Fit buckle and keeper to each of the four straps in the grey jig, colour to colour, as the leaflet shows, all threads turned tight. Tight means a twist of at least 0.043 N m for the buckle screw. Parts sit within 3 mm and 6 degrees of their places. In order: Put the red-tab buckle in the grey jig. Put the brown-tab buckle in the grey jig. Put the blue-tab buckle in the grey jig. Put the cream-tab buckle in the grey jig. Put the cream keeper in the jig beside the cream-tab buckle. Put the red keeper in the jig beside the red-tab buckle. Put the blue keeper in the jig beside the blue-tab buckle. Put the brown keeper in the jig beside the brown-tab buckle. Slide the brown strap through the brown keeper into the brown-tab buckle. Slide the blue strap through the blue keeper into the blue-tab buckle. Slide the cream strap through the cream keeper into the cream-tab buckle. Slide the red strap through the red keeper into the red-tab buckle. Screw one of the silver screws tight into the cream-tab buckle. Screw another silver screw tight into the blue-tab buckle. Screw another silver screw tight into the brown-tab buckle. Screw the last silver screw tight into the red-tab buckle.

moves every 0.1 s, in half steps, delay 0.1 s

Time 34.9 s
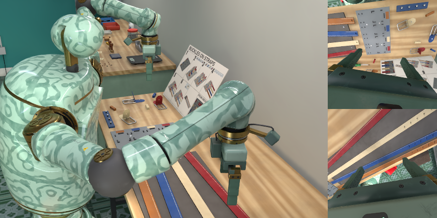C525 R542630424499600501500501400110e481600393 L488625597500600499500501600110e424561630

hold
L499506509500492500500
L502516525500480500500
R498498501 L506534549500460500500
L509554575502438499460
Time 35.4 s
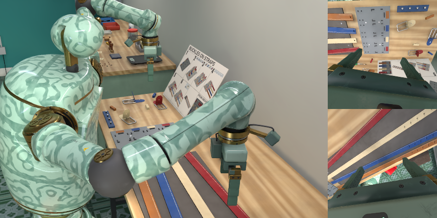C525 R542630424499600501500501400110e481600393 L488628600500600499490501599110e424562630

L512568593502426499460
L512572600502420499485
L510574602502416499500
L510574602502416499500
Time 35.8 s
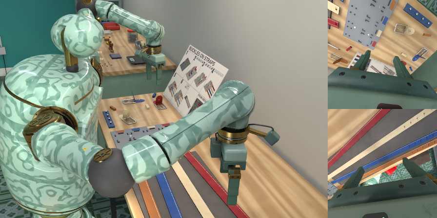C525 R542630424499600501500501400110e481600393 L492645622500600499433501574066e425565633

L512574602504416499500e531518517
L512572602504416499500
L512572602504416499500
L512574602504416499500
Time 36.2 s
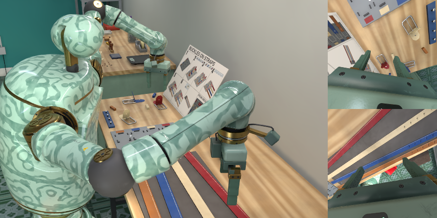C525 R542630424499600501500501400110e481600393 L495661644499600499402499520066e433569636

L512570593501422497500
L509560581501432497500
L507544563503448497500
L506528540504466499500
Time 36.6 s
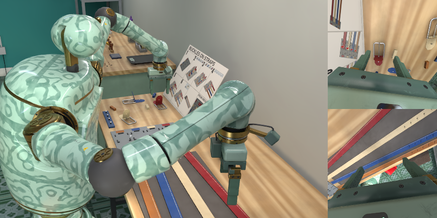C525 R542630424499600501500501400110e481600393 L497674661500600499405499470066e441578641

L505512520502482499500
L503504508
hold
hold
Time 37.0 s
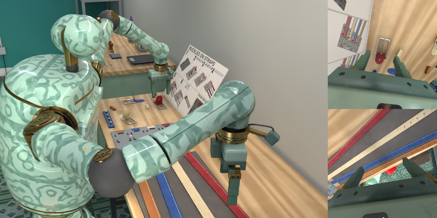C525 R542630424499600501500501400110e481600393 L498676664500600500407500463066e443579642

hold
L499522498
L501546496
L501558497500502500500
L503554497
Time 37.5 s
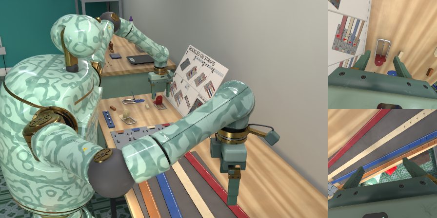C525 R542630424499600501500501400110e481600393 L498682663500600500407500463066e445584643

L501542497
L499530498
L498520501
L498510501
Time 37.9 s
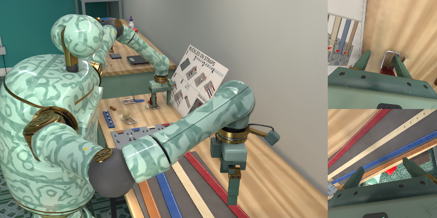C525 R542630424499600501500501400110e481600393 L498691663500600500407500463066e446589645

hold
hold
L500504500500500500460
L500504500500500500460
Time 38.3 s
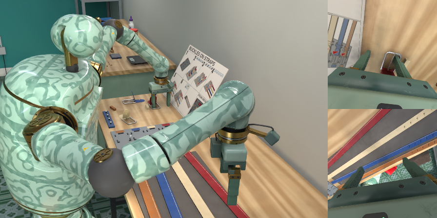C525 R542630424499600501500501400110e481600393 L498692663500600500407500463066e446590645

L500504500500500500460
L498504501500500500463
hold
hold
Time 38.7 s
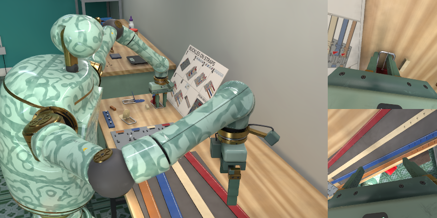C525 R542630424499600501500501400110e481600393 L498692663500600500407500464024e446589645

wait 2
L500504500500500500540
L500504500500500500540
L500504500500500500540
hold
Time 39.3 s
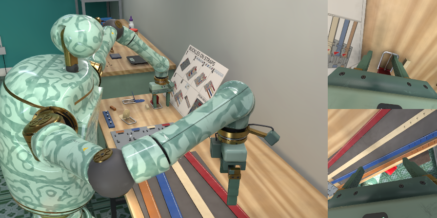C525 R542630424499600501500501400110e481600393 L498692663500600500407500464064e446590645

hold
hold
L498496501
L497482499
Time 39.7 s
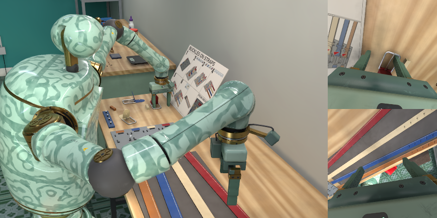C525 R542630424499600501500501400110e481600393 L498691663500600500407500463065e446589645

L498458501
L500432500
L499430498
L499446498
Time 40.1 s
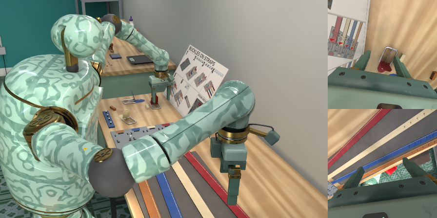C525 R542630424499600501500501400110e481600393 L498680663500600500407500464065e444581642

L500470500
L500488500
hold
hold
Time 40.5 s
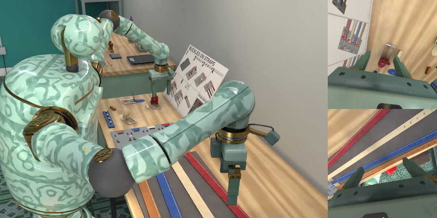C525 R542630424499600501500501400110e481600393 L498676663500600500407500464065e443579641

L498498501
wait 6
L473500503500516500490
L453500506500530500500
L463498504500522500500
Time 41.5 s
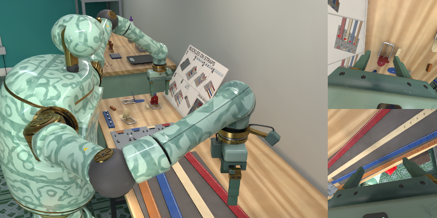C525 R542630424499600501500501400110e481600393 L493676663500600500403500474055e438579642

hold
L498500501
hold
hold
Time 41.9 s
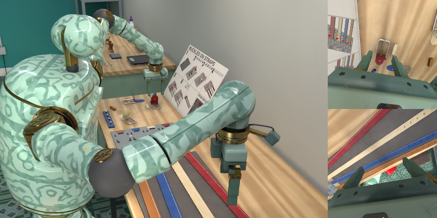C525 R542630424499600501500501400110e481600393 L492676664500600500403500477055e437578642

hold
hold
L500524500
L498548501
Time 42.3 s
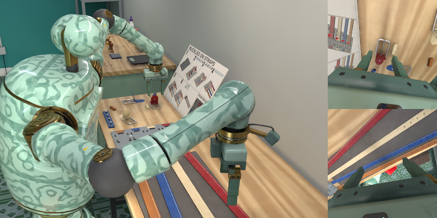C525 R542630424499600501500501400110e481600393 L492678664500600500403500477055e438580642

L498558501
L498554501
L497544499
L498530501
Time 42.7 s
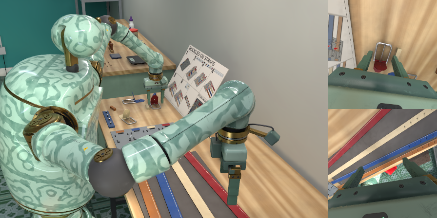C525 R542630424499600501500501400110e481600393 L492689664500600500403500477055e440587645

L498522501
L498524501500500500460
L501520502499500498460
L501504502499500498490
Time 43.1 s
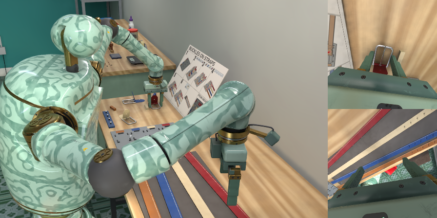C525 R542630424499600501500501400110e481600393 L491692663500600500403500477047e440589646

L501504502500500500490
L501504502500500500490
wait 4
L501494502
L500482500
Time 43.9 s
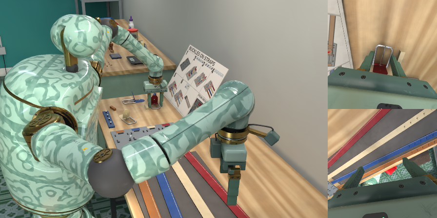C525 R542630424499600501500501400110e481600393 L491692663500600500403500477047e440589646

L501460497500504500500
L501448491500512500500
L507458472500538500500
L513478451500566500500
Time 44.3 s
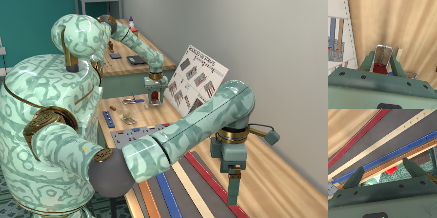C525 R542630424499600501500501400110e481600393 L492684662500600500401500485047e438583644

L516492437498582501500
L517498433499588503500
L517500433499590503500
L517500435499590503500
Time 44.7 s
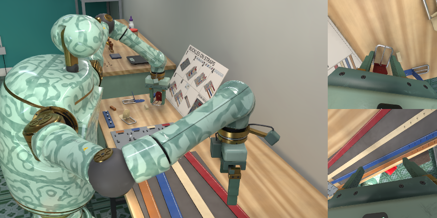C525 R542630424499600501500501400110e481600393 L495682649500600500411500546047e437585645

L517502435498588501500
L517502433498588501500
L519500432498590501500
L519500432498590501500
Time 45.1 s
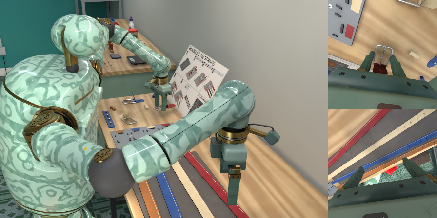C525 R542630424499600501500501400110e481600393 L499682634500600500460500592047e438592647

L517500433498590501500e511564513
L517500433499588503500e519566512
L518500436499584503500e538522499
L516502437498584501500e549482489
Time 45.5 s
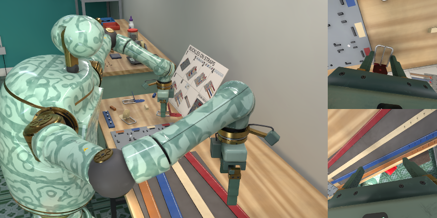C525 R542630424499600501500501400110e481600393 L503682620499600500526500597047e443602649

L520502431497586499500e557468482
L522498431497588499500e562464476
L519502432497586499500e561474474
L518506436497580499500e555484476
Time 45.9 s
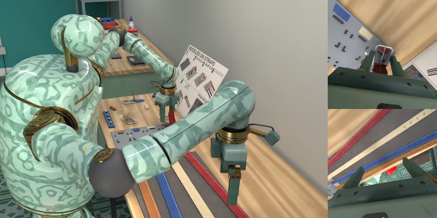C525 R542630424499600501500501400110e481600393 L506682606500600501579500561047e456595644

L513516457497554499500e541498484
L506528481497526499500
L502524495
hold
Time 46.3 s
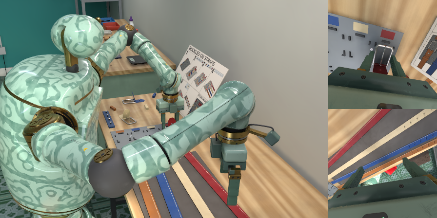C525 R542630424499600501500501400110e481600393 L508687599500600500595500531047e463595641

L499500498
hold
hold
L498496501492500507500
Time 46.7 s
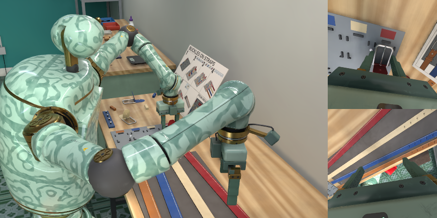C525 R542630424499600501500501400110e481600393 L509687599500600500595500531047e463595641

L496494501483500512500
L496500501
L498506501
L499504504500500500500
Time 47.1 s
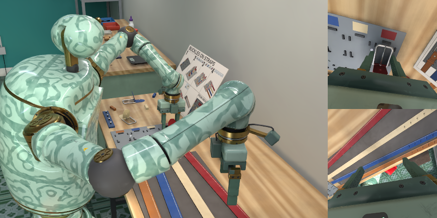C525 R542630424499600501500501400110e481600393 L508687599495600492595507531047e462597642

L501502508
L500502506506500498500
L501504502511500494500
L500506500512500492500
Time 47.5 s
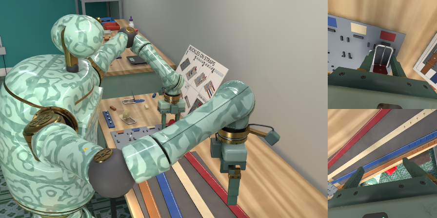C525 R542630424499600501500501400110e481600393 L508688600496600494595506531047e463596642

L499506498508500493500
L499502498505500496500
hold
L498502501
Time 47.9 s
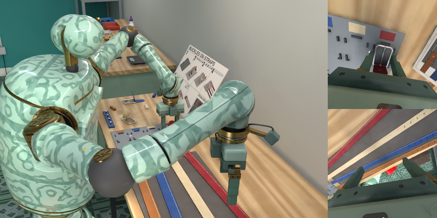C525 R542630424499600501500501400110e481600393 L509689599500600499595500532047e464596641

hold
L498502501500500500510
hold
hold
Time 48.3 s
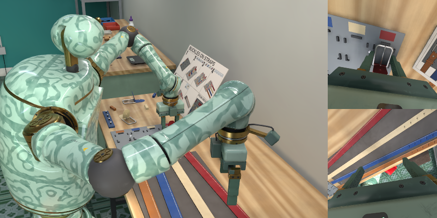C525 R542630424499600501500501400110e481600393 L509689599501600499595500532057e463596641

hold
L498498501
L498490501
L500480500
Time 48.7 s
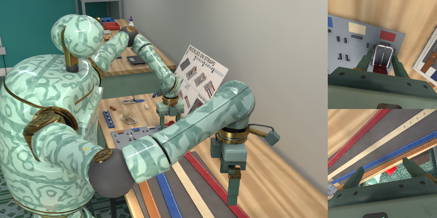C525 R542630424499600501500501400110e481600393 L508688600500600499595500532057e463596641

L500468500
L498458501502498499509
L499432496500494500500
L497408492500486500500e469468502
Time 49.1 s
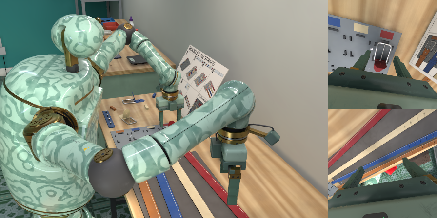C525 R542630424499600501500501400110e481600393 L508679599501600500594499533066e459592642

L493396487500474500500
L490396482501464502500
L492418484501466502500
L493446487501474502500
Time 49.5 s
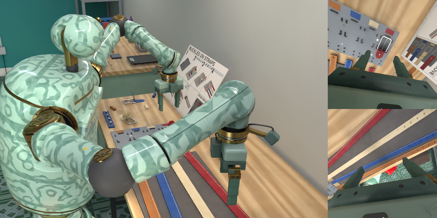C525 R542630424499600501500501400110e481600393 L507660597501600500586499551066e454584641

L496474495
L497490499498496501500
hold
hold
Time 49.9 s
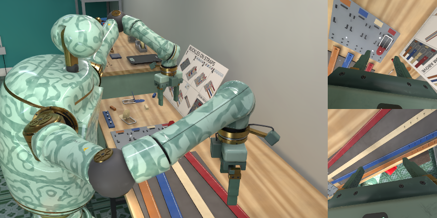C525 R542630424499600501500501400110e481600393 L506655596500600500581500558066e452579639

hold
L501500502500498500500
L500498506500496500500
L498496511499490498500
L496496518499484498500
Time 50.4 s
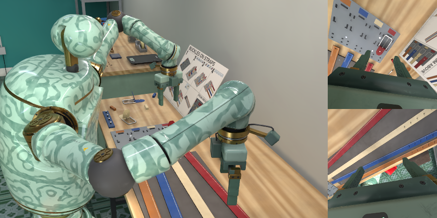C525 R542630424499600501500501400110e481600393 L506655597500600499580500560066e451580640

L496496525497478499500
L495494527497474497500
L493496530495470498500
L492498532493466498500
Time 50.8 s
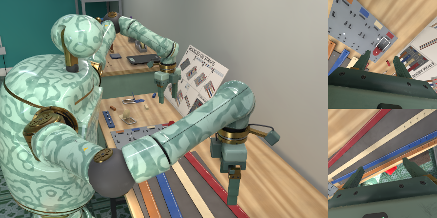C525 R542630424499600501500501400110e481600393 L506654602502600497568500573066e445583643

L492500532491464499500
L491504529489462500500
L491508522487460500500e466540518
L491510518485458501500e471552519
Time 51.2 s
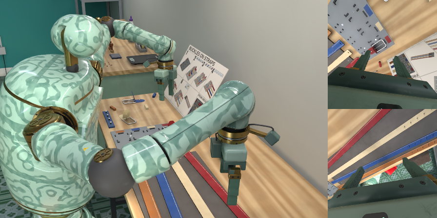C525 R542630424499600501500501400110e481600393 L504655608505599490546507589066e437590647

L495514510484458503500e476554517
L498518501482462504500e486558513
L503522490481464507500e496564512
L506522481482466508500e503562509
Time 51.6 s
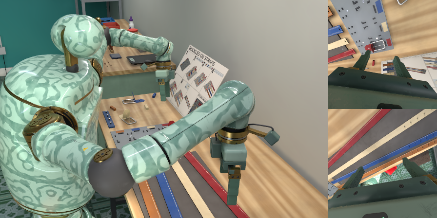C525 R542630424499600501500501400110e481600393 L504658609507597478517520596066e434603650

L511522471482470508500e515562507
L517518462482474510500
L522512454485478512500
L522510448488482513500e550546493
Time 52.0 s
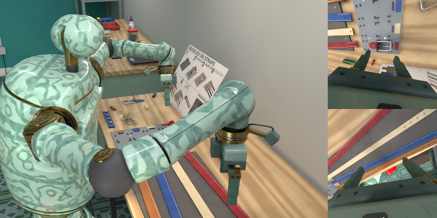C525 R542630424499600501500501400110e481600393 L507662602505594467494533594066e440616650

L525506445492484513500e554530492
L526500446498488511500e561516487
L525496449502490512500e562508485
L525490451506490511500e562498483
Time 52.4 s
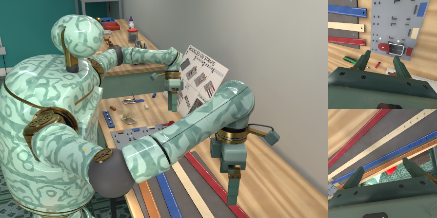C525 R542630424499600501500501400110e481600393 L512663592500593463482536592066e449620648

L523486456509490507500e562488478
L521486463513492506500e558480478
L520484467515492505500e555472476
L519480476518490504500e546464480
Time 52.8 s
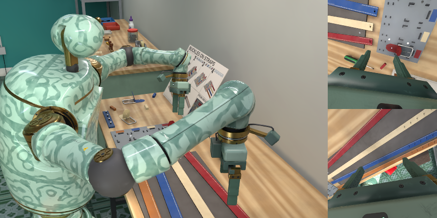C525 R542630424499600501500501400110e481600393 L518661582496596471473527592066e465616643

L517478483520490502500e543460477
L518480490519490500500e533462480
L515480495518490498500e529462479
L512480498518490498500e523462481
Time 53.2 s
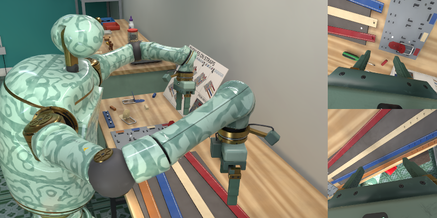C525 R542630424499600501500501400110e481600393 L522656579496599485465513593066e473608638

L511480500516490497500e517464483
L510482503514492497500e514466485
L508486504512494498500e511474488
L505490502508494497500e506480492
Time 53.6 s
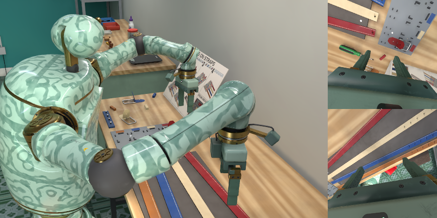C525 R542630424499600501500501400110e481600393 L524653579499600497459503591066e476601635

L503492503506496498500e504490494
Le501492497
hold
hold
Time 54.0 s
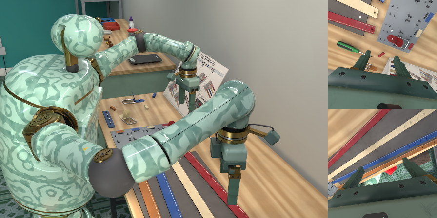C525 R542630424499600501500501400110e481600393 L525652580500600500456500590066e477599634

L513506502500488500500
L531516504500474500500
L557530505500452500500
L579542508500434500500
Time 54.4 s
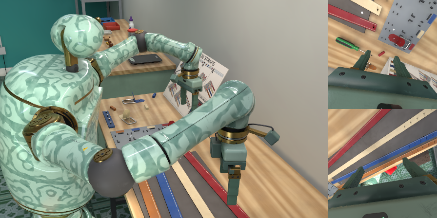C525 R542630424499600501500501400110e481600393 L528653580500600500448500586066e478599633

L595548511502422499500
L600552514502416499500
L601552511501416497500
L599550512501418497500
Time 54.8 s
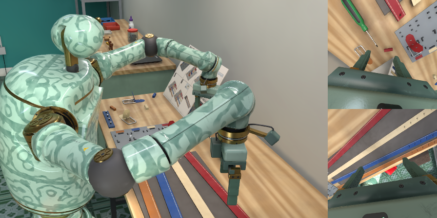C525 R542630424499600501500501400110e481600393 L550665582498600500408498539066e492603620

L589544511501426497500
L573536508501438496500
L551524506501458496500
L531514504501474497500
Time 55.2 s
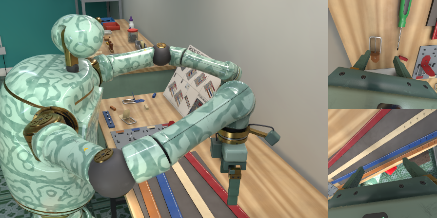C525 R542630424499600501500501400110e481600393 L568673584499600500401499489066e501609606

L513506502501488497500
hold
hold
hold
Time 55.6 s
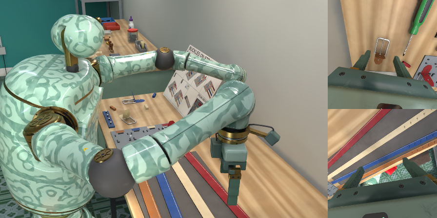C525 R542630424499600501500501400110e481600393 L571675584500600500402500481066e502609604

hold
L501520497
L503542497500502500500
L502554495
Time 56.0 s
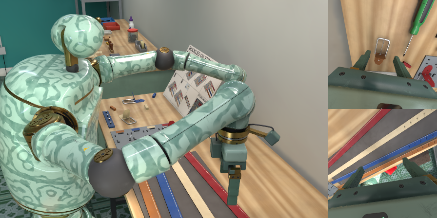C525 R542630424499600501500501400110e481600393 L572678584500600500402500482066e503612603

L502550495500502500500
L501540497
L500528500
L498518501
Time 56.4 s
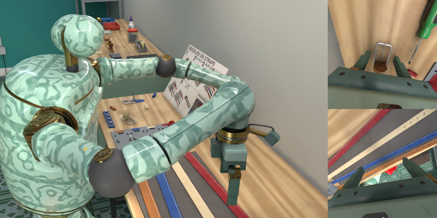C525 R542630424499600501500501400110e481600393 L572688583500600500402500483066e504618601

L500510500
L500504500
hold
L498500501500500500460
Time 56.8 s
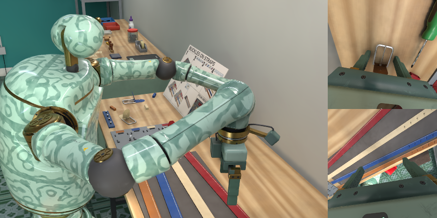C525 R542630424499600501500501400110e481600393 L572690583500600500401500483066e504619601

L498500501500500500460
L498500501500500500460
L498500501500500500490
L498500501500500500490
L498500501500500500490
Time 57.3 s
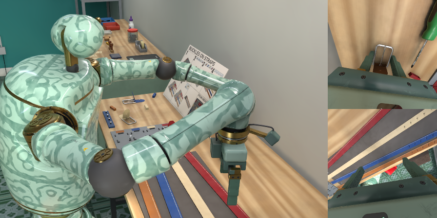C525 R542630424499600501500501400110e481600393 L572690583500600500401500483047e504619601

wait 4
L498490501
L498478501500502500500
L499458498500508500500
L498446494500518500500
L494458494500548500500
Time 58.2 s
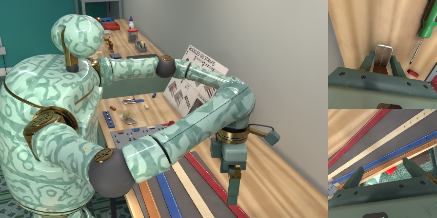C525 R542630424499600501500501400110e481600393 L572684583500600500401500487047e503615603

L490478491498578501500
L488490489498592501500
L488492489500594500500e495500510
L488492489500594500500e496498508
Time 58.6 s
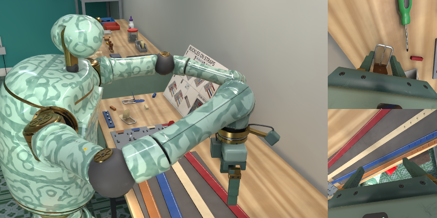C525 R542630424499600501500501400110e481600393 L570679581500600500410500543047e502614605

L488492489498596501500
L488492489498596501500
L488492489500594500500
L485492488500594500500
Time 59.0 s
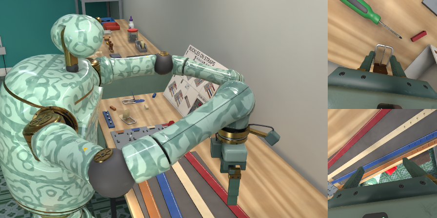C525 R542630424499600501500501400110e481600393 L568678579500600500461500592047e501616607

L486492490498596501500
L488492489498596501500
L488494489500596500500
L487492488500596500500
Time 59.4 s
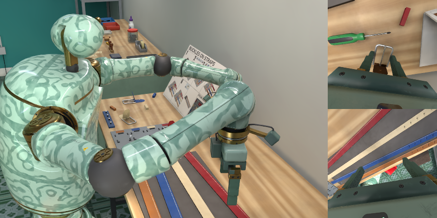C525 R542630424499600501500501400110e481600393 L565676576500600500531500595047e500618609

L488492489498596501500e498504505
L488492489498596501500
L488492489500596500500
L487492488500596500500
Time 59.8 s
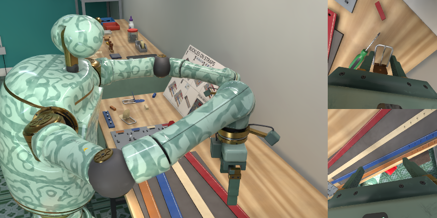C525 R542630424499600501500501400110e481600393 L563675574500600500586500550047e499620610

L487492488498596501500
L488492489498596501500
L488492489498596501500
L488494489498596501500
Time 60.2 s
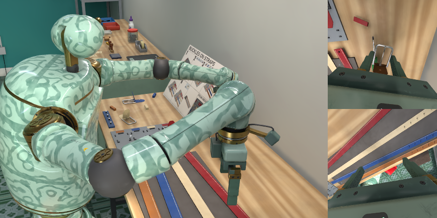C525 R542630424499600501500501400110e481600393 L561673572500600500599500489047e499622611

L487492488498596501500
L487492488497596499500
L487492488497596499500
L488492489498596501500
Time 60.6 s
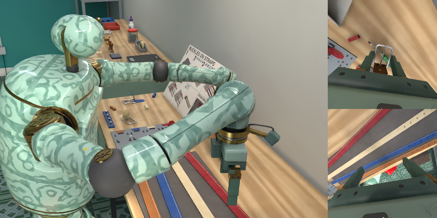C525 R542630424499600501500501400110e481600393 L558672569500600500560500420047e498626611

L488492489498596501500
L488494489498594501500
L488492489500594500500
L488492489500586500500
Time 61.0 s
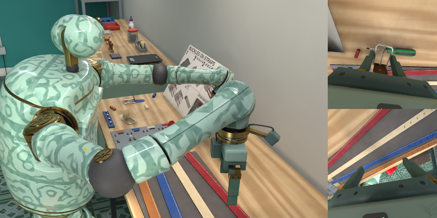C525 R542630424499600501500501400110e481600393 L555670567500600500493500400047e498629610

L488494491498574501500
L492496494498552501500
L495498498498532501500
L497498499500516500500
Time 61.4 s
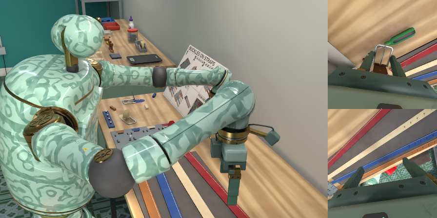C525 R542630424499600501500501400110e481600393 L553669565500600500450500414047e498631610

L499498498
hold
hold
hold
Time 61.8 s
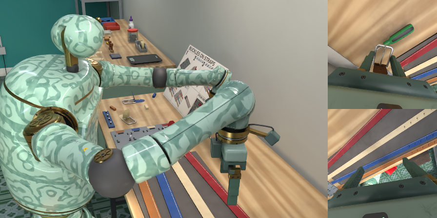C525 R542630424499600501500501400110e481600393 L553669565500600500444500417047e498631609

hold
L498498501
L496496501
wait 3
B498502500
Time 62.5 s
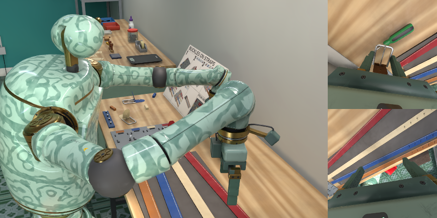C525 R542630424499600501500501400110e481600393 L553669565500600500444500417047e498631610

B493507500
L498498501 B486514500
B479520500
B472527500
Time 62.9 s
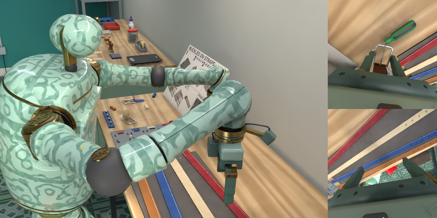C525 R538631428499600501500501400110e475600398 L549669569500600500444500417047e492631615

B466532500
B463536499
B461538499
B459539500
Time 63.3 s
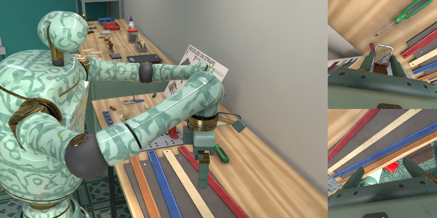C525 R523630442499600501500501400110e459600413 L534669583500600500444500417047e477631630

B460538500
B462537500
B465533500
B470528500
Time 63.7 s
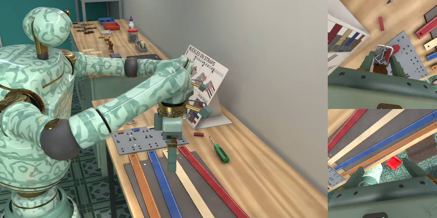C525 R506630459499600501500501400110e443600429 L517669599500600500444500417047e460631645

B477523500
B484516499
B492508500
hold
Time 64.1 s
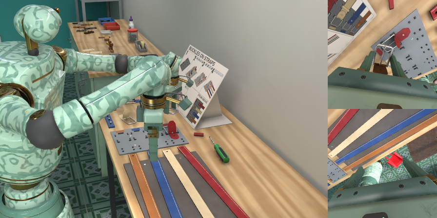C525 R497630467499600501500501400110e436600436 L508669608500600500444500417047e453631653

hold
hold
hold
L490500495500486500500
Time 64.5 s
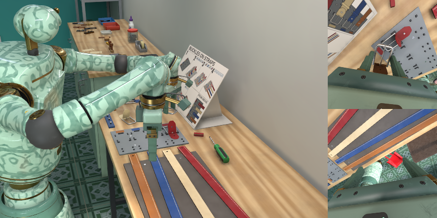C525 R497630467499600501500501400110e436600436 L508669608500600500444500417047e453631653

L479502488500470500500
L464502481502448499500
L449502475502426499500
L441504470502414499500
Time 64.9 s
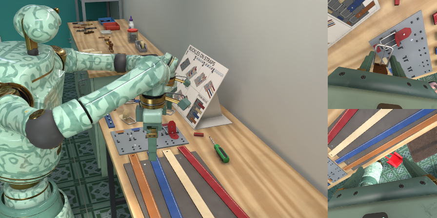C525 R497630467499600501500501400110e436600436 L503670605500600501470501404047e452629656

L438504469500410500500
L436506469501408502500
L436506467501408502500
L438504467500408500500
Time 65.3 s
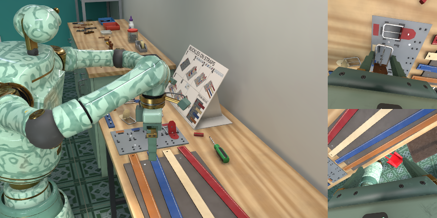C525 R497630467499600501500501400110e436600436 L489672599500600500537500407047e450624660

L438504467500408500500
L438506467501408502500
L438506467501408502500
L435506466500408500500
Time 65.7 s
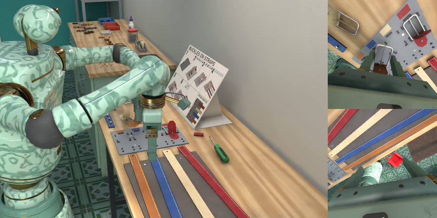C525 R497630467499600501500501400110e436600436 L476674592500600500588500452047e451618660

L437506465500410500500e510482486
L443510469500416500500
L451518475501428502500
L464534483501450502500
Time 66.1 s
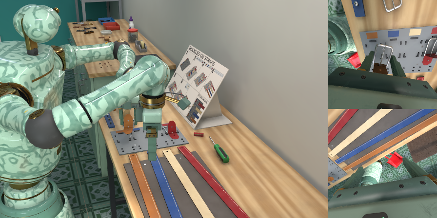C525 R497630467499600501500501400110e436600436 L464675586500600500600500508047e452615658

L480546490500472500500
L490542497500488500500
L496528499
L498514501
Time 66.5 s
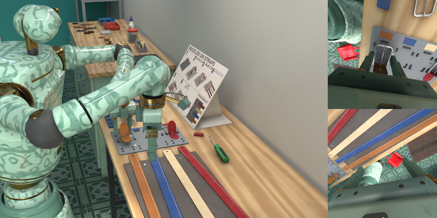C525 R497630467499600501500501400110e436600436 L459685584499600500594501533047e454620655

hold
hold
hold
hold
L498500494491504505500
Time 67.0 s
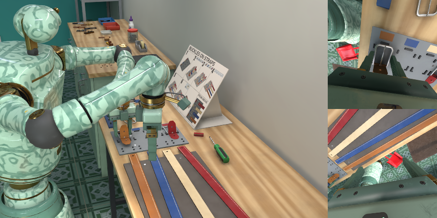C525 R497630467499600501500501400110e436600436 L459686584499600500594501533047e453620655

L497504491482506510500
L496508495488504508500
L497510499
L499506503
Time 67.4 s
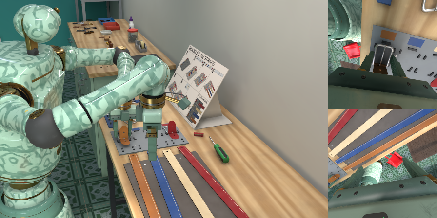C525 R497630467499600501500501400110e436600436 L458687582494600493595508530047e452624658

L501502508
L502502506503500497500
L501504504510500492500
L501506502512500492500
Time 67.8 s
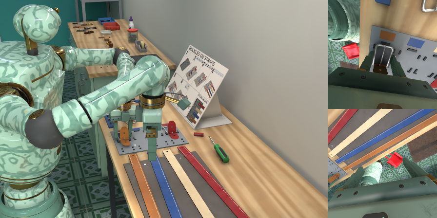C525 R497630467499600501500501400110e436600436 L459688583496600495595505530047e452623657

L500506500510500492500
hold
hold
hold
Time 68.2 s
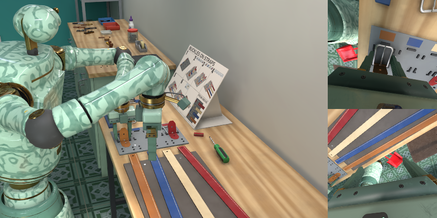C525 R497630467499600501500501400110e436600436 L459689583500600500595500530047e453622655

L498502501502498499510
hold
L500502500501500502500
hold
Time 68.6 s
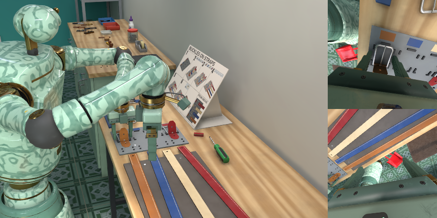C525 R497630467499600501500501400110e436600436 L459689583500600500595500531056e454622655

L500496500
L500488500
L498476501
L497466499
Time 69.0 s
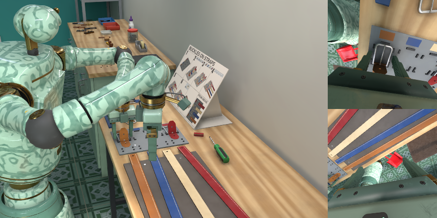C525 R497630467499600501500501400110e436600436 L459686583500600500595500531057e454620655

L499452503500498500500
L500432511500496500500
L499432532500486500500
L498448560500472500500
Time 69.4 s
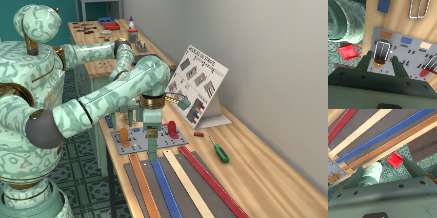C525 R497630467499600501500501400110e436600436 L458674586500600500594500535057e452611658

L498470590500460500509
L497488611500452500500
L496498622500446500500
L495500625501444502500
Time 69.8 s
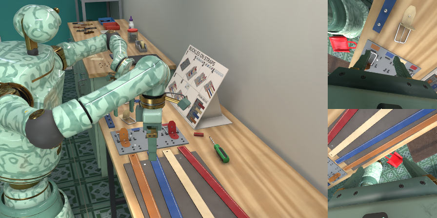C525 R497630467499600501500501400110e436600436 L458670608500600499576500565066e435609677

L495500625503444501500
L494502627503444501500
L496500627502444499500
L496500627502444499500
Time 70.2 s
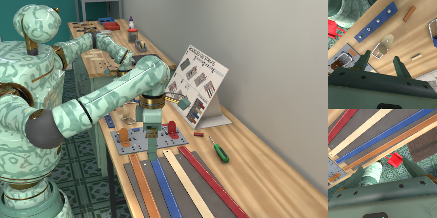C525 R497630467499600501500501400110e436600436 L458670634500600499544501590066e410612690

L495500625503444501500
L493500625503444501500
L493500625503444501500
L494502627503442501500
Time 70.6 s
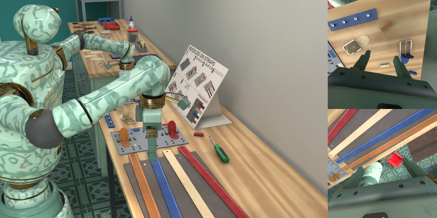C525 R497630467499600501500501400110e436600436 L458670660500600499504501600066e392615694

L494510610503452501500
L495524578504466499500
L497526546504480499500
L498514520
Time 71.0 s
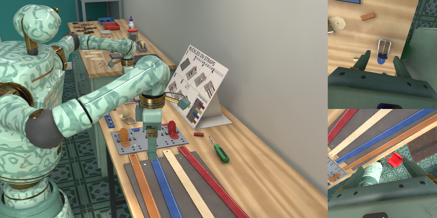C525 R497630467499600501500501400110e436600436 L458674678501600499477501597066e386616694

hold
hold
hold
hold
L499522498
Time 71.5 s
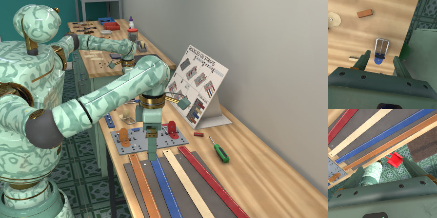C525 R497630467499600501500501400110e436600436 L458674678501600500476500597066e386616694

L499548496500498500500
L501558496
L501554497
L499542498
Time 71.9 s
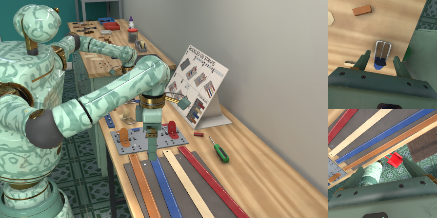C525 R497630467499600501500501400110e436600436 L458686677500600500475500597066e388616694

L497530499
L498518501
L500510500
L500504500
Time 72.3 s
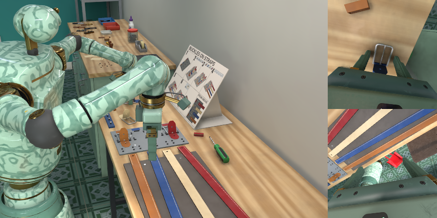C525 R497630467499600501500501400110e436600436 L458690677501600500475501597066e389616694

hold
L498500501500500500460
L498500501501500502460
L498500501503500501460
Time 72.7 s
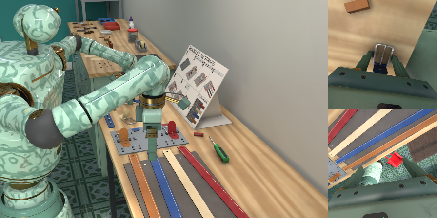C525 R497630467499600501500501400110e436600436 L458690677500600500475500597047e389616694

L498500501500500500490
L498500501500500500490
L498500501500500500490
hold
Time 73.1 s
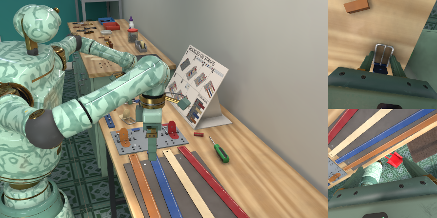C525 R497630467499600501500501400110e436600436 L458690677501600500475500597047e389616694

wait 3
L500490500
L500480500
L499470498
L499462498
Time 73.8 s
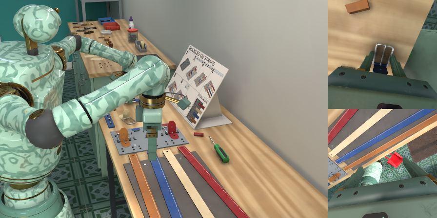C525 R497630467499600501500501400110e436600436 L458688677501600500475500597047e388616694

L502442493500502500500
L502426482500508500500
L509432459500520500500
L514452431499532503500
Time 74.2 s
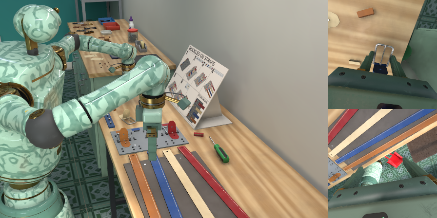C525 R497630467499600501500501400110e436600436 L458675675501600500480500598047e388615694

L522476405499546503500
L526492387500556500500
L527498378500558500500e588486486
L525498377498558501500e594480478
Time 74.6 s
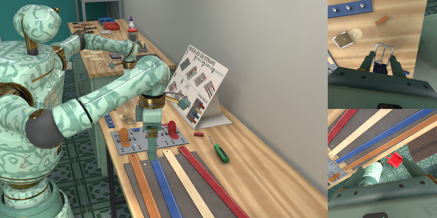C525 R497630467499600501500501400110e436600436 L463670653500600501515499599047e404613692

L527496376497560499500e601480467
L526500374497560499500
L526500374497560499500
L524498375497560499500
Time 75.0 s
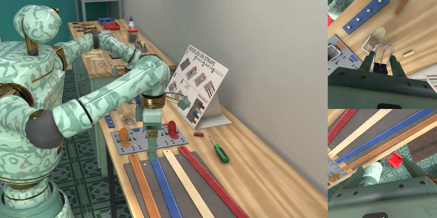C525 R497630467499600501500501400110e436600436 L467670630500600501552499586047e421610686

L525498377498558501500
L525500379498558501500
L522508388497554499500
L519516404497546499500
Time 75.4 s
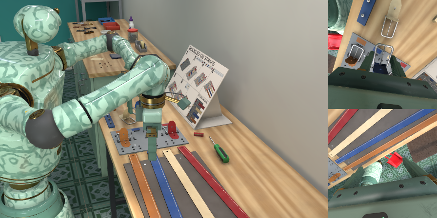C525 R497630467499600501500501400110e436600436 L473671601500600501586500551047e446610666

L513530430497532499500
L508544457499520498500
L504552482499510498500
L501552496
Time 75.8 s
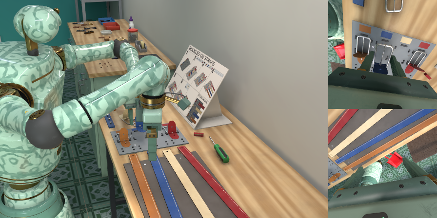C525 R497630467499600501500501400110e436600436 L475678588500600501595500531047e453616656

L499540503
L501524502
L501510502
hold
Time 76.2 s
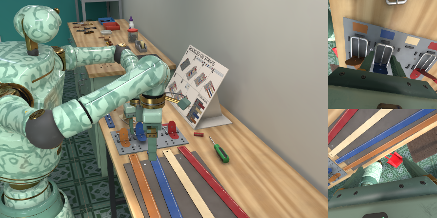C525 R497630467499600501500501400110e436600436 L475685588501600500595499530047e453620656

hold
hold
hold
L499500498490500508500
L497504497483502512500
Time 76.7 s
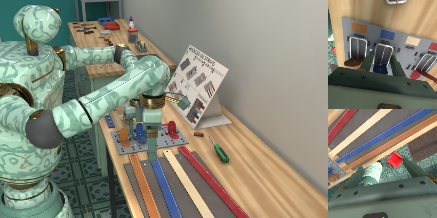C525 R497630467499600501500501400110e436600436 L475686588500600499595500530047e452621657

L497508499488502508500
L497508499
L501504504
L501502508
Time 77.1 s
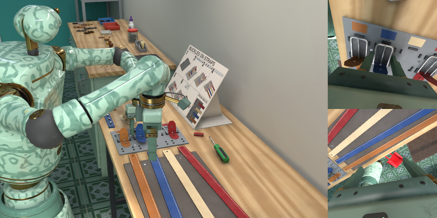C525 R497630467499600501500501400110e436600436 L475687587494600492595508529047e451623659

L500502506505500496500
L499506504510500492500
L499508503512500492500
L499506503510498492500
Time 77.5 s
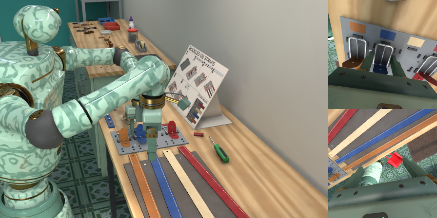C525 R497630467499600501500501400110e436600436 L475688588498600496595503530047e452623657

hold
L498502501502500499500
hold
hold
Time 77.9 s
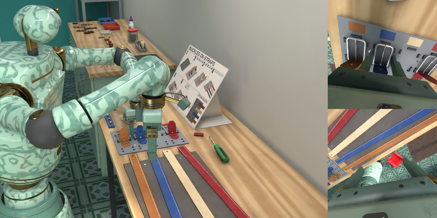C525 R497630467499600501500501400110e436600436 L475689588501600500595499530047e453622656

L499502503500500500510
hold
hold
hold
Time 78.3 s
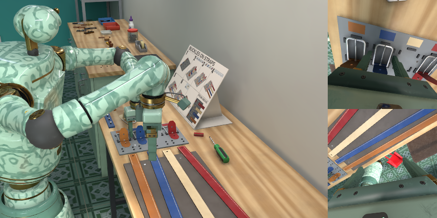C525 R497630467499600501500501400110e436600436 L475689588501600500595499530057e453622657

L498500501
L498492501
L498480501
L497460503500508500500
L496450508500520500500
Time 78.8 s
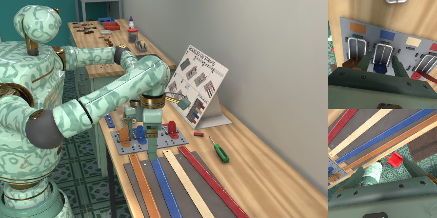C525 R497630467499600501500501400110e436600436 L475684588501600500596499528057e453620657

L490462520500550500500
L486482532501578502509
L485492541501588502500
L483492542500590500500
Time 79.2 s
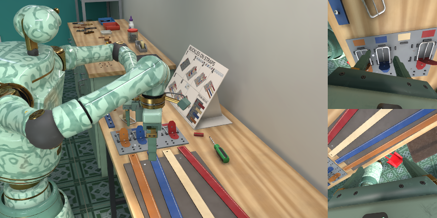C525 R497630467499600501500501400110e436600436 L473679595500600500598500479066e448619663

L482492540500594500500
L483494542501594502500
L483494542501592502500
L482492540500592500500
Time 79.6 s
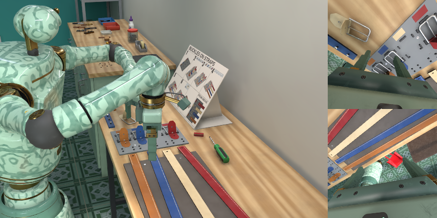C525 R497630467499600501500501400110e436600436 L469678603500600500561500421066e441622671

L484492539500592500500
L485494541500592500500
L483494542500592500500
L483492542501594502500
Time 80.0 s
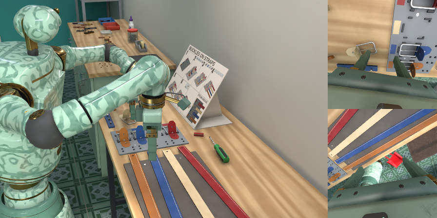C525 R497630467499600501500501400110e436600436 L467676611501600500505500400066e436624676

L482492540501594502500
L484494539500590500500
L485494537500582500500
L488494532501570502500
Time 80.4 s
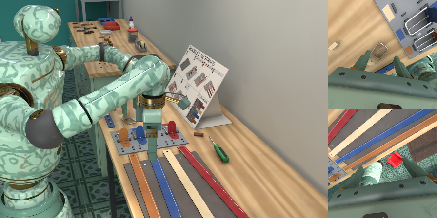C525 R497630467499600501500501400110e436600436 L463675621501600500435501424066e425625683

L491496522501548502500
L494498513500530500500
L496498506500514500500
hold
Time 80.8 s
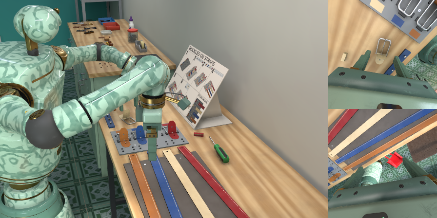C525 R497630467499600501500501400110e436600436 L462674624500600500418500443066e422626685

hold
hold
hold
L499524498
L501548496500502500500
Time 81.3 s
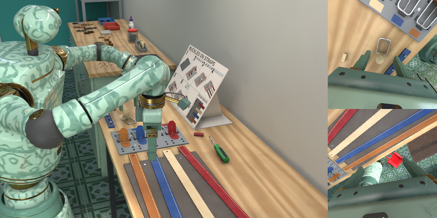C525 R497630467499600501500501400110e436600436 L462676624500600500418501443066e422626685

L501558496
L499554496
L497542499
L498530501
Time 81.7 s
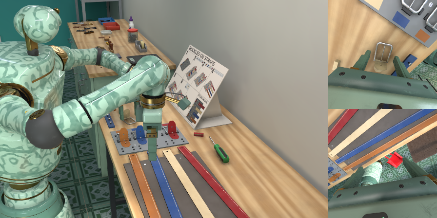C525 R497630467499600501500501400110e436600436 L462688623500600500417500444066e421632684

L500518500
L500510500
hold
L497502499
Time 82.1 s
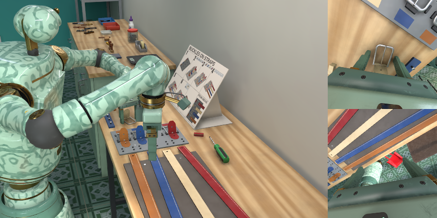C525 R497630467499600501500501400110e436600436 L462690623501600500417500444065e421633683

hold
L498502501500500500460
L498502501500500500460
L498502501500500500460
L500502500502500499490
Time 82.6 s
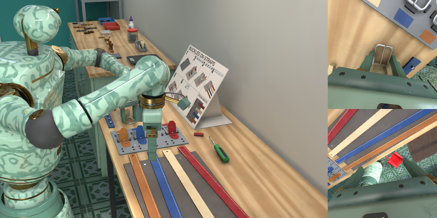C525 R497630467499600501500501400110e436600436 L462690623501600500417500444047e421633683

L500502500500500500490
L500502500500500500490
hold
hold
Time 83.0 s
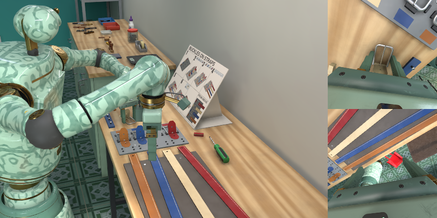C525 R497630467499600501500501400110e436600436 L462690623501600500417500444047e421633683

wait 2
L500492500
L500482500
L499468498
L499458498
L503438497500494500500
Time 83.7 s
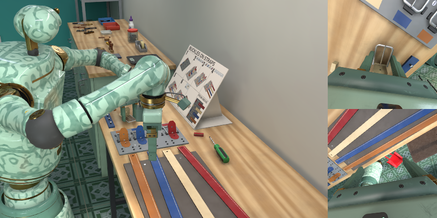C525 R497630467499600501500501400110e436600436 L462685623501600500417501444047e422631684

L506424494500486500500
L512434485500466500500
L520456478500444500500
L528478471500424500500
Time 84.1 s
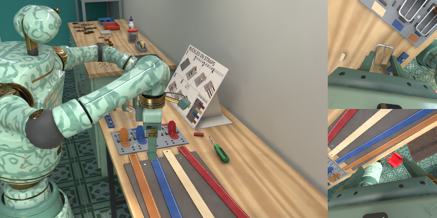C525 R497630467499600501500501400110e436600436 L464672621501600500429501429047e427624682

L531492468500412500500
L535498467500406500500
L534498465499404498500
L534498465499404498500
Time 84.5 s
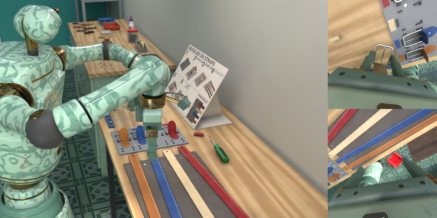C525 R497630467499600501500501400110e436600436 L471670614500600500488500401047e436621676

L532498465499406498500
L533498467500404500500
L533500467502404499500
L534500465501406497500
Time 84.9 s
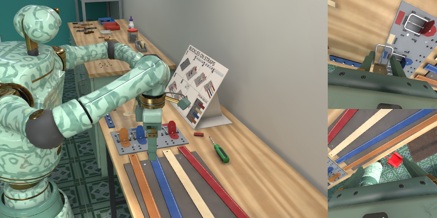C525 R497630467499600501500501400110e436600436 L478670607500600500549500413047e442619671

L534498465499406498500
L532496465499406498500
L532498465500406500500
L531504468500412500500
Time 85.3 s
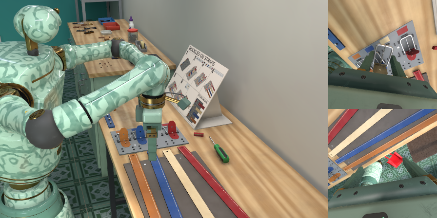C525 R497630467499600501500501400110e436600436 L486670599501600500597500474047e450613661

L527512474499422498500
L519528481499442498500
L512542487500462500500
L506552494500482500500
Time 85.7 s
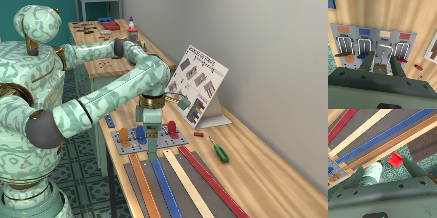C525 R497630467499600501500501400110e436600436 L491675594500600500597500525047e454613655

L499552498
L498540501499500498500
L499524503
L498510501
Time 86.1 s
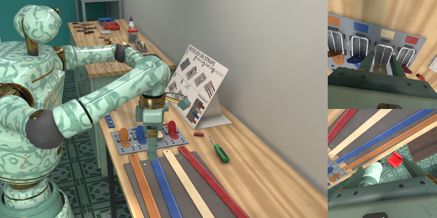C525 R497630467499600501500501400110e436600436 L492684593500600500595500530047e454618654

hold
hold
hold
hold
L497500499492500507500
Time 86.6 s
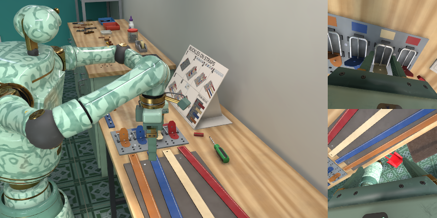C525 R497630467499600501500501400110e436600436 L492686593501600500595499530047e454619655

L497504499483500512500
L497508499486500509500
L498510501
L499504504
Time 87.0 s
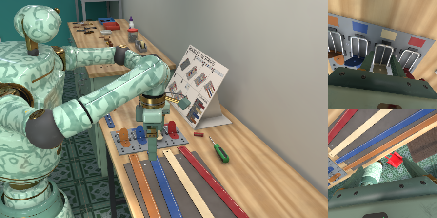C525 R497630467499600501500501400110e436600436 L492687593494600492595508530047e453622656

L501502508
L502502506505500496500
L501504504510500492500
L499506503512500492500
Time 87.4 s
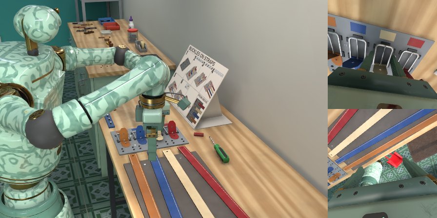C525 R497630467499600501500501400110e436600436 L492688593497600495595504530047e453621656

L498506501510500492500
L498504501507500495500
hold
hold
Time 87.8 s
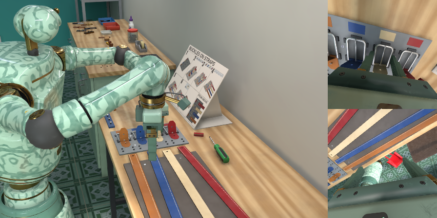C525 R497630467499600501500501400110e436600436 L492689593501600499595499530047e454621655

L498500501503500501510
hold
hold
hold
hold
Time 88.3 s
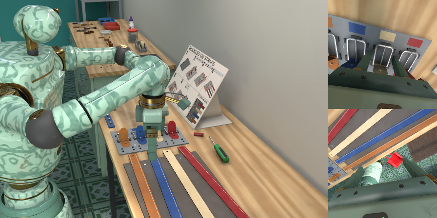C525 R497630467499600501500501400110e436600436 L492689593501600500595499530057e454621654

L500492500
L499480503
L497462510
L493452524
L490466561
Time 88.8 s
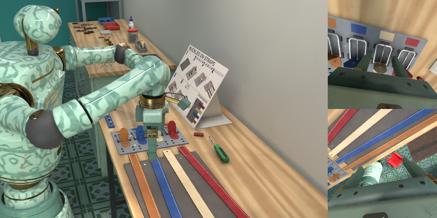C525 R497630467499600501500501400110e436600436 L492683595501600500595499530057e453617657

L484488599500502500475
L480500617498504501500
L477500622501504502500
L478500620
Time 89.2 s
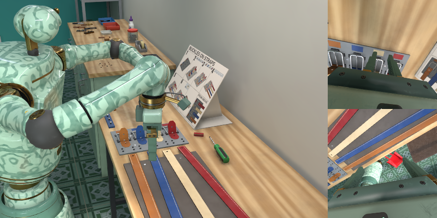C525 R497630467499600501500501400110e436600436 L489680616501600499596499528032e439617673

L478500620500502500500
L478502620500504500500
L478502618
L479500605503502501500
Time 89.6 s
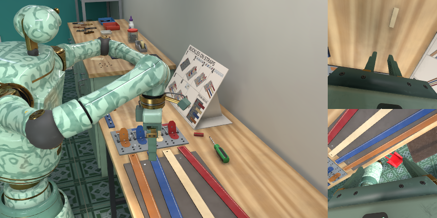C525 R497630467499600501500501400110e436600436 L485681642501600499597499526032e423618685

L482500587
L490500561
L494498538500502500500
L495498517
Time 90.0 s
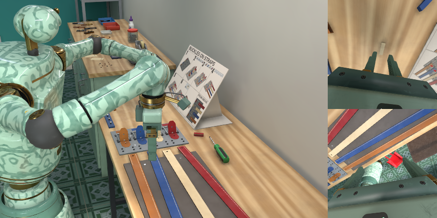C525 R497630467499600501500501400110e436600436 L482681658500600500597500525032e415618688

L498500505
hold
hold
hold
L496518495500496500500e500496500
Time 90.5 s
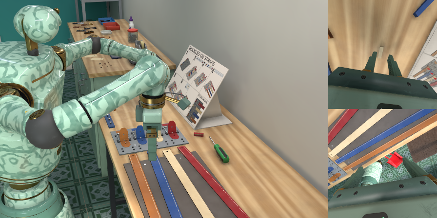C525 R497630467499600501500501400110e436600436 L482681660500600500597500525032e415618689

L493538492502492499500
L494538494
L495530498500498500500
L498518501
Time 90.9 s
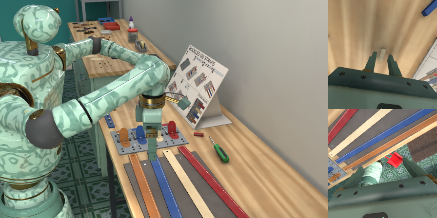C525 R497630467499600501500501400110e436600436 L481687658500600501596500528032e416618688

L500508500
L500502500
hold
hold
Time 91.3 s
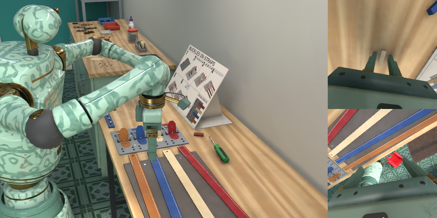C525 R497630467499600501500501400110e436600436 L481690658500600500596500528032e416619688

L498498501500500500468
hold
hold
hold
hold
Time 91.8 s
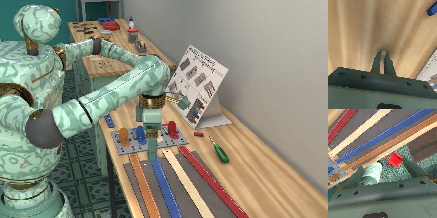C525 R497630467499600501500501400110e436600436 L481690659500600500596500528011e416619688

hold
L499490498
L499480498
L500470500
L500462500
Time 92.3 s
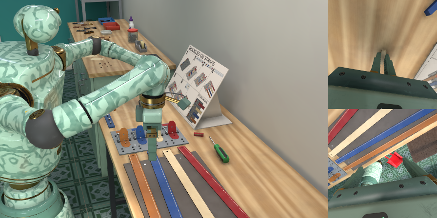C525 R497630467499600501500501400110e436600436 L481686658500600500596499528011e415618688

L500444494500504500500
L502428482500508500500
L511436458498520501500
L519454432498532501500
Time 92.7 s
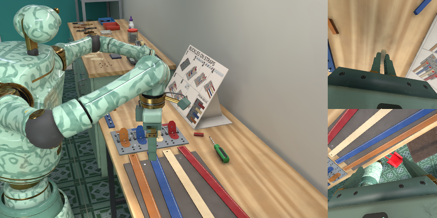C525 R497630467499600501500501400110e436600436 L482673654501600500598499521011e417615688

L525476407501546502500
L529492388500556500500
L530500379500558500500
L530500379497560499500e578498443
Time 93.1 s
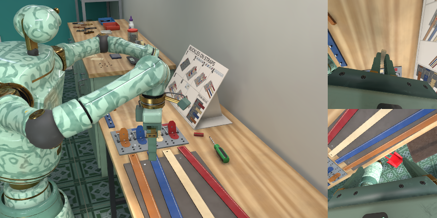C525 R497630467499600501500501400110e436600436 L487670632500600501598500482011e432615679

L528498380497560499500
L528498380499558498500
L530500379500558500500
L530500381498560501500
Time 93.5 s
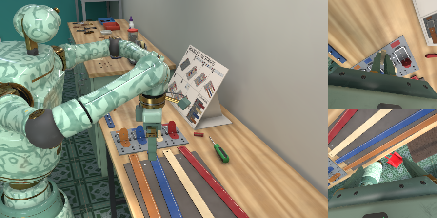C525 R497630467499600501500501400110e436600436 L493670606500600501581501442011e449615663

L528500380497560499500
L529500382497558499500
L524500381497558499500
L516504388497556499500
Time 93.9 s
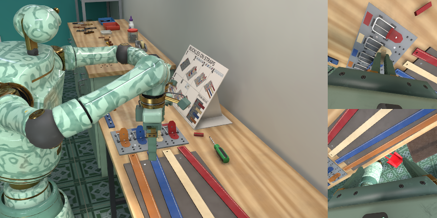C525 R497630467499600501500501400110e436600436 L499670580499600500548501412011e460618641

L506524426499538498500
L498548465499518498500
L497558491
L498554501499502498500
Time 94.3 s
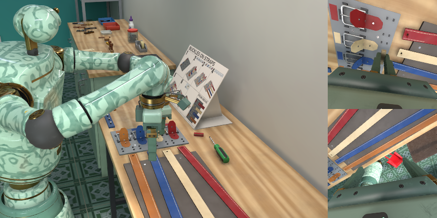C525 R497630467499600501500501400110e436600436 L499679569500600500531500405011e462624632

L499538503
L498522501
L500510500
hold
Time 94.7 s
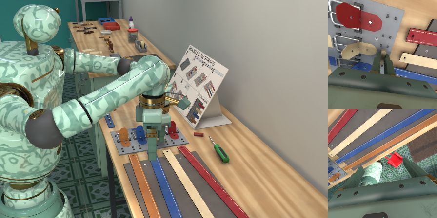C525 R497630467499600501500501400110e436600436 L499685569501600500530500405011e462628632

hold
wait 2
L503504503
L506510504500498500500
L503514503
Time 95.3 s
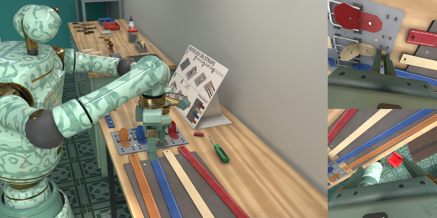C525 R497630467499600501500501400110e436600436 L500686570500600500531500405011e461629632

L501512502
L500508500
L500506500
hold
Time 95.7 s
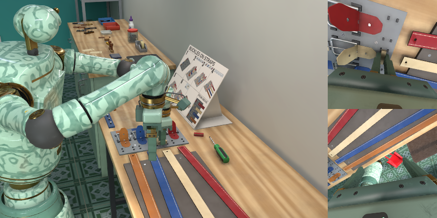C525 R497630467499600501500501400110e436600436 L501688570501600500531500405011e461630631

hold
L498502501500500500510
L498502501500500500508
hold
hold
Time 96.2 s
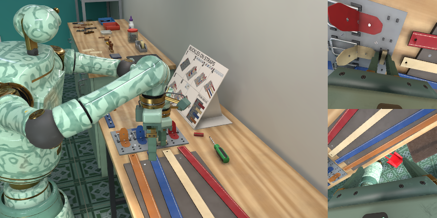C525 R497630467499600501500501400110e436600436 L501688570501600500531500405019e461631631

L499496498
L499486498
L500474500
L498466501
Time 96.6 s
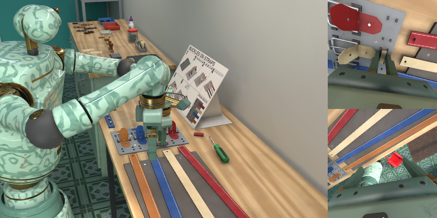C525 R497630467499600501500501400110e436600436 L501685570501600500531500405019e462629632

L503452503499502498500
L513434506501504497500
L534432518503510490513
L562452531504520482500
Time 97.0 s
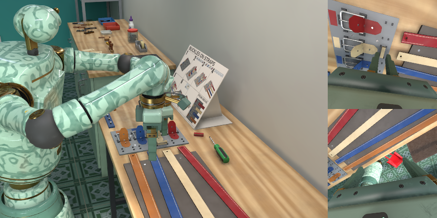C525 R497630467499600501500501400110e436600436 L504673571505600501527500404020e462622632

L588476545505530473500
L603492553506534468500
L611500557505536465500
L613502556502538463500
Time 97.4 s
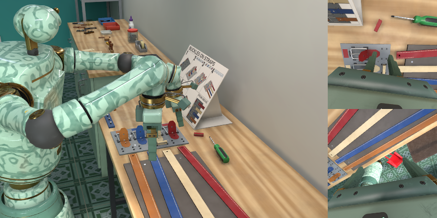C525 R497630467499600501500501400110e436600436 L523670580523597501507500400032e462623634

L595514547501532466500
L567536534500522475500
L539548520498512484500
L515544507499506492500
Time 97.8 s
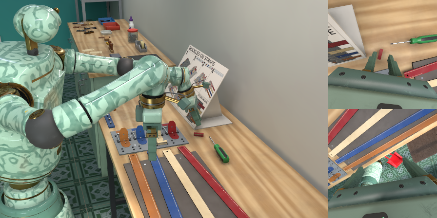C525 R497630467499600501500501400110e436600436 L542676589542590494486500401032e460631636

L503532501
hold
hold
hold
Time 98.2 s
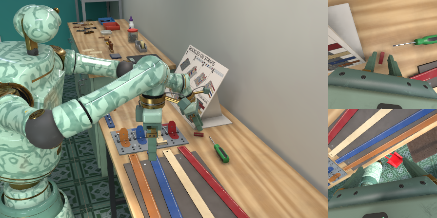C525 R497630467499600501500501400110e436600436 L542680589543590494485500401032e459633636

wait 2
L499514498
L501528496500502500500
L499532496
L497526499
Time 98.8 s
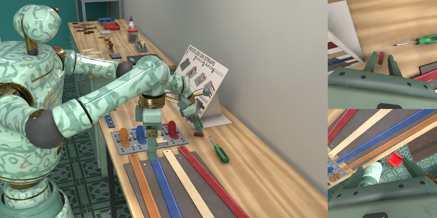C525 R497630467499600501500501400110e436600436 L542684588543590493484500401032e459636634

L498518501
L500510500
hold
hold
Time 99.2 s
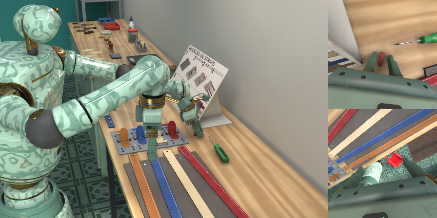C525 R497630467499600501500501400110e436600436 L542687588543590493484500401032e459637634

L498498501500500500468
hold
hold
hold
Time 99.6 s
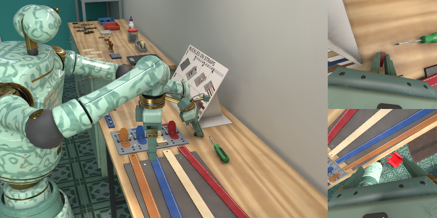C525 R497630467499600501500501400110e436600436 L542687588543590493484500401011e459637634

hold
hold
L500488500
L498476501e503484508
L490464497500496500500e504478511
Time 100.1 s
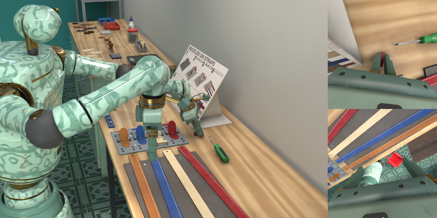C525 R497630467499600501500501400110e436600436 L542685588543590493484500401011e459636635

L479460488500488500500
L451470470500472500500
L425486456502456499500
L413496450502448499500
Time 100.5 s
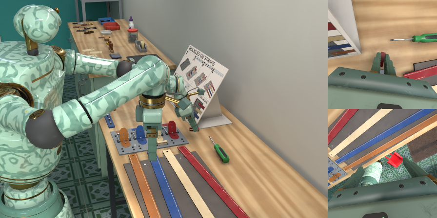C525 R497630467499600501500501400110e436600436 L532680583544590501504500400011e459633637

L415502451500450500500
L439516466501464502500
L469526483503482501500
L487520494501492502500
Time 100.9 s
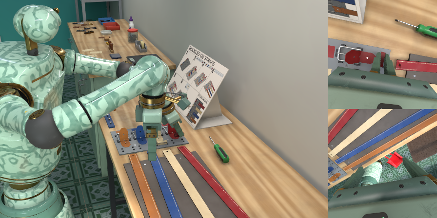C525 R497630467499600501500501400110e436600436 L519683576542590513530500404011e460634632

hold
hold
hold
hold
L500508500
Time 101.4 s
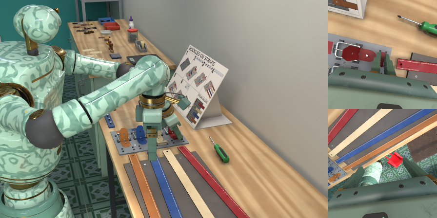C525 R497630467499600501500501400110e436600436 L519684575542590513531500405011e460634632

L499514498
L499514498
L500510500
hold
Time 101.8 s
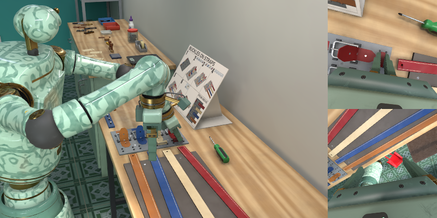C525 R497630467499600501500501400110e436600436 L519687575542590513531500405011e460636631

hold
hold
L498500501500500500510
L498500501500500500508
hold
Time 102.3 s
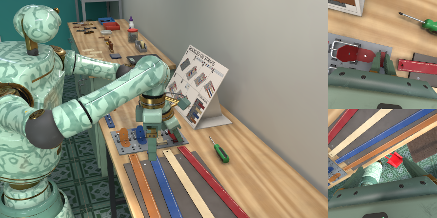C525 R497630467499600501500501400110e436600436 L519687575542590513531500405021e460636631

hold
L500494500
L500484500
L500472500
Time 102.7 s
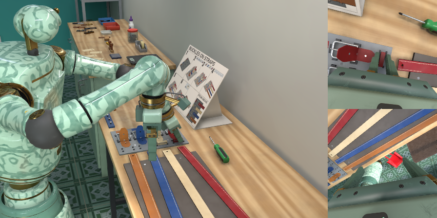C525 R497630467499600501500501400110e436600436 L519685575542590513531500405019e460635631

L498464501
L498446501
L496420501
L488426525499492503513
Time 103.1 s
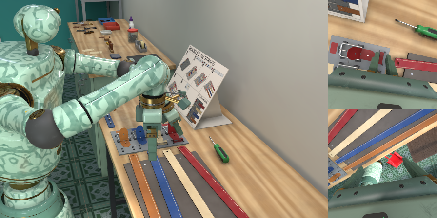C525 R497630467499600501500501400110e436600436 L519674576542590513531500405019e461629633

L474462571498480505500
L466492609497474510500
L467500624496470512500
L467500624494470513500
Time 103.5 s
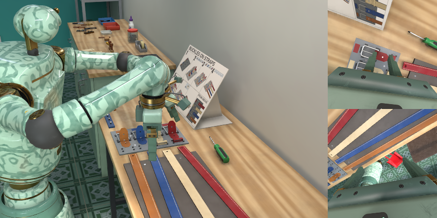C525 R497630467499600501500501400110e436600436 L513669595534592517547499412032e457625648

L467500624494470513500
L470502625493470511500
L470502625491470512500
L469502623491470512500
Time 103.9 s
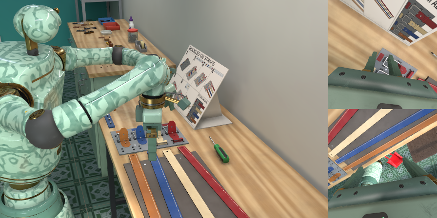C525 R497630467499600501500501400110e436600436 L507669622522596518565499424032e446623666

L469500623491470512500
L469498623491470510500
L468498621490470508500
L470500621490470508500
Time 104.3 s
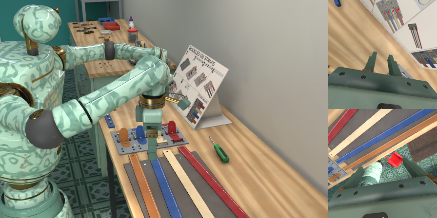C525 R497630467499600501500501400110e436600436 L501670648512598514580499440032e432621679

L470500621490470508500
L470500619490472508500
L470498619489472506500
L471500616489470504500
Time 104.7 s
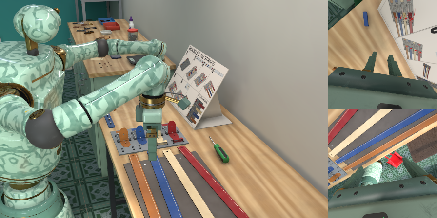C525 R497630467499600501500501400110e436600436 L495670674504600507591499459032e422620685

L472502614489472504500
L477514597492476503500
L483536567494484502500
L490546537498490501500
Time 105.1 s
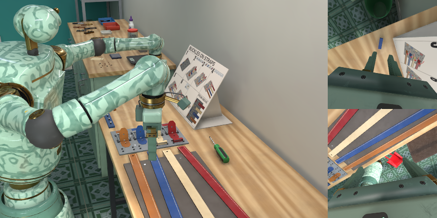C525 R497630467499600501500501400110e436600436 L491674695501600500597499475032e418621687

L496544514
L499530503
L499514498
hold
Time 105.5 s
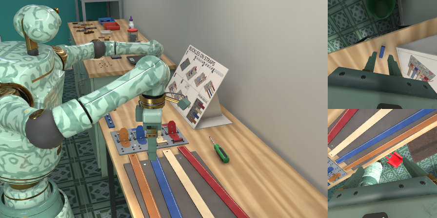C525 R497630467499600501500501400110e436600436 L491681697501600500597499477032e418623687

hold
hold
hold
L497518499
L496538495500502500500
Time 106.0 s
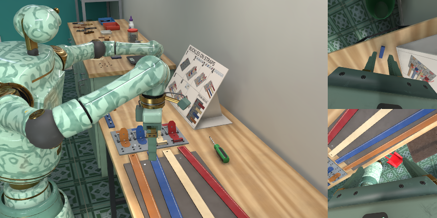C525 R497630467499600501500501400110e436600436 L490682697501600500597499477032e418624687

L497540497e502506499
L497530499
L498516501
L500508500
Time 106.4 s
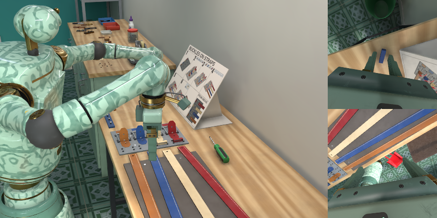C525 R497630467499600501500501400110e436600436 L490689696501600500597499476032e418625687

hold
hold
L497498499500500500468
hold
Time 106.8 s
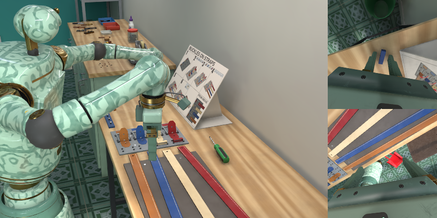C525 R497630467499600501500501400110e436600436 L490690696501600500597499476018e418625687

hold
L500500500
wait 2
L500490500
L500480500
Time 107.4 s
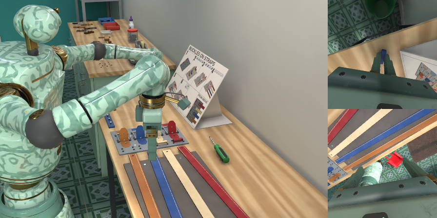C525 R497630467499600501500501400110e436600436 L490689696501600500597499476011e418625687

L498470501
L499460498
L500442494
L498428484500504500500
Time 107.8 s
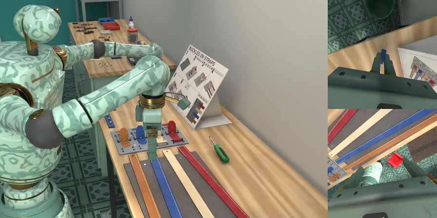C525 R497630467499600501500501400110e436600436 L490682696501600500597499476011e418623687

L498434458500510500500
L498452433499516503500
L500476404499520503500
L500492386498524501500
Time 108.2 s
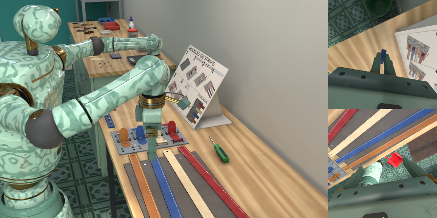C525 R497630467499600501500501400110e436600436 L490670685501600501595500468011e416620688

L499500377498528501500
L499500375498528501500
L498500374498528501500e535496484
L498500374498528501500e545500476
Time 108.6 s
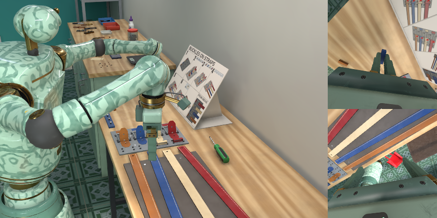C525 R497630467499600501500501400110e436600436 L489670656501600500585500448011e422620685

L498500374498528501500e551504470
L496502374498528501500
L496500374500528500500
L498500374500528500500
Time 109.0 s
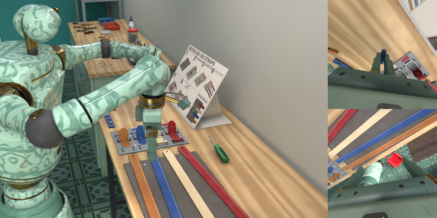C525 R497630467499600501500501400110e436600436 L488670632501600500574500433011e430621680

L499498375498528501500
L498500378498526501500
L498500378498526501500
L497498376497528499500
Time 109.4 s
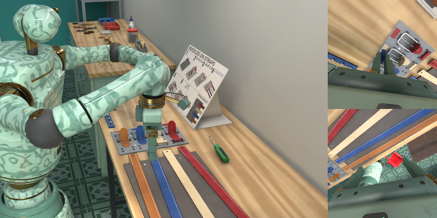C525 R497630467499600501500501400110e436600436 L487670602500600501557501418011e448622663

L497498376499528498500
L495500377499526498500
L491500378498526501500
L488502386498526501500
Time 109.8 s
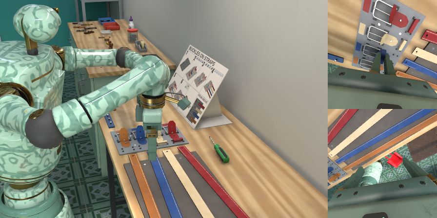C525 R497630467499600501500501400110e436600436 L486670576500600501539501408011e459622643

L487522420497518499500
L487542458499510498500
L491554486
L497554497
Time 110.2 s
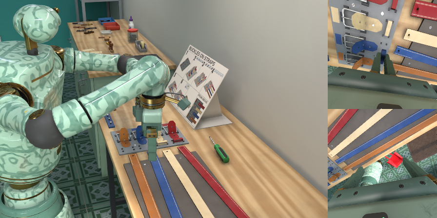C525 R497630467499600501500501400110e436600436 L483677564500600501530501405011e461627633

L498542501
L498524501
L500510500
L500502500
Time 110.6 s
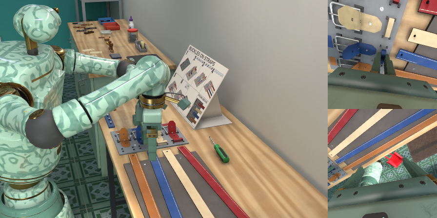C525 R497630467499600501500501400110e436600436 L483684564500600500531500405011e460632633

hold
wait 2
L499506503
L499512504
L499516504
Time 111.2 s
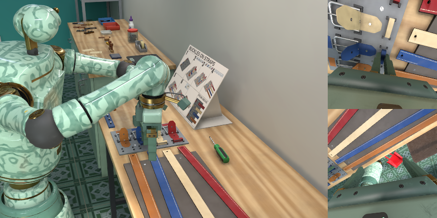C525 R497630467499600501500501400110e436600436 L484685564500600500531500405011e460633633

L501514502
L500510500
L498506501
L498502501
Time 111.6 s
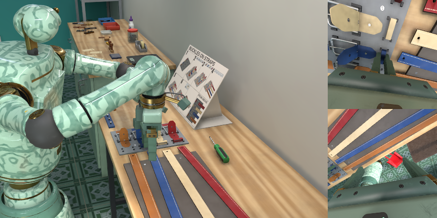C525 R497630467499600501500501400110e436600436 L484688564501600500531500405011e460635633

hold
hold
L500500500500500500510
L500500500500500500508
hold
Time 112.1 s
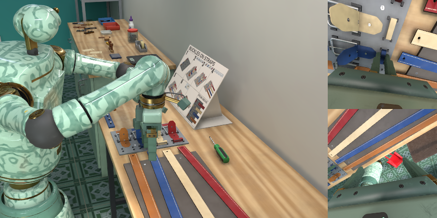C525 R497630467499600501500501400110e436600436 L484688564501600500531500405021e460635633

hold
L498490501
L498474501
L499450498
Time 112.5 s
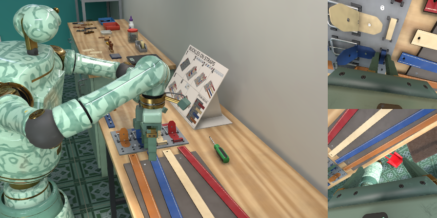C525 R497630467499600501500501400110e436600436 L484687565500600500531500405019e460633634

L499422498
L499418498
L500436500e506462500
L500464500
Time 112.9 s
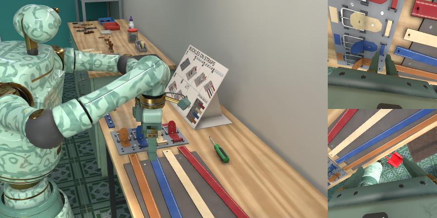C525 R497630467499600501500501400110e436600436 L484672564501600500531500405019e462623634

L500486500
hold
hold
B500500504
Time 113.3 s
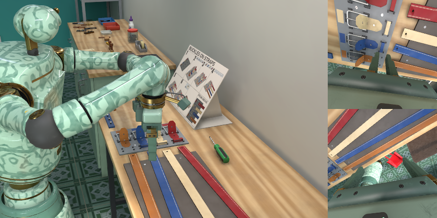C525 R497630467499600501500501400110e436600436 L484669564501600501531500405019e462622633

B500501517
B500501534
B501501549
B501501559
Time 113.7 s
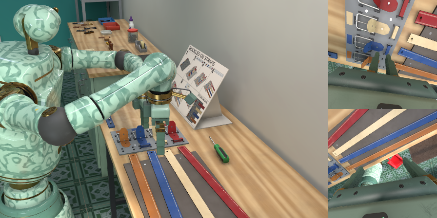C525 R503630477499600501507501400110e442600440 L483669573500600501537501407019e458622639

B501501563
B501501563
B501501556
B500500543
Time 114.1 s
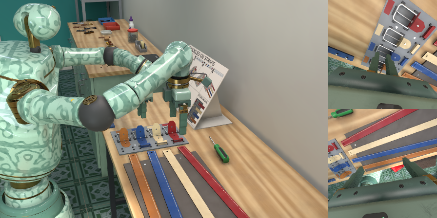C525 R516630508499600500527501404110e466600462 L477669598500600501555500417019e438622659

B500500526
L497498497500500500500
hold
hold
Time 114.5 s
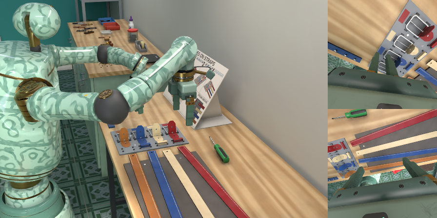C525 R518630515499600500531501405110e470600467 L475669603500600500559500419019e433622662

L500498500
hold
hold
L490502514501488497500
L479506531503474497500
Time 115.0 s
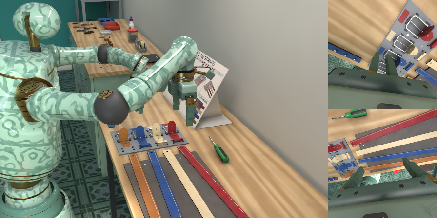C525 R518630515499600501531501405110e470600467 L475669604500600501560500420019e433622662

L465510557507452495500
L451514579509432495507
L441518593511422494500
L437518598513418493500
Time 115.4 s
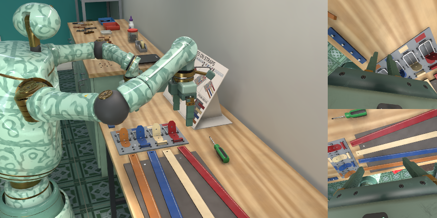C525 R518630515499600501531501405110e470600467 L467672617503600506587500450026e426619672

L435518599514416497500
L433518598513416500500
L433518598513416502500
L432518596514418504500
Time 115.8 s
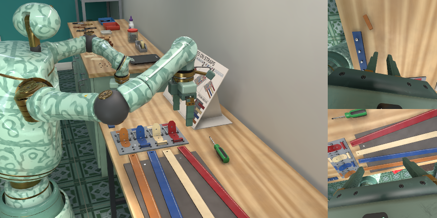C525 R518630515499600501531501405110e470600466 L451677641498599516598499518026e407614688

L439516585513426506500
L449514571511438507500
L462510549506456506500
L477504531503474503500
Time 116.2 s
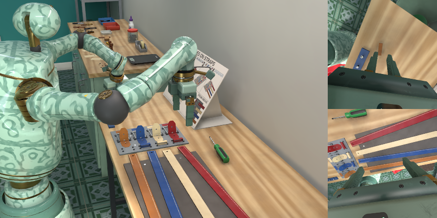C525 R518630515499600501531501405110e470600466 L441680656486597519580500559026e396612694

L490502514503488501500
L495500504503496501500
hold
hold
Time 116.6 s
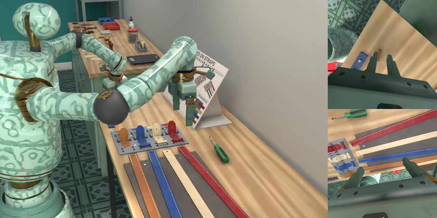C525 R518630515499600501531501405110e470600466 L440680658485597520577499564026e394612695

hold
L492520496500504500500
L485540493500506500500
L488540496
L493530498
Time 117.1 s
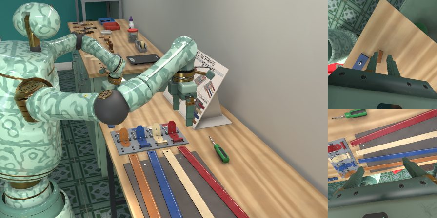C525 R518630515499600501531501405110e470600467 L438686657485597520579500562026e394615695

L498518501
L500508500
hold
hold
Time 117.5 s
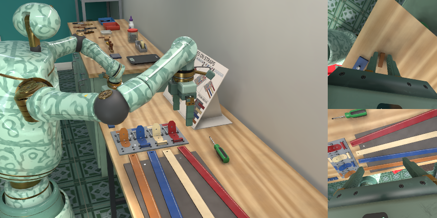C525 R518630515499600501531501405110e470600467 L438689657485597520579499562026e395617694

L500500500500500500474
hold
hold
hold
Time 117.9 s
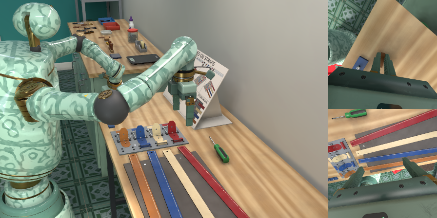C525 R518630515499600501531501405110e470600467 L438689657485597520579500562011e395617694

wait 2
L497490499
L497478499
L500468500
L501460497500502500500
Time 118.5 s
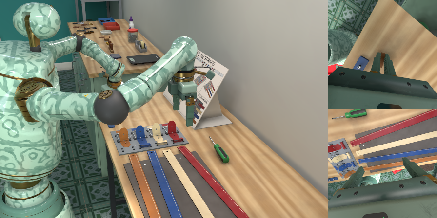C525 R518630515499600501531501405110e470600467 L437686657485597520579499562011e394615695

L503440490500506500500
L507426478500512500500
L516438450498528501500
L527460421499544503500
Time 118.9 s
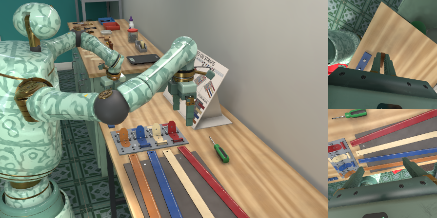C525 R518630515499600501531501405110e470600467 L439673654487597521583499556011e397607693

L536482398501558502500e594494448
L542494384500568500500e601508437
L542500377497570499500
L543500375497570499500
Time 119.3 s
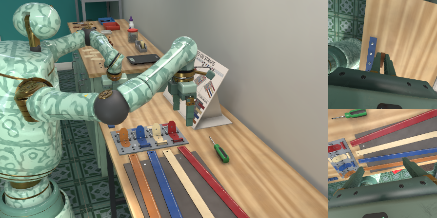C525 R518630515499600500531501405110e470600467 L445670635494597526598500521011e413607684

L543500375497570499500
L542500373497572499500e573530411
L541500375497572499500e562538406
L540502374497572499500e554542405
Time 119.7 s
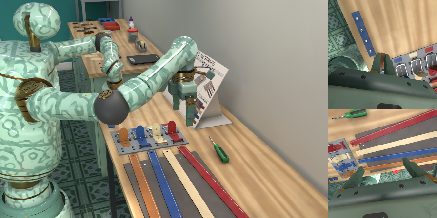C525 R518630515499600500531501405110e470600467 L455670605509597524592501462011e435612659

L542502373497570499500e543544404
L542502373497570499500e534550403
L539502374497572499500e523554403
L534506380497570499500e514558406
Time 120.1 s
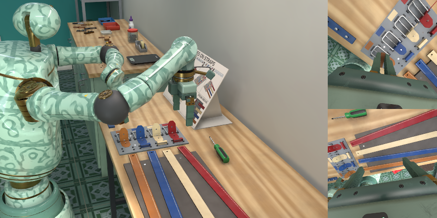C525 R518630515499600501531501405110e470600467 L464670577519597516560501420011e443622638

L523520407497552499500e502560427
L513540440499534498500
L505554473499516498500
L500558494
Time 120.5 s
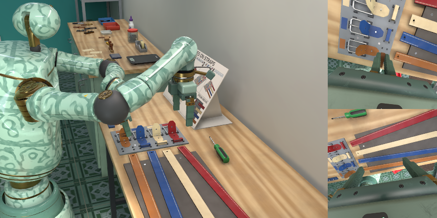C525 R518630515499600501531501405110e470600467 L468676559523597509530501405011e442633625

L499546503
L499528504
L499514503
L500504500
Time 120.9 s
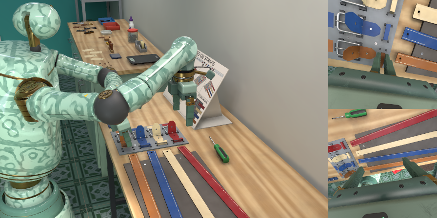C525 R518630515499600501531501405110e470600467 L468684559523597508530501404011e441639626

hold
hold
hold
L503504501
L508508504
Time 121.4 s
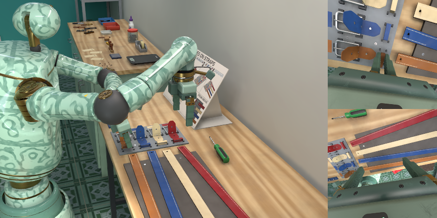C525 R518630515499600501531501405110e470600467 L468684559524597508530501404011e441639626

L506512504
L503512501
L500510500
hold
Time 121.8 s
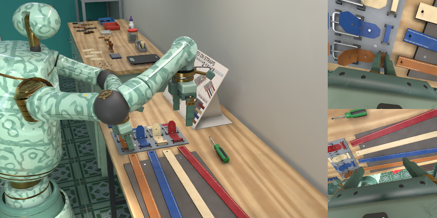C525 R518630515499600501531501405110e470600467 L470687559524597508530501404011e440641626

L498502501
hold
hold
R494504502500486500500 L498502501500498500510
R489510506500470500500 L498500501500498500508
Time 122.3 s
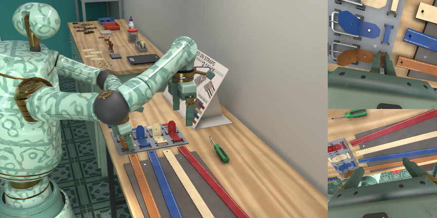C525 R518631515499600501535501406110e470600466 L470687560524597508530500405022e440641626

R481518511500446500500 L500490500
R473524514500424500500 L499480498
R469530515500412500500 L499470498
R468532518498408501500 L498462501e507480502
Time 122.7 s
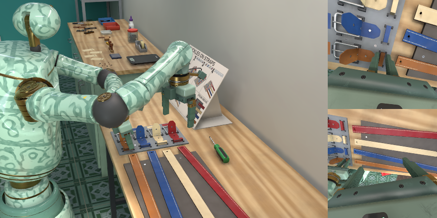C525 R513636518499600500577501436110e469602464 L470684559524597508530500405019e441638626

R468532518498408501500 L495446504499500503500
R468530518500406500460 L487432511
R468530518500408500460 L468440530498500505500
R468530518500408500460 L450458549497500510500
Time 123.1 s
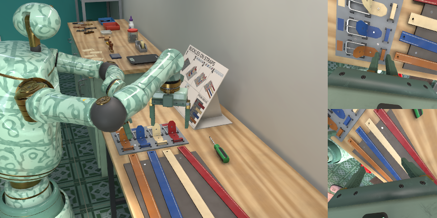C525 R506643522500600499600500501072e468603462 L466672563522597507530500405019e443629630

R469532519500408500476 L433478568495500515500
R468532518500408500500 L421490576494500519500e480492589
R468532518498406501500 L416496582496500518500e471498593
R468530518498408501500 L416498580496500518500e465498588
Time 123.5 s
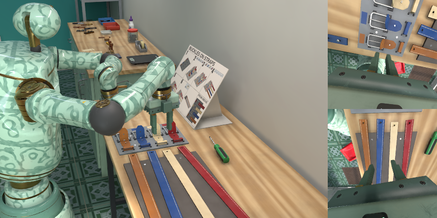C525 R500650525500600499581500558048e467605461 L453669576513599503530499405019e441626644

R468530518501408502500 L425498571495500517500e464498578
R467532516501408502500 L438498560496500514500e466500565
R469532515500408500500 L458498542500500511500e473498543
R468530518500406500500 L473500524501500508500
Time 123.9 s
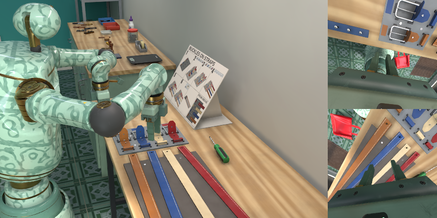C525 R493658529500600499516501599048e468606461 L438668592502600500530499405019e432626663

R468530518500408500500 L487500511
R468532518500408500500 L495500504
R468532518500408500500
R468530518500408500500
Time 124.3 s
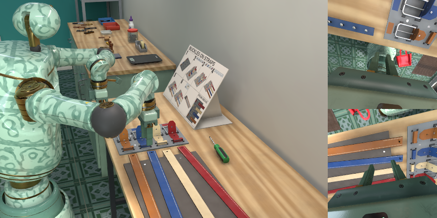C525 R487664533501600500456501590048e468607462 L436669593500600501530500405019e431626664

R468530518500408500500
R468532518501406502500
R470532517500406500500e508500512
R470530517500410500500e510496516
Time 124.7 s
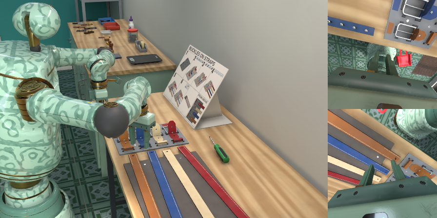C525 R480672537500600500405500532048e470608465 L436669593500600501530501405019e431626664

R471526514500418500500
R475522513500430500500
R482516508500450500500
R489510506500470500500
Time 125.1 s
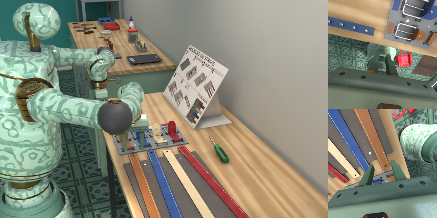C525 R475677539500600500401500484048e472608468 L436669593500600501530501405019e431626664

hold
hold
R499500498500500500500
hold
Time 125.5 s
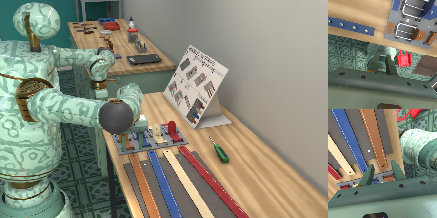C525 R474678540500600500403500475048e472608468 L436669593500600501530501405019e431626664

hold
R498498501
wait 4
R504510488
R510520475500498500500
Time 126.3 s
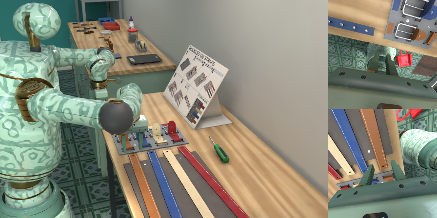C525 R474678540500600500403500475048e472608468 L436669593500600501530501405019e431626664

R510524469
R510526469500496500500
R511526471
R512524473500498500500
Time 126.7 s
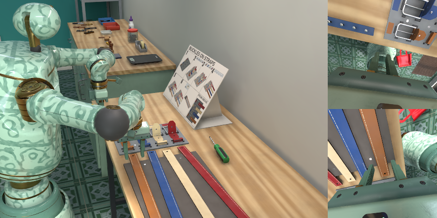C525 R477683533500600500404500473048e469611462 L436669593500600501530501405019e431626664

R507522483
R502520493
R497514499
R498508501
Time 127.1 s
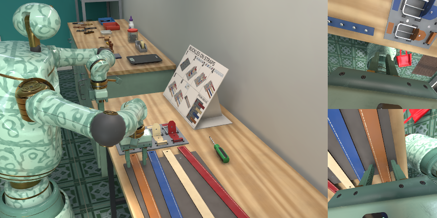C525 R478688530500600500404500472048e468613461 L436669593500600501530501405019e431626664

R500504500
hold
hold
R500502500499500498460
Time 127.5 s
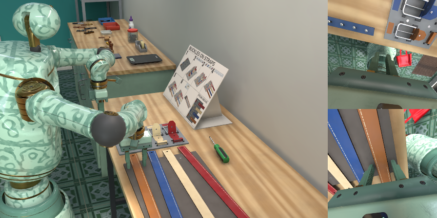C525 R478689530499600500404500472048e468613461 L436669593500600501530501405019e431626664

R500502500499500498460
R500502500500500500460
R502502499502500499490
R502502499501500497490
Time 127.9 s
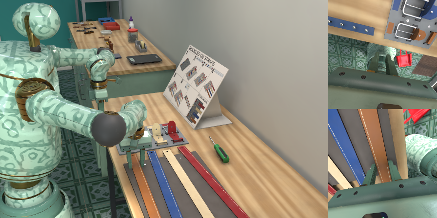C525 R478689530499600500404499472034e468613461 L436669593500600501530501405019e431626664

R500502500499500498490
R500502500500500500500
hold
hold
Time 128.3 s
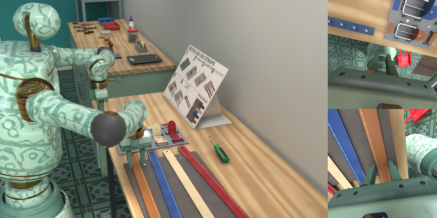C525 R478689530500600500404500472034e468613461 L436669593500600501530501405019e431626664

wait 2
R499498504
R496494512499498498500
R490492525500496500500
R486494532502494499500
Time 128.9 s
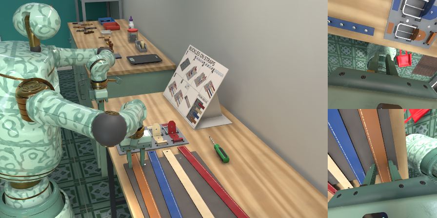C525 R477688532500600499404500472034e470613463 L436669593500600501530501405019e431626664

R488498527502494499500
R493498517500494500500
R497498510
hold
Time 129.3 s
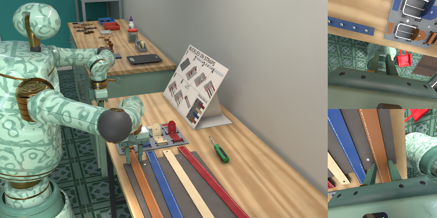C525 R475688537500600500405500469034e472613467 L436669593500600501530501405019e431626664

hold
hold
hold
R498500505500498500500
R498502511
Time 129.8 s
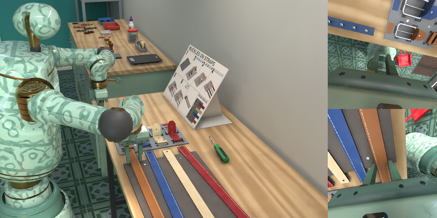C525 R475688538500600500405500469034e472613468 L436669593500600501530501405019e431626664

R496502518502498499500
R492500524504498501500
R488500527504498501500
R489502529505498502500
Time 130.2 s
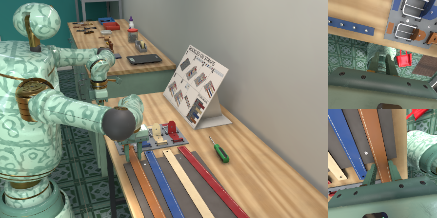C525 R474688542500600502405500468034e474614471 L436669593500600501530501405019e431626664

R488502532505498502500
R486500532504498501500
R487500528504498501500
R490500520
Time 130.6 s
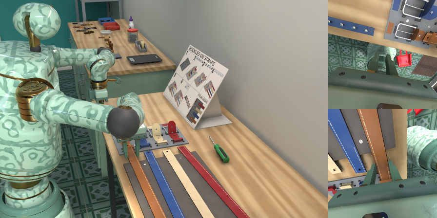C525 R471689549498600505405500467034e476616476 L436669593500600501530501405019e431626664

hold
R499498503
hold
hold
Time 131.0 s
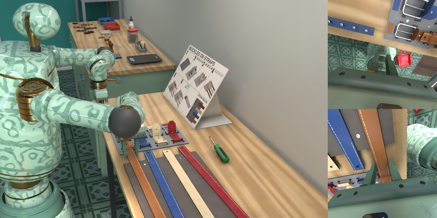C525 R471689550498600505406500467034e477616477 L436669593500600501530501405019e431626664

R498500501500500500500
hold
hold
hold
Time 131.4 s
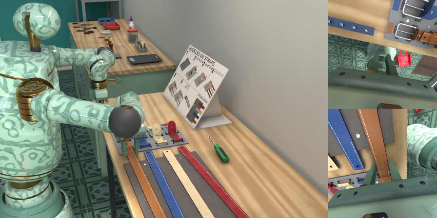C525 R471689550498600505406500467034e477616477 L436669593500600501530501405019e431626664

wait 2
R499498503500502500500
R496498508e503494509
R493498515500504500500
R491498522500504500500
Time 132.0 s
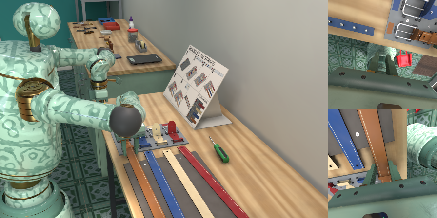C525 R470688551498600505405500468034e477615478 L436669593500600501530501405019e431626664

R493498517
R497496510497502499500
R497496503490500497500
R498498501488500496500
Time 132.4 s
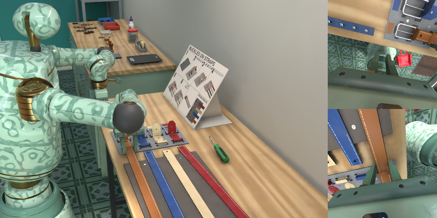C525 R469688554499600501405500470034e479615484 L436669593500600501530501405019e431626664

R501498502490500495500
R500500500492500496500
hold
hold
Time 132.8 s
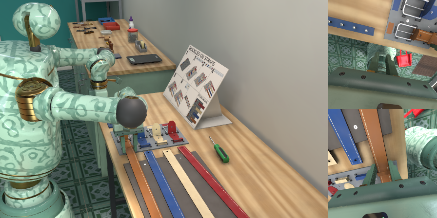C525 R469688555502600496405500470035e480613488 L436669593500600501530501405019e431626664

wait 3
R498498501501500502500
R498498501503500501500
R497498499
hold
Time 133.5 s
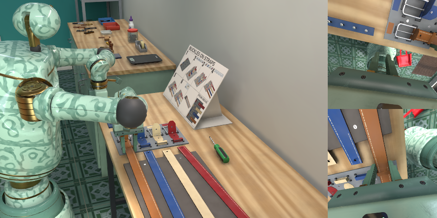C525 R469688555501600497405500470034e480614487 L436669593500600501530501405019e431626664

R497498499496500499500
R498498501493500498500
R498498501490500497500
R500498500490500497500
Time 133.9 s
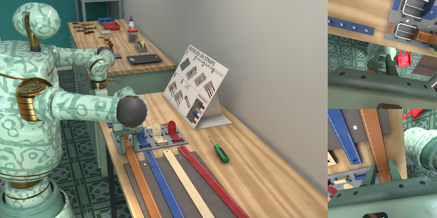C525 R469688554502600494405500470034e480613489 L436669593500600501530501405019e431626664

R500498500492500496500
R500498500495500498500
hold
hold
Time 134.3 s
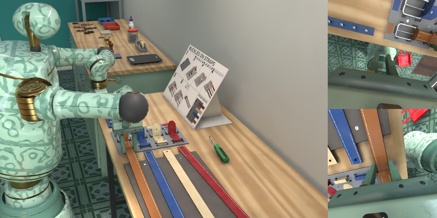C525 R469688554504599488405500470034e481612493 L436669593500600501530501405019e431626664

hold
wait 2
R497500499500500500510
hold
hold
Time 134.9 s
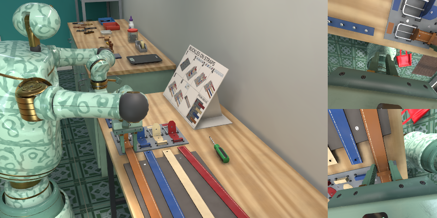C525 R469688554504599489405500470044e481612493 L436669593500600501530501405019e431626664

hold
R500494500
R500484500
R508472497
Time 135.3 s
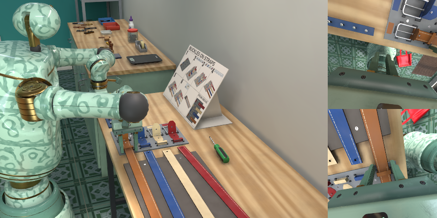C525 R469687554504599488405500470044e481611493 L436669593500600501530501405019e431626664

R521462493503502501500
R543464483507504502504
R572478470510506503500
R586488466511508502500
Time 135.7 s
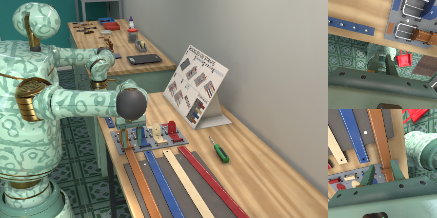C525 R476680552502600492404500472049e479607484 L436669593500600501530500405019e431626664

R579492470511508502500
R558494478509506501500
R537496485504504501500
R520496491502502499500
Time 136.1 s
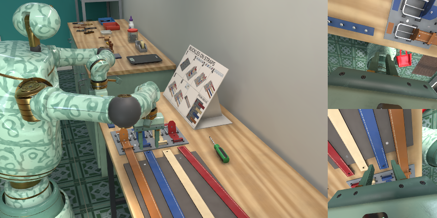C525 R491679546500600499403500477048e476608477 L436669593500600501530501405019e431626664

hold
hold
hold
hold
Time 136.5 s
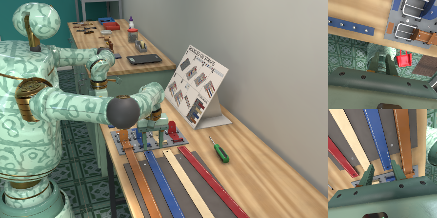C525 R492678545500600500403500477048e476608476 L436669593500600501530501405019e431626664

hold
hold
hold
R499498503
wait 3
R498508488500498500500
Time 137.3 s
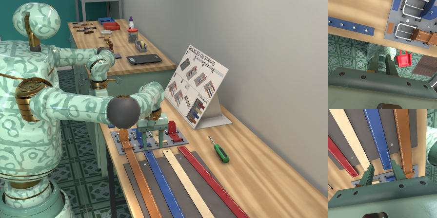C525 R492678546500600500403500477048e476608477 L436669593500600501530501405019e431626664

R498518477500496500500
R498522471500494500500
R498522471500494500500
R499522473500494500500
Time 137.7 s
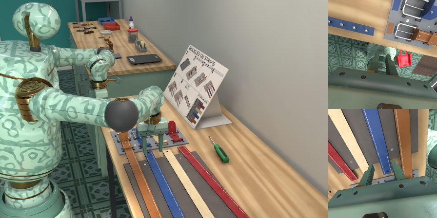C525 R492682541500600500403500474048e474610472 L436669593500600501530501405019e431626664

R500522475500494500500
R498522484
R500520494
R499514498
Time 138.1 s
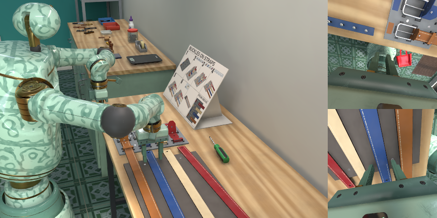C525 R492687537500600500404500471048e473612470 L436669593500600501530501405019e431626664

R498510501
hold
hold
R500502500500500500460
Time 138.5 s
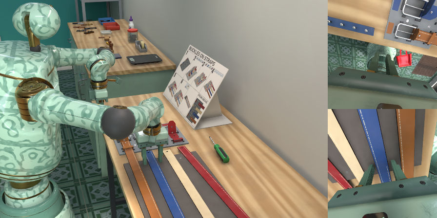C525 R492689537500600500404500471048e473613470 L436669593500600501530501405019e431626664

R500502500500500500460
R500502500500500500460
R500502500500500500490
R500502500501500497490
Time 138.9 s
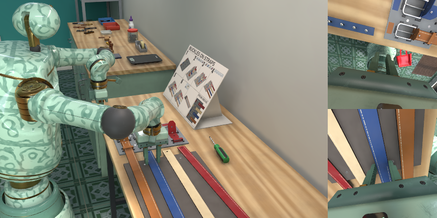C525 R492689537499600500404499471034e473613470 L436669593500600501530501405019e431626664

R500502500501500497490
hold
hold
R500502500500500500500
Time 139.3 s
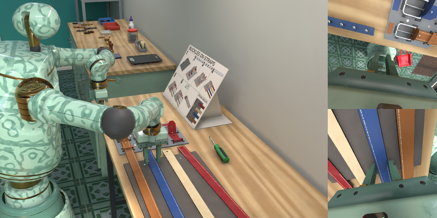C525 R492689537500600500404500471034e473613470 L436669593500600501530501405019e431626664

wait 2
R501496504
R500492511
R497492522500498500500
R493496530500496500500
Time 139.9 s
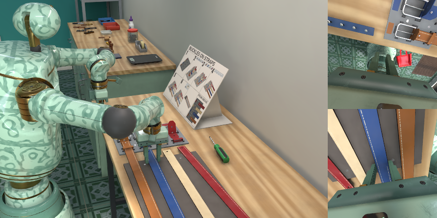C525 R492688539500600500404500471034e474612472 L436669593500600501530501405019e431626664

R495498527500496500500
R498498518500496500500
R499498509
hold
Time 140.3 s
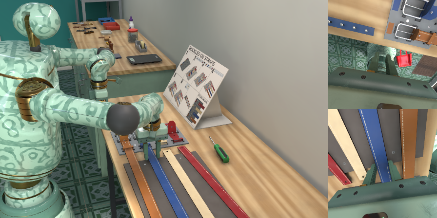C525 R492688543500600500405500469034e476612475 L436669593500600501530501405019e431626664

hold
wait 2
R498500505
R495500510
R493500517502498499500
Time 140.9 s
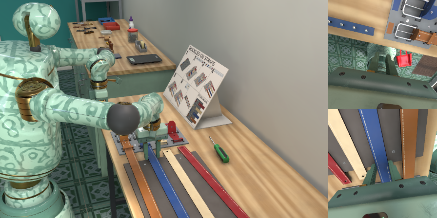C525 R491688544500600500405500469034e476613476 L436669593500600501530501405019e431626664

R492500524504500501500
R489502529504500501500
R487502530504500501500
R488500532504500501500
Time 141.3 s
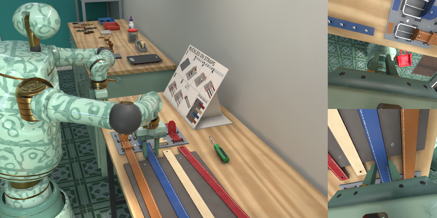C525 R489688549499600502405500469034e478614480 L436669593500600501530501405019e431626664

R488500532505498502500
R488500527
R490500520503500501500
R493498511
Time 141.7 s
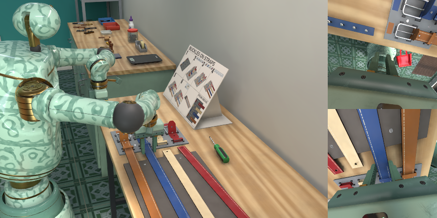C525 R487688556498600504405500468034e479615484 L436669593500600501530501405019e431626664

R497498503502500499500
hold
hold
hold
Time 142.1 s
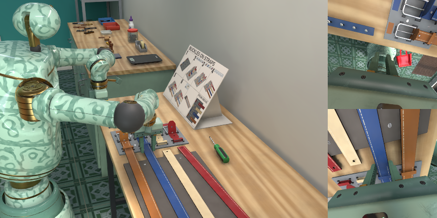C525 R487688557498600505405500468034e479615484 L436669593500600501530501405019e431626664

R499500503
R497498510
R493498517
R493498522500502500500
R493498517497502499500
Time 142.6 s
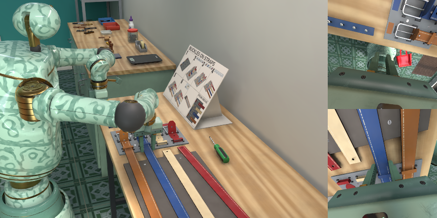C525 R486688559498600505405500468034e480615487 L436669593500600501530501405019e431626664

R495498510496500499500
R498498505492500496500
R500496500488500496500
R500496500488500496500
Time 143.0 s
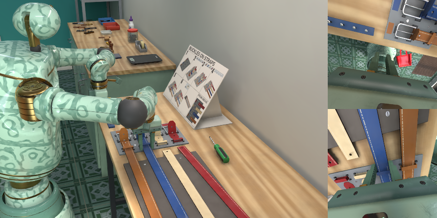C525 R485688561500600500405500469034e481614491 L436669593500600501530501405019e431626664

hold
R498500501497500499500
hold
hold
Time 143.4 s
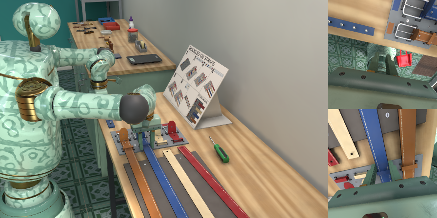C525 R485688561502600496405500469034e481613494 L436669593500600501530501405019e431626664

hold
hold
R499498498500500500510
hold
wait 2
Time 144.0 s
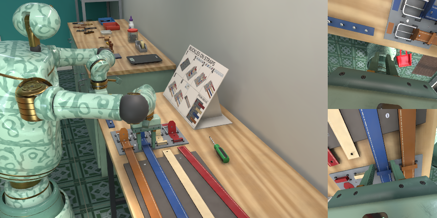C525 R485688561502600496405500469044e481613493 L436669593500600501530501405019e431626664

R498494501
R498486501
R505472496
R517460488
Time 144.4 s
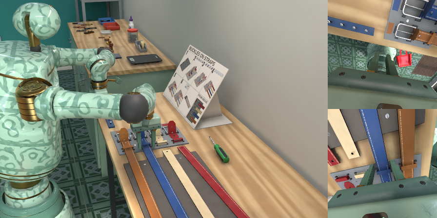C525 R485686561501600496405500469044e481611493 L436669593500600501530501405019e431626664

R542462475503500501504
R570476458
R582488450503500501500
R575492455504500501500
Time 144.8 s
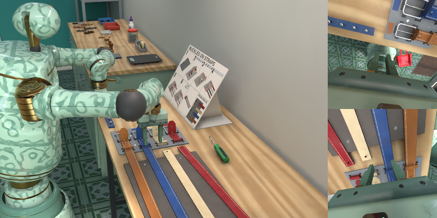C525 R497679554501600497405500469048e479608486 L436669593500600501530501405019e431626664

R558494465
R537494479502500499500
R519496489
R507498495
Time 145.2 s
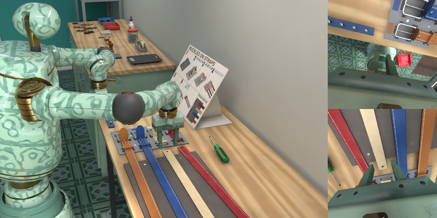C525 R508678548500600500405500469048e479608483 L436669593500600501530501405019e431626664

hold
hold
hold
hold
R502508489
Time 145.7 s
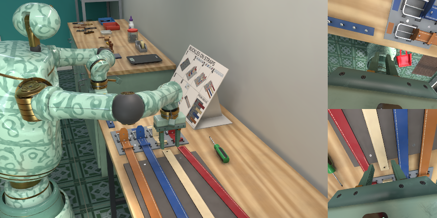C525 R508678548500600500405500469048e479608483 L436669593500600501530501405019e431626664

R505518477
R507522472
R507522472500498500500
R507522472
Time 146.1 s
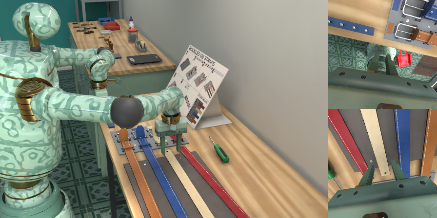C525 R510683542500600500405500469048e478610479 L436669593500600501530501405019e431626664

R506522475
R503520484
R501518496
R500514500
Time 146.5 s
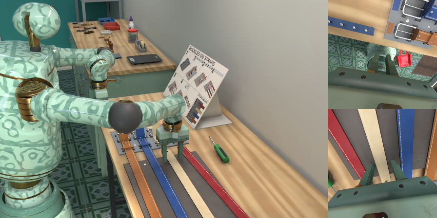C525 R511687539500600500405500468048e477613478 L436669593500600501530501405019e431626664

R500510500
hold
R498500501
R498500501500500500460
R498500501500500500460
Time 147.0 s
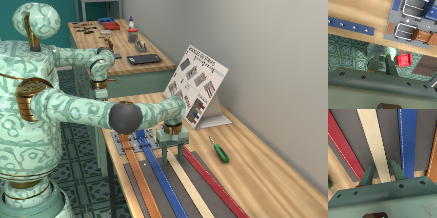C525 R511689539500600500405500468048e477613478 L436669593500600501530501405019e431626664

R498500501500500500460
R500500500500500500490
R500500500500500500490
R500500500500500500490
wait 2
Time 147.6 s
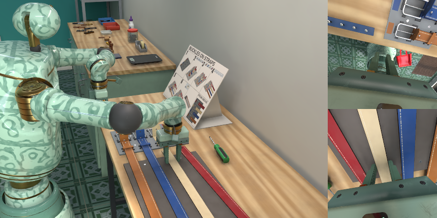C525 R511689539499600500405499468034e477613478 L436669593500600501530501405019e431626664

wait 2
R497496503
R497492510
R493492524
R490496533
R489498536
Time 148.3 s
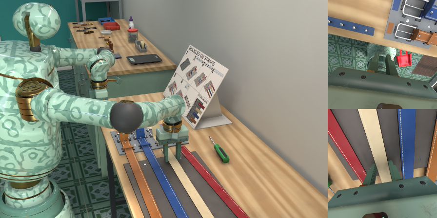C525 R510688542500600500405499469034e478613481 L436669593500600501530501405019e431626664

R490498533
R493498524
R496500514
hold
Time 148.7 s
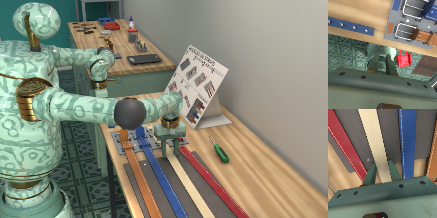C525 R508688548499600500405499469034e479613485 L436669593500600501530501405019e431626664

R499498503
hold
hold
hold
R499500504
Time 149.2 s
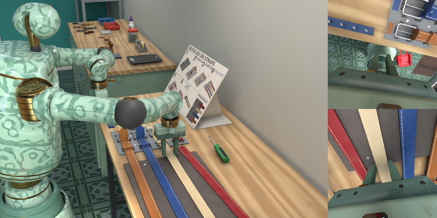C525 R508688549499600500405499469034e480613485 L436669593500600501530501405019e431626664

R497500510
R495500517502498499500
R492500524504498499500
R489500529504500501500
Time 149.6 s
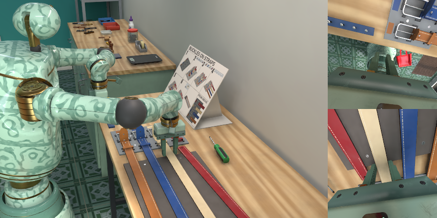C525 R508688552500600501405500468034e480614487 L436669593500600501530501405019e431626664

R488502532505500502500
R488502532505500502500
R486500532504500501500
R487498528
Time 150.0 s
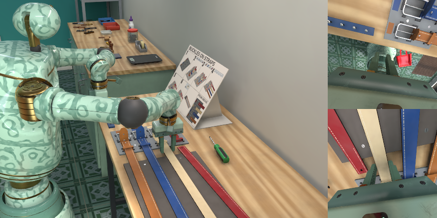C525 R505688558498600504405500468034e481615491 L436669593500600501530501405019e431626664

R490498520503498501500
R495500510
R499500503
hold
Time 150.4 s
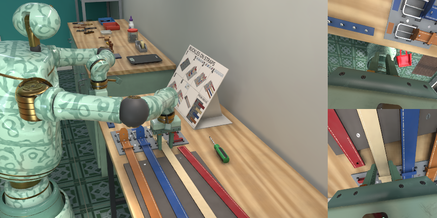C525 R504688562498600505405500468034e481616493 L436669593500600501530501405019e431626664

hold
hold
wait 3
R497498503
R496498508
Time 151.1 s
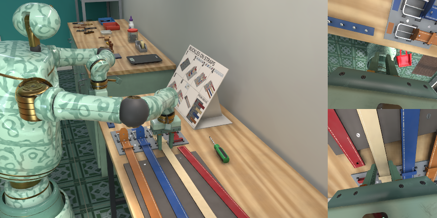C525 R504688562498600505405500468034e481615493 L436669593500600501530501405019e431626664

R493498515500502500500
R490498520
R493498515497502499500
R496498508495502498500
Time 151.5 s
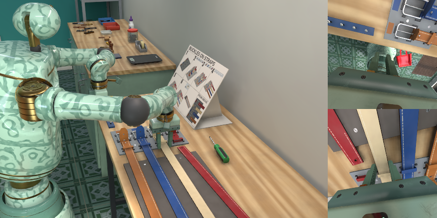C525 R502688566498600505405499469034e482615496 L436669593500600501530501405019e431626664

R499496503492500496500
R498496501490500495500
R498498501490500495500
R498500501493500498500
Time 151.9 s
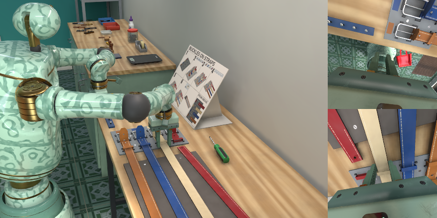C525 R502688566500600499405500469034e482614499 L436669593500600501530501405019e431626664

R500498500496500499500
R500498500
hold
hold
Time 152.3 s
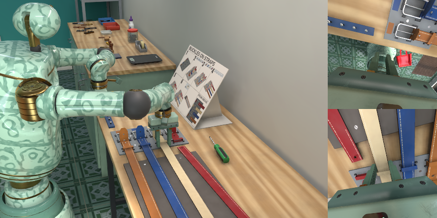C525 R502688566501600495405500469034e482613501 L436669593500600501530501405019e431626664

hold
R498498501500500500510
hold
hold
hold
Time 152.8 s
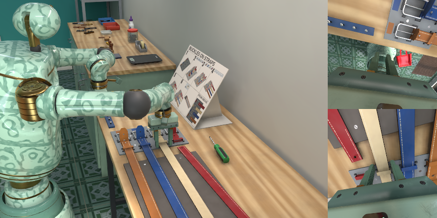C525 R502688566501600495405500469044e482613501 L436669593500600501530501405019e431626664

R499494498
R499484498
R504472499
R511460494
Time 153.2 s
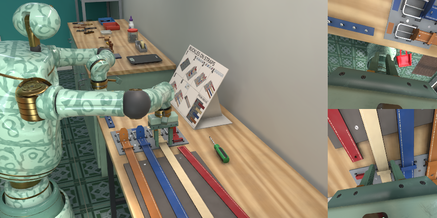C525 R502686566501600496405500469044e482611501 L436669593500600501530501405019e431626664

R532462482503496501504
R564474465504492501500
R578486458504492501500
R573490462503494501500
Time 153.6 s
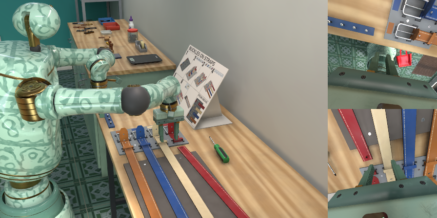C525 R512679561501600498406500466048e482609497 L436669593500600501530501405019e431626664

R555492470503494501500
R536494481
R519498489
R507498495
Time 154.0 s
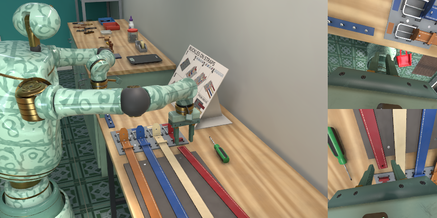C525 R523678556500600500407500463048e482609497 L436669593500600501530501405019e431626664

hold
hold
hold
hold
R505510490500498500500
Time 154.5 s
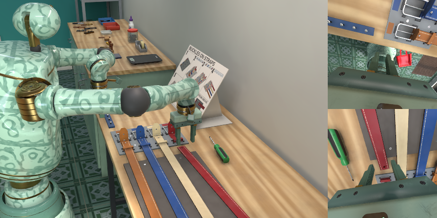C525 R523678555500600500407500463048e482609497 L436669593500600501530501405019e431626664

R509520478
R512524473
R512522473500498500500
R510522473
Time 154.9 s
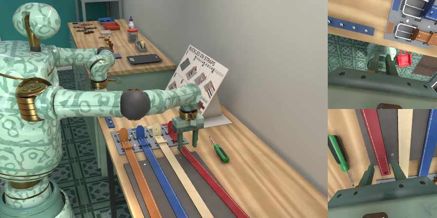C525 R526682551500600500408500462048e482611496 L436669593500600501530501405019e431626664

R508522476500498500500
R505522483
R502520493
R499514498
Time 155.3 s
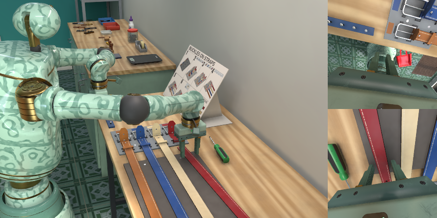C525 R527687547500600500408500461048e481614493 L436669593500600501530501405019e431626664

R498508501
R498504501
hold
hold
R500500500500500500460
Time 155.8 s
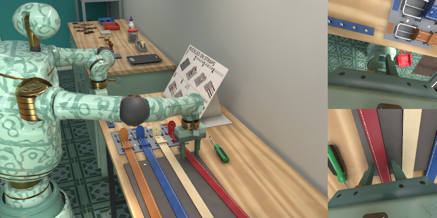C525 R527689547500600500408500461048e481615494 L436669593500600501530501405019e431626664

R500500500500500500460
R500500500499500498460
R498500501500500500490
R498500501500500500490
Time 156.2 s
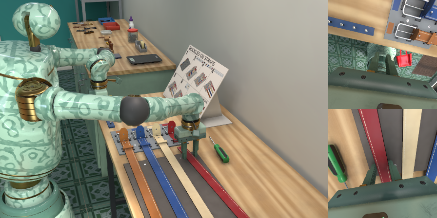C525 R527689547500600500408500461034e481615494 L436669593500600501530501405019e431626664

R498500501500500500490
hold
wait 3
R498496505
R495492515502504499500
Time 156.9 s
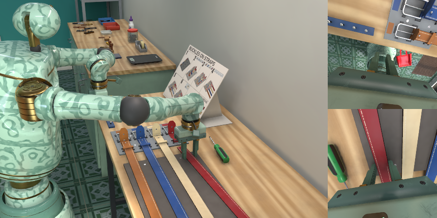C525 R527688547500600500408500461034e481615494 L436669593500600501530501405019e431626664

R488492527502508499500
R487496534500512500500
R490500531500512500500
R493500522500510500500
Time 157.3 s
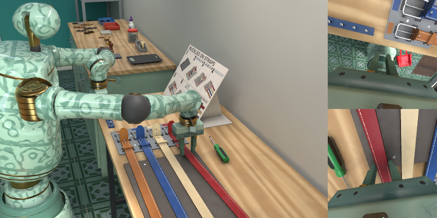C525 R525688554500600500406500465035e482615498 L436669593500600501530501405019e431626664

R495500510
hold
hold
hold
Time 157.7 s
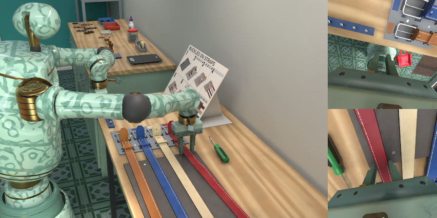C525 R525688555500600500406500467035e482615499 L436669593500600501530501405019e431626664

hold
hold
hold
R499498504500502500500
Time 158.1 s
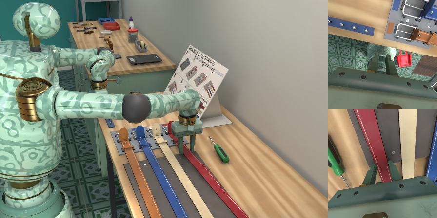C525 R525688555500600500405500467035e482615499 L436669593500600501530501405019e431626664

R499496509500504500500
R498498518
R495498523503502501500
R491500529504502501500
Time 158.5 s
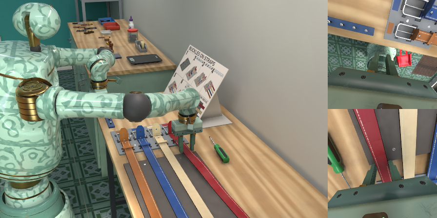C525 R524688558500600500405500469035e482615501 L436669593500600501530501405019e431626664

R488500532506502500500
R487500536507500502500
R488500534
R489500529503502501500
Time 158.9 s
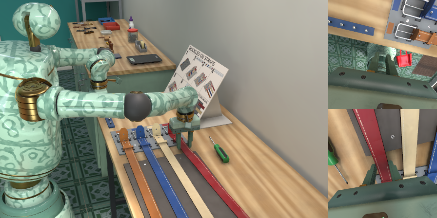C525 R522688565499600504405500469035e482616505 L436669593500600501530501405019e431626664

R491500522
R496498512
R498498505502500499500
hold
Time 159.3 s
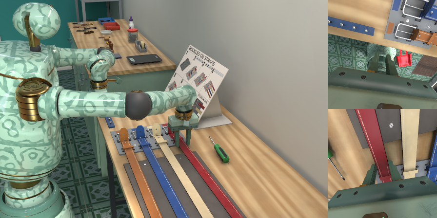C525 R521688569498600505405500469035e482617507 L436669593500600501530501405019e431626664

hold
hold
R496500501
R494500506
R490498514500502500500
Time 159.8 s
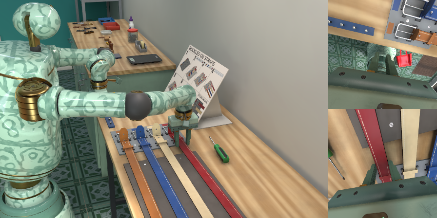C525 R520688569499600505405500469035e482617507 L436669593500600501530501405019e431626664

R488498519
R488498515497502499500
R492498507496500499500
R497498503491500499500
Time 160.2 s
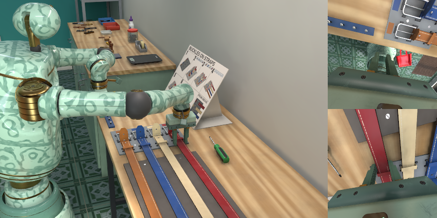C525 R518688572499600504404500470035e482616509 L436669593500600501530501405019e431626664

R499498503488500496500
R500498500490500495500
R498498501492500496500
hold
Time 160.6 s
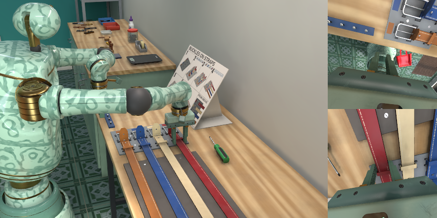C525 R518688572501600497404500470035e482615513 L436669593500600501530501405019e431626664

R500498500
hold
hold
hold
R498498501500500500510 L508500499500486500500
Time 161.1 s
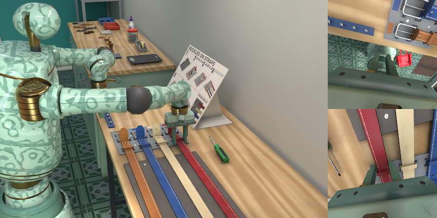C525 R518688572502600496404500471035e482615514 L436669593500600501530501405019e431626664

L522500497500466500540
R500490500 L539502491500442500500
R499478496 L553502488500420500500e512482485
R499460490 L563502486500408500500e513480483
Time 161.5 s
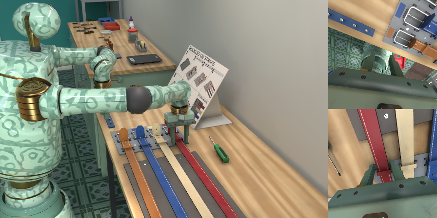C525 R518686572502600496404500471045e482614513 L443669592500600501559501419059e433623662

R498448477 L566502488501404497500e514476480
R500446447503500501500 L566502488501404497500
R499450420505500502500 L566502488501406497500
R499456418505500502500 L563506486500410500500
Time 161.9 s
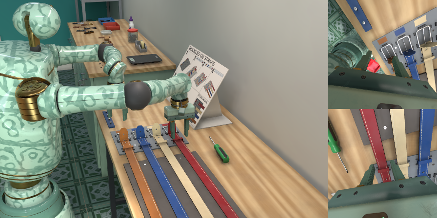C525 R518676564501600497404500470045e482607501 L457670589500600501597500478059e436617657

R497464431503500503500 L557514486499416498500
R498476452 L540534486499444498500
R498484471501500502500 L521548480499474498500
R499492485 L515542463e515536463
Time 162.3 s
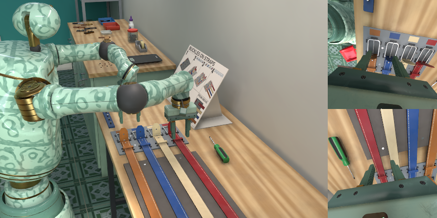C525 R518670552500600499405500470045e480604491 L467674586500600501596500527059e438616653

L516528450e518530449
L515526446
L511530454500500500500
L507528466
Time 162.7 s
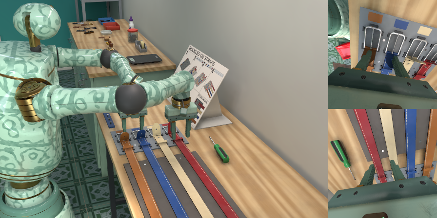C525 R518669550500600500404500470045e480603489 L471682575500600500595500530059e442623641

L507524476
L504516486
L500508494
hold
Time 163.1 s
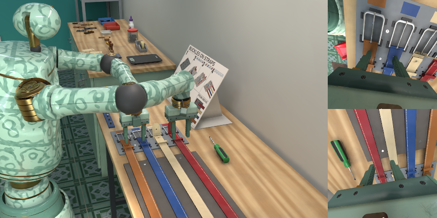C525 R518669550500600500404500470045e480603490 L473687571500600501595500530059e443626637

hold
R493500515 L498490501
R485500537502500499516 L496478501
R476500570 L490462508
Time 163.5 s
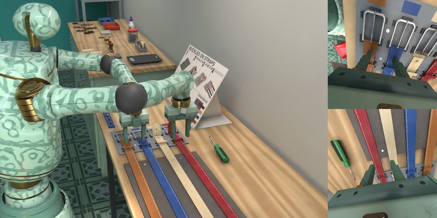C525 R517669552500600500405500470045e480604492 L472686571500600500595500530059e443624637

R466500597 L478450516
R461500611500498500500 L456446532
R460502616 L437450545
R459500618 L436456548500500500500
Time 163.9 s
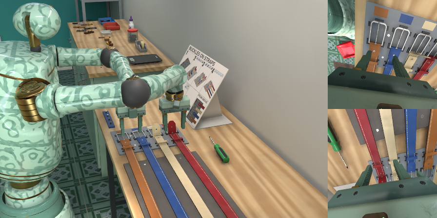C525 R510669573500600500405500470061e482604510 L466676576500600500595500530059e441616647

R457502614 L444464541
R462514602 L461476528
R469528581 L476486517
R485540535 L487492507
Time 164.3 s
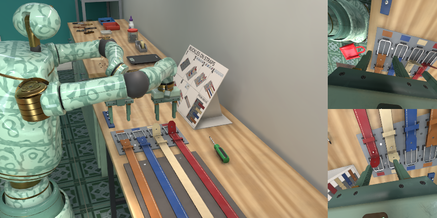C525 R502672597500600500405500470061e479608530 L455669584501600500595499530059e437611655

R500546489
R513538459
R516526448
R514524450
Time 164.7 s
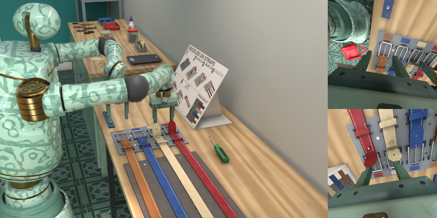C525 R503680594500600500405500470061e480612525 L455669585500600500595500530059e437610655

R513528457
R510526467
R505518479
R502512489
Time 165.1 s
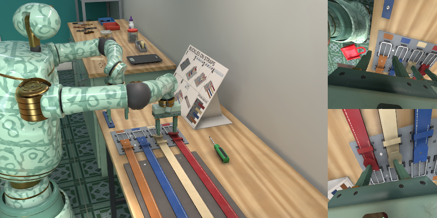C525 R505686586500600500405500470061e482614519 L455669585500600500595500530059e437610655

R501506496
R499502498
hold
hold
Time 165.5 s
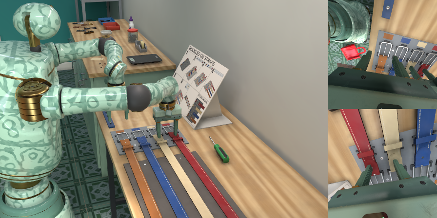C525 R505687585500600500405500470060e482615518 L454669585500600500595500530059e437610655

L496502512500488500500
L490506527500472500461
L481512549500450500500e475498545
L474518566502430499500e464496559
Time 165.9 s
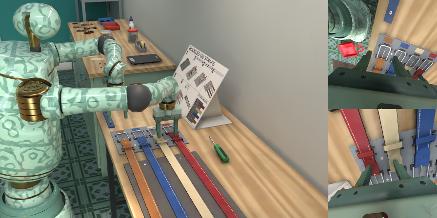C525 R505687585500600500405500470061e482615518 L453670589500600500590500544045e436610658

L470520578502418499500
L470522583502414499500
L468522583500414500500
L469522581500416500500
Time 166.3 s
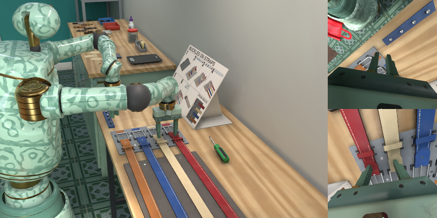C525 R505687585500600500405500470061e482615518 L446675608500600500541500591020e423608675

L473518573500424500500
L477516561503436501500
L483510542503456501500
L490506525500474500500
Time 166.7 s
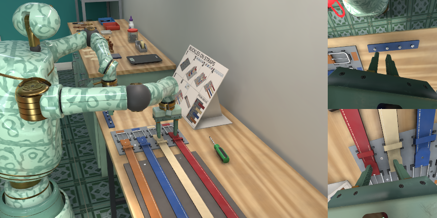C525 R505687585500600500405500470061e482615518 L442679621500600500495500600020e412607685

L495502510500488500500
L497500503
hold
hold
hold
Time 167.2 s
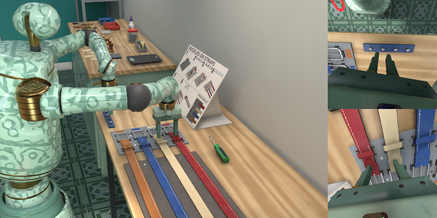C525 R505687585500600500405500470061e482615518 L441679622500600500489500599020e410607686

L491518499
L483534500
L485530501
L494518500
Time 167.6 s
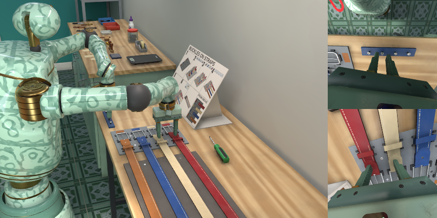C525 R505687585500600500405500470061e482615518 L439684622500600500489500599020e410610686

L499512498
L499508498
hold
hold
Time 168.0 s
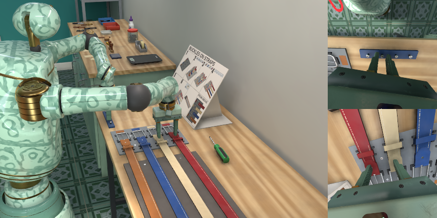C525 R505687585500600500405500470061e482615518 L439686622500600500489500599020e410612686

L500500500500500500480
hold
hold
hold
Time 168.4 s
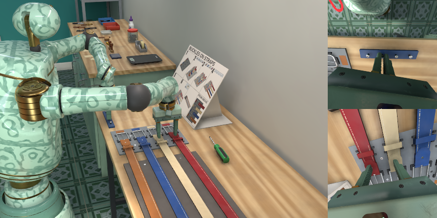C525 R505687585500600500405500470061e482615518 L439686622500600500489500599007e410612686

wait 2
R500490500 L500490500
R501478497 L503480497500496500500
R505464483 L522470484500484500500
R511456464 L543470466500468500500
R523462433 L570480446500448500500e564482446
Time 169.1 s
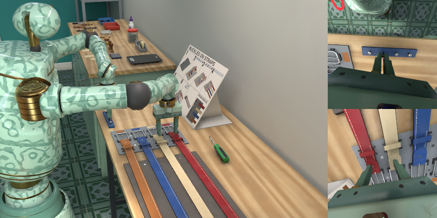C525 R506682583500600500405500470061e482610514 L442682620500600500481500598007e415607683

R532474404 L589492433499434498500
R536480392 L598496428499428498500
R536480392 L598498428501426497500
R534480393 L597498426499426498500
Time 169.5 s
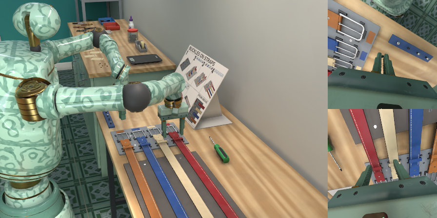C525 R513676562500600501405500470061e481607496 L461680606499600501437499577007e431604665

R536478392 L598498428499426496500
R536480392498500501500 L598498428499426496500
R536480396 L596500430501428497500
R530482409 L586500436501434497500
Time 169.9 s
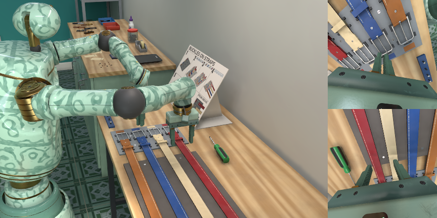C525 R521672539500600501405500469061e477604480 L482680590499600501405499532007e441604642

R524484424 L571500448499446496500
R516488448 L549500466499462496500
R510492469 L529498481499476498500
L514500491
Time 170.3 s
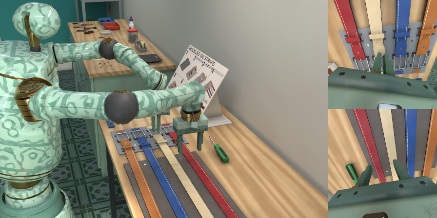C525 R526669525500600501405500469061e475603474 L496680580500600500400500497007e444607627

hold
hold
L499498503500498500500
hold
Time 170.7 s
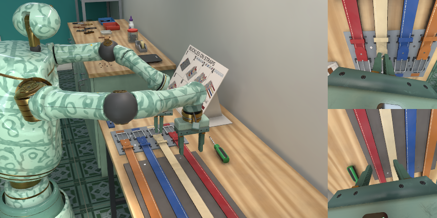C525 R527669524500600500405500469061e475603474 L497680579500600500400500495007e444608626

hold
hold
L498516505
L498532511
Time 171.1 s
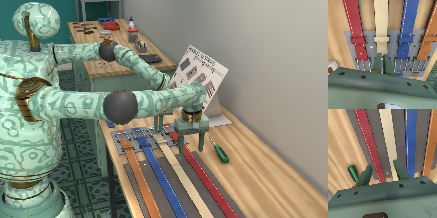C525 R527669524500600500405500469061e475603474 L497681580500600500400500494007e444608627

L497532510
L497522503
R499498498 L497514499
L500510500
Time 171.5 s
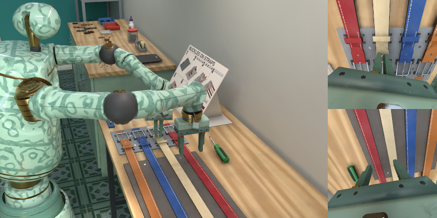C525 R527669524500600500405500469061e475603474 L497687581500600500400500494007e444612627

L500506500
hold
hold
L498506501502548499500
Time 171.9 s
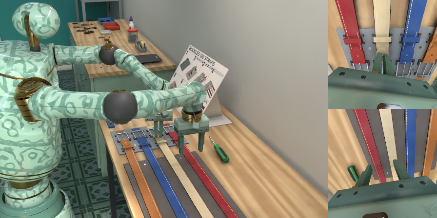C525 R527669524500600500405500469061e475603474 L497687581500600500400500494008e444612627

L499506503500596500500
L499506503500614500500
L499506503500616500500
L499508503500616500500
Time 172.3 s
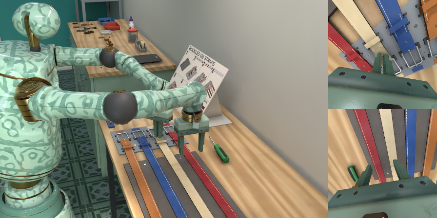C525 R527669524500600500405500469061e475603474 L497687581501600501418500557007e444615629

L499508503499616503500
L499508503501616502500
L497508503500616500500e499520504
L497508503500616500500e499518503
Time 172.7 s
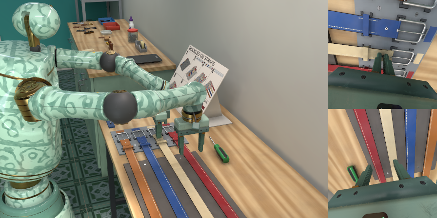C525 R527669524500600500405500469061e475603474 L497686581501600500500500600007e444621630

L497508503501616502500e497522499
L497510503501616502500e497524499
L497510503501616502500
L497510503501616502500
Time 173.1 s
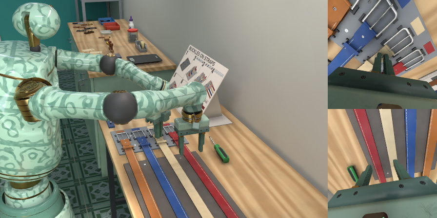C525 R527669524500600500405500469061e475603474 L497686580501600500576499565008e444625630

L497510503499616503500
L495510504498616501500
L495510504500616500500
L495510504501616502500
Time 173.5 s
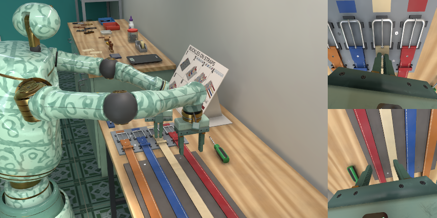C525 R527669524500600500405500469061e475603474 L497686580501600500599499485008e443630630

L495510504501616502500
L495510504499616503500
L495510504499616503500
L495510504501616502500
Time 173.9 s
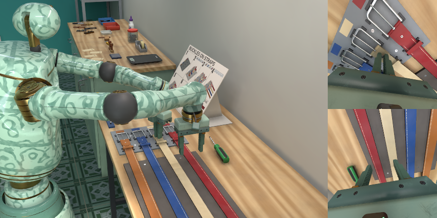C525 R527669524500600500405500469061e475603474 L497686580501600500553499415007e442633629

L496510506501616502500e497512499
L494510506499616503500
L494510506499616504500
L496512506501616504500
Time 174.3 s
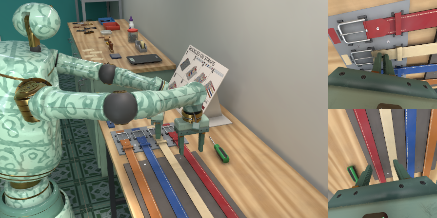C525 R527669524500600500405500469061e475603474 L497686580501600500471500404008e442635629

L496512506499616503500
L496512506499616503500
L496512506501608504500
L496512506501570504500
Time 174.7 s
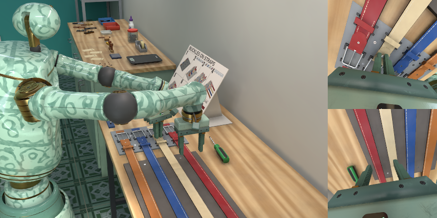C525 R527669524500600500405500469061e475603474 L497686580502600500409502458008e441638627

hold
hold
hold
L495508504501454502510
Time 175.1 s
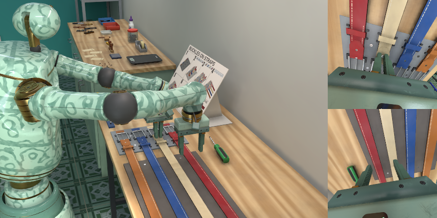C525 R527669524500600500405500469061e475603474 L497686580501600500405501468008e441638627

L496504501503406501506
L499504504503384501500
L499504503503382501500
L499504504503382501500e504482505
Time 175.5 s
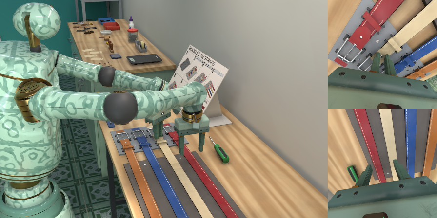C525 R527669524500600500405500469061e475603474 L497686580501600500454500411013e441637628

L498504505503384501500
L498504505503384501500
L499502503503384501500
L501502504503384501500
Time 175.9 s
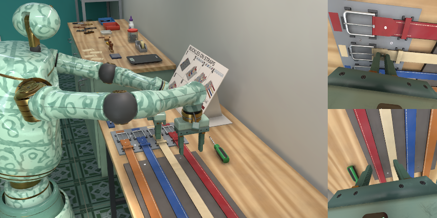C525 R527669524500600500405500469061e475603474 L496686580500600500537500407014e442633629

L501502504502384499500
L501502504502384499500
L501502504503384501500
L502502506503384501500
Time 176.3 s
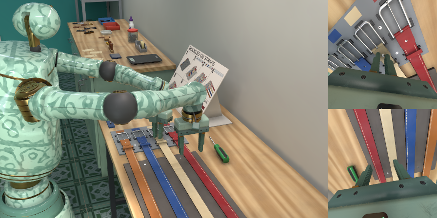C525 R527669524500600500405500469061e475603474 L497686580500600500595500468014e443630629

L499502504502384499500e504478505
L499500504502384499500
L499500503503384501500
L501500502503384501500
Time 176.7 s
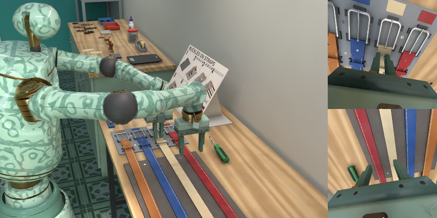C525 R527669524500600500405500469061e475603474 L497687580501600500586499551013e443626630

L500500500500386500500
L499500503500386500500
L498498501500386500500
L500498500502384499500e503474497
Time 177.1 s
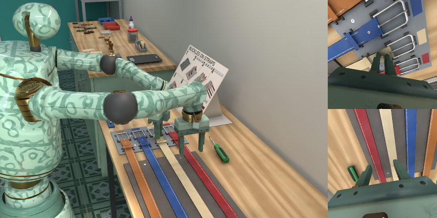C525 R527669524500600500405500469061e475603474 L497687580501600500518500598014e444623630

L499498498500384500500
L499498498500386500500
L499498498500386500500
L500498500502386499500
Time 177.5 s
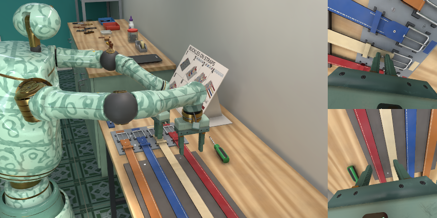C525 R527669524500600500405500469061e475603474 L497687580500600500437500577014e444618629

L500496500500386500500e501472491
L499496498500384500500
L497496499500400500500
L497500499500482500500
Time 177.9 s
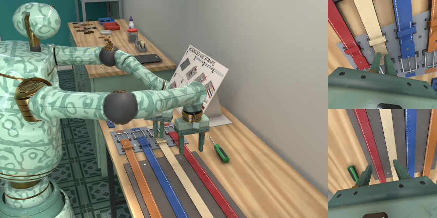C525 R527669524500600500405500469061e475603474 L497687580500600501400500507014e445612627

L498500501500566500486
L498500501500606500500
L498500501498616501500
L499500503498616501500
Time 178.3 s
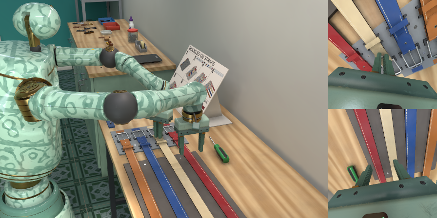C525 R527669524500600500405500469061e475603474 L497687580500600500425500566008e444617628

L501500502500614500500e498518505
L501502502500614500500
L500502500500614500500
L500502500498614501500
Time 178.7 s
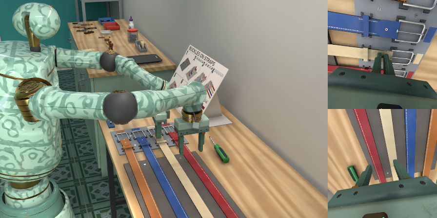C525 R527669524500600500405500469061e475603474 L497686580500600501500499600008e444621629

L500502500498614501500
L500502500498616501500
L500502500498616501500e498516501
L497502499498614501500
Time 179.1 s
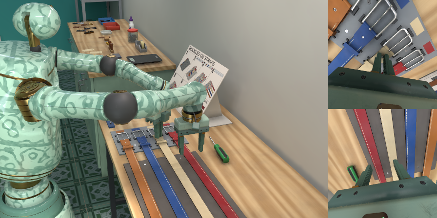C525 R527669524500600500405500469061e475603474 L497686581500600500576500565008e444625630

L497504499498614501500
L497504499498614501500
L497504499498616501500
L497504499498616501500
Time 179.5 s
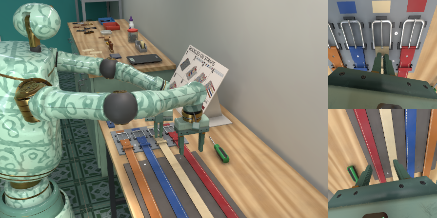C525 R527669524500600500405500469061e475603474 L497686580500600500599500484008e443629629

L496504499498614501500
L496504499498614501500e497512497
L496504499498614501500
L496506499498616501500
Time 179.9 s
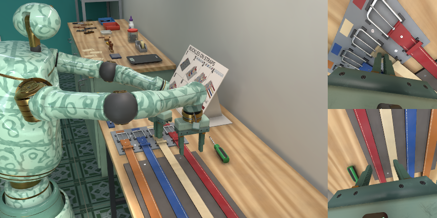C525 R527669524500600500405500469061e475603474 L497686580501600500553500415008e442632629

L496506499499616503500
R498498501 L494506502501616502500
L494506502499616503500
L494506502499614503500
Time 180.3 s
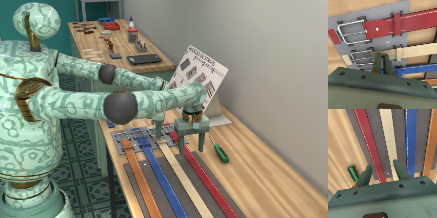C525 R527669524500600500405500469061e475603474 L497686580501600500470500405008e442636628

L494506502499614503500
L495506504498616501500
L495506504499608503500
L496506506501566502500
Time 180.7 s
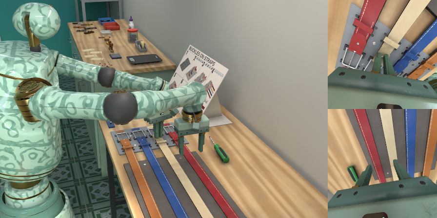C525 R527669524500600500405500469061e475603474 L497686580501600500409501459008e441638626

L496506506501524502500
hold
hold
L497504503503450501510
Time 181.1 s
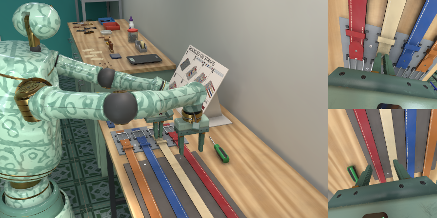C525 R527669524500600500405500469061e475603474 L497686580501600499405501469008e441639626

L497504503504402501505e506486504
L498504501504386501500
L499502503503384501500
L499502503502382499500
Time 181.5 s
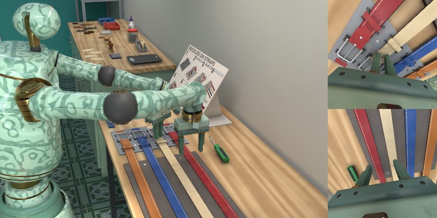C525 R527669524500600500405500469061e475603474 L497686580500600500453500412013e442636627

L499502503502382499500
L498502501503384501500
L498502501503384501500
L500502500502384499500
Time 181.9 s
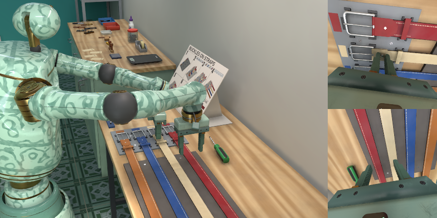C525 R527669524500600500405500469061e475603474 L497686579500600500538500407013e442634628

L501500504502384499500e504480505
L501500504502384499500
L501500502502386499500
L500500500503386501500
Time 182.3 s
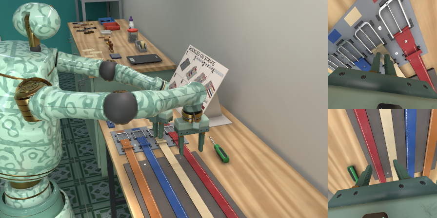C525 R527669524500600500405500469061e475603474 L497686580501600500595499468013e443630629

L500500500503386501500
L498500501502386499500
L498498501502384499500
L500498500500384500500e504476501
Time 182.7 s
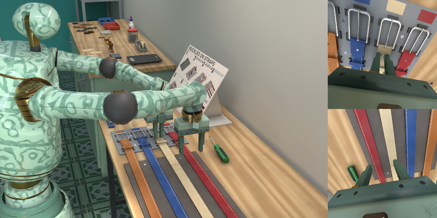C525 R527669524500600500405500469061e475603474 L497686580500600501586499551013e443627629

L500498500500386500500
L499498498502386499500
L497498499502386499500
L499496498500386500500
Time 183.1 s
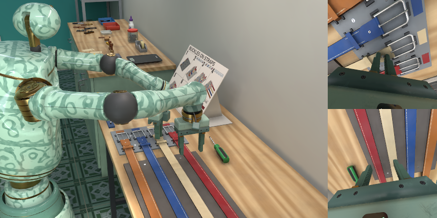C525 R527669524500600500405500469061e475603474 L497687580501600501517499599013e444622629

L500498500500386500500
L500498500500386500500
L499498498500386500500e502474495
L499496498500386500500
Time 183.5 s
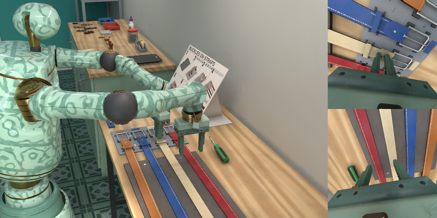C525 R527669524500600500405500469061e475603474 L497687580500600500437500578013e444618628

L499496498502384499500
L499498498502384499500
L499498498499402498500
L498498501500482500500
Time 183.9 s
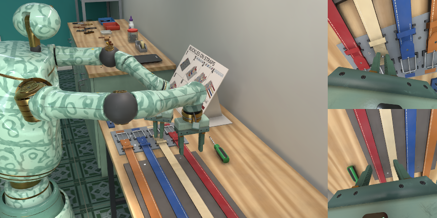C525 R527669524500600500405500469061e475603474 L497687580500600501401500514013e445614627

L499498503500566500487
L498500501498608501500
L498502501498616501500e498518507
L501502502500616500500
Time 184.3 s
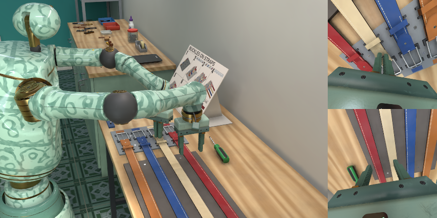C525 R527669524500600500405500469061e475603474 L497686580500600500418500557006e445616628

L500500500500614500500
L499502498498614501500
L497502499498614501500
L497502499497616499500
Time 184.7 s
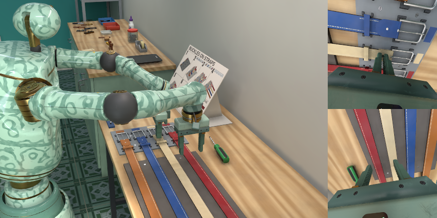C525 R527669524500600500405500469061e475603474 L497686580500600501489499599006e444620629

L497502499498616501500
L497502499498614501500
L499502498498616501500
L497502499498616501500e497514499
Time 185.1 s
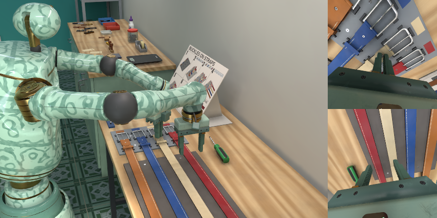C525 R527669524500600500405500469061e475603474 L497686580500600500576500565006e444626629

L497504499500614500500
L497504499500614500500
L497504499498614501500
L496504501498616501500
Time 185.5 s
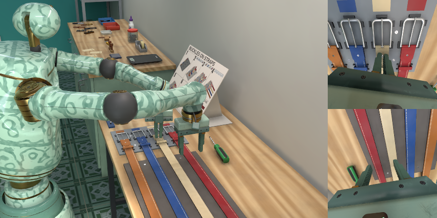C525 R527669524500600500405500469061e475603474 L497686580500600500599500485006e443629629

L496504501498616501500
L497504499499614503500
L498504501500614500500
L498506501498616501500
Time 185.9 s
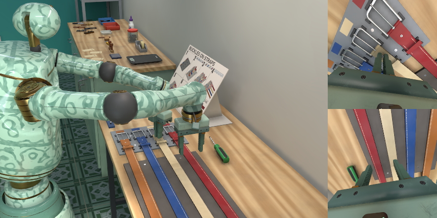C525 R527669524500600500405500469061e475603474 L497686580500600500553500415006e442633628

L498506501498616501500
L498506501498614501500e497510499
L498506501498614501500
L498506501498614501500
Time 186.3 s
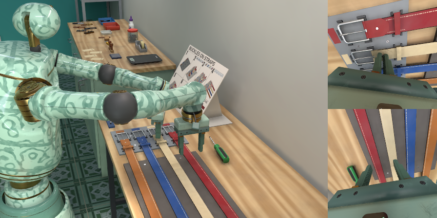C525 R527669524500600500405500469061e475603474 L497686580500600500470500405006e442635627

L498506501498614501500
L498506501498616501500
L497506499498608501500
L497506499499566503500
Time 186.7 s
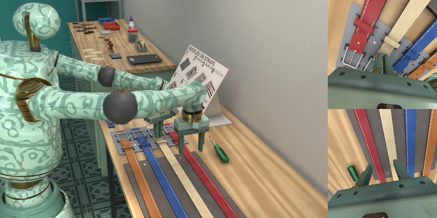C525 R527669524500600500405500469061e475603474 L497686580501600501409501459006e441638627

L496506499499524503500
hold
hold
L497506499502450499510
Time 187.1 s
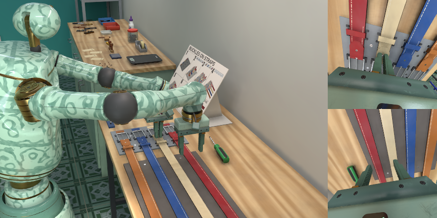C525 R527669524500600500405500469061e475603474 L497686580500600500405500469006e441638626

L497504499502402499507
L498504501503384501500
L498500501503384501500
L499500503502384499500
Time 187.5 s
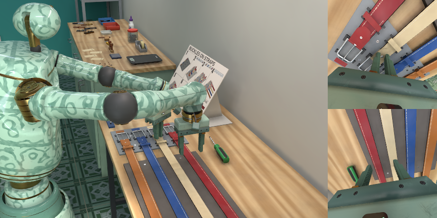C525 R527669524500600500405500469061e475603474 L497686580500600500454500411013e442636627

L499500503502384499500e503482508
L498500501502384499500
L500500500502386499500
L499500498502386499500
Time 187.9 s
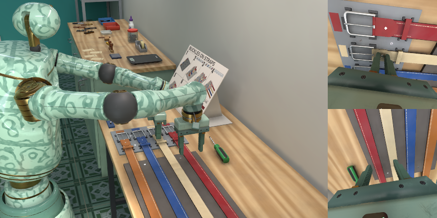C525 R527669524500600500405500469061e475603474 L497686580501600500538500407014e442633628

L500500500503384501500
L501498502502386499500
L501498502502386499500
L500498500502384499500e506478504
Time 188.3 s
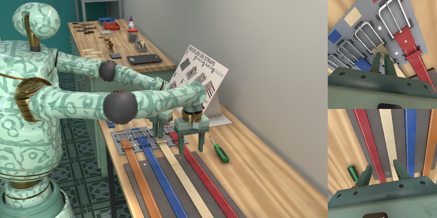C525 R527669524500600500405500469061e475603474 L497686580500600500595500468013e443631629

L499498498502386499500
L499498498502386499500
L498498501500386500500
L498496501500384500500
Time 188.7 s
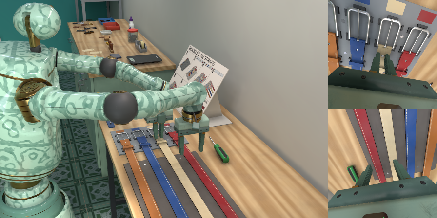C525 R527669524500600500405500469061e475603474 L497686580501600501586499551013e444626629

L500498500500384500500
L500498500502386499500
L499498498502386499500
L499496498500386500500e502474495
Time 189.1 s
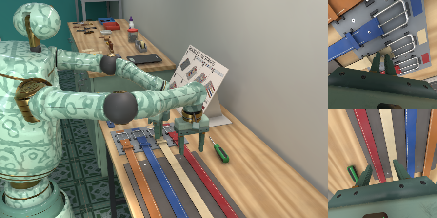C525 R527669524500600500405500469061e475603474 L497686580500600501528499596013e444624629

L499498498500386500500
L500498500500386500500
L498498501500386500500
L500496500502384499500
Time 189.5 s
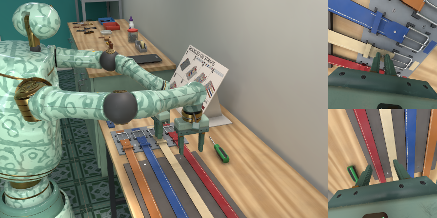C525 R527669524500600500405500469061e475603474 L497686580500600500445500584013e444619628

L499498498502386499500
L499498498500386500500e500472494
L499498498499402498500
L500496500500480500500
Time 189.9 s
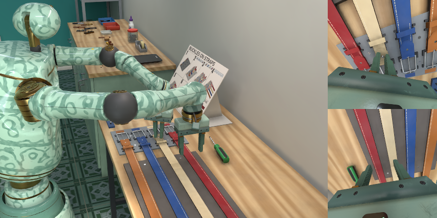C525 R527669524500600500405500469061e475603474 L497686580500600500400500507013e445613627

L498498501500566500487
L497502503500608500500
L498500501500616500500
L498500501498616501500
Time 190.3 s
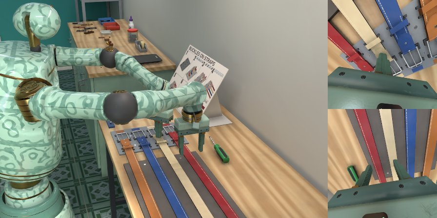C525 R527669524500600500405500469061e475603474 L497686580500600501425500566000e445617628

L498502501498614501500
L498500501500614500500
L498500501500616500500e498516501
L498502501498614501500
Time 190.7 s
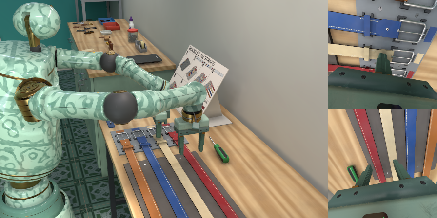C525 R527669524500600500405500469061e475603474 L497686580500600500490500600000e444621629

L498502501498614501500
L498502501500614500500
L498502501500616500500
L497502499498616501500
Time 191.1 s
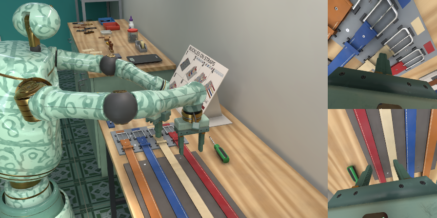C525 R527669524500600500405500469061e475603474 L497686580500600500576499565000e444626629

L497504499498614501500
L497504499498614501500e499514496
L498504501500614500500
L497504499498614501500
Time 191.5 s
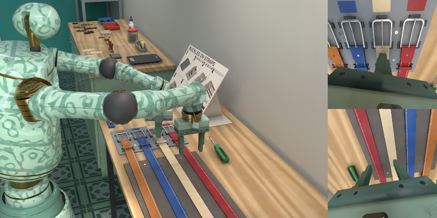C525 R527669524500600500405500469061e475603474 L497686580500600500599500485000e443629629

L497504499498614501500
L497504499498616501500
L497504499498616501500
L497504499498614501500
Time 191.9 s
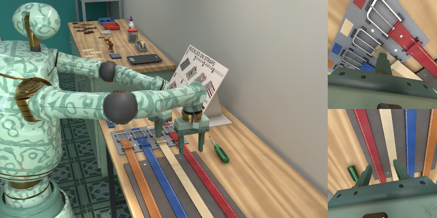C525 R527669524500600500405500469061e475603474 L497686580500600500553500415000e442633628

L497506499498614501500
L497506499498616501500
L495506498499616503500
L495506498499614503500
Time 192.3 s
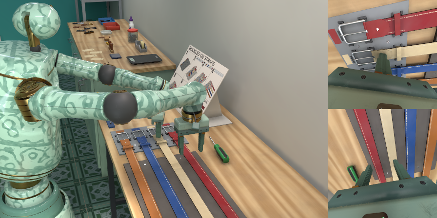C525 R527669524500600500405500469061e475603474 L497685580500600501470501405000e442636627

L497506499498614501500e497510499
L497506499496616501500
L496506499497608503500
L496506499499568503500
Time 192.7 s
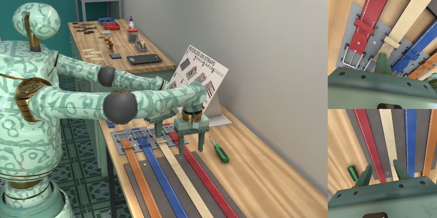C525 R527669524500600500405500469061e475603474 L497685580500600500409501458000e441638626

L496506499500524500500
hold
hold
L496506499501498502514
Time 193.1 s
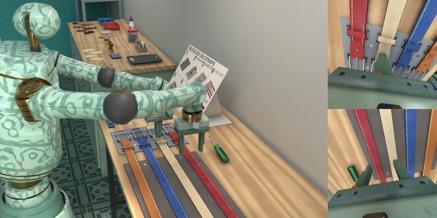C525 R527669524500600500405500469061e475603474 L497685580501600500405501469000e441638626

hold
hold
hold
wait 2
L498502501500452500500
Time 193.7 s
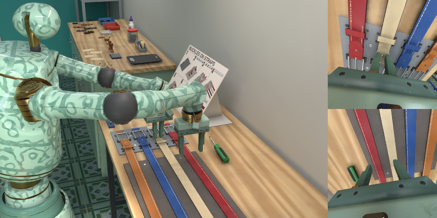C525 R527669524500600500405500469061e475603474 L497686580501600501405501468014e441638626

L498504501502404499500
L499504503502384499500
L499504504503382501500
L499504504503382501500
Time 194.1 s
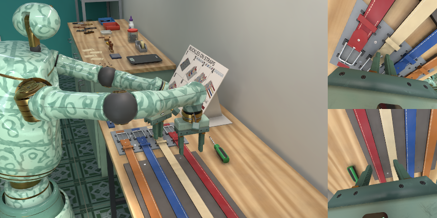C525 R527669524500600500405500470061e475603474 L497686579501600500444501417014e441637627

L499504504502384499500
L498504505502384499500
L499504504503382501500e505482507
L501504504503382501500
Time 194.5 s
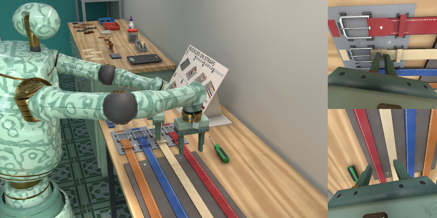C525 R527669524500600500405500469061e475603474 L496686580501600500526500403015e442634628

L501504504503382501500
L503504508504382499500
L501504508504382499500
L501504508503382501500
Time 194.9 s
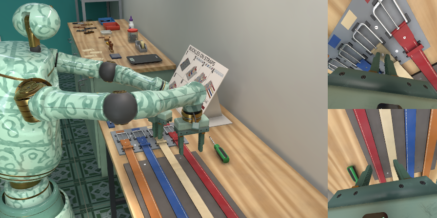C525 R527669524500600500405500469061e475603474 L497686579501600500590499457014e443631630

L500504506503382501500
L500504506503382501500
L500504506503382501500
L498504505503382501500e503478501
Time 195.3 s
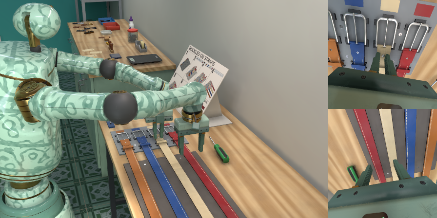C525 R527669524500600500405500469061e475603474 L497686580501600500595499530014e443629630

L498504505503382501500
L498504505503382501500
L498504505503382501500
L497504503500382500500
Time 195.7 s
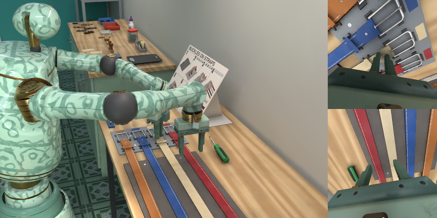C525 R527669524500600500405500469061e475603474 L497687580501600501529499596014e444623630

L499504503500382500500
L501504504501384502500e502476495
L499504503501384502500
L499504503502382499500
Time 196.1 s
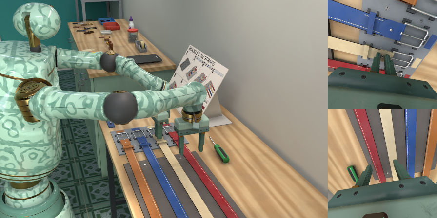C525 R527669524500600500405500469061e475603474 L497687580500600500447500584015e444618629

L499504503502382499500
L499502504502384499500
L499502504501400502500
L499502504501478502500
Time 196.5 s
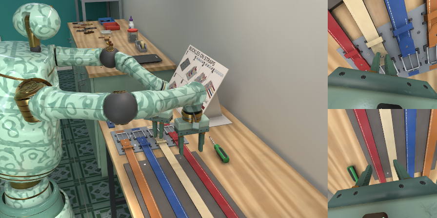C525 R527669524500600500405500469061e475603474 L497687581501600500401501516014e445614628

L499504503500564500486
L498504501500606500500e499518503
L498504501500614500500
L498504501500616500500
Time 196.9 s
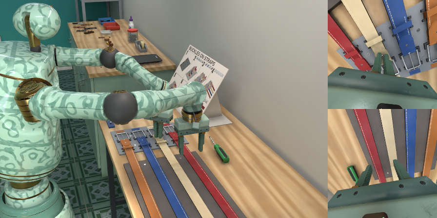C525 R527669524500600500405500469061e475603474 L497687581501600501418500557008e444617629

L498504501499616503500
L498504501499616503500
L498504501500616500500
L498504501500616500500
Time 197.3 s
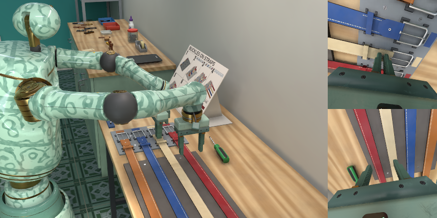C525 R527669524500600500405500469061e475603474 L497687580500600500489500599008e444623630

L498504501499616503500
L498504501499616503500e497516499
L496504501498616501500
L496504501500616500500
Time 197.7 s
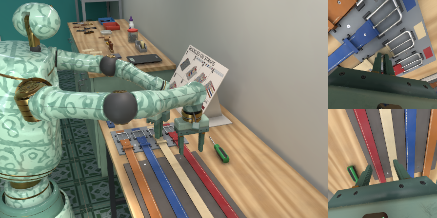C525 R527669524500600500405500469061e475603474 L497687580500600500568500573007e444626630

L496504501501616502500
L498504501499616503500
L498504501499616503500
L498504501500616500500
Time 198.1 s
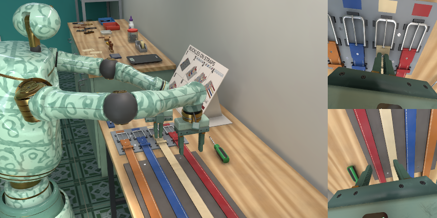C525 R527669524500600500405500469061e475603474 L497686580500600500600500506007e443629630

L498504501498616501500
L498504501499614503500
L498504501499614503500e498510494
L498504501498616501500
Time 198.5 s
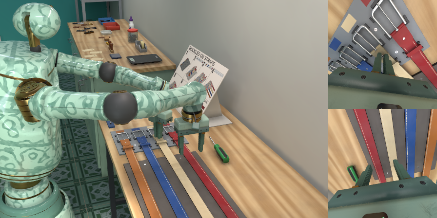C525 R527669524500600500405500469061e475603474 L497686580500600500562500422007e442633629

L498504501498616501500
L496504499499618503500
L496504499499618503500
L498504501498616501500
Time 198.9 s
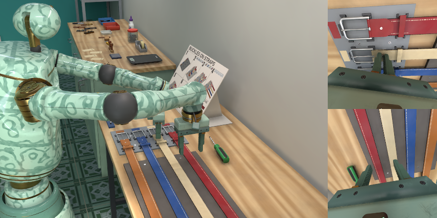C525 R527669524500600500405500469061e475603474 L497686580500600500481500402008e442636628

L498504501498616501500
L498504501498616501500
L499504498498608501500
L499504498498568501500
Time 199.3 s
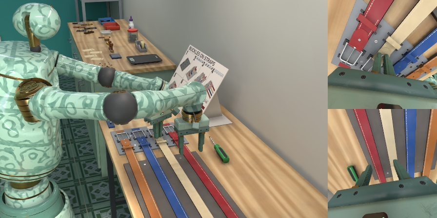C525 R527669524500600500405500469061e475603474 L497686580501600501414501449008e441639627

L497504499499526503500
hold
hold
L497504499500454500510
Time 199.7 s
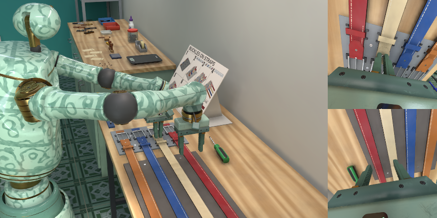C525 R527669524500600500405500469061e475603474 L497686580500600500405501468008e441639626

L497504499502406499506e502486506
L501504502502386499500
L500504506503382501500
L498504505503382501500
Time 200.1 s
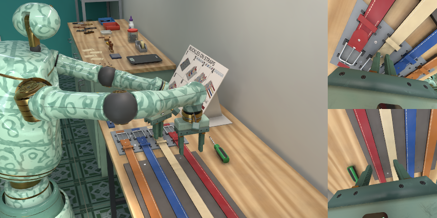C525 R527669524500600500405500470061e475603474 L497686580501600500444501417013e441636627

L497504503503384501500
L497504503503384501500
L499504504502382499500
L501504504504382499500
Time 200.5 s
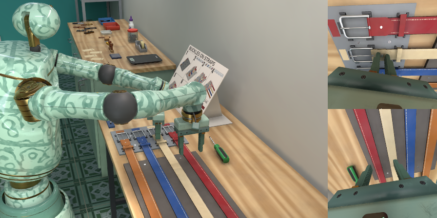C525 R527669524500600500405500469061e475603474 L497686580500600500516500401014e442635628

L501504504503384501500
L502504506503384501500
L503504508504382501500e502480506
L501504508504382501500e504480505
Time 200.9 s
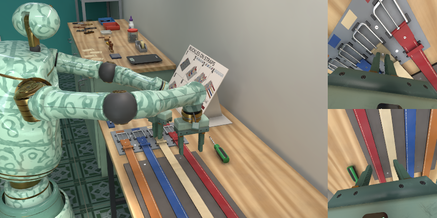C525 R527669524500600500405500469061e475603474 L497686579500600500590499457014e443631629

L501504508503384501500e504482505
L500504506502384499500
L500504506503382501500
L498504505503382501500
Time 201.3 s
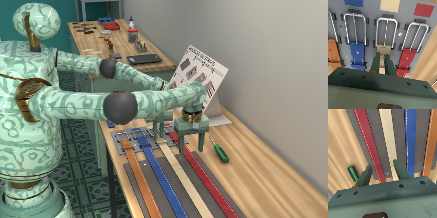C525 R527669524500600500405500469061e475603474 L497686580501600500591499540014e443627630

L498504505503382501500
L498504505503384501500
L498504505503384501500
L497504503503384501500
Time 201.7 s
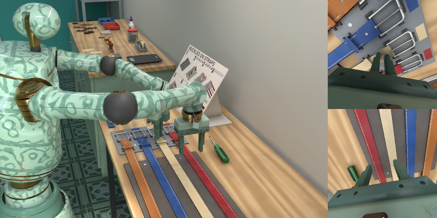C525 R527669524500600500405500469061e475603474 L497687580501600500529500596013e444624630

L499504503502382499500e501476497
L499504503500384500500
L501504504500384500500
L501504504501384502500
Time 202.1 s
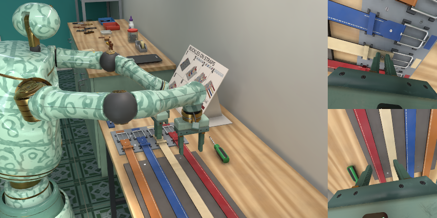C525 R527669524500600500405500469061e475603474 L497687580501600500446501584013e444619629

L498504501501384502500
L498504501502384499500
L499504503502398499500e502476493
L498502505501478502500
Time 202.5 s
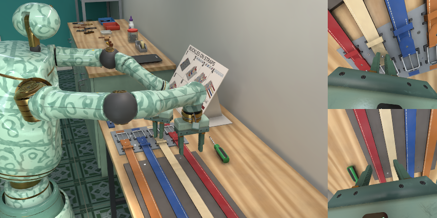C525 R527669524500600500405500469061e475603474 L497687580501600500401501515014e445614628

L497504503501564502486
L499504503500604500500
L497504499498612501500
L498504501499614503500
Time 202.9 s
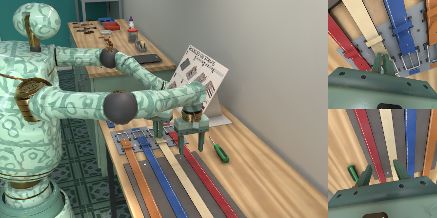C525 R527669524500600500405500469061e475603474 L497687581501600500417500555008e444618630

L497504499501614502500
L497504499500614500500
L496504499498614501500
L496504501499614503500e497516499
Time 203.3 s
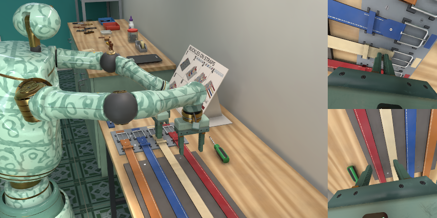C525 R527669524500600500405500469061e475603474 L497687580501600500485500599008e444623630

L497504503501616502500
L499504503500614500500
L499504503498614501500
L499504503498614501500
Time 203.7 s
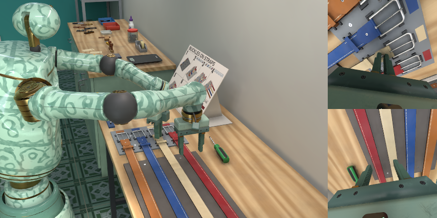C525 R527669524500600500405500469061e475603474 L497687580501600500564500577008e443626630

L501504502500614500500
L500504500500614500500
L500504500498614501500
L500504500498614501500
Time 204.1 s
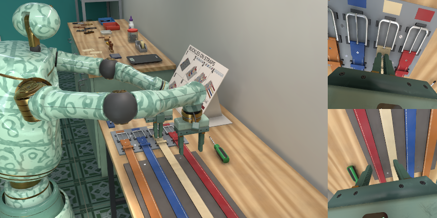C525 R527669524500600500405500469061e475603474 L497686581501600500600499504008e443630630

L499504498500608500500
L499504496500568500500
L497504497499526503500
hold
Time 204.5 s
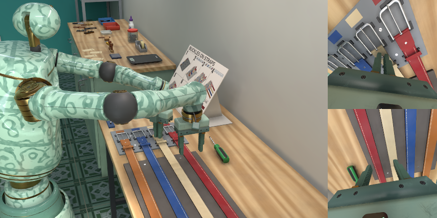C525 R527669524500600500405500469061e475603474 L497686581501600501584500446008e442632629

hold
L497504499500544500500
L497504497498588501500e499506498
L497504497499606503500
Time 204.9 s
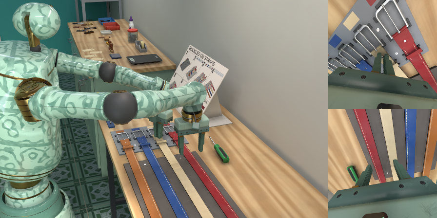C525 R527669524500600500405500469061e475603474 L497686580501600501571500429008e442633629

L496504499499600503500
L496504499498562501500
L496504499498524501500
hold
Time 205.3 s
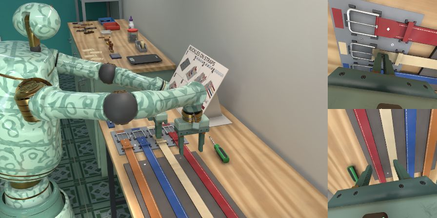C525 R527669524500600500405500469061e475603474 L497686580501600500522500402007e442634628

hold
L496504501501544502500
L496504501501580502500
L498504501501560502500
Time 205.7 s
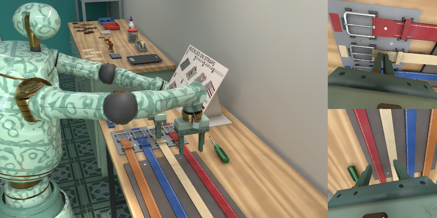C525 R527669524500600500405500469061e475603474 L497686580501600500500500400008e442635628

L498504501500524500500
L498504501500506500500
hold
L498504501501508502500
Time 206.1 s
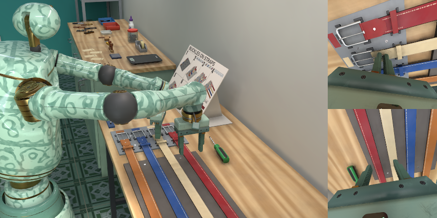C525 R527669524500600500405500469061e475603474 L497686580501600500482501402008e442636628

L498504501498544501500
L498504501498576501500
L498504501500558500500
L498504501501524502500
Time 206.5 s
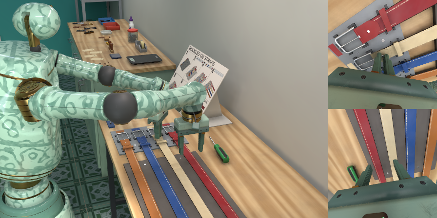C525 R527669524500600500405500469061e475603474 L497686580501600500455500411008e441637627

hold
hold
L500504500500500500512
hold
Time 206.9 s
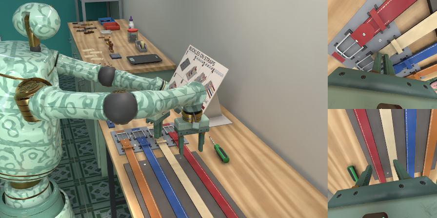C525 R527669524500600500405500469061e475603474 L497686580500600501446501416008e441637627

hold
hold
L498502501
L498494501
L497484503500498500500
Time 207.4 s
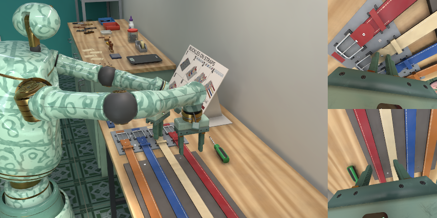C525 R527669524500600500405500469061e475603474 L497686580500600501446501416020e441637627

L481470517500478500500
L459466534500454500500
L436478554502430499500
L421490566502412499500
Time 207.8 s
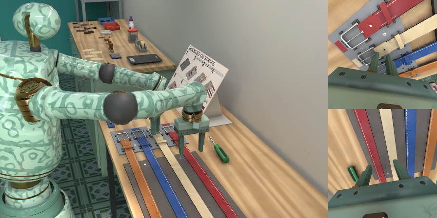C525 R527669524500600500405500469061e475603474 L491681585501600501467501406020e440635641

L413494573500402500500
L411496573500402500500
L409496572501402502500
L409496572501402502500
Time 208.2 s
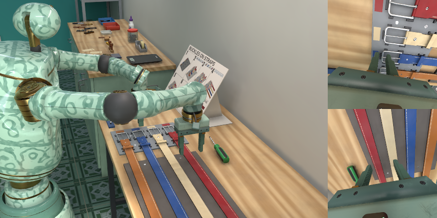C525 R527669524500600500405500469061e475603474 L472680601502600500537500407020e430630664

L411496573501402502500
L411498573501402502500
L411498572501404502500
L411498572501404502500
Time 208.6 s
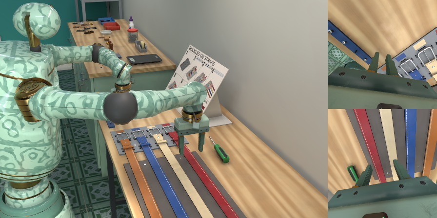C525 R527669524500600500405500469061e475603474 L453680617502600501589499455020e415623682

L419496566499412503500
L429496557499424503500
L448498539501446502500
L468500524503468501500
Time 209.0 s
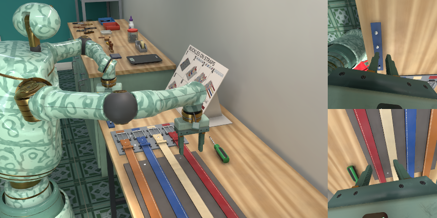C525 R527669524500600500405500469061e475603474 L437680630501600500599499514020e398619693

L485500512501484502500
hold
hold
hold
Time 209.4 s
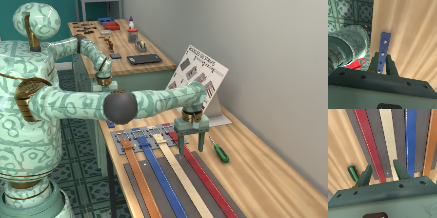C525 R527669524500600500405500469061e475603474 L435680632501600500597499525020e396618694

hold
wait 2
L502516495
L506530492
L504528494
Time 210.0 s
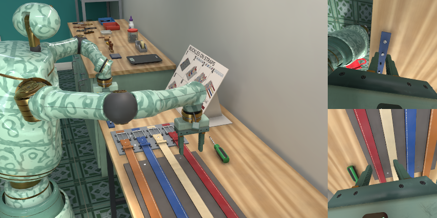C525 R527669524500600500405500469061e475603474 L436683631500600500597500524020e398620693

L499518498
L498512501
L498508501
hold
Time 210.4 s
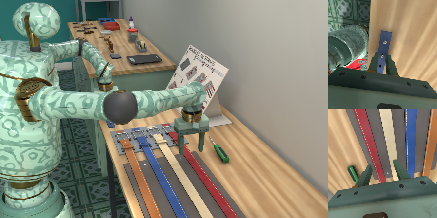C525 R527669524500600500405500469061e475603474 L436686631500600500597500524020e398622693

hold
L497498499500500500480
hold
L500500500
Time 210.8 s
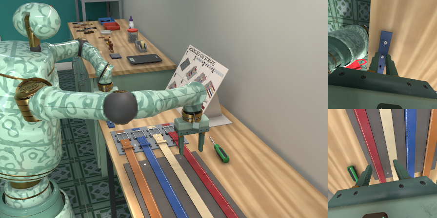C525 R527669524500600500405500469061e475603474 L436686631500600500597500524007e398622693

hold
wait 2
L500492500
L501480497502496499500
L512472481502476499500
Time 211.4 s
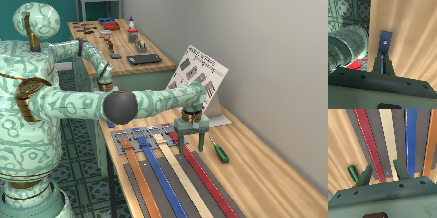C525 R527669524500600500405500469061e475603474 L436686631500600500597500524007e398622693

L527472463500454500500
L541482448500432500500
L550492436499414498500
L554498430499406498500
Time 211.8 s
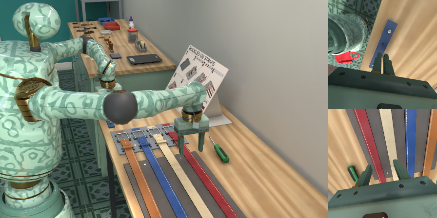C525 R527669524500600500405500469061e475603474 L442681623500600501580499561007e412616685

L554498430499406498500
L554498430499406498500
L554498430499406498500
L554498430499406498500
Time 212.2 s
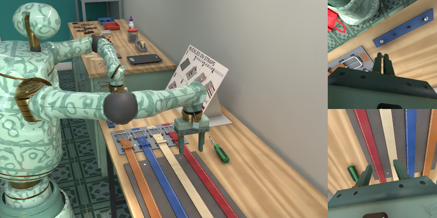C525 R527669524500600500405500469061e475603474 L452681610499600501530499595007e424612674

L553496428499406496500
L553498428499406496500e543484428
L554498430499406498500
L553498433497406499500
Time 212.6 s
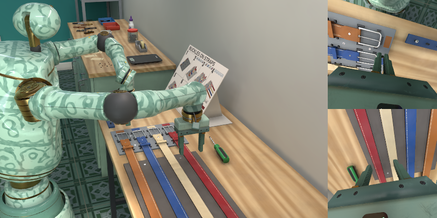C525 R527669524500600500405500469061e475603474 L465681593500600501453499588007e437606653

L553498433499408496500
L548498437499416498500
L540498446499428498500
L527498463499448498500
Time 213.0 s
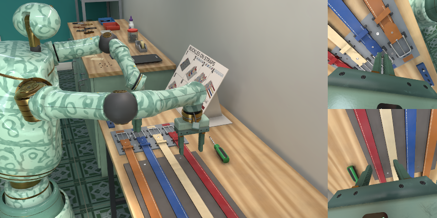C525 R527669524500600500405500469061e475603474 L476681579499600501409499541007e442603636

L516498480499468498500
L507498491497486499500
hold
hold
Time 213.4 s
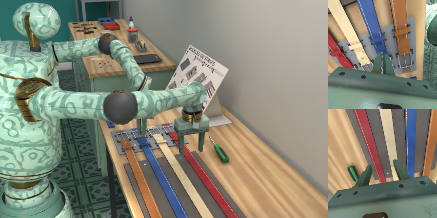C525 R527669524500600500405500469061e475603474 L480680575500600500402500521007e443602633

hold
hold
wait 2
L499516503
L499530504
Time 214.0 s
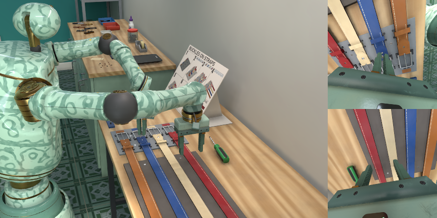C525 R527669524500600500405500469061e475603474 L480682575500600500402500522007e443603633

L499528504
L501520502
L498516501
L498510501
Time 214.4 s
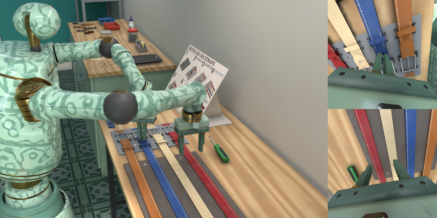C525 R527669524500600500405500469061e475603474 L480687576500600500402500522007e444607633

L500506500
hold
hold
L500504500502546499500
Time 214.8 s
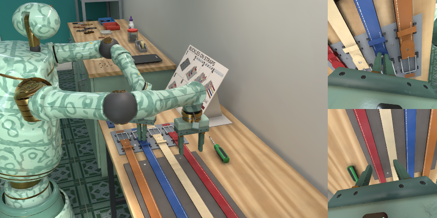C525 R527669524500600500405500469061e475603474 L480687576500600500402500522007e444607633

L499504503502594499500
L499504503500614500500
L498504501498616501500
L498504501501616502500
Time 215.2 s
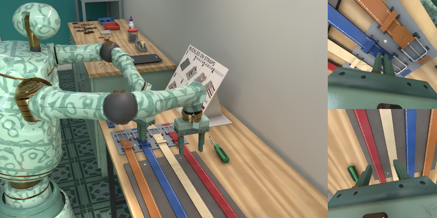C525 R527669524500600500405500469061e475603474 L480687575501600500436500577007e444611635

L498504501501616502500
L498504501501616502500
L498504501498614501500
L498504501498614501500
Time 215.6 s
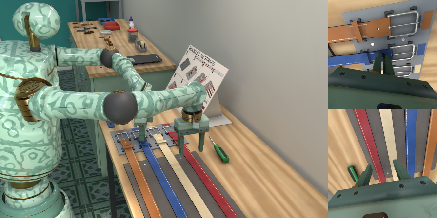C525 R527669524500600500405500469061e475603474 L480687575500600500527500596007e443620637

L498504501500616500500
L498504501501616502500
L498504501501616502500
L498504501500616500500
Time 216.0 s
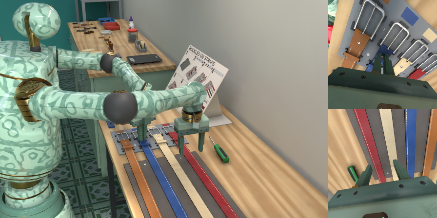C525 R527669524500600500405500469061e475603474 L480687575500600501591500542007e442626637

L498504501498616501500
L498504501499616503500
L498504501501616502500
L496504501500616500500
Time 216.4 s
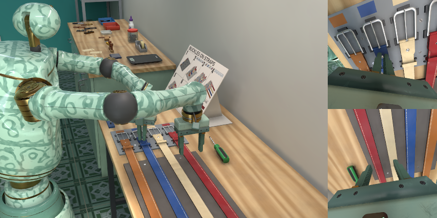C525 R527669524500600500405500469061e475603474 L480687575500600501591500459007e441631637

L496504501498616501500
L498504501499616503500
L498504501499616503500
L498504501498618501500
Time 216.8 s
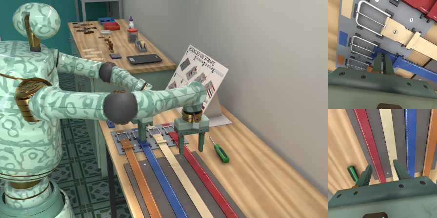C525 R527669524500600500405500469061e475603474 L480686575500600500529500404007e440637636

L496506501498618501500
L496504501501616502500e492532488
L496504501501616502500
L496504501499616503500
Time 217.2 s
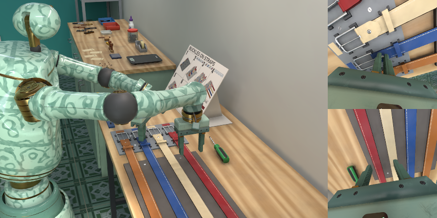C525 R527669524500600500405500469061e475603474 L480686575501600500446501416007e439643634

L496504501499616503500
L496506501499616503500
L498506501499610503500
L498506501501570502500
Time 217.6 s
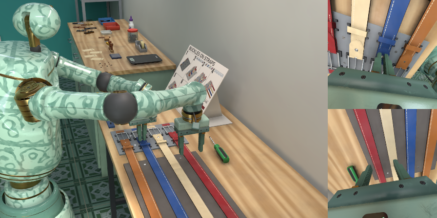C525 R527669524500600500405500469061e475603474 L480686575501600500401501484007e437647632

L498506501501526502500
hold
hold
L498504501503452501510
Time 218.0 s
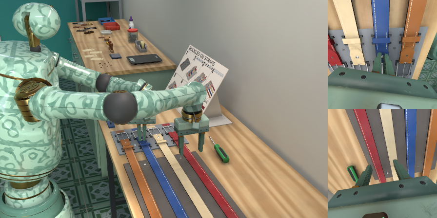C525 R527669524500600500405500469061e475603474 L480686575501600500400501495007e437647632

L498504501503404501506e504486505
L501504502502386499500
L501504504502384499500
L499504504502384499500
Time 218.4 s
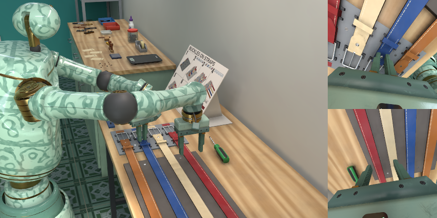C525 R527669524500600500405500469061e475603474 L480686574501600500431501427013e438643633

L498504505502384499500
L498504505503384501500
L499504504503384501500
L499504504502384499500
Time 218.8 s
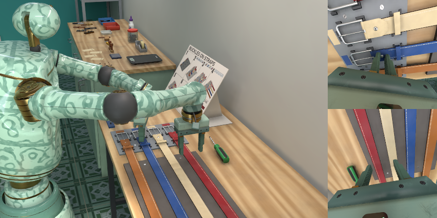C525 R527669524500600500405500469061e475603474 L480686574500600500510500401014e440638635

L501504504502384499500e505484507
L502504506502382499500
L502504506504382501500
L500504506503384501500
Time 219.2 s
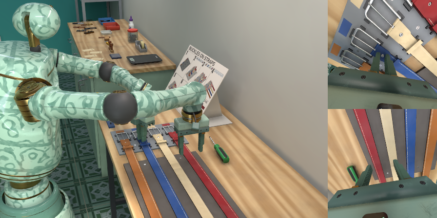C525 R527669524500600500405500469061e475603474 L480687574501600500583499444014e441633636

L500504506502386499500
L500504506502384499500
L500504506503384501500
L499504504503384501500
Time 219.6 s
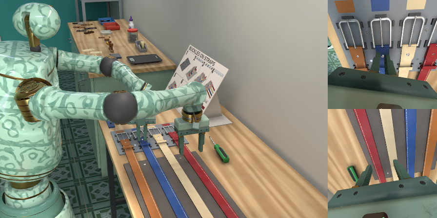C525 R527669524500600500405500469061e475603474 L480687575501600500597499525013e442627637

L499504504503384501500
L500504506500384500500
L499504504500384500500
L497504503503382501500
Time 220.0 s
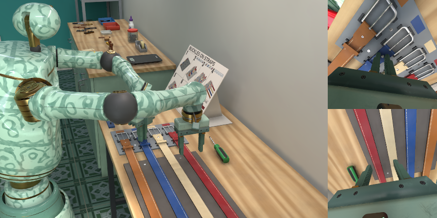C525 R527669524500600500405500469061e475603474 L480687575501600500544500590013e443621637

L496504501501384502500
L498504501500384500500
L499504503500384500500
L496504501501384502500
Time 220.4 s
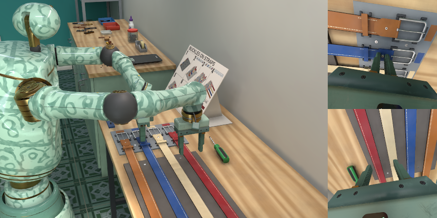C525 R527669524500600500405500469061e475603474 L480687575501600500460500592013e443614636

L496504501501386502500
L498504501500386500500
L499504503502400499500
L499504503500480500500
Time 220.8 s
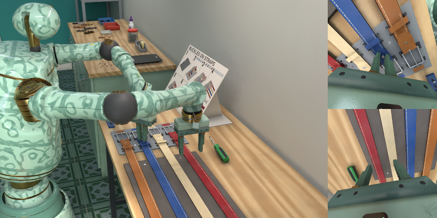C525 R527669524500600500405500469061e475603474 L480687576501600501406500534013e444608633

L498504501500566500487
L498504501501608502500
L500504500501616502500
L497504499498618501500
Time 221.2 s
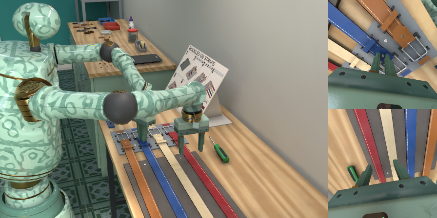C525 R527669524500600500405500469061e475603474 L480687576501600501443500582013e444613635

L495504498499620503500
L496504499501618502500
L498504501500618500500
L497504503498618501500
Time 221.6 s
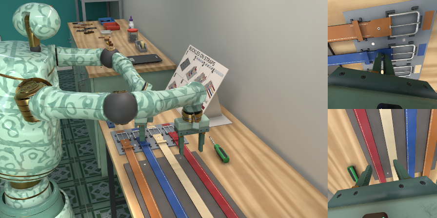C525 R527669524500600500405500469061e475603474 L480687575501600500526500596008e443620637

L497504503501618502500
L497504503501618502500
L498504505501618502500
L498504505501618502500
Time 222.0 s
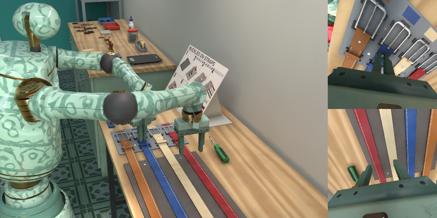C525 R527669524500600500405500469061e475603474 L480687574500600500590500543008e442626637

L500504506501616502500
L500504506500618500500
L500504506500618500500
L499504504501618502500
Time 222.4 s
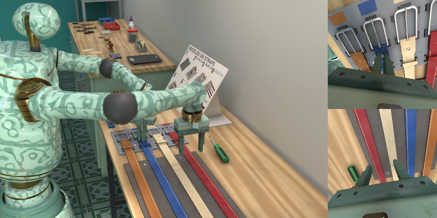C525 R527669524500600500405500469061e475603474 L480687574501600500591499459007e441632637

L499504504501616502500
L499504504500618500500
L501504504498618501500
L501504502499618503500
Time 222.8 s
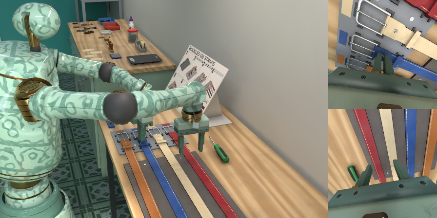C525 R527669524500600500405500469061e475603474 L480686575500600500529500404007e440637636

L501504502500618500500e492532488
L500504500498618501500
L500504500498618501500
L500504500499618503500
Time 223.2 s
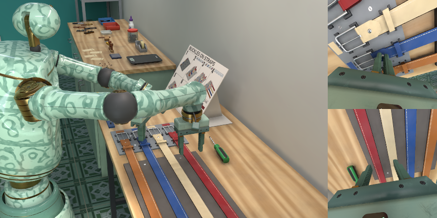C525 R527669524500600500405500469061e475603474 L480686575501600500446501416008e438642634

L499504498499618503500
L499504498499618503500
L499504496498610501500
L497504499499570503500
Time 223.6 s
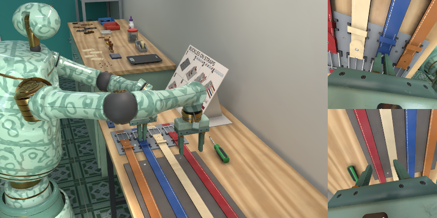C525 R527669524500600500405500469061e475603474 L480686575501600501401501483008e437646632

hold
hold
hold
L497504499500456500510e500502500
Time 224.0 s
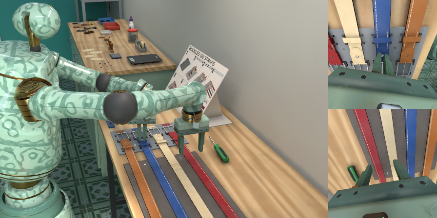C525 R527669524500600500405500469061e475603474 L480686575501600501400501494008e437647631

L499504498500408500506
L501504502502388499500
L502504506502384499500
L499504504502384499500
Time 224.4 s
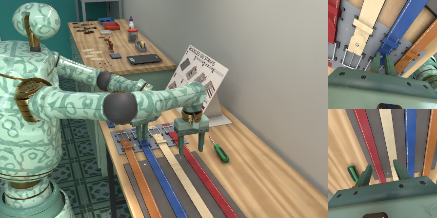C525 R527669524500600500405500470061e475603474 L480686574501600500431500427013e438643633

L498504505502384499500
L498504505503384501500
L499504504503384501500e505482507
L501504504502384499500
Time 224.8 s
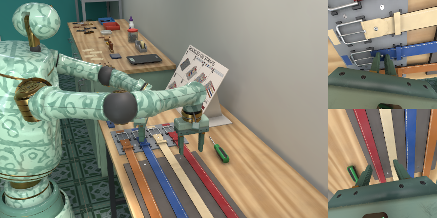C525 R527669524500600500405500469061e475603474 L480686575500600500500500400014e440639635

L501504504504384499500
L502504506502384499500
L503504508502384499500
L503504508503384501500
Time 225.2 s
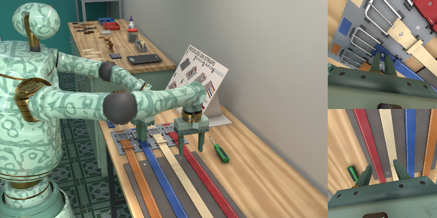C525 R527669524500600500405500469061e475603474 L480687574501600499583499444014e441633637

L502504506503386501500
L500504506504386501500
L500504506504384501500
L500504506503384501500
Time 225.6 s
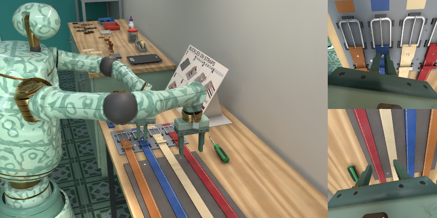C525 R527669524500600500405500469061e475603474 L480687574501600500597499525013e442627637

L500504506502384499500
L500504506502384499500
L498504505503384501500
L499504503501384502500e501480497
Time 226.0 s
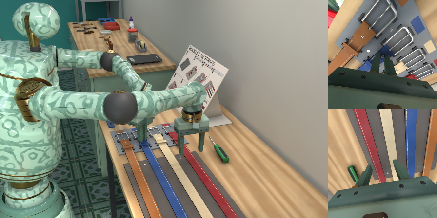C525 R527669524500600500405500469061e475603474 L480687575501600500543499590014e443621637

L501504502500386500500
L501504502502386499500
L496504501502386499500
L496504501500386500500
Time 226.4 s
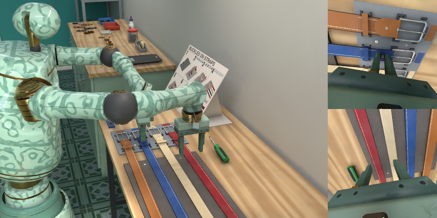C525 R527669524500600500405500469061e475603474 L480687575501600500460500592014e443615636

L499504503500384500500
L501504502500384500500
L497504499501402502500
L497504499500480500500
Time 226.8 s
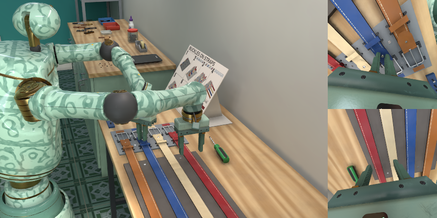C525 R527669524500600500405500469061e475603474 L480687576500600500406500534014e444609634

L498504501500566500486
L498504501501608502500
L498504501500616500500
L498504501498618501500
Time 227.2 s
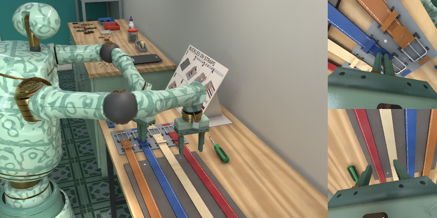C525 R527669524500600500405500469061e475603474 L480687575501600501444500583008e443614636

L498504501499618503500
L498504501501618502500
L498504501500618500500
L499504503500618500500
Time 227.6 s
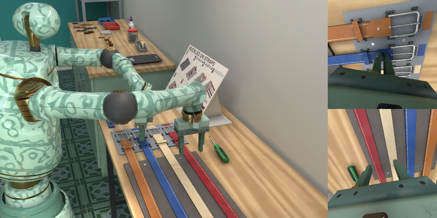C525 R527669524500600500405500469061e475603474 L480687575501600500526500596008e443620637

L499504503501618502500
L499504503501618502500
L499504503501618502500
L499504503501618502500
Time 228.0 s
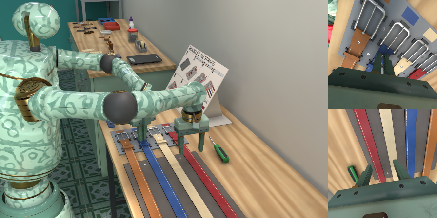C525 R527669524500600500405500469061e475603474 L480687575501600500590499543008e442626637

L499504503501618502500
L499504503501618502500
L499504503501618502500
L499504503499618503500
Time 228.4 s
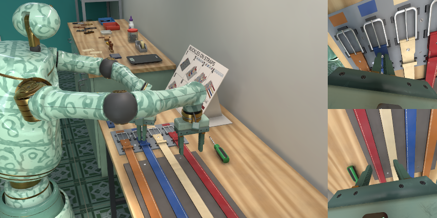C525 R527669524500600500405500469061e475603474 L480687575500600500592500460008e441632637

L501504502498618501500
L501504502500618500500
L501504502500618500500
L501504502499618503500
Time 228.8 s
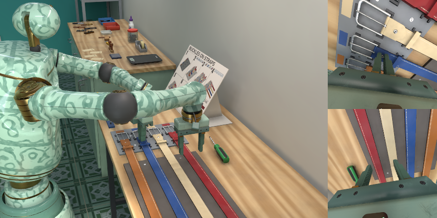C525 R527669524500600500405500469061e475603474 L480686575501600500529500404008e440637636

L501504502499618503500
L500504500498618501500e492532490
L500504500498618501500
L500504500498618501500
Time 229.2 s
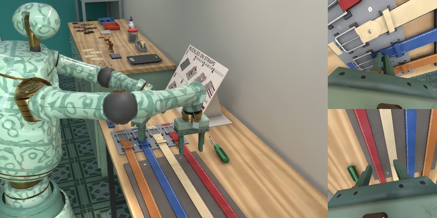C525 R527669524500600500405500469061e475603474 L480686575500600500446500416008e439642634

L498504501498618501500
L498504501499618503500
L498504501499610503500
L499504498499572503500e491520486
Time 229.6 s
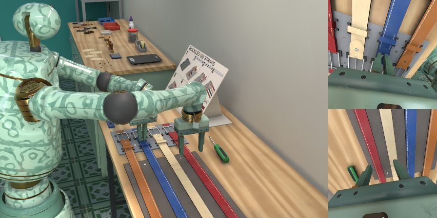C525 R527669524500600500405500469061e475603474 L480686575501600500401501483008e437647632

hold
L497504499500506500500
hold
hold
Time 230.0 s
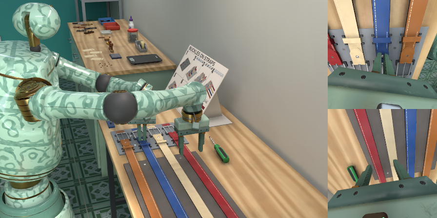C525 R527669524500600500405500469061e475603474 L480686575501600500400501494008e437648631

L498504501501454502510
L500504500503406501506
L501504502502388499500
L502504506502384499500
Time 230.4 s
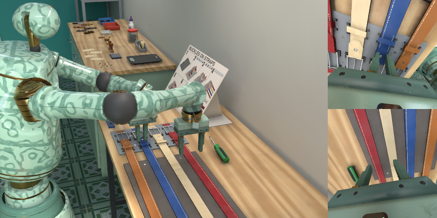C525 R527669524500600500405500470061e475603474 L480686574501600500418501443014e438644632

L500504506502384499500
L498504507502384499500e505484509
L498504505502386499500
L499504504503384501500
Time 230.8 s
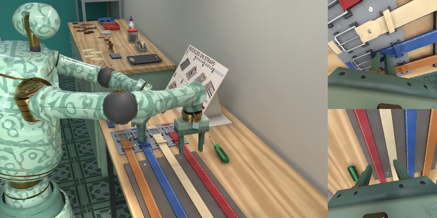C525 R527669524500600500405500469061e475603474 L480686575501600500489500401014e439640635

L499504504503384501500
L501504504502384499500
L502504506502386499500
L503504508503384501500
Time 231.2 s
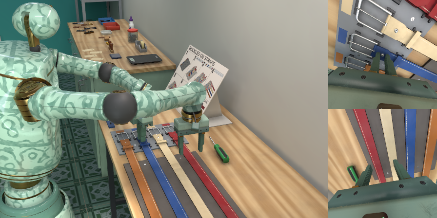C525 R527669524500600500405500469061e475603474 L480687574501600499568499427015e441634637

L502504506504384501500
L502504506504384501500
L503504508502384499500e503482503
L501504508502384499500e503482503
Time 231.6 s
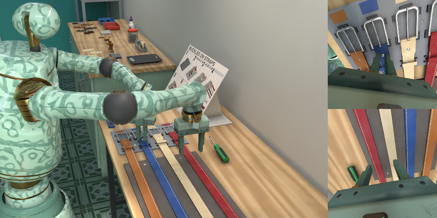C525 R527669524500600500405500469061e475603474 L480687574501600500600499504014e442629637

L500504506503384501500
L498504505503384501500
L498504505503384501500
L498504505503386501500
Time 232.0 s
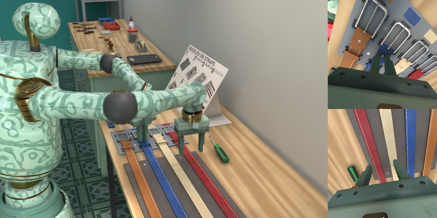C525 R527669524500600500405500469061e475603474 L480687575501600500562499579013e443623637

L499504504502386499500
L499504503500384500500
L501504502500384500500
L500504500501384502500
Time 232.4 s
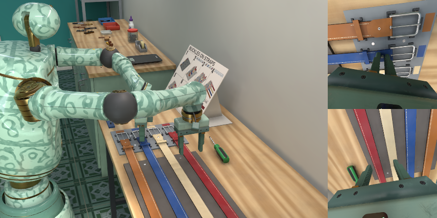C525 R527669524500600500405500469061e475603474 L480687575501600500481500598013e443617636

L496504501501384502500
L494504502502386499500
L496504501502386499500
L498504501500400500500
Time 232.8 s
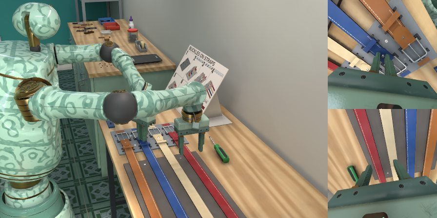C525 R527669524500600500405500469061e475603474 L480687576501600501413500549014e444610634

L500504500500480500500
L501504502500566500486
L498504501501608502500
L498504501501618502500
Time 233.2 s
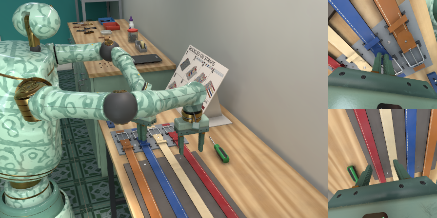C525 R527669524500600500405500469061e475603474 L480687576501600501427500569008e444612635

L498504501498618501500
L498504501498618501500
L498504501501618502500
L498504501501618502500
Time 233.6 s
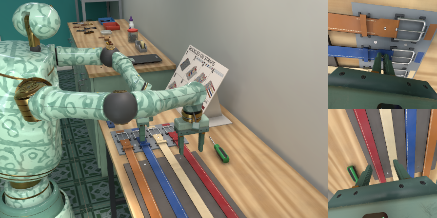C525 R527669524500600500405500469061e475603474 L480687575501600500505500600008e443619637

L498504501501618502500
L498504501501618502500
L499504503499618503500
L499504503499618503500
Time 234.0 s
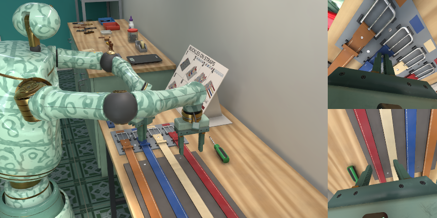C525 R527669524500600500405500469061e475603474 L480687575500600500579500562008e442625637

L499504503500618500500
L499504503500618500500
L499504503501618502500
L499504503501618502500
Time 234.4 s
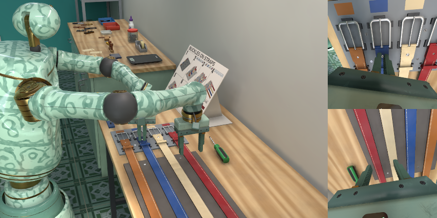C525 R527669524500600500405500469061e475603474 L480687575500600500598500480008e441631637

L499504503501618502500
L498504501498618501500
L498504501498618501500
L498504501499618503500
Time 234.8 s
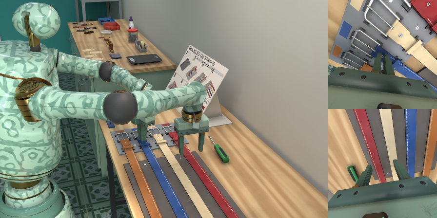C525 R527669524500600500405500469061e475603474 L480686575501600500558500418008e441635636

L498504501501618502500
L498504501499618503500
L498504501499618503500e492534488
L498504501499618503500
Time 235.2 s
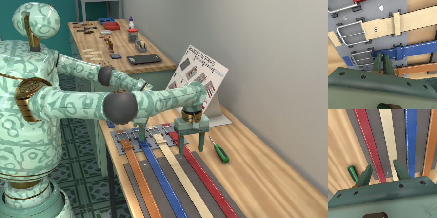C525 R527669524500600500405500469061e475603474 L480686575500600500466501406008e439641634

L498504501498618501500
L498504501498618501500
L498504501499618503500
L497504499499610503500
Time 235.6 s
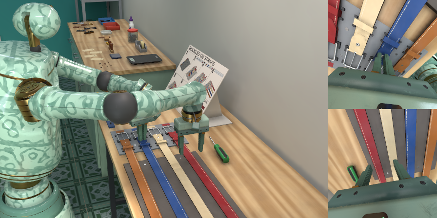C525 R527669524500600500405500469061e475603474 L480686575501600501406501465007e437646632

L497504499499570503500
hold
hold
hold
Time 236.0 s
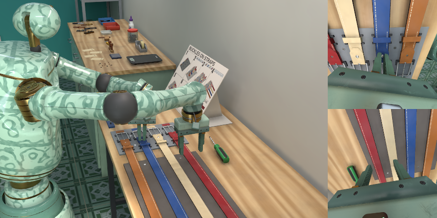C525 R527669524500600500405500469061e475603474 L480686575501600501400501494007e437647631

L500504500500456500510
L500504500502408499506e502490506
L501504502502386499500
L501504504502384499500
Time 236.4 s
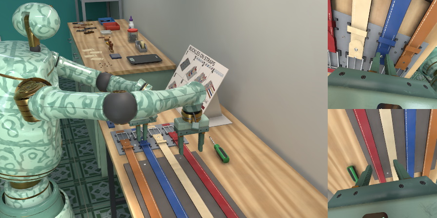C525 R527669524500600500405500470061e475603474 L480686574501600500418501443013e438645632

L499504504502384499500
L498504505502384499500
L499504504502384499500
L499504504503384501500
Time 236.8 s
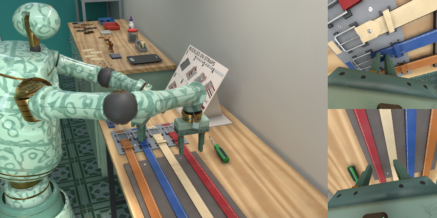C525 R527669524500600500405500469061e475603474 L480686574501600500489500401014e439640635

L501504504503384501500e505482507
L502504506502384499500
L502504506504384499500
L505504507504384499500
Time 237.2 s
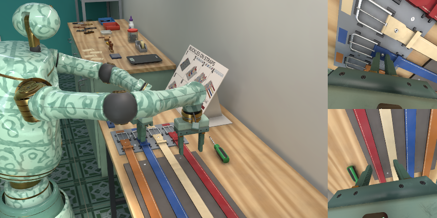C525 R527669524500600500405500469061e475603474 L480687574500600500568500427014e441635636

L503504508504384499500
L503504508502384499500
L503504508503384501500
L500504506503384501500
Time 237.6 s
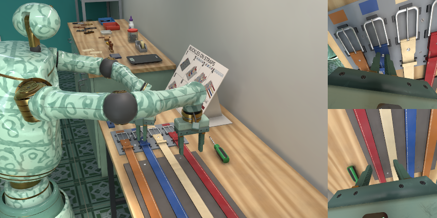C525 R527669524500600500405500469061e475603474 L480687574501600500600499504014e442629637

L500504506503384501500
L500504506502384499500
L500504506502384499500
L498504505501384502500
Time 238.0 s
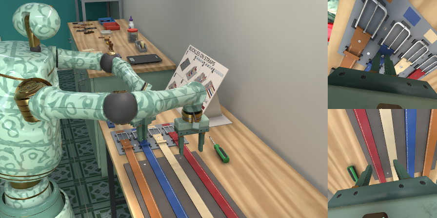C525 R527669524500600500405500469061e475603474 L480687575501600500562499579013e443623637

L499504503501384502500
L498504501503384501500
L496504501502386499500e502480495
L499504503500386500500
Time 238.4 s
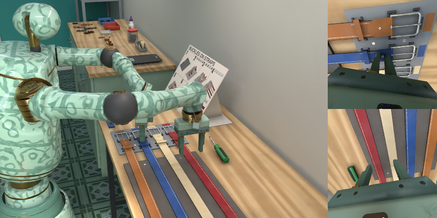C525 R527669524500600500405500469061e475603474 L480687575501600500481500598014e443617636

L501504504500386500500
L501504502500384500500
L496504501500386500500
L498504501500400500500
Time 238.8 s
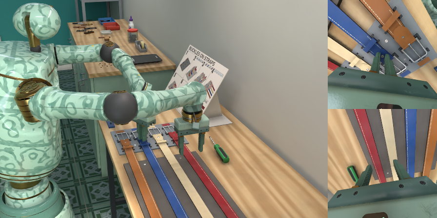C525 R527669524500600500405500469061e475603474 L480687576501600501413500549013e444610635

L497504497500480500500
L499504498500566500486
L500504500501608502500
L498504501501616502500
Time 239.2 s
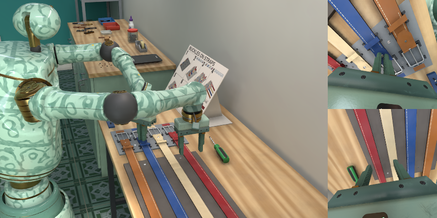C525 R527669524500600500405500469061e475603474 L480687576500600501428500569008e444612635

L498504501498616501500
L498504501498618501500
L498504501501618502500
L498504501501618502500
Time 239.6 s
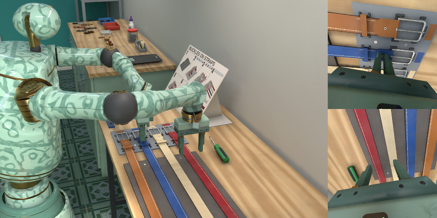C525 R527669524500600500405500469061e475603474 L480687575501600500504500600008e443619637

L499504503501618502500
L499504503501618502500
L499504503501616502500
L499504503501616502500
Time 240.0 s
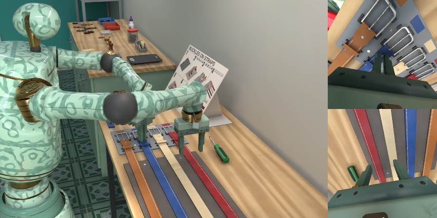C525 R527669524500600500405500469061e475603474 L480687575500600500578499563008e443625637

L499504504501618502500
L499504504500618500500
L499504504500616500500
L499504504501608502500
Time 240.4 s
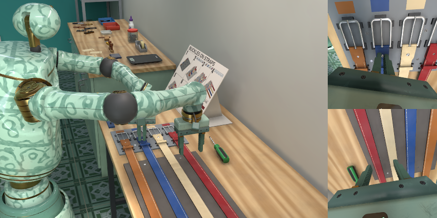C525 R527669524500600500405500469061e475603474 L480687575501600500598499482008e442631637

L499504504501570502500
L501504504500528500500
hold
hold
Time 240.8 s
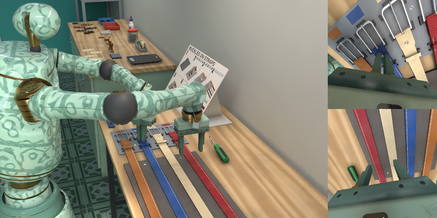C525 R527669524500600500405500469061e475603474 L480687575501600500588499453008e441633637

L501504504501546502500
L501504504501590502500
L501504504500606500500
L501504504500600500500
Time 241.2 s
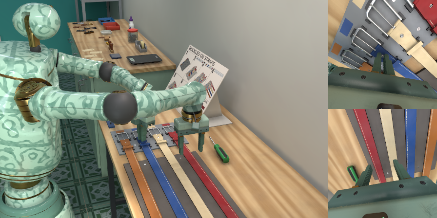C525 R527669524500600500405500469061e475603474 L480686575500600500555500416008e441636636

L501504502500564500500
L498504501500524500500
hold
hold
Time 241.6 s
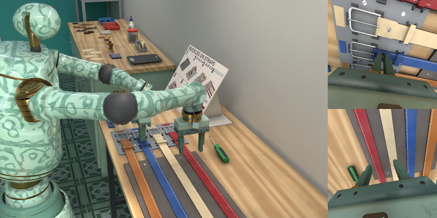C525 R527669524500600500405500469061e475603474 L480686575501600501530500405008e440637636

L498504501499546503500
L498504501499582503500
L498504501501562502500
L498504501500524500500
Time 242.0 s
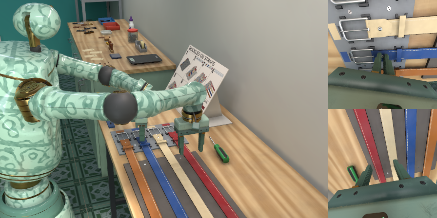C525 R527669524500600500405500469061e475603474 L480686575500600500493501400008e440639635

hold
hold
L499504503501546502500
L499504503501582502500
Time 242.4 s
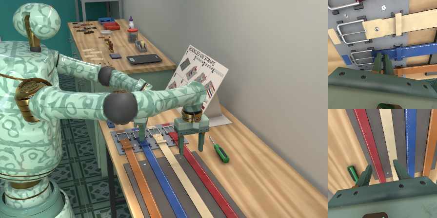C525 R527669524500600500405500469061e475603474 L480686575500600500479500402008e439640635

L498504501500560500500
L499504503500524500500
hold
hold
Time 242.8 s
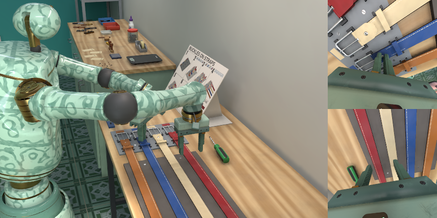C525 R527669524500600500405500469061e475603474 L480686575501600500454501411008e439642634

L499504503501544502500
L498504501499582503500e492524488
L498504501498562501500
L500504500498524501500
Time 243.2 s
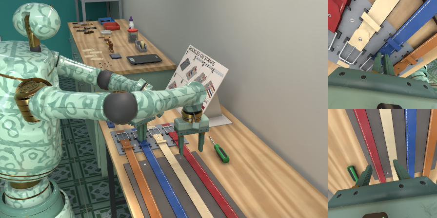C525 R527669524500600500405500469061e475603474 L480686575501600500425501434008e438644633

hold
hold
L500504500500502500512
hold
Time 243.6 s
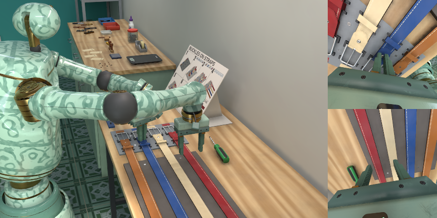C525 R527669524500600500405500469061e475603474 L480686574500600500424500435019e438644633

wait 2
L503502503
L503494503
L502484506502498499500
L490472519500482500500
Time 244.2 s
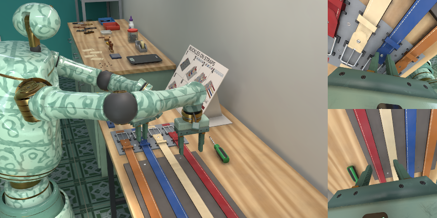C525 R527669524500600500405500469061e475603474 L480685575500600501424500435020e438643633

L476468534499460498500
L463478553501436497500
L453490565502420499500
L449494571500414500500
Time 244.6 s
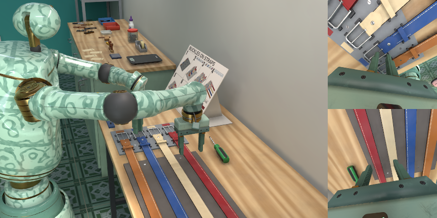C525 R527669524500600500405500469061e475603474 L473681585501600501458501409020e436638648

L449496573500412500500
L447496574501410502500e463476581
L447496574501410502500
L447496574501412502500
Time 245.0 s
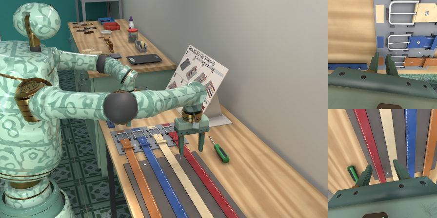C525 R527669524500600500405500469061e475603474 L462681601501600500524500403020e428633666

L447496574502412499500
L447496574502410499500
L447498572501412502500
L447498574501412502500
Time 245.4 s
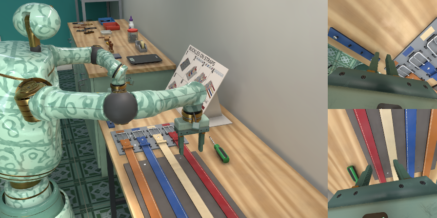C525 R527669524500600500405500469061e475603474 L450680617501600500578499438020e416626681

L445498574503410501500
L445496574502412499500
L447496572500414500500
L455498565500424500500
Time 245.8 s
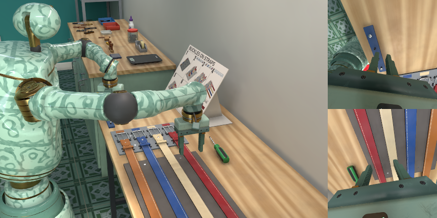C525 R527669524500600500405500469061e475603474 L439680632501600500600499499020e398621693

L462498554503436501500
L473498537503454501500
L483498523500472500500
L491500512500486500500
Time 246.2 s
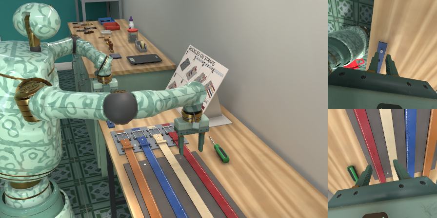C525 R527669524500600500405500469061e475603474 L433680641501600500594499534020e387619697

hold
hold
L500498500
hold
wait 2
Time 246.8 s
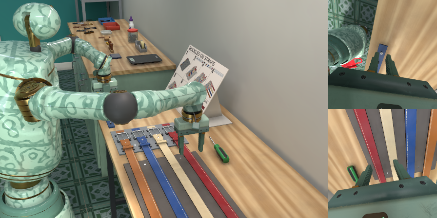C525 R527669524500600500405500469061e475603474 L433680641500600500593499536020e386619697

L499516496
L497530492
L496528495
L497518499
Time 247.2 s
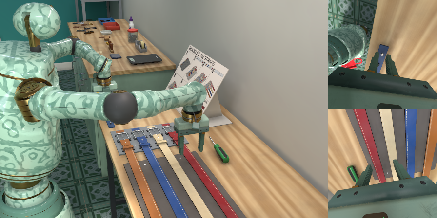C525 R527669524500600500405500469061e475603474 L433685640500600500593500536020e387622697

L500512500
L499508498
hold
hold
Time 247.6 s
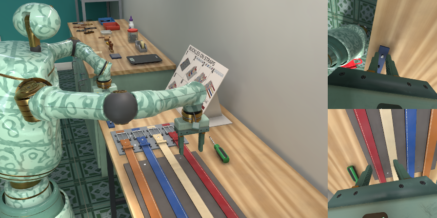C525 R527669524500600500405500469061e475603474 L433687640500600500593499536020e387623696

L498500501500500500480
hold
hold
L500498500
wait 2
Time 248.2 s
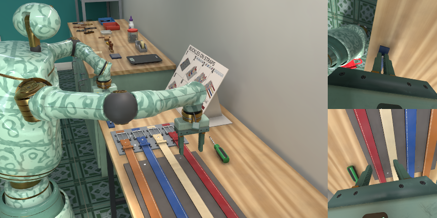C525 R527669524500600500405500469061e475603474 L433687640500600500593500536007e387623697

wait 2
L499490498
L501478496500498500500
L510472475500478500500
L522472448500454500500
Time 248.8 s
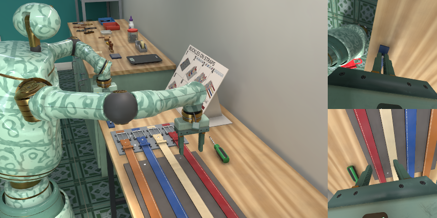C525 R527669524500600500405500469061e475603474 L433684640500600500592500538007e390621696

L534482422500430500500
L539494406500414500500
L541498399499408498500e607488437
L543498398499408498500e600486429
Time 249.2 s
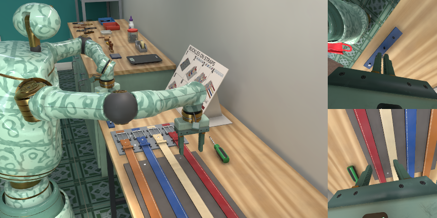C525 R527669524500600500405500469061e475603474 L440681623500600501559499581007e412617685

L543498398499406498500e593480421
L543498398499406498500
L542498396499406496500
L540498397497406497500
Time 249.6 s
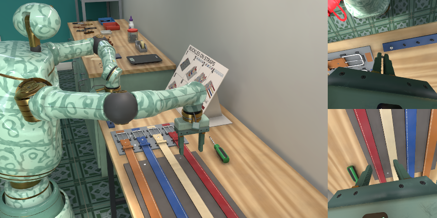C525 R527669524500600500405500469061e475603474 L449681601499600502493498600007e431612666

L541496399497406499500
L542496401497408499500e544480402
L539498410499416498500e534486410
L530498424499428496500
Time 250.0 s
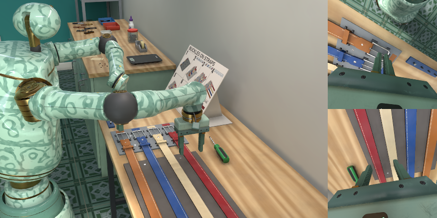C525 R527669524500600500405500469061e475603474 L458681580499600501431498573007e441607645

L521498446497450497500
L514498468497470499500
L507500485498484501500
hold
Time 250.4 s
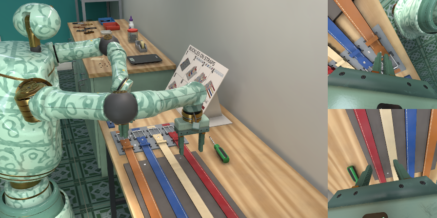C525 R527669524500600500405500469061e475603474 L462681570500600501412500547007e443605637

L498498501499500498500
hold
hold
L500500500
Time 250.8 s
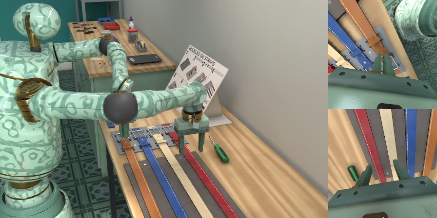C525 R527669524500600500405500469061e475603474 L462681570501600500411500545007e443605636

hold
hold
hold
L500514500
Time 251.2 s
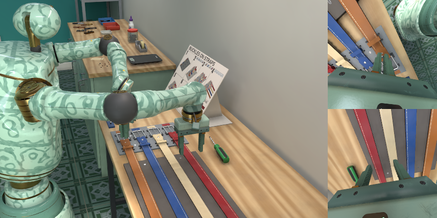C525 R527669524500600500405500469061e475603474 L462681570501600500411500545007e443605636

L501528502
L501528502
L500520500
L500514500
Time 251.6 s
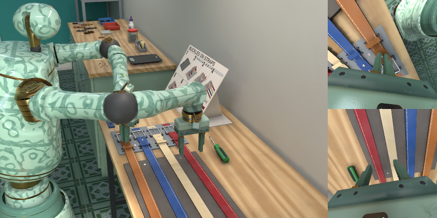C525 R527669524500600500405500469061e475603474 L463686570500600500411500546007e443609636

L500512500
hold
L498504501
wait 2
L498504501501548502500
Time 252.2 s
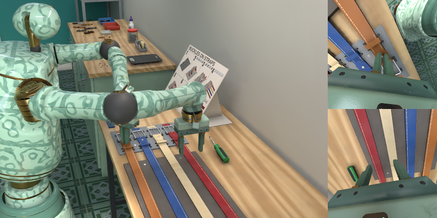C525 R527669524500600500405500469061e475603474 L463687570501600500411501546007e443609636

L498504501501596502500
L498504501500612500500
L498504501500616500500e497544510
L498504501501616502500
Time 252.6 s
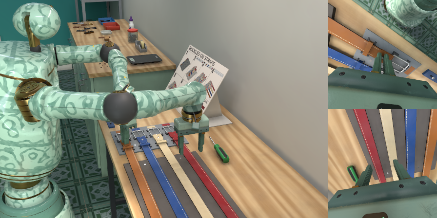C525 R527669524500600500405500469061e475603474 L463687570501600500457500590007e443616638

L499504503501616502500
L499504503501616502500
L500504500501618502500
L500504500498616501500
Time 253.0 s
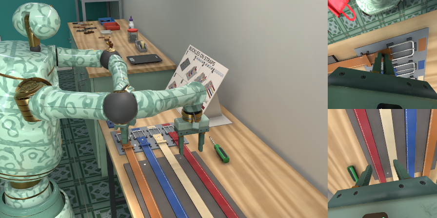C525 R527669524500600500405500469061e475603474 L463687570500600501541499591007e442623639

L500504500498616501500e494542502
L497504499501616502500
L497504499501616502500
L499504498499616503500
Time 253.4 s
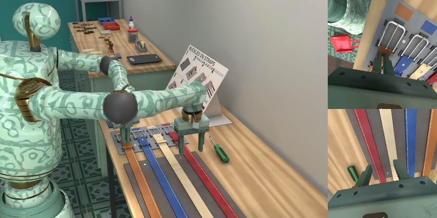C525 R527669524500600500405500469061e475603474 L463687570501600500592499539007e441629639

L499504498499616503500e490540495
L497504499498618501500
L497504499498616501500
L497504499501616502500
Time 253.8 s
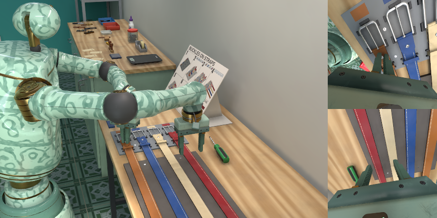C525 R527669524500600500405500469061e475603474 L463687570501600500584500446007e439637638

L497504499501616502500e490538489
L497504499499618503500
L497504499499616503500
L497504499499616503500
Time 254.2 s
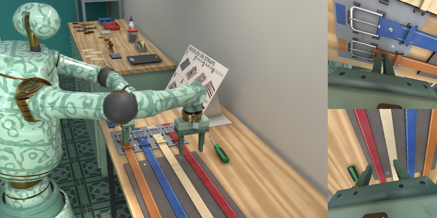C525 R527669524500600500405500469061e475603474 L464687569500600500513500401007e438644636

L497504499499616503500e487538488
L497504499499616503500
L497504499498616501500
L497504499498616501500e491520493
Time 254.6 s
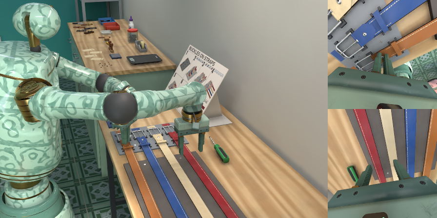C525 R527669524500600500405500469061e475603474 L464686569500600501442501418007e436649634

L497504499499618503500
L496504499499616503500
L496504499499608503500
L497504499499568503500
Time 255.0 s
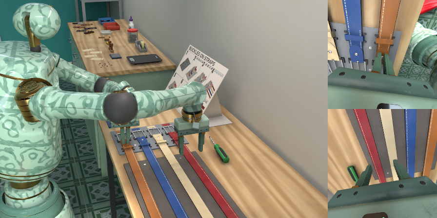C525 R527669524500600500405500469061e475603474 L464686569501600500400501500007e433654631

L498504501501526502500
hold
hold
L498502501500452500510e501494504
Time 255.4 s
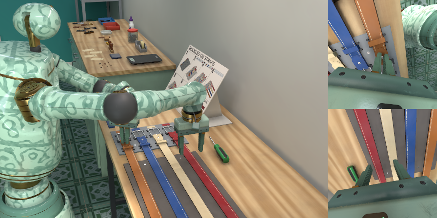C525 R527669524500600500405500469061e475603474 L463686569501600501402500521007e433655631

L499502503502404499506
L501504502502386499500
L501504504502384499500e512474515
L499504504502382499500
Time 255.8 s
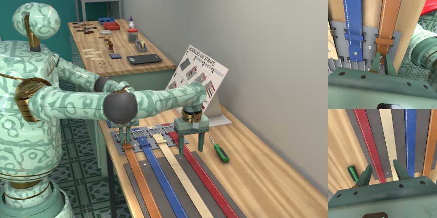C525 R527669524500600500405500469061e475603474 L464686568501600500410501457013e436649634

L498504505502382499500
L498504505502382499500e511472513
L499502503502384499500
L501504502502384499500
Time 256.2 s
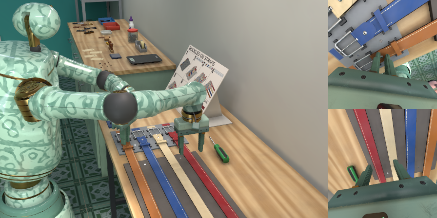C525 R527669524500600500405500469061e475603474 L463687569501600500474500403014e438643637

L501504502502384499500e509472507
L501504504502382499500
L504504505502384499500
L504504505502384499500e506472504
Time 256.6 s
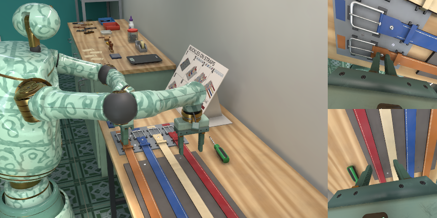C525 R527669524500600500405500469061e475603474 L463687569501600500557499418014e440636638

L502504506503384501500
L500504506503384501500
L500504506502384499500
L499504504502384499500e505472502
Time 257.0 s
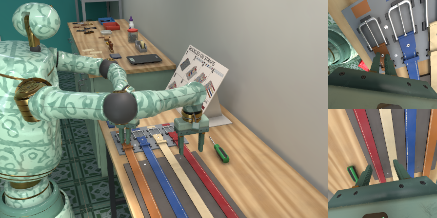C525 R527669524500600500405500469061e475603474 L463687569501600500599499489014e442629639

L499504504503384501500
L499504503501384502500
L499504503502384499500
L497504503502384499500e503472497
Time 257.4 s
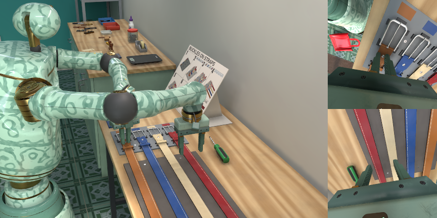C525 R527669524500600500405500469061e475603474 L463687569501600500573500568013e443622638

L497504503500384500500
L501504502500384500500
L500504500501386502500
L499504498500386500500
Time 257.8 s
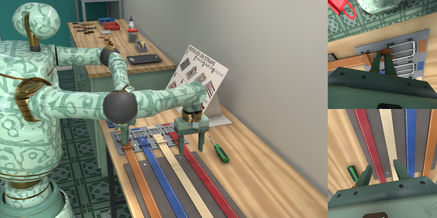C525 R527669524500600500405500469061e475603474 L463687570501600500506500600013e443617638

L498504501500384500500
L498504501500384500500
L498504501500400500500
L496504499500480500500e500502500
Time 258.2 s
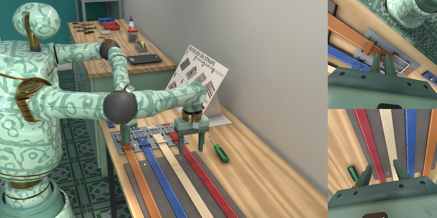C525 R527669524500600500405500469061e475603474 L463687570501600500422500563013e443607635

L495504498501566502487
L498504501501608502500
L500504500500618500500
L500504500500618500500
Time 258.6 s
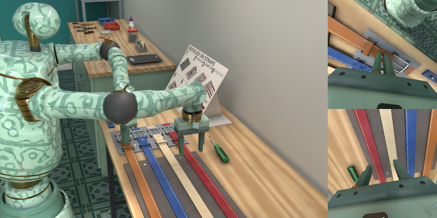C525 R527669524500600500405500469061e475603474 L463687570500600501457500590008e443613637

L500504500501618502500
L500504500501618502500
L500504500498618501500e496544508
L500504500498618501500
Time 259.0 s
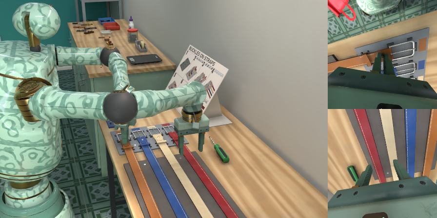C525 R527669524500600500405500469061e475603474 L463687570500600500540499592008e443620639

L498504501501618502500
L498504501501618502500
L498504501500618500500e494542500
L498504501498618501500
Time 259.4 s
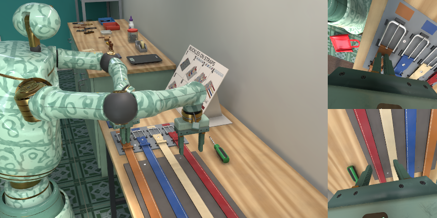C525 R527669524500600500405500469061e475603474 L463687570500600500596499530008e442628639

L497504499501618502500
L497504499501620502500
L497504499499618503500
L498504501499618503500e489540493
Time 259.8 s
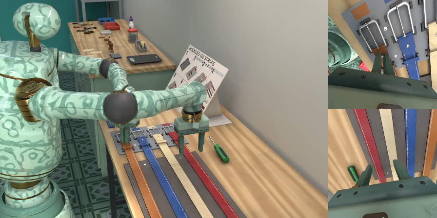C525 R527669524500600500405500469061e475603474 L463687569501600500585500447008e440634639

L498504501501618502500
L498504501501618502500
L499504498499618503500
L500504500499618503500e488538489
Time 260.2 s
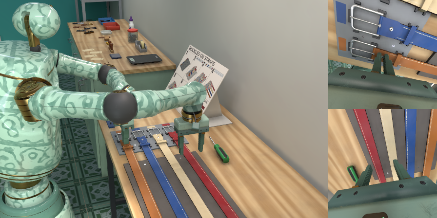C525 R527669524500600500405500469061e475603474 L463687569500600501515501401008e439641637

L498504501499618503500
L498504501499620503500
L498504501499618503500e487536488
L498504501499618503500
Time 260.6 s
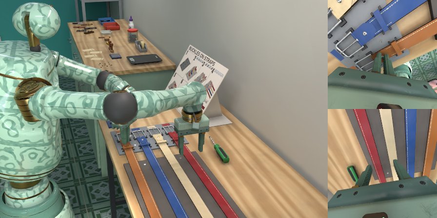C525 R527669524500600500405500469061e475603474 L463686569500600500443501418008e437646635

L498504501499618503500
L500504500499618503500e483536481
L500504500499610503500
L500504500499570503500
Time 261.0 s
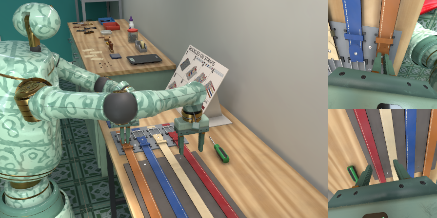C525 R527669524500600500405500469061e475603474 L463686569500600500400500500008e433654631

L500504500500528500500
hold
hold
L500502500500454500510
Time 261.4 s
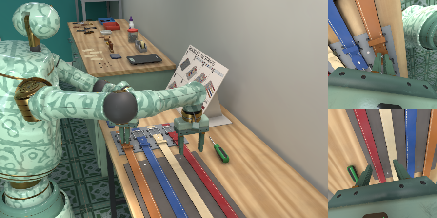C525 R527669524500600500405500469061e475603474 L463686569501600500402501520008e433655631

L500502500502406499505e511480513
L501504502502386499500
L501504504502384499500
L500504506502384499500e510472516
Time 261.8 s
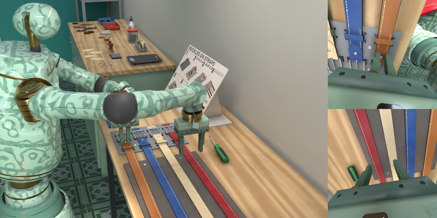C525 R527669524500600500405500470061e475603474 L463686568501600500410501456013e436649634

L498504505502384499500
L499504503502384499500
L501502502502384499500e510472509
L501504504502384499500
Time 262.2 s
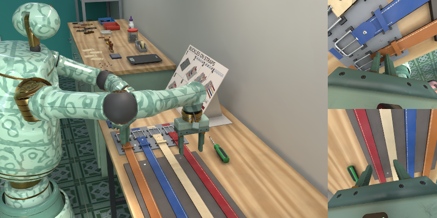C525 R527669524500600500405500469061e475603474 L463687569501600500475500403014e438642637

L501504504502386499500
L504504505502386499500
L506504504502384499500e508474506
L504504505504384499500
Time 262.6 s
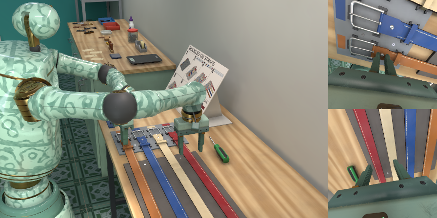C525 R527669524500600500405500469061e475603474 L463687569500600500557500418013e440636638

L504504505504384499500
L502504506502384499500
L500504506502384499500e503474503
L500504506503386501500
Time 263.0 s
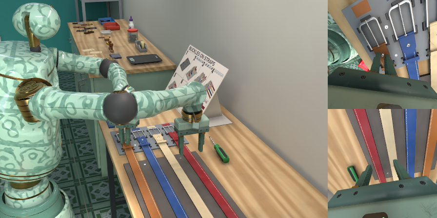C525 R527669524500600500405500469061e475603474 L463687569501600500599499490013e441629639

L499504504503384501500
L499504504502384499500
L499504504502384499500
L499504503501384502500e504474499
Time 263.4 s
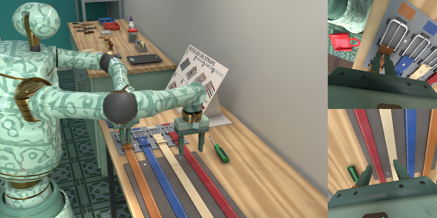C525 R527669524500600500405500469061e475603474 L463687569501600500573499569013e442621638

L500504500500384500500
L501504502502386499500
L498504501500386500500
L498504501500384500500
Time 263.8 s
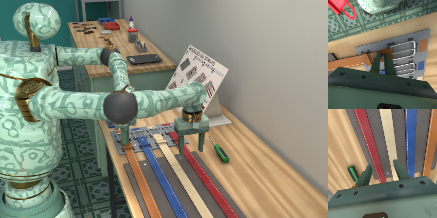C525 R527669524500600500405500469061e475603474 L463687570500600500496500600014e443614637

L501504502500386500500
L498504501500386500500e500472489
L497504499500400500500
L497504499500480500500
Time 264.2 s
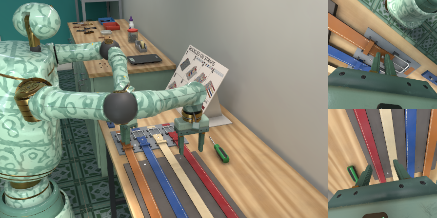C525 R527669524500600500405500469061e475603474 L463687570501600501422500563013e443607635

L498504501500566500487
L498504501501608502500
L498504501501618502500
L500504500500618500500
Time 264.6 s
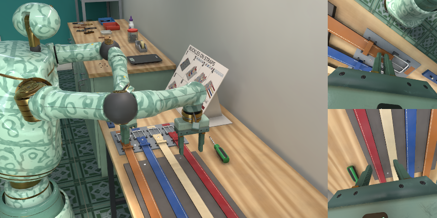C525 R527669524500600500405500469061e475603474 L463687570500600501457499590008e443613637

L500504500498618501500
L500504500501618502500e496544508
L500504500501618502500
L499504498498618501500
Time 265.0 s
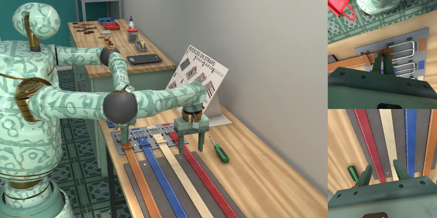C525 R527669524500600500405500469061e475603474 L463687570500600501530499595008e443618638

L499504498498618501500
L499504498501618502500
L499504498501620502500
L499504498498618501500e494542500
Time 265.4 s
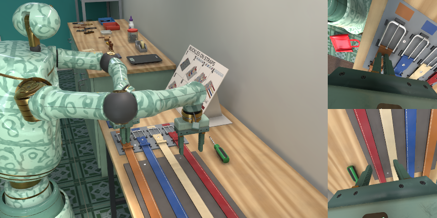C525 R527669524500600500405500469061e475603474 L463687570500600501596500529008e442627639

L497504499498618501500
L497504499501618502500
L497502499501618502500e491538493
L497502499499618503500
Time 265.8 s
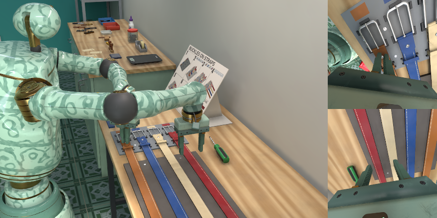C525 R527669524500600500405500469061e475603474 L463687569501600501584500447008e440634638

L497504499499618503500
L497504499499618503500
L498504501499618503500
L498504501499618503500e488538489
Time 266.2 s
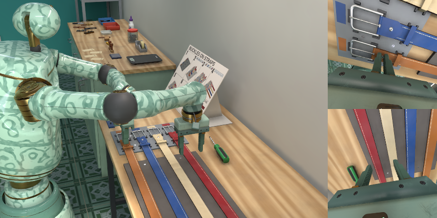C525 R527669524500600500405500469061e475603474 L463687569500600500515500401008e439641637

L498504501499618503500
L498504501499618503500
L498504501499618503500
L498504501499618503500e486538484
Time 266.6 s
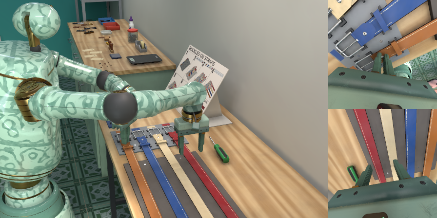C525 R527669524500600500405500469061e475603474 L463686569500600500435501424008e436647635

L498504501499618503500
L498504501499618503500
L500504500499610503500e483532483
L500504500499572503500
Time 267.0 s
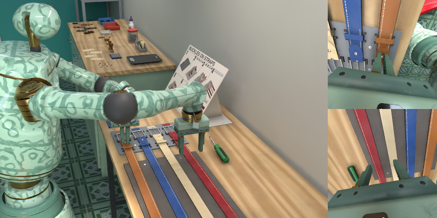C525 R527669524500600500405500469061e475603474 L463686569500600500400501499008e433654632

hold
L500504500500506500500
hold
L500502500500494500510
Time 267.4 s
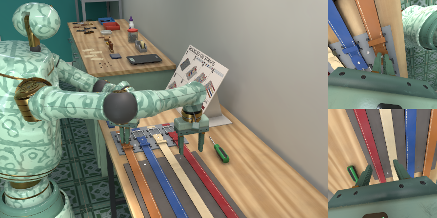C525 R527669524500600500405500469061e475603474 L463686569500600500402500520008e433655631

L500502500500454500506
L503504501502410499500e508480512
L501504504502390499500
L502504506502386499500
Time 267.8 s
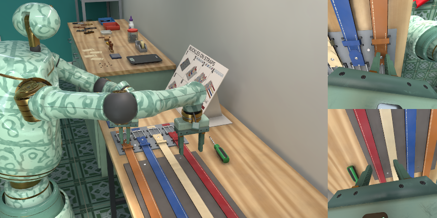C525 R527669524500600500405500469061e475603474 L463686568500600500403500476014e435651633

L500504506502384499500e512474515
L498504505502384499500
L498504505502384499500
L499502504503384501500e510472511
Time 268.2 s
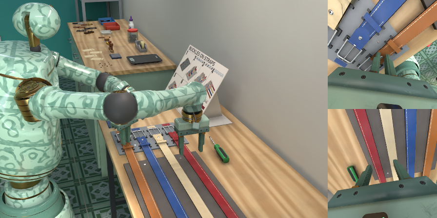C525 R527669524500600500405500469061e475603474 L463686569501600500445500416014e437646635

L501502504503384501500
L501504504502384499500
L501504504504384499500
L504504505504384499500e506472504
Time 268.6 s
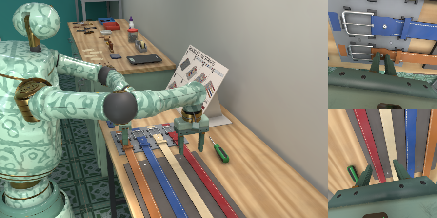C525 R527669524500600500405500469061e475603474 L463687569500600500538500407015e440637638

L505504507502384499500
L505504507502384499500
L503504508502384499500
L502504506502384499500e507472502
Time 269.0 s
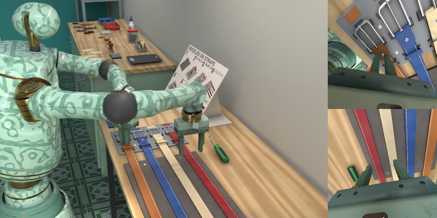C525 R527669524500600500405500469061e475603474 L463687569500600500595499468014e441630639

L500504506503384501500
L499504504503384501500
L498504505503384501500
L497504503500386500500e504474499
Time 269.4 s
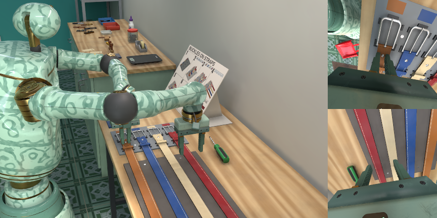C525 R527669524500600500405500469061e475603474 L463687569501600500586499552014e442623639

L499504503500384500500
L499504503501384502500
L498504501501386502500
L498504501500386500500
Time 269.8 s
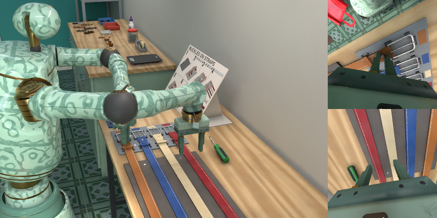C525 R527669524500600500405500469061e475603474 L463687570500600500517500599014e443616638

L498504501500384500500e501472491
L498504501500384500500
L497504499500384500500
L495504498500400500500
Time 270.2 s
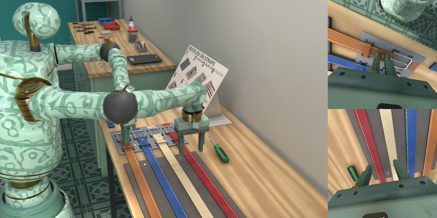C525 R527669524500600500405500469061e475603474 L463687570501600500436500577014e443609635

L497504499500480500500
L497504499499566503486
L497504499501608502500
L500504500500618500500
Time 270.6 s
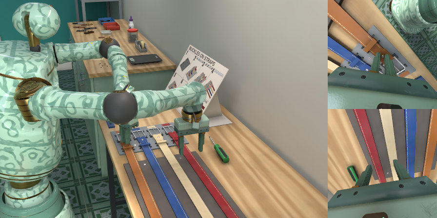C525 R527669524500600500405500469061e475603474 L463687570500600500438500579007e443610636

L500504500500618500500e498546513
L498504501498618501500
L498504501501618502500
L500504500501618502500
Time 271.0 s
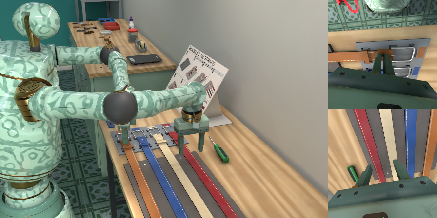C525 R527669524500600500405500469061e475603474 L463687570501600500509500600007e443617638

L500504500501618502500
L500504500500618500500
L500504500500618500500e494542502
L501504502501618502500
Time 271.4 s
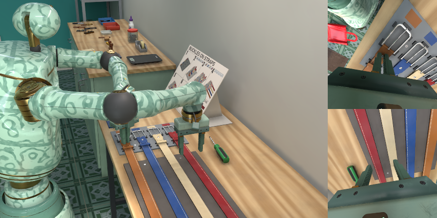C525 R527669524500600500405500469061e475603474 L463687569501600500587499549007e442626639

L501504502501618502500
L501504502501618502500
L501504502500618500500
L501504502498618501500e490540497
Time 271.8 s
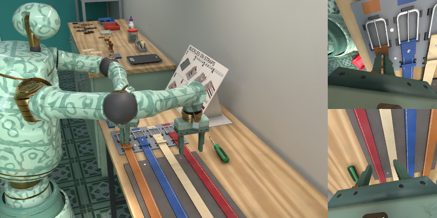C525 R527669524500600500405500469061e475603474 L463687569500600500594500466007e441632639

L501504502499618503500
L500504500501618502500
L500504500500618500500e490538491
L502504499498618501500
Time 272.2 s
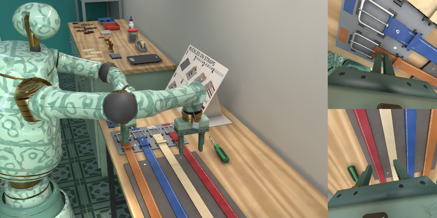C525 R527669524500600500405500469061e475603474 L463687569500600501535501406007e439639638

L502504499499618503500
L500504500499618503500
L500504500498618501500e485538488
L500504500498618501500
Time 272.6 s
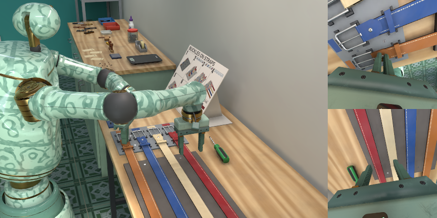C525 R527669524500600500405500469061e475603474 L463686569500600501452501412007e437646636

L500504500499618503500e486538484
L500504500499618503500
L499504498499618503500
L499504498499610503500e483534481
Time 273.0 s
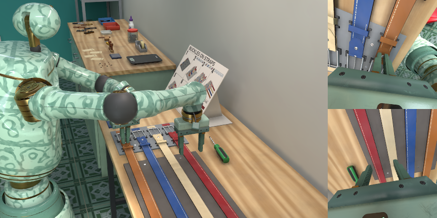C525 R527669524500600500405500469061e475603474 L463686569501600500402501479007e434652633

L499504498499570503500
hold
hold
hold
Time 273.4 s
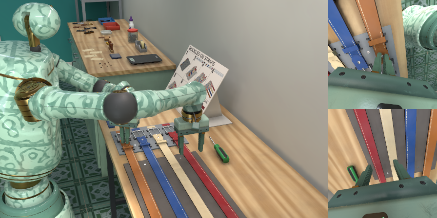C525 R527669524500600500405500469061e475603474 L464686569500600501402500520007e433655631

L499502498500454500510
L500502500502406499506
L503504501501386497500e510476516
L504504505501386497500
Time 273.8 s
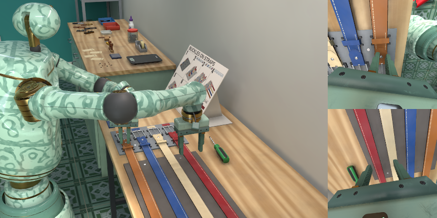C525 R527669524500600500405500470061e475603474 L463686568500600501403500476013e435650633

L499504504502384499500
L499504504502384499500e511474513
L499502504502384499500
L501504504502384499500
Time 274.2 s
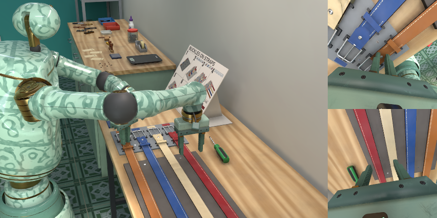C525 R527669524500600500405500469061e475603474 L463686569501600500455501411014e438644636

L501504504502384499500e508474510
L503504503502384499500
L506504504502384499500
L506504506504384499500
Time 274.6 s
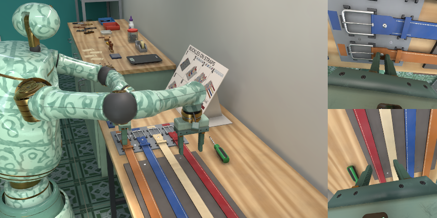C525 R527669524500600500405500469061e475603474 L463687569500600500538500407014e440637638

L505504507504384499500e506474504
L505504507502384499500e504476505
L503504508502384499500e506472504
L502504506504384499500e507470502
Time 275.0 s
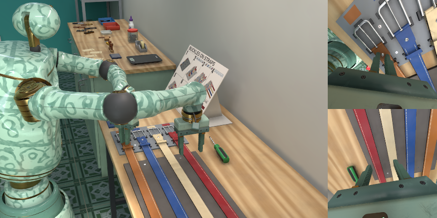C525 R527669524500600500405500469061e475603474 L463687569500600499595500468014e441631639

L500504506502384499500
L500504506502384499500
L500504506503386501500
L498504501501386502500
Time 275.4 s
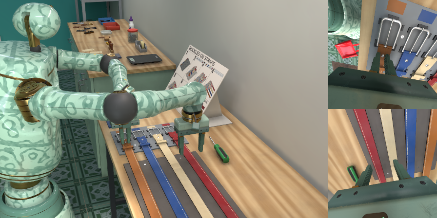C525 R527669524500600500405500469061e475603474 L463687570501600500586499552014e442623639

L500504500500386500500e503474497
L499504503500384500500
L499504503500384500500
L498504501500384500500
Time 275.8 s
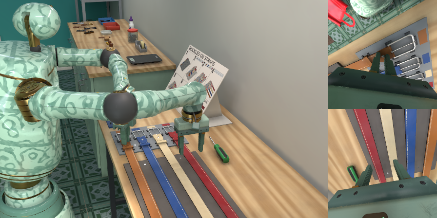C525 R527669524500600500405500469061e475603474 L463687570501600500517500599013e443616638

L498504501500386500500
L498504501500386500500
L497504499500384500500e500472489
L497504499500400500500
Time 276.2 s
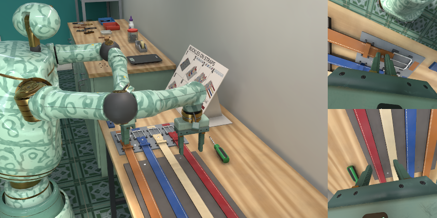C525 R527669524500600500405500469061e475603474 L463687570501600500436500577013e443608635

L499504498500480500500
L500504500500566500487
L500504500500608500500
L500504500500616500500
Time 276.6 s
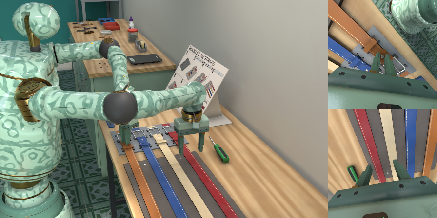C525 R527669524500600500405500469061e475603474 L463687570501600500439500579008e443611636

L500504500501616502500
L500504500501618502500
L500504500500618500500e497544510
L500504500498618501500
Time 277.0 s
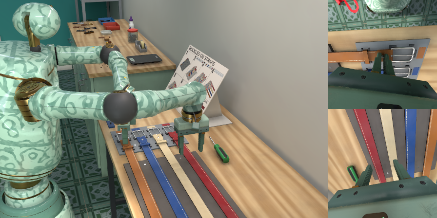C525 R527669524500600500405500469061e475603474 L463687570500600501519499598008e443618638

L500504500501616502500
L500504500501618502500
L500504500501618502500
L498504501498618501500
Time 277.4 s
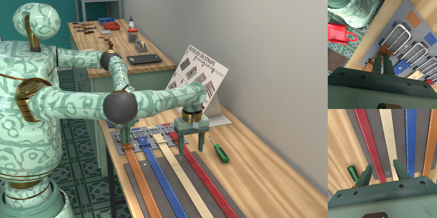C525 R527669524500600500405500469061e475603474 L463687570500600501587500550008e442625639

L498504501498616501500e492542501
L498502501501616502500
L499502498501618502500
L499504498499610503500
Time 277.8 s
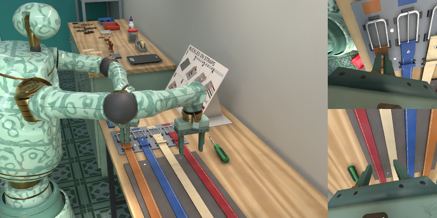C525 R527669524500600500405500469061e475603474 L463687570500600501595500468008e441632639

L500504500500570500500
L498504501500528500500
hold
hold
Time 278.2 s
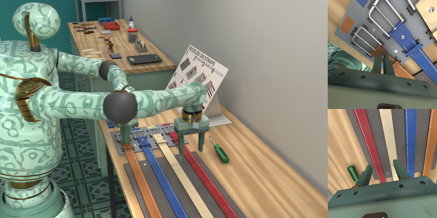C525 R527669524500600500405500469061e475603474 L463687569501600500574500432008e440634638

L498502501501546502500e494522496
L498502501501582502500
L500502500498562501500
hold
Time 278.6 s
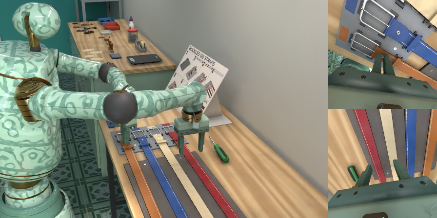C525 R527669524500600500405500469061e475603474 L463687569500600501546500411008e439638638

hold
hold
L500502500500546500500
L500502500500582500500
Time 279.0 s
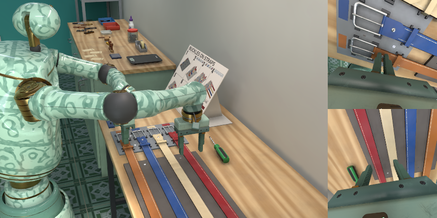C525 R527669524500600500405500469061e475603474 L463687569500600500539500408008e439639638

L500504500501562502500
L500502500501524502500
hold
hold
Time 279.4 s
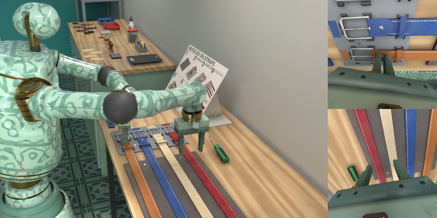C525 R527669524500600500405500469061e475603474 L463687569500600501505501400008e439640637

L500502500498542501500
L500502500498582501500e489532493
L498504501498598501500
L498504501499600503500
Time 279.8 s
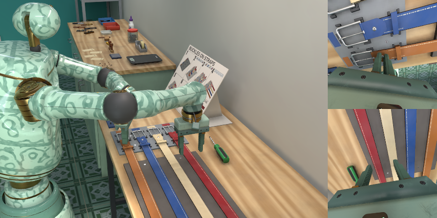C525 R527669524500600500405500469061e475603474 L463686569501600500468500405008e437645636

L498502501501600502500
L500504500501600502500e489530487
L500504500499600503500
L500504500499600503500
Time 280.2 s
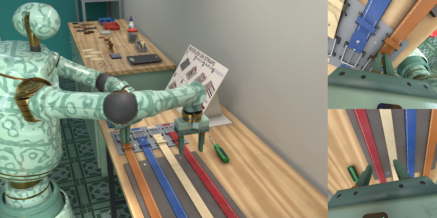C525 R527669524500600500405500469061e475603474 L463686569501600501413501451007e435650634

L500504500499600503500e486532484
L500504500499586503510
L500504500500512500506
L501504502502432499500
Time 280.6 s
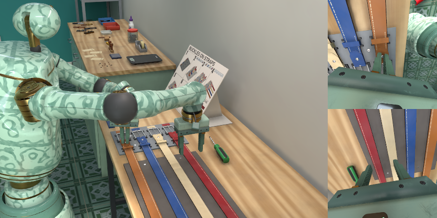C525 R527669524500600500405500469061e475603474 L463686569500600500400500509016e434653632

L501504502502394499500e509476514
L501504504502384499500
L500504506502384499500
L500502506502384499500e509474514
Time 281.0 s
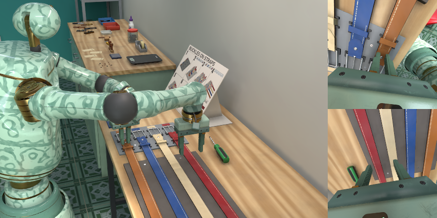C525 R527669524500600500405500470061e475603474 L463686568501600500422501438014e436647635

L499502504502384499500
L501504504502384499500
L501504504502384499500
L503502503502384499500e509474507
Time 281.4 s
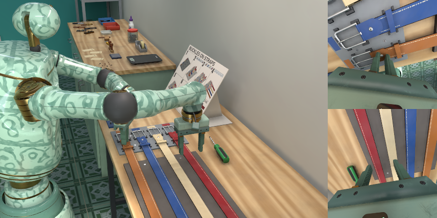C525 R527669524500600500405500469061e475603474 L463687569500600500496500400014e439640637

L504504505502384499500
L504504505504384499500
L504504505504384499500
L504504505502384499500e506474504
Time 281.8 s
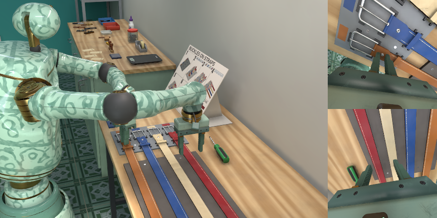C525 R527669524500600500405500469061e475603474 L463687568500600500573500432014e441633638

L503504508502384499500
L503504508502384499500
L500504506503386501500
L498504507503386501500e504472501
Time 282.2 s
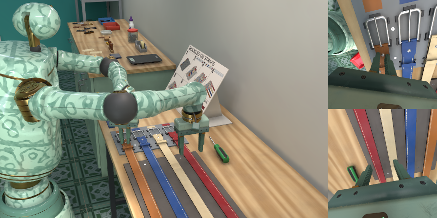C525 R527669524500600500405500469061e475603474 L463687569501600500599499511014e442627639

L499504504502384499500
L499504504502384499500
L499504503500386500500
L501504502500384500500
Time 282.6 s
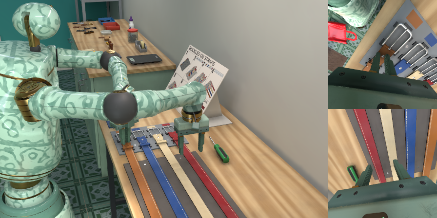C525 R527669524500600500405500469061e475603474 L463687570501600500557499582014e443619638

L503504501500384500500e502474495
L500504500500386500500
L498504501500386500500
L497504499500384500500
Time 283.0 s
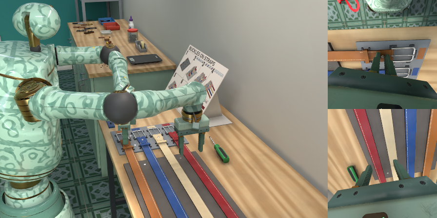C525 R527669524500600500405500469061e475603474 L463687570501600500475500597014e443612637

L497504499500384500500
L499504498500400500500
L500504500500478500500
L500504500500562500487
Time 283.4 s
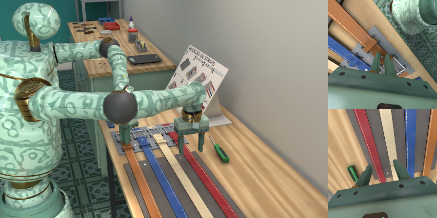C525 R527669524500600500405500469061e475603474 L463688570500600501416500554013e443607635

L500504500500604500500
L498504501500614500500e500546513
L500504500501614502500
L500504500501614502500
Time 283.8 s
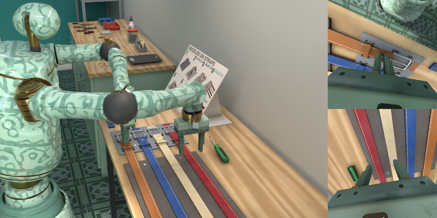C525 R527669524500600500405500469061e475603474 L463687570501600500464500593008e443612637

L500504500500614500500
L500504500498614501500
L500504500501614502500
L500504500501612502500
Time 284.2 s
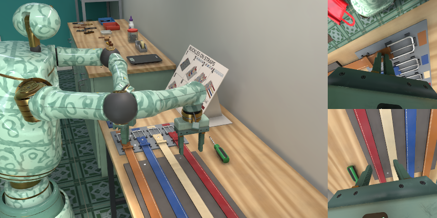C525 R527669524500600500405500469061e475603474 L463687570500600500554500584008e443621638

L500504500498612501500e494542502
L500504500498612501500
L497504499501614502500
L497502499501614502500
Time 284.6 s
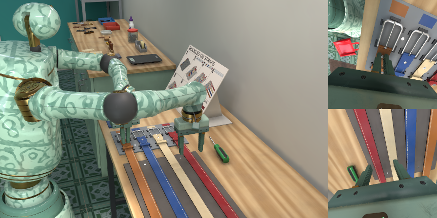C525 R527669524500600500405500469061e475603474 L463687570501600500598499518008e442628639

L497504499499614503500e492540496
L499504498499614503500
L497502499498614501500
L497502499498606501500
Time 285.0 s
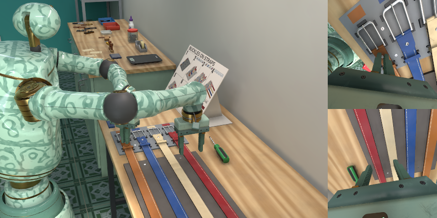C525 R527669524500600500405500469061e475603474 L463687569500600501580500440008e440635639

L498504501501568502500
hold
L500502500500506500500
hold
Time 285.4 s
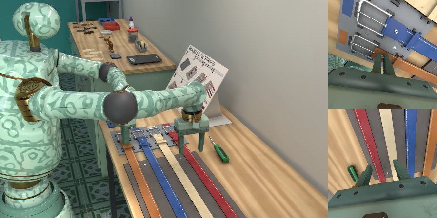C525 R527669524500600500405500469061e475603474 L463687569500600501551500414008e440636638

L500502500500510500500
L500502500501546502500e494522496
L500502500499576503500
L500504500498558501500
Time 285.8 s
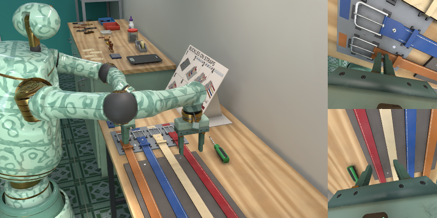C525 R527669524500600500405500469061e475603474 L463687569500600501538501408008e439638638

L498504501500524500500
hold
hold
L498502501498546501500
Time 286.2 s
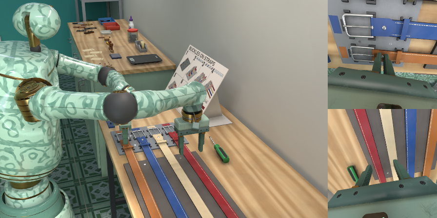C525 R527669524500600500405500469061e475603474 L463687569501600501514501401008e439640637

L498502501499582503500
L498502501501562502500
hold
L498502501500506500500
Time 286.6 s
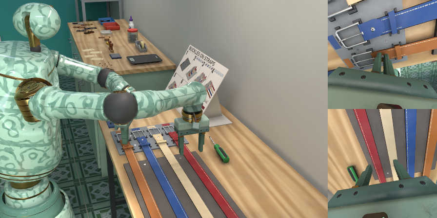C525 R527669524500600500405500469061e475603474 L463687569501600501476501403008e438643637

hold
L498502501501510502500
L498502501499544503500
L498502501499582503500e488530491
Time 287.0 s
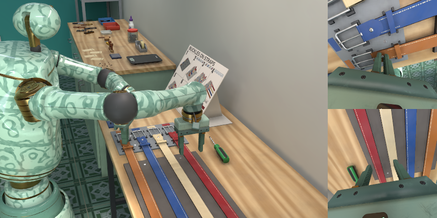C525 R527669524500600500405500469061e475603474 L463687569501600501469501405008e438644636

L498502501499600503500
L498504501499604503500
L500504500499604503500
L500504500499604503500e486532484
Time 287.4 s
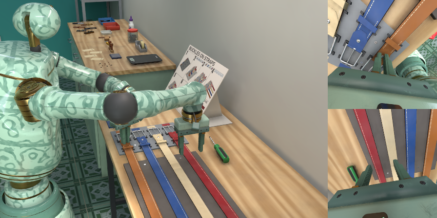C525 R527669524500600500405500469061e475603474 L463686569500600500414500449008e435649634

L500504500498604501500
L500504500498590501510
L501504502500514500506
L503504501502434499500e507488508
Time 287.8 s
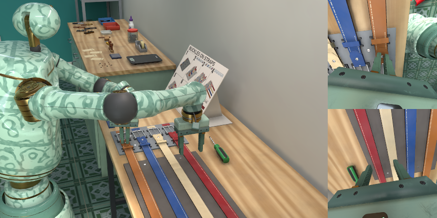C525 R527669524500600500405500469061e475603474 L463686569501600500400500510017e434653632

L501504502502394499500
L502504506502384499500e510474516
L501504504502384499500
L499504504502384499500
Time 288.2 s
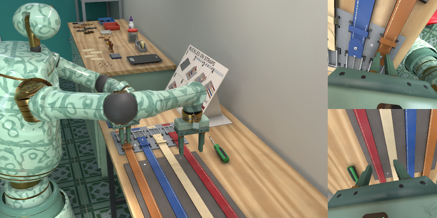C525 R527669524500600500405500470061e475603474 L463686569501600500422501438013e436647635

L499502504502384499500e509474514
L501502504502384499500
L501504502502384499500
L501504504502384499500
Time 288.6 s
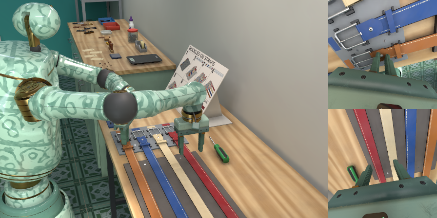C525 R527669524500600500405500469061e475603474 L463687569500600500496500400014e439640637

L503502503502384499500e506474506
L506504506504384499500
L504504505504384499500
L505504507504384499500
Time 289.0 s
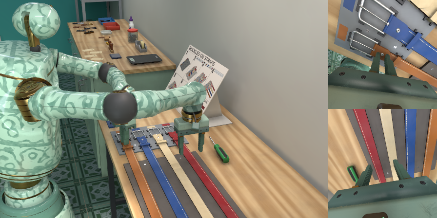C525 R527669524500600500405500469061e475603474 L463687568500600500573500432014e440634638

L503504508502386499500e506474504
L503504508502384499500e506476504
L500504506502384499500e505472502
L500504506503384501500
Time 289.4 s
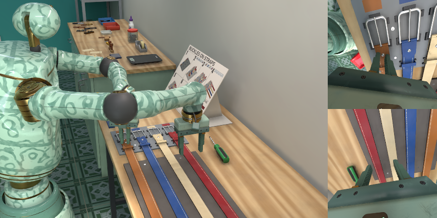C525 R527669524500600500405500469061e475603474 L463687569501600500600499500014e442629639

L498504505503384501500
L499504504502384499500
L499504504500384500500
L501504502500386500500e503474497
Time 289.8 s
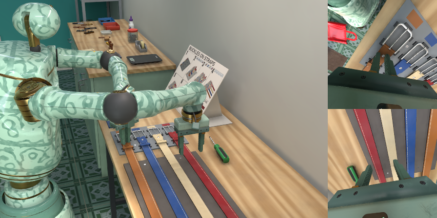C525 R527669524500600500405500469061e475603474 L463687569501600500556499583014e443619638

L500504500501386502500
L497504499500384500500
L496504501502384499500
L496504501500384500500
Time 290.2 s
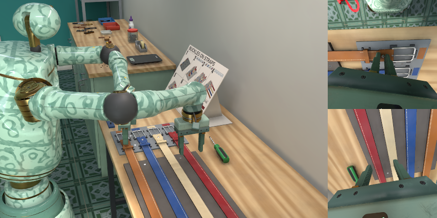C525 R527669524500600500405500469061e475603474 L463687570501600500474500597014e443612636

L500504500500386500500
L500504500500400500500e500478489
L500504500500478500500
L500504500500564500486
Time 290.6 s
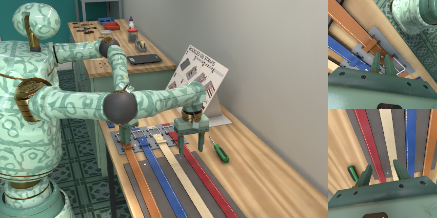C525 R527669524500600500405500469061e475603474 L463688570500600501416500554014e443607635

L500504500500604500500
L498504501501612502500
L500504500501614502500
L500504500500614500500
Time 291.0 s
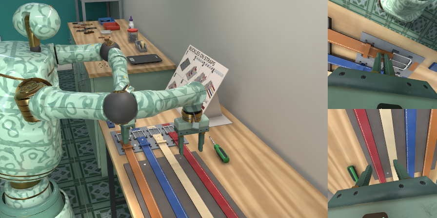C525 R527669524500600500405500469061e475603474 L463687570500600501473499596008e443614637

L497504499498614501500
L497504499501614502500
L498504501501614502500e495542504
L500504500499614503500
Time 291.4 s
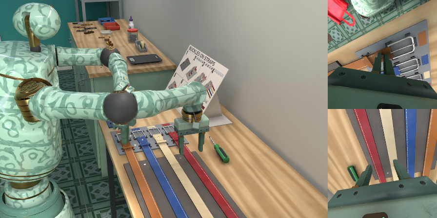C525 R527669524500600500405500469061e475603474 L463687570500600501553499585008e443621638

L500504500500614500500
L500504500500614500500
L500504500498614501500
L500502500499614503500e494540500
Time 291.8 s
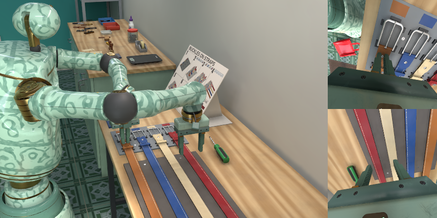C525 R527669524500600500405500469061e475603474 L463687569500600500598500518008e442628639

L500502500500614500500
L500504500500614500500
L500504500498614501500
L500502500499606503500
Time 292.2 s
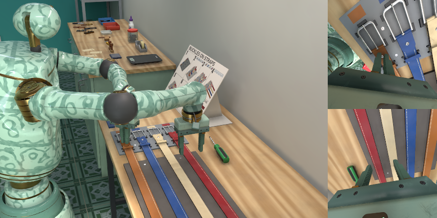C525 R527669524500600500405500469061e475603474 L463687570501600501580500440008e440634639

L500502500501568502500
hold
hold
L497502499
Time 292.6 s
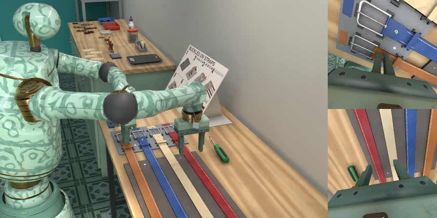C525 R527669524500600500405500469061e475603474 L463687569500600501551501414008e440636638

L497502499498510501500
L497504499498546501500e492524496
L497504499498584501500
L497504499498604501500
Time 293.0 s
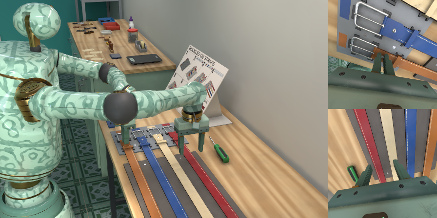C525 R527669524500600500405500469061e475603474 L463687569500600500531500405008e439639638

L498502501499600503500
L500502500501564502500
L500504500500526500500
hold
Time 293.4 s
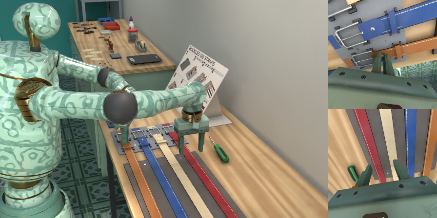C525 R527669524500600500405500469061e475603474 L463687569500600501476501403008e438642637

hold
L500502500500544500500e492522494
L500502500498580501500
L500502500499562503500
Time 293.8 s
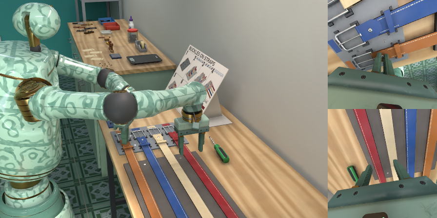C525 R527669524500600500405500469061e475603474 L463686569501600501455501410008e437645636

L500502500500526500500
hold
hold
L500502500499544503500
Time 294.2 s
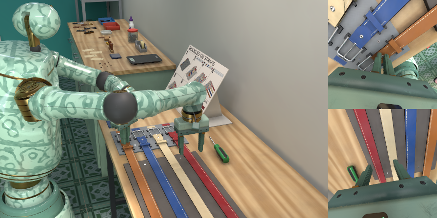C525 R527669524500600500405500469061e475603474 L463686569501600501440501420008e437646635

L500504500499582503500
L500504500498562501500
L500504500500524500500
hold
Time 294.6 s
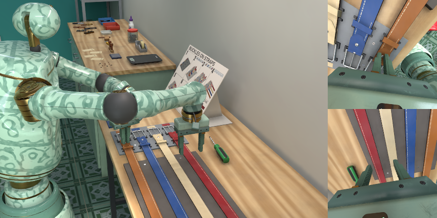C525 R527669524500600500405500469061e475603474 L463686569500600500414500448008e436648634

hold
L501504502500502500512
hold
L501504502
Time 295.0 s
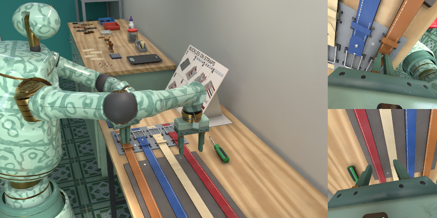C525 R527669524500600500405500469061e475603474 L463686569500600501414501449020e436648634

hold
L501498502
L501488502
L505476507500488500500e506486506
L507466514499466498500
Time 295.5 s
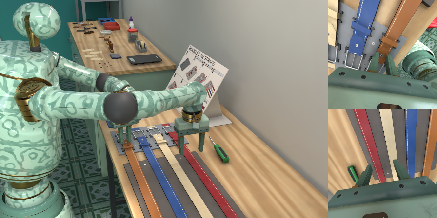C525 R527669524500600500405500469061e475603474 L464684570500600501416501446020e437647635

L509470526499442498500
L513480536500422500500
L514488540500412500500
L515492542502408499500e498470537
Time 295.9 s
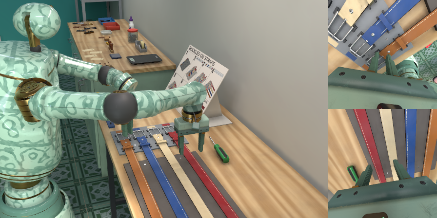C525 R527669524500600500405500469061e475603474 L466680576500600500455500411020e438638642

L515492542502406499500e495472535
L515492542500406500500e495470535
L515492542500406500500e495468535
L515492542502406499500e495468534
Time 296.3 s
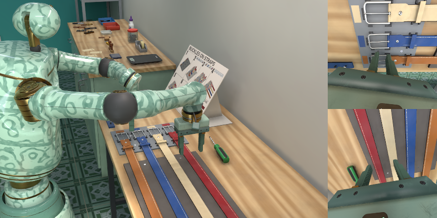C525 R527669524500600500405500469061e475603474 L470678585500600500524500403020e437632650

L515490542502406499500
L513490542502408499500
L515492542502408499500
L515492542500406500500
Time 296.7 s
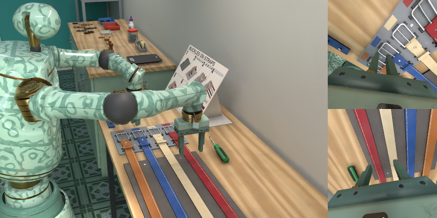C525 R527669524500600500405500469061e475603474 L473677594500600501581500441020e436625657

L515492542500406500500
L513492542502408499500
R492500507500494500500 L513492542502406499500
R481502519500488500500 L515490542500406500500
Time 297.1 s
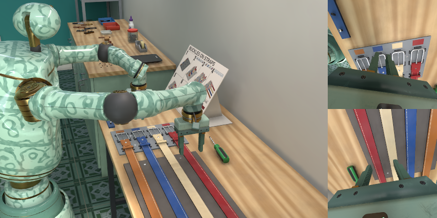C525 R526669525500600500405500468061e475603474 L476676603500600501600500508020e433618662

R461502541500476500500 L515490542500408500500e490478519
R440506565500460500500 L515492542500408500500
R425508581500450500500 L512492540500408500500
R417508589500444500500 L513490542502406499500
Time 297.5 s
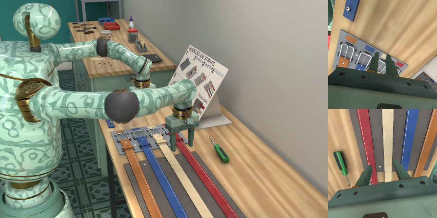C525 R515671537500600500417500444061e476603477 L480674612500600500571500570020e431612666

R415508591500442500460 L515492542502406499500
R413510592500444500500 L515492542500406500500
R413510592501444502500 L515492542500406500500
R415508591501444502500 L512492540502408499500
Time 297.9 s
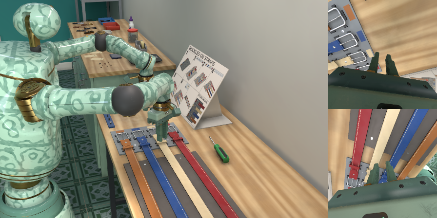C525 R496673557500600499448500415021e479602488 L483672621500600500508500600020e429607669

R415508591501444502500 L512492540502408499500
R415510591500444500500 L515490542500408500500
R415510591502444499500 L515490542500406500500
R415510591503444501500 L515492542500406500500
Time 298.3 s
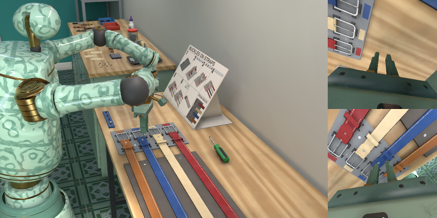C525 R478675576501600499488499401021e482602506 L486671631500600500441500581020e427602670

R415510589501444502500 L513492538502414499500
R413510592500442500500 L509492533502422499500
R415508591502444499500 L507494525501440497500
R415508591503444501500 L506496517499460498500
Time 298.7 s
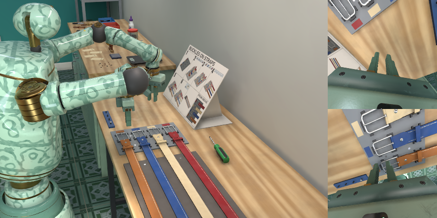C525 R460678596501600499530499405021e479603529 L489670638500600501407500536020e426598670

R422508585501448502500 L503496509500478500500
R431508575500454500500
R446504557502464499500
R466502537502476499500
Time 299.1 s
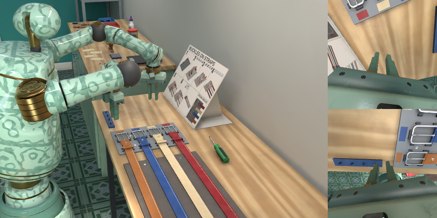C525 R445679612500600499561499420021e471604547 L489669639500600500404500526020e426598670

R481500519502488499500
R494500506
hold
R500500500
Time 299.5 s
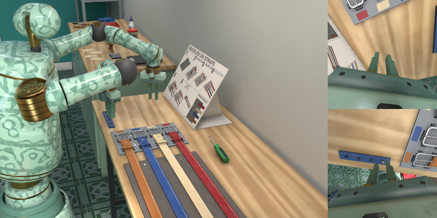C525 R443680614500600500565500424021e469604550 L489669639500600501404500527020e426598670

hold
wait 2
R499498498500498500500
hold
hold
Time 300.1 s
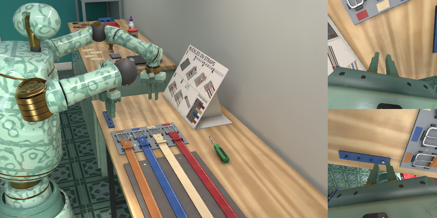C525 R443680614500600500565500424021e469604550 L489669639500600501404500527020e426598670

R496516495
R493530492
R495528493
R499520498
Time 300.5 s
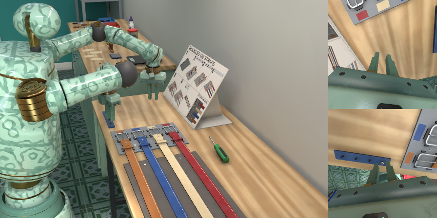C525 R442684613500600500565500424021e469606550 L489669639500600501404500527020e426598670

R500512500
R498506501
R497502499
hold
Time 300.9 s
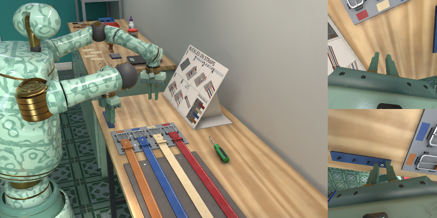C525 R442686613500600500565500424021e469608550 L489669639500600501404500527020e426598670

R500500500
R500500500500500500480
hold
hold
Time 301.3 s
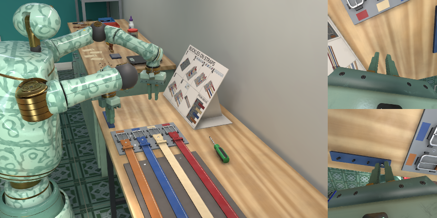C525 R442686613500600500565500424008e469608550 L489669639500600501404500527020e426598670

hold
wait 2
R500490500 L495500515
R504478499 L487500536
R526470491500502500500 L476498566
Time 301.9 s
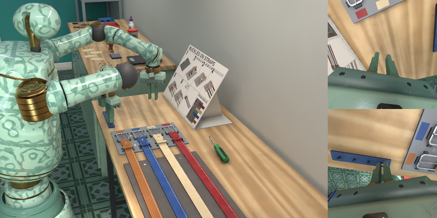C525 R443684613500600500565500424007e469607550 L488670643500600501404500527020e424598672

R555470481500506500500 L469498587
R587480470500508500500 L470498589
R607492460500508500500 L472500578
R618498456500508500500 L479500556
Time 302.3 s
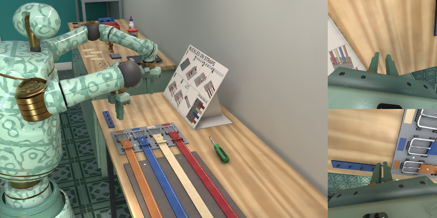C525 R460680607500600500562500421007e475604539 L482669660500600500404500527020e414599681

R620500456497510499500 L487498534
R618500456497510499500 L493498515
R618498456499508498500 L498498505
R620498456499508498500
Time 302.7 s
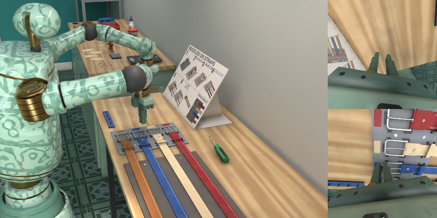C525 R486680598500600500556500417007e479604529 L481669665500600500404500527020e412600684

R616498457499510498500
R604500464499510498500
R589500469499508498500
R562500478
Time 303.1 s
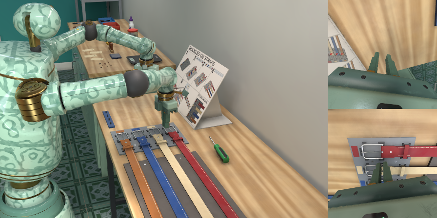C525 R509680590499600500551500414007e480607526 L481669665500600500404500527020e412600683

R537498485
R516498492
R504498499500502500500
hold
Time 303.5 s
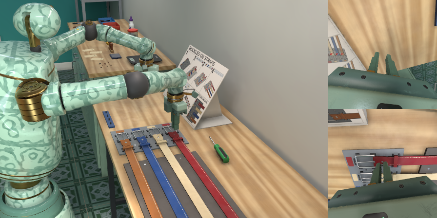C525 R514680588500600500550500413007e480608527 L481669665500600500404500527020e412600683

hold
hold
R493516498
R489532498
R493530498
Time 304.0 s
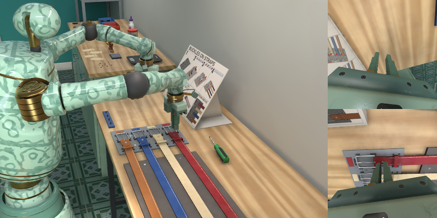C525 R513682588500600500550500413007e480609526 L481669665500600500404500527020e412600683

R497520499
R497514499
R498510501
R498506501
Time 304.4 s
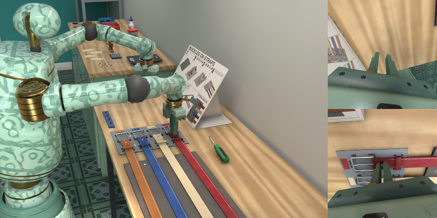C525 R512687588500600500549500413008e480611527 L481669665500600500404500527020e412600683

hold
hold
R500506500500546500500
R500506500502594499500
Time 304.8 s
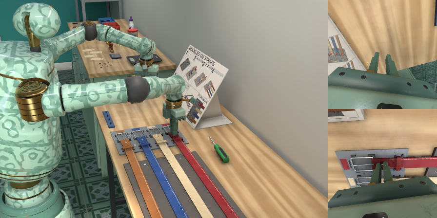C525 R512687588500600500546500411008e480612527 L481669665500600500404500527020e412600683

R500506500502614499500
R500506500502616499500
R499506498500616500500
R499506498502616499500
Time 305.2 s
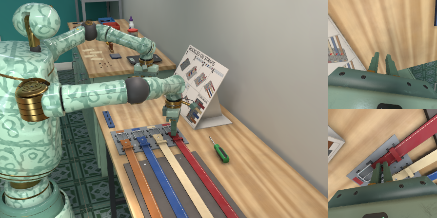C525 R512687588500600500476500403008e480612526 L481669665500600500404500527020e412600683

R499506498502616499500
R499506498502616499500e501518496
R499506498501616502500
R499506498501616502500
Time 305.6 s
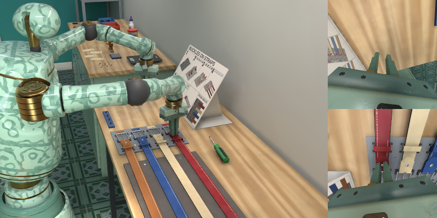C525 R513687588501600500406501465008e480615526 L481669665500600500404500527020e412599683

R497506499500616500500
R497506497500618500500
R497506497502616499500
R497506497500616500500
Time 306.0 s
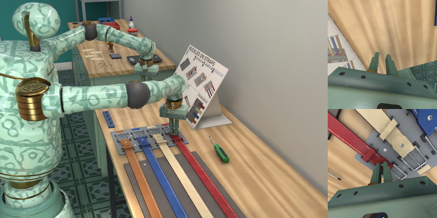C525 R513687588500600500413500549008e480616525 L481669665500600500404500527020e412600683

R497506499501616502500
R497506499501616502500
R497506499500616500500
R497506499500616500500
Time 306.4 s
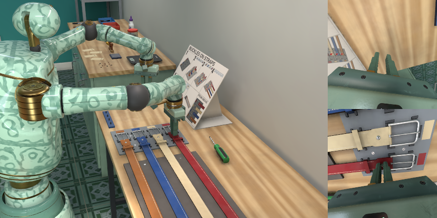C525 R513687588500600500480500598008e480618525 L481669665500600500404500527020e412600683

R497506499502616499500
R496506499503616501500
R496506501503616501500
R496506501501616502500
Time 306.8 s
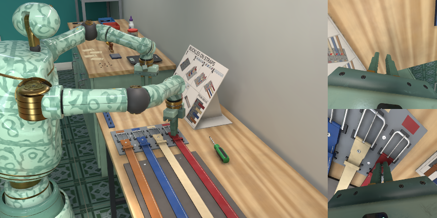C525 R513687588501600500561500579008e480620524 L481669665500600500404500527020e412600683

R498506501501616502500
R498506501500616500500 L500500500
R498506501502616499500
R498506501502616499500
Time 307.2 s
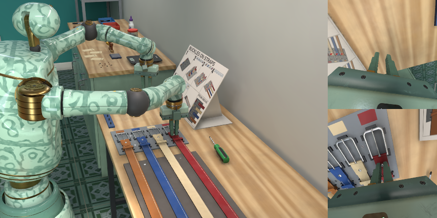C525 R513687588500600499600500506008e480623524 L481669665500600500404500527020e412600683

R498506501502616499500
R498506501502608499500
R500506500503568501500
R500506500501526502500
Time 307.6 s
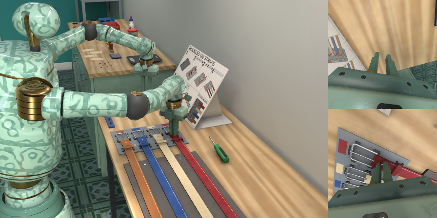C525 R512687588501600500574499433008e480626523 L481669665500600500404500527020e412600683

hold
hold
R498504501500452500510
R497504499500404500506
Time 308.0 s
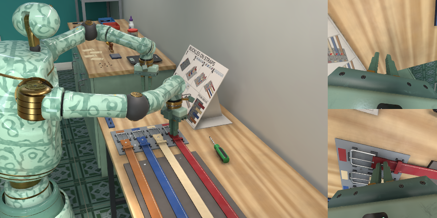C525 R512687588500600500573500432008e480625523 L481669665500600500404500527020e412600683

R500502500500386500500
R499502498498386501500
R499502496497384499500
R499502496497384499500
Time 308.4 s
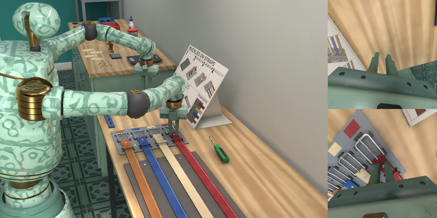C525 R512687588500600500600500509013e480622524 L481669665500600500404500527020e412600683

R499502496498386501500
R499502498498386501500
R499502498498384501500
R499502498498384501500
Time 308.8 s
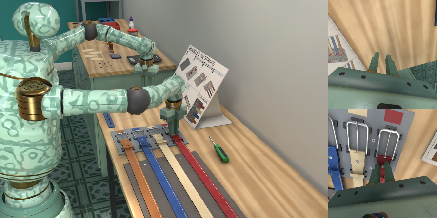C525 R512687588500600500567500575013e480620524 L481669665500600500404500527020e412600683

R501502497500384500500
R497502499500386500500
R497502499497386499500
R499502498497386499500
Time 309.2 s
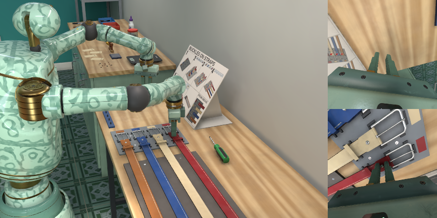C525 R512687588500600500476500597014e480617525 L481669665500600500404500527020e412600683

R499502498498384501500
R497502497498384501500
R497502497498384501500
R499502496498384501500
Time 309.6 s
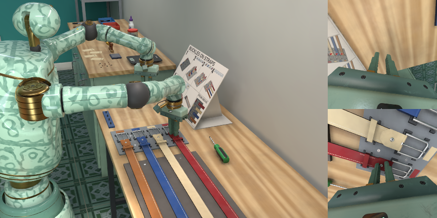C525 R512687588500600500411500545014e480615525 L481669665500600500404500527020e412600683

R499502498498386501500
R499502498498386501500
R499502498498386501500
R499502496498384501500
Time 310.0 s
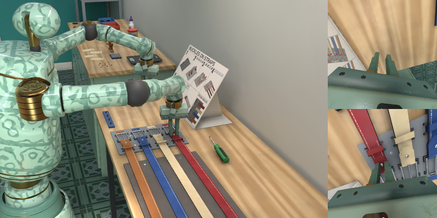C525 R512687589500600500407500462013e480614526 L481669665500600500404500527020e412600683

R499502496498384501500
R499502498498386501500
R501502497500384500500
R501502497500384500500
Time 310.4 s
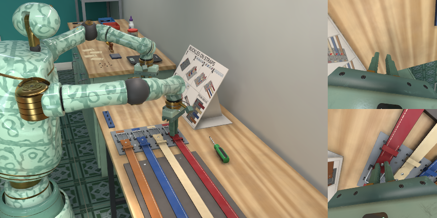C525 R512687588500600500469500405014e480612526 L481669665500600500404500527020e412600683

R501502497497386499500
R502502499497402499500
R500502500500480500500
R497502497500566500486
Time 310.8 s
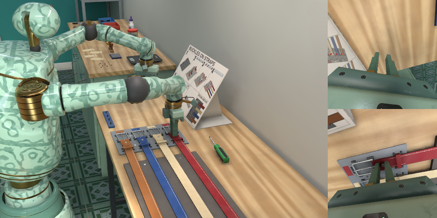C525 R513687588500600500540500408014e480612527 L481669665500600500404500527020e412600683

R499502498500608500500
R500504500500616500500e501512496
R500504500501618497500
R499504498502618499500
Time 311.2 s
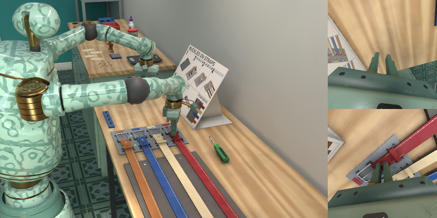C525 R512687588500600500465500406008e480613526 L481669665500600500404500527020e412600683

R499504498502616499500
R497504499500616500500
R497502499500618500500
R497502499502618499500
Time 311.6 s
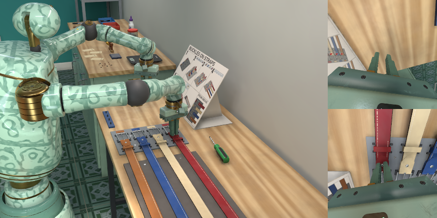C525 R513687588500600500406500465008e480614526 L481669665500600500404500527020e412600683

R497502499502618499500
R497502499501618502500
R495502498501618502500
R495502498500616500500
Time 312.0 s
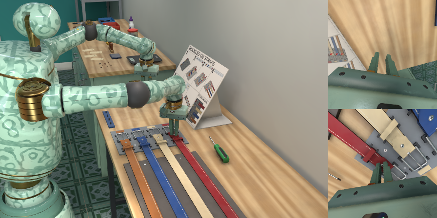C525 R513687588500600500408500539008e480615525 L481669665500600500404500527020e412600683

R495502498500616500500
R495502498500616500500
R494502500503618501500
R494502500503618501500
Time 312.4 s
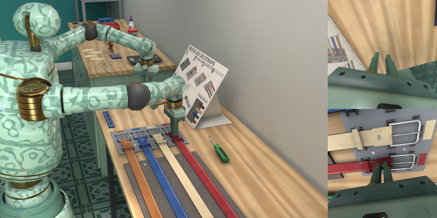C525 R513687588501600500479500598008e480617524 L481669665500600500404500527020e412600683

R494502500501618502500
R494502500501618502500
R494502500500618500500
R494502502500618500500
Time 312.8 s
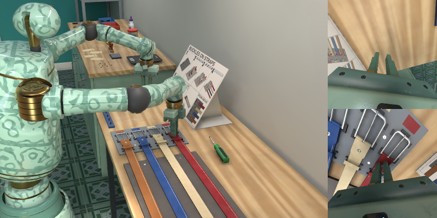C525 R513687588500600500561500579008e480620524 L481669665500600500404500527020e412600683

R494502502503616501500e499522498
R494504502503616501500
R496502501500616500500
R496502501500616500500
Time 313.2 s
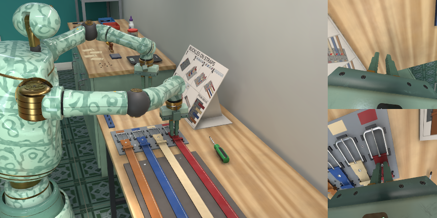C525 R512687588500600500600500506008e480623523 L481669665500600500404500527020e412600683

R496502501502618499500
R498502501502610499500
R498502501502570499500
R498502501500528500500
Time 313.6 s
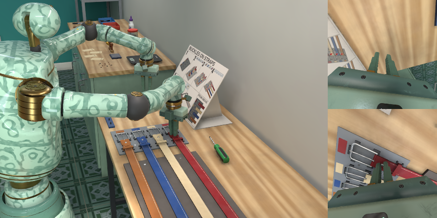C525 R512687588500600500579500438008e480625523 L481669665500600500404500527020e412600683

hold
hold
R500502500500452500510
R500502500500406500505
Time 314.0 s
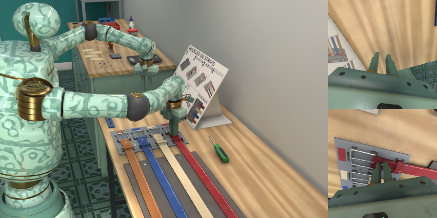C525 R512687588500600500574500432009e480625523 L481669665500600500404500527020e412600683

R496502501500388500500
R497502499498386501500
R499502498498384501500
R499502498498384501500
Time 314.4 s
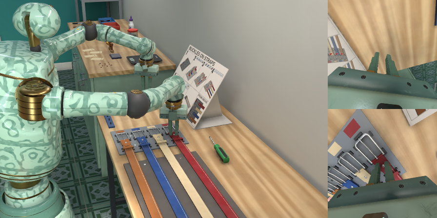C525 R512687588500600500600500498013e480623523 L481669665500600500404500527020e412600683

R499502496498384501500
R499502496497386499500
R499502498499384498500
R499502498500384500500
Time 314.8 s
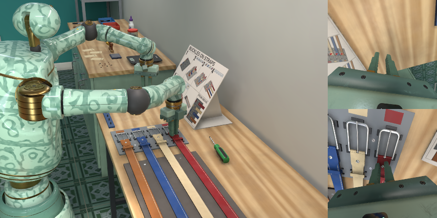C525 R512687588500600500558500582012e480619524 L481669665500600500404500527020e412600683

R501502497498386501500
R503502497497386499500
R501502497499386498500
R497502499498384501500
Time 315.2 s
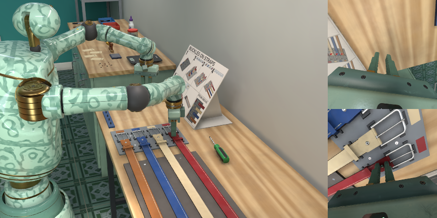C525 R512687588500600500487500599014e480618525 L481669665500600500404500527020e412600683

R497502497498384501500
R497502499498384501500
R499502498498384501500
R499502498498384501500
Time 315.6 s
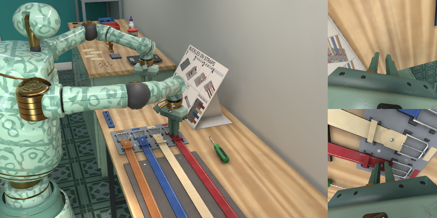C525 R512687588500600500411500545014e480615526 L481669665500600500404500527020e412600683

R497502499500384500500
R497502497500384500500
R499502496498386501500
R499502498497386499500
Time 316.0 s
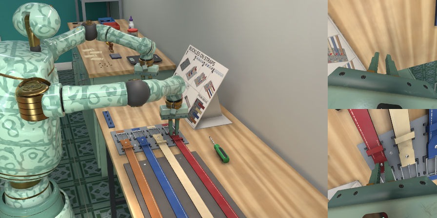C525 R512687588500600500404500471013e480614525 L481669665500600500404500527020e412600683

R500502500499384498500
R501502497498384501500
R501502496498386501500
R501502497500386500500
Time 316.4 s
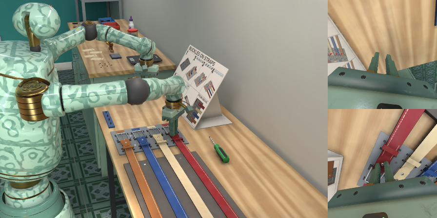C525 R512687588500600500469500405013e480612526 L481669665500600500404500527020e412600683

R499502498498384501500
R502502499497400499500
R502502499499480498500
R499502498500566500486
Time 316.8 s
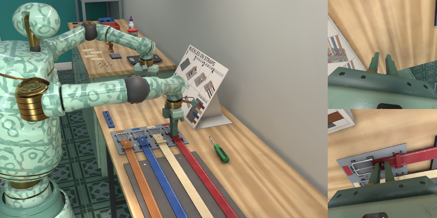C525 R513687588500600500540500408014e480612527 L481669665500600500404500527020e412600683

R499502498502608499500
R500502500502616499500
R500502500500618500500
R500502500500618500500
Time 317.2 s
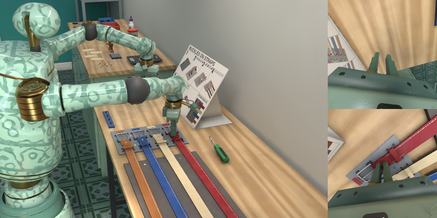C525 R512687588500600500466500406008e480613526 L481669665500600500404500527020e412600683

R498502501502616499500
R497502499502618499500e504516492
R497502499500618500500
R499502498500616500500
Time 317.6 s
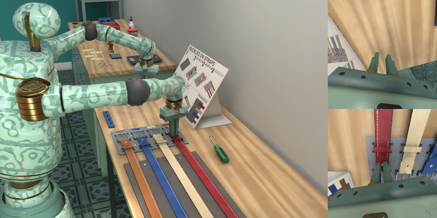C525 R513687588500600500406500465008e480615525 L481669665500600500404500527020e412600683

R497502499500618500500
R497502497500618500500
R495502498500618500500
R495502498500618500500
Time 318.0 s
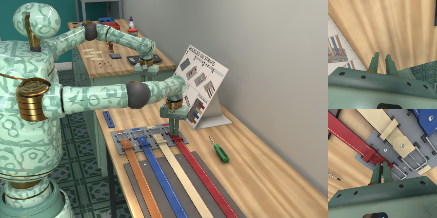C525 R513687588500600500412500548008e480616525 L481669665500600500404500527020e412600683

R495502498500616500500
R493502498500616500500
R493502498501618502500
R494504500501618502500
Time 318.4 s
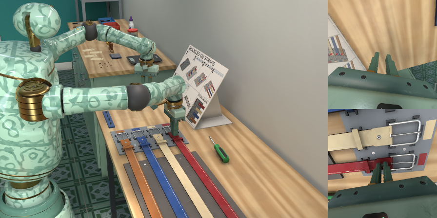C525 R513687588501600500479500598008e481618524 L481669665500600500404500527020e412600683

R494504500501616502500
R494502500500616500500
R494502500500616500500
R494502502502616499500
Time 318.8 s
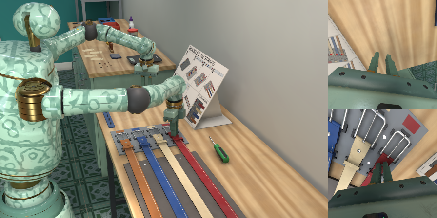C525 R513687588501600500561500579008e480620524 L481669665500600500404500527020e412600683

R494502502503616501500
R494504502503616501500
R496504501500618500500
R496502501500618500500
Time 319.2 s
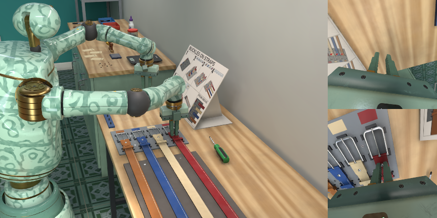C525 R513687588500600500600500506008e480623523 L481669665500600500404500527020e412600683

R496502501502616499500
R497502503502608499500
R499502503502570499500
R498502501502526499500
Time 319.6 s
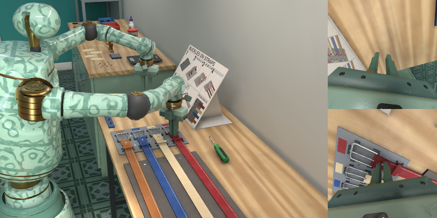C525 R512687588500600499574500433008e480625523 L481669665500600500404500527020e412600683

R498502501500506500500
hold
hold
R498502501500454500510
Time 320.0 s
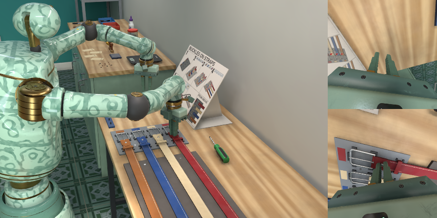C525 R512687588500600499571500429008e480625523 L481669665500600500404500527020e412600683

R498502501500406500506
R498504501500386500500
R499502498498384501500
R499502496498384501500
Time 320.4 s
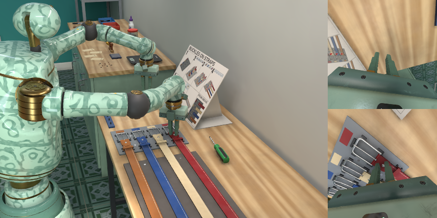C525 R512687589500600500599500488014e480623523 L481669666500600500404500527020e412600683

R499502498498384501500
R499502498498384501500
R499502498497386499500
R501502497499386498500
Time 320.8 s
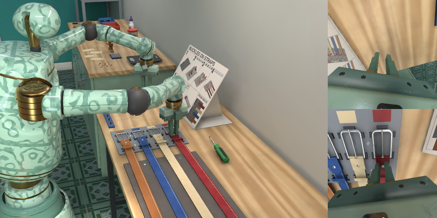C525 R512687588500600500574500567013e480620524 L481669665500600500404500527020e412600683

R501502497500384500500
R501502496498384501500
R501502497497384499500
R499502498500384500500
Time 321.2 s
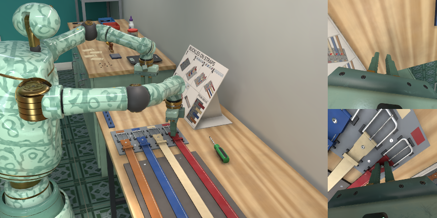C525 R512687588500600500497500600014e480617525 L481669665500600500404500527020e412600683

R496502499498384501500
R495502498498386501500
R497502499498386501500
R499502498498384501500
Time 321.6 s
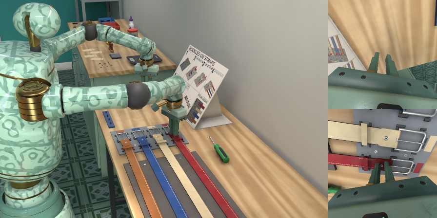C525 R512687588500600500422500563014e480615525 L481669665500600500404500527020e412600683

R499502496498386501500
R499502496500386500500
R497502499500384500500
R499502498498384501500
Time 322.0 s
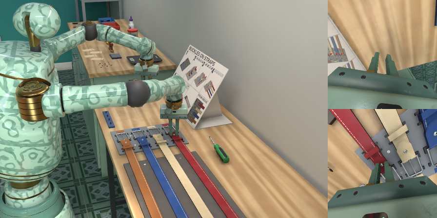C525 R512687588500600501402500483014e480614525 L481669665500600500404500527020e412600683

R501502497497384499500
R501502497499384498500
R501502497498384501500
R501502497497386499500
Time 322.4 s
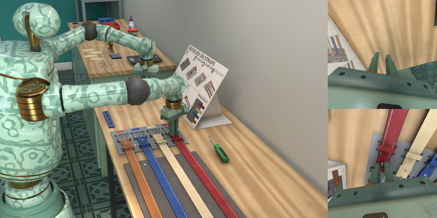C525 R512687588500600500450500414013e480613526 L481669665500600500404500527020e412600683

R501502497499386498500
R499502498498386501500
R501502497498400501500
R500502500500480500500
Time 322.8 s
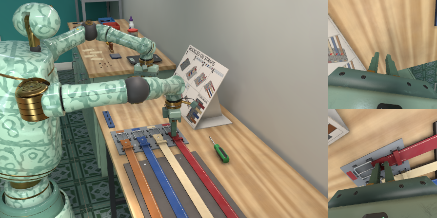C525 R513687588500600500531500405014e480612527 L481669665500600500404500527020e412600683

R497502499500566500486
R497502499500608500500
R500502500500616500500
R500502500502618499500
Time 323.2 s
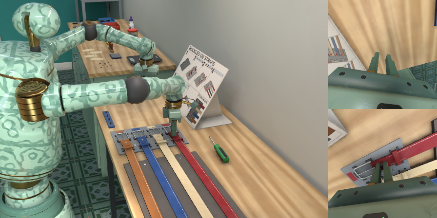C525 R512687588500600500497500400008e480612526 L481669665500600500404500527020e412600683

R500502500501618497500
R500502500500618500500
R499502498500618500500e501514497
R497502499500616500500
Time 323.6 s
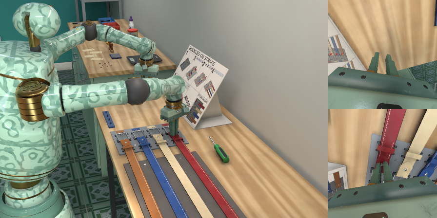C525 R512687588499600500416500446008e480614526 L481669665500600500404500527020e412600683

R497502499500616500500
R497502497500618500500
R497502497499618498500
R495502498500618500500
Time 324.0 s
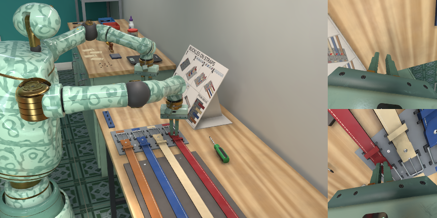C525 R513687588500600500404500528008e480615525 L481669665500600500404500527020e412600683

R495502498500618500500
R493502498501618502500
R494502500500616500500
R496502499500616500500
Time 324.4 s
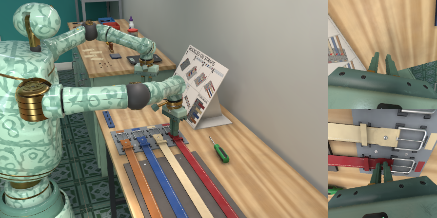C525 R513687588500600500459500591008e480617525 L481669665500600500404500527020e412600683

R496502499502618499500
R496502499502618499500
R496502499501616502500
R496502499501618502500
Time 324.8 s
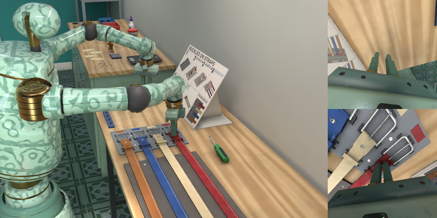C525 R513687588501600500542500591008e480619524 L481669665500600500404500527020e412600683

R496502501502618499500
R496502501502618499500
R496502501500618500500
R496504501501618502500
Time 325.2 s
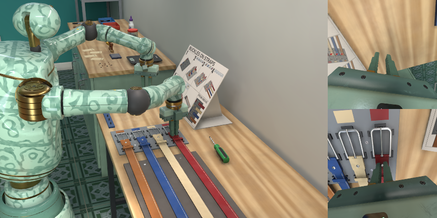C525 R513687588500600500596500527008e480621524 L481669665500600500404500527020e412600683

R496504501502616499500
R496502501502616499500
R496502501502610499500
R498502501500570500500
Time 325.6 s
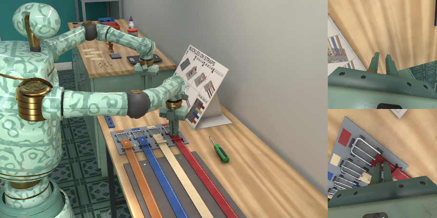C525 R512687588500600500584500446008e480624523 L481669665500600500404500527020e412600683

R498502501501526502500
hold
R498502501500502500500
hold
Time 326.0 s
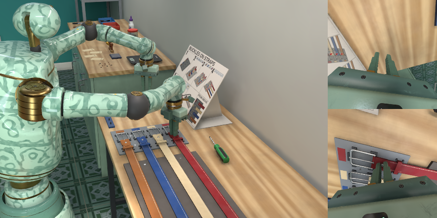C525 R512687588500600500571500430008e480625523 L481669665500600500404500527020e412600683

R498502501500494500510
R498502501500454500506
R498502501500410500500
R497502499500390500500
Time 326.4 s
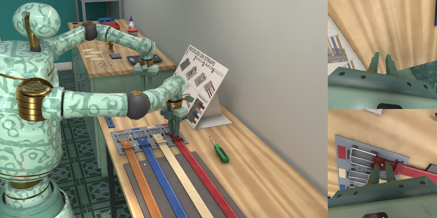C525 R512687588500600500586500448014e480623524 L481669665500600500404500527020e412600683

R497502497498386501500
R499502496498384501500
R499502498498384501500
R499502498498384501500
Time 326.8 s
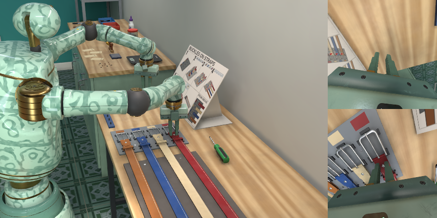C525 R512687588500600500595500530013e480621524 L481669665500600500404500527020e412600683

R499502498500384500500
R499502498499384498500
R499502498497384499500
R501502497497386499500
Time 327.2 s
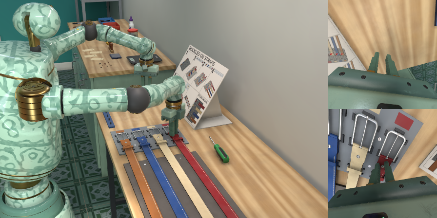C525 R512687588500600500549500587013e480619524 L481669665500600500404500527020e412600683

R501502497500386500500
R499502498498384501500
R497502499497384499500
R497502499500386500500
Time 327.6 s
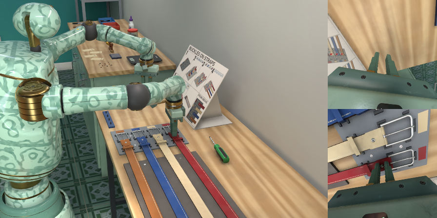C525 R512687588500600500456500590014e480616525 L481669665500600500404500527020e412600683

R497502497498386501500
R499502496498384501500
R499502498498384501500
R499502498498384501500
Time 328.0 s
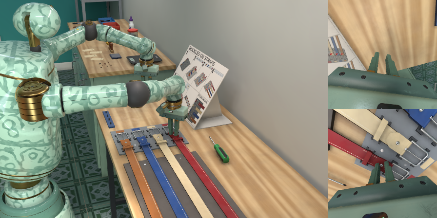C525 R512687588500600500403500525014e480614526 L481669665500600500404500527020e412600683

R499502498500386500500
R499502498500386500500
R499502498497384499500
R501502497497384499500
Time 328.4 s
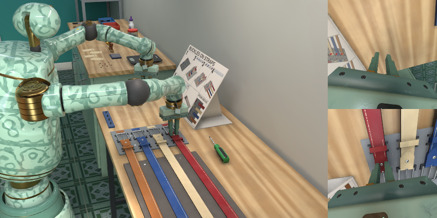C525 R512687588500600500412500452014e480613526 L481669665500600500404500527020e412600683

R501502497498384501500
R501502497500386500500
R499502498500386500500
R499502498498386501500
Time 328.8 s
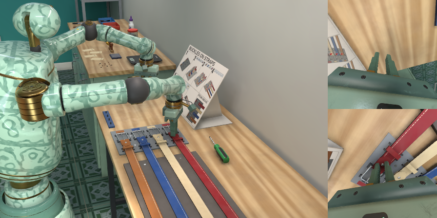C525 R512687588500600500490500401013e480612526 L481669665500600500404500527020e412600683

R502502499497400499500
R500502500500480500500
R497502497500566500486
R497502499500606500500
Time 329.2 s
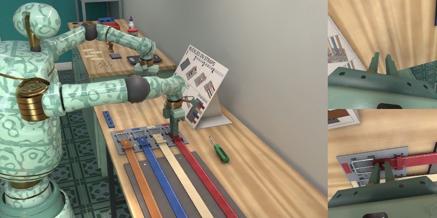C525 R513687588500600500535500406014e480611527 L481669665500600500404500527020e412600683

R500502500500614500500
R500502500502616499500
R500502500501618497500
R500502500499618498500e499512498
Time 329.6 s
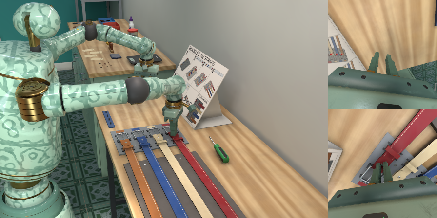C525 R512687588500600500447500415008e480612526 L481669665500600500404500527020e412600683

R499502498500618500500
R499502498502616499500
R499502498502616499500
R497502499500616500500
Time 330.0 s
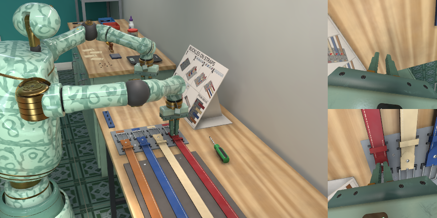C525 R513687588500600500401500484008e480615525 L481669665500600500404500527020e412600683

R497502497500616500500
R495502498500616500500
R495502498500616500500
R495502498500616500500
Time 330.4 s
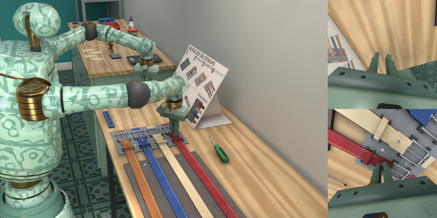C525 R513687588501600500423500564008e480616525 L481669665500600500404500527020e412600683

R493504498501610502500
R493504498501570502500
R494504500498526501500
R494502500498506501500
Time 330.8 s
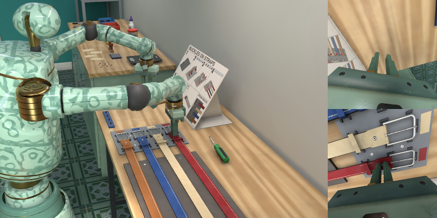C525 R513687588501600500475500597008e480617525 L481669665500600500404500527020e412600683

hold
R494502500501508502500
R494502500501544502500
R494502500501576502500
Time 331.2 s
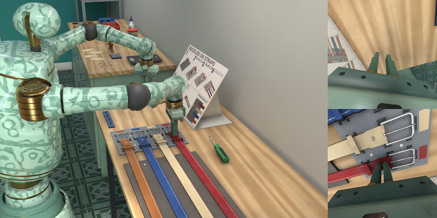C525 R513687588501600500481500598008e480617524 L481669665500600500404500527020e412600683

R494502500501558502500
R496502499500524500500
hold
hold
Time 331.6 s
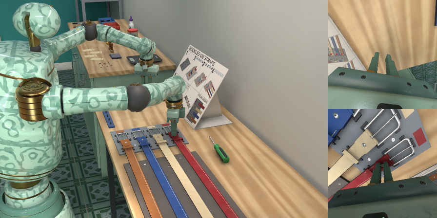C525 R513687588501600500514500599008e480618524 L481669665500600500404500527020e412600683

R496502501501544502500
R496502501501588502500
R496502501502606499500
R497502499502600499500
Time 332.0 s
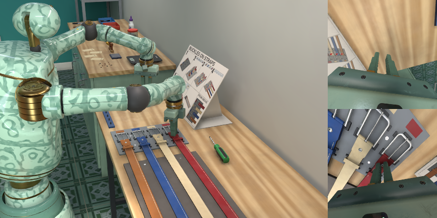C525 R512687588500600500552500585008e480619524 L481669665500600500404500527020e412600683

R497502499500564500500
hold
hold
hold
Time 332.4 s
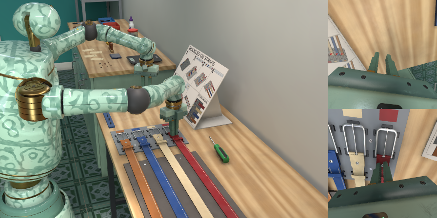C525 R512687588500600500580500560008e480620524 L481669665500600500404500527020e412600683

R497502499500546500500
R497502499500590500500
R497502499502606499500
R497502499503600501500
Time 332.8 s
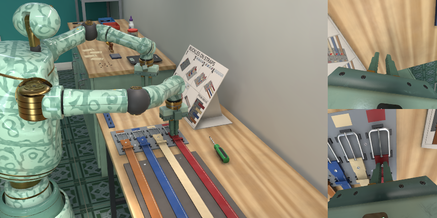C525 R512687588501600500597500523008e480621523 L481669665500600500404500527020e412600683

R497502499501562502500
R496502499500524500500
R496502501500506500500
hold
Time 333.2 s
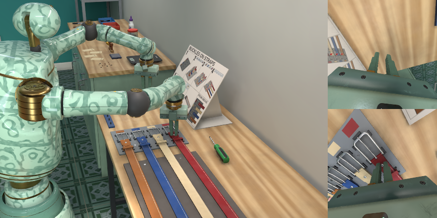C525 R512687588501600500599499486008e480622523 L481669665500600500404500527020e412600683

hold
R496502501500502500512
hold
hold
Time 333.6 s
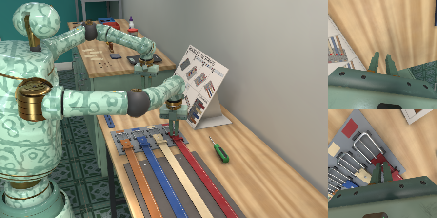C525 R512687588501600500599499485008e480622523 L481669665500600500404500527020e412600683

hold
hold
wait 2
R496494501
R494480500501498502500
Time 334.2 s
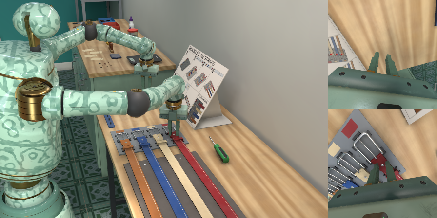C525 R512687588500600500599500485020e480622523 L481669665500600500404500527020e412600683

R483456495500494500500
R467438490500488500540
R443434482500476500540
R426440475500468500540
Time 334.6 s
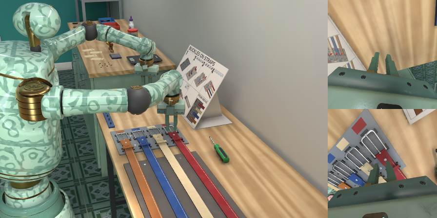C525 R507678586500600500600500493034e482615517 L481669665500600500404500527020e412600683

R435454478500474500531
R457470487501482502500
R479486495
R491494499
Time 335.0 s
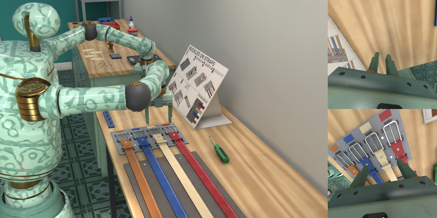C525 R496669583501600500599499510080e482611511 L481669665500600500404500527020e412600683

hold
hold
hold
hold
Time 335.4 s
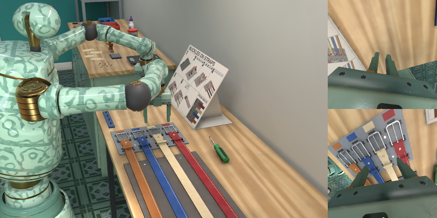C525 R495669583500600500599500510080e482611511 L481669665500600500404500527020e412600683

hold
hold
hold
hold
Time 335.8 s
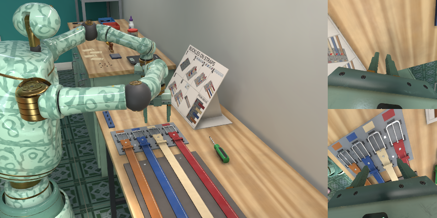C525 R495669583500600500599500510080e482611511 L481669665500600500404500527020e412600683

hold
hold
hold
hold
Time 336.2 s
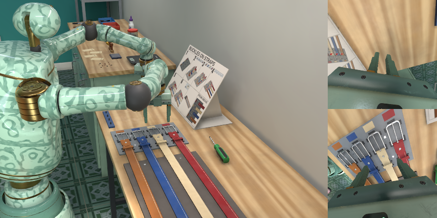C525 R495669583500600500599500510080e482611511 L481669665500600500404500527020e412600683

done
